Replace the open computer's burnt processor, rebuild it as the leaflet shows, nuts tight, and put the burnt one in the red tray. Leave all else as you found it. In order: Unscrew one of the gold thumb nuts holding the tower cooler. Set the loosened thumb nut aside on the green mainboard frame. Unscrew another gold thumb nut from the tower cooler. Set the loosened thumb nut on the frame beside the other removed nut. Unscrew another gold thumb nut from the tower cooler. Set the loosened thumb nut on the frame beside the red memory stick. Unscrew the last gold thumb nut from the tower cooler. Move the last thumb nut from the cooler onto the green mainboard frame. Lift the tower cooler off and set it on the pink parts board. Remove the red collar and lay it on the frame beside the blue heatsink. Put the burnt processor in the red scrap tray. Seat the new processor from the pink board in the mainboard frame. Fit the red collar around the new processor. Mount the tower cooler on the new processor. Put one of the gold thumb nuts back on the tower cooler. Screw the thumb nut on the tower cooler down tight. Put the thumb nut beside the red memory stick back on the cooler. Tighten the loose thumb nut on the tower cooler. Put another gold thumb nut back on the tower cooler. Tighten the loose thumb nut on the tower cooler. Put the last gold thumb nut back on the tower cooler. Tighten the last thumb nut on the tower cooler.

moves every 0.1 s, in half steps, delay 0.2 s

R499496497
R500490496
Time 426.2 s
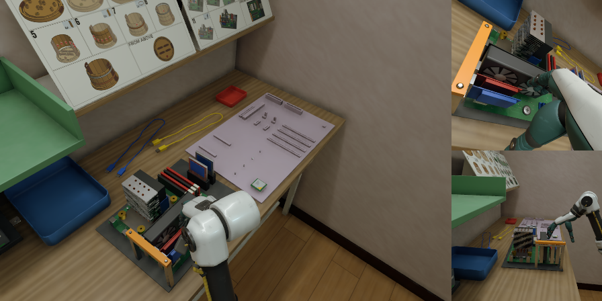C544 R487660347500600500439500579096t515488623i521606624m504606625r487607622l472604602e516673284

R502476496502500501500e504482500
R502458496e510462498
R502442496e512444496
R500438496e512438498
R499442497e512442498
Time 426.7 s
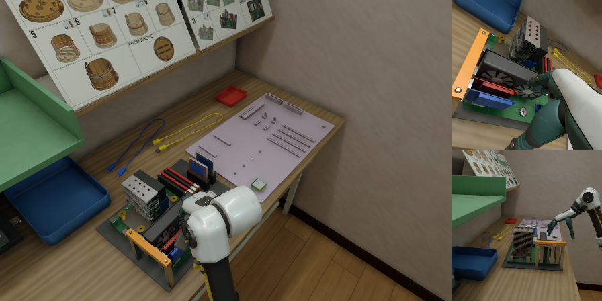C544 R487654347499600501439499579096t515488623i521606624m504606625r487607622l472604602e517670284

R499448497e512446496
R501454498e513450495
R501454498e513450495
R499452497e513450495
R499452497e510448496
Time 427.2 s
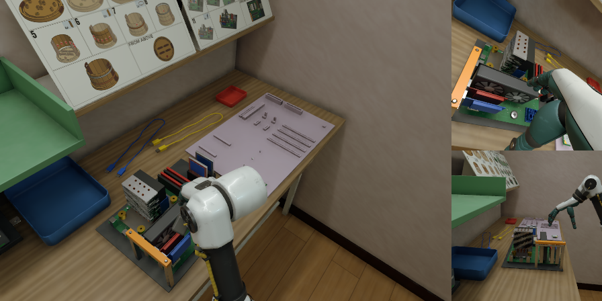C544 R487642347500600500439499579096t515488623i521606624m504606625r487607622l472604602e519655283

R499456497e510450496
R499458497e510452496
R499460497e510454496
R499466497500500500500e513458495
Re511474494
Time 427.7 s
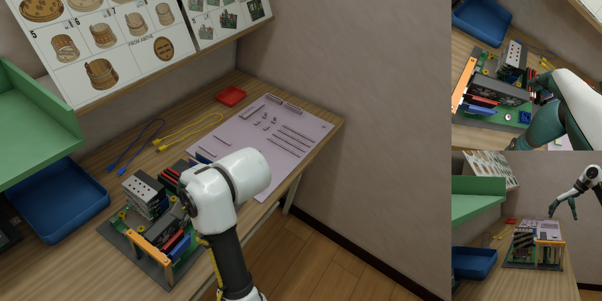C544 R487631347500600500439500579096t515488623i521606624m504606625r487607622l472604602e522643281

R499496497
hold
hold
R499492497500500500500
hold
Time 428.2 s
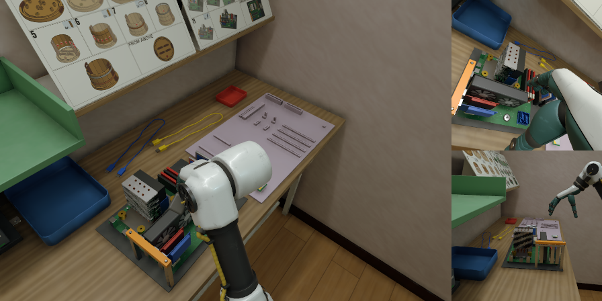C544 R487629347500600500439500579096t515488623i521606624m504606625r487607622l472604602e524638280

hold
R501494498i499500500m500490500r500497501
Ri497500500m500466493r500476499l501488505
Ri495500500m501445471r501442481l505457504
Ri495500500m502452457r502441455l507438480
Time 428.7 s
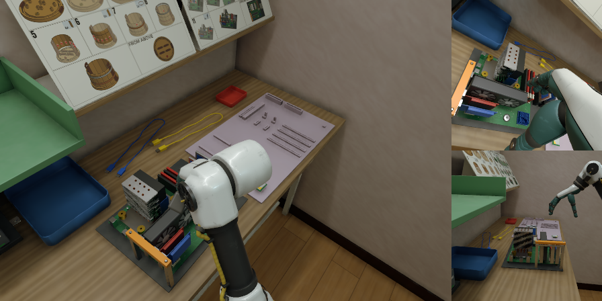C544 R487629347500600500439500579096t515488623i521606624m504600625r487604622l472604602e523638280

Rm501474462r503463450l505451456
Rl503479459
Rm501498493r501499489l501498479
Rm501500495l500501492
Rr500500498
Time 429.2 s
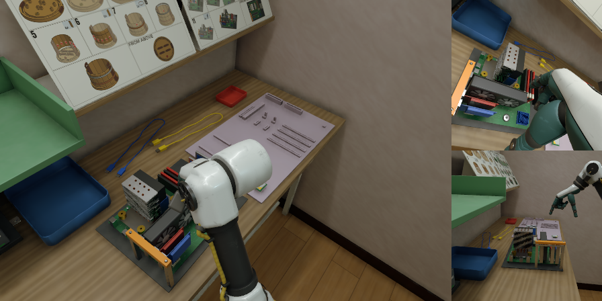C544 R487629347500600500439500579071t515488623i515605624m506543579r490539571l479538566e523638280

Rr500501496l500501497
hold
B501500506
B504500518
B508501532
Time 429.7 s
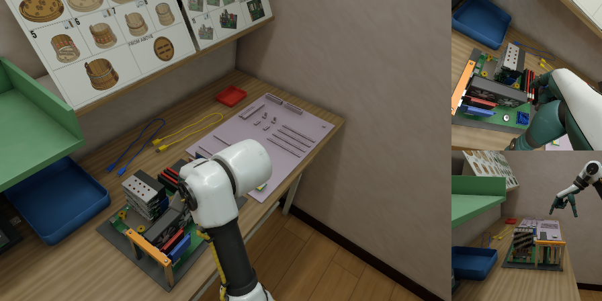C544 R487629347500600500439500579072t515488623i515605624m507544575r490540566l479539560e523638280

R496498498 B511502546
B513502558
B515502568
B517502573
B518503577
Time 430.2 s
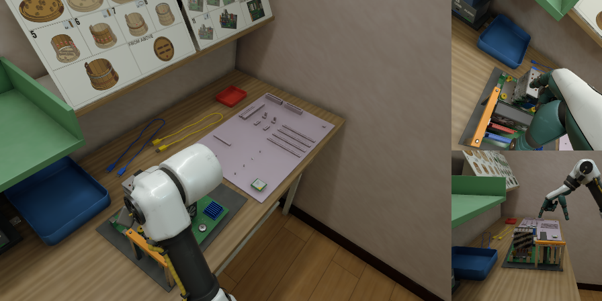C544 R462629339500600500427500569072t515488623i515605624m507544575r490540566l479539560e511638279

B517503575
B516503570
B515502564
B512502554
B509501541
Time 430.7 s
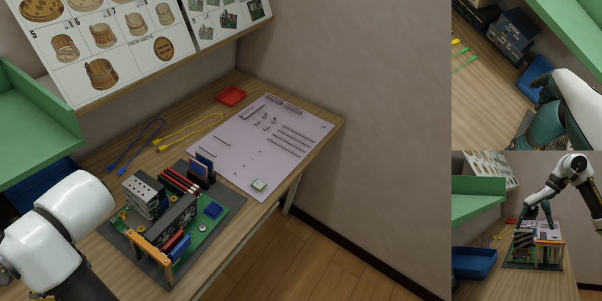C544 R424629317500600500412500547072t515488623i515605624m507544575r490540566l479539560e487638272

B506500527
B503500512
hold
hold
hold
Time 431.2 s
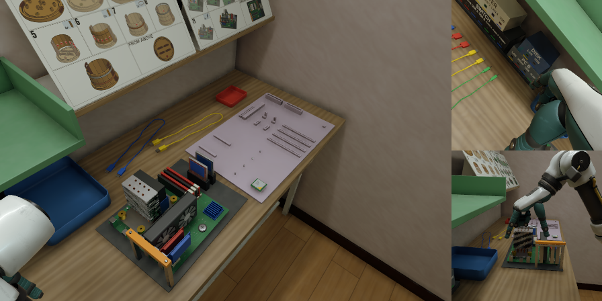C544 R411629306500600500407500537072t515488623i515605624m507544575r490540566l479539560e476638266

hold
hold
hold
hold
hold
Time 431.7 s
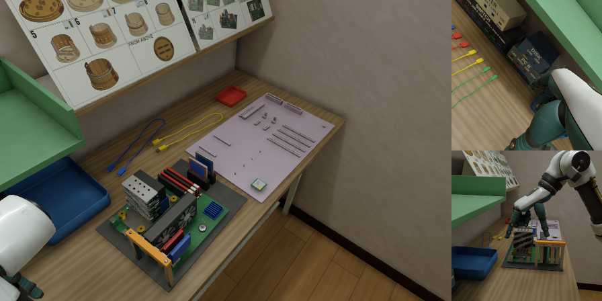C544 R411629306500600500407500538072t515488623i515605624m507544575r490540566l479539560e476638266

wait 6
R508504517506504498500t500509502i500485502
R514512535512508493500t500512502i500483502
R520520555517512489500t500513501i500485501
R522522561520514490500t500510500i500489500
R526524566521514488500t500509500i500489500
R525522564521514488500t500510500i500489500
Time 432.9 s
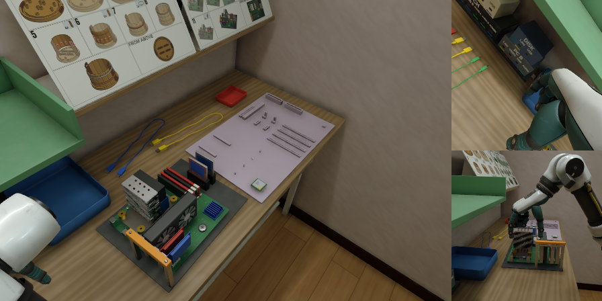C544 R414632314505600507410501543050t515501625i515588626m507544575r490540566l479539560e477639269

R525522564521516488500t500510500i500489500
R523524566521516489500t500509500i500489500
R524526567521514489500t500509500i500494500
R523524566521514489500t500509500i500496500
R524526564521514489500t500499499i500497499
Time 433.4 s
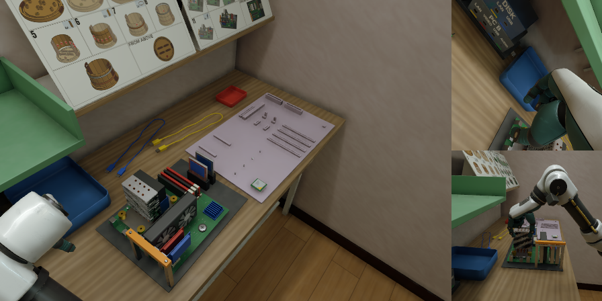C544 R420638331516596523416501554027t515515625i515570626m507544574r490540566l479539560e481642275

R526526566523514487500t501515496i502483495m500500498r500500499l500500499
R524528564521514489500t500505500i500499500m499500500r499500500l500499500
R524528564521514489500t501518496i502486496m500500499r500500499l500500499
R524532564521514489500t499498501i499509502m500500501r500500501l501500500
R524532564523514490500
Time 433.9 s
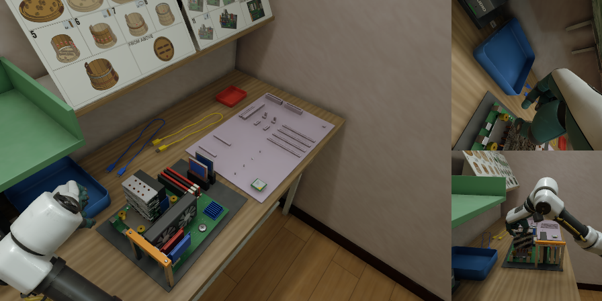C544 R426645348529588536423499564010t516528624i516561624m506544574r490540566l479539559e485646281

R524538560521514491500l500500501
R521542557520512490500t500497501
R519546548515510491500
R515546539514508492500
R510542520
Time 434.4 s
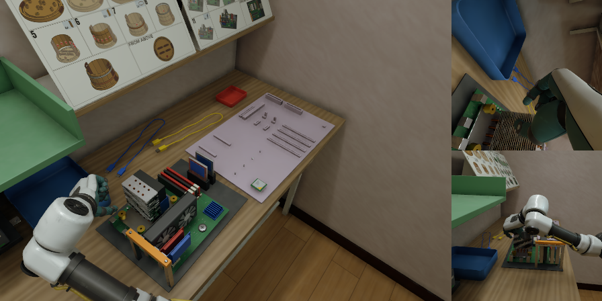C544 R432655364542578546430495571015t515526624i515568625m506544574r490540567l479539560e490649287

R506536508504502499500
R503520500
hold
hold
hold
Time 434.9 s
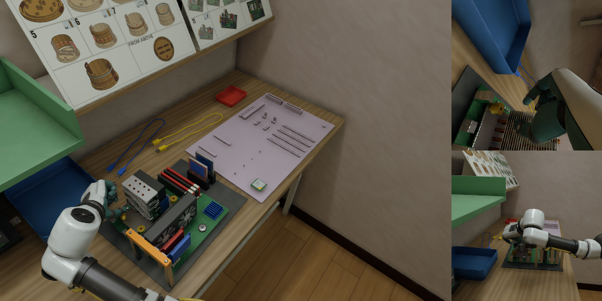C544 R434663368545575549432493573015t515526624i515568625m506544574r490540567l479539560e493651289

hold
hold
R501492494
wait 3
R500512497
R500526497
R500536497502498499500
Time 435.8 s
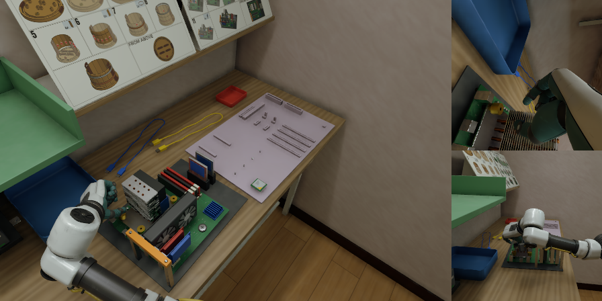C544 R434663368545575549432493573015t515526624i515568625m506544574r490540567l479539560e493651288

R500534497
R500530497
R500526497
R502520499
R504512499
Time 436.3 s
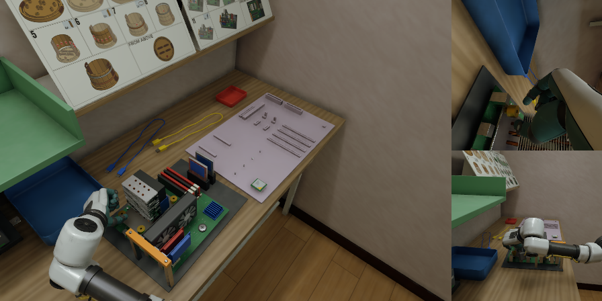C544 R433671368545574549432493573015t515526624i515568625m506544574r490540567l479539560e495653287

R513504507
R525498513
R531496504502504493500
R522496486501506489500
R491496462494504499500
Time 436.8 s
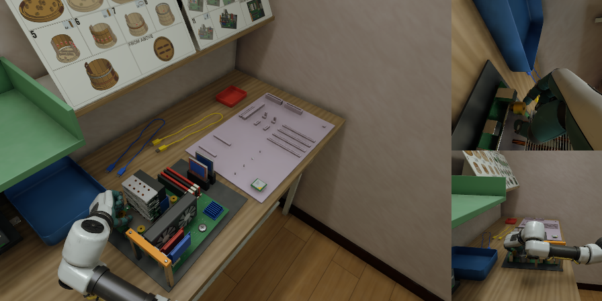C544 R436674370545574550432493573015t515526624i515568625m506544574r490540567l479539560e497654288

R460494458488498514500
R445494482492492519500
R453492514504490512500i501492499
R492494542514496499500i500497500
R533498546517502487500i500499500
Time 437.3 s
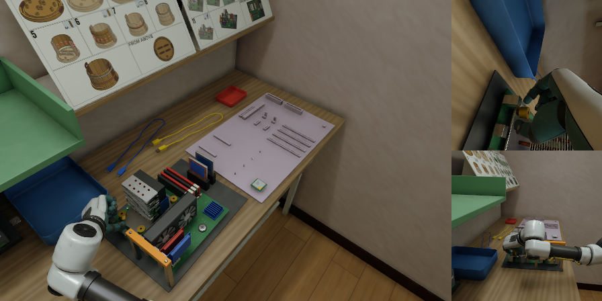C544 R431674365542578547432493573016t515526624i515569625m506544574r490540567l479539560e495654286

R555500516509508483500
R553502484497508487500t495505499
R511498456487504503500
R469492450484498515500t500501500
R446492479492492519500
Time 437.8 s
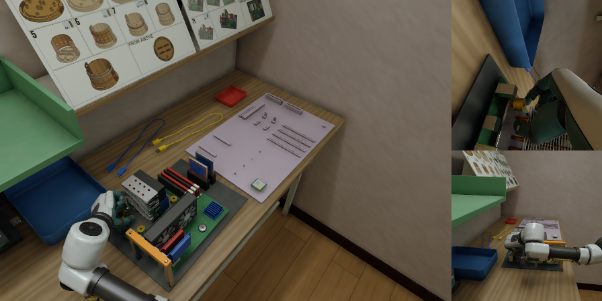C544 R438675369549572549433495574015t515525624i515568625m506544574r490540567l479539560e497654288

R450492511503490513500
R492496542514496499500
R534498547516504485500
R557500514508508481500
R552500485497508487500t495505499
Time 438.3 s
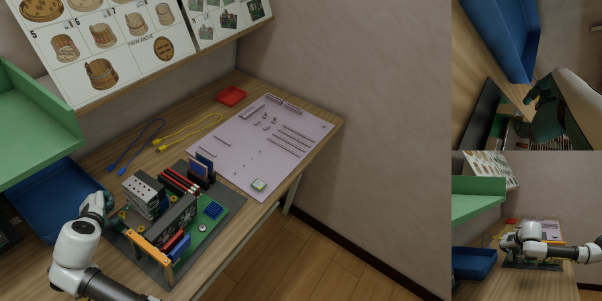C544 R430674369542575551431490572018t519523625i515568625m506544574r490540567l479539560e494652288

R510498454487502503500
R469492450484498515500
R447492478492492519500
R450492511504490515500i501493499
R492496542514496499500
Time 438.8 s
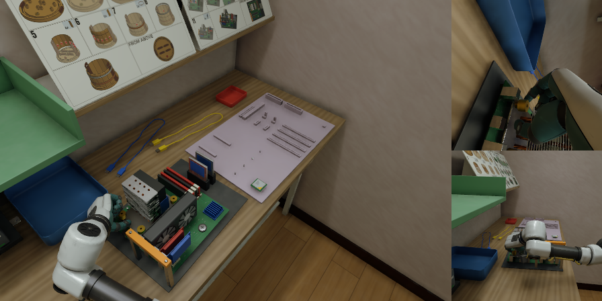C544 R434674365544577546433495574017t515526624i515573626m506544574r490540567l479539560e496655286

R534498547518504484500i500499500
R555500516510508480500
R552500485497508487500
R512498453485504504500t499503500
R469492450484498515500
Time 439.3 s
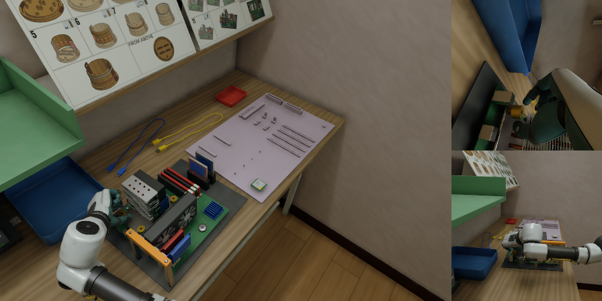C544 R436674371548571552432493573016t515524624i515567625m506544574r490540567l479539560e496653289

R446492479492492519500i500499500
R450492511504490512500i501493499
R492496542514496499500
R534500544517504487500i500499500
R556500517509508483500
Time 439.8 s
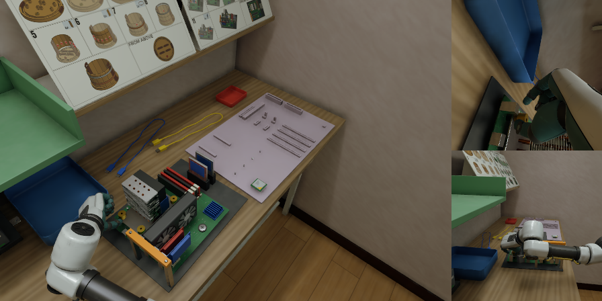C544 R429674367540577549431491571015t515526624i515568626m506544574r490540567l479539560e494653286

R552500485497508487500
R511498456486504501500
R468494449484498515500
R446492479492492519500
R451492512503490513500
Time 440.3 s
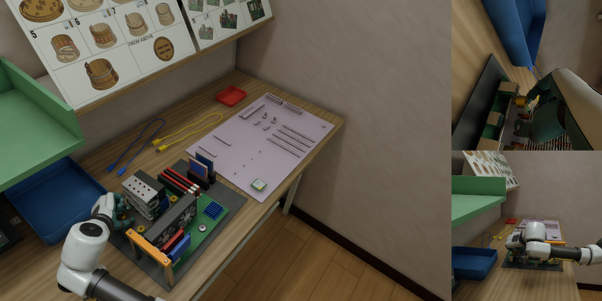C544 R437674367548574547434495575017t515526625i514572626m506544574r490540567l479539560e497655287

R492494542514496499500
R534500544517502487500
R557500514509508483500
R555502486497508487500t495505499
R511496456486504501500
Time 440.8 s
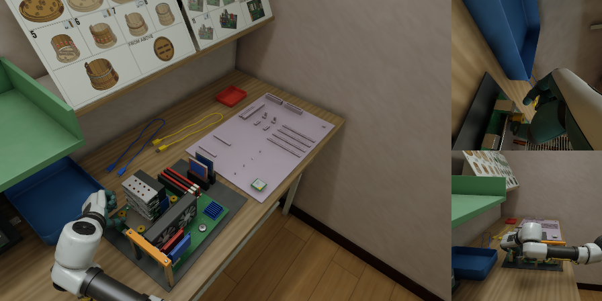C544 R433674370545572552431491572019t518521625i515568626m506544574r490540567l479539560e494652288

R468492449484498515500t500501500
R446490479492492519500
R450492511504490512500
R492496542516496498500i500497499
R533500546517504487500i500499500
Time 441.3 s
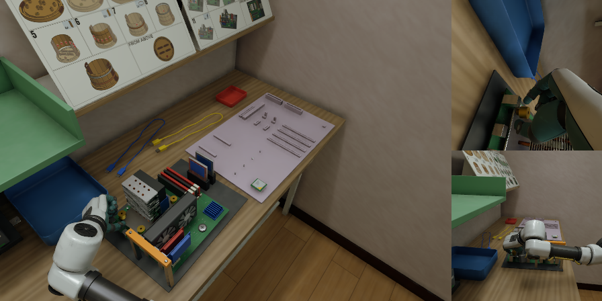C544 R431674365541578547432492573015t515526624i515569626m506544574r490540567l479539560e495654286

R555500516509508483500t499500500
R553500487497508487500t495505499i500501500
R513498455486504501500
R471494449484498515500t500501500
R446492479492492519500i500499500
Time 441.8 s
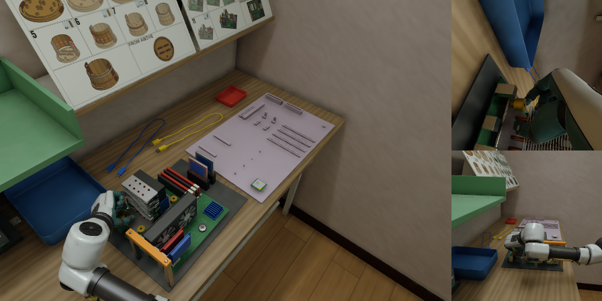C544 R438675369549572550433494574015t515526624i515568626m506544574r490540567l479539560e497654288

R450492511503490513500i501493499
R492494542514496499500
R534500547517502487500i500499500
R548500526509504488500
R538498504496502498500
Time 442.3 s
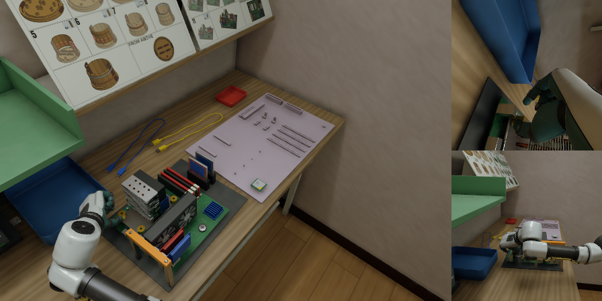C544 R430674369542575551431490572017t518523625i515568625m506544574r490540567l479539560e494652287

R508496481t498504499
R485496471t500501500
R482496476
hold
R500496497498500501500
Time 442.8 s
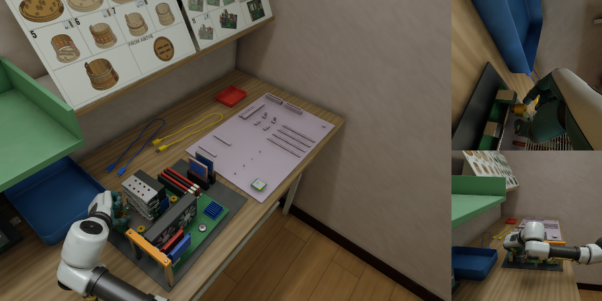C544 R434674369545574550432492573014t515526624i515568626m506544574r490540567l479539560e497654288

hold
hold
hold
R512496506
R525496513500502497500
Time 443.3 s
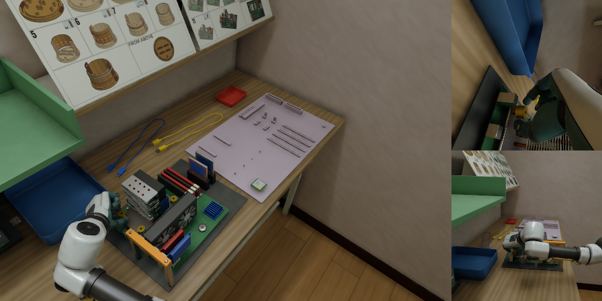C544 R433674368544575550432492573015t515526625i515568626m506544574r490540567l479539560e496654287

R532496506501504492500
R522496486501506489500
R492498463494502499500
R461494457488498514500
R444494480492492519500
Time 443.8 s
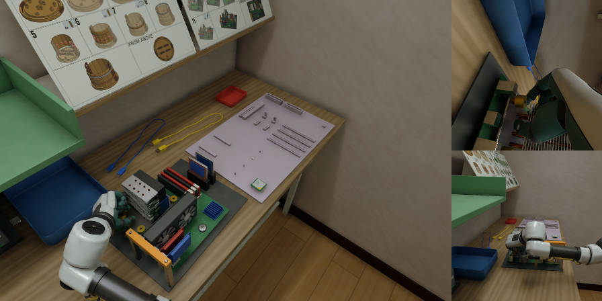C544 R438674368549572549433495574015t515526625i515568626m506544574r490540567l479539560e498655288

R450492514505490514500i501492499
R493496543516496498500i500497499
R534500547517502487500
R555500516508508481500i500501500
R552500485497508487500t495505499
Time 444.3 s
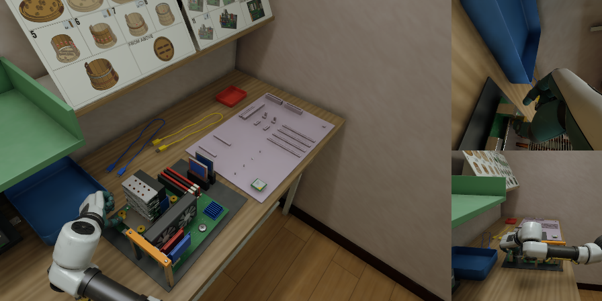C544 R430674369542575551431490572017t519523625i515567625m506544574r490540567l479539560e494652287

R511496456487504503500t498503499
R471492449484498515500
R446490479492492519500
R451492512503490513500i501493499
R492496542514496499500
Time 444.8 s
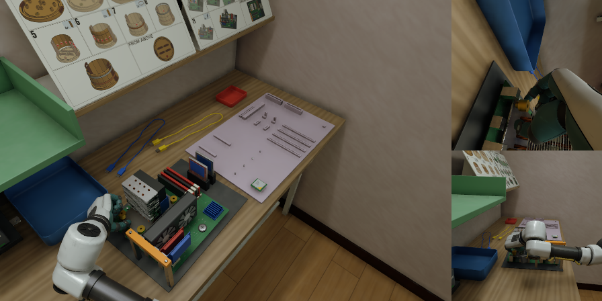C544 R434674365544577546433494574017t515526624i515573626m506544574r490540567l479539560e496655286

R534500544517504487500i500499500
R555500516509508483500
R553500487497508487500
R511498456486504501500
R468494449484498515500
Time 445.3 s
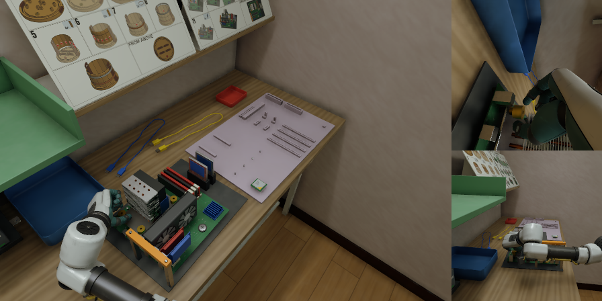C544 R436674371548571551433492573016t515525624i515568626m506544574r490540567l479539560e496653289

R444492477492492519500
R450492511504490512500i501493499
R492494542514496499500i500497499
R535500546517502487500i500499500
R558500516509508483500
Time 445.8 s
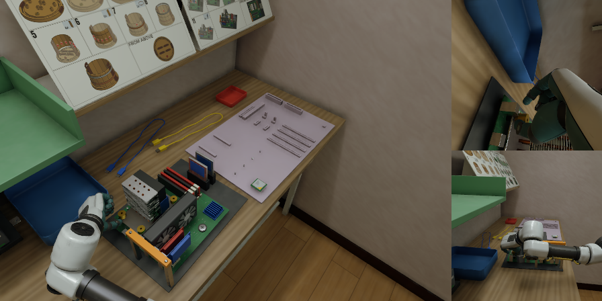C544 R429674367540577549431491572015t515526624i515568626m506544574r490540567l479539560e494653286

R555502486497510487500i500501500
R511496456486504501500
R468492449484496515500
R444490477492492519500
R451492512503492513500i500493499
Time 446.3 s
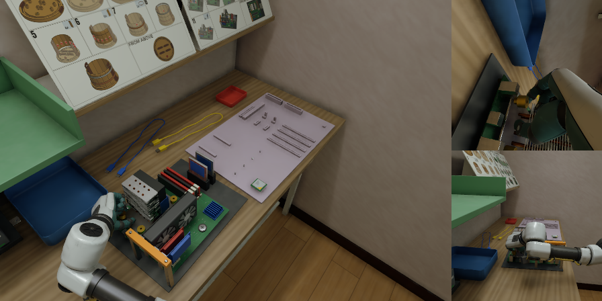C544 R437674367548574547434495575017t515526624i515572626m506544574r490540567l479539560e497655287

R490496543514496499500i500497500
R534500547519502485500
R557502514511508481500
R555500486497508487500
R511498456484504502500
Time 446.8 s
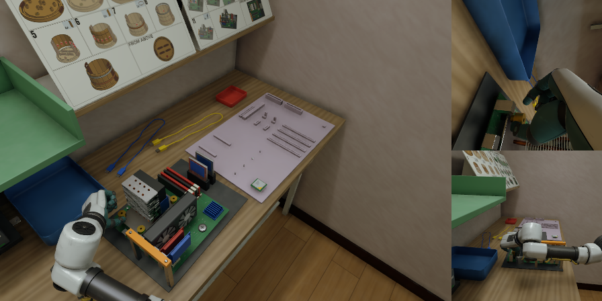C544 R433674371545572553432490572020t518521625i515568626m506544574r490540567l479539560e494652288

R469492450484498515500
R446492479492492519500
R450492511504490512500
R492494542514496499500
R534500544516504485500
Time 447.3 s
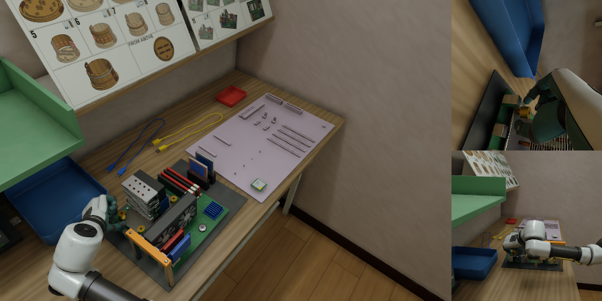C544 R431674365541578547432492573015t515526624i515569626m506544574r490540567l479539560e495654286

R558502516509508483500
R552500485497508487500
R511498456487502503500
R468492449484498515500
R447492478492492519500
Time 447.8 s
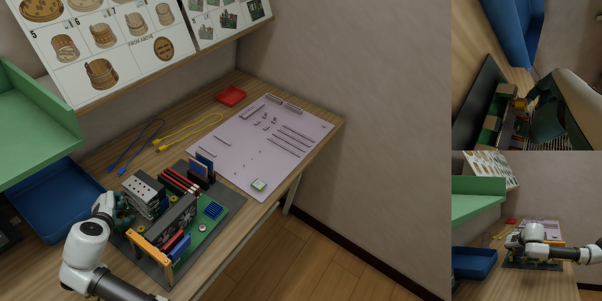C544 R438675369549572549433494574015t515525624i515568626m506544574r490540567l479539560e497654288

R451494512504492512500i501494499
R493496543513496497500
R532500548517502487500
R548498526507504490500i499500500
R537498502496502498500i500501500
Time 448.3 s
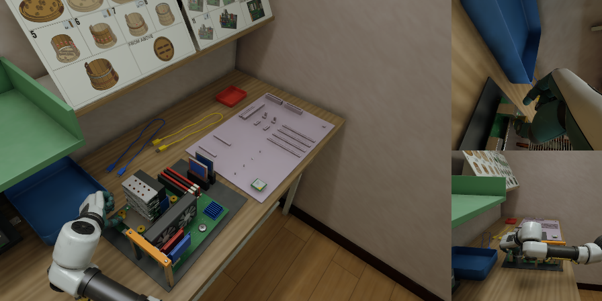C544 R430674369542575551431490572018t517523625i515568625m506544574r490540567l479539560e494652287

R509496478492500503500
R487496470496500501500
R481500479492498496500
R490502490487494493500
R499502498488494494500
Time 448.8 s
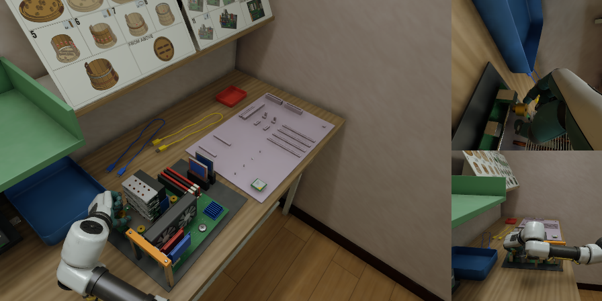C544 R434674368545575549432493573015t515526624i515568625m506544574r490540567l479539560e497654288

hold
hold
hold
hold
Rt500510500i500489500
Rt500503499i500496499r500500499l500500499
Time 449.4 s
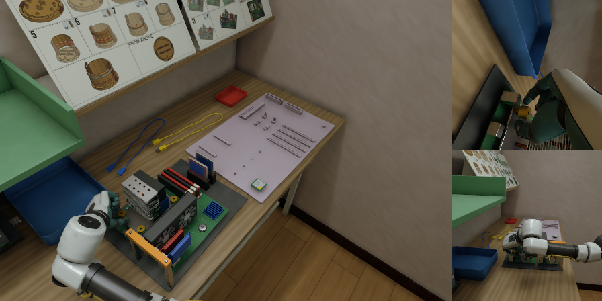C544 R433675368546576546429500571015t515526624i515568625m506544574r490540567l479539560e495652288

Rt500502500i500496500
Rt501502499i501496499
Rt501509498i501489498m500500498r500500498l501500499
Rt501514496i502484495m500500497r500500497l501500497
Rt502515496i503484495m500500497
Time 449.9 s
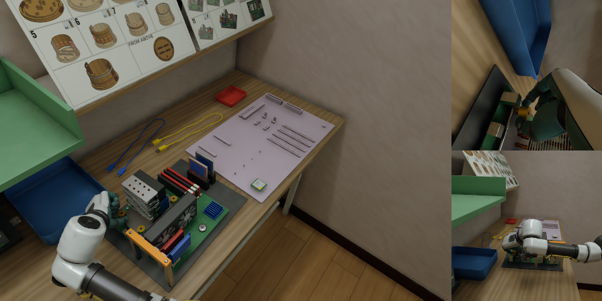C544 R433675368546576546429500571008t515530624i515563626m506544574r490540566l478539559e495652288

R502494496m500500497r500500497l501500497
R502492496t502515496m500500497r500500497l501500498
R502492496m500500497l500500498
R500492497m500500497r500500497l500500498
hold
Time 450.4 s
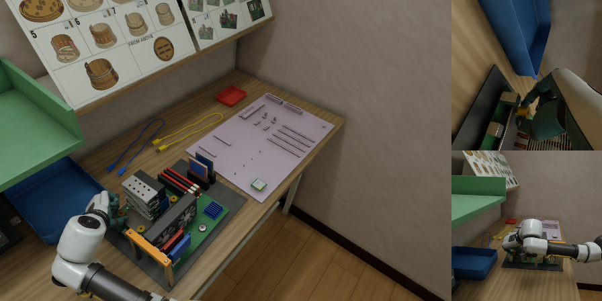C544 R433675368546576546429499571005t515532624i517561626m507544570r490540561l479539555e495652288

Ri501484494m500500497r500501497l500501498
hold
Rm500500497l500501498
Rr499501499l500501499
R502490499
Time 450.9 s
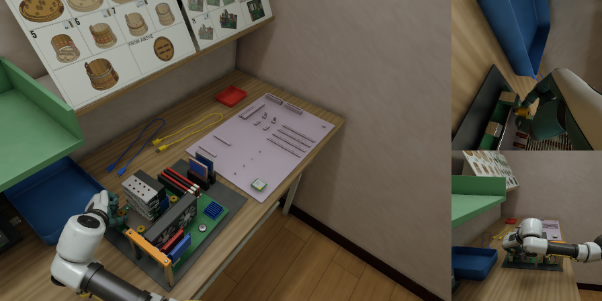C544 R433675368546576546429500571006t515532624i515561625m507544565r491541558l479540552e495652288

R502484499m500501499r499501499l500501499
R502478499500500500500
R502480496
R502484496t502515495r500502499
hold
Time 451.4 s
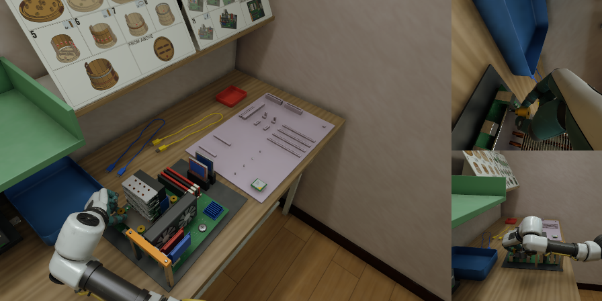C544 R433672368546576546429500571006t515531624i515560625m507545563r490542556l478542551e494652289

hold
hold
R495482494
R489470486500498500500
R470480468500496500500
R455508451500494500500
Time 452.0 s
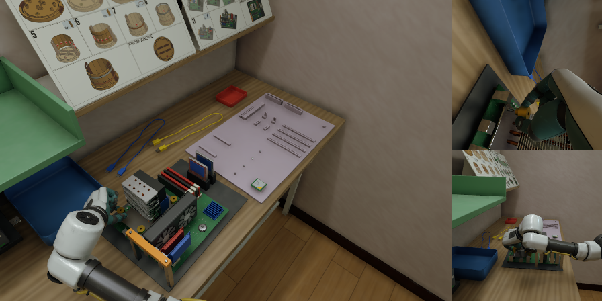C544 R433671368546576546429500571006t515531624i515560625m507545563r490543555l478542551e494652289

R453534453
R466548468500496500500
R483554488501496502500
R494548499
R501536502
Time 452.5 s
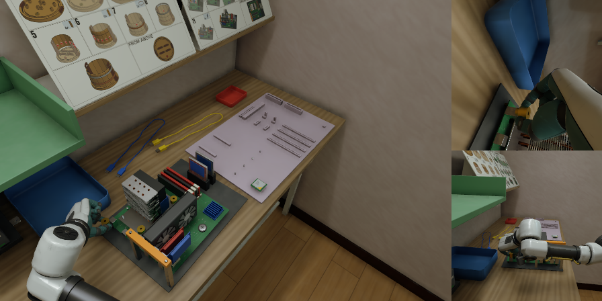C544 R424674360544576547427500568006t515531624i515560625m507545563r490543555l478542550e489649283

R500522500
R500510497
hold
hold
hold
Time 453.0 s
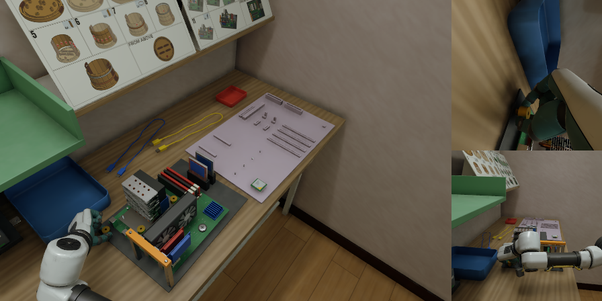C544 R423683360543576548426499568006t515531624i515560625m507545563r490543555l478542550e490650283

Rt501508498i501492498
Rt500501500i500499500
Rt500498500i500502500
Rt500496500i500504500
Rt500496500i500504500
hold
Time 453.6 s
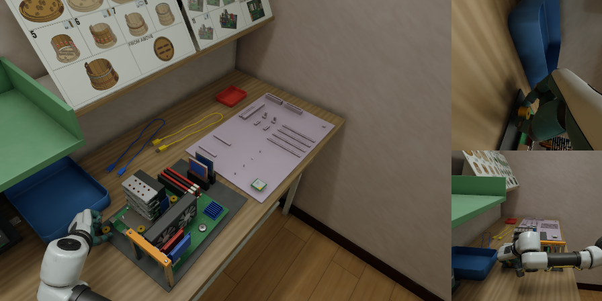C544 R423683360543576548426499567008t515530624i515562626m507545563r490543555l478542550e490650283

Rt500499500i499502500m500498503r500498504l500498504
Rm500497505l500499503
Ri500501500m500500506r500498507l501498506
Rm500500504r500499504l501499503
R500494497l500500502
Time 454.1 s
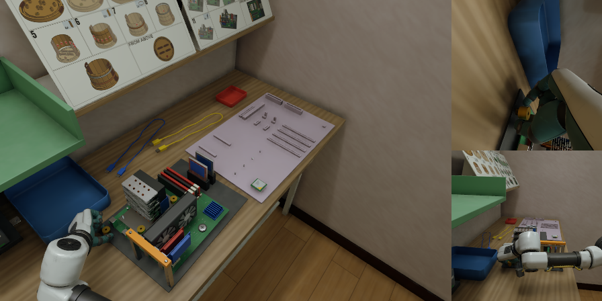C544 R423683360543576548426499567013t515526624i515567626m507543566r490542559l478540553e490650283

R500492497m499500502r500500502l500500502
R500484497m499500502r500500502l501499502
R502476499m500500502r500500502l501499503
R502466499m500500502r500500502
R503458498m500500502
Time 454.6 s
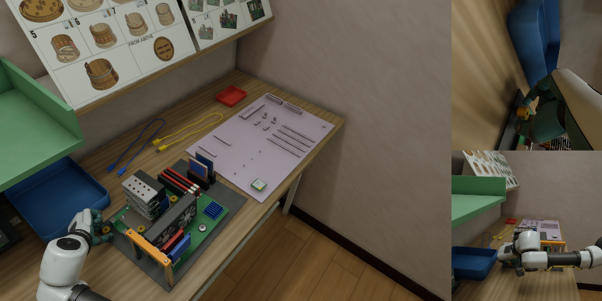C544 R423682360543576548426499567014t515526624i515567626m506543571r490541564l478539558e490650283

R500462497m500500502
R500476497m500501502
hold
hold
R509474495494498489500t500505500i500493500
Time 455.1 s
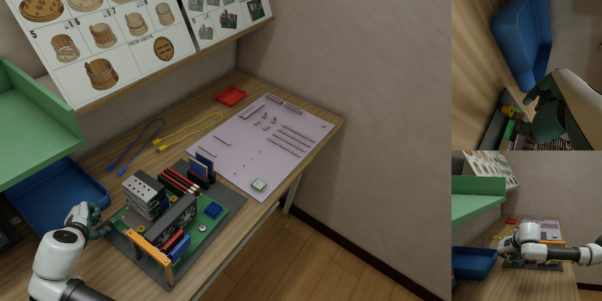C544 R423675360543576548426499567014t515526624i515567626m506543573r490541566l479539560e489649283

R518454497486496478500
R530442497480494470500t500505500i500493499
R546448497476494466500t500504500
R557458499475494464500t501501499i501496499
R566466500475494464500t501505498i501492498m500500498r500500499l500501499
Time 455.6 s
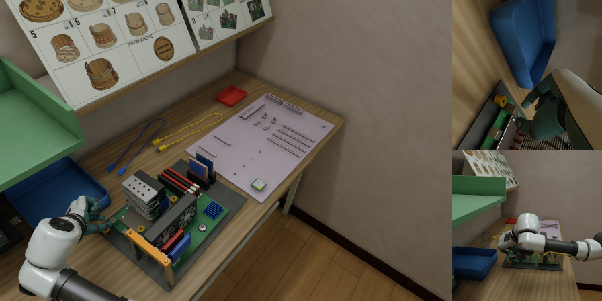C544 R426669360551574543425513565006t515531624i515561626m506544574r490541566l479539560e487646285

R570478502474496467500t500502500i500499500m499500500r500499500l500501500
R568492500476498468500t501507499i501496499m500500499r500500499l500501499
R554514501480498475500t501511497i502492497m500500497r500500497l501500497
R537530499487498483500t499498501i499504501m500500501r500500501l500500501
R519528498m500500502l500500501
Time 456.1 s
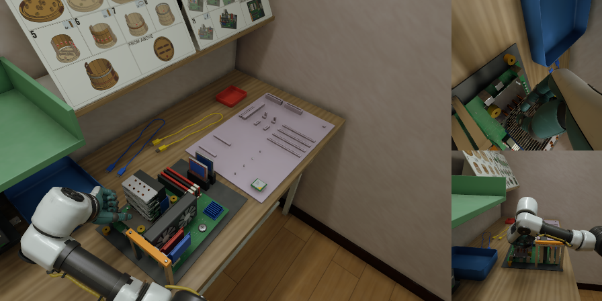C544 R442662360569565531431546556000t515536623i516555624m506544574r490540565l479539559e487643292

Rm500500502r500500502l500500502
Rt500498501
hold
hold
R502506499498500501500
R502516499498502501500
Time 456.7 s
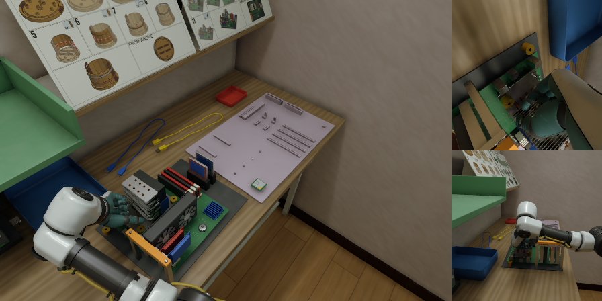C544 R447667360574561528434555552002t515534625i516558625m506544574r490540566l479539560e489645293

R502522499
R500518497
R500512497
R502508499502498499500
R509504505505496496500
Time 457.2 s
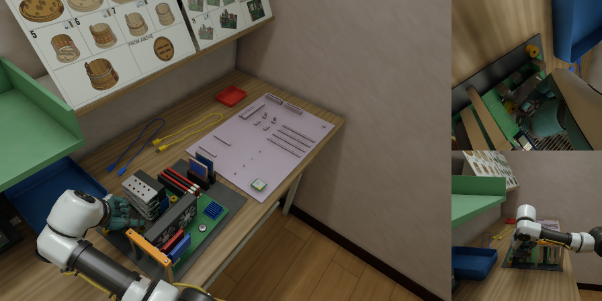C544 R447671360574562527435555552001t515534625i516558625m506544574r490540566l479539560e490645293

R516500508507496492500
R526496498500504487500
R527494482491514485500
R506494478489512496500
R481494482490506510500
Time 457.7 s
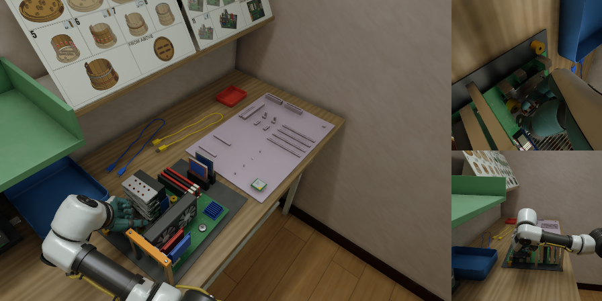C544 R450673361576558529437557553001t515534625i516558625m506544574r490540566l479539560e491647293

R471496472487508515500
R472494464484510515500
R475496481495500514500i501493498
R484498512511486511500i502490498
R506498534523482500500i501495499
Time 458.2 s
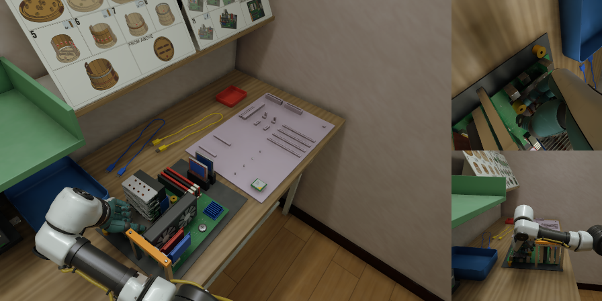C544 R447672356576563516439560552005t515534625i515566627m506544574r490540566l479539560e488643293

R531500534521486484500i500500501
R540500509506500478500
R535498486493510481500i499502500
R506494478489512496500
R483494481492506509500
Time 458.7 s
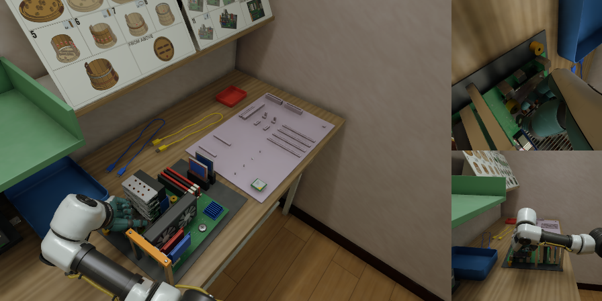C544 R450673361576558529437557553001t515534625i516558626m506544574r490540566l479539560e491646293

R471494472487508515500
R472494464484510515500i501496499
R474496482494500515500i501492498
R484498512511486511500i502490498
R507498532523482500500
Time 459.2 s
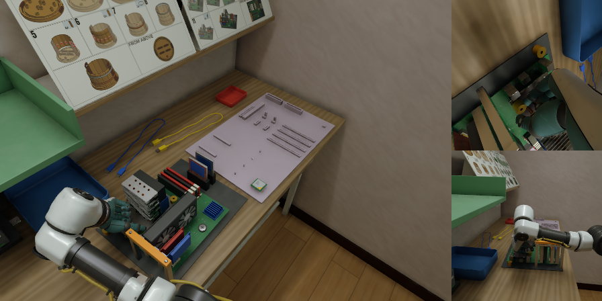C544 R447672356576563516439560552005t515535625i515566627m506544574r490540566l479539560e488643293

R530500532522486486500i500501500
R540500509506500478500
R535498486493512481500
R506494478489512496500
R483494481492506509500
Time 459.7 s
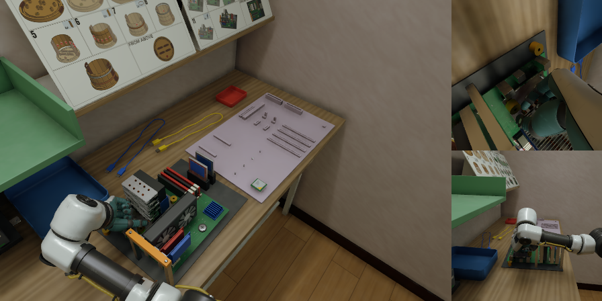C544 R450673361576558529437557553001t515534625i516558625m506544574r490540566l479539560e491646293

R471494472487508515500i500497500
R472494464484510515500
R474496482494500515500i501493499
R483500511511486511500i502490498
R507498532523482500500i501494498
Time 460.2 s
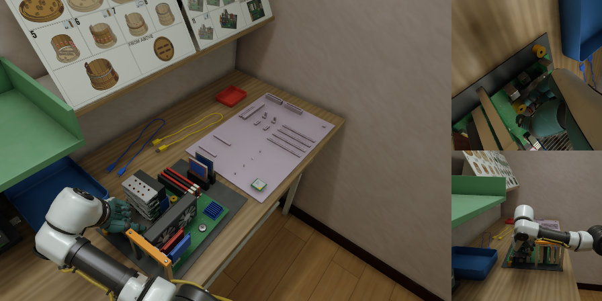C544 R447672356576563516439560552005t515535625i514567627m506544574r490540566l479539560e488643293

R530500532521486484500i500500499
R541498511506500478500i499502500
R535498486493510481500
R507494477489512496500
R481494479492506509500
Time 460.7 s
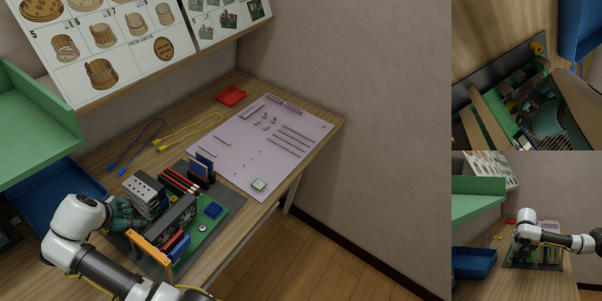C544 R450673361576558529437557553001t515534625i516558625m506544574r490540566l479539560e490646293

R471496472487508515500
R470496465484510515500
R474496482494500515500i501493499
R483498511511488511500i502490498
R507498532523482500500i501495499
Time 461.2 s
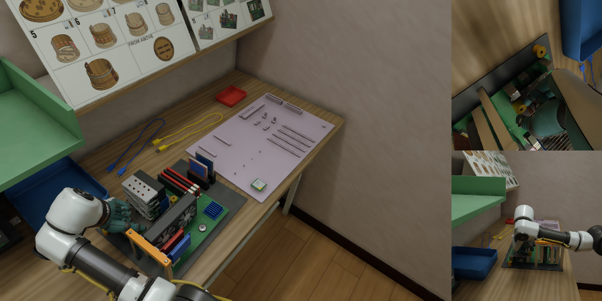C544 R447672356576563516439560552005t515535625i515566627m506544574r490540566l479539560e488643293

R530500532521486484500i499500500
R541500511506498478500i499502501
R535498486493510481500
R509494478489512496500i500501500
R481494479492508509500
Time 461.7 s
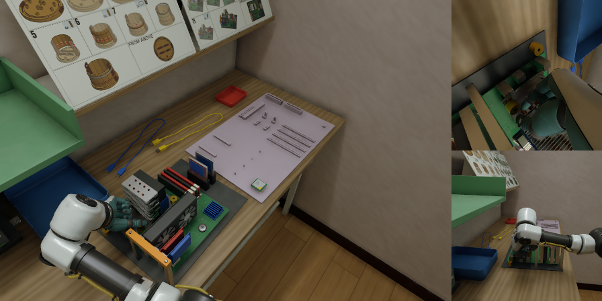C544 R449673361576558529437557553001t515534625i516558626m506544574r490540566l479539560e490646293

R471494472487508515500
R470494465484510515500i501495499
R474496482494500515500i501492498
R484498512511488511500i502490498
R507498532523482500500i501495498
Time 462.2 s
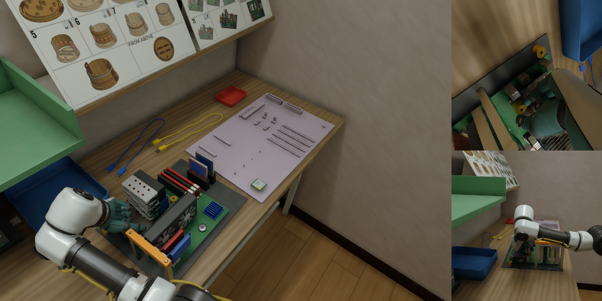C544 R447672356576563516439560552005t515535625i515566627m506544574r490540566l479539560e488643293

R531500534521486484500i500501500
R540500509507498477500
R535498486494510479500
R507496477489512496500
R483494481490508510500
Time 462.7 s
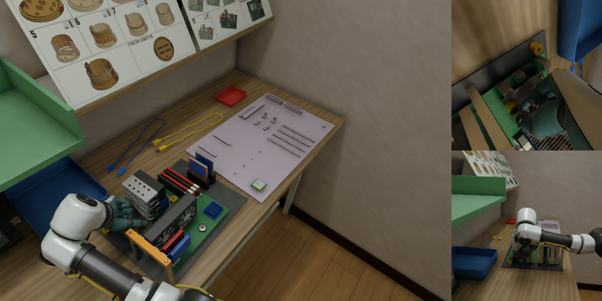C544 R450673361576558529437557553001t515534625i516558625m506544574r490540566l479539560e490646293

R471494472487508515500
R472494464484510515500
R474496480494500515500i501493499
R483498511510488513500i501491498
R500498526518484504500
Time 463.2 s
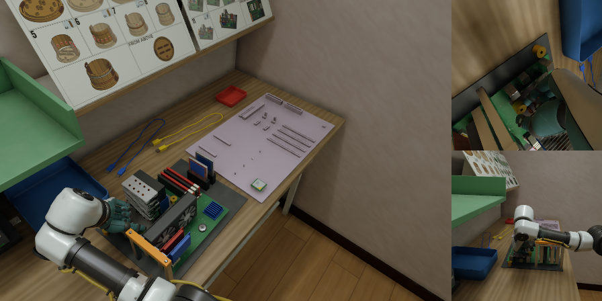C544 R447672356576563516439560552005t515535625i515566627m506544574r490540566l479539560e488643293

R516498523515490493500i500501500
R517498509508496491500
hold
R503498498
R500496497
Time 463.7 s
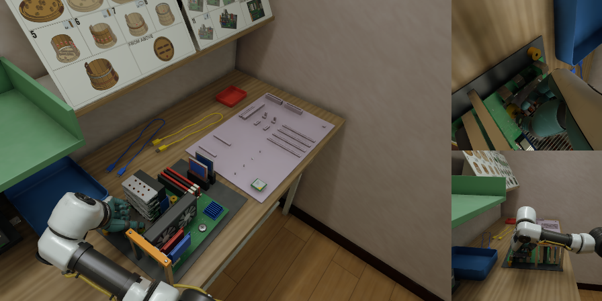C544 R447672360573562527434554552002t515534625i516559625m506544574r490540566l479539560e490646293

hold
R504496502502498499500
R512496509506496495500
R521498504504500489500
R529498488495510484500
R518496478489514489500
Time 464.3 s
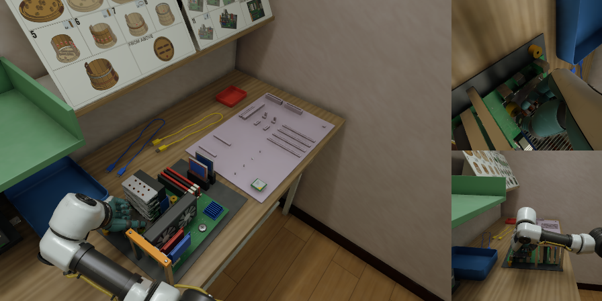C544 R448673361574560529435555552002t515534625i516559625m506544574r490540566l479539560e490646293

R493492481490508503500
R476494478488506514500
R470494465483510518500i501496499
R472494471488506514500
R476498496503494513500i502491498
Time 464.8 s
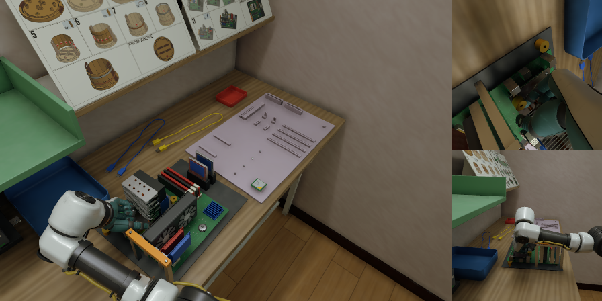C544 R450672359578559521440560553004t515535625i515564626m506544574r490540566l479539560e489644293

R494498525519484505500i501491498
R521500537524482492500i500498500
R538500523515492481500i499501501
R540498497497506477500i499503501
R523496480489512486500
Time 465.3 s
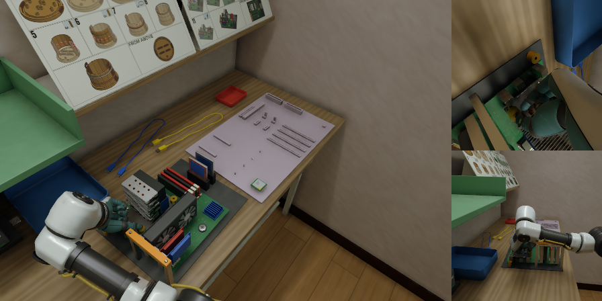C544 R446672360573563527434554552001t515534625i516557625m506544574r490540566l479539560e490645293

R494494479490508503500
R474494477491506515500
R470494465483512518500i501496499
R472494471488508514500i501495498
R478498497503494513500i502490497
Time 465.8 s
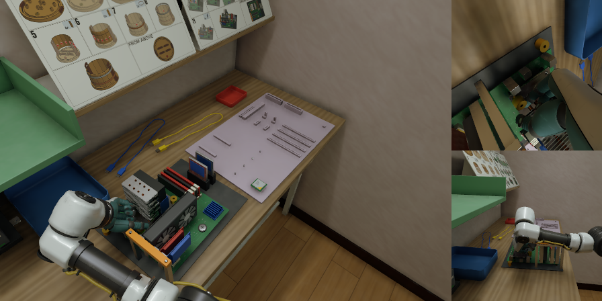C544 R450672359578559521440560553004t515535625i515564627m506544574r490540566l479539560e489644293

R494500525518482507500i501491497
R521500537522482493500i500498500
R537500522515492481500i500502501
R540498497500506477500
R521496479489512486500
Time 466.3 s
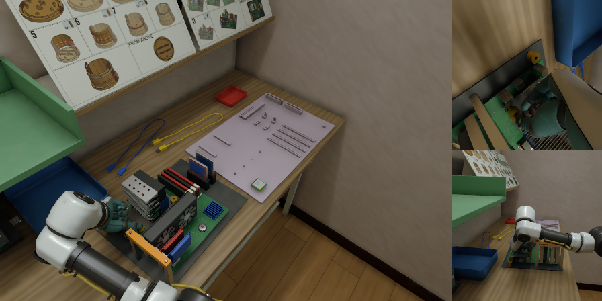C544 R446673360573563527434554552001t515534625i516557624m506544574r490540566l479539560e490645293

R493494481490508503500i499501500
R474494477488506514500
R470494465485512517500
R472494471488508514500i501495499
R478498497503494513500i501490498
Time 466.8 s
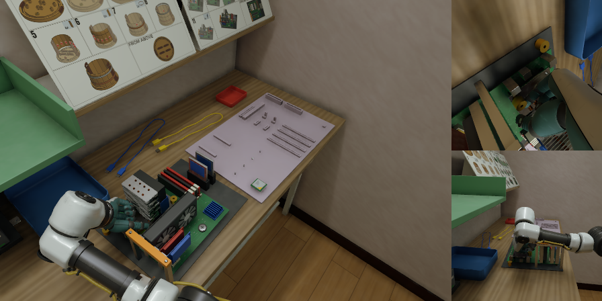C544 R450672359578559521440560553004t515535625i515563626m506544574r490540566l479539560e489644293

R494498525518482507500i501491498
R521500537522482493500i500498500
R537500522515492481500i500502501
R540498497500506477500
R521496479490512487500
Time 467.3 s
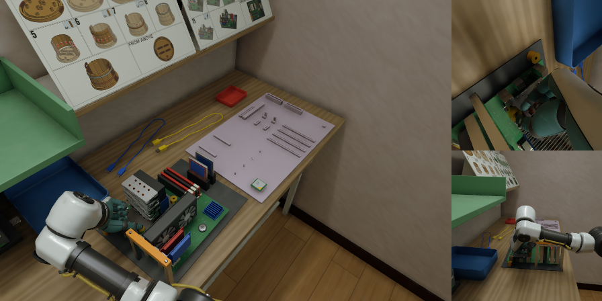C544 R446673360573563527434554552001t515534625i516557625m506544574r490540566l479539560e490645293

R493494481490508503500
R474494477488506514500
R470494465484512515500i501496499
R472494471488508514500i501495498
R478498497503494513500i502490497
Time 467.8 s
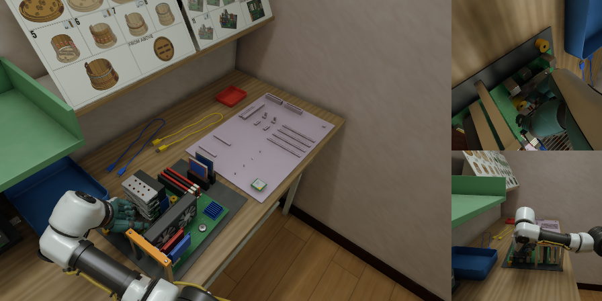C544 R450672359578559521440560553004t515535625i515563627m506544574r490540566l479539560e489644293

R494498525518482507500i501491497
R521500537524482492500i500499500
R537502522515492481500i500502501
R540498497500506477500
R521494479490512487500
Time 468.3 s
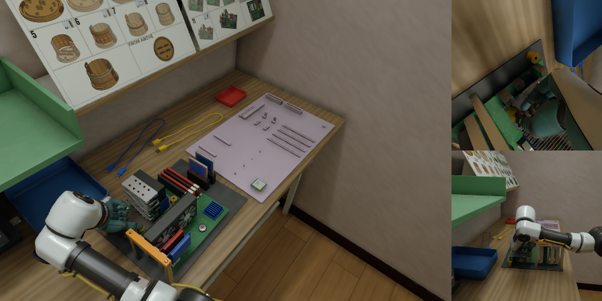C544 R446672360573563527434554552001t515534625i516557624m506544574r490540566l479539560e490645293

R494494479490508503500i499501500
R474494477488506514500
R469494466482512516500i501496499
R472494471487508515500
R478498497504494515500i501490498
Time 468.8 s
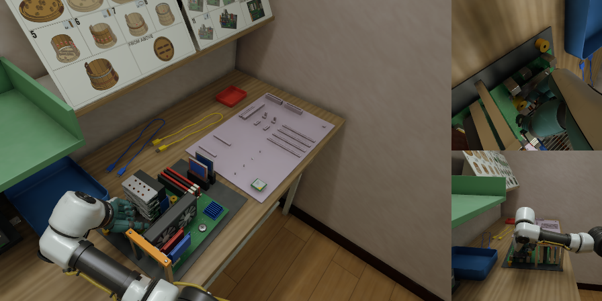C544 R450672359578559521440560553004t515535625i515564626m506544574r490540566l479539560e489644293

R496500524519482505500i501491498
R520500535524482492500i500498500
R537500522514492479500i500502501
R540498497499506478500
R523496480490512487500
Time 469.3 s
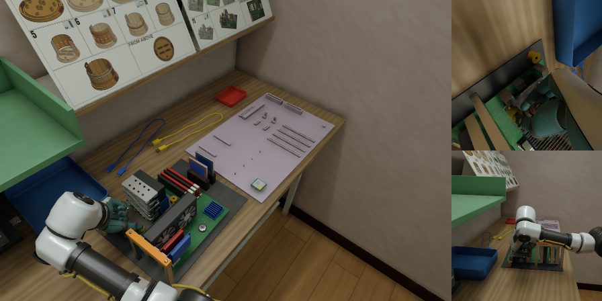C544 R446673360573563527434554552001t515534625i516556625m506544574r490540566l479539560e490646293

R493494481491508505500
R474494477488506514500
R470494465482512516500i501496499
R472494471488508514500i501494498
R476498496503494513500i502491497
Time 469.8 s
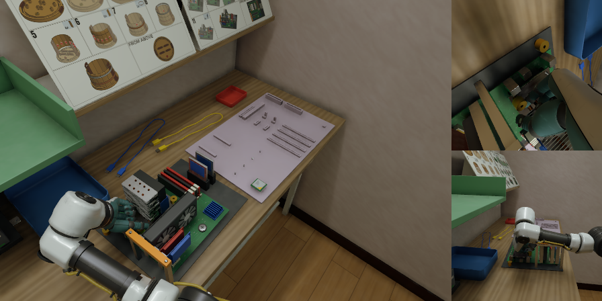C544 R450672359577560521440560553004t515535625i515564627m506544574r490540566l479539560e489645293

R494500525518482507500i501491497
R520500535524482492500i500499500
R538500523515492481500
R540498497499506476500i500502501
R523496480489512486500
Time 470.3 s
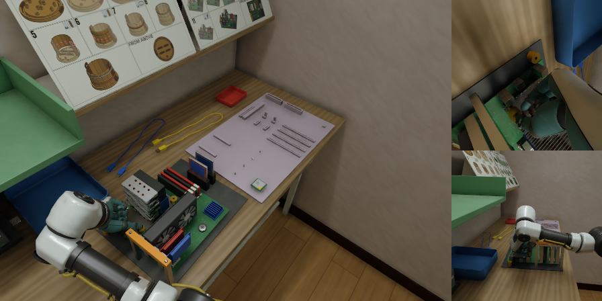C544 R446673360573563527434554552001t515534625i516557624m506544574r490540566l479539560e490645293

R491494479490508503500
R474494477489506516500i500499500
R470494465483512518500
R475494471488508514500i501495499
R478498497503494513500i501492498
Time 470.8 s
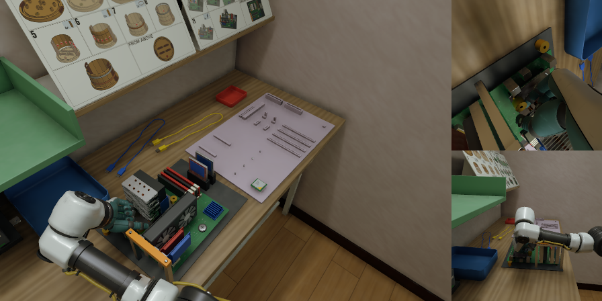C544 R449672359577560521440560553004t515535625i515563626m506544574r490540566l479539560e489644293

R491498522516484508500i501494498
R510500525516486498500i500499500
R518500517511494491500i500501501
R513498507505498494500i500502501
Ri500501500
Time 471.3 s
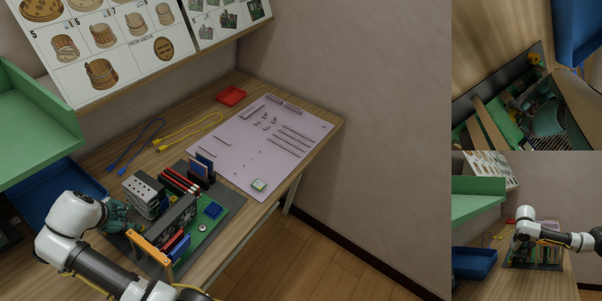C544 R446673359572565525434554552001t515534625i516557625m506544574r490540566l479539560e489645293

hold
hold
R500480497
R500466497t500495500i499505500
R495454496506508505500t500491500i499509500
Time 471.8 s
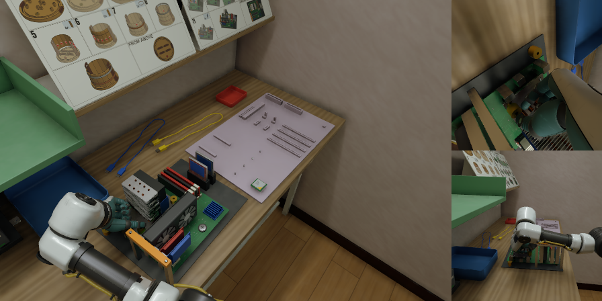C544 R447673360574562527435555552002t515535625i516559625m506544574r490540566l479539560e490646293

R489458496512518509500
R484466495517524512500
R482478493519528511500
R485486494521530511500
R485488494523530513500
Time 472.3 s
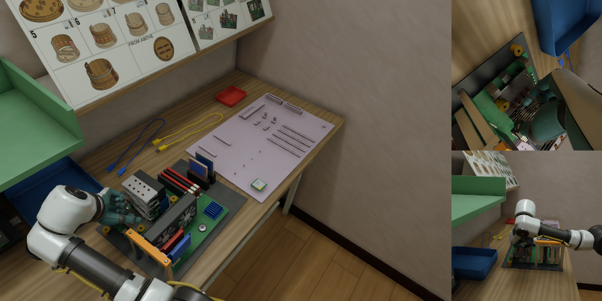C544 R445665360573564524438547563014t515526625i515567625m506544574r490540566l479539560e487643293

R490494493524530514500
R495496494524532514500
R504498495524532512500
R511500494523532510500
R515504493521530511500
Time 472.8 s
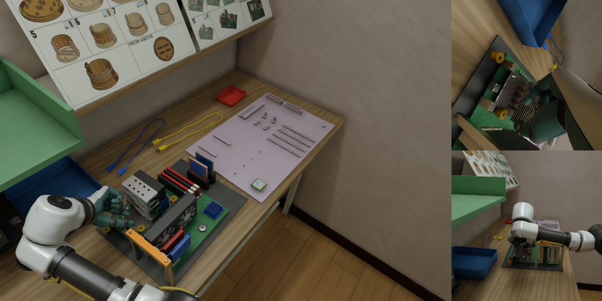C544 R442664358571568517454527585015t515526625i515567625m506544574r490540566l479539560e484641290

R519506495520528510500
R519508495517524509500
R518508497515522506500
R516512498512520506500
R516516498511518504500
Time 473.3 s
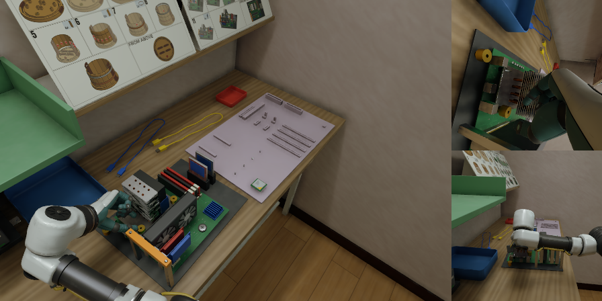C544 R445666358569572512474509596015t515526625i515567625m506544574r490540566l479539560e485643289

R513524497510512503500
R510530497507508502500
R506532498
R503528498
R500518497
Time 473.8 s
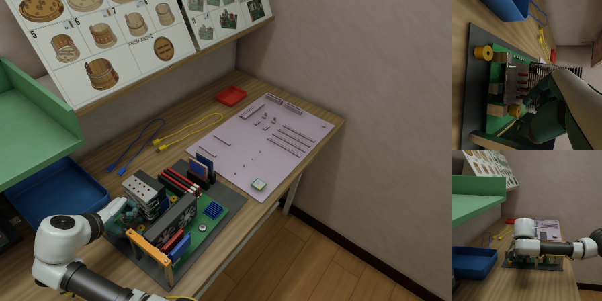C544 R448672358568573510485500599015t515526625i515567625m506544574r490540566l479539560e487645289

hold
hold
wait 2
R502496499t500507500i500495500
hold
Rt500507500i500495500
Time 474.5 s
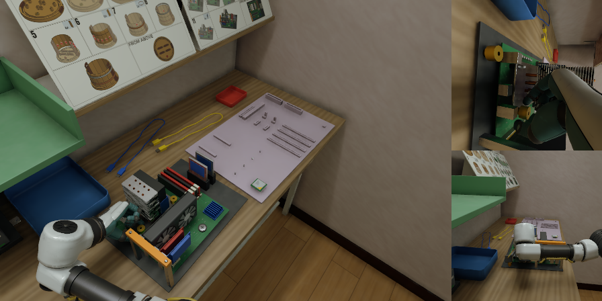C544 R448675358568573510485500599015t515526625i515567625m506544574r490540566l479539560e488646288

Rt500501500i500494500
Rt500504499i500496499
R503494498t501510497i502491497m500500498r500500498l500500498
Rt501517495i502487495m500500497r500500497
R502492496t501518494i502485495m500500497r500500497l501500497
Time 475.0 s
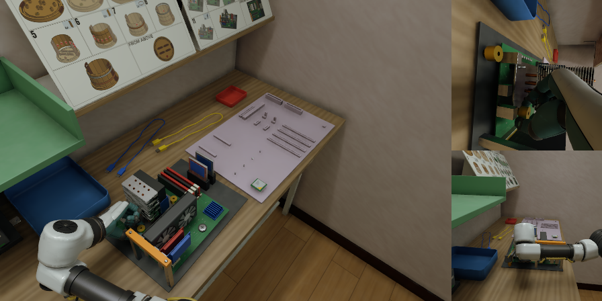C544 R448675358568573510485500599007t515530625i515562626m506544574r490540566l479539560e488646288

R500492497m500500497r500500497
Rm500500497r500500497l501501498
Ri503484494m500500497r500500497l501500498
Rm500500497r500500497l500500498
hold
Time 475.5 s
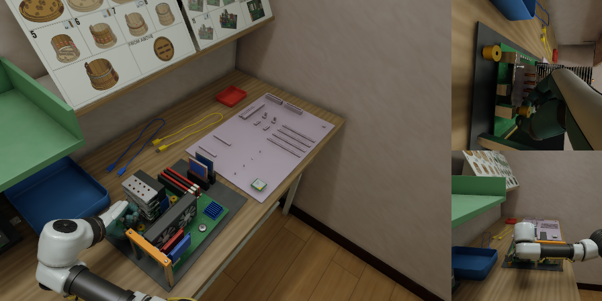C544 R448675358568573510485500599005t515533624i515562626m506544570r490540562l479540556e488646288

Rm500500497r500501497l500500498
R502492499
R502486499m500500497l500501498
R502482499
R500478497m500501498r499501499
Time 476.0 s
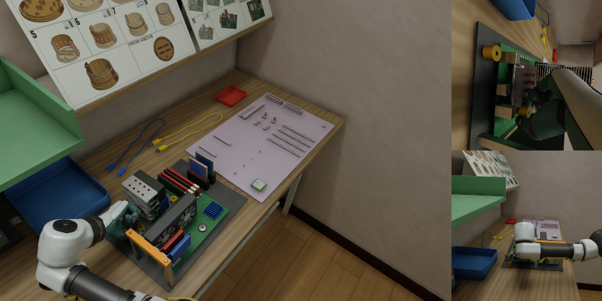C544 R448675358568573510485500599005t515533624i516562625m506544565r490541558l479540553e488646288

R500482497
Rt502516495r500501499l500501499
R502494496
hold
hold
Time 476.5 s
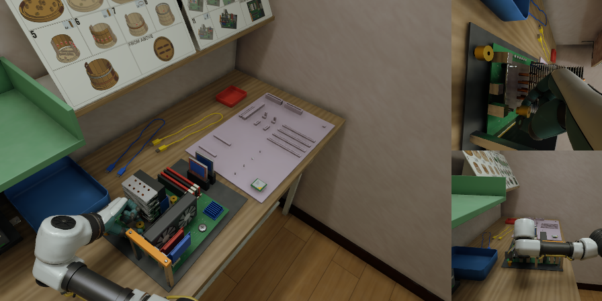C544 R448671358568573510485500599005t515533624i516562625m506545563r490542556l478541552e487645289

R499478498501496502500
R495464496501492502500
R488464494501486502500
R484478492500478500500
R480490493500472500500
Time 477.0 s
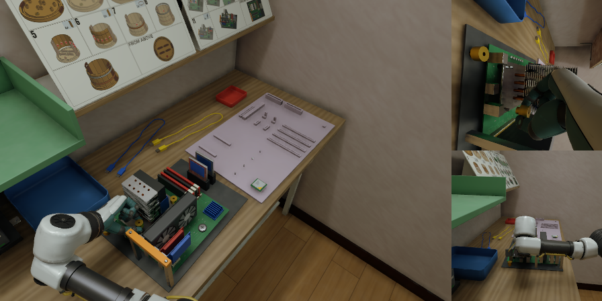C544 R448668358567574512483500598005t516533624i516562625m506545563r490542556l478542551e487645288

R477496493501468502500
R474502490501464502500
R476508486501462502500
R478512482503460500500
R480516480503460500500
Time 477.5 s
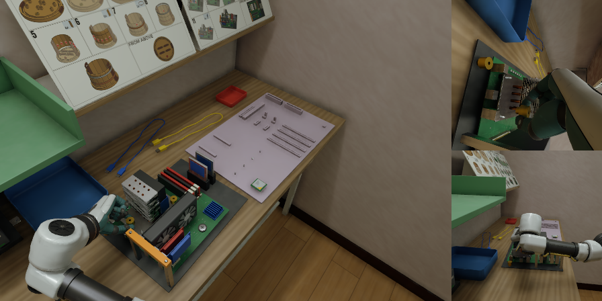C544 R442666357562574527461499592005t516533624i516562625m506545563r490542556l478542551e489649285

R483520478502462499500
R487524477502464499500
R491528479502466499500
R494532482500470497500
R497538487500474497500
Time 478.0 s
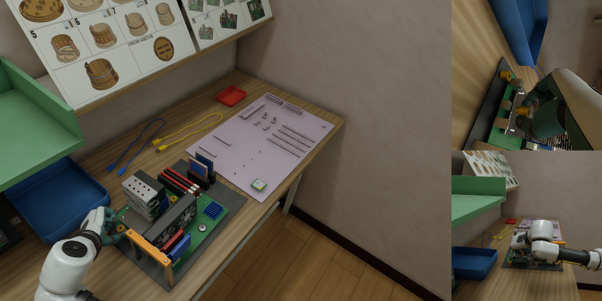C544 R437671353550573546433499575005t516533624i516562625m506545563r490542556l478542551e496657278

R498542491500480497500
R501538494500488500500
R500526497500496500500
R502512499
hold
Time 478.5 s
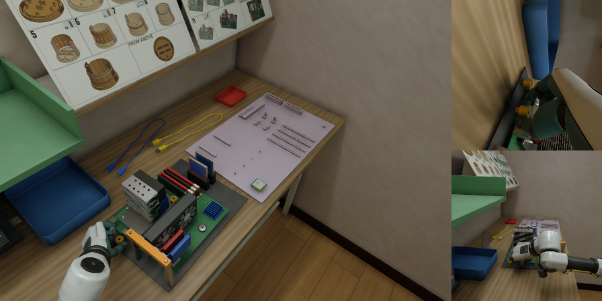C544 R435681351542572555420500560005t516533624i516562625m506545563r490542556l478542551e502662274

hold
hold
Rt501508498i501492498
Rt500501500i500499500
Rt500498500i500502500
Rt500496500i500504500
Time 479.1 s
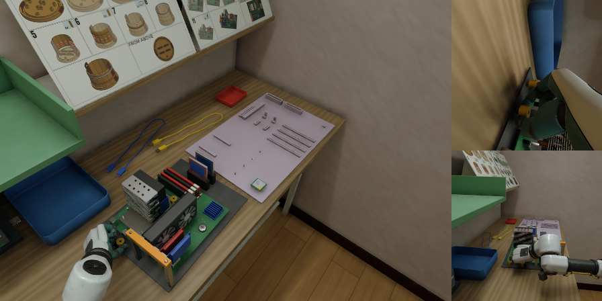C544 R435683351542572555420500560006t516533625i516562626m506545563r490542556l478542551e503663274

Rt500496500i500504500
hold
Rt500497500i500501500m500499505r500500503l500498504
Rm500499506r500499503l500499503
Rm500500506r500498507l501498506
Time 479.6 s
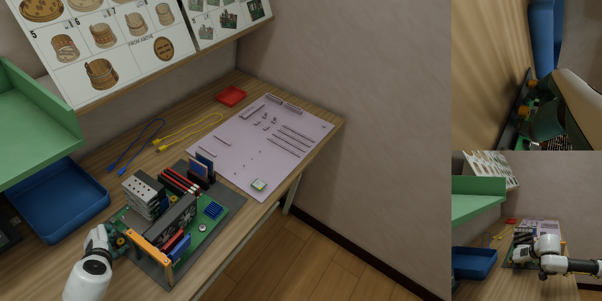C544 R435683351542572555420500560013t515528625i516567626m506545563r490542556l478542551e503663274

Ri499500500m500501504r500499505
Rm500501503l500500503
R500492497m500500502r500500502l500500502
R500486497m500500502r500500502
R500476497r500500502
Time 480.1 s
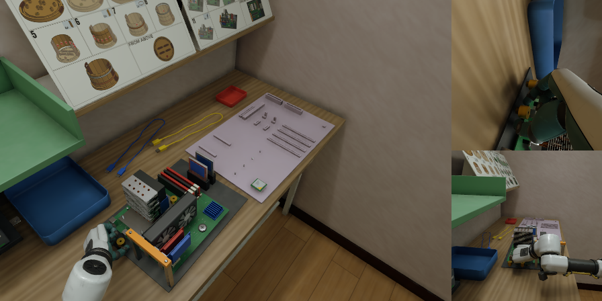C544 R435683351542572555420500560015t515526625i515568626m507545571r490540563l478539558e503663274

R500466497m500500502r500500502l500500501
R500456497
R500462497
R500476497m500499501
hold
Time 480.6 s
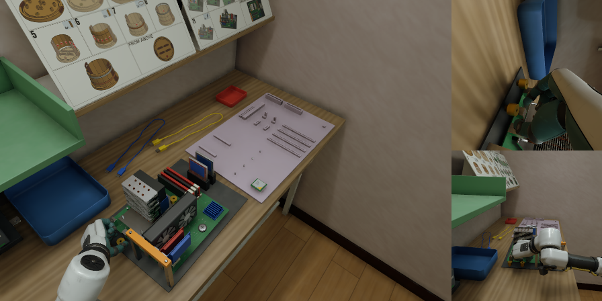C544 R435677351541572555420500560015t515526625i515568626m507544573r490540566l478539559e502662274

hold
R499472496492500506500
R497446492484502515500
R494422489476504521500
R495420486473504521500
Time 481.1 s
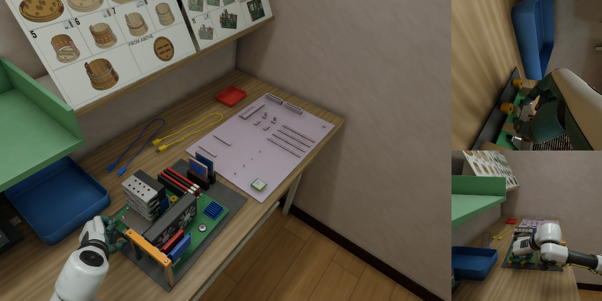C544 R435673351540575553420500560014t515526625i515568626m507543574r490540566l478539560e501661275

R495416486472504522500
R497416487473504524500
R501414484471504525500
R503414485471504525500
R505416484472502522500
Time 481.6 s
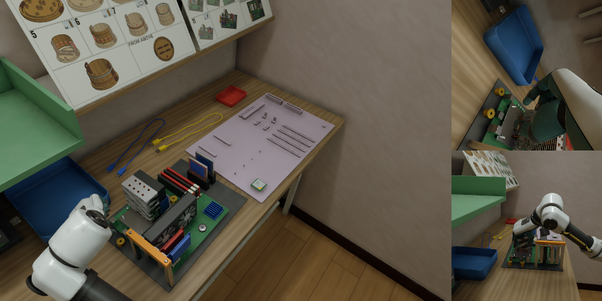C544 R433655347525591534422499563014t515526625i515568626m507543574r490540566l478539560e495655281

R505416484472502522500
R505424484475502520500
R506434485479502519500
R504460489487502513500
hold
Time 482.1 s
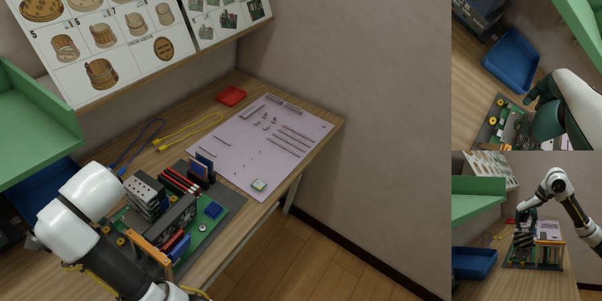C544 R433637343508599512423499564014t515526625i515568626m507543574r490540566l478539560e491648291

R500494497
hold
hold
B500499500
B498495501
B496489503
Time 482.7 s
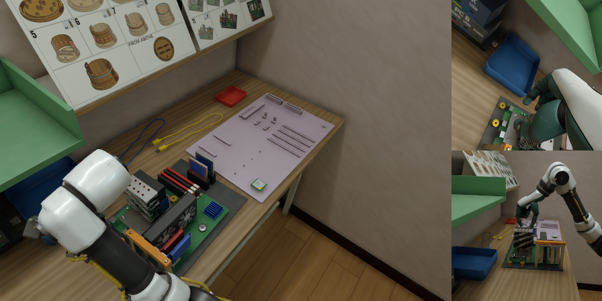C544 R433633342504600507424498565014t515526625i515568626m507543574r490540566l478539560e490646294

B493483505
B491477506
B489472507
B488466508
B486462510
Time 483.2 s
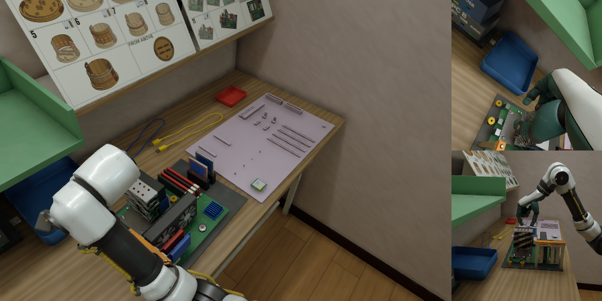C544 R437633346504600508423498564014t515526625i515568626m507543574r490540566l478539560e495646299

B484459511
B483455512
B482453512
B482452512
B482451512
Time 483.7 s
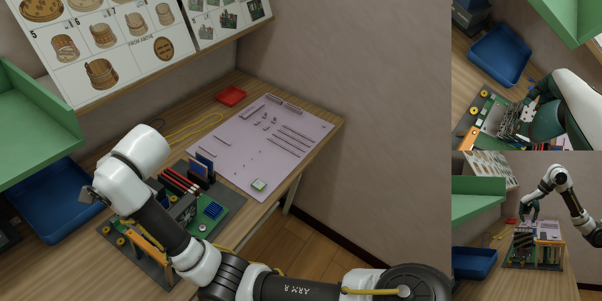C544 R446633358504600508421498561014t515526625i515568626m507543574r490540566l478539560e506646313

B481449513
B481450513
B482452512
B483453512
B484457511
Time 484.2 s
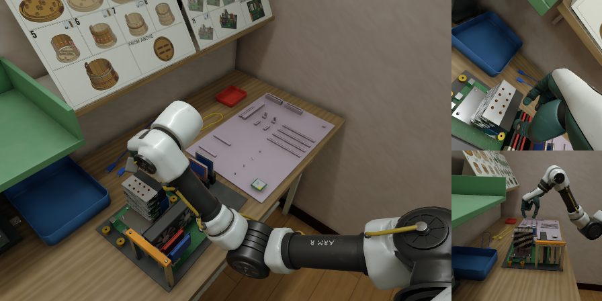C544 R458633375504600508418498558014t515526625i515568626m507543574r490540566l478539560e520646332

B485460510
B486463509
B488468508
B490473507
B492479506
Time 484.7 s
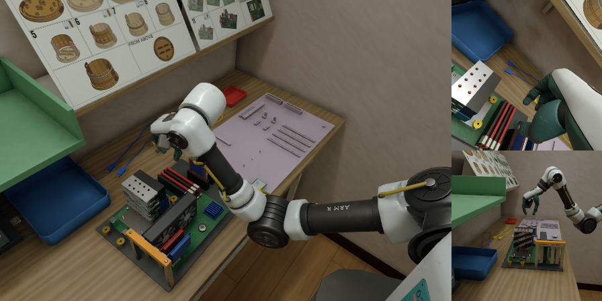C544 R468633389503600508416498554014t515526625i515568626m507543574r490540566l478539560e531645348

B494484504
B496490502
hold
hold
hold
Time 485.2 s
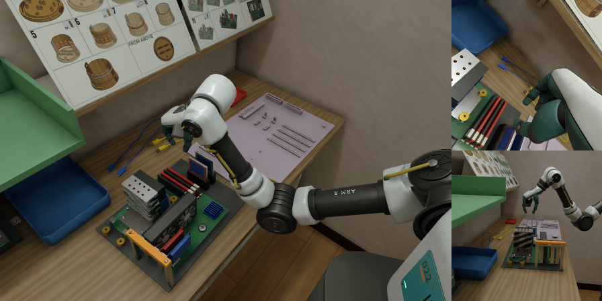C544 R472633396503600508415498553014t515526625i515568626m507543574r490540566l478539560e536645356

hold
hold
hold
hold
hold
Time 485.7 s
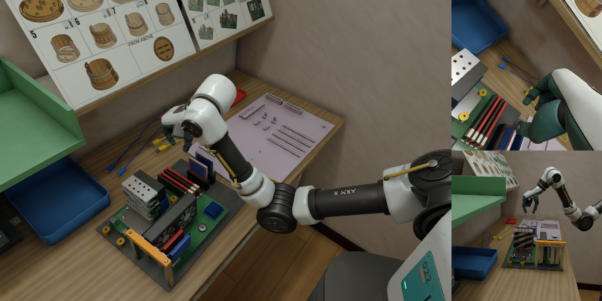C544 R472633396503600508415498553014t515526625i515568626m507543574r490540566l478539560e536646357

R498502497498500501500
R480526497490500506500
R460558497481502511500
R442582495472504516500
R437592494470504519500
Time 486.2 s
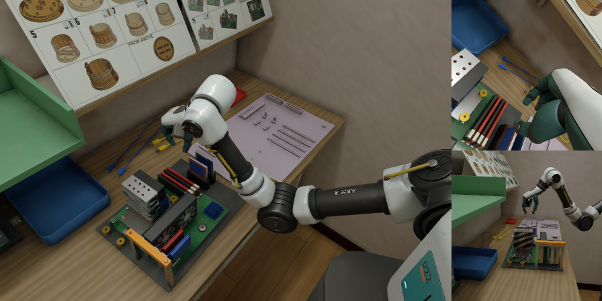C544 R471635396502600506415499553014t515526625i515568626m507543574r490540566l478539560e537646357

R437598494470502519500
R444600494471502518500
R460588495480502513500
R479570496489502509500
R491538496497502506500
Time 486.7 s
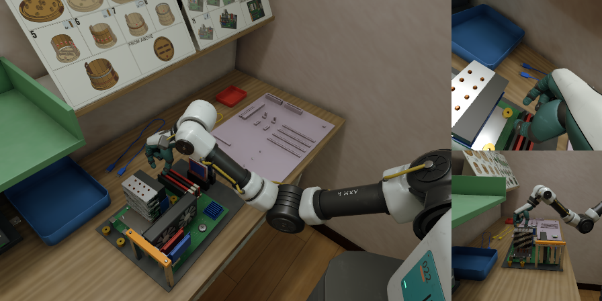C544 R456658394489598482416501555014t515526625i515568626m507543574r490540566l478539560e544651360

hold
R501498497
R503496498500500500500
hold
R502496499
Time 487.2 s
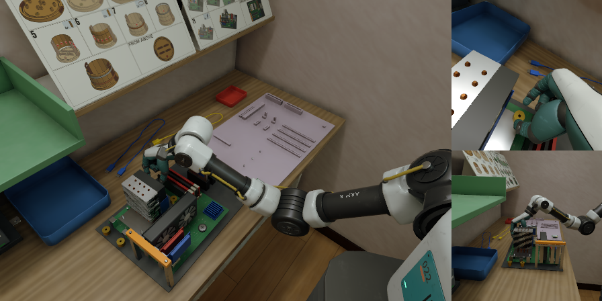C544 R453667394485596477417500556014t515526625i515568626m507543574r490540566l478539560e547654360

R499504498
R499516498
R499526498
R502526499
R502520499
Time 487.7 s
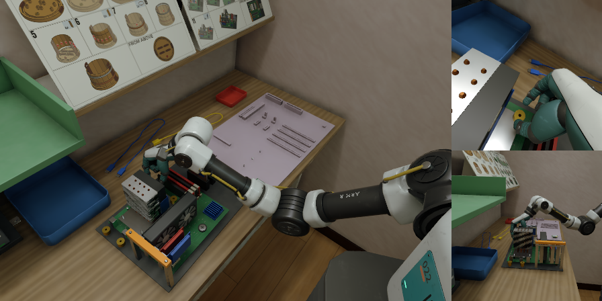C544 R453669394485596477417500556014t515526625i515568626m507543574r490540566l478539560e547654360

R501512497
R506506506
R514500517
R524496519501500497500
R529494502502498492500
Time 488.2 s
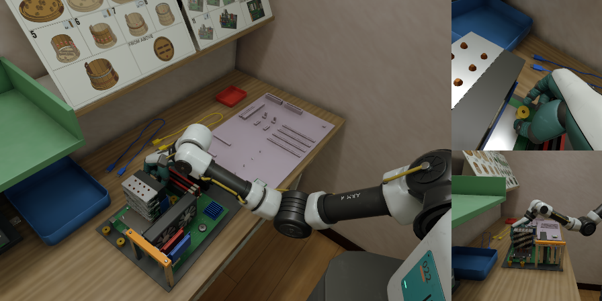C544 R453674394485596477417500556014t515526625i515568626m507543574r490540566l478539560e548656359

R514494476499496494500
R487496448491496500500
R461498455491500509500
R445500480496504514500
R464498522508506510500i501494499
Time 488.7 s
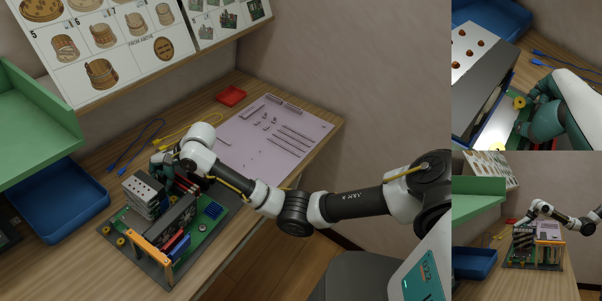C544 R456674394488596476416503555016t515526625i514572626m507543574r490540566l478539560e550656360

R501494552514504501500i501499500
R537494546514502492500
R556494515504498486500t495503499
R541496475492494490500t493507498
R503498443486494499500t498502499i499500499
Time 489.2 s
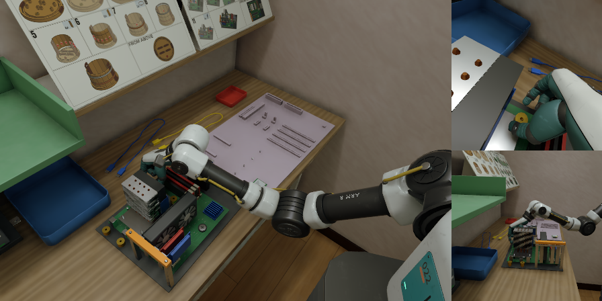C544 R451674397484597480418498557021t521520626i516568626m507543574r490540566l478539560e548655360

R466498450489498509500
R445496480496502514500t501499500
R464496522508506510500i501494499
R501494552514506501500i500498500
R539496545511502491500
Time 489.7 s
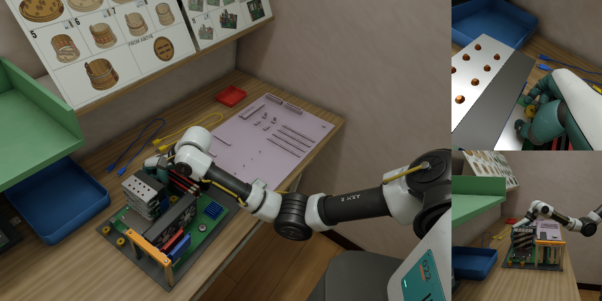C544 R451674391484595474417501555015t514526624i515569625m507543574r490540566l478539560e547656357

R556496515504496486500
R539496476494494490500t494507499
R500498443486494499500t498502500
R466496450489498509500t500501500
R447496479496502514500
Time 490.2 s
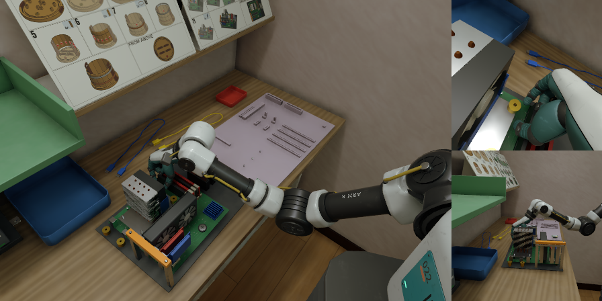C544 R457674396488597478417502555015t515525624i515568625m507543574r490540566l478539560e550656361

R464496522508506510500
R502496554514506501500
R538496548512502493500
R558496514504496486500
R538494474492494490500t493507499
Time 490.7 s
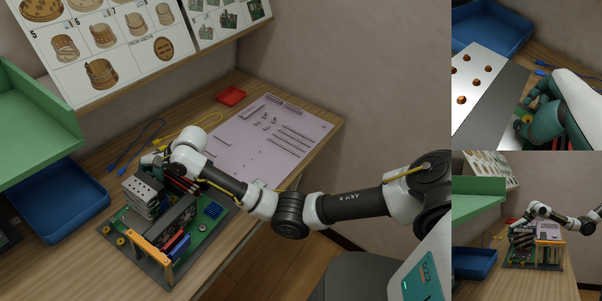C544 R449674395482596478418498557017t519523625i515568625m507543574r490540566l478539560e546654359

R500498443486494499500t498502500
R466496450489498509500
R447498479496502514500t501499500
R464496522508506510500
R501496552514506501500
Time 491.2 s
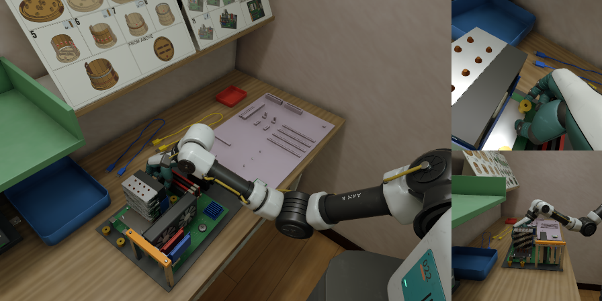C544 R454674391486595474416503554016t514526624i514572626m507543574r490540566l478539560e549656358

R537494546514502492500
R558496514504496486500
R539496476492494490500t494507499
R501498444486494499500t498503500
R466496450489498509500t500501500
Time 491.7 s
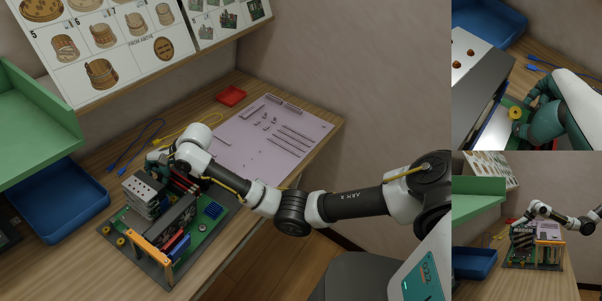C544 R454674398486597480417499556017t516524624i515568625m507543574r490540566l478539560e549655361

R447496479496502514500i501497500
R464496522508506510500i501495499
R502496554514506501500i500499500
R537496546511502491500
R558496514504498486500
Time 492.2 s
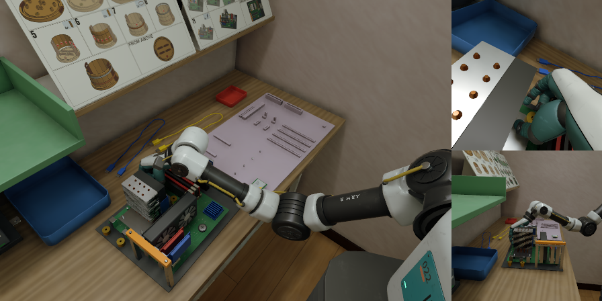C544 R449674392482595476417499556015t515526624i515568625m507543574r490540566l478539560e546655358

R539494476494494490500t494507499
R501498444487494501500t499502500
R466496450489498509500
R447498479496502514500
R463496520508506510500i501494499
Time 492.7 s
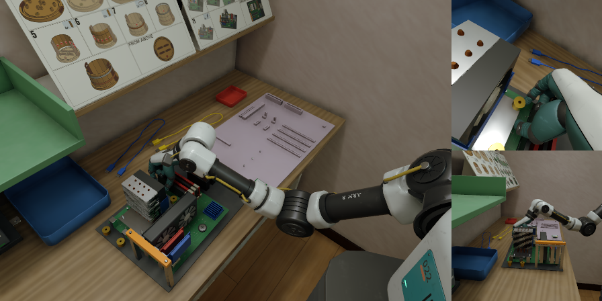C544 R456674394488596477416503555016t515526624i514571626m507543574r490540566l478539560e550656360

R501496552514506501500i500498500
R537494546511502491500
R556496515504496486500i500501500
R539496476492494490500t494507499
R503498443486494499500t498502499
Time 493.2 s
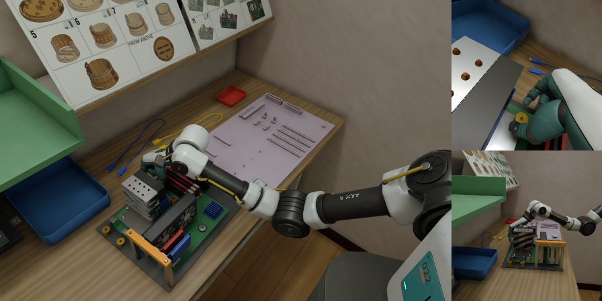C544 R451674397484597480418498557020t520520625i515567626m507543574r490540566l478539560e548655360

R466496450489498509500t500500499
R445496480496502514500t501499500i501496500
R464498522508506510500
R502496554514506501500
R533496551511502496500
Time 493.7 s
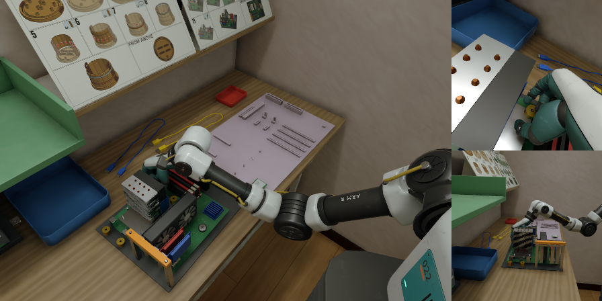C544 R451674391484595474416501555015t515526624i515569626m507543574r490540566l478539560e547656357

R541496525502498495500
R525496495t493508499
R501498472495498498500t498503500
R489496467
R490494478t501500500
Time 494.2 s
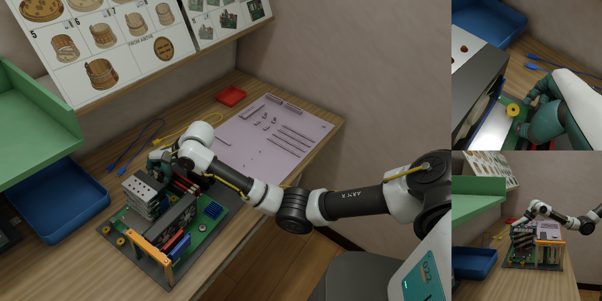C544 R454674398484596478417499556015t515525625i515567626m507543574r490540566l478539560e550656362

R498496492
hold
hold
hold
hold
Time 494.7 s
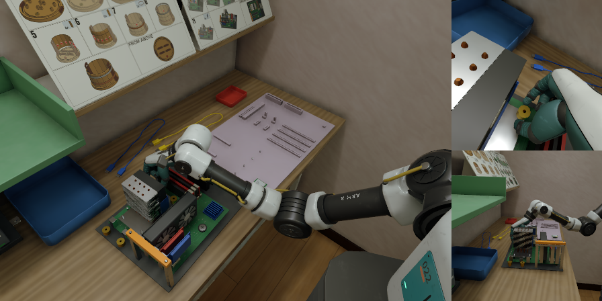C544 R453674394485596477417500556014t515526625i515567626m507543574r490540566l478539560e548656359

R510496510
R521494521
R528494514502498495500
R525496491502498492500
R501496461495498496500
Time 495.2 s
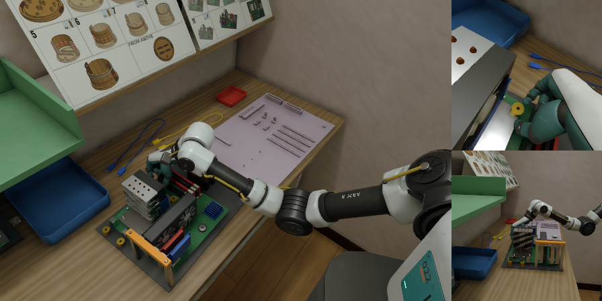C544 R455674397485596477417500556014t515526625i515567626m507543574r490540566l478539560e550656361

R473498444490498506500
R452496467493500513500
R450498500502504512500
R482494542512506505500
R520496553514504497500
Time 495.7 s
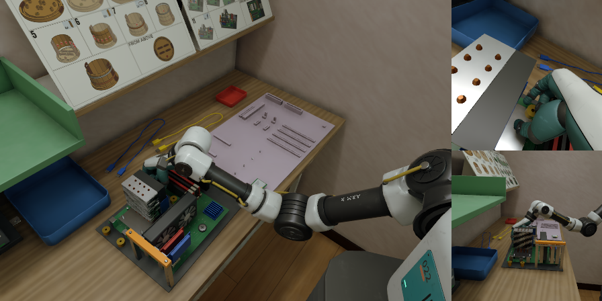C544 R451674391483595474416500555015t515526625i515568626m507543574r490540566l478539560e548656357

R549496530509500488500
R554496495499496487500t493505499
R521496456488494495500t496504499
R484498443484496504500t499501500
R454496466492500511500
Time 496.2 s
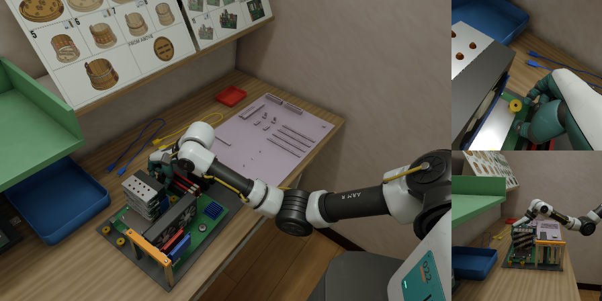C544 R457674396488597478417502555015t515525625i515568626m507543574r490540566l478539560e549656360

R449498499502504512500
R481494540513506507500
R521496555514504497500
R551496529508498489500
R554496495499494487500
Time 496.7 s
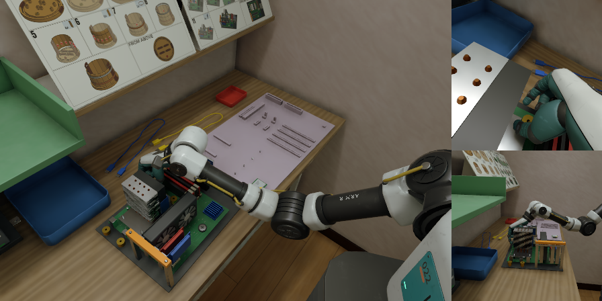C544 R449674395482596478418497557017t519523625i515568626m507543574r490540566l478539560e546655358

R521496456488494495500t497504499
R482498443486496503500t500501500
R454496466492502511500
R449498499502504512500
R481494540512506505500
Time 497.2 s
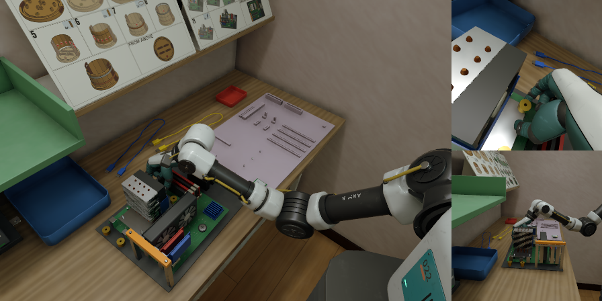C544 R454674391486595474416503554017t515526625i514572626m507543574r490540566l478539560e549656359

R521494555514504497500
R551494529508500489500
R555496497499494487500t493506499
R521496456488494495500t497505499
R482498443486496503500t499501499
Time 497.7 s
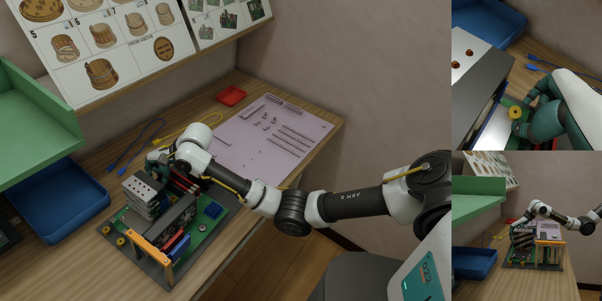C544 R454674398486597480417500556016t516524625i515568626m507543574r490540566l478539560e548655360

R453496464492500511500
R449498499502504512500t500499500
R483496539513506507500
R521496555514504497500
R549496530508500489500
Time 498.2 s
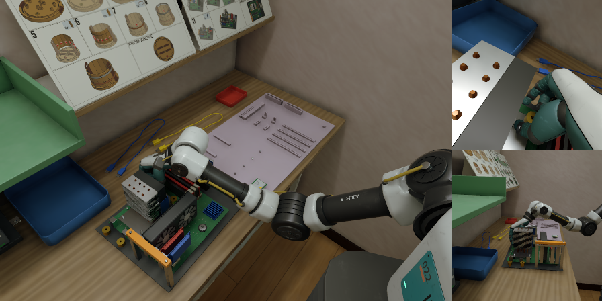C544 R449674392482595476417498556015t514526624i515568626m507543574r490540566l478539560e547655357

R554494498499496487500t494505499
R521496456488494495500
R483498441486496503500
R453498464492500511500
R449498499502504512500
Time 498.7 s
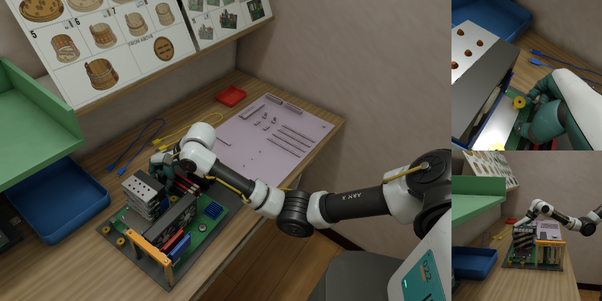C544 R456674394487596477417502555016t515525624i514571626m507543574r490540566l478539560e550656360

R484494541512506505500
R521494555514504497500
R551496531508498489500t500501500
R553496496499494487500t494506499
R520496454488494495500
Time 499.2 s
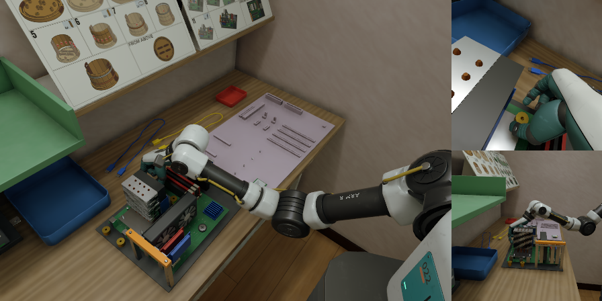C544 R451674397484597480418498557020t518521625i515568626m507543574r490540566l478539560e547655359

R483496441486496503500t500501500
R454496466492502511500
R452500504502504512500
R482496542511506508500
R520496557514504497500
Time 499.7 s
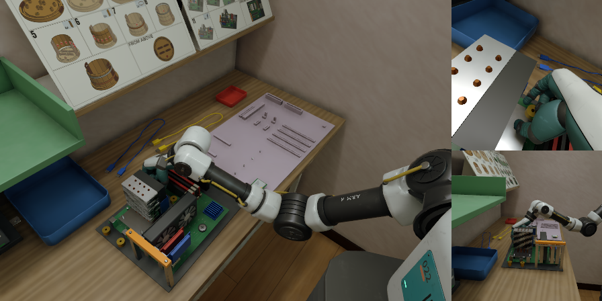C544 R451674391484595474417501555015t515526625i515568626m507543574r490540566l478539560e548656357

R538496536506500494500
R535496510497498495500t493505499
R513498479t497504499
R493498467497496499500t500501500
R487500473500488500500
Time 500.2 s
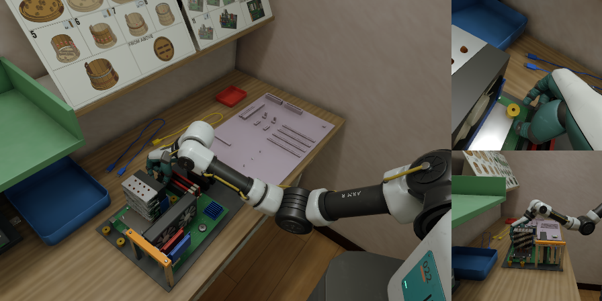C544 R454674398485596478417500556015t515525625i515568626m507543574r490540566l478539560e549655362

R492500486500480500500
R501500497500484500500
hold
R502498499
hold
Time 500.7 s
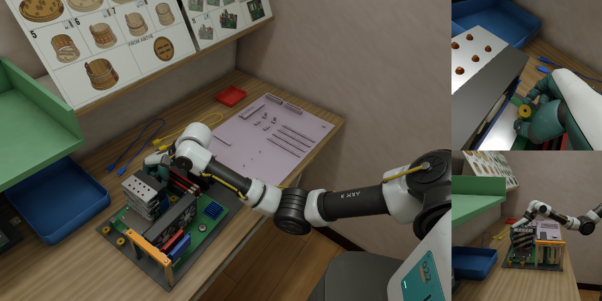C544 R453675394487596476412500547014t515526625i515568626m507543574r490540566l478539560e548655361

hold
Rt500506500i500494500
hold
Rt500506500i501494500
Ri501494500
Rt500506498i501493498r500500499
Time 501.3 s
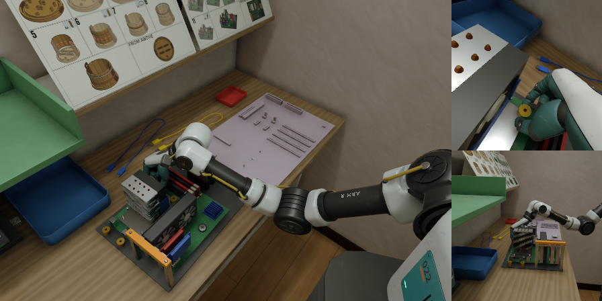C544 R452675394487596476412500547008t515530625i515563626m507543574r490540566l478539560e548655361

Rt501512496i502488496m500500497r500500497l501500497
Rt501517494i502484494
Rm500500497r500500497
Rt502517495i502484494m500500497r500500497l501501498
R502492499m500500497l501501498
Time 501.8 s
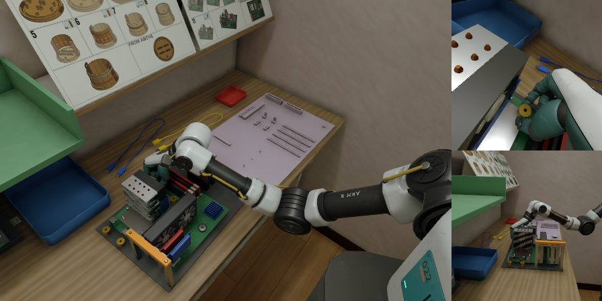C544 R452675394487596476412500547005t515532624i515561626m507544571r490540563l479539557e548655361

Rm500500497r500500497l500500498
R501490497m500500497r500500497l500500498
hold
Rm500500497r499501497l500501498
hold
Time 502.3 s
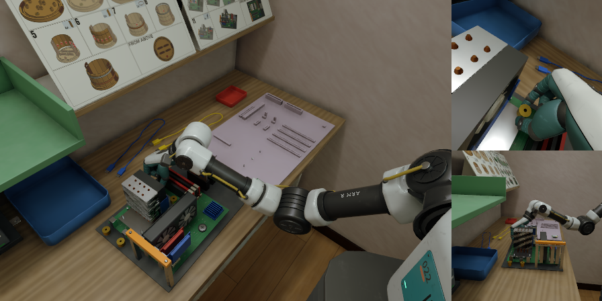C544 R452674394487596476412500547005t515532624i515561625m507544567r491540559l479540554e548655361

Rm500500497l500501498
hold
Rm500501498r500501499l500501499
R502490499
R502484499
R502478499r500502499
R503480496
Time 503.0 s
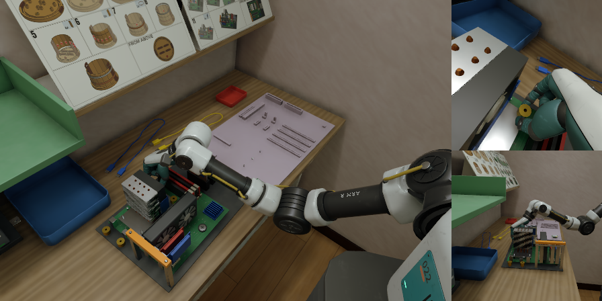C544 R452674394487596476412500547006t515532624i515561626m507545563r490542556l478542551e548655361

R503484496
hold
hold
hold
R502476508497498499500
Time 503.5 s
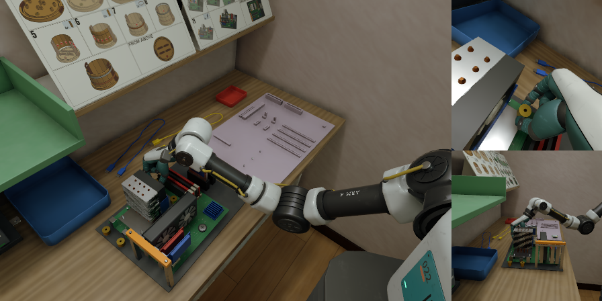C544 R453671394487596476412500547006t515532624i515561626m507545562r490543555l478542551e547654362

R501458522492498498500
R500458562484492495500
R500478594477486492500
R510502613484476495500
R522520602495468498500
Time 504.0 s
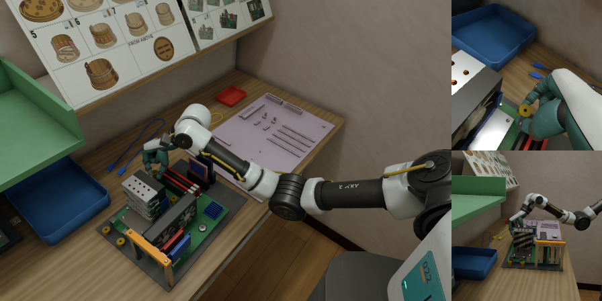C544 R452666401490594469410506544006t515532624i515561626m507545562r490543555l478542551e545649368

R537538571507466505500
R545546539515470510500
R545558516517474511500
R537558505515480510500
R520546498510488506500
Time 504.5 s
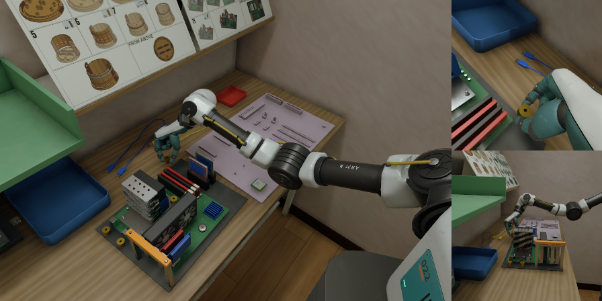C544 R459674420497595468402505521006t515532624i515561626m507545562r490543555l478542551e546637383

R508530498
R501512497
hold
hold
hold
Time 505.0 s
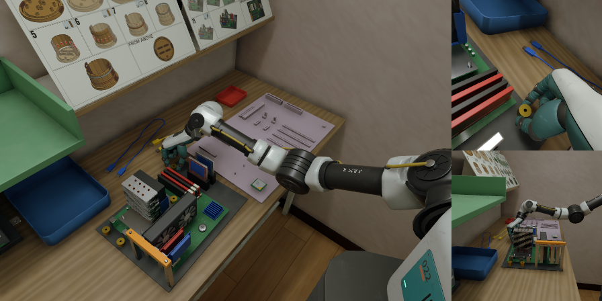C544 R462683421496596473401500514006t515532624i515561626m507545562r490543555l478542551e552642383

Rt501509498i501492498
Rt500501500i500499500
Rt500498500i500502500
Rt500496500i500504500
Rt500495499i499506499m500500502r500499502l500499501
Rm500499507r500496503l500500503
Rt500498500i500502500m500499505r500499505l500499503
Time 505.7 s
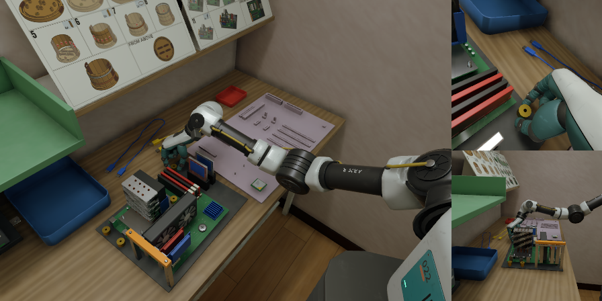C544 R463683421496596473401500514011t515528625i515564626m507545562r490543556l478542551e552642383

Rm499499507r500499504l501498506
Rt500501500m499500505r500500506
R501492497m499500505r500499505l500500503
R501484497m500500502r500500504l500500502
R503474498m500500502
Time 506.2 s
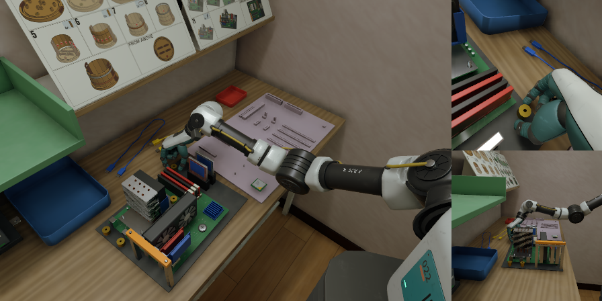C544 R463683421496596473401500514014t515526624i515568626m506543572r490540563l479539558e552642383

R503466498
R503458498
R501462497
R501474497
hold
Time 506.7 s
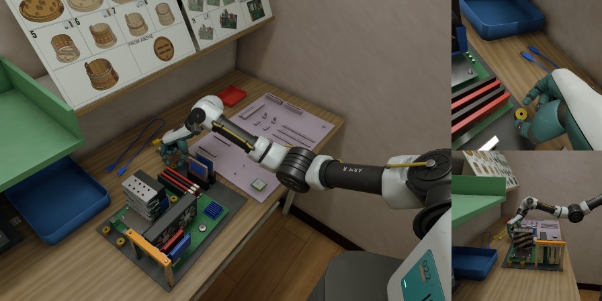C544 R463676421496596473401500514014t515526624i515568626m506543574r490540566l478539559e552641384

hold
hold
R493470479493510499500t500499501
R486446458486518496500
R490438428483524491500
R502448409485524485500
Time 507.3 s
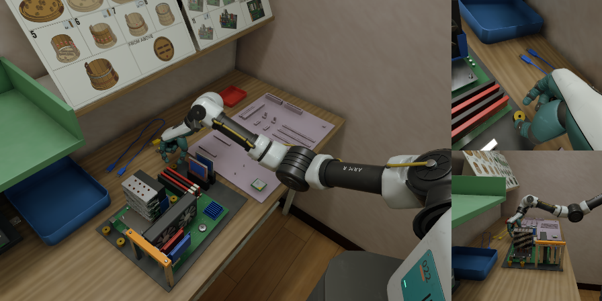C544 R462674420496596472401501516014t515526624i515568626m506543574r490541566l478539559e552641384

R518462396486522483500
R524472395488520479500
R527488391489518476500
R523500398492516477500
R518520421494510481500
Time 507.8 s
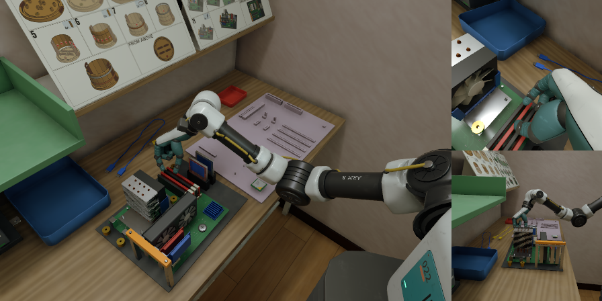C544 R463663399500592461407514534015t515525625i515568626m506543574r490541566l478539559e551648376

R511530455498506488500
R507526480
hold
hold
hold
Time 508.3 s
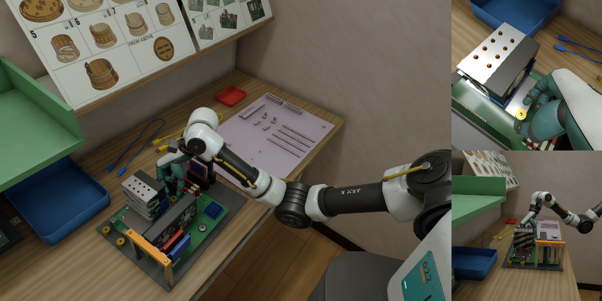C544 R467667383508590457413528541015t515525625i515568626m506543574r490541566l478539559e550654365

hold
R501510497
R501522497
R501530497
R502524499
R502518499
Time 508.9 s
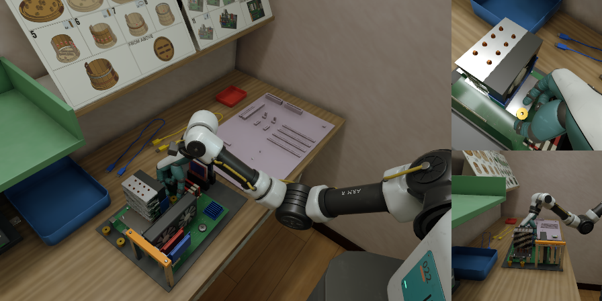C544 R467669383508590457413528541015t515525625i515568626m506543574r490541566l478539559e550655364

R503510501
R510502513500500500500
R519496522501498497500
R525492516502494492500
R524488494503492485500
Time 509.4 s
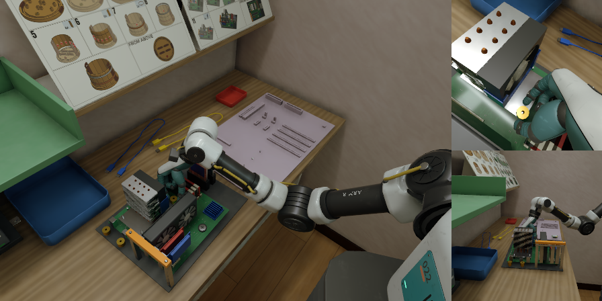C544 R468674384508590457413528540015t515525625i515568626m506543574r490541566l478539559e552656364

R501490465492496493500
R477496446483502507500
R455504461488510520500
R455512489504514523500t500500499i501494499
R481506531518508513500
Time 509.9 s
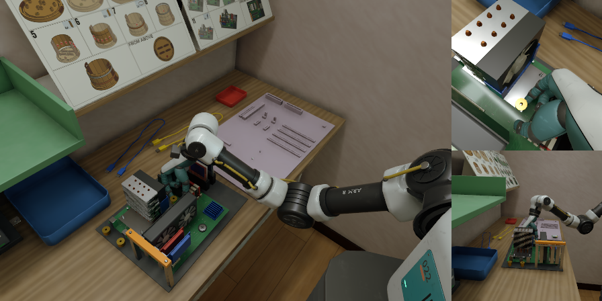C544 R470673383513588454413532537017t515525625i514573626m506543574r490541566l478539559e551655365

R517500550524498494500i500500499
R544490535512490480500t499501500i500501500
R550484507496488477500t494505499
R523486467481492490500
R488492445478502505500
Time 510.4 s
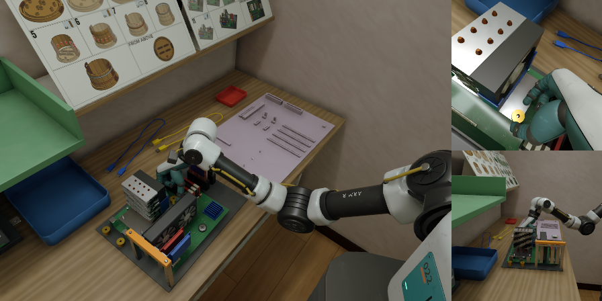C544 R467674386509592462413526542018t517523625i515568625m506543574r490541566l478539559e551655364

R460502461487510518500i500499500
R452510488503512521500i501494499
R481506531519508510500i500497500
R517500550525500495500t501500500i500499500
R545490537514490481500
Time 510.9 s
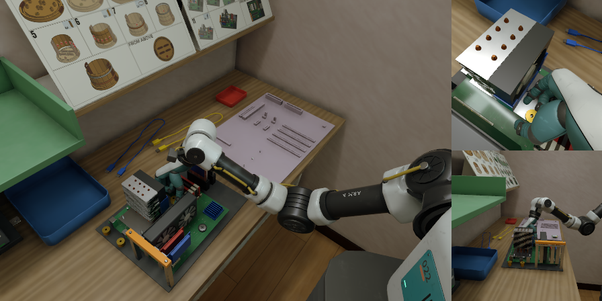C544 R464674380505588453413526541015t515526624i515569625m506543574r490541566l478539559e551656362

R551484506496486477500t493505500
R523488467481492490500t496504500
R486494446476502506500t499501500
R458502462487510518500
R454510487503512521500
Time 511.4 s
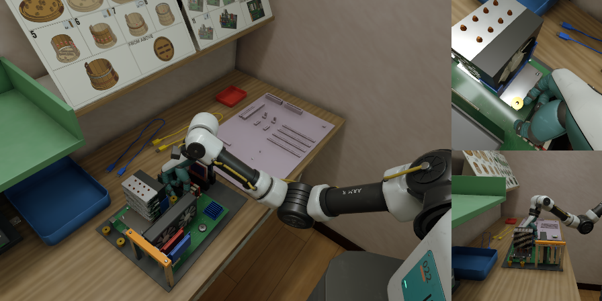C544 R471673385515589457413533538015t514526625i515569626m506543574r490541566l478539559e551655365

R482506529519508510500
R518500549525498495500
R545490537514490481500
R550484507496488477500
R521486468480492488500
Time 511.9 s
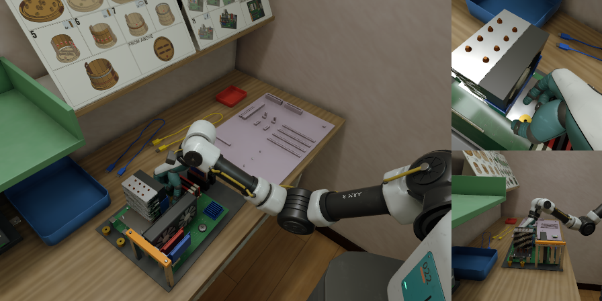C544 R465675384505591460413524543019t521522625i515568625m506543574r490541566l478539559e551656362

R486494446476502506500
R460502461488510520500
R454510487504512523500
R480504530519508510500
R517500550524500494500
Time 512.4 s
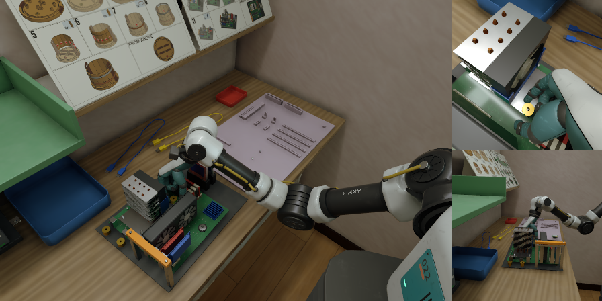C544 R467674380509587452413530538016t515526624i515570626m506543574r490541566l478539559e552656363

R544490535513490482500
R551484509497486479500
R523486467483492489500t497504499
R488494445477502504500t500501500
R459502459487510518500
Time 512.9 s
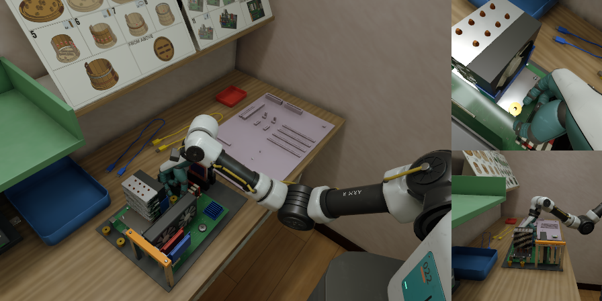C544 R470674386513591460413529539016t515525625i515568625m506543574r490541566l478539559e552655365

R453510490503512521500i501494499
R481506531520508512500
R517500550525500495500i500499500
R544490535513490482500
R550484507496486477500t493505499
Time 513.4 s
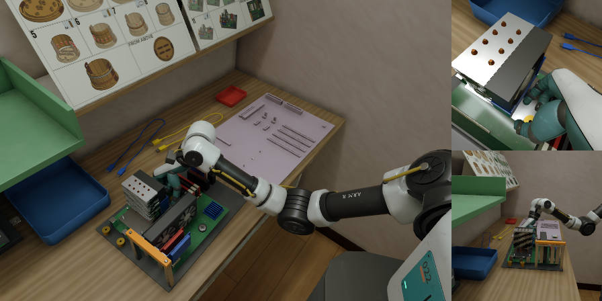C544 R463675382503590456413523543015t516525625i515568625m506543574r490541566l478539559e551656362

R524486469480492488500
R488494445475502505500
R460502461487510518500i500499500
R454510487504512523500t501500500
R480506530520508512500
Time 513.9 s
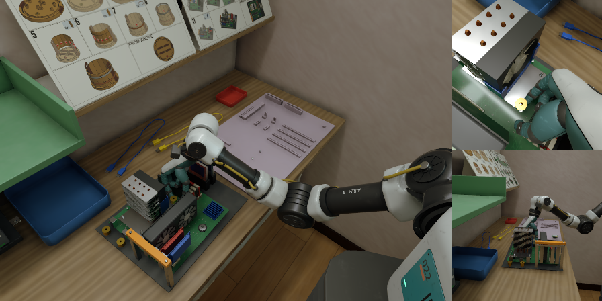C544 R470673383512588453413532538017t514526624i514573626m506543574r490541566l478539559e552655365

R517500550524500494500
R545490537513490479500
R552484508498486476500t493504499
R523486467481492490500t496504499
R486494446476502506500t499501500
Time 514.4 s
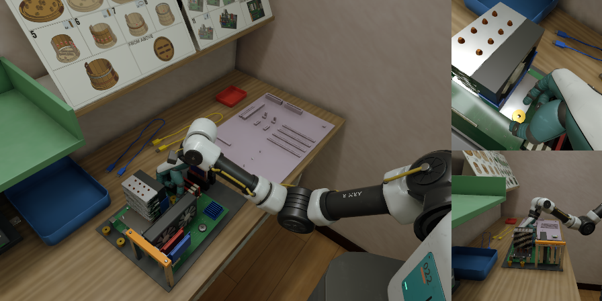C544 R467674386509592462413526542018t518523625i515568626m506543574r490541566l478539559e551656364

R458502462487510518500
R454510487503512521500
R480506530519508510500
R515500551523500496500
R534494541510496490500
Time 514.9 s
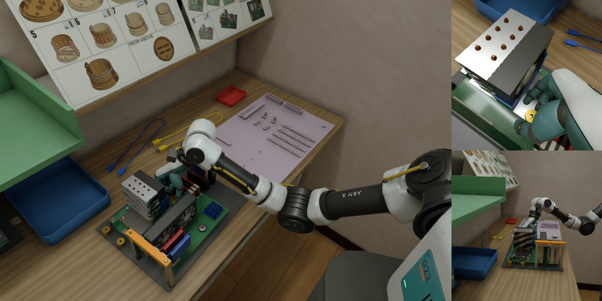C544 R464674380505588453413526541015t514526625i515569626m506543574r490541566l478539559e551656362

R535490517493494492500
R514492488t497506499
R495496471t500502500
R488496470
R496496484500500500500t500499500
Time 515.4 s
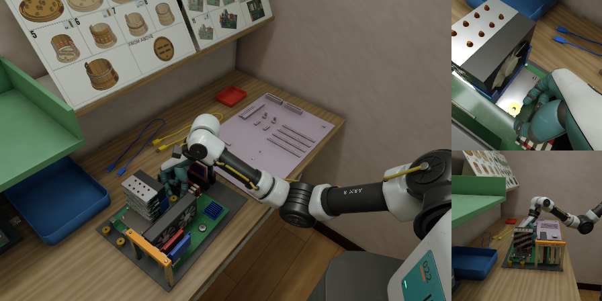C544 R469674387509590457413528540015t515526625i515568626m506543574r490541566l478539559e553656366

Rt500499500
hold
hold
hold
R509496511
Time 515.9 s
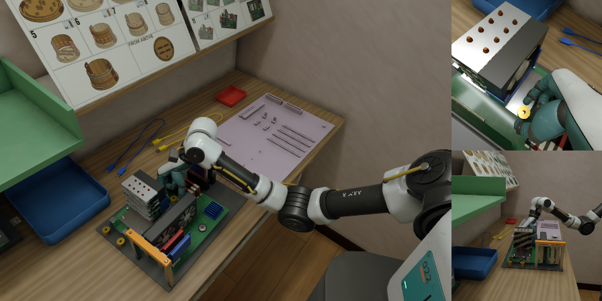C544 R467674383509590457413528540015t515526625i515568626m506543574r490541566l478539559e552656364

R517494523
R526490518502496492500
R525488495503492485500
R501490465493494492500
R477498446483502507500
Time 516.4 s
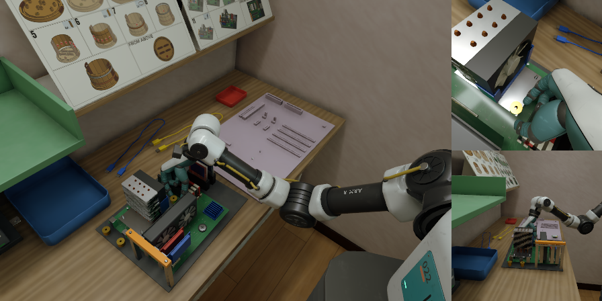C544 R470674387510590457413529540015t515526625i515568626m506543574r490541566l478539559e553655367

R455504461488510520500
R455510489504514523500i501494499
R481504531519508510500
R517500550524500494500i500499500
R544490535513490482500
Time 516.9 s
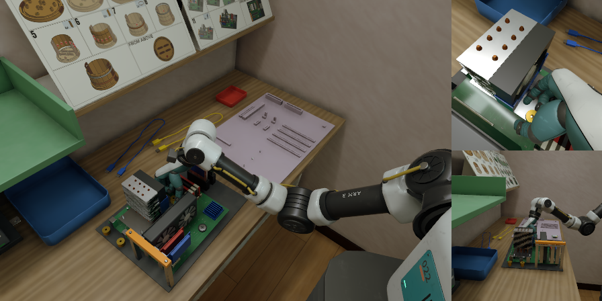C544 R464674380504588453412526541015t515526625i515568626m506543574r490541566l478539559e551656362

R550484507496486477500t494505499
R523486467481492490500
R486494446475502505500
R460504461487510518500
R455510489503512521500
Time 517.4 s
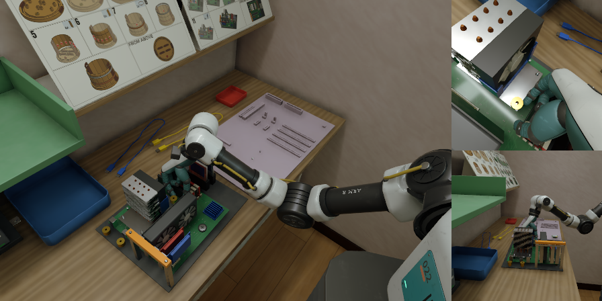C544 R471673385515589458413533538015t515525625i515568626m506543574r490541566l478539559e551655365

R480506530520508512500
R517500550525500495500
R544490535513490482500t499501500
R552484508496486477500t494505499
R523486467480492488500
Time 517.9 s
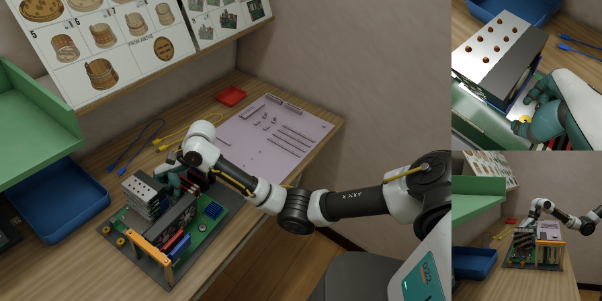C544 R465675384504591460413523543019t521521625i515568626m506543574r490541566l478539559e551656362

R486494446477502504500
R457502460487510518500
R454510487504512523500
R480506530520508512500
R517500550525500495500
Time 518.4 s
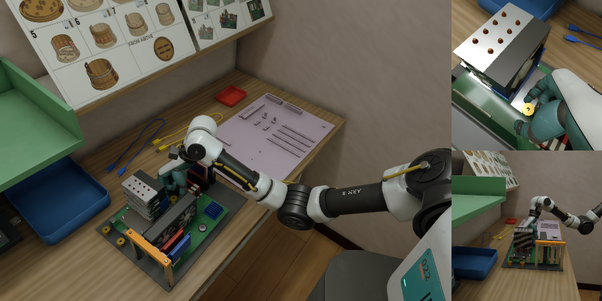C544 R467673380509587452413531538015t515526625i515570626m506543574r490541566l478539559e551656363

R544490535513490482500
R552484508496486477500
R524486469480492488500t497504499
R486492446477502504500t500501500
R457502460487510518500
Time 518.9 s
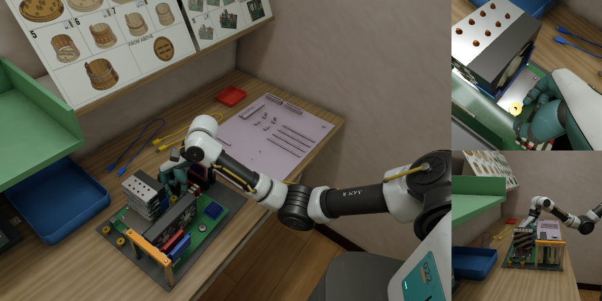C544 R470674386513591460413530539015t515525625i515568626m506543574r490541566l478539559e552655365

R454510487504512523500
R481506531520508512500
R517498550525500495500
R544490535513490482500
R551484506496486477500t493505499
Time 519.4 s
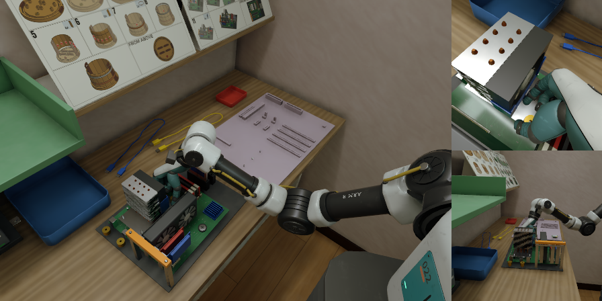C544 R463675382503590456413523542015t516525625i515568626m506543574r490541566l478539559e551656362

R523486467480492488500t497504499
R486494446477502504500
R457502460487510518500t501500500
R454510487504512523500
R481504531520508512500
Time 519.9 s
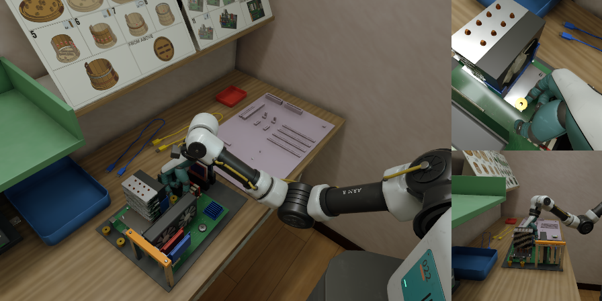C544 R470673383513588454413532538017t514526624i514573626m506543574r490541566l478539559e551655365

R517500550524500494500
R545490537513490482500t499500500
R551484506496486477500t493505499
R523486467481492490500
R486494446477502504500
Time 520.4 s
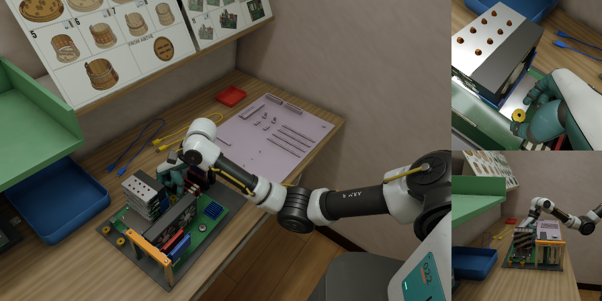C544 R467674386509592462413526542017t517523625i515568626m506543574r490541566l478539559e551656364

R458504462487510518500
R455510489504514523500t501500500
R481506531520508512500
R515500551523500496500
R534494541510494490500
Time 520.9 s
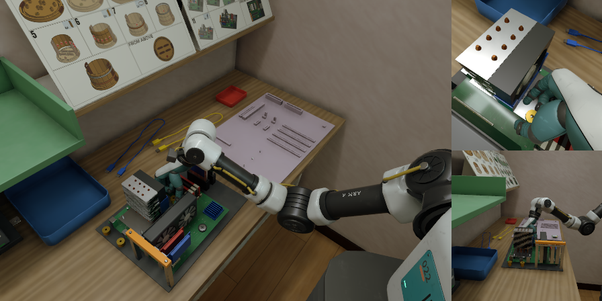C544 R464674380504588453413526541015t515526624i515568626m506543574r490541566l478539559e551656362

R534490516493496492500t496506499
R514494483488496495500
R496496468495498498500t499501500
R490498469500492509500
R497498483504486520500
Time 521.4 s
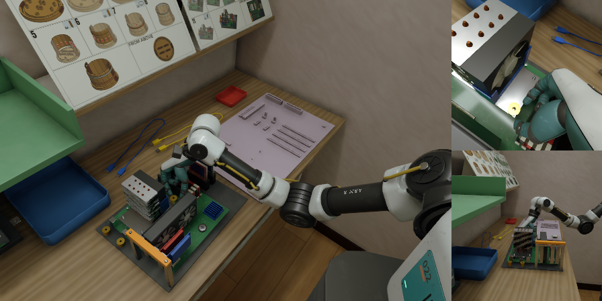C544 R469674387508590457413527541015t515526624i515568626m506543574r490541566l478539559e553656366

R505500497506482527500
R507498501507482528500
R506498499507482528500
R504500495506482527500
R503500496504488519500
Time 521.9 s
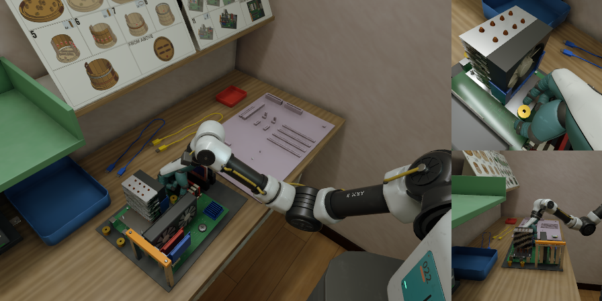C544 R467675383499592460406513531014t515526625i515568626m506543574r490541566l478539559e559659366

hold
hold
hold
hold
hold
R502498499
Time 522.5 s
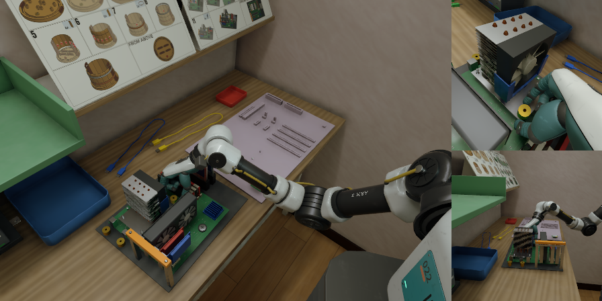C544 R468675383491592462403500523014t515526625i515568626m506543574r490541566l478539559e565661368

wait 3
Rt500506500i500494500
hold
Ri500494500
Rt501500500i501494500
Rt501506498i501493498m500500499
Rt501513496i502488496m500500497r500500497l501500498
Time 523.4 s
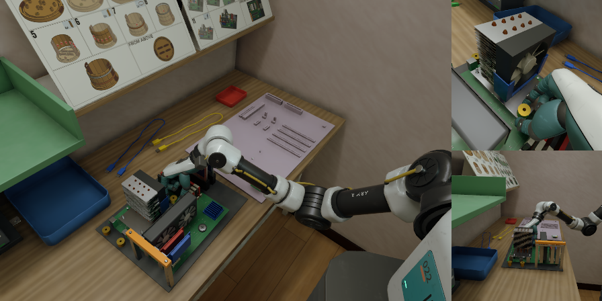C544 R468675383491592462403500524008t515530625i515563626m506543574r490541566l478539559e565661368

Rt501518494i502485494
Rm500500497r500500497l501500497
Rt502517495m500500497r500500497
R502494499t503516495m500500497r500500497l500500498
R502492499m500500497r500500497l500500498
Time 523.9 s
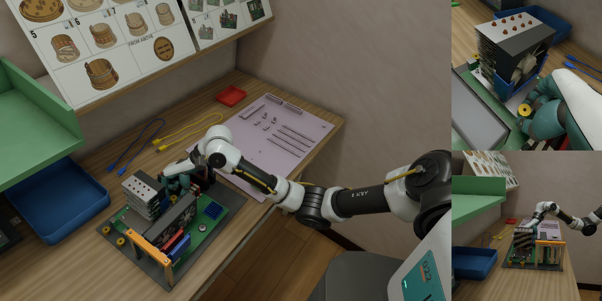C544 R468675383491592462403500524005t514532624i515561625m506544571r490540563l479540556e565661368

hold
R501492497m500500497r500501497l500501498
hold
Rm500500497l500501498
Rm500500497r499501498l500501498
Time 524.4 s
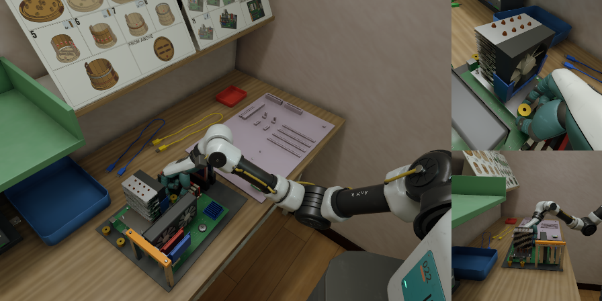C544 R468675383491592462403500524006t515532624i515561625m506544566r490541559l479540553e565661369

hold
hold
R502490499i503485494m500501499r500502499
R502484499
R502480499
R501480497
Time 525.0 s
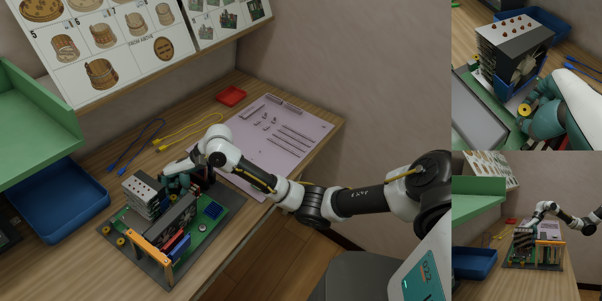C544 R468674383491592462403500524006t515532624i515561625m506544563r490542556l478541551e565661369

R501484497
hold
hold
hold
R500476504
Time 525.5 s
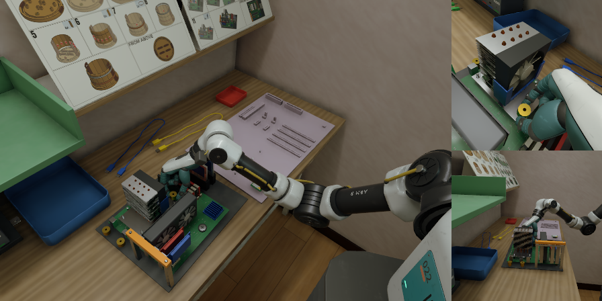C544 R468671383491592462403500524006t515532624i516561625m506545563r490543556l478541551e564660369

R494458517501502497500
R483452551499506494500
R473464584500508491500
R472480610500508491500
R477496616501508493500
R494514613501508497500
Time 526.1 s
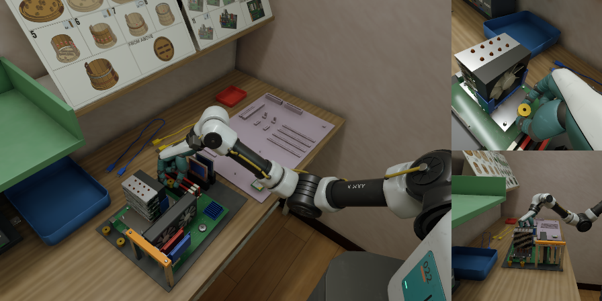C544 R465665392493592462404504526006t515532624i516561625m506545563r490543556l478541551e558653375

R512530608503506501500t504516495i502485495
R529548598505506504500
R538558584506504506500
R536562560504504507500
R527556540503502505500
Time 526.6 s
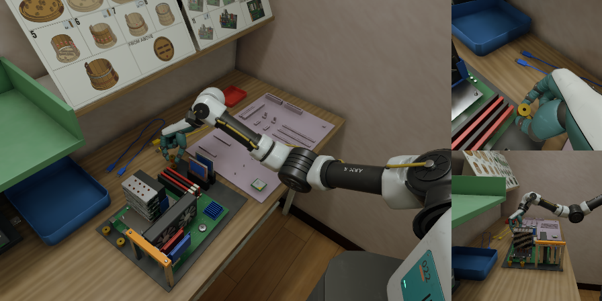C544 R464669419493592463405506531006t516532624i516561625m506545563r490543556l478541551e554642385

R514544517
R507528505
R503512496
R503502496503500501500
hold
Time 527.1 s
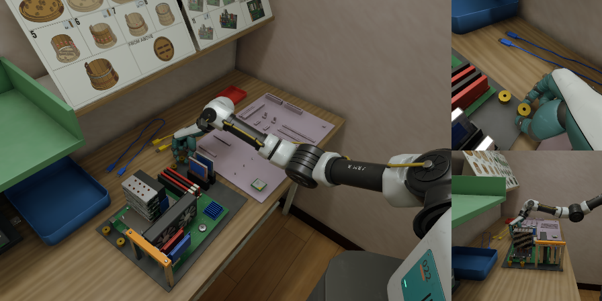C544 R469682429490593464406502533006t516532624i516561625m506545563r490543556l478541551e559642388

hold
hold
hold
R501494497
hold
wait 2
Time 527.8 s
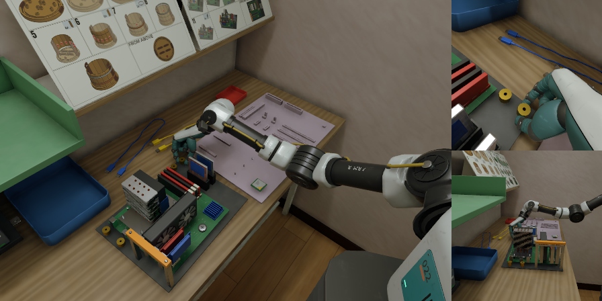C544 R469683429490593465406502533006t516532624i516561625m506545563r490543556l478541551e559643388

Rt502512497i501488497
Rt500504499i500496499
Rt500499500i500501500
Rt500497500i500503500
Rt500496500i500503500
hold
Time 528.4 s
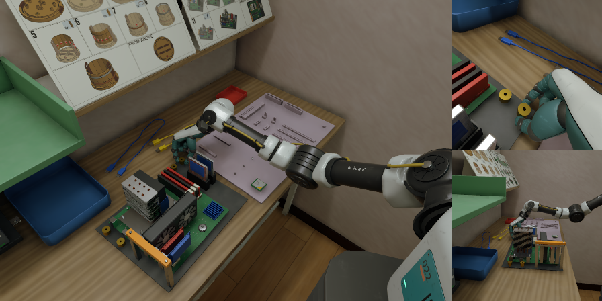C544 R469683429490593465406502533008t516531624i516563626m506545562r490543556l478541551e559643388

Ri500502500m500500502r500499501l500499501
Rm500499506r500499502l501498503
Rt500499500m500498507r500498506l501498505
R503492496i499501500m500498505r500499504
R503488496m500499504r500497504
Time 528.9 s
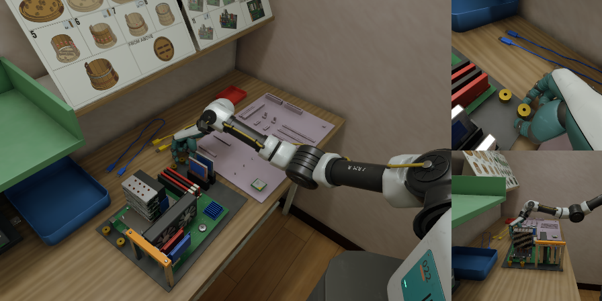C544 R469683429490593465406502533013t516527624i516567626m507544566r490542557l478540553e559643388

R503480496r500498504l500500502
R501470497m500500502
R501460497m500500502l500500502
R502456499m500501502r500501501l500500502
R502468499r500501501
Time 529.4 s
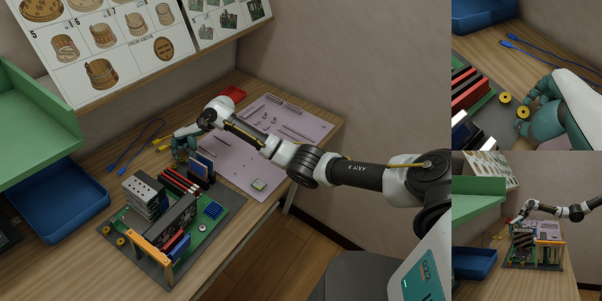C544 R469680429490593465406502533013t516527624i515568626m507542572r490539564l478539557e559643389

Rr500501501
Rm500501501
hold
hold
R486472471503502496500
R470446446506506490500
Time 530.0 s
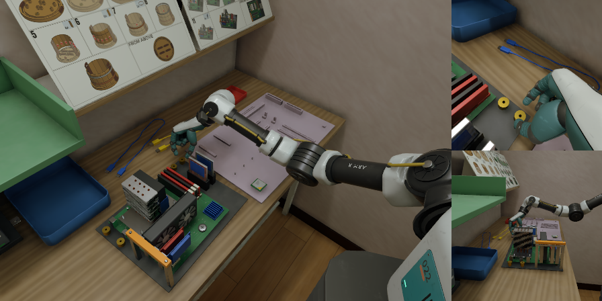C544 R469675429490593465406502533014t516527624i515567626m507544574r490540566l478539559e559641390

R457426423511508487500
R458422416513508486500
R461422409514510488500
R464422406517512489500
R467424404517514490500
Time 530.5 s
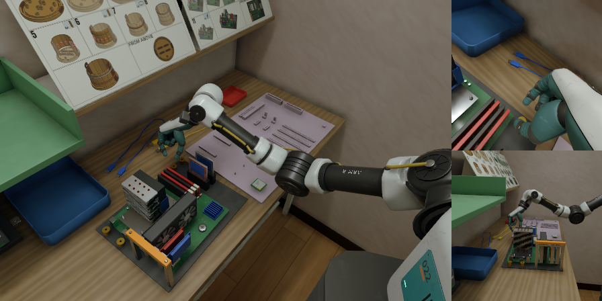C544 R461662415496596472408507538014t516527624i515567626m507544574r490540566l478539559e551643382

R471426402516514491500
R473430398517514493500
R474434395518514492500
R473446389519516494500
R474464391519516494500
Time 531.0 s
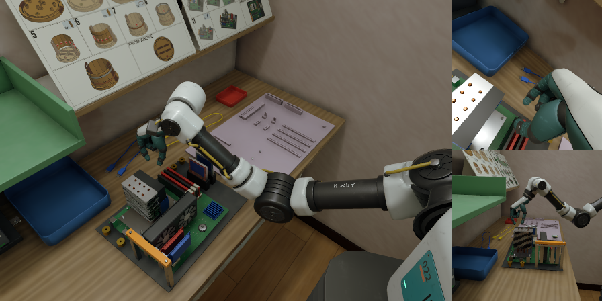C544 R454645393500599485414507550014t516527624i515567626m507544574r490540566l478539559e535642361

R482496414516514496500
R489520447512508498500
R497524479
hold
hold
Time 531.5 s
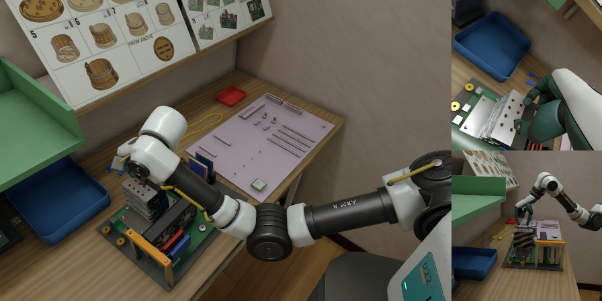C544 R449643374502600498420503560014t516527624i515567626m507544574r490540566l478539559e527639337

hold
hold
Rt499498500i500502500m499500501
Rt499491502i501511502m499501512
Rt499477502i501524501m498509532
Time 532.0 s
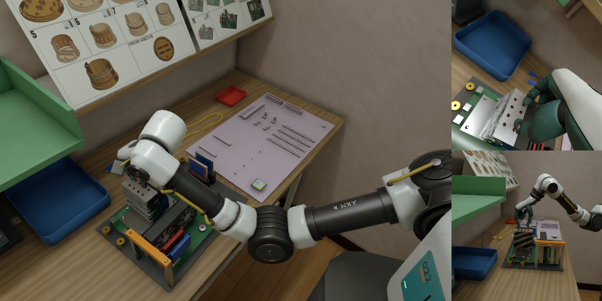C544 R449643374502600498420503559014t516527624i515568626m507544574r490540566l478539559e527640336

Rt500468500i504531499m499538546
Rt501471497i508526497m500560537
Rm502544517
Rt500493498m502528502
hold
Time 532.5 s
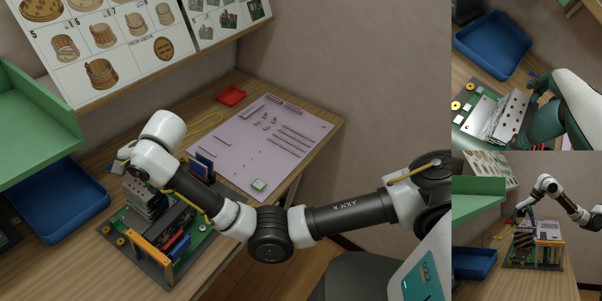C544 R449643374502600498420503559089t515492624i521603625m505590626r490540566l478539559e527640336

hold
R503510496500502500500
R502524495
R502532495
R503528496
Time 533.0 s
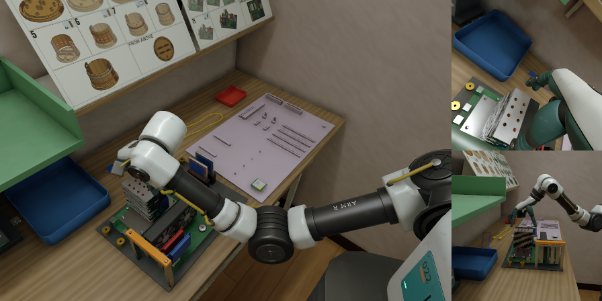C544 R449645374502600498420503560096t515488623i524604625m506606626r490540566l478539559e527640336

R503524496
R501522497
R501516497
R502510499
hold
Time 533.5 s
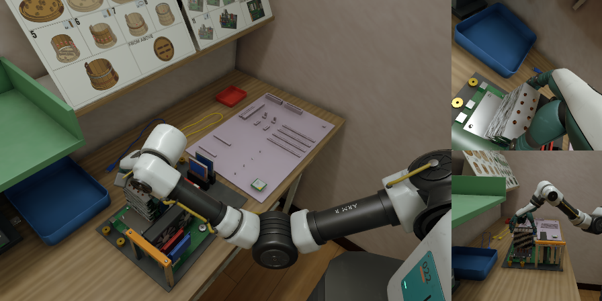C544 R449652373502600498420503560096t515488623i524605625m506606626r490540566l478539559e530644335

hold
Ri500501500
Rt500511501i500499500m500488499
Ri500499500m500488500
Rt500508501m500488500
R501496497t500509502i500492502m500496501
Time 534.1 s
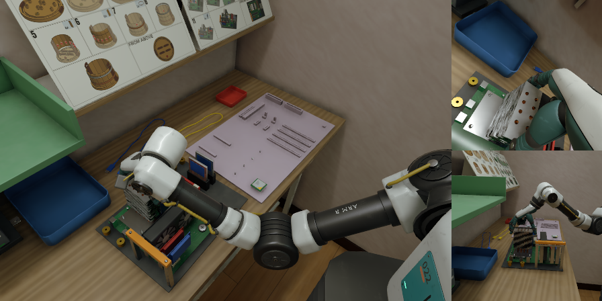C544 R449653373502600498420503560096t515490624i524605624m506603625r490540566l478539559e531645335

Rt501529502i499482504m500486500r500500498l501500498
R501494497t502550497i499474503m500477498r500500497
R501494497t503555494i499474503m499474497l501501497
R501492497m499474497r500500497
R501486497m499473497r500500497l500500498
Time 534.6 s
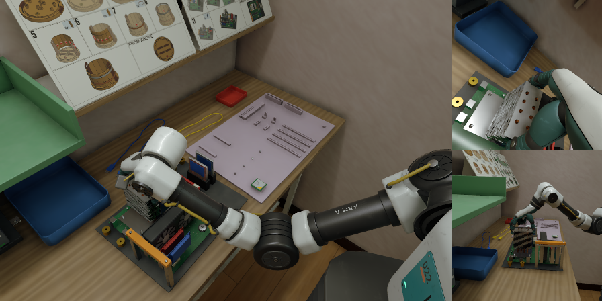C544 R449653373502600498420503560088t515496624i524600626m506598625r490540564l479539558e531645334

R501478497t503553494r500500497l500500498
R502470499i498474503r500500497l500500498
R502464499
R503466498r500501497l500501498
R503476496
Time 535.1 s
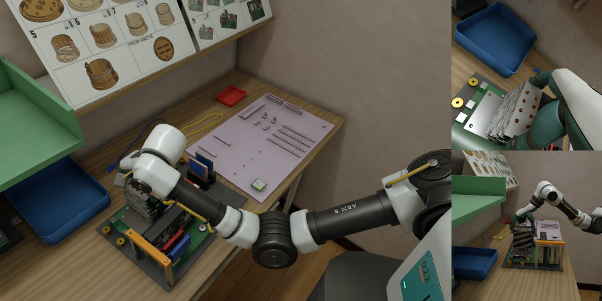C544 R449651373503600498420503560087t515497625i524600625m506598625r490540560l479540554e530643335

hold
R501492497r499501499l500501498
hold
R502490499
R502474499t502552494r500502499
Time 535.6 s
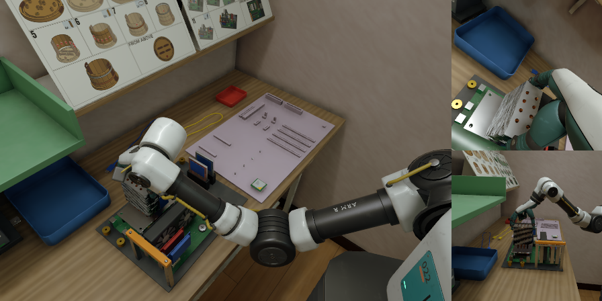C544 R449647373502600498420503560087t515497625i523601625m506598625r490541557l478541552e529642335

R501456502
R499444528
R500448557501498502500
R502458590502496503500
R505474605503496505500
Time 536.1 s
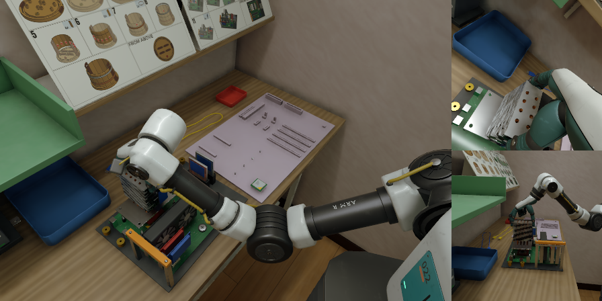C544 R449642375502600498420503560087t515497625i523600625m506598625r490543556l478542551e526639337

R514486611
R524492610502498503500
R537498608
R548502604501502502500
R558504600503504501500
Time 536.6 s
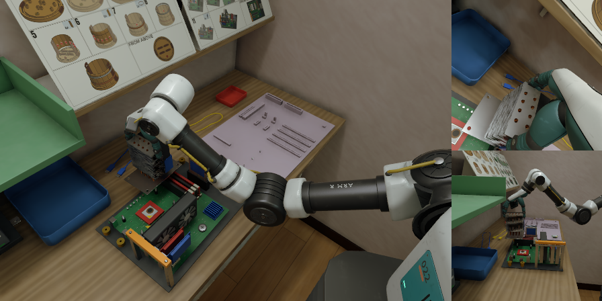C544 R450637400500600499419500558086t515497625i523599626m506598625r490543556l478542550e528635357

R564506595503504501500
R571510591502504499500
R575512586502506499500
R580514579501506497500
R581516572499506498500
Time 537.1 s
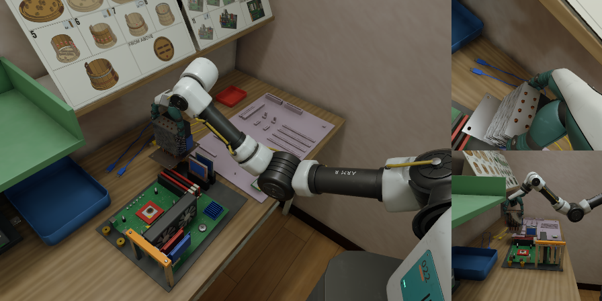C544 R464640424500600500420500560086t515497625i523599626m506598625r490543556l478542550e540637376

R583520564499506498500
R582524557499506498500
R579534552499504498500
R573540544499504498500
R552540528
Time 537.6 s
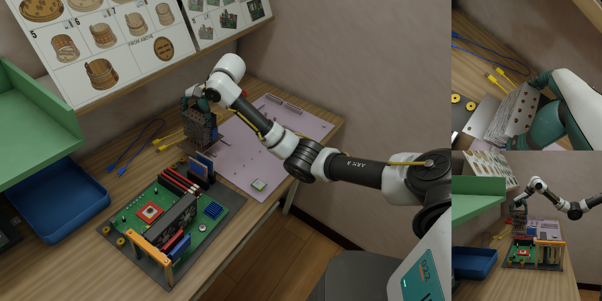C544 R483646442501600500423501564086t515497625i523599626m506598625r490543556l478542550e560639392

R530532513499502498500t502552494i499476502m500472497
R510524501
R503516498
R501508497
hold
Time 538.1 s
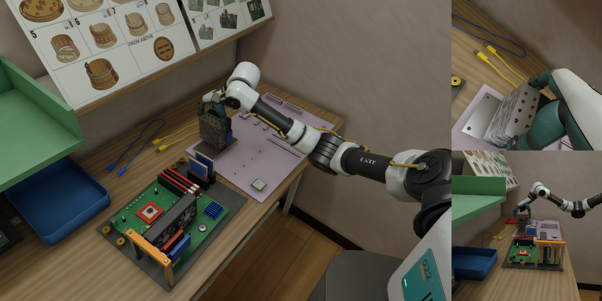C544 R494656449502600499424503565086t514497625i523599626m506598625r490543556l478542550e575640398

hold
hold
R501500497
Rt502540499i499483503m500479499
Rt500514501i500494501m500493500
Rt500499500i500501500m500501500
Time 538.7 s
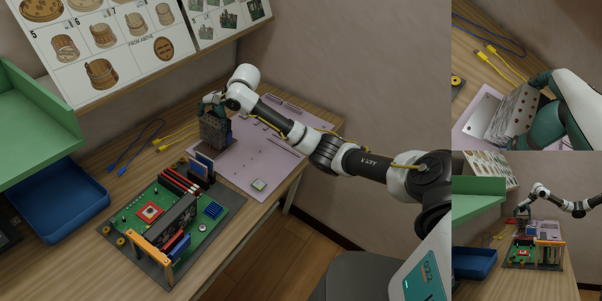C544 R494656449502600499424502565086t514497625i523599626m506598625r490543556l478542550e576640398

Rt500497500i500502500m500503500
Rt500496499i500504499m500505500
Rt501495499i500503499m500507500r500498503l500499504
Rt501496499i500503499m500505500r500499503l500499503
Rt501497499r500498506l501498506
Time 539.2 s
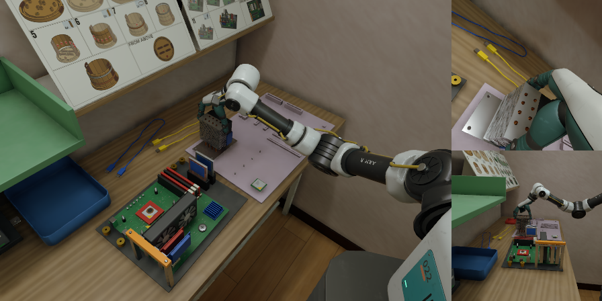C544 R494657449502600499424503565096t514490623i523603625m506603625r490543556l478542551e576640398

Rr500499503l500499502
Rt500500501i500501500l501498503
Rt500501501r500500502l501499503
hold
R502494499r500500502
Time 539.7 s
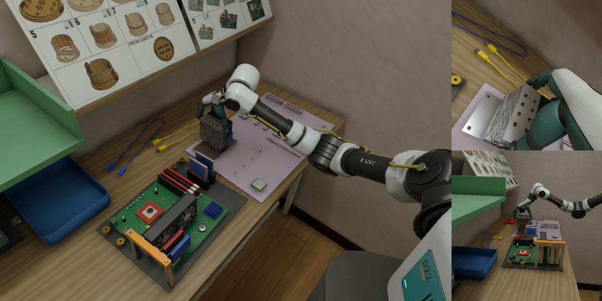C544 R494657449503600499424503565096t515486622i524606624m506606625r490541561l478539556e575640398

R502492499r500500502
R502488499t500502501r500500502l500501501
R501478497
R501466497r500499501
R503454496r500499501
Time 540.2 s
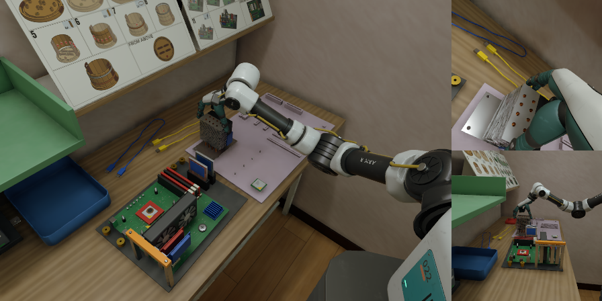C544 R494656449502600499424503565096t515488623i524606624m506606625r490541565l479539559e575640398

R503448496t500499500
R503462498
hold
R501494497
R501496497
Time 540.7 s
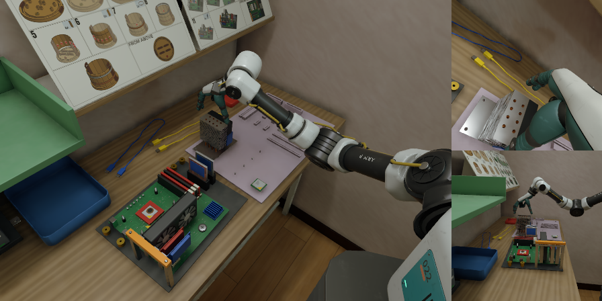C544 R494647449502600499424503565096t515488623i524606624m506606625r490540566l479539560e573637399

hold
R493496488500492500500t500513501i500485501m500488500
R482498471500482500500t500514501
R469498453498470501500t500514501i500487500m500489500
R462500443498464501500m500488500
R460500440500460500500i500495500m500490500
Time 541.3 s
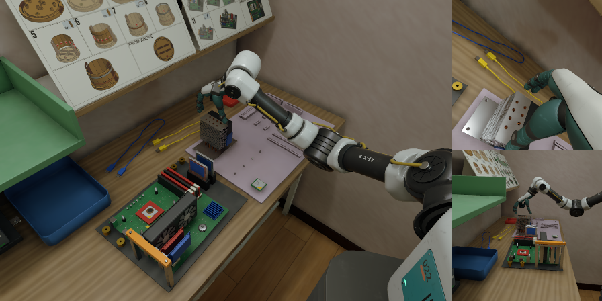C544 R492647447503600499421503561084t515496624i523593626m506597625r490540566l479539560e572637399

R461504437499458498500t500502498i500495500m500495500
R461504435499458498500t500501500m500498500
R462504436498460501500t501519499i500488499m500489498r500500498l500500498
R461504435498460501500t500505500i500497500m500497499r500500499l500499500
R463506434498460501500t501523497i499490499m500490498r500500498l500500499
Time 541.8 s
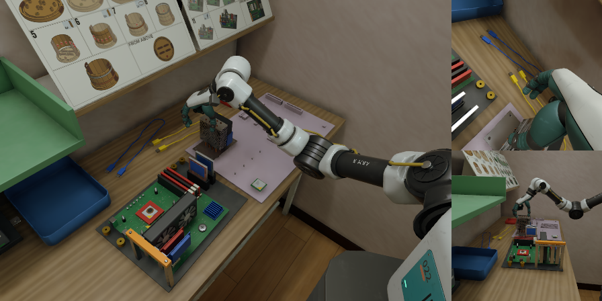C544 R483649433504600499405504532065t515506625i523585625m506586626r490540566l479539560e564640394

R465506433498460501500t499493500i500506501m500505501r500500501l500500501
R465506433499460503500
R466506434499460503500m500507501
R465508433498458501500t500495500
R465508433498458501500
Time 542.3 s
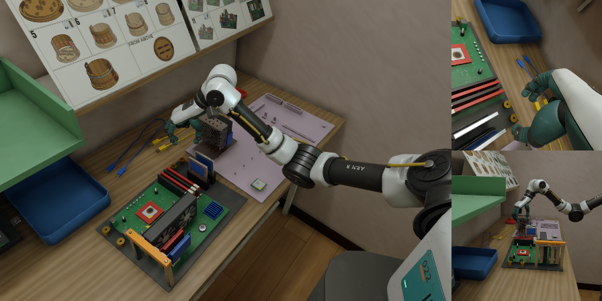C544 R473651418503600499400503499053t515514625i523582626m506582625r490540565l478539559e556642387

R465510433499460503500
R465510433499460503500
R468510433499460503500
R467510432499460503500
R468514433499460503500
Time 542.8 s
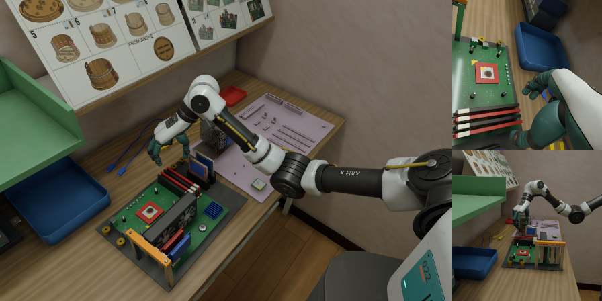C544 R465654402502600499406502466060t515509625i524584626m506584625r490540566l478539560e546642378

R466518434499460503500
R468522433499460503500
R468530433499460503500
R470542434499460503500
R476552445499466503500
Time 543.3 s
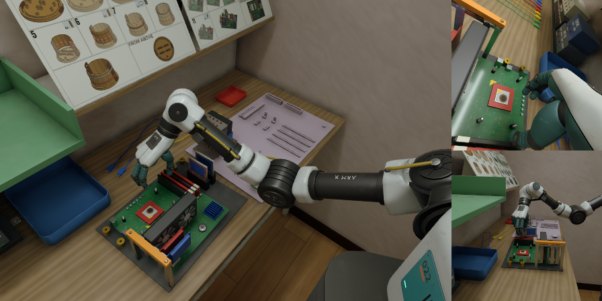C544 R456659386501600499423500436060t515509625i524584626m506584625r490540566l478539560e537639369

R484556463499478503500
R494544481501490502500
hold
hold
hold
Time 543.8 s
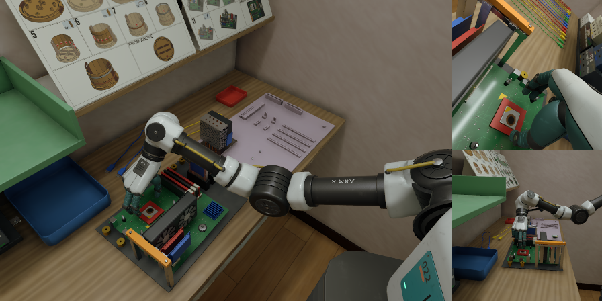C544 R450671375500600498440498420060t515509625i524584626m506584625r490540566l478539560e532637362

hold
R502512499
R503526498
R504532500
R503526498
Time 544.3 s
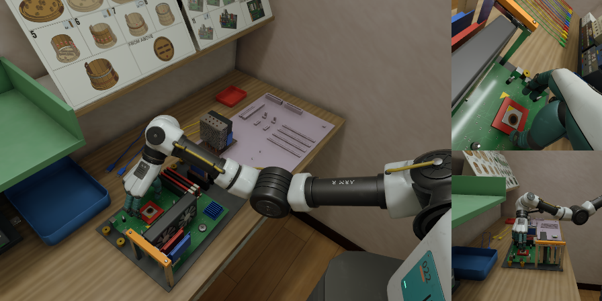C544 R450673375500600499440499420060t515509625i524584626m506584625r490540566l478539560e532638362

R502518499
R503512496
hold
hold
hold
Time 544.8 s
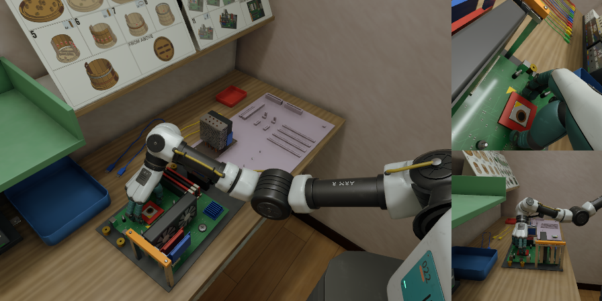C544 R451679375500600499440499420060t515509625i524584626m506584625r490540566l478539560e533639361

Rt500513500i500489500m500488500
hold
Rt500512500i500489500m500488500
Rt500503499i500498499m500499499
Rt501504499i500499499m500497499r500500499l501500499
Rt501508498i500498499m500496498r500500497l501500497
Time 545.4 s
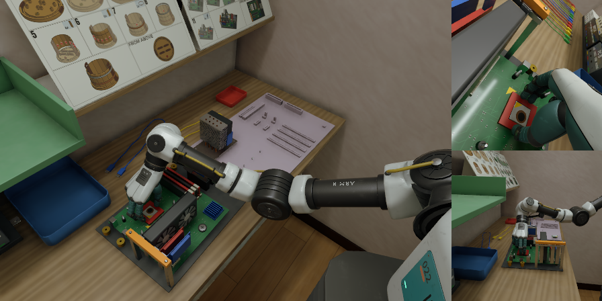C544 R451679375499600499440499420041t515518625i524574626m507576626r490540566l478539560e533639361

Rt501509499
Rm500495499r500500497l501500497
Rr500500497l501500498
R502496499l500500498
R501494497r500500497l500500498
R501490497
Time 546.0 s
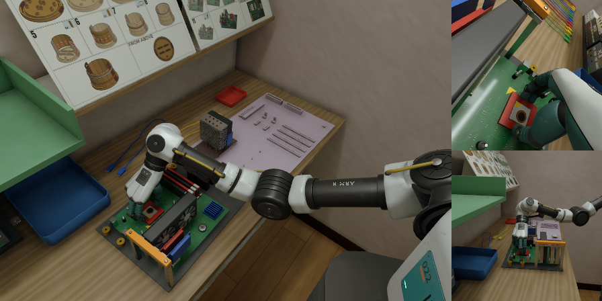C544 R451679375499600499440499420041t515519624i524574625m507576625r490540562l479539556e533639361

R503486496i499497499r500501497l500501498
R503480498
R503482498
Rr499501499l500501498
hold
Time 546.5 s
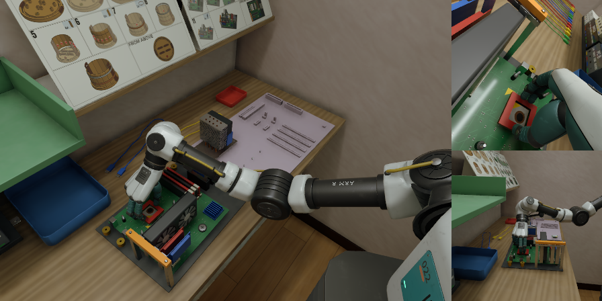C544 R451677375499600499440499420041t515519624i523574625m507576625r490541558l479540553e533639362

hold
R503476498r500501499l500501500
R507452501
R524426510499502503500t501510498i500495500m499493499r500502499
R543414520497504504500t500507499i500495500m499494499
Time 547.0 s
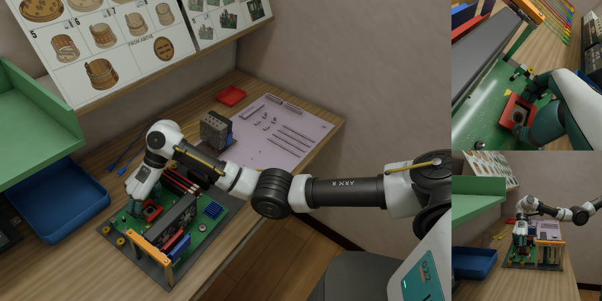C544 R451675375500600499440499420038t515520624i523573625m507575625r490542557l478541551e533639362

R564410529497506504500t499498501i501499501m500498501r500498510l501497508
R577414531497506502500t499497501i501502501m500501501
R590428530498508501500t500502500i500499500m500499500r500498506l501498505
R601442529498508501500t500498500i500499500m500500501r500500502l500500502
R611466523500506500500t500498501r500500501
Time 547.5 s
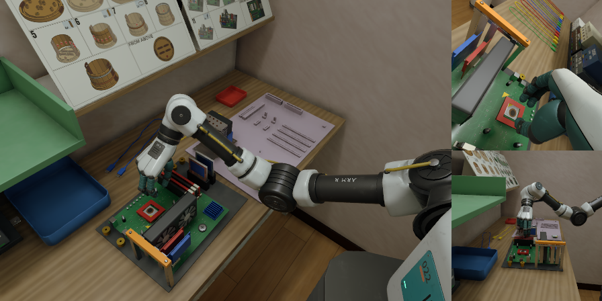C544 R461657381497600498438496422026t515527624i524569625m506569625r490540564l479539557e540642370

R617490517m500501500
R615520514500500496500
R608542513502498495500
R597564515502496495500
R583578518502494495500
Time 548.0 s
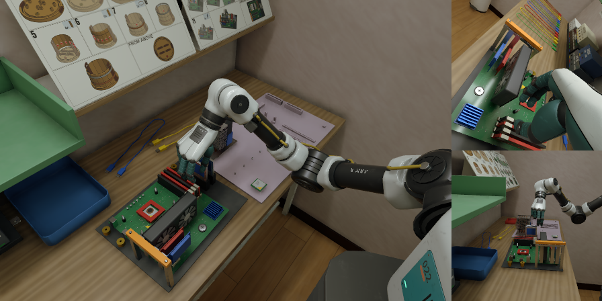C544 R487651386496600499434496425027t515526625i524568625m506569625r490540566l479539559e567646390

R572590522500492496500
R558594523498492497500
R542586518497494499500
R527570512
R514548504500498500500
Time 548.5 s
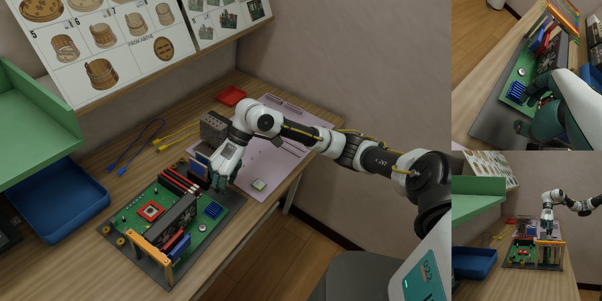C544 R507670391500600500438500421028t515526625i524568625m506569625r490540566l479539559e596640401

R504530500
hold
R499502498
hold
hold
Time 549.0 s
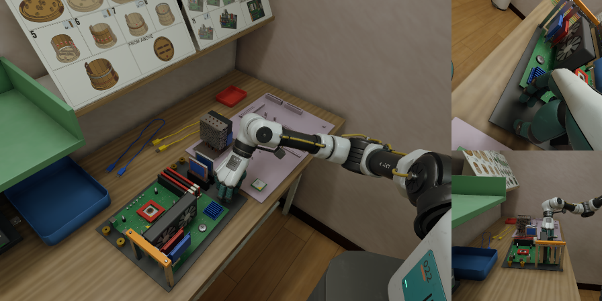C544 R510682393500600499440499420028t515526625i524568625m506569625r490540566l479539559e600642399

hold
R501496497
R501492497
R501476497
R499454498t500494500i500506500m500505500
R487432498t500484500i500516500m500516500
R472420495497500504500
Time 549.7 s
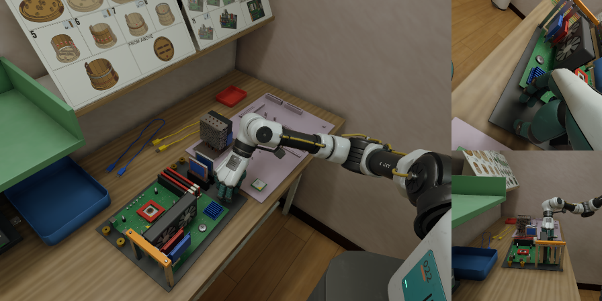C544 R510681393500600499440499420028t515526625i524568625m506569625r490540566l479539559e600641400

R449416491496502505500
R431416490494502506500
R415424488494504506500
R408436487496502505500t500499500
R401452482496502505500
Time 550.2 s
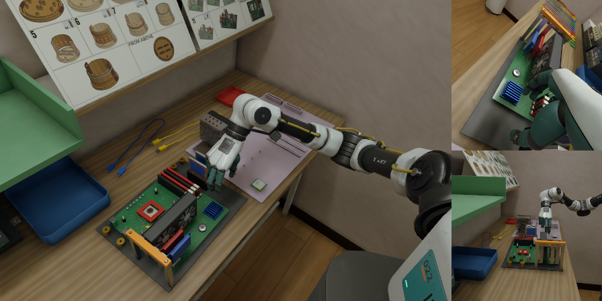C544 R501663392497600497439496421059t515510625i524584625m506584625r490540566l479539559e589640401

R397470479496500505500
R397492471
R398512465499498503500
R401528459
R408538457502498503500
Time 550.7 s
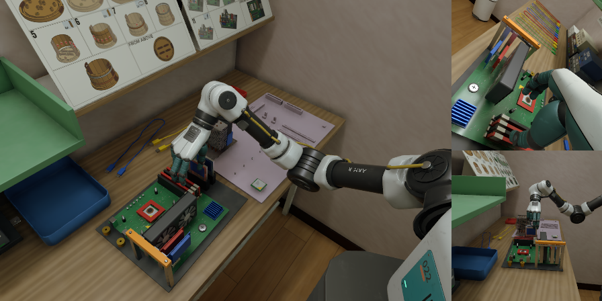C544 R477654388494599492438490422060t515509625i524584625m506585625r490540566l479539559e557644385

R414550456502498503500
R423560460
R448560472
R471554484501500502500
R490534494
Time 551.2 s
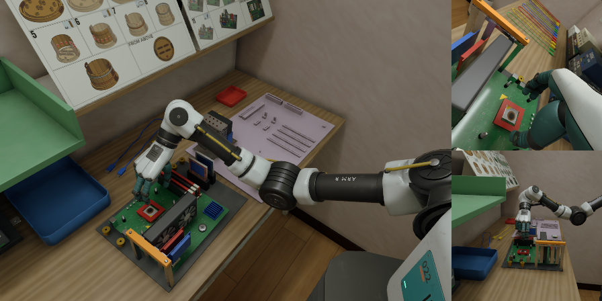C544 R455664378493599491440489421060t515509625i524584625m506585625r490540566l479539559e537640369

hold
hold
hold
hold
hold
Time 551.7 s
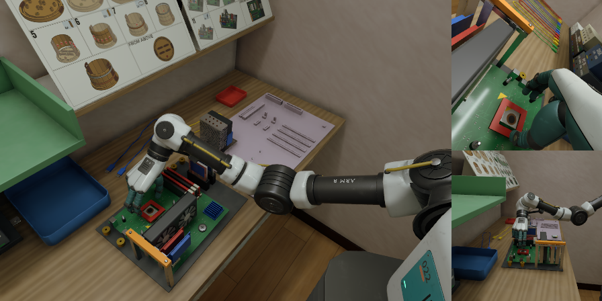C544 R451671376493599491441489420060t515509625i524584625m506585625r490540566l479539559e535639365

R503498501
hold
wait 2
R505510497498498501500
R508522498498496501500
R508530498498496501500
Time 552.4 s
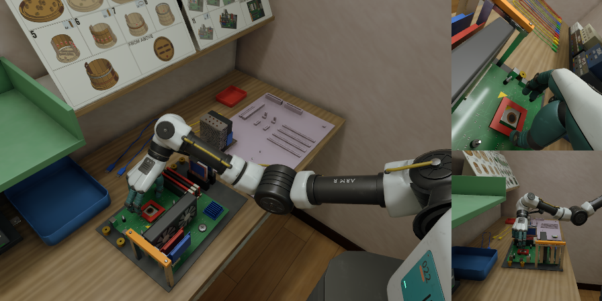C544 R451672377493599491440489420060t515509625i524584625m506585625r490540566l479539559e535640366

R505524497
R503518496
R501510497
R501502497
hold
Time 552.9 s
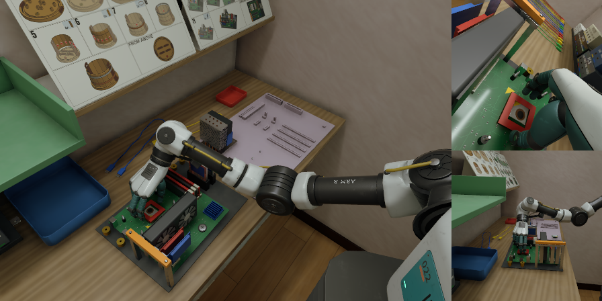C544 R452678377492599490442487419060t515509625i524584625m506585625r490540566l479539559e536641366

hold
Rt500511500i500488500m500488500
hold
Rt500511500i500488500m500488500
Rt500501500i500501500m500501500
Rt501504499i500501500m500500499r500500498l500500499
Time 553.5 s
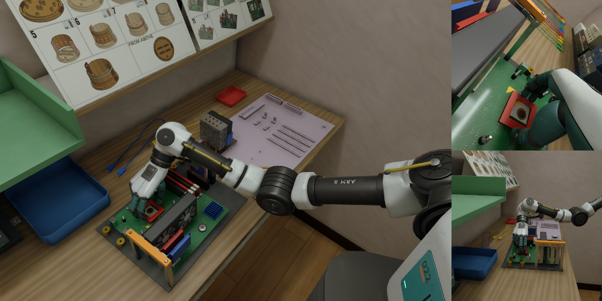C544 R451678377492599490442487419047t515515625i524576625m506577625r490540566l479539559e536641366

Rt501505498i499500499m500499498r500500497l501500497
Rt501511498i499493499m500493498
Rm500492499r500500497l501501497
Rr500500497
R503498498l500500498
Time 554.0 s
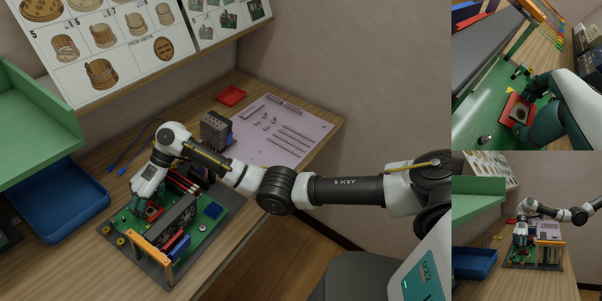C544 R451678377492599490442487419042t515519624i523575625m506577625r490540563l479539557e536641366

R503494498r500500497l500500498
R503492498l500500498
R503486498
R501480497r500501498l500501498
R501480497
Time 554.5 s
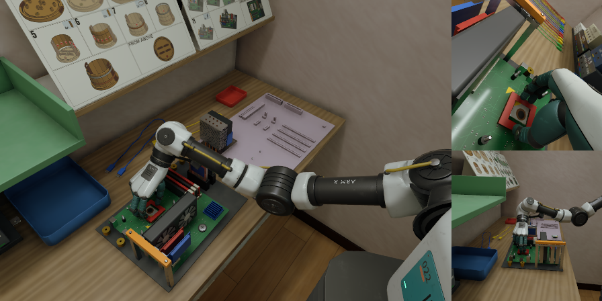C544 R452678377492599490442487419041t515518624i523573625m506576625r490540559l479540554e536641366

hold
Rr500501499l500501499
hold
hold
R503476498r499501499
R507454501
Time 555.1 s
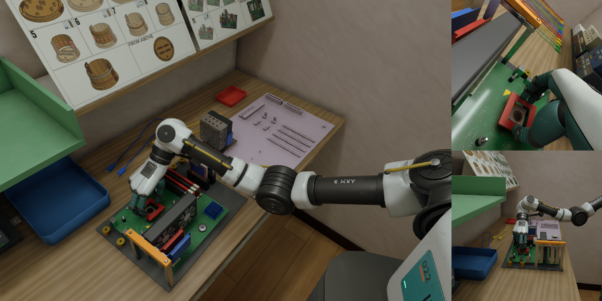C544 R452676377492599490442487419041t514518624i523573625m506576625r490542557l478542551e536640366

R522428511
R540416519
R561412528
R576418529501500497500
R592428529
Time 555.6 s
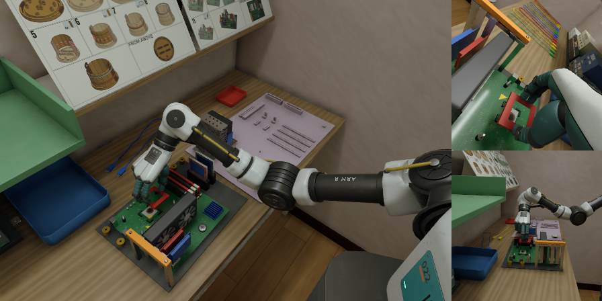C544 R456662379492599491442487419041t514518624i523573625m506576625r490542556l478542551e538640369

R600444524502502499500
R611470518503502498500
R614494512503504498500
R614522508504504495500
R608544509503502494500
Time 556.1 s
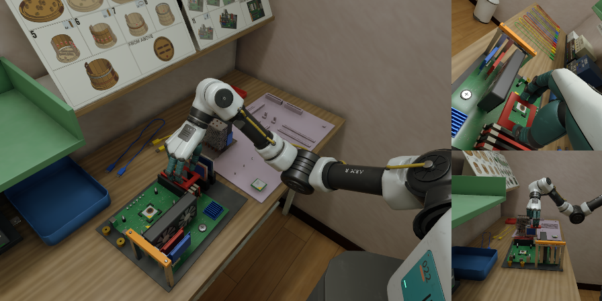C544 R479650386492599493441490420041t514518624i523573625m506576625r490542556l478542551e555644385

R595564514503502494500
R583578518503502494500
R569588521503500494500
R556592522503498494500
R539582517
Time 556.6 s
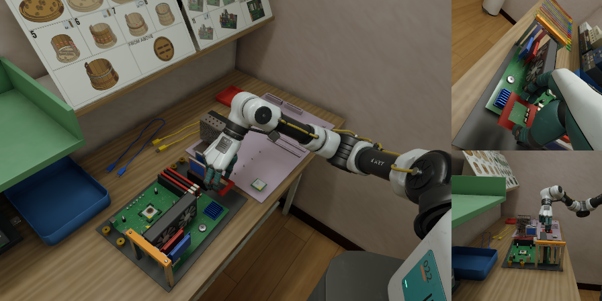C544 R503664390496600497439496421041t514518624i523573625m506576625r490542556l478542551e589641400

R525568511
R512546505
R505530502
R501512497
R501502497
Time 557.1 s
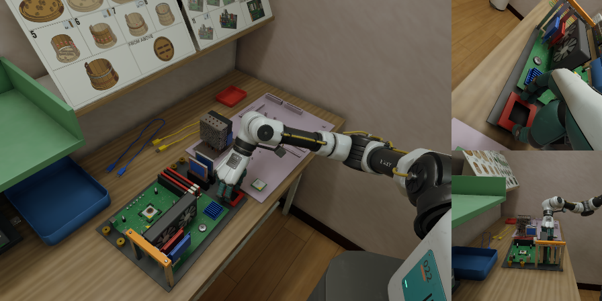C544 R510681393499600498439498421041t514518624i523573625m506576625r490542556l478542551e600640401

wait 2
Rt501510499i500497500m500495499
R501496497t501504500i500501500m500499499r500498502l501498502
R501494497t501497500i500506500m500504500r500498507l500499504
R501490497t501494500i500508500m500505500r500499506l501498505
R499482498t500493500m500505500r500500504l500499504
R499472498r500500502l500500502
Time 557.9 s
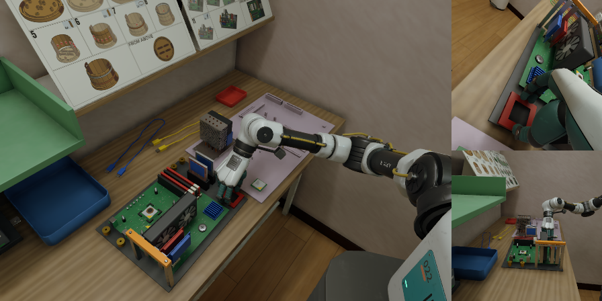C544 R510682393499600499439498421042t515519624i523575625m506577625r490540559l478540553e601641400

R501460497m500501500r500500502l500500502
R501454497r500500502
R501466497r500500502l501500502
Rr500500502
hold
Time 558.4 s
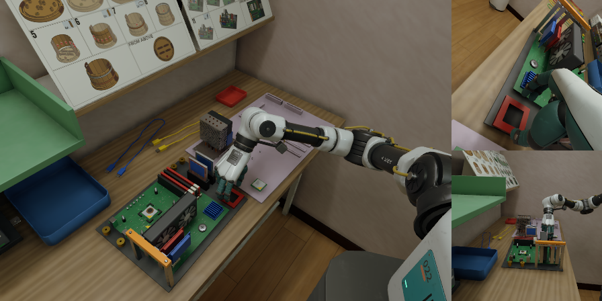C544 R510675393499600499439498421054t515512624i523581626m506582625r490540564l478539558e601636403

Rl500500501
hold
Ri500502500m500499500
Rt500495501i498508501m499488495
Rt500486501i495516501m499470479
Rt500480499i493520498m499466462
Rt501482498i494515497m500478458
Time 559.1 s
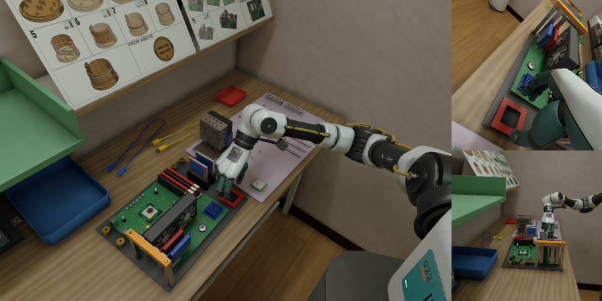C544 R510674393499600498439498421055t515511625i523584626m506578624r490540566l478539560e601635404

Ri498508498
Rt500495499i498503499m501497491
Rm501499496
Rm500500497
R490484499t500512502i500489502
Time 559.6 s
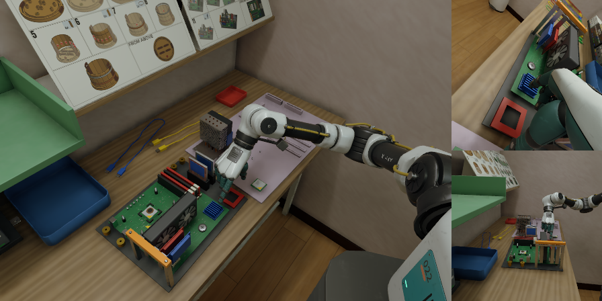C544 R510674393499600498439498421072t515488623i516605624m506544577r490540566l478539560e601635404

R470464496502498499500
R447446495t500513500i500487500
R432440497502496499500t500509496i500489492
R421442498t500509491i500489488
R417448498502496499500t501512483i501489484
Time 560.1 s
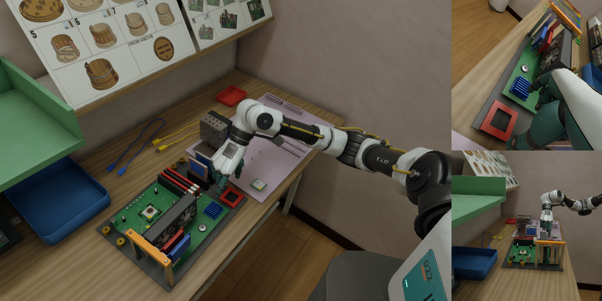C544 R505669393499600499440498420053t515500625i515593626m506544574r490540566l478539560e593640401

R412458494t501509486i500497492
R409470489500498500500i501497494
R407488481499498498500t499501500i500499500
R408504474t499504500i500495498m500500498r500500498l501500498
R413518466t500501500i500499500m500499500r500500499l501500500
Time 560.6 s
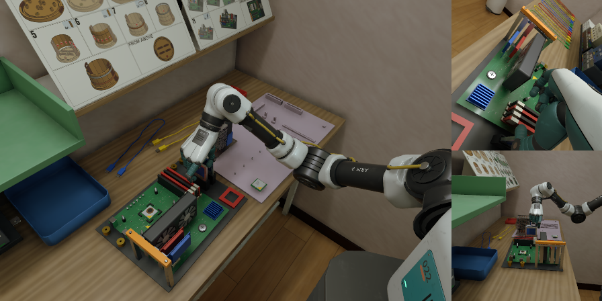C544 R485658393500600499442499419031t517515608i516579609m506544574r490540566l478539560e562645388

R416526460501500502500t500503498i500498499m500500499r500500499l500500499
R421534457t500499499i500502500m500500501r500500501l500500501
R427542456501502502500i500501499
R436550455502504503500
R444558458
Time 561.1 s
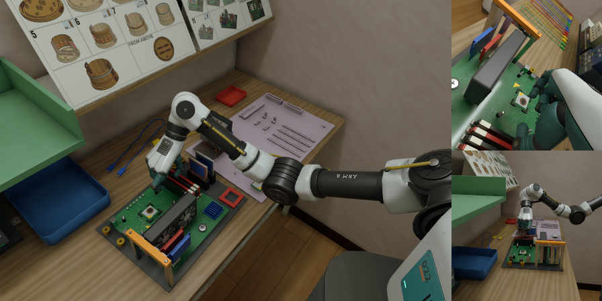C544 R463662385501600497443498418027t516518607i516576608m506544573r490540565l479539559e539640372

R461560467502504503500
R478554480502504503500
R492538490
R498518497
hold
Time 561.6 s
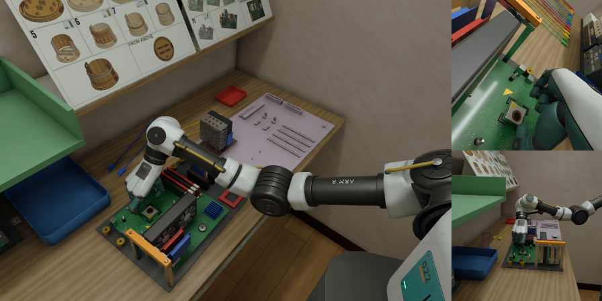C544 R451676376500600498441498419028t516517607i516577607m506544574r490540566l479539559e532638362

hold
hold
R503510498
R503520498
R503526498
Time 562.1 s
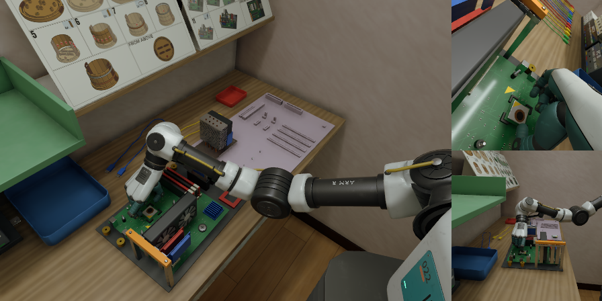C544 R450679376499600498440498420028t516517607i516577607m506544574r490540566l479539559e533638362

R503522496
R503516496
R503510496
hold
hold
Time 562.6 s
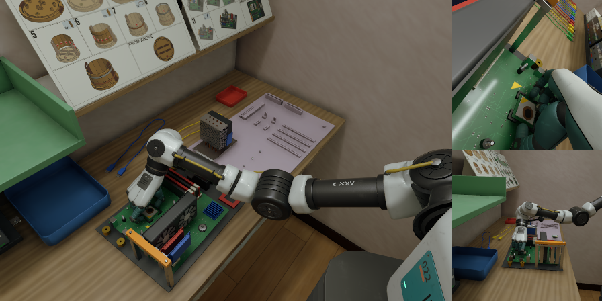C544 R450684376499600498440498420028t516517607i516577607m506544574r490540566l479539559e533639362

Rt501506500i501494501
Rt502512500i501488501
Ri501491500
Rt500501499i500500499m500500499r500500499
Rt500502498i501499498m500500497r500500497l500500498
R501498497
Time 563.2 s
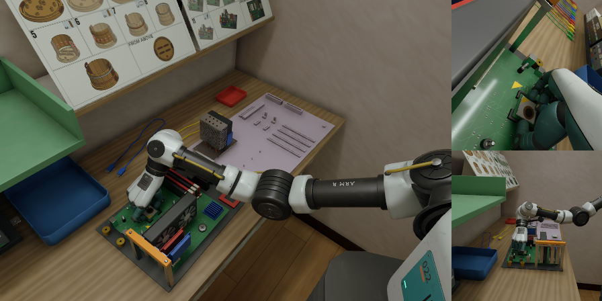C544 R450684376498600498440498420020t517522607i517571609m506544574r490540566l479539559e533639362

R501494497t500504499i500496499m500500497r500500497l501500497
R501490497i500496499m500500497r500500497
R503486496m500500497l501501498
R503480496
R503478498m500500498r500501498l500501498
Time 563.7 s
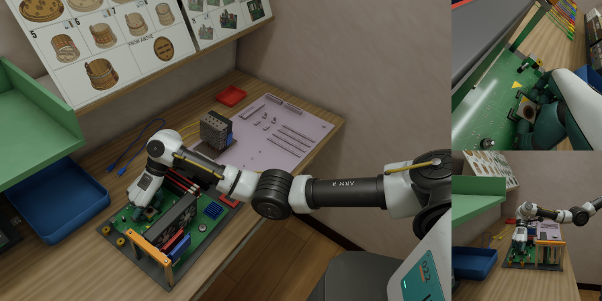C544 R450685376499600498440498420020t517522606i517571608m506544570r490540562l479540556e533639362

hold
R502490499
hold
hold
R502476499
R508454502500504500500
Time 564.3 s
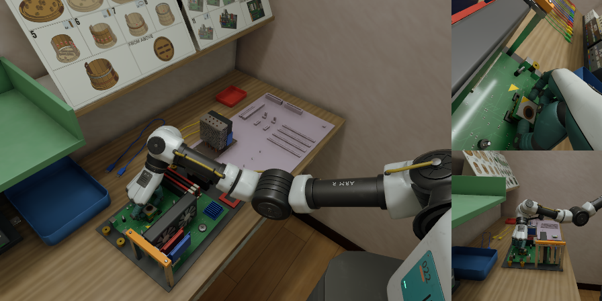C544 R451682376499600498440498420020t516522606i517571608m506544567r490541560l479541554e533639362

R523428512501514502500
R545420523501526502500
R561420535501534502500
R570428539500538500500
R572438540498540501500
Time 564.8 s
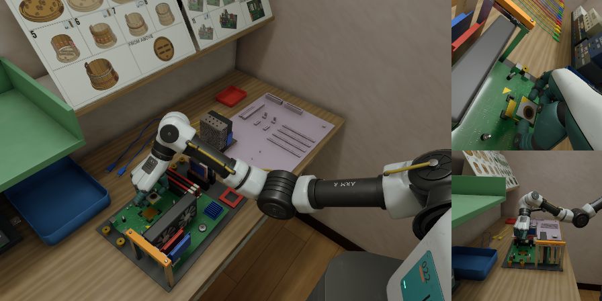C544 R456669379497600499432497427020t516522606i517571608m506544567r490541560l479541554e537643364

R574442539498542501500
R574446539501542502500
R573446537501542502500
R573448537501542502500
R571448538500540500500
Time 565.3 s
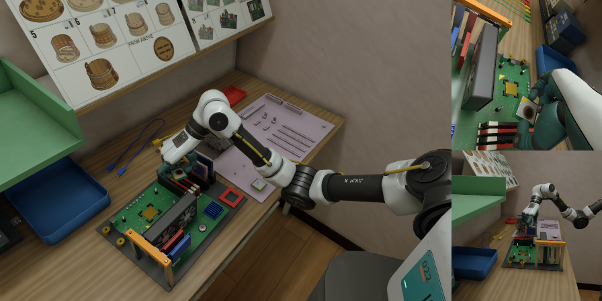C544 R473655389496600501411496454020t516522606i517571608m506544567r490541560l479541554e555650377

R565452535500538500500
R557458528500532500500
R536474515500520500500
hold
hold
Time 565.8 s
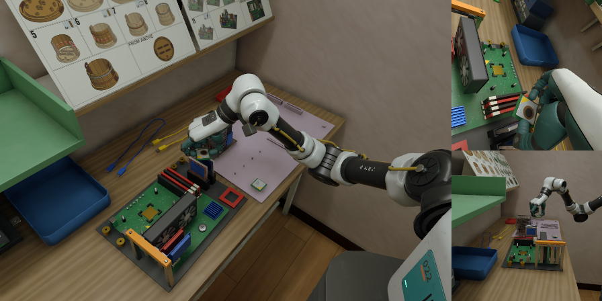C544 R489644398495600502401495484020t516522606i517571608m506544567r490541560l479541554e576646393

hold
hold
hold
B500496500
B500488500
B500479500
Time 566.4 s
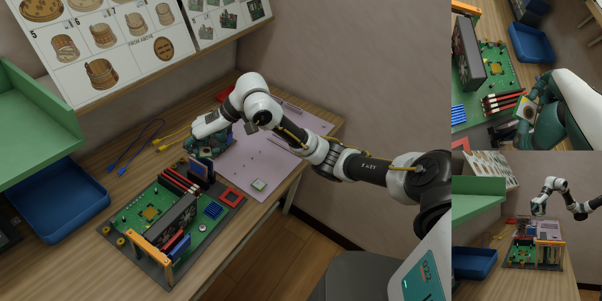C544 R489644398495600502401496485020t516522606i517571608m506544567r490541560l479541554e578644396

B500471500
B501463500
B501456499
B501452499
B500449500
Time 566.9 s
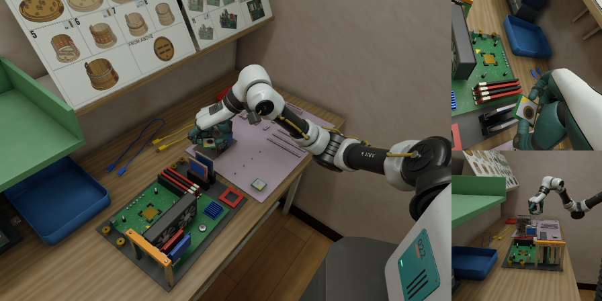C544 R492644410495600503401496485020t516522606i517571608m506544567r490541560l479541554e581644407

B500447500
B501446499
B501447499
B501449500
B500454500
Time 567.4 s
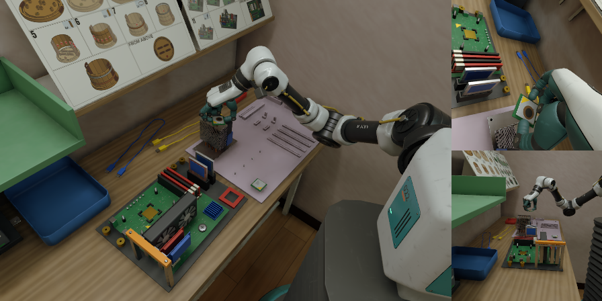C544 R498644436495600502401496486020t516522606i517571608m506544567r490541560l479541554e587644433

B500460499
B500466499
B501474500
B501482500
B500491500
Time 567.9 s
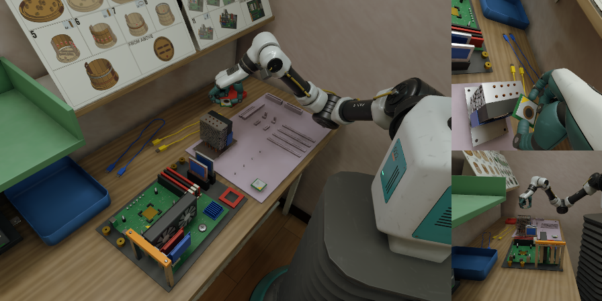C544 R504644459495600502401496486020t516522606i517571608m506544567r490541560l479541554e592644455

hold
hold
hold
hold
hold
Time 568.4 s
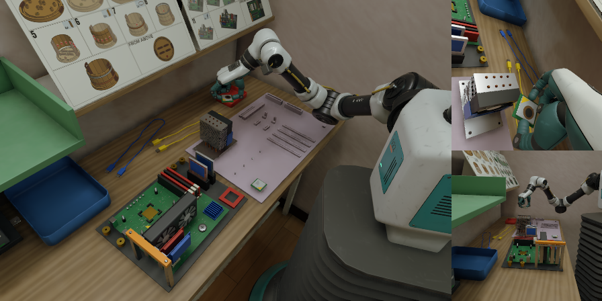C544 R504643463495600503401496486020t516522606i517571608m506544567r490541560l479541554e593645460

hold
hold
hold
R502504515500514500500
R503514535500526500500
R505524550503538501500
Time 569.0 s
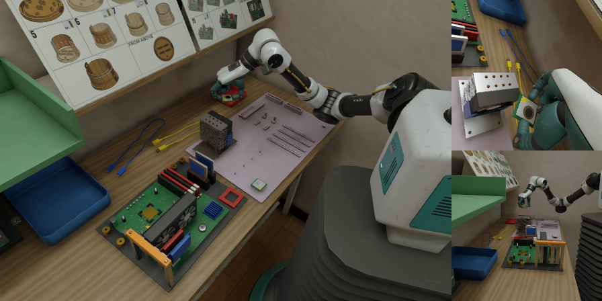C544 R504644463495600502401496486020t516522606i517571608m506544567r490541560l479541554e593644460

R504526553503542501500
R505528554503544501500
R506528556503542501500
R506528556503542501500
R506526556501544502500
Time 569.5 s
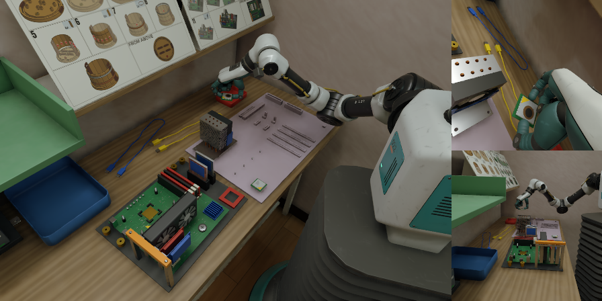C544 R505649474496600504401495515020t516522606i517571608m506544567r490541560l479541554e597646459

R506526556502544503500
R508526555504544503500
R508528555503542501500
R508528555503542501500
R506528556503542501500
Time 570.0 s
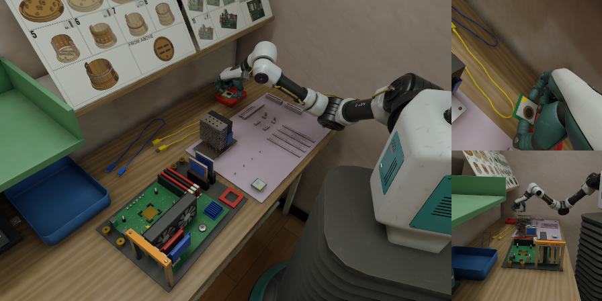C544 R507657489496600507413494549020t516522606i517571608m506544567r490541560l479541554e598649456

R508526555504544503500
R508526555502544503500
R509526557502544503500
R508526555504542503500
R508526555504542503500
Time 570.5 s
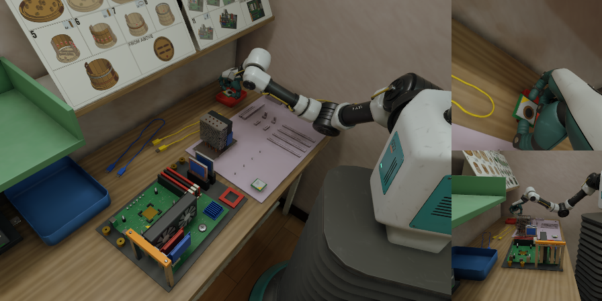C544 R508665503498600508436492576020t516522606i517571608m506544567r490541560l479541554e593652452

R510528554503542501500
R510526554503544501500
R510526554504544503500
R510526554504544503500
R510526554502542503500
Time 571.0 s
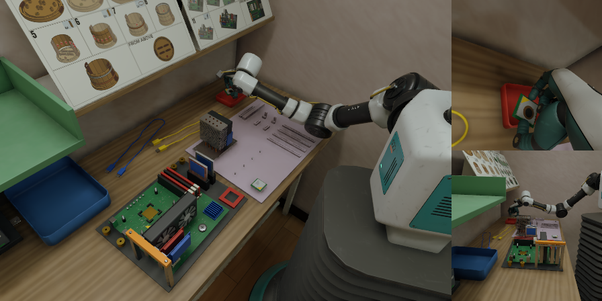C544 R510672517500600510467491594020t516522606i517571608m506544567r490541560l479541554e585651450

R512526553502542503500
R511522549504540503500
R511518540504534503500
R506508522504520503500
hold
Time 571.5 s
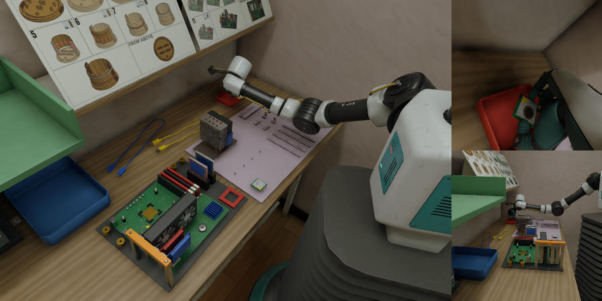C544 R513680531501599511502489599020t516523606i517571608m506544567r490541560l479541554e573646449

R502496499
R503496498500500500500
hold
hold
hold
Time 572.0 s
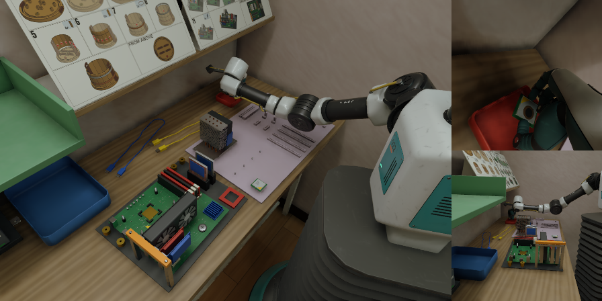C544 R513681534501599512511488599020t516523606i517571608m506544567r490541560l479541554e570643449

R503494496
R503492496
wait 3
R501510493496502500500
R500524491491506500500
R500530491489504501500
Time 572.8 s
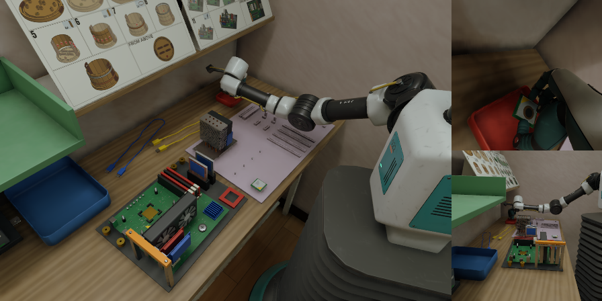C544 R513681534502599512511488599020t516523606i517571608m506544567r490541560l479541554e570643449

R502526495489502501500
R503522496492500502500
R503516498492500502500
R501508497
hold
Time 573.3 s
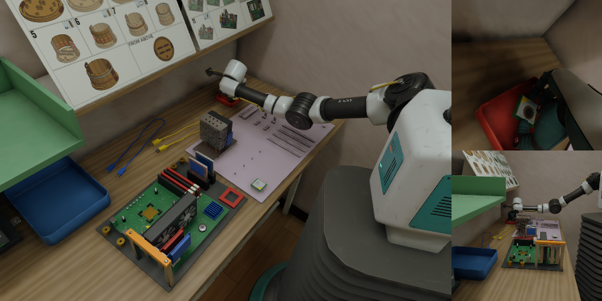C544 R513688533501600504513496599020t516523606i517571608m506544567r490541560l479541554e567641449

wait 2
Rt500502500i500498500
Rt501500500i500499500
Rt500498500i500502500
R503500496t499495500i499505500
Rt498495500
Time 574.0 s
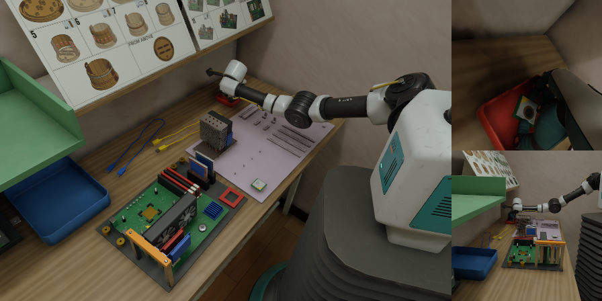C544 R513689533500600502513498599020t516522606i517571608m506544567r490541560l479541554e567640449

hold
Rt501498500i500502500
Rt501498500
R503496496502500499500i500501500
R503488496504500500500
R503478496506500499500t501498500
R503468496511500499500m500500502r500500501l500500501
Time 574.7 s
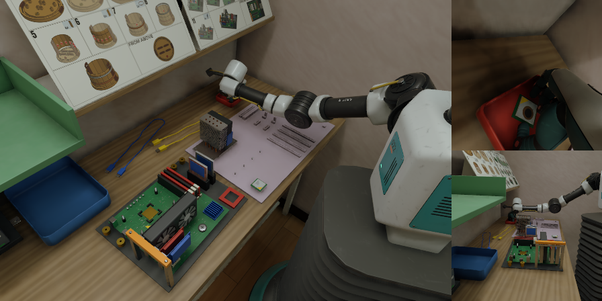C544 R513689533500600502513498599027t515518606i516577607m506544567r490541560l479541554e567640449

R503462496512500498500t501500500m500500504r500500502l500498503
R503462496512500498500m500500505r500500503l500499504
R501468497509500500500m500500504r500501503l500499504
R501480497m500500503r500500502l500500502
Rr500500502
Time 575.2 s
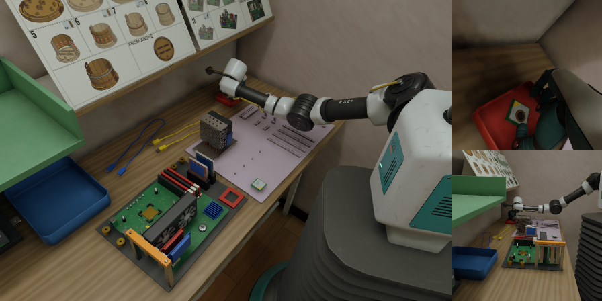C544 R513683533502599510513490599028t516517606i516577607m506544571r490541562l478539557e569643448

Rl501500501
Rm500500501r500500502
R503496496500498500500t500499500r500499501
R500494488498488497500r500499501
R497492479495476496500
R495488471493466495500
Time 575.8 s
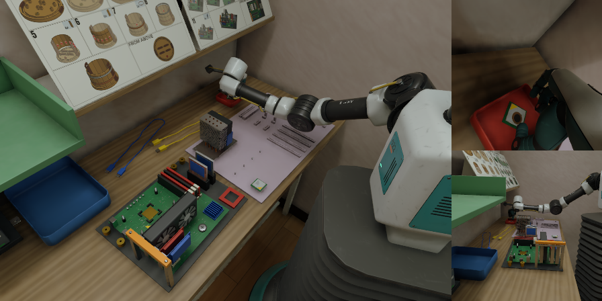C544 R513681533502599512513488598028t517517606i516577607m506544574r490541565l479539559e569643448

R496488468490462494500
R495488466490460494500
R496490463490460494500
R496490461490458494500
R497488463490458494500
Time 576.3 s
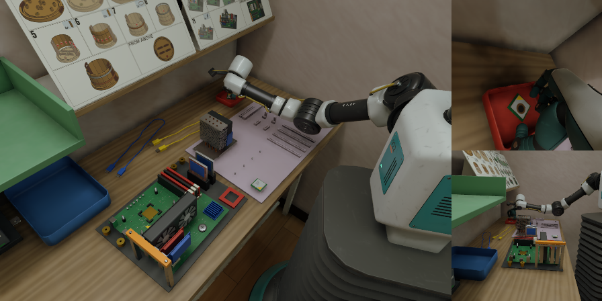C544 R512680527504600507486494599028t517517607i516577607m506544574r490540566l479539560e576647449

R499490462490460494500
R501490461490460494500
R502492458491460496500
R502492455491458496500
R504492454492460498500
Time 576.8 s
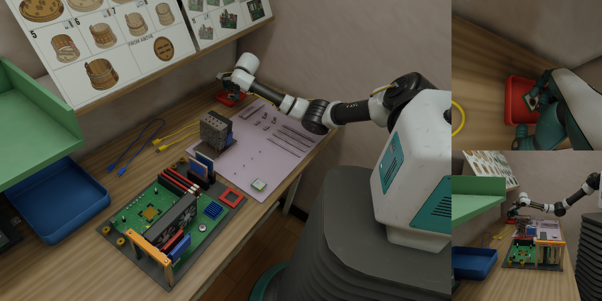C544 R511678518508600501454503589028t517517607i516577607m506544574r490540566l479539560e584649452

R506490453492458498500
R509492451492458498500
R510490448492458498500
R512492447495458498500
R513492445495458498500
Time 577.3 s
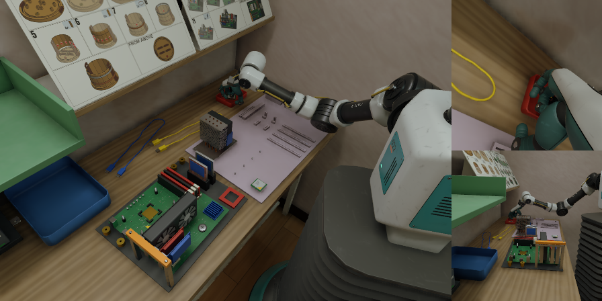C544 R512677507511599498426510567028t517517607i516577607m506544574r490540566l479539560e593649455

R514492444495458498500
R515492441494458501500
R517492440494458501500
R519492439495458503500
R519492436495458503500
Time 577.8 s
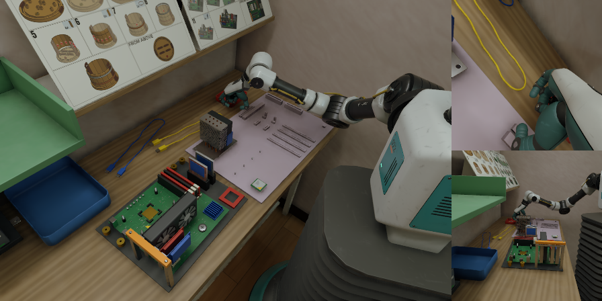C544 R515676494513599498408513537028t517517607i516577607m506544574r490540566l479539560e603647459

R521494435495458503500
R520494434497460502500
R521494431497460504500
R522494428496458505500
R522494428496458505500
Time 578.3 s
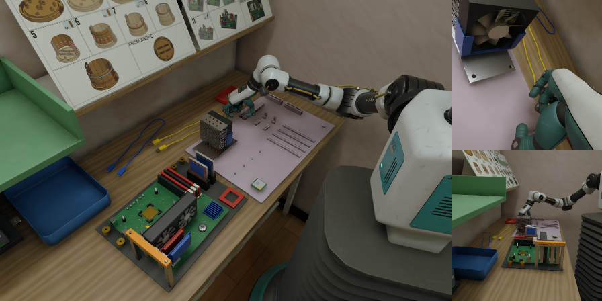C544 R520675479512599499401512502028t517517607i516577607m506544574r490540566l479539560e614642464

R522496428496460505500
R521498426496460505500
R520500425497460506500
R518500426497462506500
R519502423497462506500
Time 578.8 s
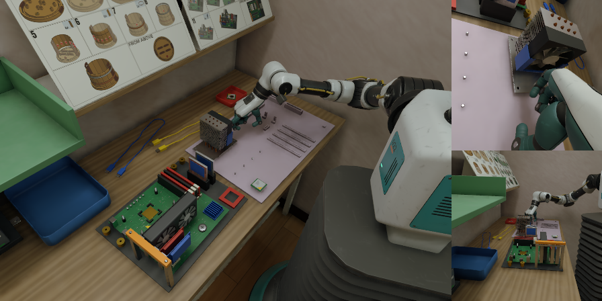C544 R525675462509600500406508468028t517517607i516577607m506544574r490540566l479539560e622635468

R517502420497462506500
R519504416497460506500
R519504416497460506500
R518504421496462509500
R515502432495468507500
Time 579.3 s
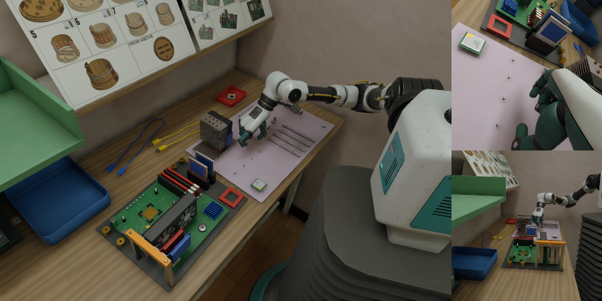C544 R529676444503600500420502440028t517517607i516577607m506544574r490540566l479539560e624638465

R510500457497480504500
hold
hold
hold
hold
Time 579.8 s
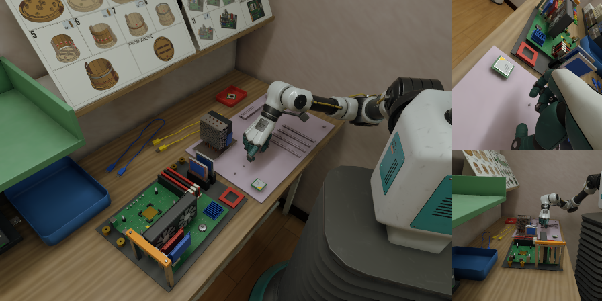C544 R532677431498600498436497423028t517517607i516577607m506544574r490540566l479539560e624647458

R499498498
R497500499
hold
hold
R498498497
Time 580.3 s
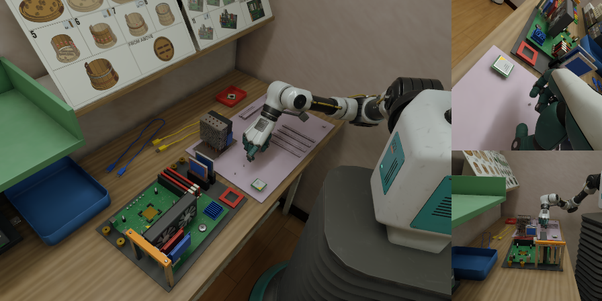C544 R532678431498600498436497424028t517517607i516577607m506544574r490540566l479539560e624647458

hold
hold
B499504500
B497515500
B493530500
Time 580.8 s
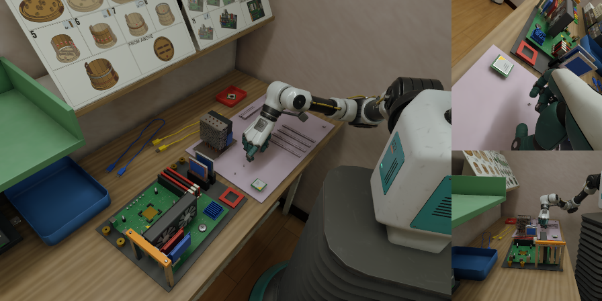C544 R532678431498600498436497424028t517517607i516577607m506544574r490540566l479539560e623648458

B490542500
B489547500
B490544500
B493534500
B496519500
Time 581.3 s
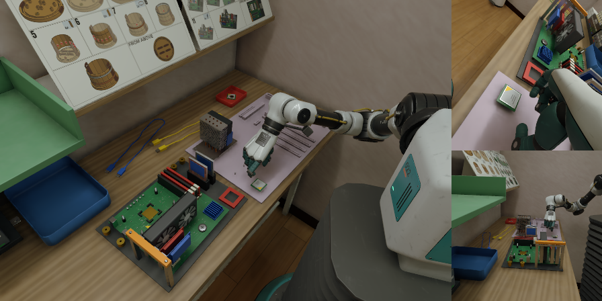C544 R532677411498600498436498424028t517517607i516577607m506544574r490540566l479539560e623649441

hold
hold
hold
hold
hold
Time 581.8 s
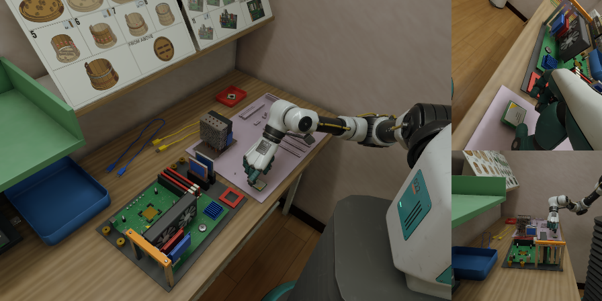C544 R531678406498600498436497424028t517517607i516577607m506544574r490540566l479539560e623647433

hold
hold
hold
hold
hold
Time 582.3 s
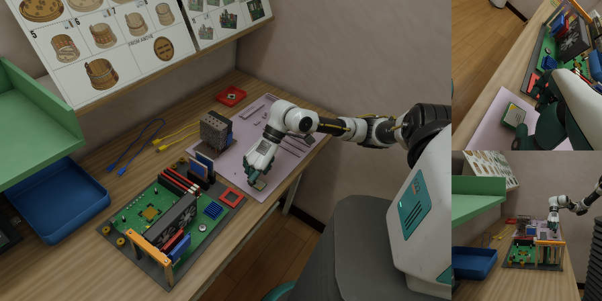C544 R531678405498600498436497424028t517517607i516577607m506544574r490540566l479539560e623648432

hold
R499506498
R500514500
R502514499
hold
hold
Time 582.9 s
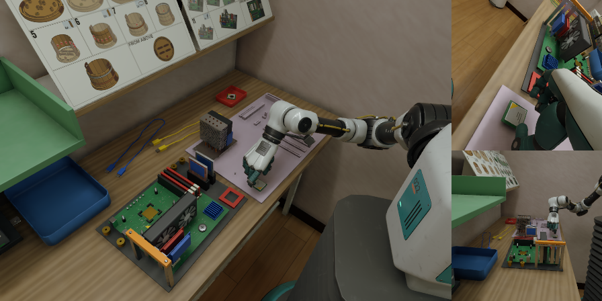C544 R531679406498600498436497424028t517517607i516577607m506544574r490540566l479539560e623649431

hold
R502510499
R502522499502502499500
R502528499
R501522497
R501516497
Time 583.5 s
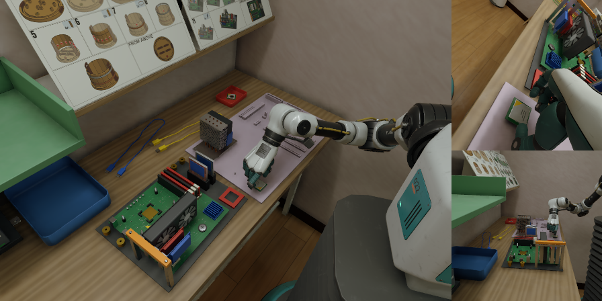C544 R532682406499600498435498424028t517517607i516577607m506544574r490540566l479539560e624650429

R501510497
hold
hold
R499498498
Rt501512500i501488501
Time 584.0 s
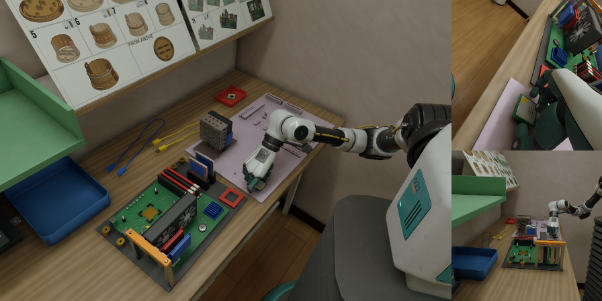C544 R532686406499600498435498424028t517517607i516577607m506544574r490540566l479539560e624654426

hold
Rt501510500i501493500
Rt499498499i500499498
Rt500500498i501497497m500500497r500500498l500500498
Rr500500497
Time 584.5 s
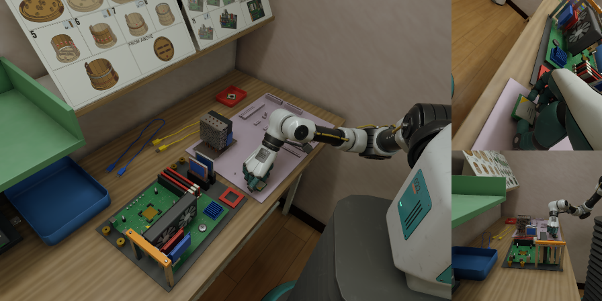C544 R532686406499600499435498424019t517523608i517571609m506544574r490540566l479539560e624654426

Rt500503499i500496499m500500497r500500497l500500497
R501496497m500500497r500500497
R501492497m500500497r500500497l501500498
R499490498m500500497r500501498l500501498
R499486498m500500497r500501498
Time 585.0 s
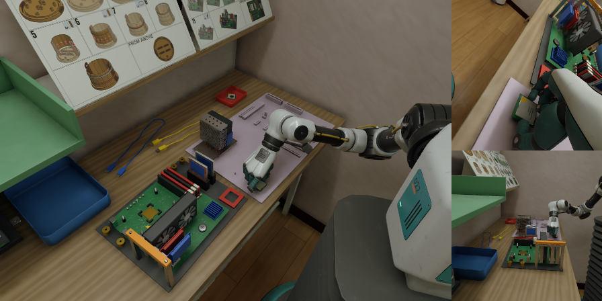C544 R532686406499600499435498424020t517522606i517570608m506544570r490540562l479539556e624654426

R499480498
R501482497
R501488497
hold
hold
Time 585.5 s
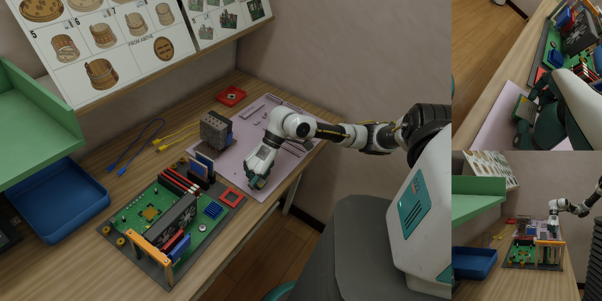C544 R532683406499600499435498424019t517522606i517570608m506544566r490541560l478540555e624651428

R496476497
R491454496
R468432493500502504500
R444426486497504506500
R418426477498506508500
R405434473497504506500
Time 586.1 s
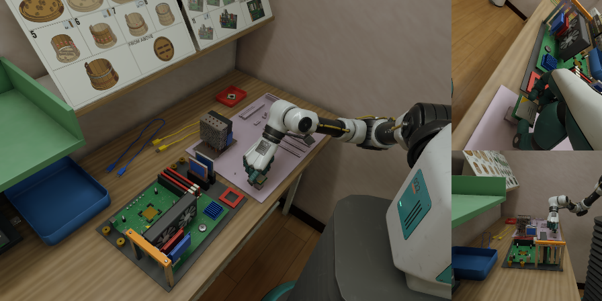C544 R530676406498600499435498424019t517522606i517570608m506544566r490541560l478540555e621649431

R396444469498504505500
R392450467498502505500
R390460463
R390468463
R388480460503500501500
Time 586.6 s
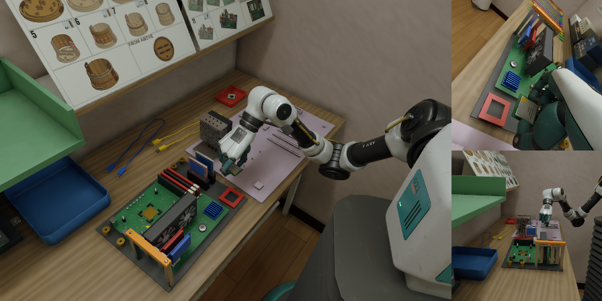C544 R507662400492600496432492427019t517522606i517570608m506544566r490541560l478540555e587663410

R387492458504498500500
R389506454505496497500
R392516455506494494500
R394528454506494494500
R396540453504494495500
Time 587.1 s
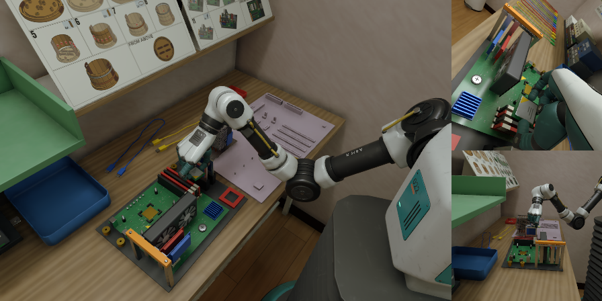C544 R480658390493600497433493426019t517522606i517570608m506544566r490541560l478540555e557655386

R407552453503494498500
R416560457503492498500
R437568466
R456570474501496502500
R479568487
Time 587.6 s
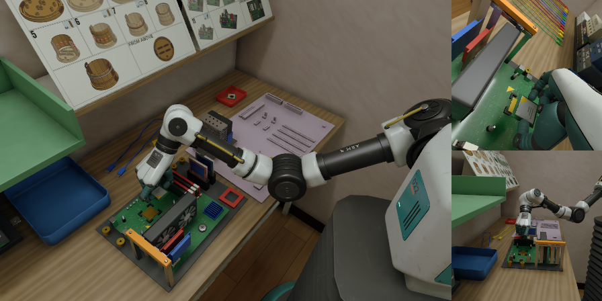C544 R456669379499600499438499421019t517522606i517570608m506544566r490541560l478540555e542640377

R491554496
R501536502
hold
hold
hold
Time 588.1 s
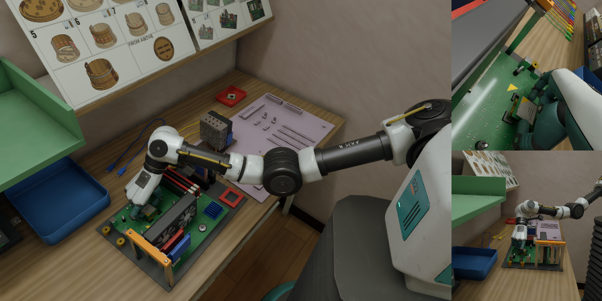C544 R450683376499600499440499420019t517522606i517570608m506544566r490541560l478540555e538635376

hold
hold
Rt501502499r499501499l500500499
R503496498
hold
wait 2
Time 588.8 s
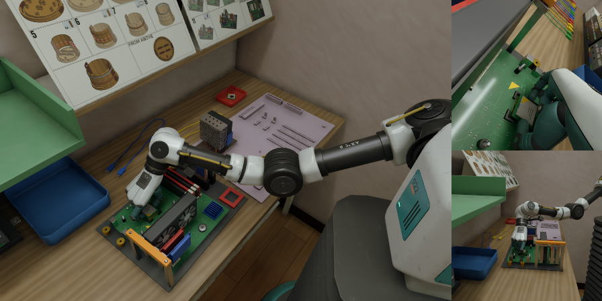C544 R450683376498600499440498420019t517522606i517570608m506544566r490542559l478540554e539635376

R503496496502496499500
R503498496504492500500
R503500496
R503502496
R503504498502500499500
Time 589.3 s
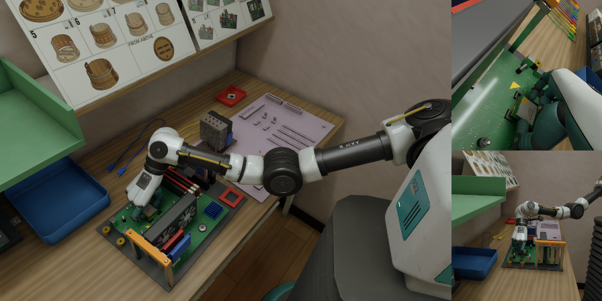C544 R450683376499600501442500418019t517522606i517570608m506544566r490542559l478540554e538635376

hold
R502502499
hold
hold
hold
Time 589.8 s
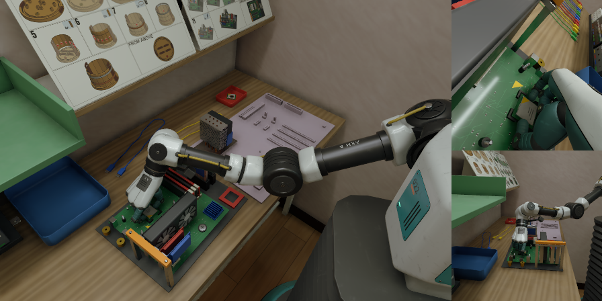C544 R450684376499600502443501418019t518522607i517570608m506544566r490542559l478540554e538634376

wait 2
R502498499t500501500i500498500
Rt499500500i500499500
Rt500498500i500502500
Rt499495500i500505500
Rt499495500i499505500
Ri499504500
R503496496m500500502r500500502l500500501
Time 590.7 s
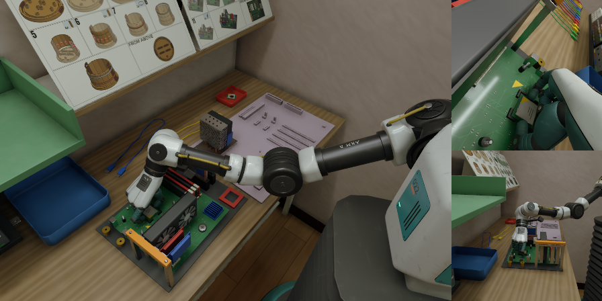C544 R450685376499600502442501418024t517519607i517574608m506544566r490542559l478540554e538634376

Rm500500504r500498503l501499502
R503496496m500500505r500499505l501498503
R501492497m500500505r500499504l501499503
R501484497
R501472497m500500502r500500502l500500502
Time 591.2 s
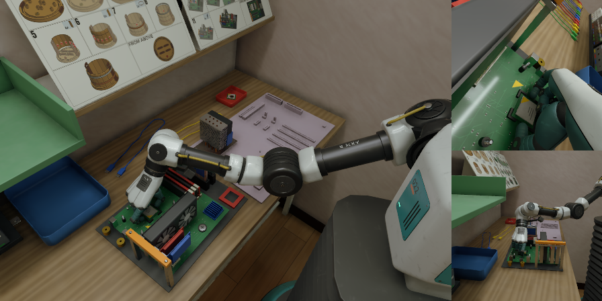C544 R450685376499600502442501418028t517517607i516576608m506543571r490540563l479539556e538634376

R503462498m500500501r500500502
R503454498t499500500l500500502
R503458498
R501474497
hold
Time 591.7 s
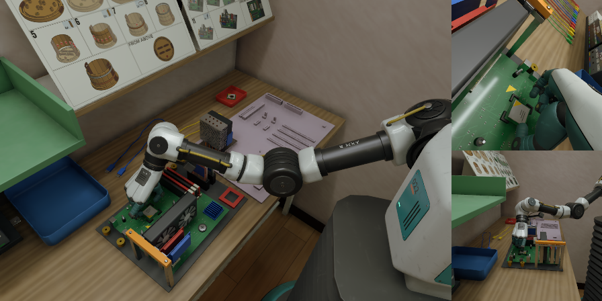C544 R450678376499600502442501418027t516517607i516576608m506543574r490540566l478539559e538634376

hold
hold
Rt500500501i500501502m500500501
Rt502496508i500507510m500501512
Rt504486515i502518516m499511532
Rt500476515i504524513m499540547
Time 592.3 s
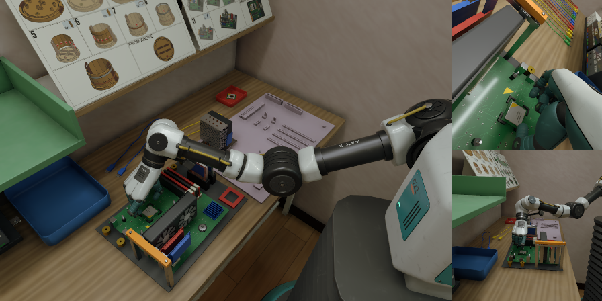C544 R450676376499600502443501418028t516517607i516577609m506543575r490540566l478539560e538634375

Rt499476508i507519506m501559537
Rt497485502i506509501m502550517
Rt498494499i504503500m501527502
hold
hold
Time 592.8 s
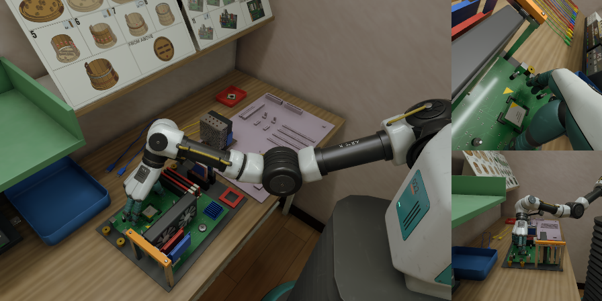C544 R450676376499600502443501418096t516488623i523605624m506602626r490540566l478539560e538634375

R516466512493500499500t499512501i500488501m500489500
R528436526485500497500t500511501i500486501
R545418544480500497500t500514500i500487500m500489499
R558422550480502497500t500511500i500490500m500489500
R570428555481502499500t500506500i500496500m500490500
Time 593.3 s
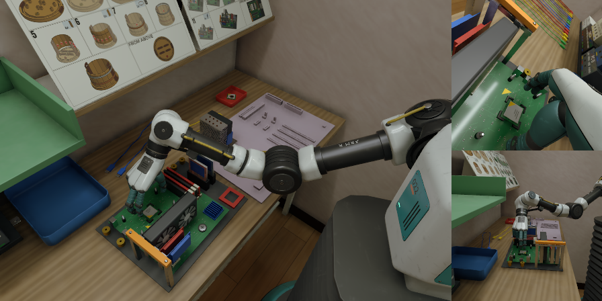C544 R453669379500600496442496418080t515499624i524592626m506596626r490540566l478539560e539635378

R577434555484502500500t500505500i500496500m500495500
R584444556487500501500i500500499m500500499
R592454554490502499500t500507500i500497500m500499500r500500499l501500499
R597470551494502501500t500502500i500499500m500498500r501500500l501500500
R602486546t500499500
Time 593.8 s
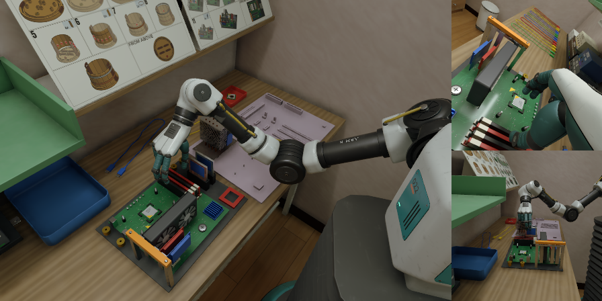C544 R470653392499599483441485420062t515509624i524585625m506587625r490540566l478539560e547643393

R606502541501500502500
R607514539504502500500r499500500
R603528532509500500500r499500500
R601538528512500500500
R601546524515498498500
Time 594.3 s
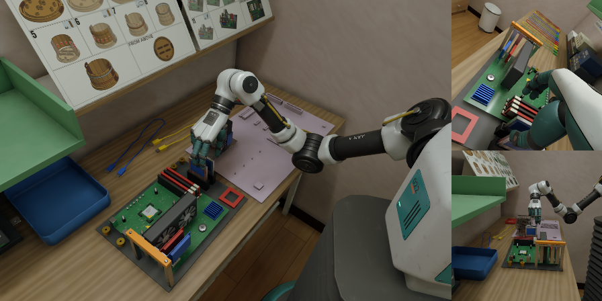C544 R495653403497599484440485421060t515509624i524584625m506585625r490540566l479539560e568652411

R596550520517498497500
R587550516518498495500
R571544513516498496500
R542524506
R519508501
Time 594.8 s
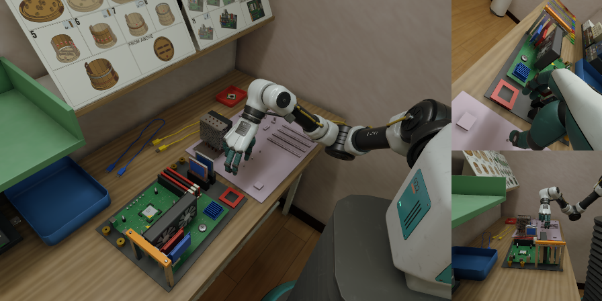C544 R517665409498600497441497419060t515509624i524584625m506585625r490540566l479539560e598654426

hold
hold
R499498498
B500504500
B500514500
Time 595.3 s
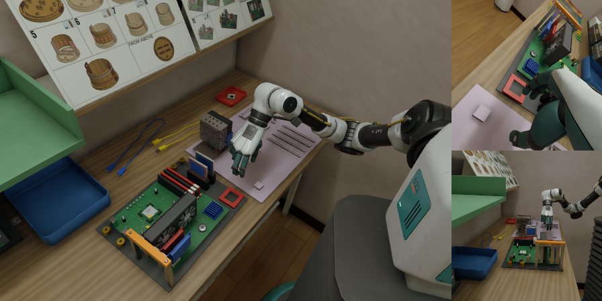C544 R521667410499600499441499419060t515509624i524584625m506585625r490540566l479539560e605652430

R499496494502500499500 B500529500
B500543500
B500554500
B501559500
B501561500
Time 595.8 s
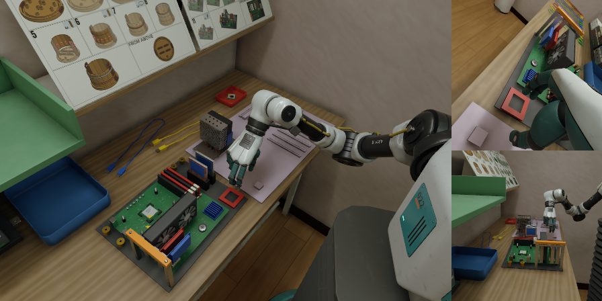C544 R518667398499600500441499419060t515509624i524584625m506585625r490540566l479539560e601653418

B500556500
B500548500
B500535500
B500519500
hold
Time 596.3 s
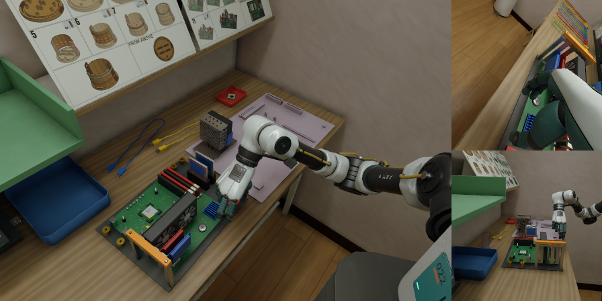C544 R511667369500600500441500419060t515509624i524584625m506585625r490540566l479539560e595652391

hold
hold
hold
hold
hold
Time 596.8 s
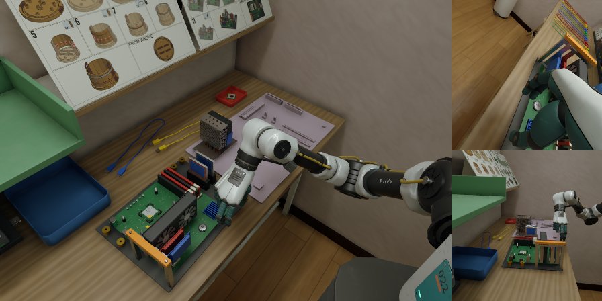C544 R510668368500600499441499419060t515509624i524584625m506585625r490540566l479539560e594652386

hold
hold
R501500527
R501502555
R499506581
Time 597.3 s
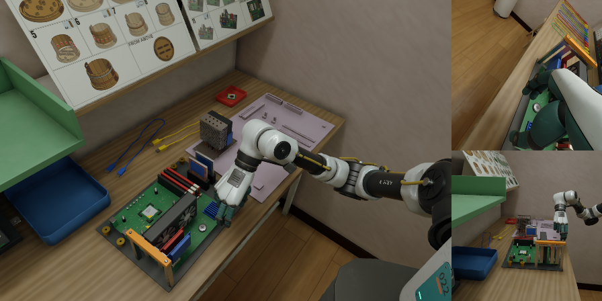C544 R510667367499600500441499419060t515509624i524584625m506585625r490540566l479539560e594652386

R500508590498502501500
R500510590
R502514581
R502524556
R502530531
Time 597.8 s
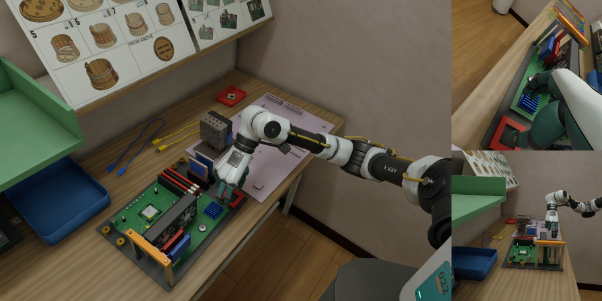C544 R510670387499600499441499419060t515509624i524584625m506585625r490540566l479539560e598641396

R500522509
hold
hold
hold
hold
hold
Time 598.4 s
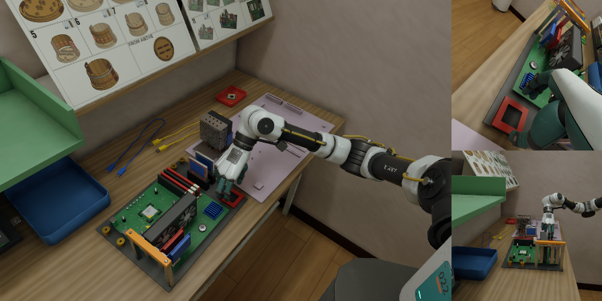C544 R510675393499600499441499419060t515509624i524584625m506585625r490540566l479539560e598641396

hold
R500496496
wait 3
R503512498
R503526498
R503532498
R502526499
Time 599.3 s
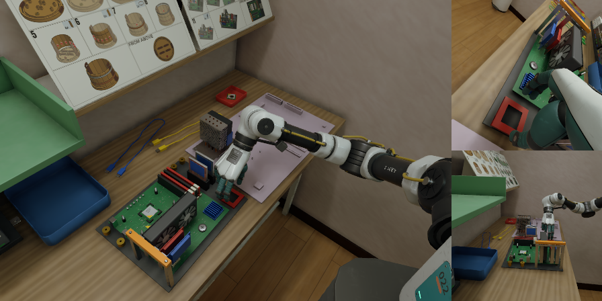C544 R510675393499600499441499419060t515509624i524584625m506585625r490540566l479539560e598642396

R501518497
R501510497
R501504497
hold
hold
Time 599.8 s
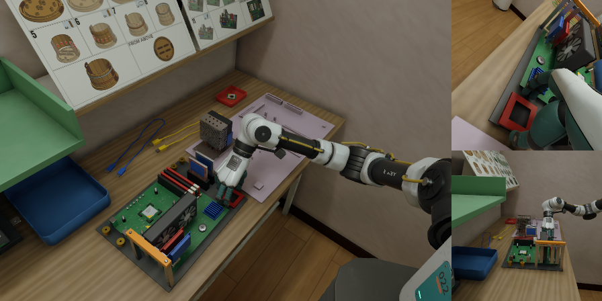C544 R510682393499600499441499419060t515509624i524584625m506585625r490540566l479539560e598645393

Rt500506500i500494500m500494500
Rt500512500i500488500m500488500
Rt500512500i500488500m500488500
Rt500501500i500499500m500501500
Rt500504499i500500499m500499499r500500499l500500499
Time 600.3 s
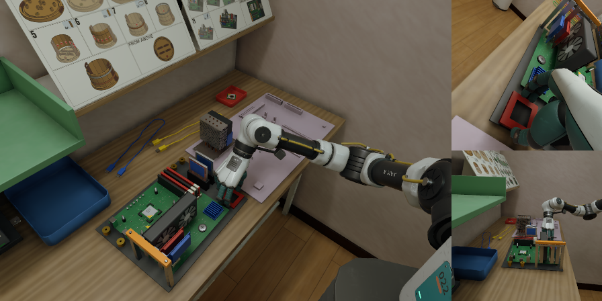C544 R510682393499600499441499419047t515515624i524577625m506577625r490540566l479539560e598645393

Rt501506499i500499500m500497499r500500497l500500497
Rt501509499i500495500m500493499l501500497
Rt501510499i499495500r500500497
R502498499i499495499r500500497l501501497
Rt501511498m500493498
R502496499r500500497l500500498
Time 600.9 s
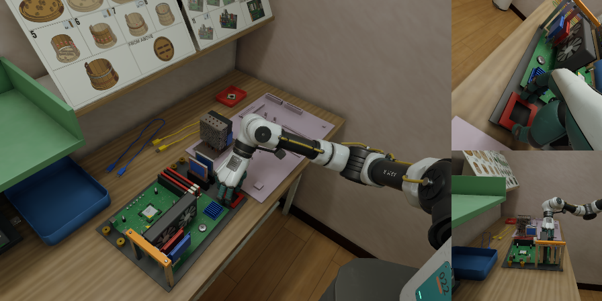C544 R510682393499600499441499419041t515518624i524574625m506576625r490540563l479539557e598645393

R502492499r500501497l500500498
R501488497
R499482498
R499480498r500501498l500501498
R501484497
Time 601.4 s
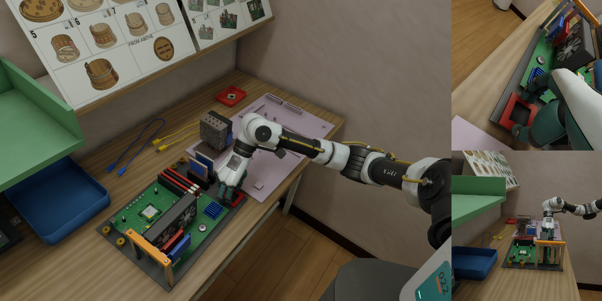C544 R511681393499600499441499420041t515518624i523573625m506576625r490541559l479540553e598644394

hold
Rr500501499l500501499
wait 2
R498474497498500501500
R492450493
R473424481499498503500
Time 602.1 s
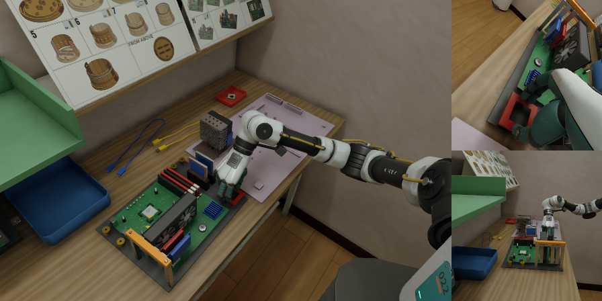C544 R510679393499600499441499419041t515518624i523573625m506576625r490542556l478541551e598643394

R455416468497496504500
R433412462498496505500
R416418469498496505500
R402436493500496504500
R395458518
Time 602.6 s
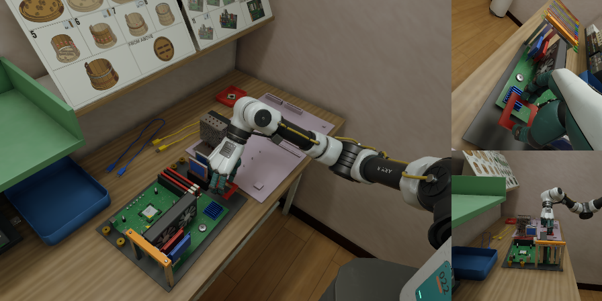C544 R502663389497600497442496418041t515518624i523573625m506576625r490542556l478542551e587643393

R390486525
R388508517503502498500
R392526487504504495500
R397534459504504495500
R406542438503504496500
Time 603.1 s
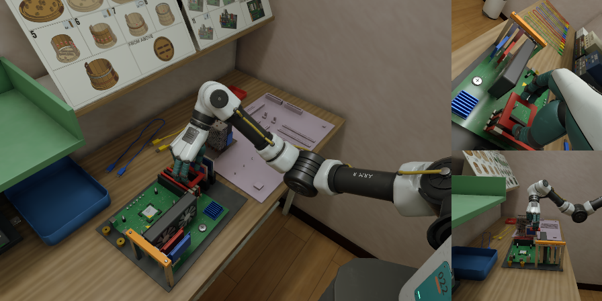C544 R477656391496600497444495418041t515518624i523573625m506576625r490542556l478542551e553640379

R414548433503506498500
R430556441503506498500
R451562454
R474560474
R492550491
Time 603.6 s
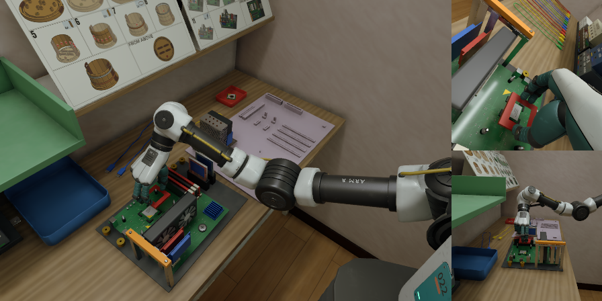C544 R454666378500600498441498420041t515518624i523573625m506576625r490542556l478542551e534631362

R502530499
hold
hold
hold
R501498497
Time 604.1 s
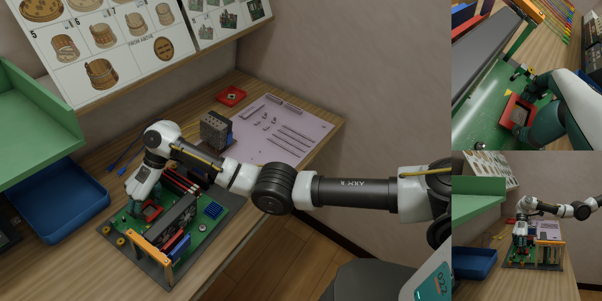C544 R451677375500600498440499420041t515518624i523573625m506576625r490542556l478542551e532631359

R502500499499500498500
R502502499
R502504499
R503506496
R503506496
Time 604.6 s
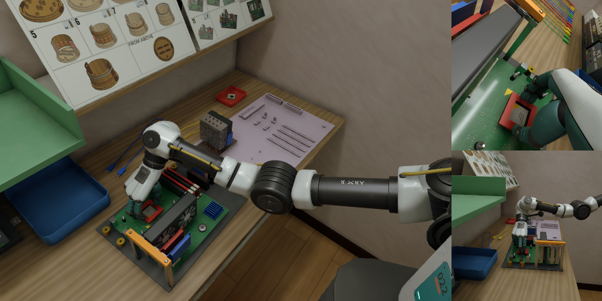C544 R450678375501600498440499420041t515518624i523573625m506576625r490542556l478542551e531630359

hold
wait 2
Rt501510499i500497500m500495499l500500501
R503496498t500503500i500501500m500499500r500499504l501499503
R503494498t500497500i500506500m500504500r500498508l501498507
R503490496t500494500i500508500m500505500l500498505
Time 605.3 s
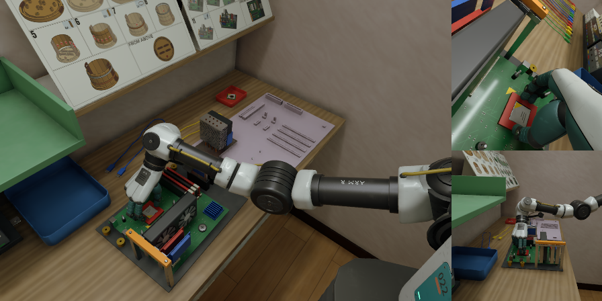C544 R450679375501600498440499420041t515518624i523573625m506576625r490542556l478541551e531629359

R503480496t500493500m500505500
R503470496r500500502l500500502
R503458498r500500502
R502456499
R502466499l501500501
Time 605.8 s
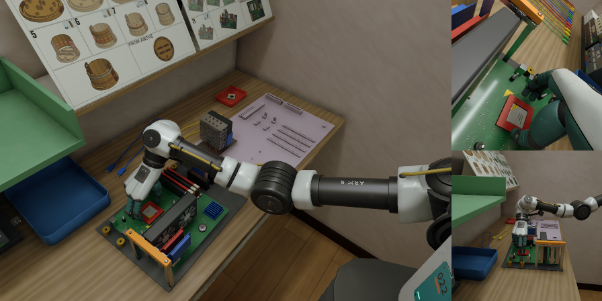C544 R451675375501600498440499420054t515512624i523581625m506581625r490540565l478539558e531630359

hold
hold
R503496496t500501500
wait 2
R507486521501512497500t500488500i500512500m500512500
R513474548500526496500t500476499i500524499m500524500
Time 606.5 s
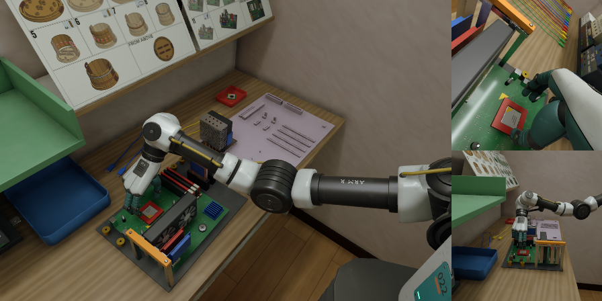C544 R451671375501600498440499420054t515512624i523581625m506582625r490540566l479539559e531629360

R520464569500536496500t500478499i500522499m500522500
R522462572500538496500t500487498
R525460573502540495500
R525460573502540495500
R528462569500540496500
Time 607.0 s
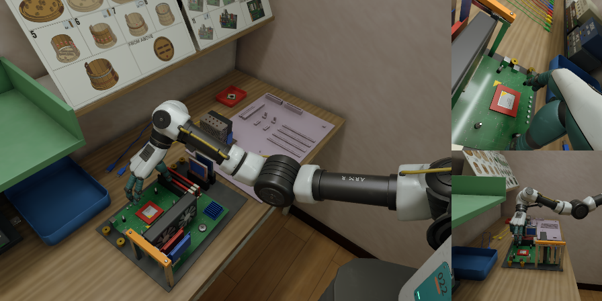C544 R453666387503600497425501434096t515489623i523606624m507605626r490540566l479539559e535630365

R528462569500540496500
R532462569503540496500
R535462567503540496500
R538464564503540496500
R540464563502540499500
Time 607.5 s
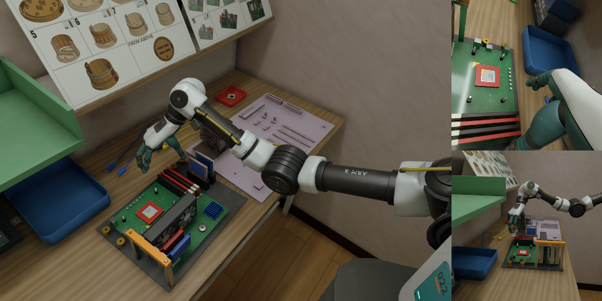C544 R460657404506600496407504462096t515488623i523604625m507606626r490540566l479539559e540630374

R541464562502540499500
R543466561502540499500
R544468558503540498500
R545470555504540500500
R548470553504540500500
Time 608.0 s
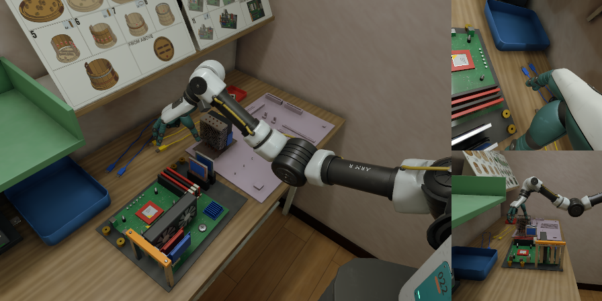C544 R469649420506600495400506495096t515488623i523604625m507606626r490540566l479539559e548631381

R550470552503540501500
R550474552503540501500
R549478550503540501500
R550484548504540500500
R549488546504540500500
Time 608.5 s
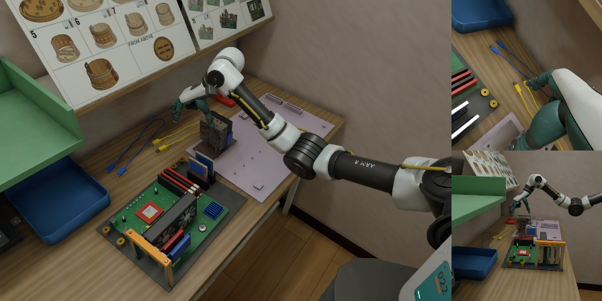C544 R480643434505600496404506529096t515488623i523604625m507606626r490540566l479539559e557632388

R551498545504540500500
R547510543503536501500
R535528531503528501500
R521538518503518501500
R512530505
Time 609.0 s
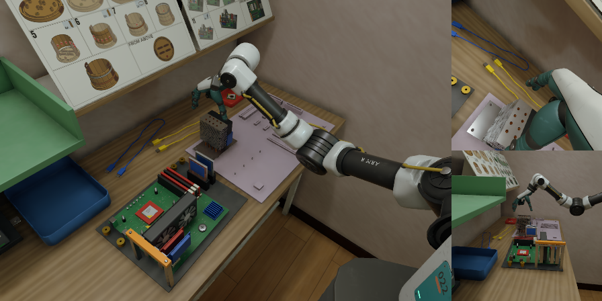C544 R492642446503600497419504559096t515488623i523604625m507606626r490540566l479539559e566633393

R504510500500502500500
hold
R501496497
hold
hold
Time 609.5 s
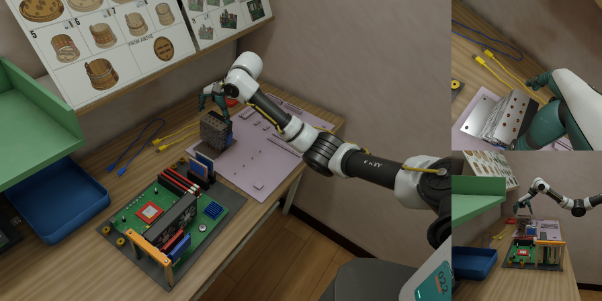C544 R494648449503600498424503565096t515488623i523604625m507606626r490540566l479539559e570636394

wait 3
R503508496
R503520496
R503530496
R503528496
R501524497
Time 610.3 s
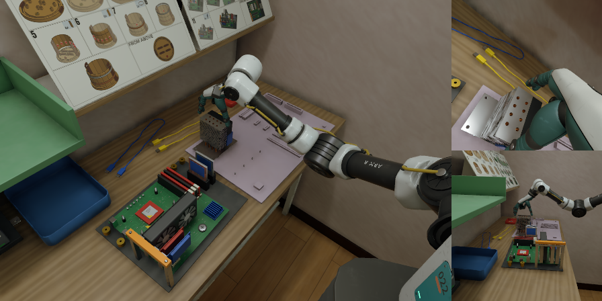C544 R494651449503600498424504565096t515488623i523604625m507606626r490540566l479539559e571637393

R502520499
R502514499
R503508496
R503502496
hold
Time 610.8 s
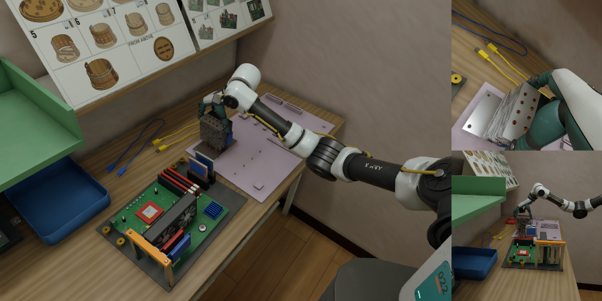C544 R494657449503600498424503565096t515488623i523605625m507606626r490540566l479539559e573639392

hold
Rt500516502i500499501m500488500
hold
Rt500505501i501500500m500489500
R501496497t500508501i500492502m500496500
Rt501529502i499482504m499487500r500500498l500500498
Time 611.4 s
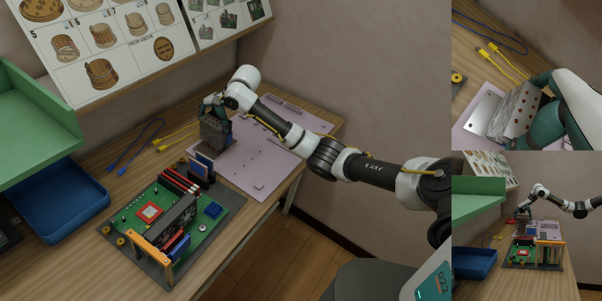C544 R495658449503600498424504565092t515495624i523605624m507600625r490540566l479539559e573639392

Rt502550496i499474504m499477498r500500497
Rt503555494i499474504m499474498l500500497
Ri499474503r500500497
Rm500473497r500500497l501501498
Rl501501498
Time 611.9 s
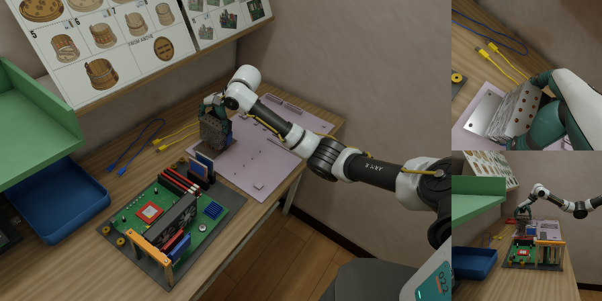C544 R495658449502600498424503565088t515497624i524602625m506599625r490540563l479539557e573639392

R501494497r500500497l500501498
R501490497
R501486497r500501497l500500498
R501478497
R503468496l500501498
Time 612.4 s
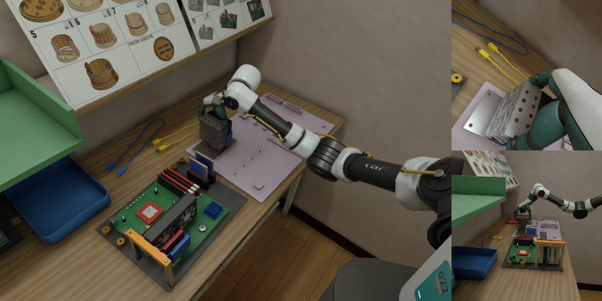C544 R494657449503600498424504565087t515497625i524601625m507599625r491540559l479541553e573639392

R503462498r499501499
R503466498
R502476499
Rr500501499
hold
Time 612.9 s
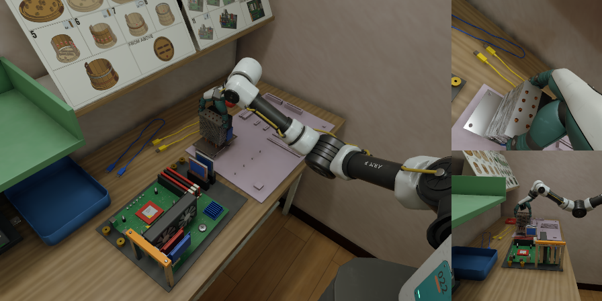C544 R495652449503600498424503565087t515497625i524601625m507599625r490542557l478542551e572637393

hold
R503474496
R497454495
R475434484502498503500
R448432469503498505500
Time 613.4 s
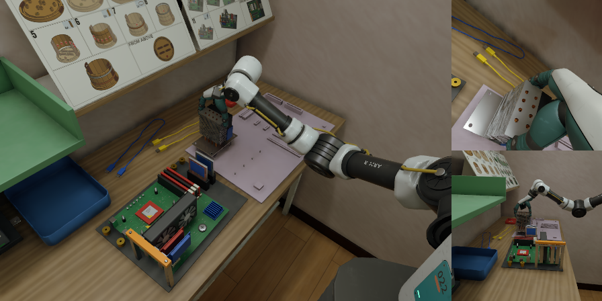C544 R494650449503600498424504565087t515497625i524601625m507599625r490542556l478542551e572637393

R423438454503498505500
R409446441503498505500
R409458427500496504500
R414464420500494504500
R422470413
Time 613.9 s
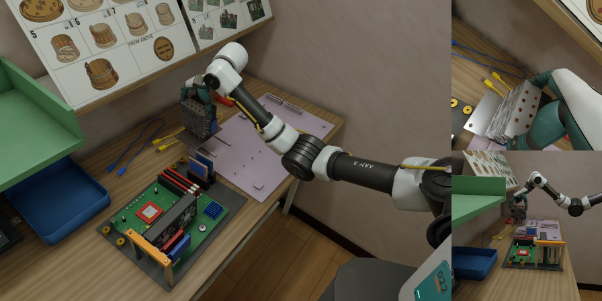C544 R479637440499600499423500564087t515497625i524601625m507599625r490542556l478542551e554632386

R425476407499496503500t505553493i498475503r500501500
R432482399499496503500
R439486395499496503500
R447490390
R454494386500498500500
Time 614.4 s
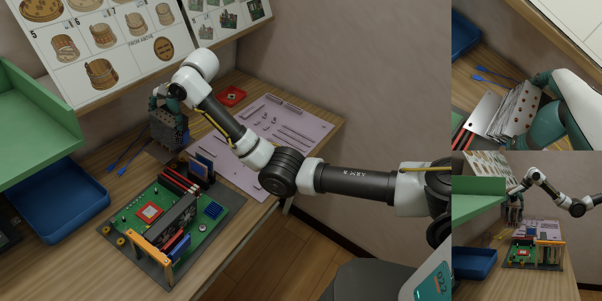C544 R460633418497600498421499561087t516498625i523601625m507599625r490543556l478542551e537629370

R466500382501498497500
R476506380502500495500
R485516380501500493500t502552494m499472498
R492524383501502493500
R498536402501502493500
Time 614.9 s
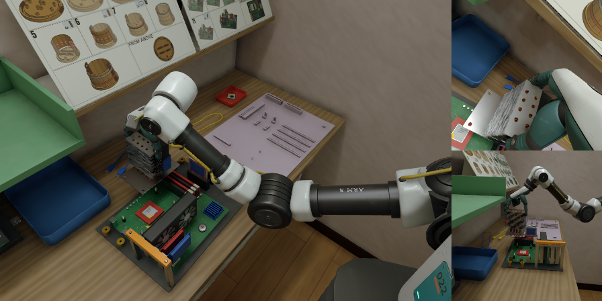C544 R450634391499600498420500560087t516498625i523601625m507599625r490543556l478542551e529631351

R503546427
R504548461
R503542485499500498500
R501524497
hold
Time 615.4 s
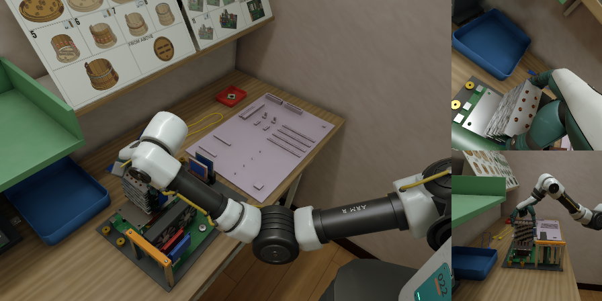C544 R450645373502600499421503561087t516498625i523601625m506599626r490543556l478542551e530638334

Rt501552493m500472497
hold
hold
hold
R501496497503498501500
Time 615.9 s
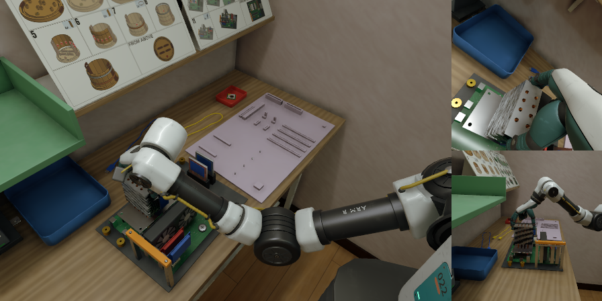C544 R450647373503600498421504561087t515498625i523601625m507599626r490543556l478542551e531639334

R501498497504498500500
R501500497
R501502497
R502502499
R502502499
R502502499
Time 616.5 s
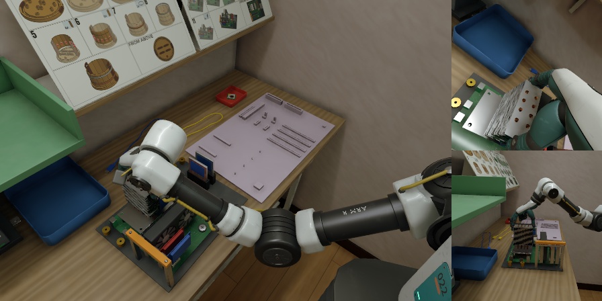C544 R449648373503600500420503560087t515498625i523601625m507599626r490543556l478542551e531640334

R503502496
hold
hold
hold
R501498497
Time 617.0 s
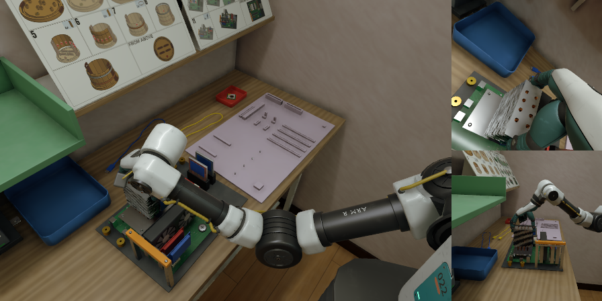C544 R449650373503600500420503560087t515498625i523601625m507599626r490543556l478542551e532641333

R501504497
R502506499
R503506498
R503502498
R503502496
hold
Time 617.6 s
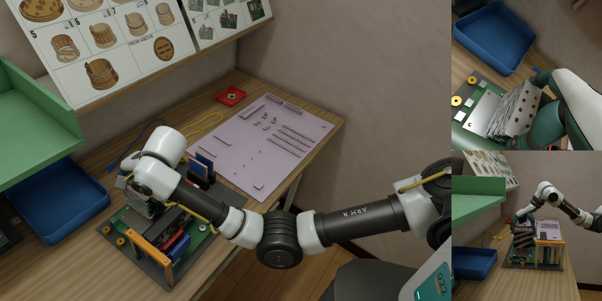C544 R449652373503600500420503560087t515498625i523601625m507599626r490543556l478542551e532642333

hold
R501498497t501540498i499482503m499478499
Rt500513501i500494501m500493500
Rt500499500i500501500m500501500
Rt500497500i500503500m500503500
Rt500496500i500503499m500505500
Rt501493499i500501500m500506500r500499502l500499501
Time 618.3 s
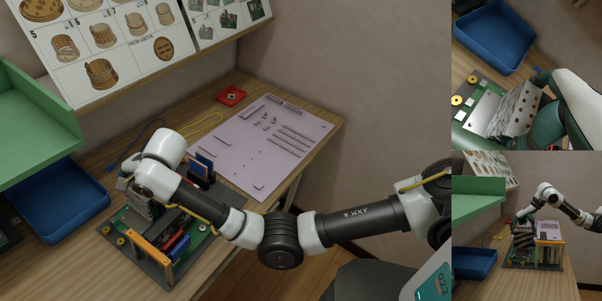C544 R449653373503600500420503560090t514496624i523603625m507600626r490543556l478542551e533642333

Rt501494498r500498506l500498505
Rt501495498r500499504l500499504
Rt500499500r500499502l500499503
Rr500500502l500500502
Rt500502501m499500500
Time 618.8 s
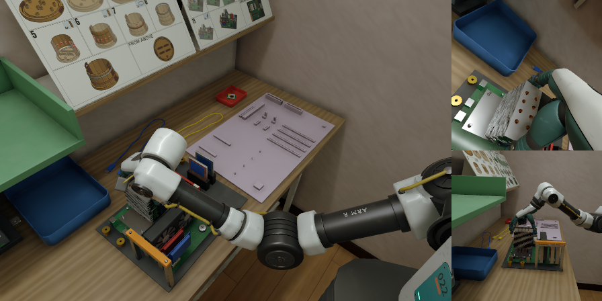C544 R449653373503600500420502560096t515487622i524607624m507607626r490541561l478540555e533642333

Rr500500502l501500502
Ri500499500r500500502
R503494496l500500502
R503490496i500498501r500500502l500500502
R503478496
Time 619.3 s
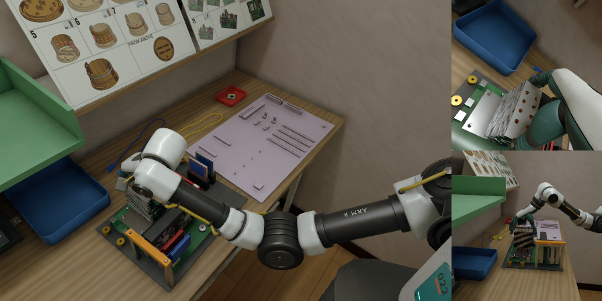C544 R449653373503600500420502560096t515488623i524607624m506607626r490541564l479540558e533642333

R503466496r500499501
R503452498i501500500r500499501
R502450499i500501500
R502462499
hold
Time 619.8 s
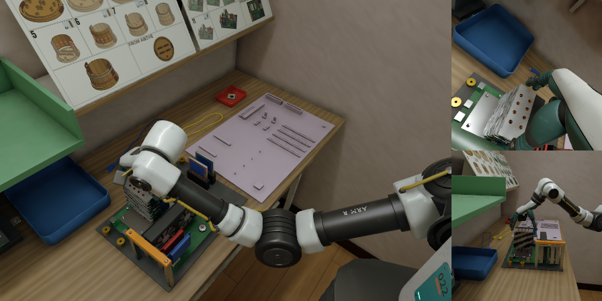C544 R450647373503600500420503560096t515488623i524605625m506607626r490540566l478540560e531640334

R501494497
hold
hold
Rm500498500
Ri498502499m499482499
Ri495502499m499454486
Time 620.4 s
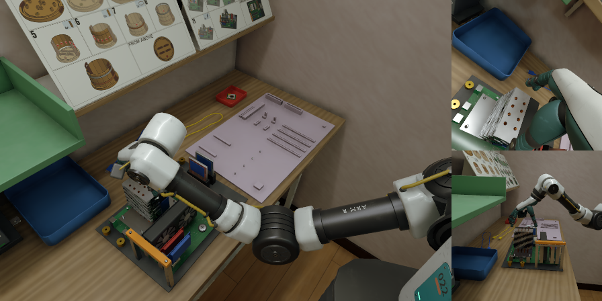C544 R449644373503600500420503560096t515488623i523604625m506607626r490540566l478540560e530637334

Ri493502499m500444462
Ri494502499m501461455
Rm501483469
Rm501496488
Rm500499493
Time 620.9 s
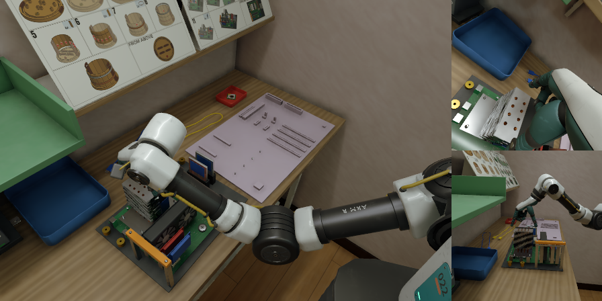C544 R449644373503600500420503560072t515488623i516606624m506546584r490540566l478540560e530637334

hold
R504496507497498499500t500511501i500489501
R506494522491494500500
R508494539487492501500t500514501i500487501
R508496551482490501500t500512500i500487500
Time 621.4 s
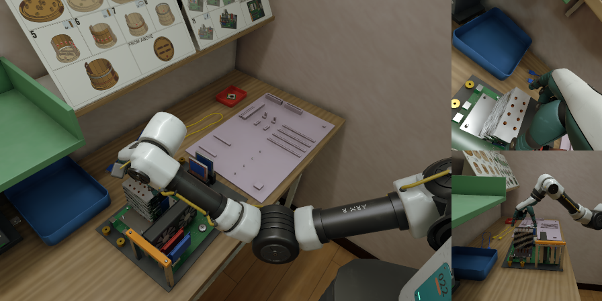C544 R450644374504600499420504560062t515494624i515598625m506544574r490540566l478540560e530637334

R509500557479488500500t500512500i500487500
R511500560479488500500t500512500i500488500
R514504561480488502500t500511500i500488500
R516508565480488505500t500510500i500488500
R516514565481488506500t500509500i500495500
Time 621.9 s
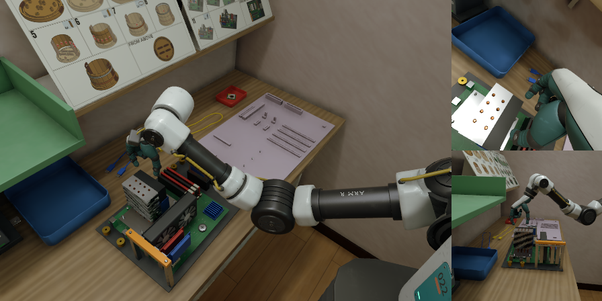C544 R451645387504599484415512551033t515513625i515579625m506544574r490540566l478540560e531635350

R517518566483490507500t500508500i500495500
R517524564488490507500t500503499i500494499
R521526562491492508500t501517495i502478494m500500498r500500498l501500498
R522528559491494509500t501508498i501492498m500500499r499500500l501500500
R522530556491496509500t502523493i503481493m500500498r500501498l500500498
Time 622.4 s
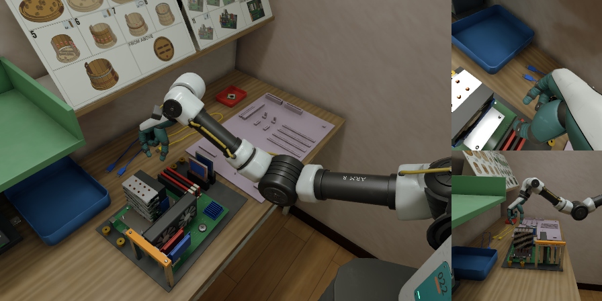C544 R455650402502596471410515540015t515525624i516567625m506544574r490540566l478540560e537632367

R524532555494496510500t499492503i498512504m500500502r500500501l500499501
R526534554496496509500i498513504
R529536552497496511500l500500501
R532536549497496511500
R534540545498498513500
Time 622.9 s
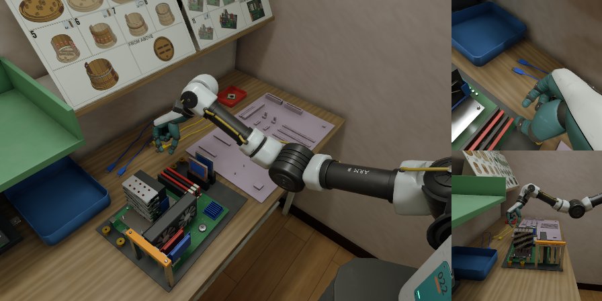C544 R460658416497594465407510536010t515529624i515565625m506544575r490540566l479539559e545632377

R535540542500498512500
R533544534500498512500
R528542526500498509500
R520538516
R512534505499500503500
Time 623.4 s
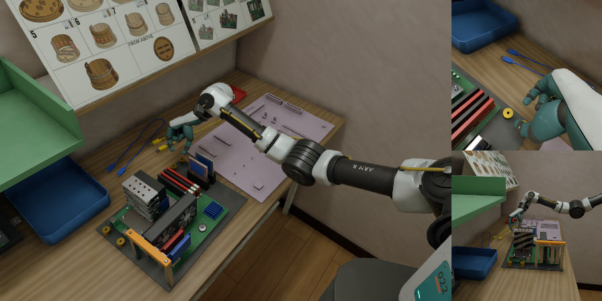C544 R467669427489592463406502533015t515526625i515567625m506544575r490540566l478539559e555635385

R504522500
hold
hold
hold
hold
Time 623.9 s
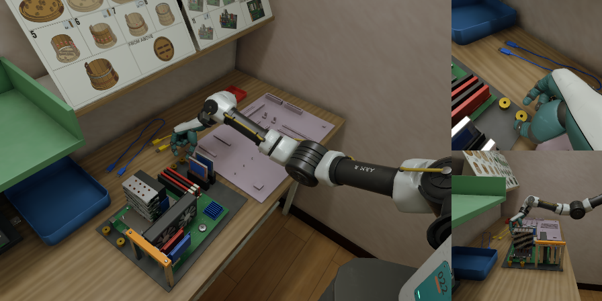C544 R469675429487592463406500533015t515526625i515567625m506544575r490540566l478539559e558637385

hold
R503510496
R501524497
R501530497
R501524497
R503518496
R503512496
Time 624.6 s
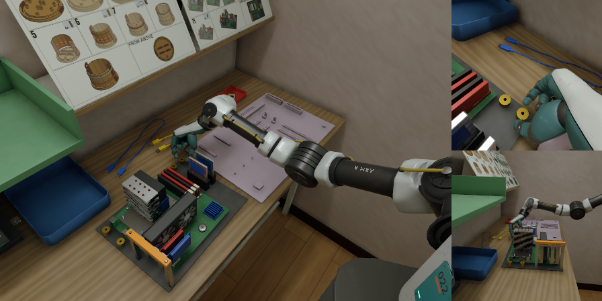C544 R469679429487592463406500533015t515526625i515567625m506544575r490540566l478539559e557637385

hold
hold
hold
Rt500507500i500495500
hold
Rt500506500i500495500
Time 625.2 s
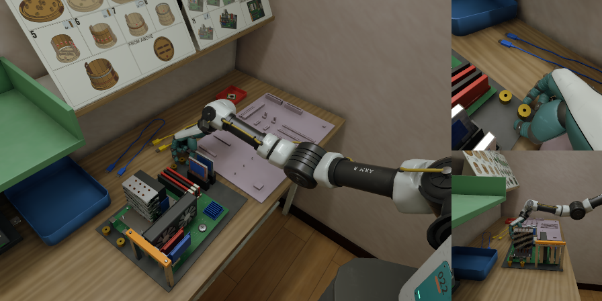C544 R469683429487592463406500533015t515526625i515567625m506544575r490540566l478539559e556637384

Rt500506500i500494500
Rt500504499i500496499m500500499
Rt501509497i502491497m500500497r500501498l500500498
Rt501513495i502487495r500500497l501500497
Rm500500497r500500497
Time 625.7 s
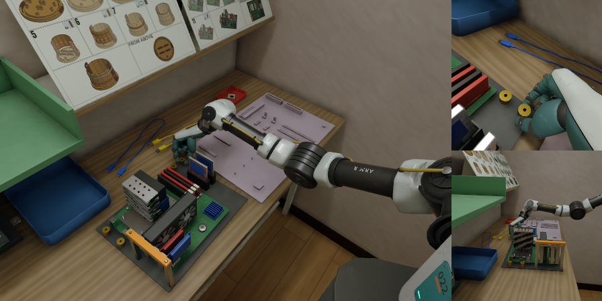C544 R469683429487592463406500533007t515532625i515563626m506544575r490540566l478539559e556637384

R503494496t502514496i502487496m500500497r500500497l501501497
R503490496t502514496m500500497r500500497
R503486498m500500497r500500497l500500498
R503478498m500500497r500500497l500500498
R503478498
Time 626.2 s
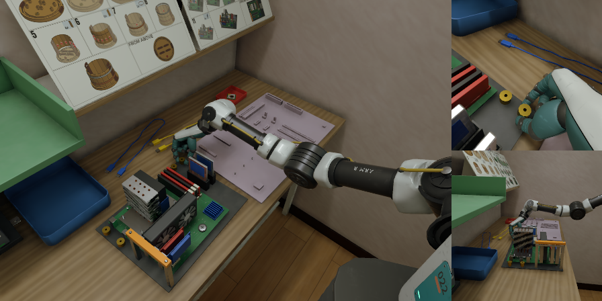C544 R469683429487592463406500533005t515532624i516562625m506544570r490540561l479540555e557637384

Rm500500497r500501497l500501498
hold
Rm500500497l500501498
Rm500500497r499501499
R500492496
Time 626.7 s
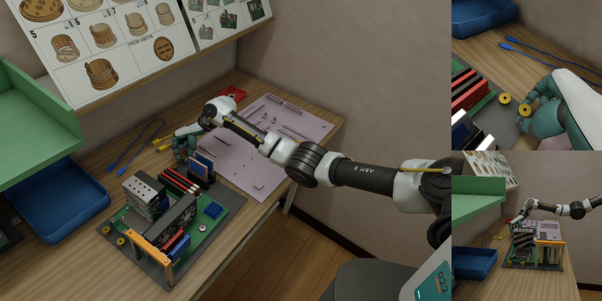C544 R469680429487592463406500533005t515533624i516562625m506544566r490541557l479541552e557637385

R499474494
R494452485m500501500r500502499
R479434463500496500500
R464430435500494500500
R461440405500492500500
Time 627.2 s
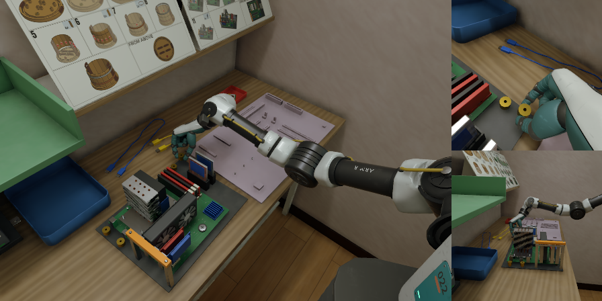C544 R468676428487592463406500533006t515533624i516562625m506544563r490542556l478541551e557637385

R474456388500492500500
R496476378500492500500
R514490378501492502500
R528506379
R530518387500494500500
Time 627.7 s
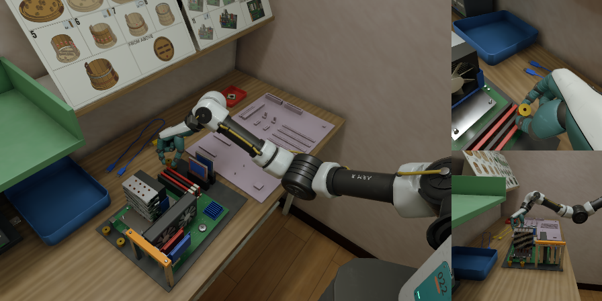C544 R462664407489592463404500528006t515533624i516562625m506545563r490543556l478541551e555643378

R524530413500494500500
R515536446
R509526475
hold
hold
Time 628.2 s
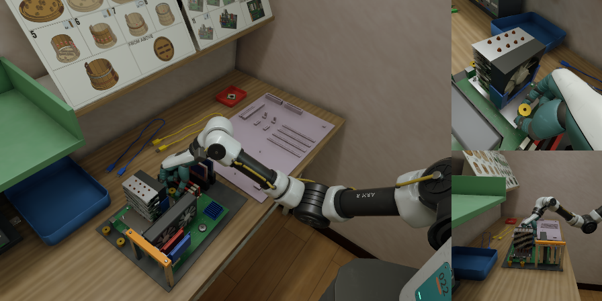C544 R467670384490593463403499524006t515533624i516562625m506545563r490543556l478541551e563657367

hold
R502500499
R502502499502500499500
R503504498
R503504496
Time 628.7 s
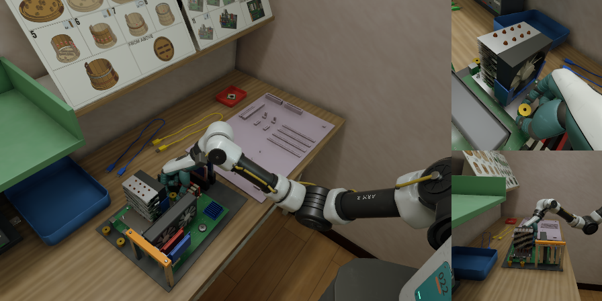C544 R468672383490592463403499524006t515533624i516562625m506545563r490543556l478541551e564658366

R501506497
R501504497t503513496
hold
hold
hold
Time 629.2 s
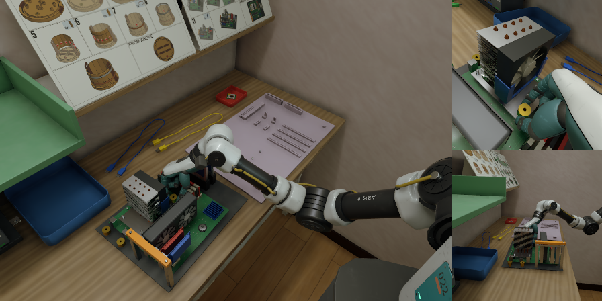C544 R468674383491593464403500524006t515533624i516562625m506545563r490543556l478541551e564658365

R501500497
R501504497
R501506497
R502502499t501510497i501490497
Rt500503499i500497499
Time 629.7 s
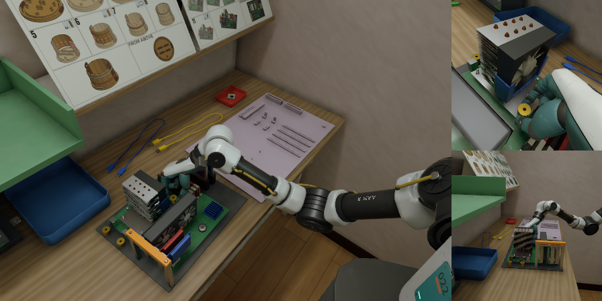C544 R468675383491593464403499524006t516533624i516562625m506545563r490543556l478541551e564659365

Rt500499500i500501500
Rt500497500i500503500
Rt500496500i500505500
hold
Rt500497500i500502500m500499503r500498502l500499501
Rm500499506r500499504l500499503
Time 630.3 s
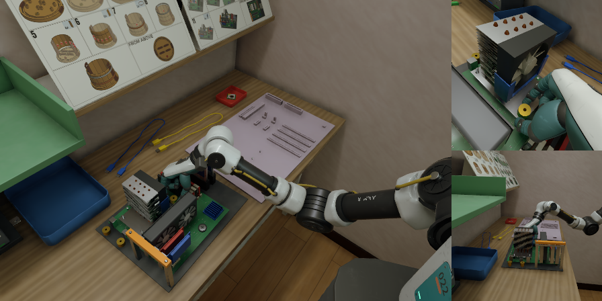C544 R468675383491593464403499524012t515528624i516566625m506545563r490543556l478541551e565659365

Rm500500506r500498507l501498506
Rm500501504
Rm500501503r500500504l500500503
Rm500500502r500500502l500500503
Rm500500502r500500502l500500502
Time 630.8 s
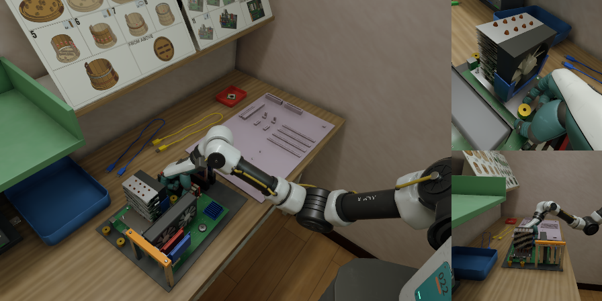C544 R468675383491593464403499524015t515526624i516567626m506545569r490541563l479539557e565659365

Rm500500502
R501496497499504494500t500499500i499500500r500500502l500500501
R499496498496510484500r500499501
R496494497493516476500m500499501r500499501
R497492499494518473500
R497492499493518472500m500499501
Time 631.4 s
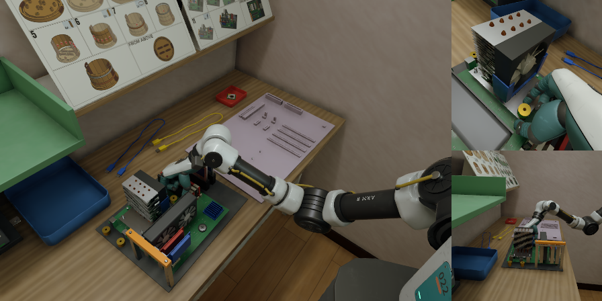C544 R468675383495592462404506528015t515526624i515568626m506545572r490540566l478539559e563658364

R497492499493518472500m500500501
R493492492494514478500
R488494479498508488500
R493492472495502496500
R510490476487498498500
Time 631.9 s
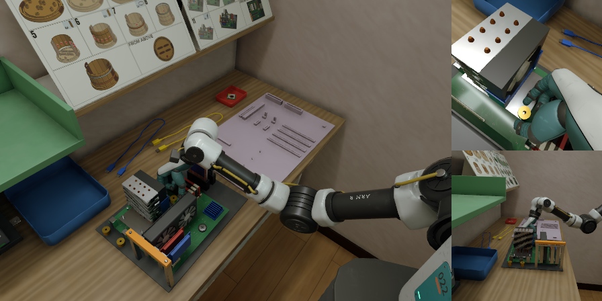C544 R467674383509590457412527539015t515526624i515568626m507544574r490540566l478539559e552653361

R526490501492494493500
R537492534507492487500
R521496550521498493500
R492506548525508507500
R466510512511512519500i500493499
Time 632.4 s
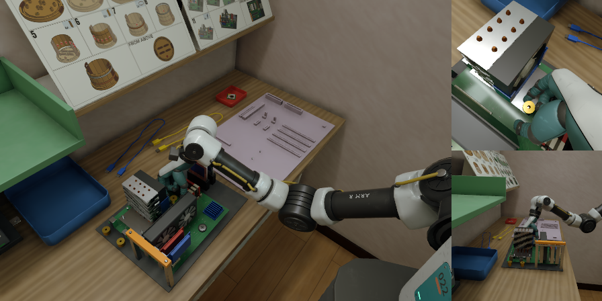C544 R470673382515588456413533536018t515526624i515574627m507544574r490540566l478539559e551652362

R456506470492512523500i500499500
R475496447479504512500
R511488450476494495500
R537484484490488483500t505507500
R549488525509488479500t501502500
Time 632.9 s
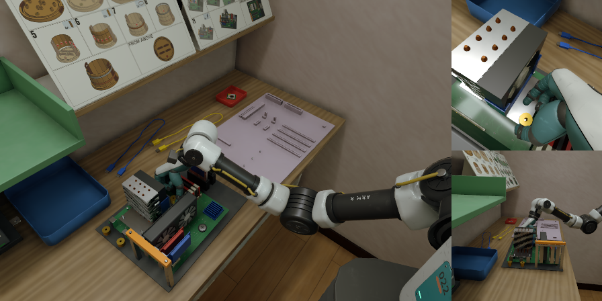C544 R464674381503589454413525542018t513522625i515568626m507544574r490540566l478539559e552653360

R526494547521494488500
R493506545524506505500
R466510512511512519500i500493499
R457506469492512523500i500498499
R475496447479504512500
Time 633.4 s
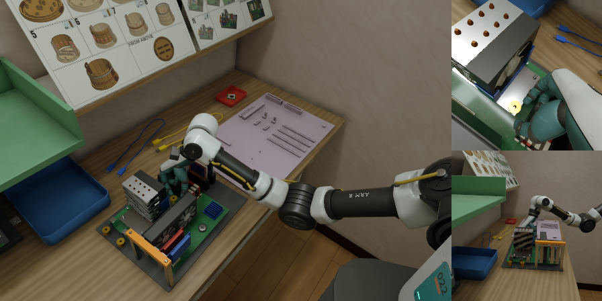C544 R468674387510592462413527541015t515526625i515569626m507544574r490540566l478539559e551651362

R511488450478494494500i500501500
R537484484491488480500t505507499
R547488526509488479500t501502499
R526494547519494489500
R493506545524506505500
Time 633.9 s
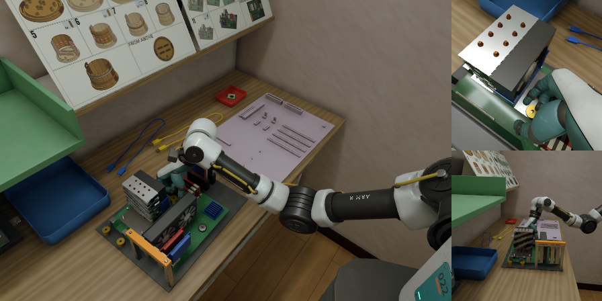C544 R468673380512587453413532537015t515526624i515568626m507544574r490540566l478539559e552653361

R466510512511512519500t500499501i500494499
R456506470492512523500i500498500
R478496448479504512500
R511488450478494494500t504504500
R537484484492488482500t505507499
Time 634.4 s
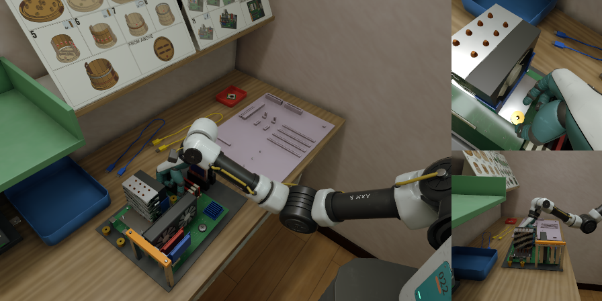C544 R465675384503591458413523543021t510520625i515568626m507544574r490540566l478539559e552653361

R547486526509488479500t501502500
R526494547519494489500
R493506545524506505500
R466510510511512519500i500494499
R456506467492512523500i500499499
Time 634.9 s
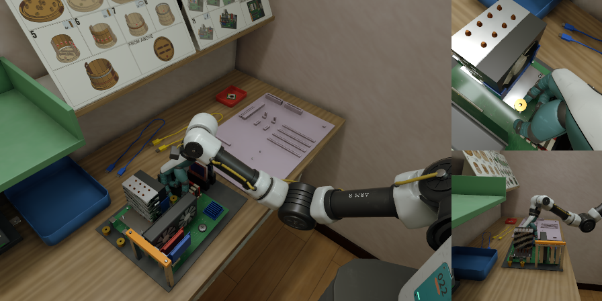C544 R470673386515590459413531538016t516526625i515570626m507544574r490540566l478539559e551651362

R476496449479504512500
R510488453478494494500t504504499i500501500
R538484486491488480500t504506499
R549488525509488479500t501502499
R526494547520494491500
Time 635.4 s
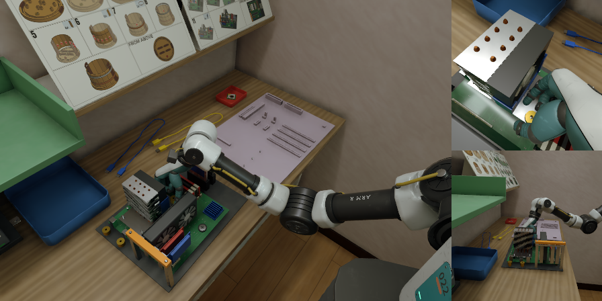C544 R466674380507587452413529539015t515526625i515568625m507544574r490540566l478539559e552653360

R493506545524506505500t500499500i499496499
R466510512511512519500i499493499
R455506468492512523500i500498500
R475496447479504512500
R511488450478494494500
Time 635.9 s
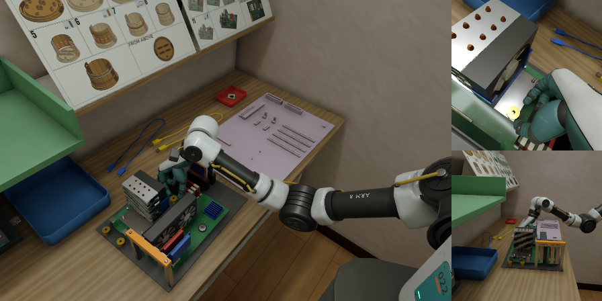C544 R466675387506592461413524543016t515525624i515568625m507544574r490540566l478539559e552652362

R537484484491488480500t505507500
R547488526509488479500t501502500
R526494547520494491500
R494506547524506505500t499500500i499497499
R466510512511512519500i499494499
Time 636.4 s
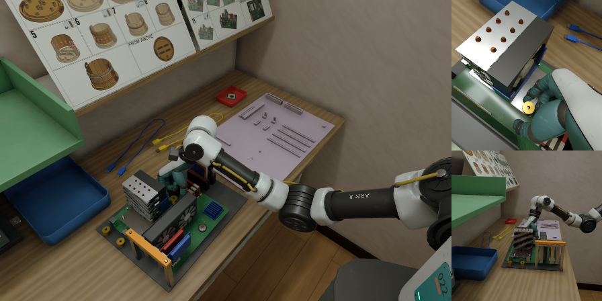C544 R470673383514589456413532537018t516526625i516573626m507544574r490540566l478539559e551652362

R455506468492512523500i500499500
R477496446479504512500
R511488450476494495500
R537484484489488481500t506507499
R547488526510488476500t502502500
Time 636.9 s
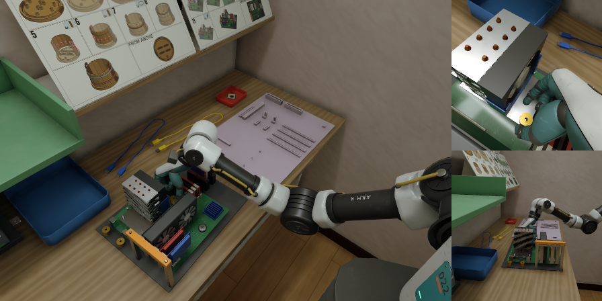C544 R464674381503589454412525542018t513523625i515568626m507544574r490540566l478539559e552653360

R526494547521494488500
R493506545525506507500t499499500
R466510512511512519500i499493499
R456504470492512523500i499498500
R469496449485506513500
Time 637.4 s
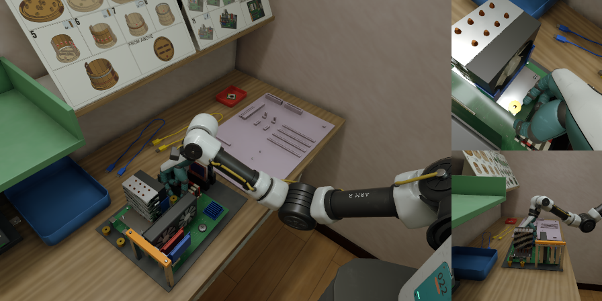C544 R468674387510592462413527541015t515526625i515568626m507544574r490540566l478539559e551652362

R495492455489496497500i500501500
R513492481500492488500t506508500
R522494511t502503500
R521496520
R515496515
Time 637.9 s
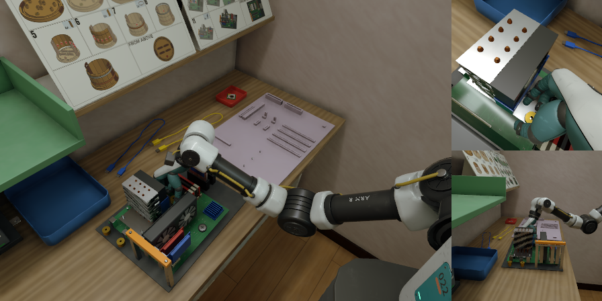C544 R465674380508590457413528540015t515526625i515568626m507544574r490540566l478539559e550653359

hold
Rt500499500
hold
R500496496
R492496486
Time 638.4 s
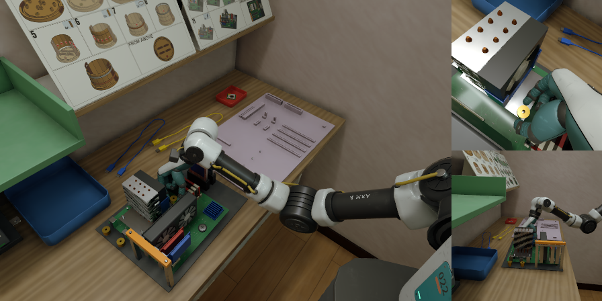C544 R467674383509590457413528540015t515526625i515568626m507544574r490540566l478539559e552653361

R488494475499500498500
R499492473492498498500
R519490485486496496500
R535490517497494490500
R534492545514494488500
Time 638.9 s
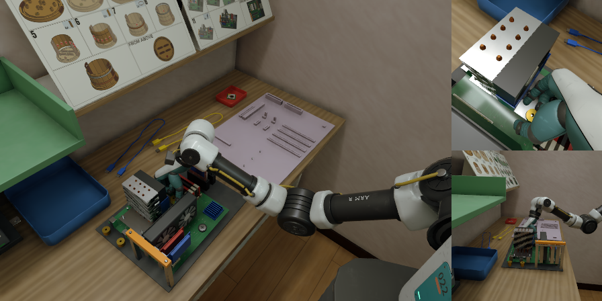C544 R466674379510588454413530538015t515526625i515568626m507544574r490540566l478539559e550652359

R505500550522502499500
R477510533519510514500i500492499
R457510489501514522500
R461502455486510519500i500499500
R494492448479500503500
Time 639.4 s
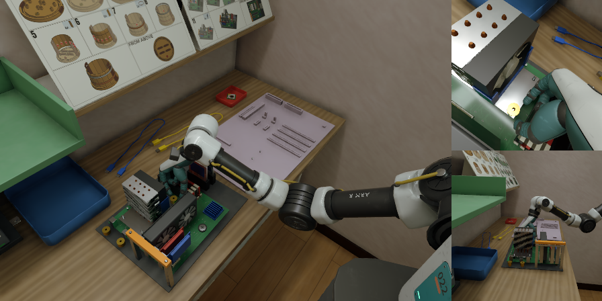C544 R467674387508592462413525542015t515525625i515568626m507544574r490540566l478539559e552652362

R525484463481490487500t506506500
R547484506499486478500
R543490540517490481500t500501500
R509500548524500498500
R477510533519510513500i499493499
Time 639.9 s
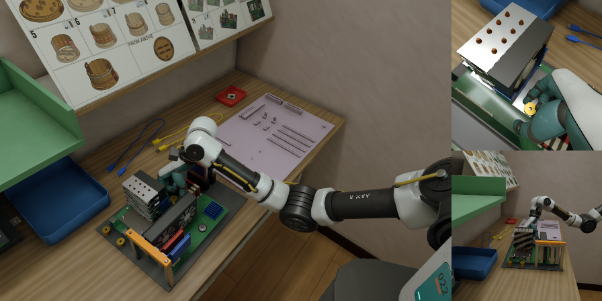C544 R469673381513588454413532536017t516526625i516572626m507544574r490540566l478539559e552652361

R457508489501512522500
R461502455486510519500
R495492446477500504500
R525486463481490487500t506506499
R545486507499486478500
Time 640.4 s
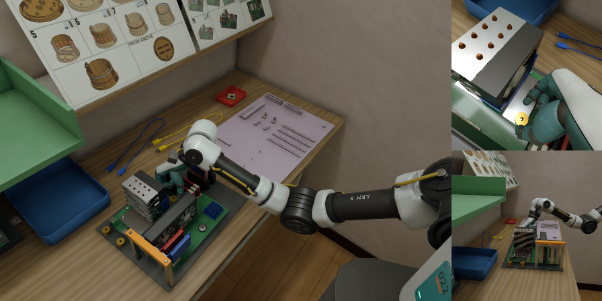C544 R464675383502590456413523543020t511520625i515568626m507544574r490540566l478539559e552653360

R541490541517490481500
R509498548524500498500t499500500
R479510532518510513500
R459508489500512521500
R461502455485510518500
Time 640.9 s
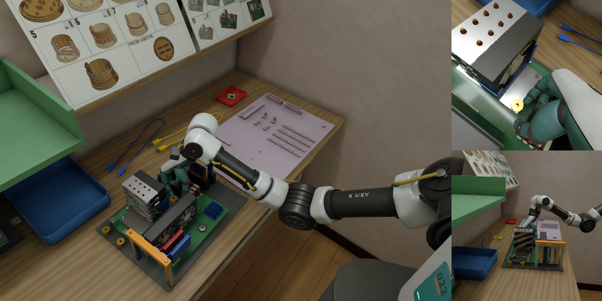C544 R469674387513591461413529540015t515526624i515569626m507544574r490540566l478539559e551651362

R494492448479500503500
R525484463481490487500t506506500
R545484507500486479500t504504500
R541490541515490482500t501501500
R509500548524500498500
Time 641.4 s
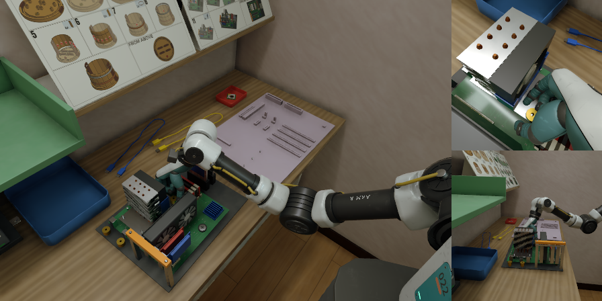C544 R467673380510587452413531538015t515526624i515568626m507544574r490540566l478539559e552653360

R479510532518510513500
R459508489501514522500
R461502455485510518500
R493492447479500503500
R525484463481490487500t506506500
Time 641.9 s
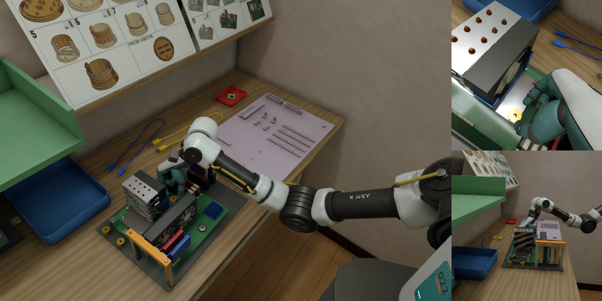C544 R466675386505591460413523543018t511523625i515568626m507544574r490540566l478539559e552652361

R547484506499486478500
R541490541515490482500
R509500548524500498500t500499500
R480510534518510513500t500499500
R460508490501512522500
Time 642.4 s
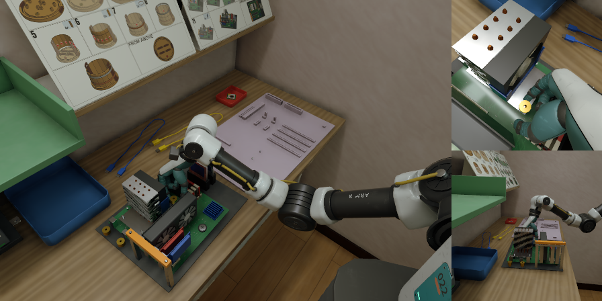C544 R470673384515589458413532537017t516526625i515573626m507544574r490540566l478539559e551652362

R461502455485510518500
R493492447479500503500t500501500
R525484463481490487500t505506500
R547486506499486478500
R541490541517490481500
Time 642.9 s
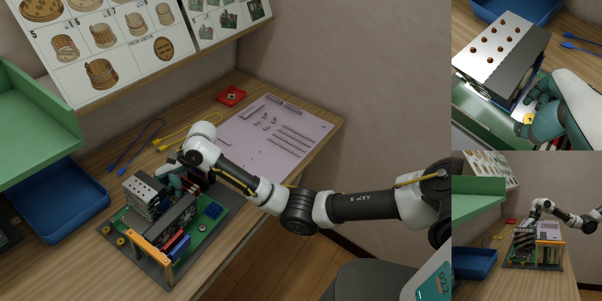C544 R465674380505588453413527541017t514524625i515568626m507544574r490540566l478539559e552653360

R509500548524500498500
R481510536518510513500
R460508490501514522500
R461500455483510519500
R493492447477498504500
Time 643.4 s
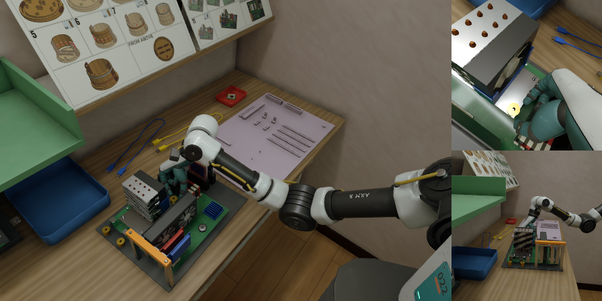C544 R467675388508592462413525542014t515526625i515568626m507544574r490540566l478539559e552652362

R525488458480490486500t508504500
R546486504501488477500t504504499
R541490541517490481500t500501500
R510498550524500498500
R481510536518510513500
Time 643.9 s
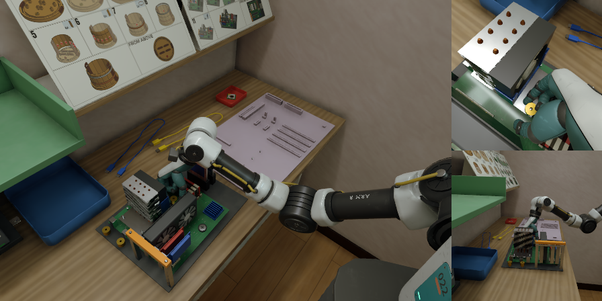C544 R469673381513588454413533537016t516526624i515571626m507544574r490540566l478539559e552652361

R460508490501512522500
R459502456486510519500
R481494451487502505500
R504490466495494491500t507506499
R519490496502492487500t504506499
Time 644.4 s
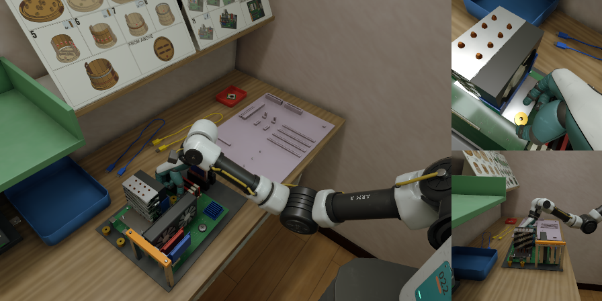C544 R464675383502590456413523543021t510520625i515567626m507544574r490540566l478539559e552653360

R523496517t501501500
R519496521t500499500
hold
hold
hold
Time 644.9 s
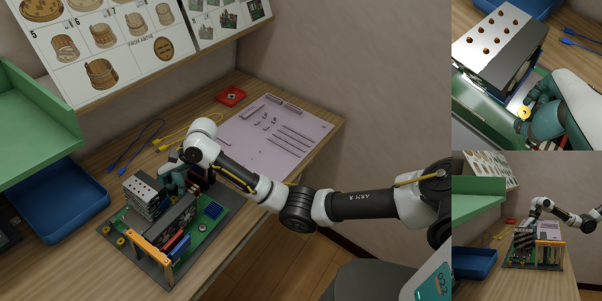C544 R467674383509590457413528540015t516526625i515567626m507544574r490540566l478539559e552652361

hold
hold
R494496485
R487494473
R498492471492498498500
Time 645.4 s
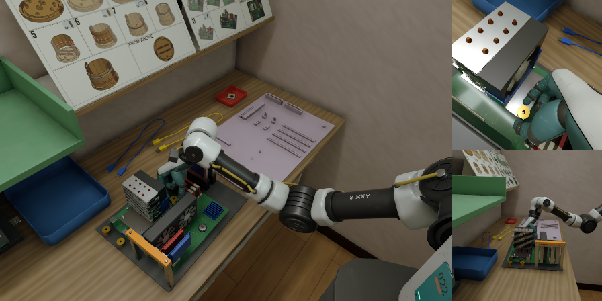C544 R467674383509590457413528540015t515526624i515567626m507544574r490540566l478539559e552652361

R517490486486496496500
R536492519497494490500
R538494543512494489500
R519498547514500497500i500499499
R501504531507508508500i500492498
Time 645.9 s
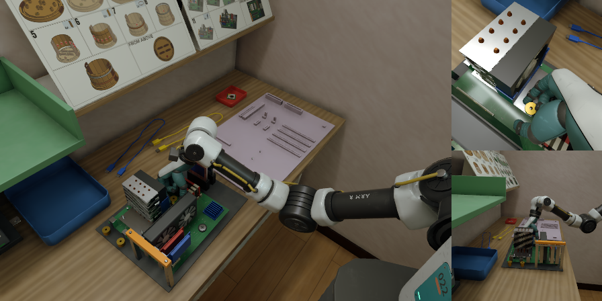C544 R469673381513588454413533536017t515526624i515572626m507544574r490540566l478539559e552652361

R483504498500508512500i500495499
R479500475i500499500
R484500472
hold
hold
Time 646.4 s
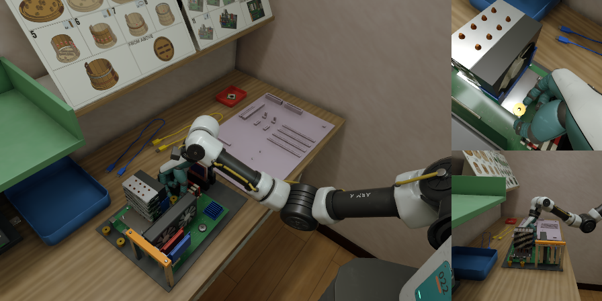C544 R468674384509590457413528540015t515526624i515567625m507544574r490540566l478539559e552652362

hold
R502496499
hold
R501484497
R501464497
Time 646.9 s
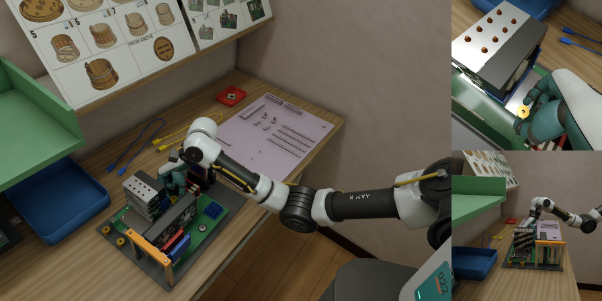C544 R468674383509590457413528540015t515526624i515567625m507544574r490540566l478539559e552652361

R497448511502496503500
R491446533505492509500
R482458563508486514500
R477476586510482517500
R475492599512478521500
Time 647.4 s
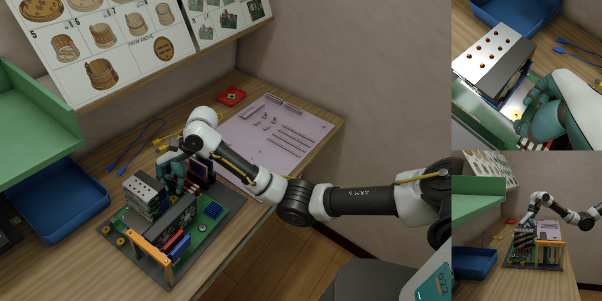C544 R466666387507591459411524538015t515526624i515567625m507544574r490540566l478539559e550649364

R478504604513478523500
R489514603514476522500
R505528596515476519500
R515540576513480515500
R515546547508488509500
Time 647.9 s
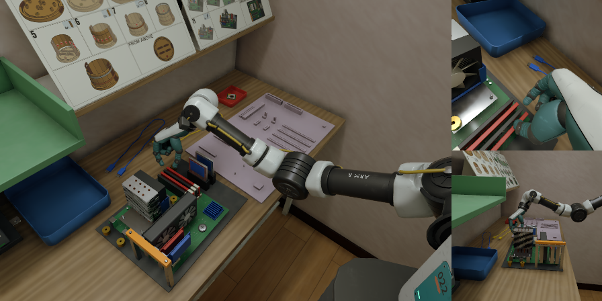C544 R461667412500595468403507521015t515526624i515567625m507544574r490540566l478539559e548638376

R509538520505494504500
hold
hold
R504496495
hold
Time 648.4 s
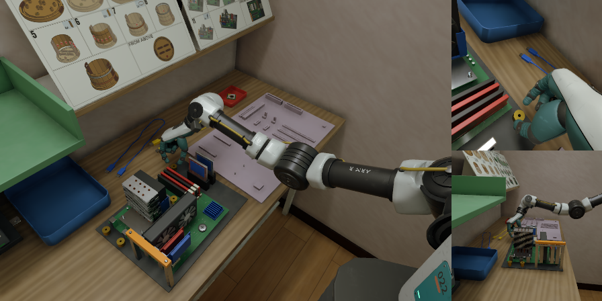C544 R463675421497596473401500514015t515526624i515567625m507544574r490540566l478539559e549634380

hold
hold
hold
R501510497
R501524497
R501530497
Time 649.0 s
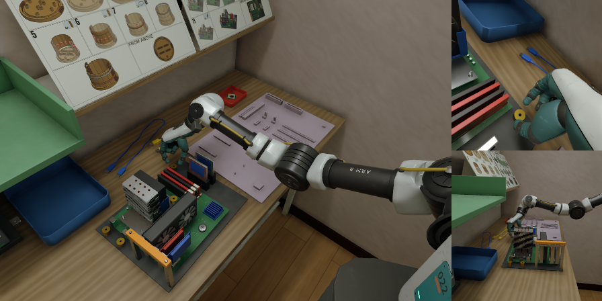C544 R463676421497596473401500514015t515526624i515567625m507544574r490540566l478539559e549634380

R501524497
R503516496
R503510496
R503504496
hold
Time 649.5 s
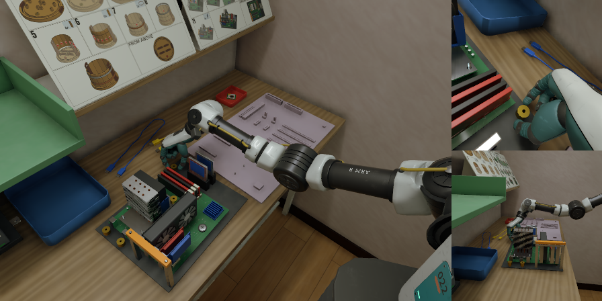C544 R463682421497596473401500514015t515526624i515567625m507544574r490540566l478539559e548634379

hold
Rt500506500i500495500
Rt500502500i500497500
Rt500506499i501495499m500500499r500500499l501500499
Rt499504500i500496500m499500500r500501500l501500500
Rr500500501
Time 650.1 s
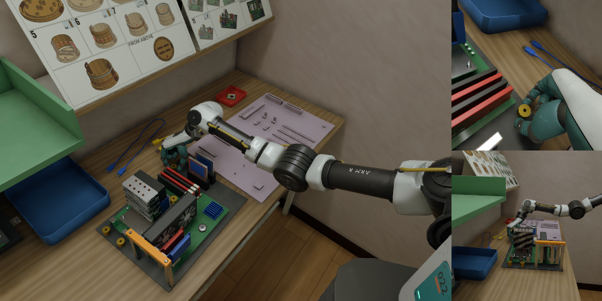C544 R463683421497596473401500514010t516529624i515564625m507544574r490540566l478539559e548634379

Rt500500499i499500500r500500501
Rt501505498i501496498m500500499r500500499l500500499
Rt501510497i501491497m501500497r500500497l500500497
Rt501511497i502490497
R503492496t501511497i501490497m500500497r500500497l501500497
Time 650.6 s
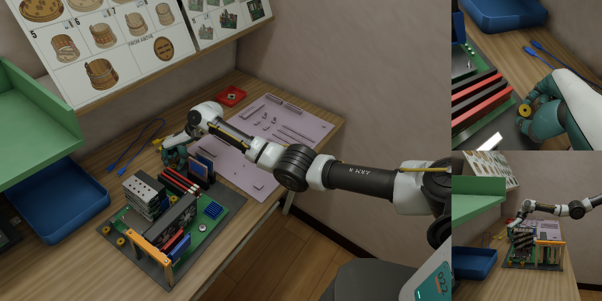C544 R463683421497596473401500514007t515531624i515562625m506544574r490540566l479539559e548634379

R503488496t501511497m500500497r500500497
R503482496m500500497r500500497l501501498
R503478496i502489497m500500497r500500497l500500498
R503482496
Rm500500497r500500497l500500498
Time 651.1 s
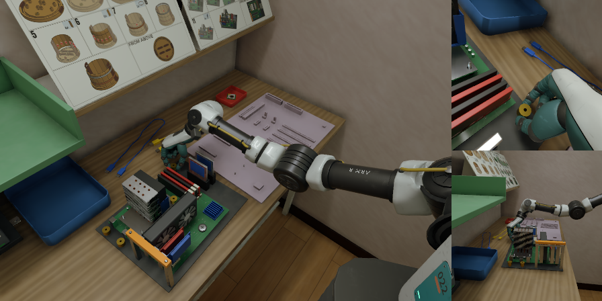C544 R463682421497596473401500514006t515532624i515562625m507544569r490540561l479539555e548635379

hold
Rm500500497r500501498l500501498
hold
R501484497
R500464500501502502500m500501499r499501499l500501499
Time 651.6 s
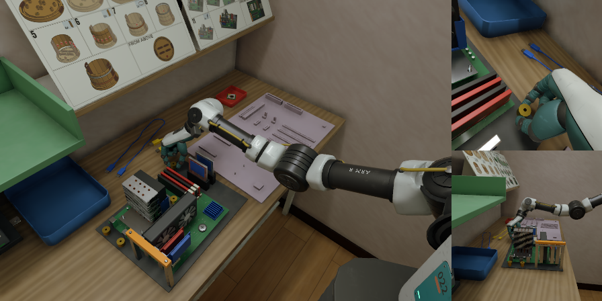C544 R463680421497596473401500514006t515532624i516561625m507544564r491540558l479540552e549635379

R484442495498508501500
R462430485495520498500
R448434456494528497500r500502499l500501500
R456454422498532497500
R475480395502532499500
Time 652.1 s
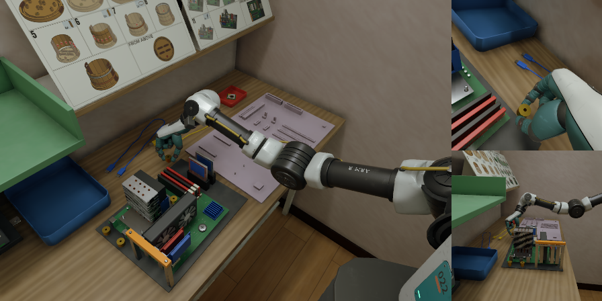C544 R458670420494596471402501522006t515532624i516561625m507545563r490542556l478541551e546632379

R493498385504530503500
R501514403505524504500
R500530431505516504500
R500530463
R502518483500504500500
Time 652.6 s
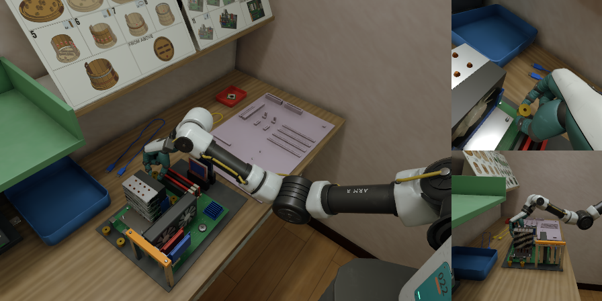C544 R453668397487596475410499545006t515532624i516561625m507545563r490543556l478542551e547647364

hold
hold
hold
R501496497501498502500
R501498497
R502502499
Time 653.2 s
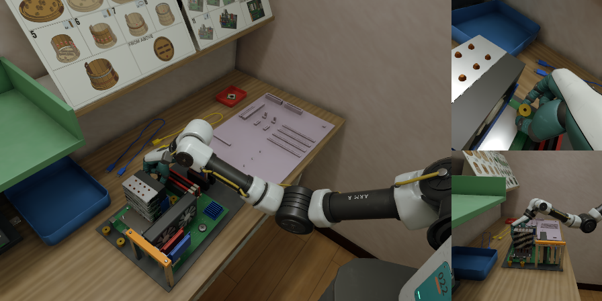C544 R453672394486596476412499547006t515532624i516561625m507545563r490543556l478542551e549651359

R502504499
R502506499
R501504497
hold
hold
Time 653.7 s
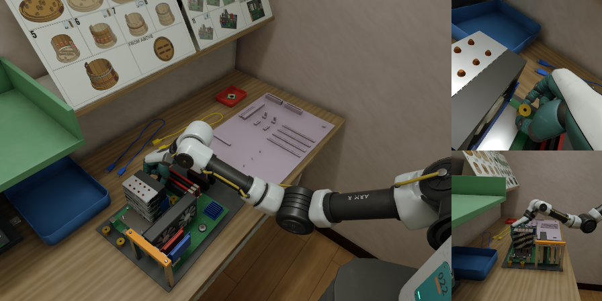C544 R453673394486596476411498546006t515532624i516561625m507545563r490543556l478542551e549651359

hold
R503500498
R502504499
R502504499
R501502497t501508498i501492497
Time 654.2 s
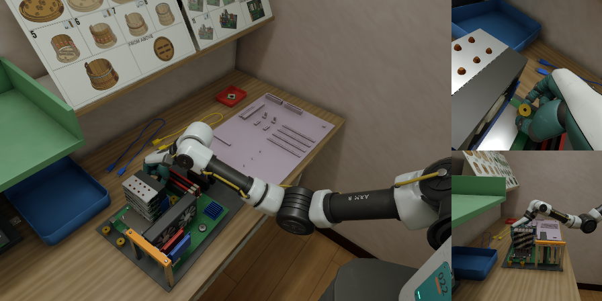C544 R453674394486596476411498546006t515532624i516561625m507545563r490543556l478542551e549651359

Rt500503499i500497499
Rt500499500i500501500
Rt500497500i500503500
Ri500503500
hold
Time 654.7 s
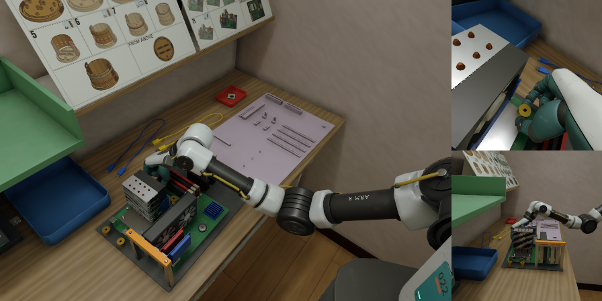C544 R453675394486596476411498546009t515530624i516563625m507545563r490543556l478542551e550652359

Rt500499500i500502500m500500502r500499502l500499501
Rt500498500m500498506r500497503l501498505
Ri499502500m500498507r500499505l500499503
Rm500498505r500499503l501499506
Rm500499504r500500502l500499504
Rm500500502r500500502
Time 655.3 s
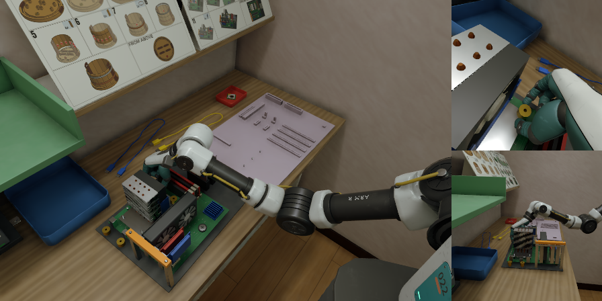C544 R452675394486596476411498546012t515527624i516566625m507543568r490541559l478540554e549652359

R502494499500506500500t500499500m500500502r500500502l500500502
R502492499499518498500m499500502r500500502
R497490490498520497500m499501502r500500502l501500501
R489492476r500500502
R491492468497504499500m500501501r500500502
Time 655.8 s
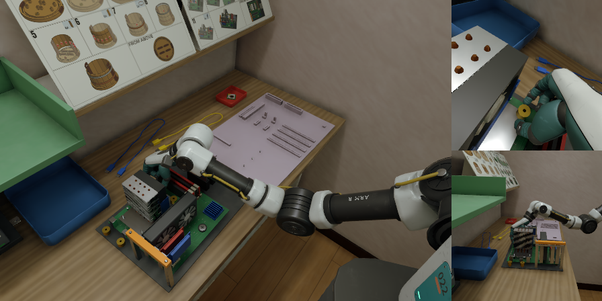C544 R453675394485596477414499550013t515526624i515567625m507542572r490541563l478540559e549652358

R507496471493498499500
R528496496495498496500r500499501
R542496529504498491500
R527494552513502495500
R495496556515506503500
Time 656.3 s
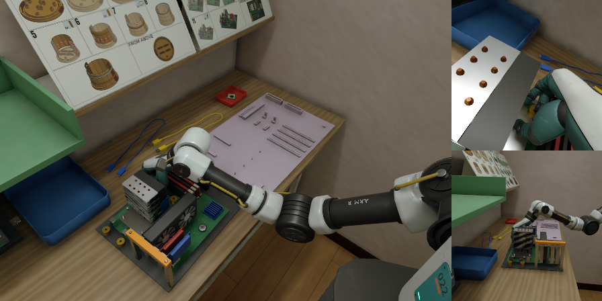C544 R453674390486595474416502554014t515526624i515568625m506543574r490541565l479540559e549653355

R464496522506506510500
R451496477494502515500i500499500
R472498447488498507500
R508496441486494499500
R535496469494494490500t508507500
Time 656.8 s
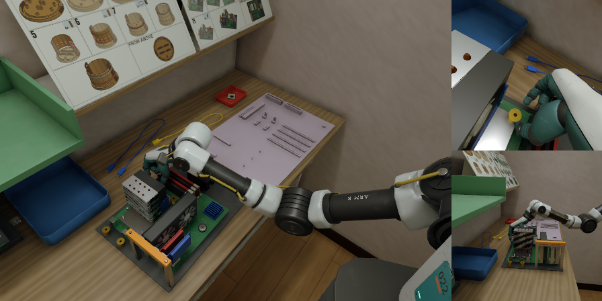C544 R451674397483596479417497556017t511523624i515568625m506543574r490540566l479539559e548651358

R549496518507498487500t502502500
R532496549512502493500
R496498555514506501500
R464496522506506510500i500494499
R450494476496502514500i500498500
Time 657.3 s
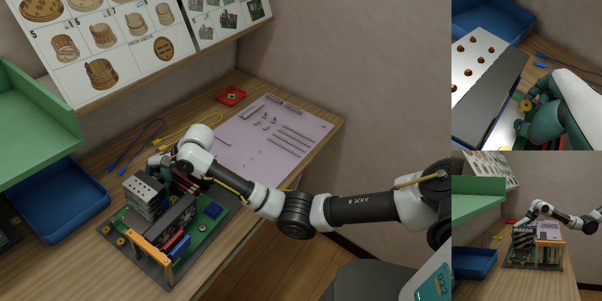C544 R456674394488597477416502554016t516526624i515572626m506543574r490540566l479539559e550653358

R472496447489498509500
R508496441486494499500
R536498470492496491500t507507500
R551496517504498486500t502502500
R532496549514502492500t500501500
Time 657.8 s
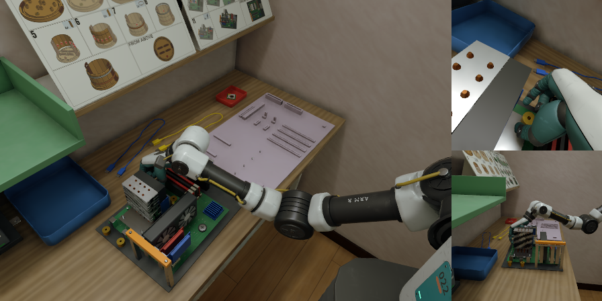C544 R450674391483595475416499555016t514524624i515568625m506543574r490540566l479539559e548652355

R496498555514506501500t499500500
R464496522506506510500
R451496477494502515500
R471496445489498509500
R508498441487494498500t505503500
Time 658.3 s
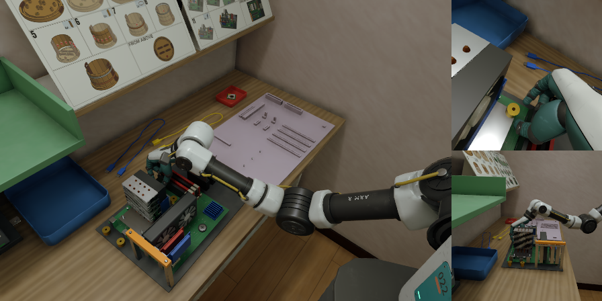C544 R453674399485597480417499556014t515526624i515568625m506543574r490540566l479539559e548651358

R537498468494494490500t509507500
R551496517507498487500t503502500
R532494549512502493500t501500500
R495496556514506501500t499499500
R465496524506506510500i500494499
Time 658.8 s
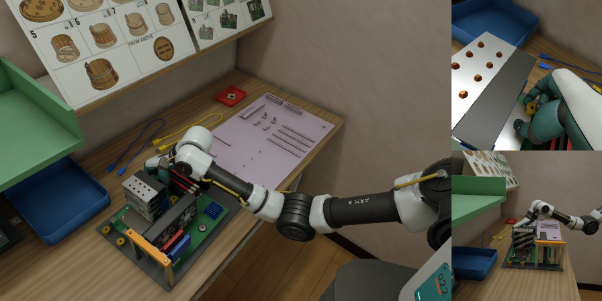C544 R454674391487596475416502554016t516526624i516571626m506543574r490540566l479539559e550653356

R450496476494502515500t499500500i500499500
R472498447489498509500
R508496441486494499500
R538498469494496490500t508507500
R551496517506498485500t502503500
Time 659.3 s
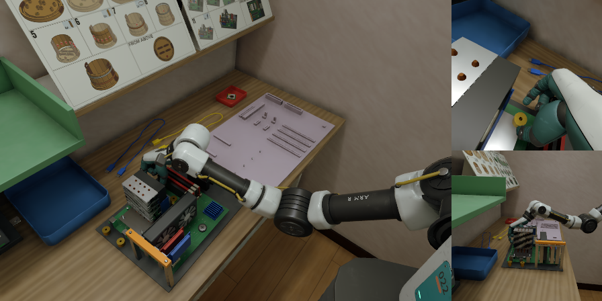C544 R450674395482596477417498556021t509520625i515568626m506543574r490540566l479539559e547651356

R532496549514502492500t500501500
R495496556514506501500
R464496522506506510500i500494499
R450494476494502515500i500499500
R471498445487498510500
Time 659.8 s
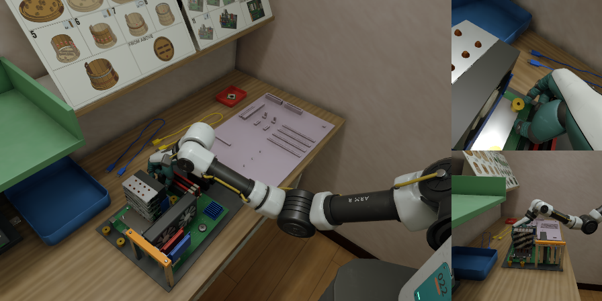C544 R455674397487597480417500555015t515526625i515569626m506543574r490540566l479539559e550652358

R508496441486494499500
R538498469494494490500t509507500
R549496518507498487500t503502500
R531496547512502493500t501500500
R496496555514506501500t499500500
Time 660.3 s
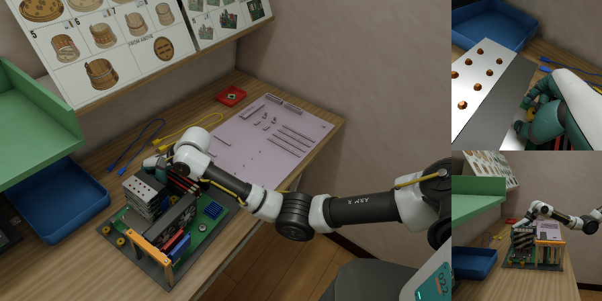C544 R452674390485595474416502554015t515526625i515568626m506543574r490540566l479539559e549653355

R464496522506506510500i499494499
R451496477496502514500t499500500i499498499
R471498445488498507500
R508496441486494499500t505503500
R536498470492496491500t508507499
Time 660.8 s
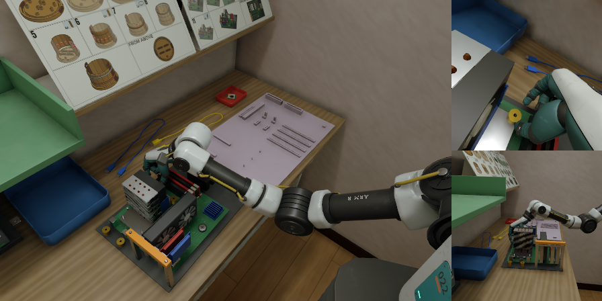C544 R451674397483596480417497556017t510523625i515567625m506543574r490540566l479539559e548651357

R552496519507498487500t502502499
R531494547514502492500
R496496555514506501500i500497500
R464496522506506510500i500495499
R451496477494502515500
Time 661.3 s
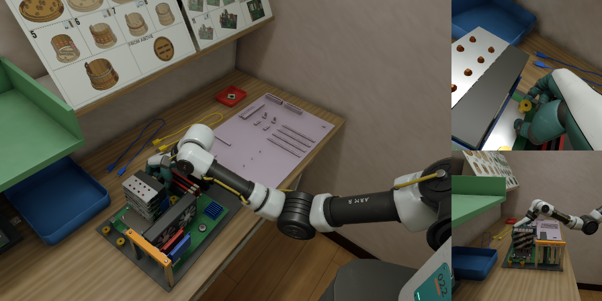C544 R456674394488597478416502554016t516526624i515572626m506543574r490540566l479539559e550653358

R471498445489498509500i500499500
R508496441486494499500
R538498469494494490500t507507500
R551496517506498485500t502502500
R531496547512502493500t500500501
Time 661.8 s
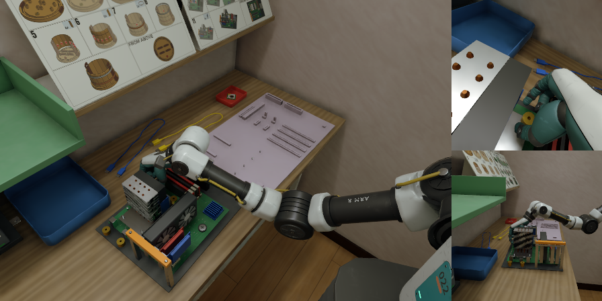C544 R450674391483595475417499555016t514524624i515568625m506543574r490540566l479539559e548652355

R495496556514506501500
R465496524506506510500i500494499
R451496477494502515500i500499500
R467498450491500509500
R490496450496498500500
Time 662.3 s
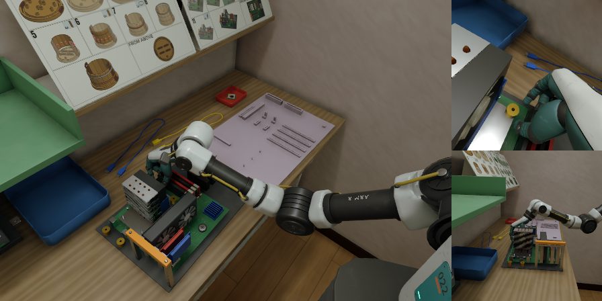C544 R453674399485597480417498556015t515525625i515568626m506543574r490540566l479539559e548651358

R511496475501498493500t508508499
R525498507t502503499
R522498520
R514496513
hold
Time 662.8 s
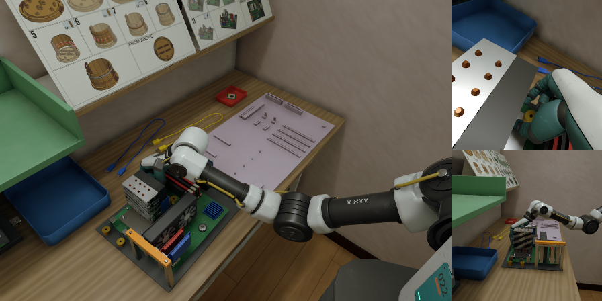C544 R451674392485596477417500555014t516526624i515568626m506543574r490540566l479539559e547652355

hold
hold
hold
R492496486
R488496475498500501500
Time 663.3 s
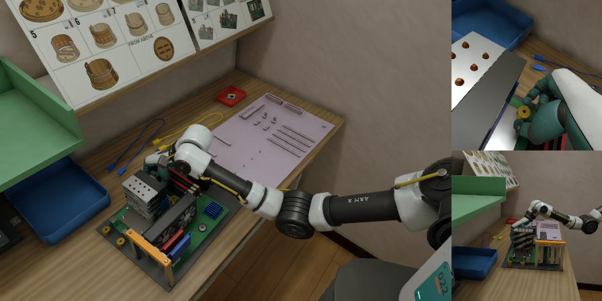C544 R452674394485596477417500555015t516526624i515568626m506543574r490540566l479539559e549652357

R498496469496498500500
R517496481492496498500
R535496513499498494500
R538494543509500492500
R510496554515504498500
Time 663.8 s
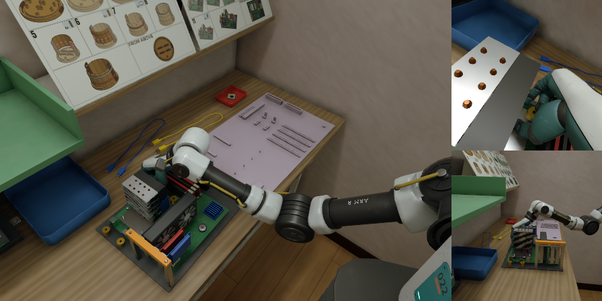C544 R452674390486596474416502554015t516526624i515568626m506543574r490540566l479539559e548653355

R478496542511506508500i499493498
R453496499501504513500i500497499
R458496457491500512500i500499500
R490496441486496503500
R524496450487494493500
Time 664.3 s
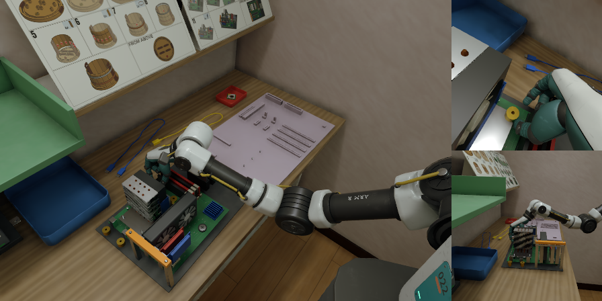C544 R452674398484597480417498556015t514525624i515567625m506543574r490540566l479539559e548651358

R548498496499496487500t504504500
R546496536510500490500t501501500
R511496553515504498500
R479498544513508507500t499500500
R454494500501504513500
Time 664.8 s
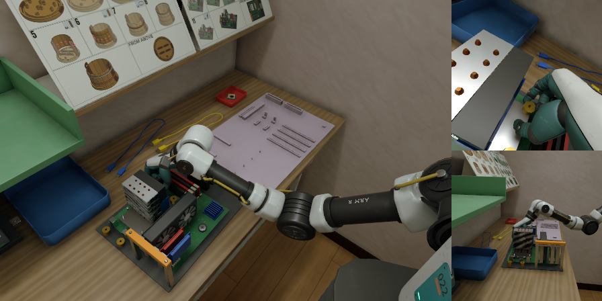C544 R455674392487596476416502554017t516526624i516573626m506543574r490540566l479539559e550653357

R458496457491500512500
R490496441486496503500
R523498448487494493500t508505500
R547496494499496487500t505505500
R546494536509500488500t501501500
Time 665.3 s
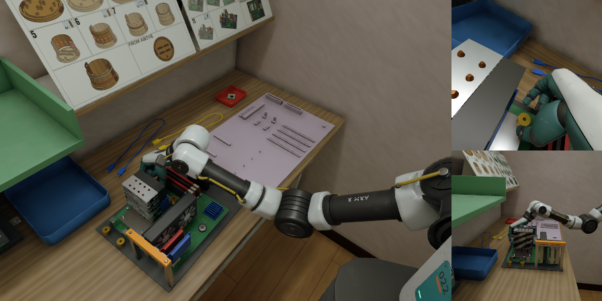C544 R450674393482595475417498555018t511522625i515568626m506543574r490540566l479539559e547651356

R511496553514504497500
R480498546513506507500
R456496499501504513500
R458496457491500512500
R490496441486496503500
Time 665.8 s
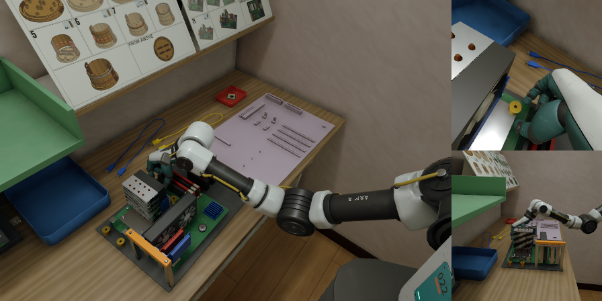C544 R454674398486597480417499556015t515526624i515568626m506543574r490540566l479539559e549651359

R523498448488494495500t508505500
R547496494500496488500
R546494536511500487500t501501500
R512494555514504497500
R479498544511508508500t499500500
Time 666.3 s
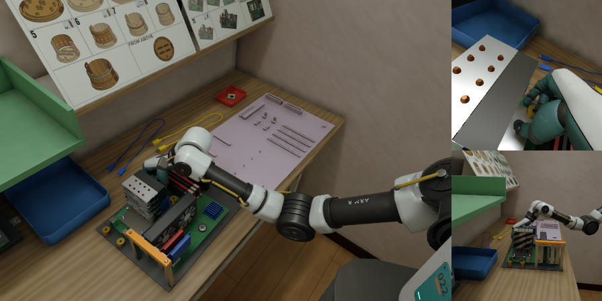C544 R453674390486595474416502554015t516526624i515568626m506543574r490540566l479539559e549653356

R456496499501504513500
R456496458491500512500
R490496441486496503500
R523498448488494495500t508505500
R547498494499496487500
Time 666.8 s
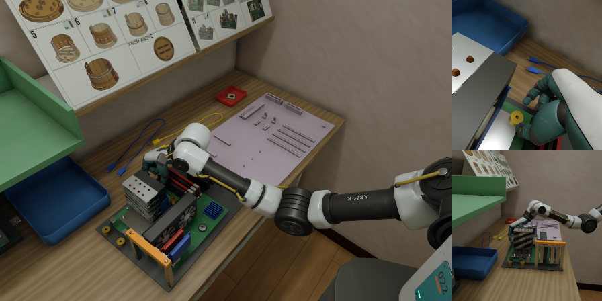C544 R450674396482596478417497556019t508521624i515568626m506543574r490540566l479539559e547651357

R544494537511500487500t501501500
R511494553514504497500
R479496544511506508500
R454496500501504513500
R456496458491500512500
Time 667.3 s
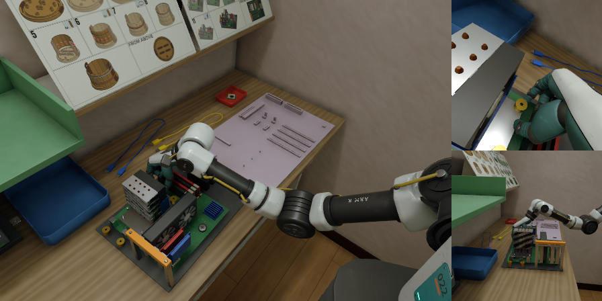C544 R456674396488597479416502555016t515526624i515570626m506543574r490540566l479539559e550652358

R490496441486496503500
R524500445488494495500
R546498492500496488500t507505500
R545496535509500488500t502501500
R512494555514504497500t500501500
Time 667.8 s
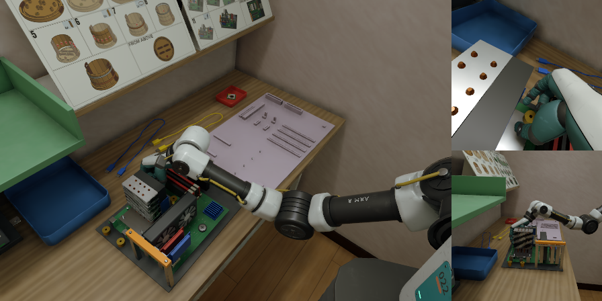C544 R451674391484595474416501554016t514525625i515568626m506543574r490540566l479540559e548652355

R480498546512508505500t499500500
R454494500501504513500
R454496459491500512500
R480496447493498504500
R502496458498498497500t508506500
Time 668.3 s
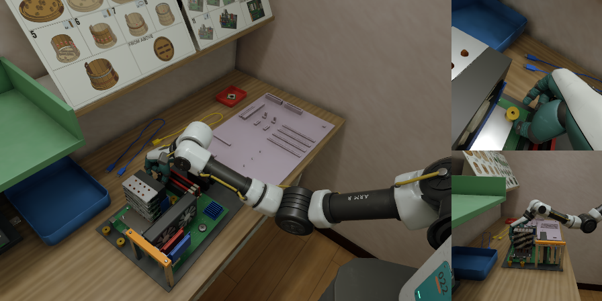C544 R452674398484597480417498556016t513525625i515568626m506543574r490540566l479540559e548651358

R520498491t506507499
R525498516501500497500t501502500
R521498521t499500500
hold
hold
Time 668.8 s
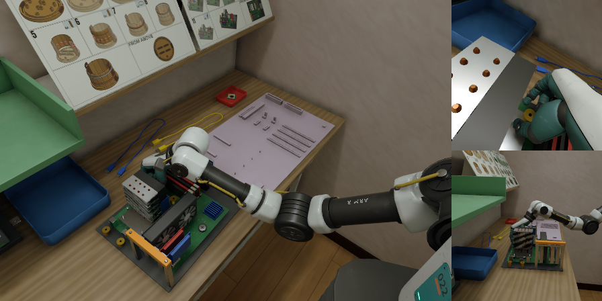C544 R451674393484596477417500555014t516527624i515568626m506543574r490540566l479540559e548652356

R500496496
hold
R501484497
R502466499
R506442499503500498500
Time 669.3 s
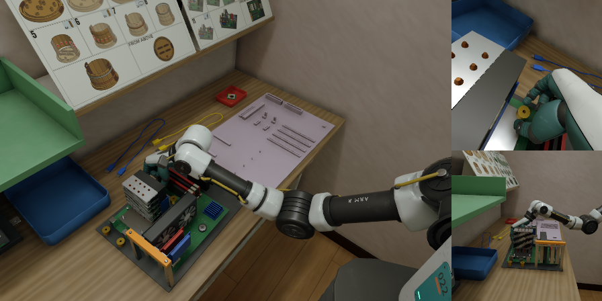C544 R452674394484596477417500555014t515526625i515568626m506543574r490540566l479539559e549652357

R517428497510498494500
R530420497519498489500
R542424497525496484500
R549430498530496481500
R553436500532496480500
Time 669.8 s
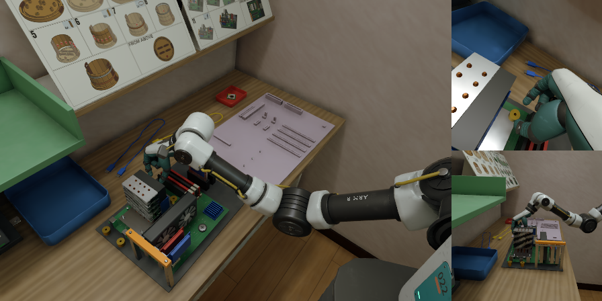C544 R455662394488598483416499555014t515526625i515568626m506543574r490540566l479540559e546650357

R555440499534498479500
R555444499534498479500
R555444499534496479500
R555446499532496480500
R552448498530496481500
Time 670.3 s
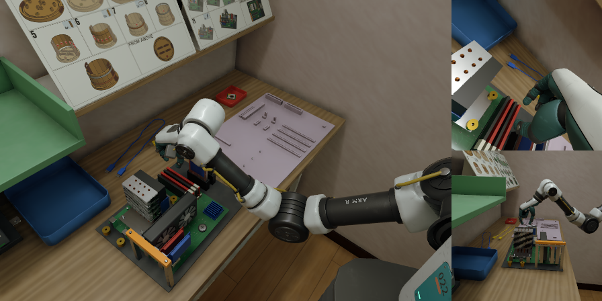C544 R468648396503600509415498553014t515526625i515568626m506543574r490540566l479539559e543649352

R547454499529498482500
R536466498522498486500
R520482498
hold
hold
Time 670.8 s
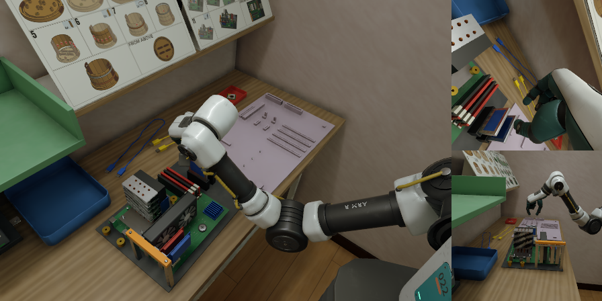C544 R480637397517593532414498550014t515526625i515568626m506543574r490540566l479540559e540648346

R501496497
B502505499
B506514497
B511524494
B516533492
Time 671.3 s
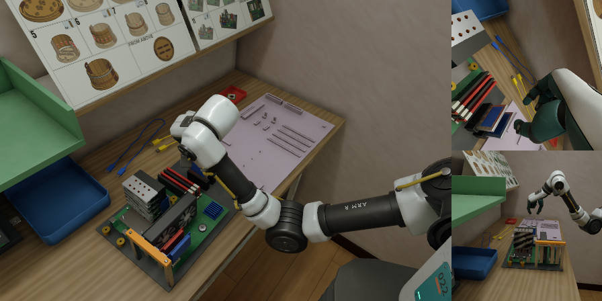C544 R481636397518593533413499550014t515526625i515568626m506543574r490540566l479539559e540648345

B520542489
B523550488
B525555486
B528560485
B529562485
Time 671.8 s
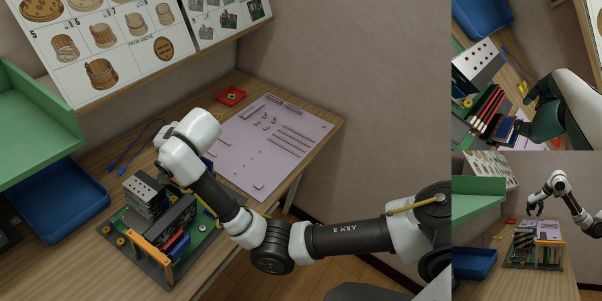C544 R471636384519593533415499553014t515526625i515568626m506543574r490540566l479540559e529648331

B530565484
B530565484
B529562485
B527558486
B525553486
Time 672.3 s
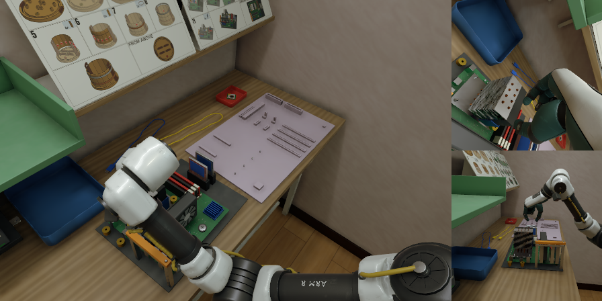C544 R455636364521593531418499557014t515526625i515568626m506543574r490540566l479539559e509648307

B521545488
B518538491
B513530493
B509519495
B504509498
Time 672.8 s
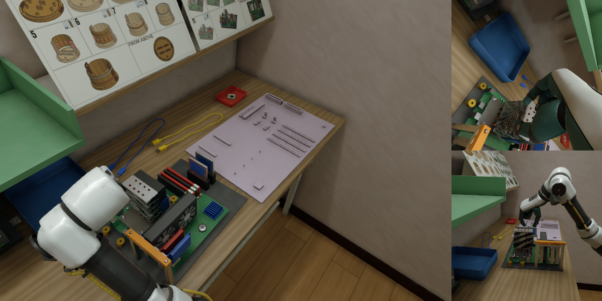C544 R440636348522593531421499561014t515526625i515568626m506543574r490540566l479539559e492648289

hold
hold
hold
hold
hold
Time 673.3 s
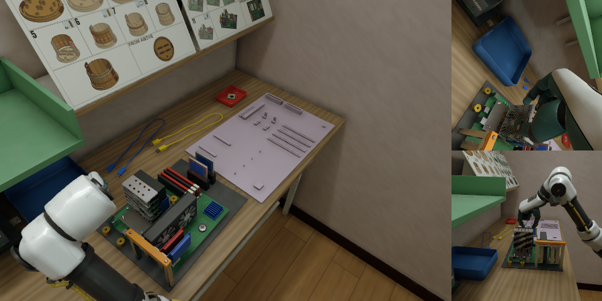C544 R438636345523593530421499562014t515526625i515568626m506543574r490540566l479539559e489648286

hold
hold
hold
hold
hold
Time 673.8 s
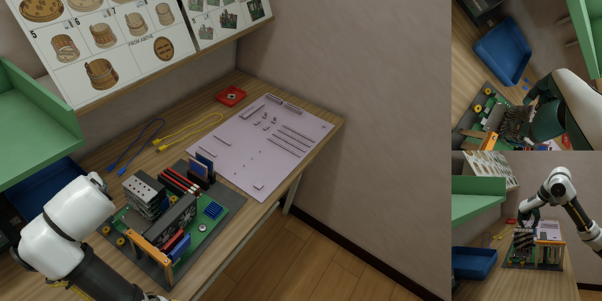C544 R437636345523593530421499562014t515526625i515568626m506543574r490540566l479539559e489648285

R489534506508500494500
R478572514516498485500
R475606519523498477500
R479614519526498478500
R494622515529496478500
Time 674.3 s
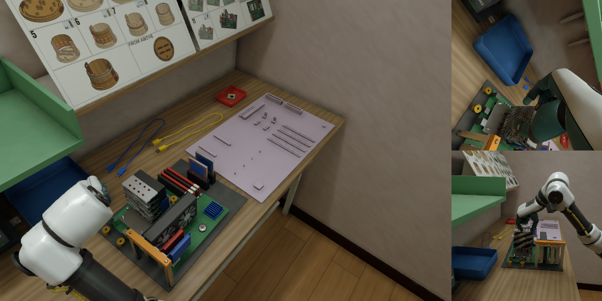C544 R435642346526590534421500561014t515526625i515568626m506543574r490540566l479539559e490650283

R507620512530496480500
R512602506522498486500
R508578501514498492500
R504542499
R503516498
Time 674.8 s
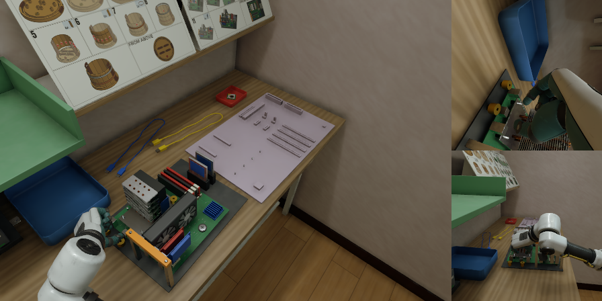C544 R434670351540575552420501560014t515526625i515568626m506543574r490540566l479539559e499660276

hold
hold
R503510498
R503524498500502500500
R503532498
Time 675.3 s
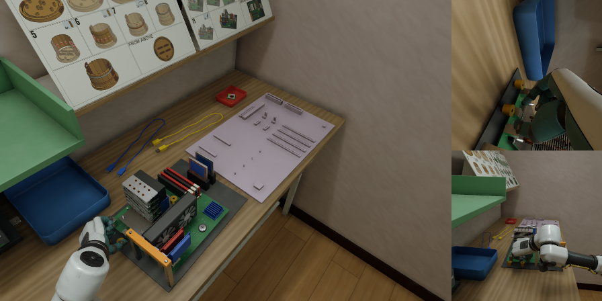C544 R435676351541573555420500559014t515526625i515568626m506543574r490540566l479539559e501661275

R502526499
R502518499501500502500
R503510498
R500504497
hold
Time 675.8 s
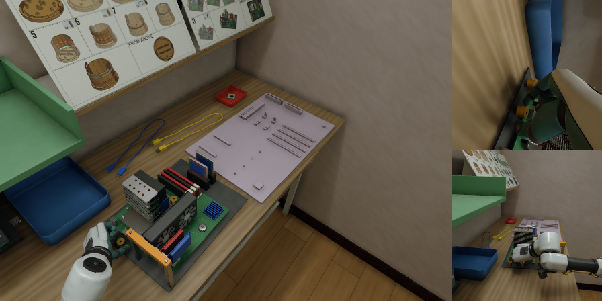C544 R435683351541573554420500560014t515526625i515568626m506543574r490540566l479539559e503662274

hold
Rt500506500i500494500
hold
Rt500506500i500494500
Rt500505500i501494500
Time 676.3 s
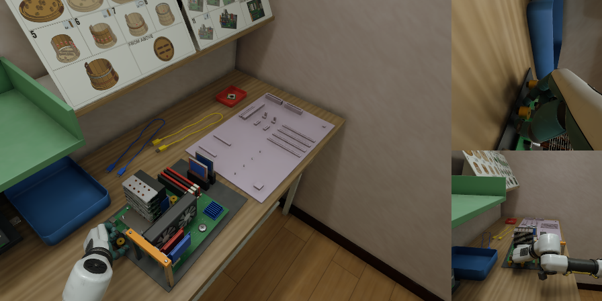C544 R435683351541573555420500560010t515529625i515565626m506543574r490540566l479540559e503663274

Rt500504498i501494498
Rt501509497i502490497m500500497r500501498l500500498
R503496498t501513495i502487495r500500497
R503492498t501514496m500500497r500500497l501500497
R502488499i501487496m500500497r500500497
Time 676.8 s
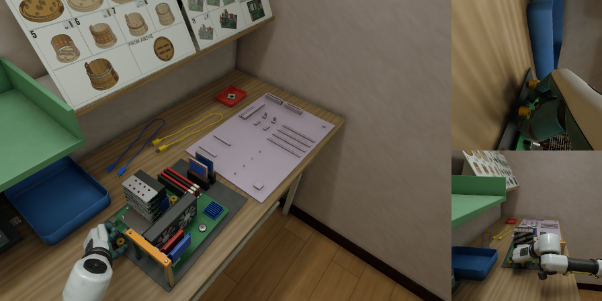C544 R435683351541573554420500560006t515531624i516561626m506544572r490540565l479540558e503663274

R500482497m500500497r500500497l501500498
R500478497i502487496m500500497r500500497l500500498
R500482497
Rm500500497r500500497l500500498
hold
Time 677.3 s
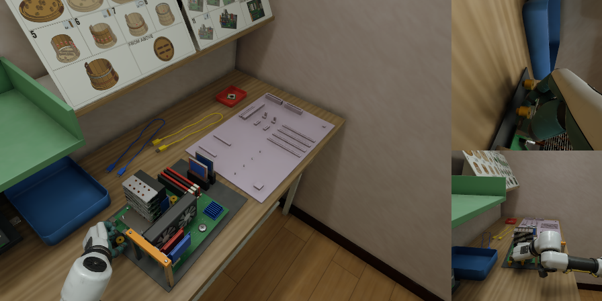C544 R435681351541573555420500560006t515532624i515561626m506544568r491540560l479540555e503662274

Rm500500497r500501498l500501498
hold
R502484499m500501498r499501499l500501498
R503464500500504500500
R504452505499512498500
R506454511496520498500m500500499r500502499l500501499
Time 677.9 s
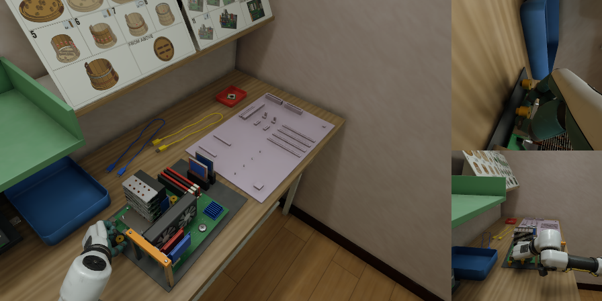C544 R436679351541573554420500560006t515532624i516561626m506544564r490541557l479541552e502662274

R509464516496528498500
R511468517497532500500
R515474516499536498500
R518478517499540498500
R521482514500542497500
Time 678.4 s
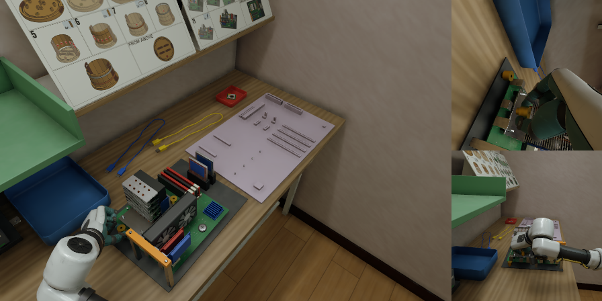C544 R438670354551574543434502575006t515532624i516561626m506545563r490543556l478542551e496657279

R523484510502542499500
R523488507504540499500
R525492506504538499500
R525496503504534499500
R524500502506530501500
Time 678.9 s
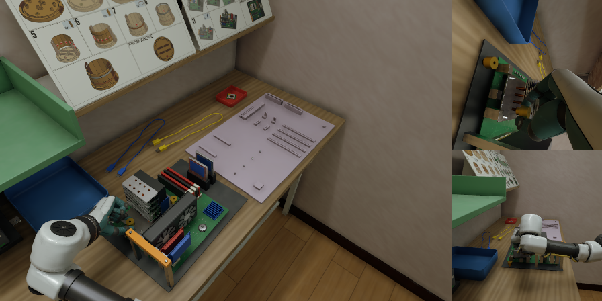C544 R443668357564573524463502593006t515532624i516561626m506545563r490543556l478542550e489649285

R520510500506526501500
R514524499504520499500
R510524497502512499500
R506514498
hold
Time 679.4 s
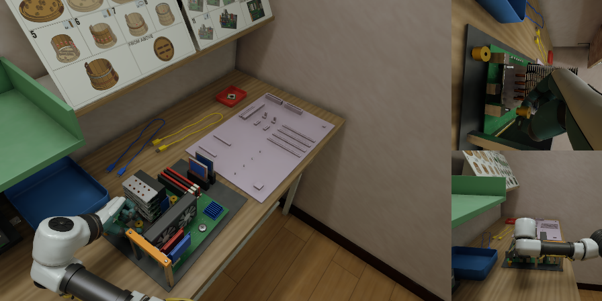C544 R448671357568572512484498599006t515532624i516561626m506545563r490543556l478542550e487645288

hold
hold
R500498497501500502500
R500500497
R502502499
R502504499
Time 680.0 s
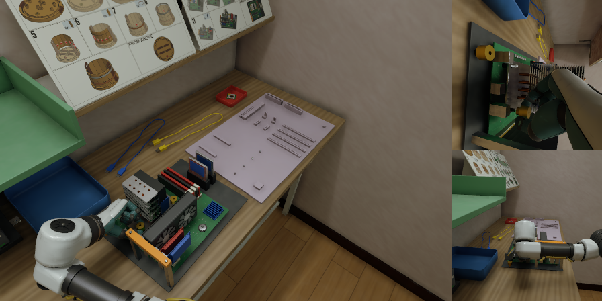C544 R448672357568573511485498599006t515532624i516561626m506545563r490543556l478542550e487646288

R502506499
R500504497
R500500497
hold
hold
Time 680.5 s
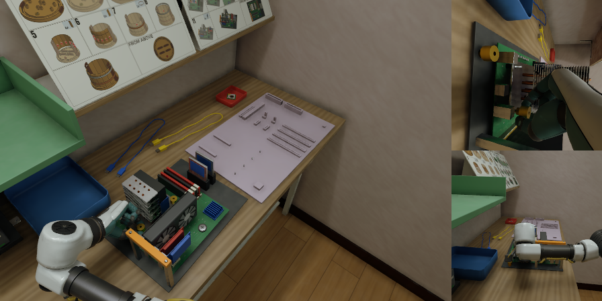C544 R448674358568573511485498599006t515532624i516561626m506545563r490543556l478542550e487646288

R500500497
R500502497
R502504496
R503502498t501510498i501490497
Rt500503499i500497499
Rt500499500i500501500
Rt500497500i500503500
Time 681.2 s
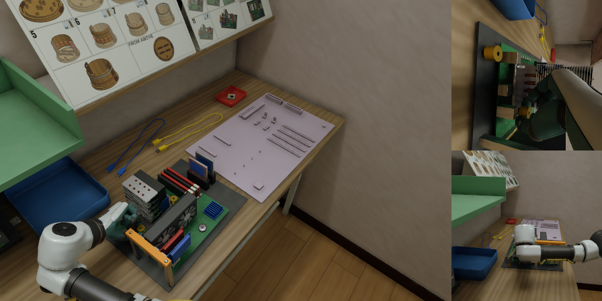C544 R448676358568573512485498599006t515532624i515561626m506545563r490543556l478542550e488646287

Rt500495500i500505500
Rt500495500i500505500m500499505r500500503l500498504
Rt500497500i500503500m500499504r500499504l500499503
Rm500498508r500498507l501498506
R500496497m500500502l501499503
Rm500499504r500501503l500500502
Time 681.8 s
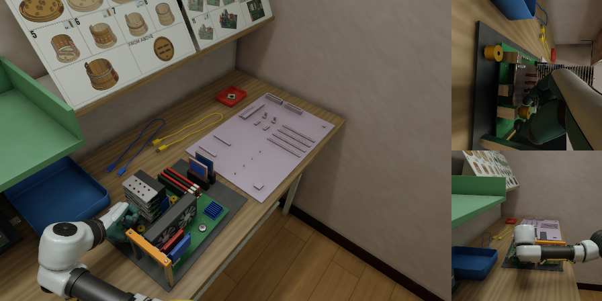C544 R448676358568573511485498599015t515526624i515568626m507544567r490542559l478540554e488646287

Rm500500502r500500502l500500502
Rt500501500m500499503r500500502
Rm500500502
Rr500499501l500500502
R500488497m500501501r500499501
R500474497m500501501
R500460497500498500500l501500500
R499454498499496498500m500501501
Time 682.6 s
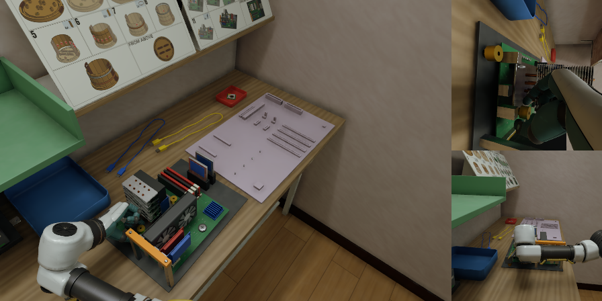C544 R448675358568573511485498599013t515527624i515568626m507542573r490540566l478539559e488646287

R494460499495492496500t500505500i500494500
R490468500491486494500
R486476498488482494500t500505500i500493500
R486480498485480494500t500504500
R483484498484478492500t500503499i501495498
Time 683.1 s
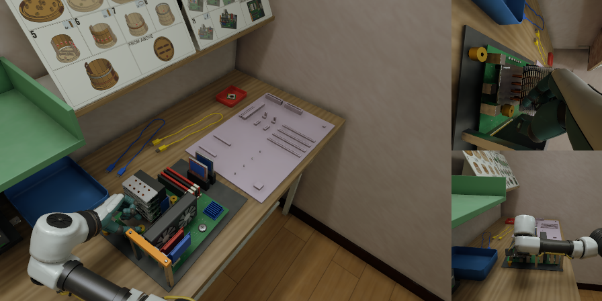C544 R447667358569572513480502598009t515530624i515564626m507543574r490540566l479539559e486644288

R484486499481476492500t500508498i501491497m500500498r500501498l500500498
R484488499480472490500t500501500i500501500m499500500r500501500l500499500
R488490501477470490500i499503501r500500501l500500501
R494492499476468488500
R501494502476468488500m500500501
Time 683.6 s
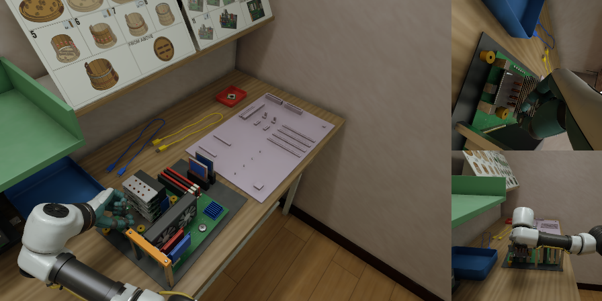C544 R443664358571569516463517591000t515537623i516555624m506544573r490541565l479539558e484641289

R508496501476468488500
R512498503476468485500
R517502502477468487500
R518508501477470487500
R520516500481474489500
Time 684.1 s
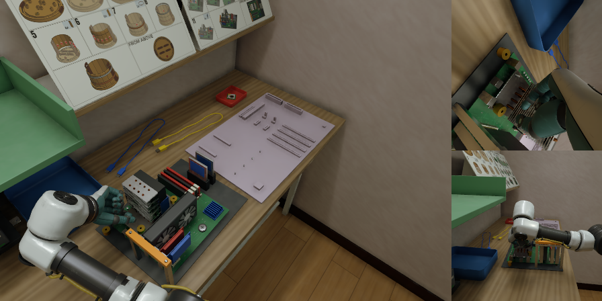C544 R443663359573565522443539573001t515535624i516559625m506544575r490540566l479539560e485641291

R516526498486480491500
R512534496490486493500
R506536498495492496500
R503526498
hold
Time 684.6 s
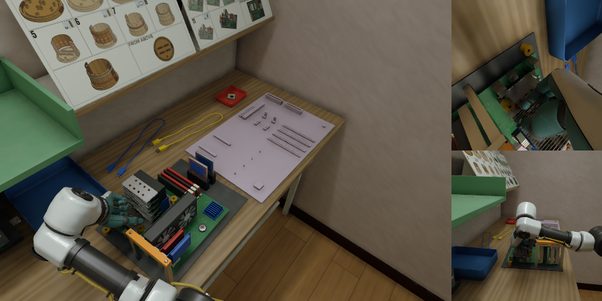C544 R447669360574562527435554553001t515535624i516559625m506544575r490540566l479539560e489645293

hold
hold
hold
R490496493496502505500
R481494485492506509500
R490492470484514505500
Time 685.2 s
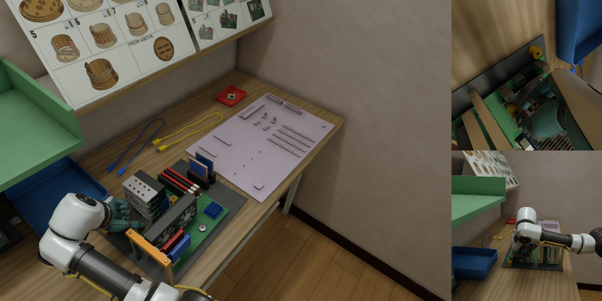C544 R447673360573562528434555552001t515535624i516559625m506544575r490540566l479539560e490646292

R508494464481518495500
R520496487493508490500
R523498513509494488500
R535500523515492483500i500499500
R542500518513496480500
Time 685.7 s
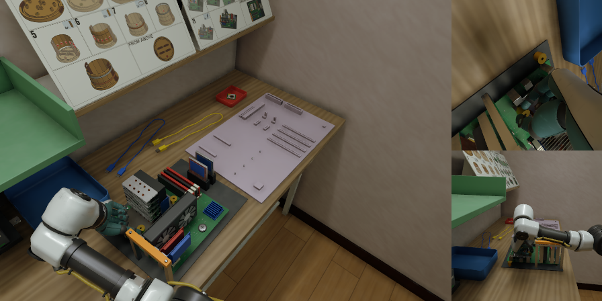C544 R446672355575564515439559552002t515535624i516560625m506544575r490540566l479539560e487643293

R525500519511492492500i501495499
R495498519513486507500i501492498
R467494503505490519500i501494499
R460494480490502523500i500499500
R476492463479516511500i500501500
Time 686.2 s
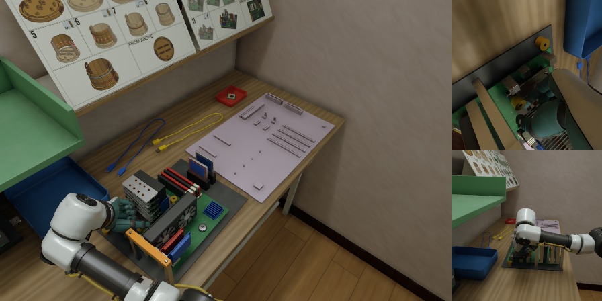C544 R450673361577557528438558553002t515534624i516559625m506544575r490540566l479539560e490646293

R504494462478520497500
R519496485491510489500
R524498512509494488500
R534500522515492483500
R542500518511494482500i500499500
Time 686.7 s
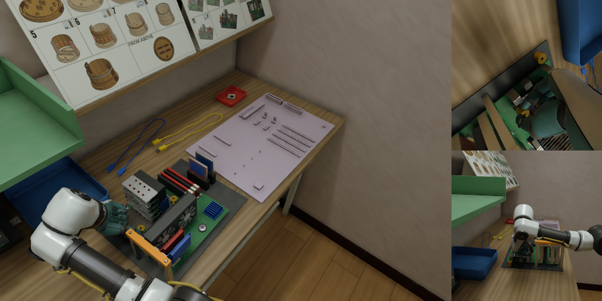C544 R446672355575564515439560552002t515534624i516560625m506544575r490540566l479539560e487643293

R526500521511492492500i500495500
R497500520513486507500i501492499
R467494503505492519500
R459494479491504522500i500499499
R476492463479516511500i500501500
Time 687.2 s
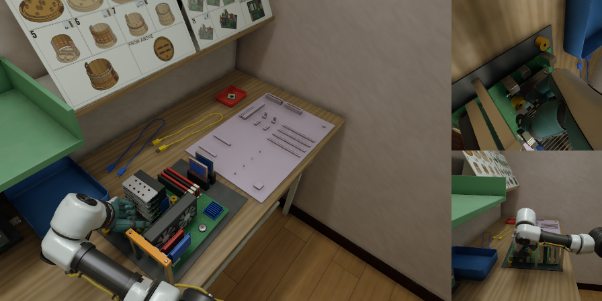C544 R450673361577557528438558553002t515534624i516559626m506544575r490540566l479539560e490646293

R504496462478520497500
R520496487493508490500
R525498513509494488500
R534500522515492483500
R542500518511496482500
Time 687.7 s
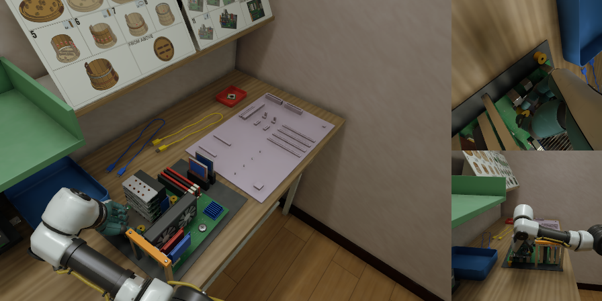C544 R446672355575564515439559552002t515534624i516560626m506544575r490540566l479539560e487643293

R526500521513492490500i500495499
R496498518513486507500i501492498
R467494503505490519500
R459494479490504523500i500499500
R476492463479516511500i500501500
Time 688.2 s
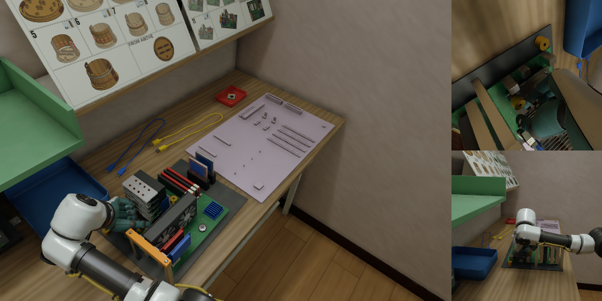C544 R450673361577557528438557553002t515534624i516559625m506544575r490540566l479539560e490646293

R504496462478520497500
R520496487491508489500i500501500
R525498513509494488500
R534498522515492483500
R542500518513496480500
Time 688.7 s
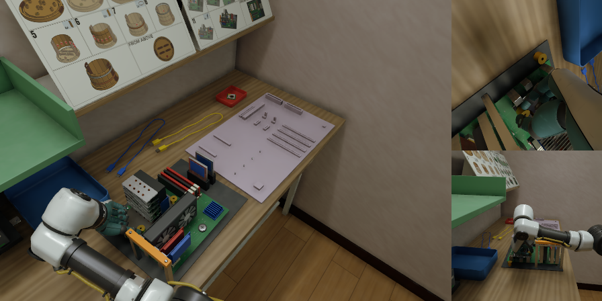C544 R446672355575564515439560552002t515534624i516559625m506544575r490540566l479539560e487643293

R526500521513492490500
R497500520513486507500i501492499
R467494503503490520500i501495499
R459494479490504523500i500499500
R476492463479516511500
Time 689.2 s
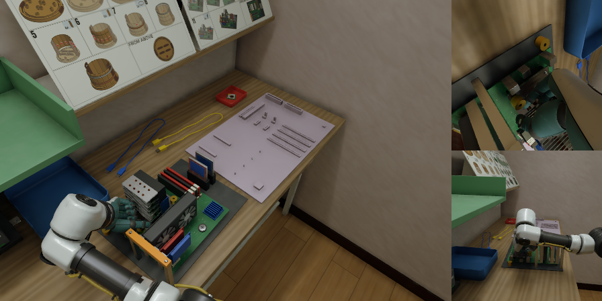C544 R450673361577557528438558553002t515534624i516560625m506544575r490540566l479539560e490646293

R502496460478520497500
R520496487493508490500i500501500
R525498513509494488500
R535498523515492483500
R540500520511496479500
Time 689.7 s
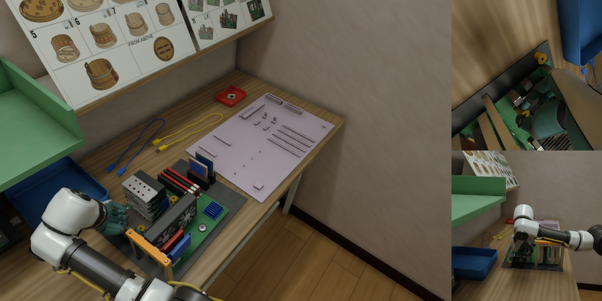C544 R446672355575564515438559552002t515534624i516560626m506544575r490540566l479539560e487643293

R525500519513492490500i500495499
R496500518513486507500i501492498
R468494502504490522500i500495499
R460494480490504523500i500499500
R476492463479516511500
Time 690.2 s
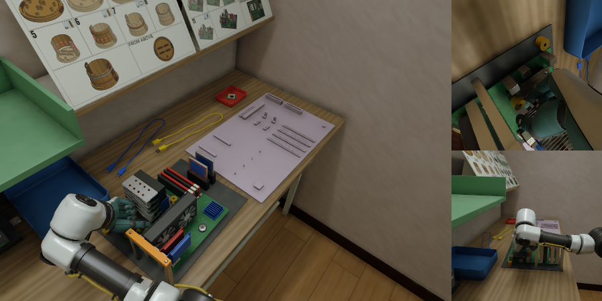C544 R450673361577557528438558553002t515534624i516559625m506544575r490540566l479539560e490646292

R502494460478520497500i500501500
R519496485491508489500
R525498513509494488500
R535500523515492483500
R542500518513496480500
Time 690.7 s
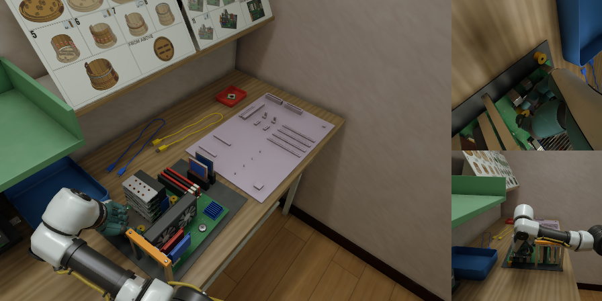C544 R446672355575564515438559552002t515534624i516560625m506544575r490540566l479539560e487643293

R526500521513492490500
R495498519513486507500i501492499
R467494503503492520500
R459494479490504523500i500499500
R476494463479516511500i500501500
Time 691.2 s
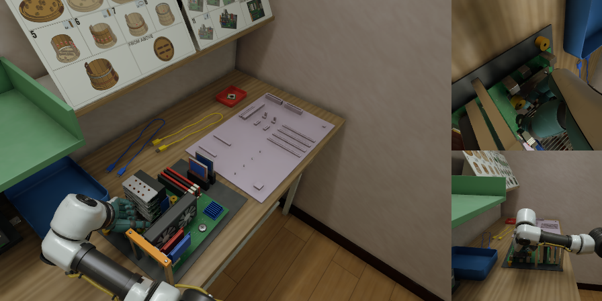C544 R450673361577557528438557553002t515534624i516559625m506544575r490540566l479539560e490646293

R504496462478520497500
R520496487491508489500
R525496513509494488500
R534498522515492483500
R542500518513496480500
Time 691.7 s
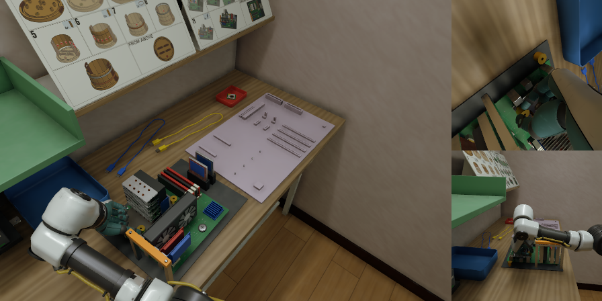C544 R446672355575564515439560552002t515534624i516560626m506544575r490540566l479539560e487643293

R526500521513492490500i500495499
R497500520514486505500i501492498
R478494507508488514500
R478496491497498512500i500499500
R486496488i500501500
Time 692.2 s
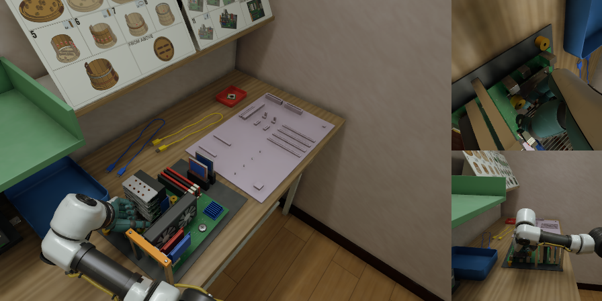C544 R450672361577557528438558554002t515534624i516559625m506544575r490540566l479539560e490646293

hold
Ri500501500
hold
hold
hold
R491494492496502508500
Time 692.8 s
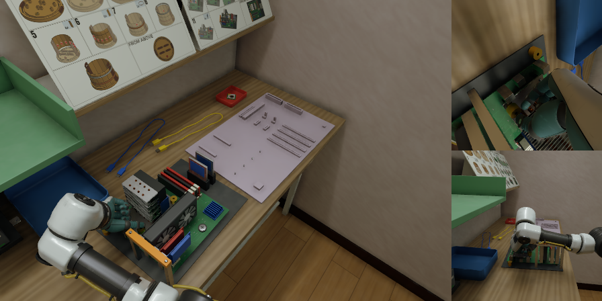C544 R447673360574561528435555552002t515534624i516559625m506544575r490540566l479539560e489645292

R483494485491506512500
R491492472485514507500
R507494467481518495500
R519496485493508488500
R524498512507494487500
R534500522515490483500
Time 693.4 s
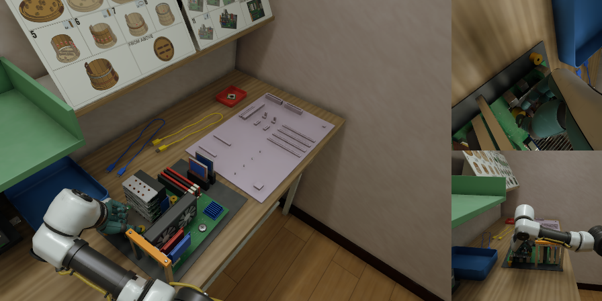C544 R445672355574566517437558552002t515534624i516559625m506544575r490540566l479539560e488643293

R542500518511494482500
R526502521511492492500i500495500
R495498519513488507500i501492499
R467494503506492521500
R459494479491502522500i500499499
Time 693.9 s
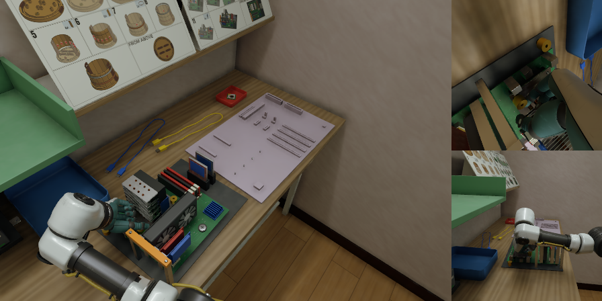C544 R451673360579556524441561553003t515534624i515562626m506544575r490540566l479539560e490645293

R478494461479514511500i500501500
R504494462478520497500
R519496485491510489500
R525498513509496488500
R534500522514492482500
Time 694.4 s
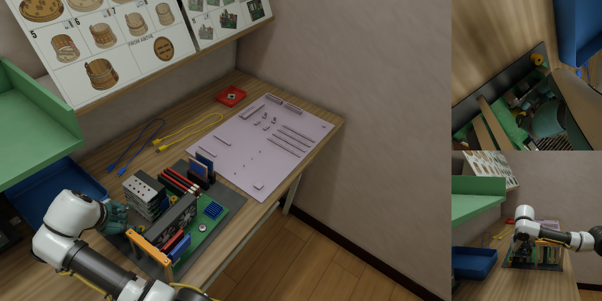C544 R445673355574565517437558552002t515534624i516558625m506544575r490540566l479539560e488643293

R543500520511494482500
R526500521511492492500i500495499
R497500520513486507500i501492498
R467494503505492519500
R459494479491504522500i500499500
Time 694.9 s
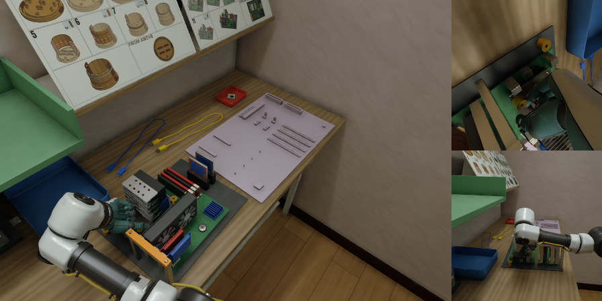C544 R451673360579556524441561553003t515534624i515562626m506544575r490540566l479539560e490645293

R476492463480516513500i500501500
R502496460478520497500
R521496484491508489500i500501500
R525498513507494487500
R535498523515492483500
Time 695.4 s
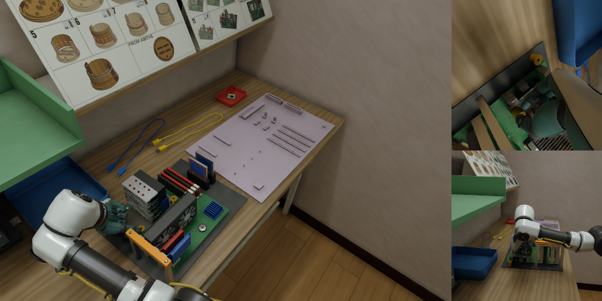C544 R445673355574565517437558552001t515534624i516558625m506544575r490540566l479539560e488643293

R542500518511496482500
R525500519511492492500
R495498519513486507500i501492499
R467494503506490521500
R461494479491502522500i500499500
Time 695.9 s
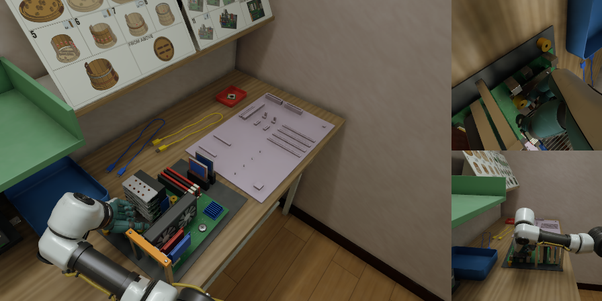C544 R451673359579556524441561554004t515534624i515563626m506544575r490540566l479539560e490645293

R478494461479516511500i500501500
R504494462478520497500
R519496485491510489500
R524498515509494488500
R534500522512492483500
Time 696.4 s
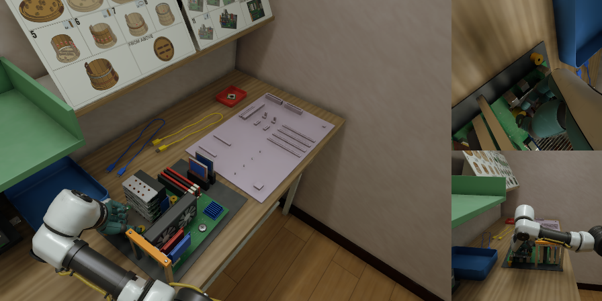C544 R446672355574565517437558552002t515534624i516559625m506544575r490540566l479539560e488643293

R543500520511494482500
R526500521513492490500i500495499
R496500518513486507500i501492498
R466494501505492519500
R459494479490504523500i500499500
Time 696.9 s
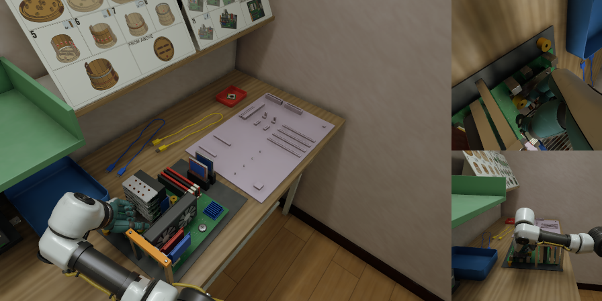C544 R451673360579556524441561553003t515534624i515562626m506544575r490540566l479539560e490645293

R476492463480516513500i500501500
R504496462478520497500
R520496487491508489500i500501500
R525498513509494488500
R534498522515492483500
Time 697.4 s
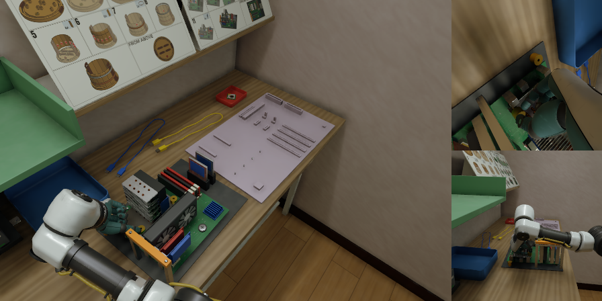C544 R445673355574565517437558552002t515534624i516558625m506544575r490540566l479539560e488643293

R542500518513496480500
R526500521513492490500
R496500518513486507500i501492499
R467494503503490520500i501494499
R459494479490504523500i500499500
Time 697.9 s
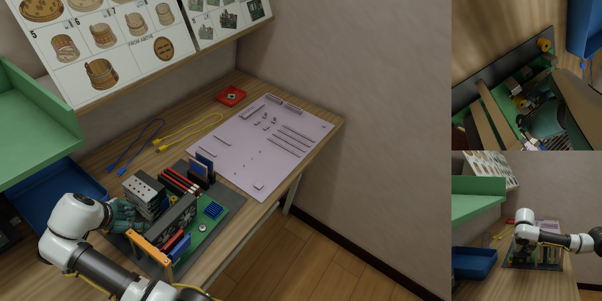C544 R451673360579556524441560554004t515534624i515563626m506544575r490540566l479539560e490645293

R476492463479516511500
R502494460478520497500
R520496487491508489500i500501500
R525498513509494488500
R535500523515492483500
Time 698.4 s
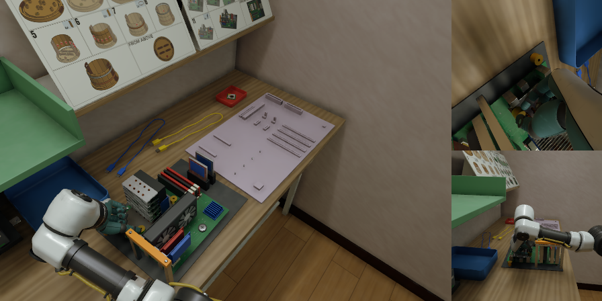C544 R445672355574565517437558552001t515534624i516558625m506544575r490540566l479539560e487643293

R543500520513496480500i499499500
R527500522513492490500
R500500520513486507500i501491498
R468494502503492520500
R459494479490504523500i500499500
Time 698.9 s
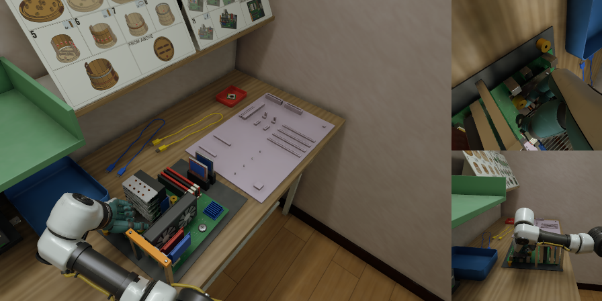C544 R451673359579556524441561554003t515534624i515562626m506544575r490540566l479539560e490645293

R475492464479516511500
R504496462478520497500i500501500
R520496487491508489500
R525498513510494487500i500501500
R534498522515492483500
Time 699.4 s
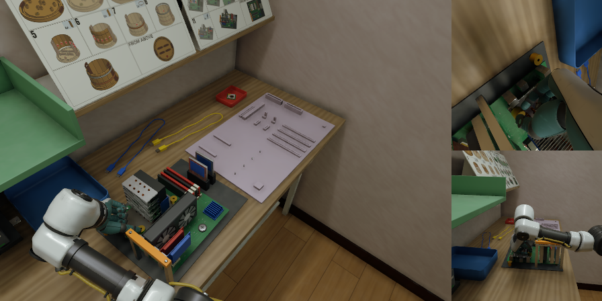C544 R445673355574566516437558552002t515534624i516559625m506544575r490540566l479539560e488643293

R543500520513496480500
R530500523513492490500i500496499
R504502525514486505500i501491499
R480494507508490514500
R476494491499500511500i500499500
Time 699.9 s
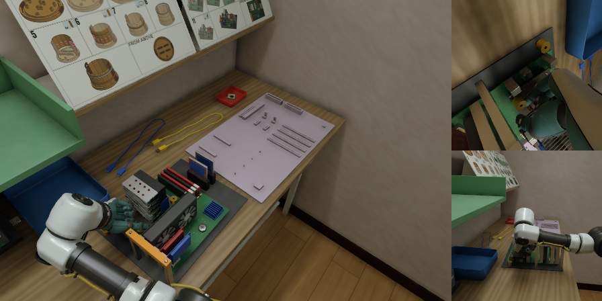C544 R451673359579556524441561554004t515534624i515563626m506544575r490540566l479539560e490645293

R485494487495502506500i500501500
R495496494497502502500
hold
hold
hold
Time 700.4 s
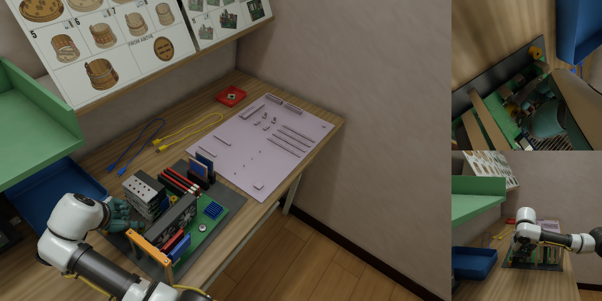C544 R447673360574561527435555552002t515534624i516559626m506544575r490540566l479539560e489645292

hold
R500474497
R498452497501500502500t500494500i499506500
R483444498509502511500t500491500i499509500
R468460497516504521500
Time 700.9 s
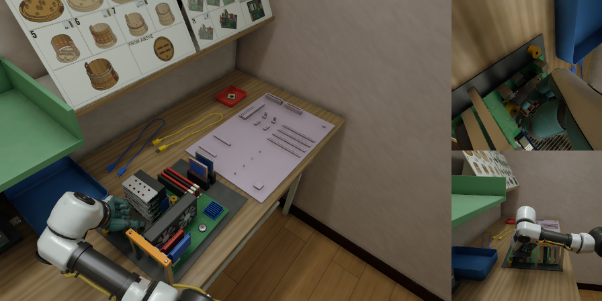C544 R447670360574561527435555552002t515534624i516559626m506544575r490540566l479539560e489645292

R454480495522504529500
R446496496524504532500
R445508494526504533500
R444512495526506533500
R445520494526506533500
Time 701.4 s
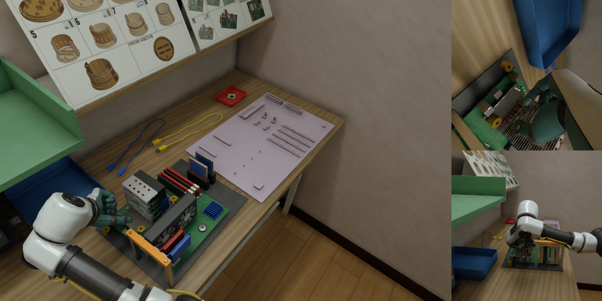C544 R437665360562570535428533561015t515526624i515567626m506544575r490540566l479539560e487645290

R449528496524504532500
R464540495519502525500
R478544497513502517500
R490532497
hold
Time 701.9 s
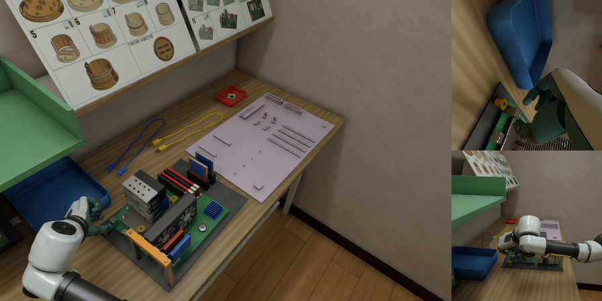C544 R424672360545576546426503567015t515526624i515567626m506544575r490540566l479539560e488648284

hold
hold
hold
R502510496
R502524496501500502500
R502532496
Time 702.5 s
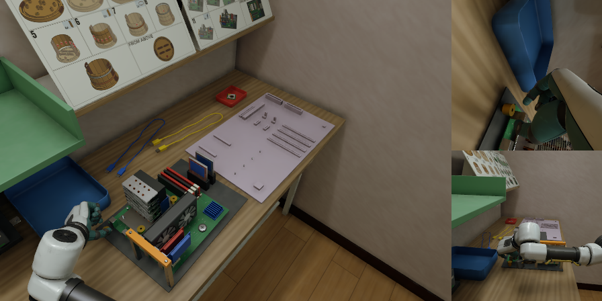C544 R423676360544576547426500568015t515526624i515567626m506544575r490540566l479539560e489649283

R500526497
R502518499
R502510499
R502504499
hold
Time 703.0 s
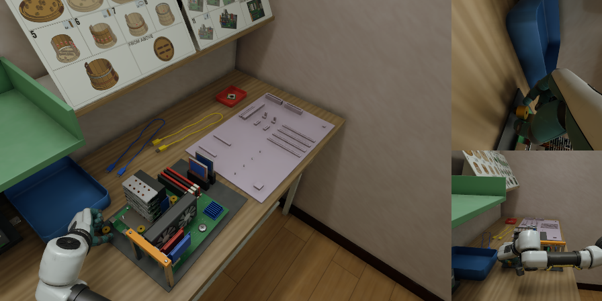C544 R423683360544576548426500568015t515526624i515567626m506544575r490540566l479539560e490650283

hold
Rt500506500i500494500
Rt500511500
Rt499507500i500494500
Rt500501500i501496500
Rt500502499i501493498m500500499r500500499l500500499
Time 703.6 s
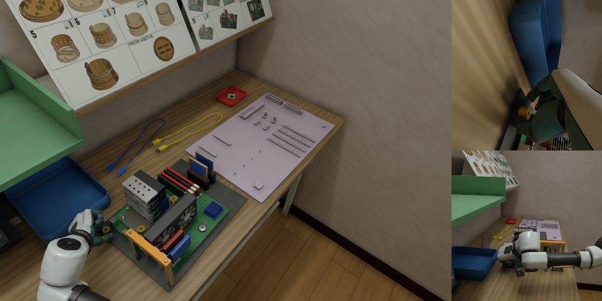C544 R423683360544576548426500568008t515530624i515563626m506544575r490540566l479539560e490650283

Rt501508497i501489496m500500497r500500497l500500497
Rt502514495i502487495
R502494496t502514496m500500497r500500497l501500497
R502490496t502514496m500500497r500500497l501501498
R500482497m500500497r500500497l501501498
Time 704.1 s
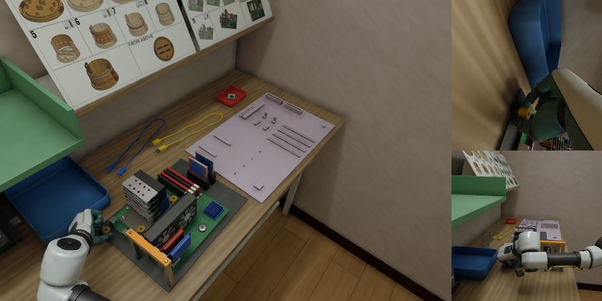C544 R423683360544576548426500568006t515531624i516560625m506544572r490540564l479539558e490650283

R502476499m500500497r500500497l500500498
hold
Rm500500497r500500497l500500498
R500496497
Rm500500497l500501498
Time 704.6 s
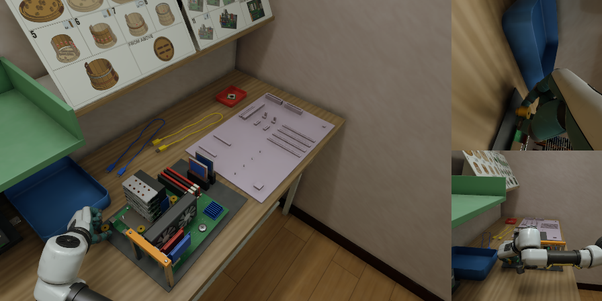C544 R424680360543576548426500568006t515531624i516560625m506544568r491540560l479540554e490650283

R500494497m500500497r499501498
hold
R500492497
R500480497m500501499r500502499l500501499
R502462499499500498500
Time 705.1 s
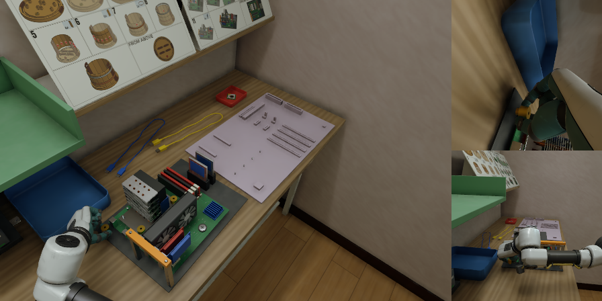C544 R423680360544576548426500568006t515531624i516561625m506544564r490541557l478541552e490650283

R508448507498502497500
R519448518499504496500
R534458534500506497500
R547474542503508498500
R546496533504506502500
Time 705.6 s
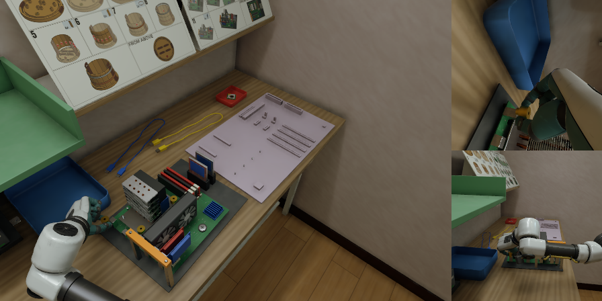C544 R425671362546576546427502569006t515531624i516561625m506545563r490542556l478542551e488648284

R535512516
R518514504
R507502500501500502500
hold
hold
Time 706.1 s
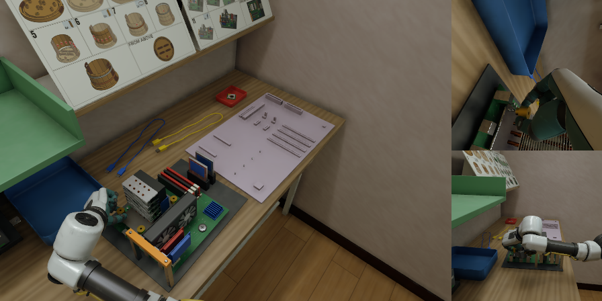C544 R433672368547575546430500571006t515531624i516561625m506545563r490542556l478542551e494651288

R500496497
R500498497
R500498497501500502500
R500500497
R500504497
R500504497
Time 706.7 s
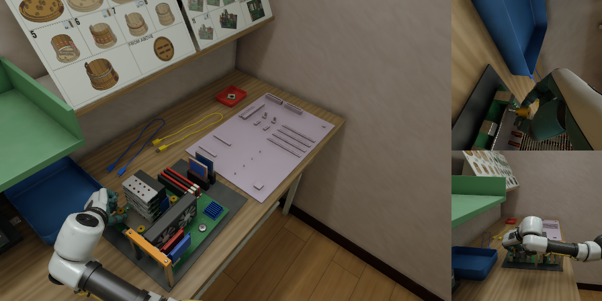C544 R433672368546576547430499571006t515531624i516561625m506545563r490542556l478542551e494652288

R502504499t503514496i501489497r500501500
R502502499
hold
hold
R500496497
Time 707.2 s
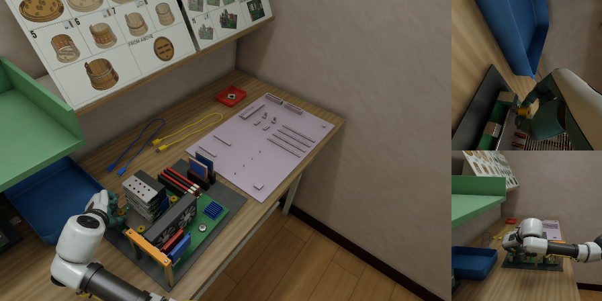C544 R433674368546576547430499571006t516532624i515561626m506545563r490543556l478542551e495652288

hold
hold
R500500497
R500502497
R500504497
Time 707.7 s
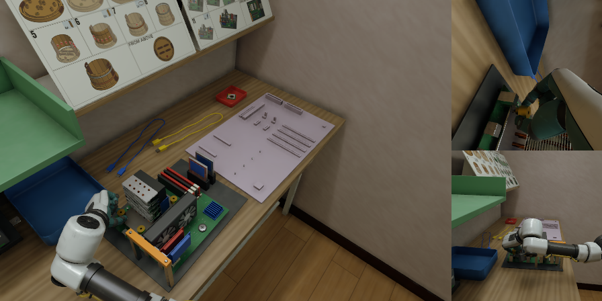C544 R433674368546576547430499571006t516532624i515561626m506545563r490543556l478542551e495652288

R500502497t501509497i502490497
Rt500503499i500497499
Rt500499500i500501500
Rt500497500i499503500
Rt501496500i500505500
R502496499
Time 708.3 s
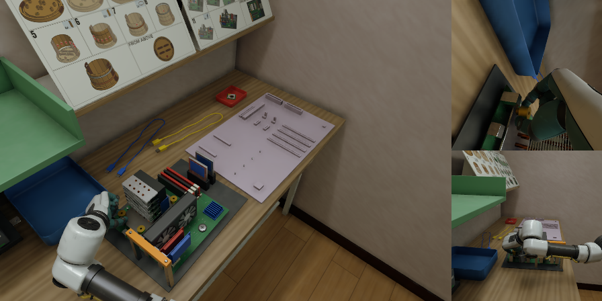C544 R433676368546576547430499571008t516531624i515562626m506545563r490543556l478542551e495652288

Rt500498500i500503500m500500502r500499502l500499501
Rt499499500m500501504r500500504l500500503
Rm500499504r500499504l500499503
Rm500498507r500497504l501498506
Rm500499506r500497504
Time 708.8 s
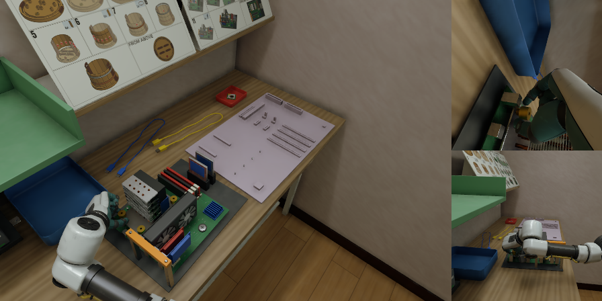C544 R433676368546576547430499571014t516527624i515568626m506545565r490542558l478541552e495652288

Rm500501504r500498504l500500503
Rm500500502r500500502l500500502
Rm500500502r500500502
R502494496504502502500t499499500
R502490496509506506500m500500502
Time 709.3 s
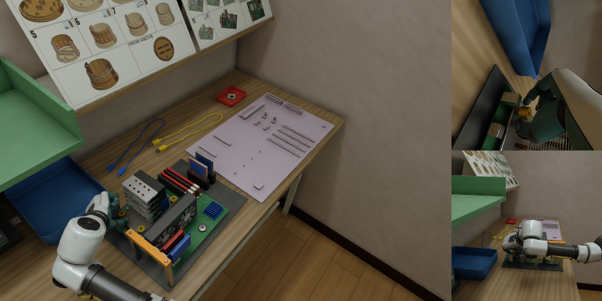C544 R433676368546576547430499571014t516527624i515568626m506544572r490540564l478540559e495652288

R494488489510506507500r500501501
R483490481
R484494472500502503500
R501496472491502504500
R527496489493504500500
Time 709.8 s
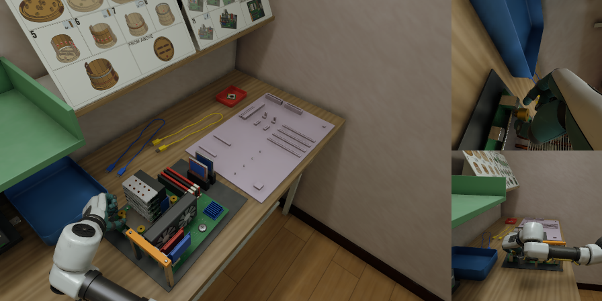C544 R431674366544575549432493573015t515526624i515568626m507544574r490540566l478539559e494653286

R549498518504504489500
R539498541513504485500
R510498553517498492500
R470494530509492508500i500494498
R444492490495490519500i500499499
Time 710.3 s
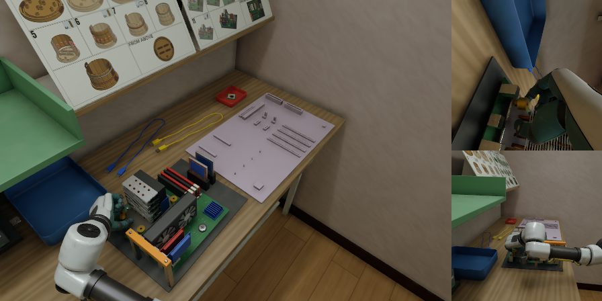C544 R437675369549572549434495575016t515526624i515570626m507544574r490540566l478539559e497655287

R457492457485496517500
R495494444485502507500t503505500i500501501
R532496466494508492500t504508500
R556502505505508481500t501502500
R542498538515506483500
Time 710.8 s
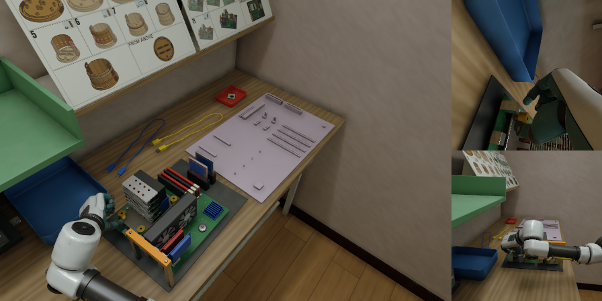C544 R431674365542578546432493573016t514525624i515568625m507544574r490540566l478539559e494653286

R510498553517500492500
R472496529509492508500i500495499
R446490489495490519500
R459492456485494517500
R492492443483502508500
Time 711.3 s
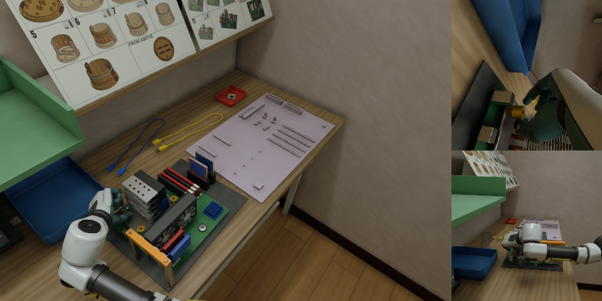C544 R434674372545572552432490572016t514525625i515568626m507544574r490540566l478539559e496653289

R532498466492508493500t504507499
R556502505505510481500t501502500
R544500537514504482500
R510498553517498492500t499499500
R472496529509492508500i500494499
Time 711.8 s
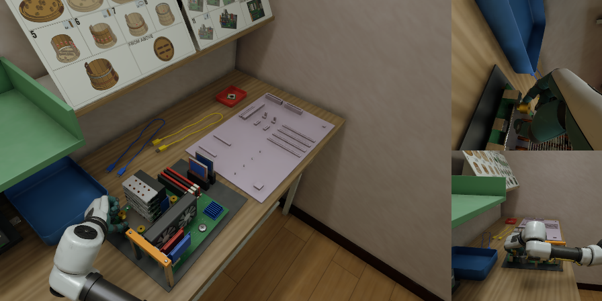C544 R435674366547574548433495574017t516526624i516573626m507544574r490540566l478539559e496654285

R446490491495492519500i500499500
R459492456485496517500
R493492445483502508500t503504499
R533496467492506493500t504507499
R558500506505508481500t501502500
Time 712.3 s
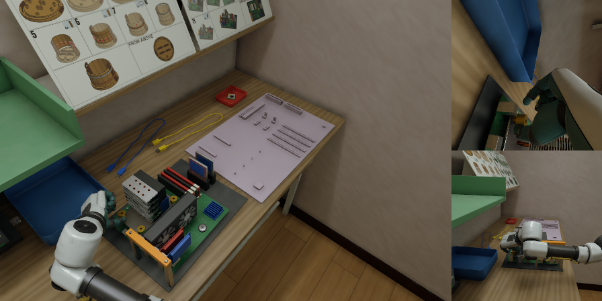C544 R430674367540578548431491572018t513523625i515568625m507544574r490540566l478539559e494652287

R544500537515506481500
R509498551518500491500
R469496529509492508500i500494499
R447490490495490519500i500499500
R460492458483494518500
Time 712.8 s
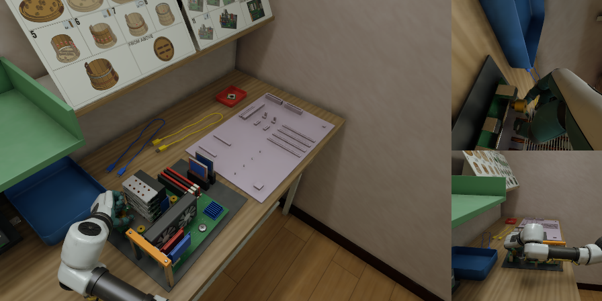C544 R436675372548571552433492573015t515526624i515568626m507544574r490540566l478539559e496654288

R493494445483502508500
R532496466492508493500t503507499
R557502502505510481500t501502500
R544498537515506483500
R509498551517500492500i499496499
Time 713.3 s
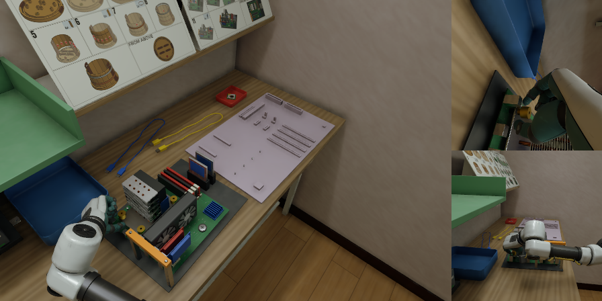C544 R433674364544577546433495574015t515526624i516568626m507544574r490540566l478539559e495654285

R470494530509492508500i500494499
R444490490495490519500
R460492458485494517500i500499500
R493494445483502508500i500501500
R532498466492508493500t503507499i500501500
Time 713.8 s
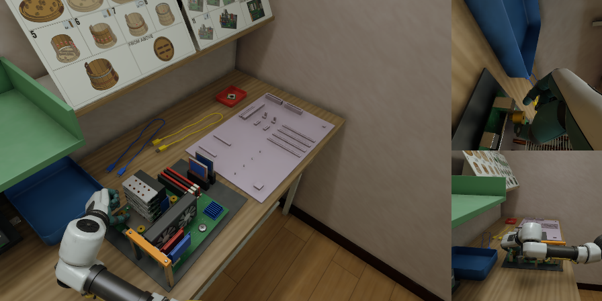C544 R431674370542575550431490572021t512519625i515567625m507544574r490540566l478539559e495652288

R556502505505508481500t501502499
R544500537515504481500
R509496551517500492500t500499500i499497500
R469494529509494508500i499494499
R444490490495490519500i500498500
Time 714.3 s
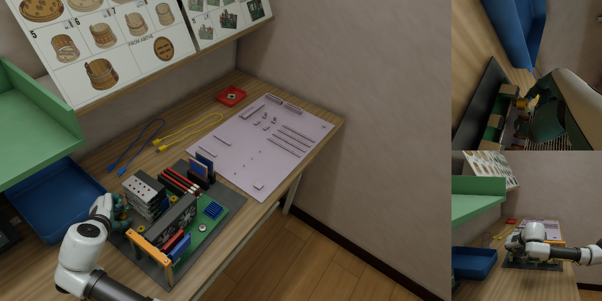C544 R437675369549571550433495574015t515527624i515570626m507544574r490540566l478539559e496655287

R459494456486494518500
R496494445483502508500t503505500
R534496466492508493500t503508499
R556500505505508481500t501502500
R544500537514504482500
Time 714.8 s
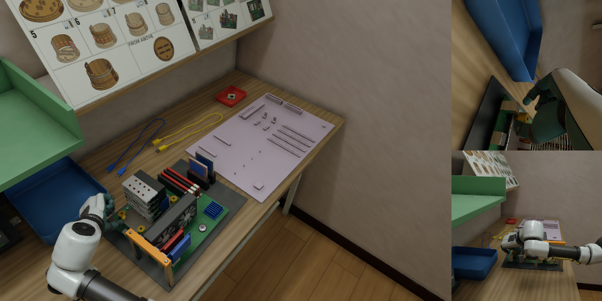C544 R431674365541578546432493573016t515525625i515568626m507544574r490540566l478539559e494653286

R510498553517500492500t499499500
R472496529509494508500i499494499
R444490490495492519500i500499500
R459492456485494517500
R493494445483500508500t503504500
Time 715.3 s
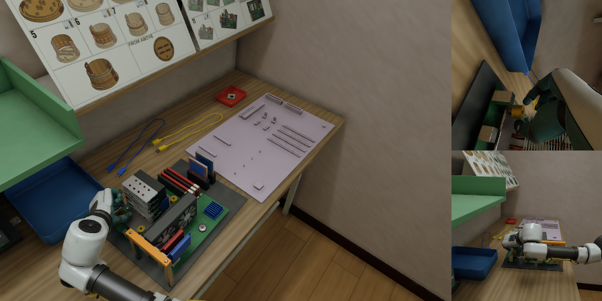C544 R434674372545572552432490573016t514525625i515567625m507544574r490540566l478539559e496653289

R532498466494506492500t504507499
R556500505505510481500t501502500
R544498537514506482500
R510498553517500492500i499497499
R470496530509492508500i500494499
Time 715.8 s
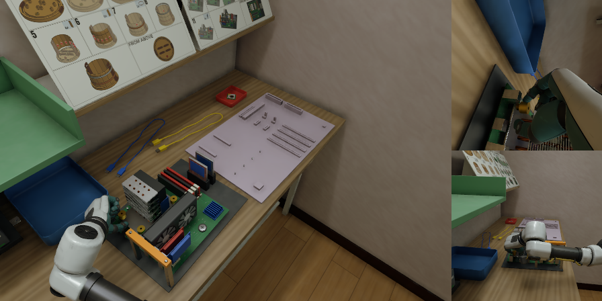C544 R435674366547574547433495574018t515526624i516574627m507544574r490540566l478539559e496654285

R446490489495490519500i500499500
R454492460489494516500
R480492457494502502500
R509496478500506493500t503508499
R528500504t501502500
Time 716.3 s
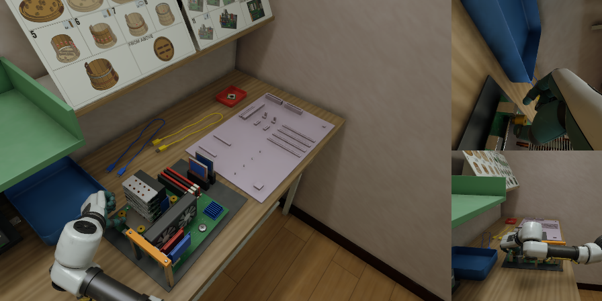C544 R429674368541577550431490572018t514522625i515568626m507544574r490540566l478539559e494652287

R529500515
R519496511t500499500
hold
R500496497502500499500
hold
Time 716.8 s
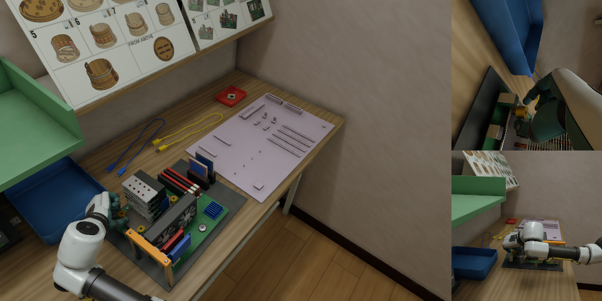C544 R433675368544575549432492573015t515526625i515568626m507544574r490540566l478539559e495653287

hold
hold
hold
R503494498
hold
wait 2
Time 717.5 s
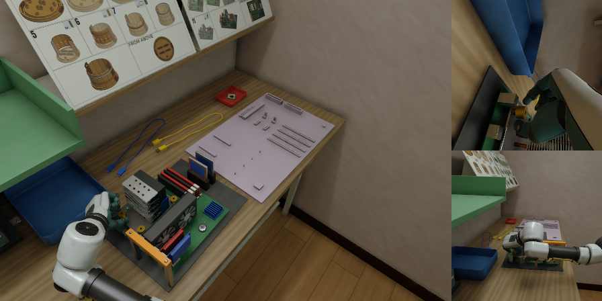C544 R433674368545575549432492573015t515526625i515568626m507544574r490540566l478539559e495653287

R489496489
R480496477498500501500
R490494470492500503500
R512496476490502503500
R538496504499504496500
R549500531511506484500
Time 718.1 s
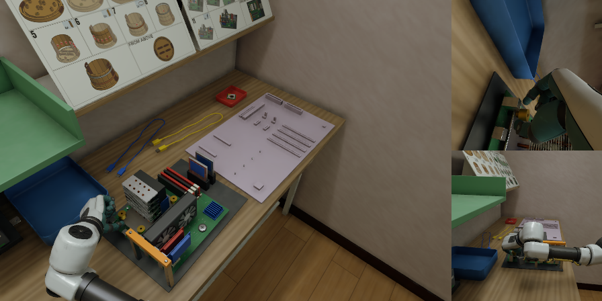C544 R431674364544577547433494574015t515526625i515568626m507544574r490540566l478539559e494653285

R524498547516500488500
R490498546513494500500i499493499
R454490510502490516500
R447490470490492520500i500499500
R477494447484498512500
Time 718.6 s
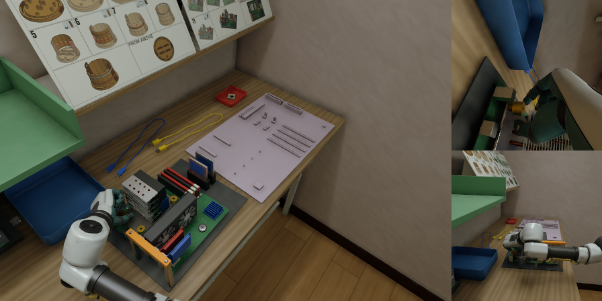C544 R435674372546572552432491573015t515526625i515568626m507544574r490540566l478539559e496654289

R512494450487506500500t504507499
R547500486499510486500
R554502521510508480500t501501500
R526498548516502488500
R492498546514496499500t499500500
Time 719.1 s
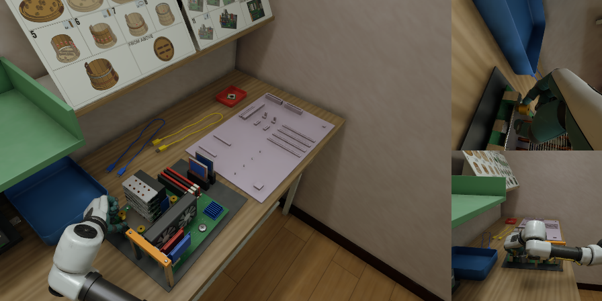C544 R434674365545576547433494574016t515526624i516571626m507544574r490540566l478539559e495654285

R456492511503492513500i500498499
R445492471490492520500
R475494448483498513500
R514494449486504501500t505507499
R548498484499508486500
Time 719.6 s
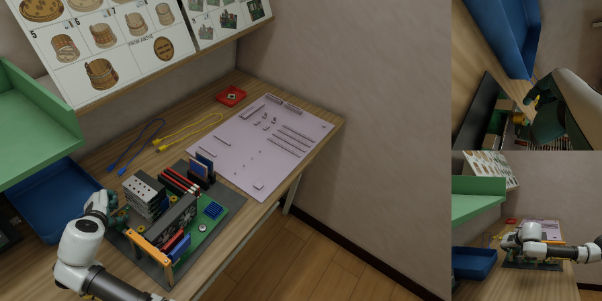C544 R430675369541576550431490572021t511520625i515567625m507544574r490540566l478539559e494652288

R554500521513508480500t501501500
R525498546517502487500
R492498546513496500500
R456492511501492514500
R447490473489492521500
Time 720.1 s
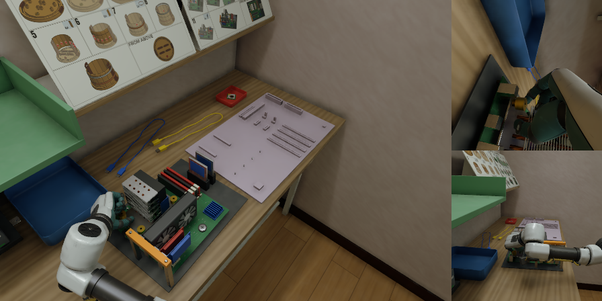C544 R437675370549571551433493574015t515526624i515569625m507544574r490540566l478539559e497654287

R475494448484498512500
R514494449487504500500
R548500484499508486500
R554500521510508480500
R525498546516502488500
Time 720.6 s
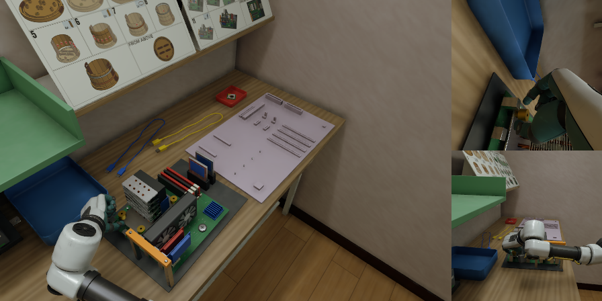C544 R432674364543578546432494573015t515526624i515568625m507544574r490540566l478539559e495653286

R491498547514496499500i499493499
R456492511502492516500
R445490471490492520500i500499500
R477494447484498512500
R512494450487504500500
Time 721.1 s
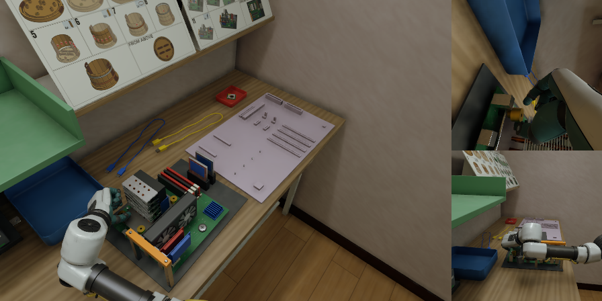C544 R433674371544574551432490572018t513522625i515567625m507544574r490540566l478539559e495653289

R547500486499510486500
R555500523510508480500
R525498546516502488500
R492498546513496500500
R454492510501492514500
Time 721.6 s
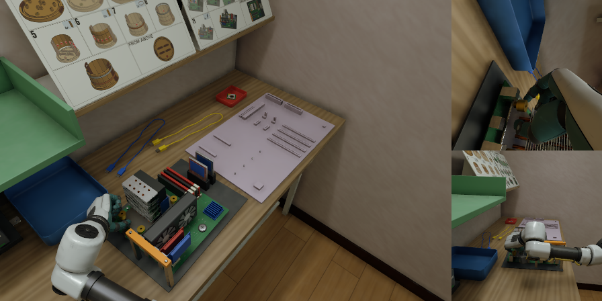C544 R437674368549573548434495575017t515526624i515572626m507544574r490540566l478539559e496654286

R445490471490492520500
R475494448484498512500t501501500
R512494450487504500500t505507499
R549500485499508486500
R556502520511508481500t500501500
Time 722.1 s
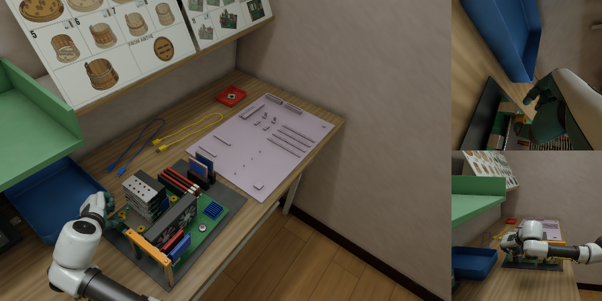C544 R430674366541578547432492573016t515524625i515568625m507544574r490540566l478539559e494652287

R525498546516502488500i500499500
R492498546514496499500
R456492511501492514500
R447492473490492520500
R467492457490498510500
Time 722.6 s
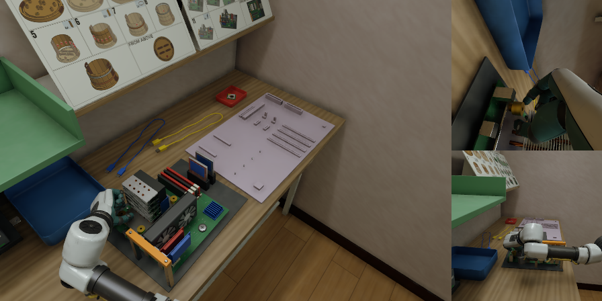C544 R435674372547571552432491573015t515526624i515568625m507544574r490540566l478539559e496654288

R493494465498502497500t504507499
R520498490501504492500t502505499
R530500510t501501500
R524496515
R512496506t500499500
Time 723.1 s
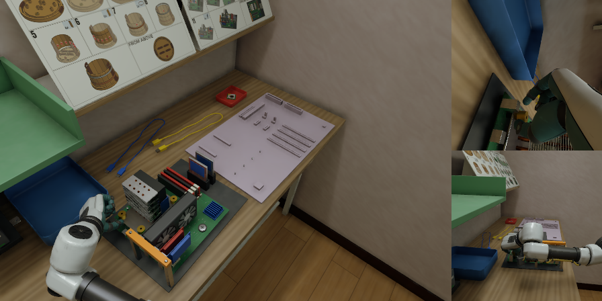C544 R431674367544575549432492573014t515526624i515568625m507544574r490540566l478539559e494653286

hold
hold
R500476497
R502452496
R505426494498500501500
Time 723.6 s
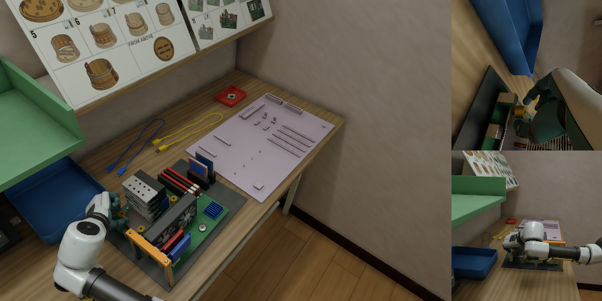C544 R433674368544575549432492573015t515526624i515568625m507544574r490540566l478539559e496654287

R511416489497498502500t500494500i500506500
R521402481492498506500t500482500i500518500
R532394473488496507500t500479500i500521500
R543390467486496508500
R549394465486496508500
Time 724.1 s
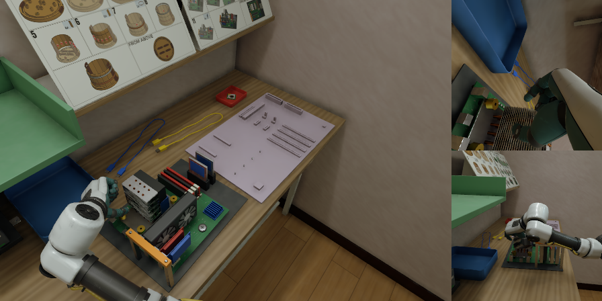C544 R436656366542578547431493572032t515515625i515580626m507544574r490540566l478539559e494652288

R552396465487496510500
R552398465489496509500
R550406467490498507500
R544420469489498506500
R527450479
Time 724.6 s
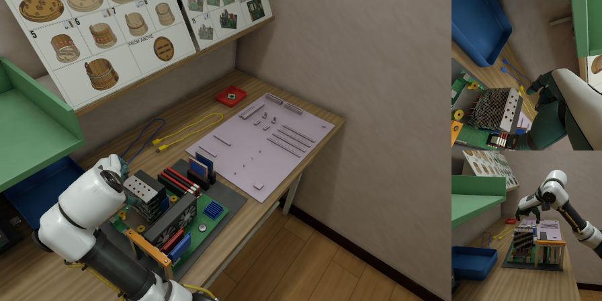C544 R447632358533585540429495570048t515503624i515590625m507544574r490540566l478539559e493649292

hold
R502494496
hold
R500496497
hold
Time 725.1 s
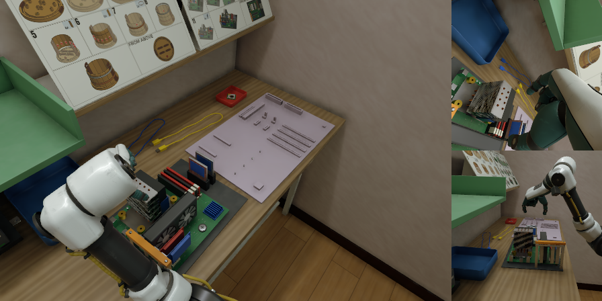C544 R452624355531587537428496570048t515503624i515590625m507544574r490540566l478539559e491645295

hold
hold
hold
hold
hold
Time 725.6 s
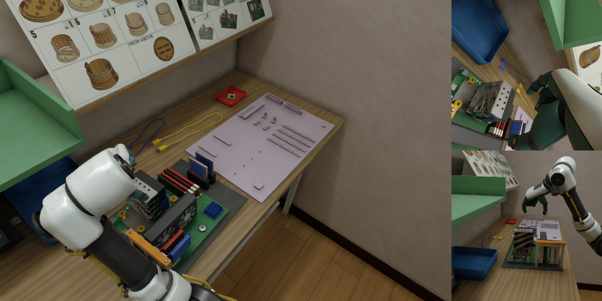C544 R452624355532587537429496570048t515503624i515590625m507544574r490540566l478539559e491645295

hold
hold
hold
hold
hold
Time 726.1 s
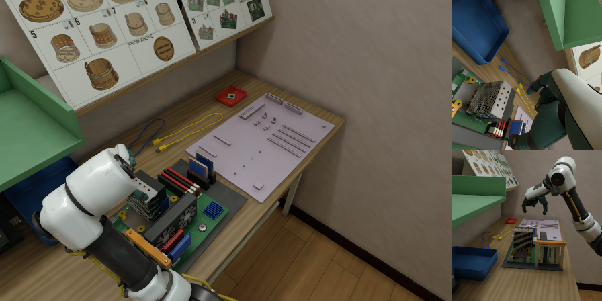C544 R452624355532587537429496570048t515503624i515590625m507544574r490540566l478539559e491645295

done
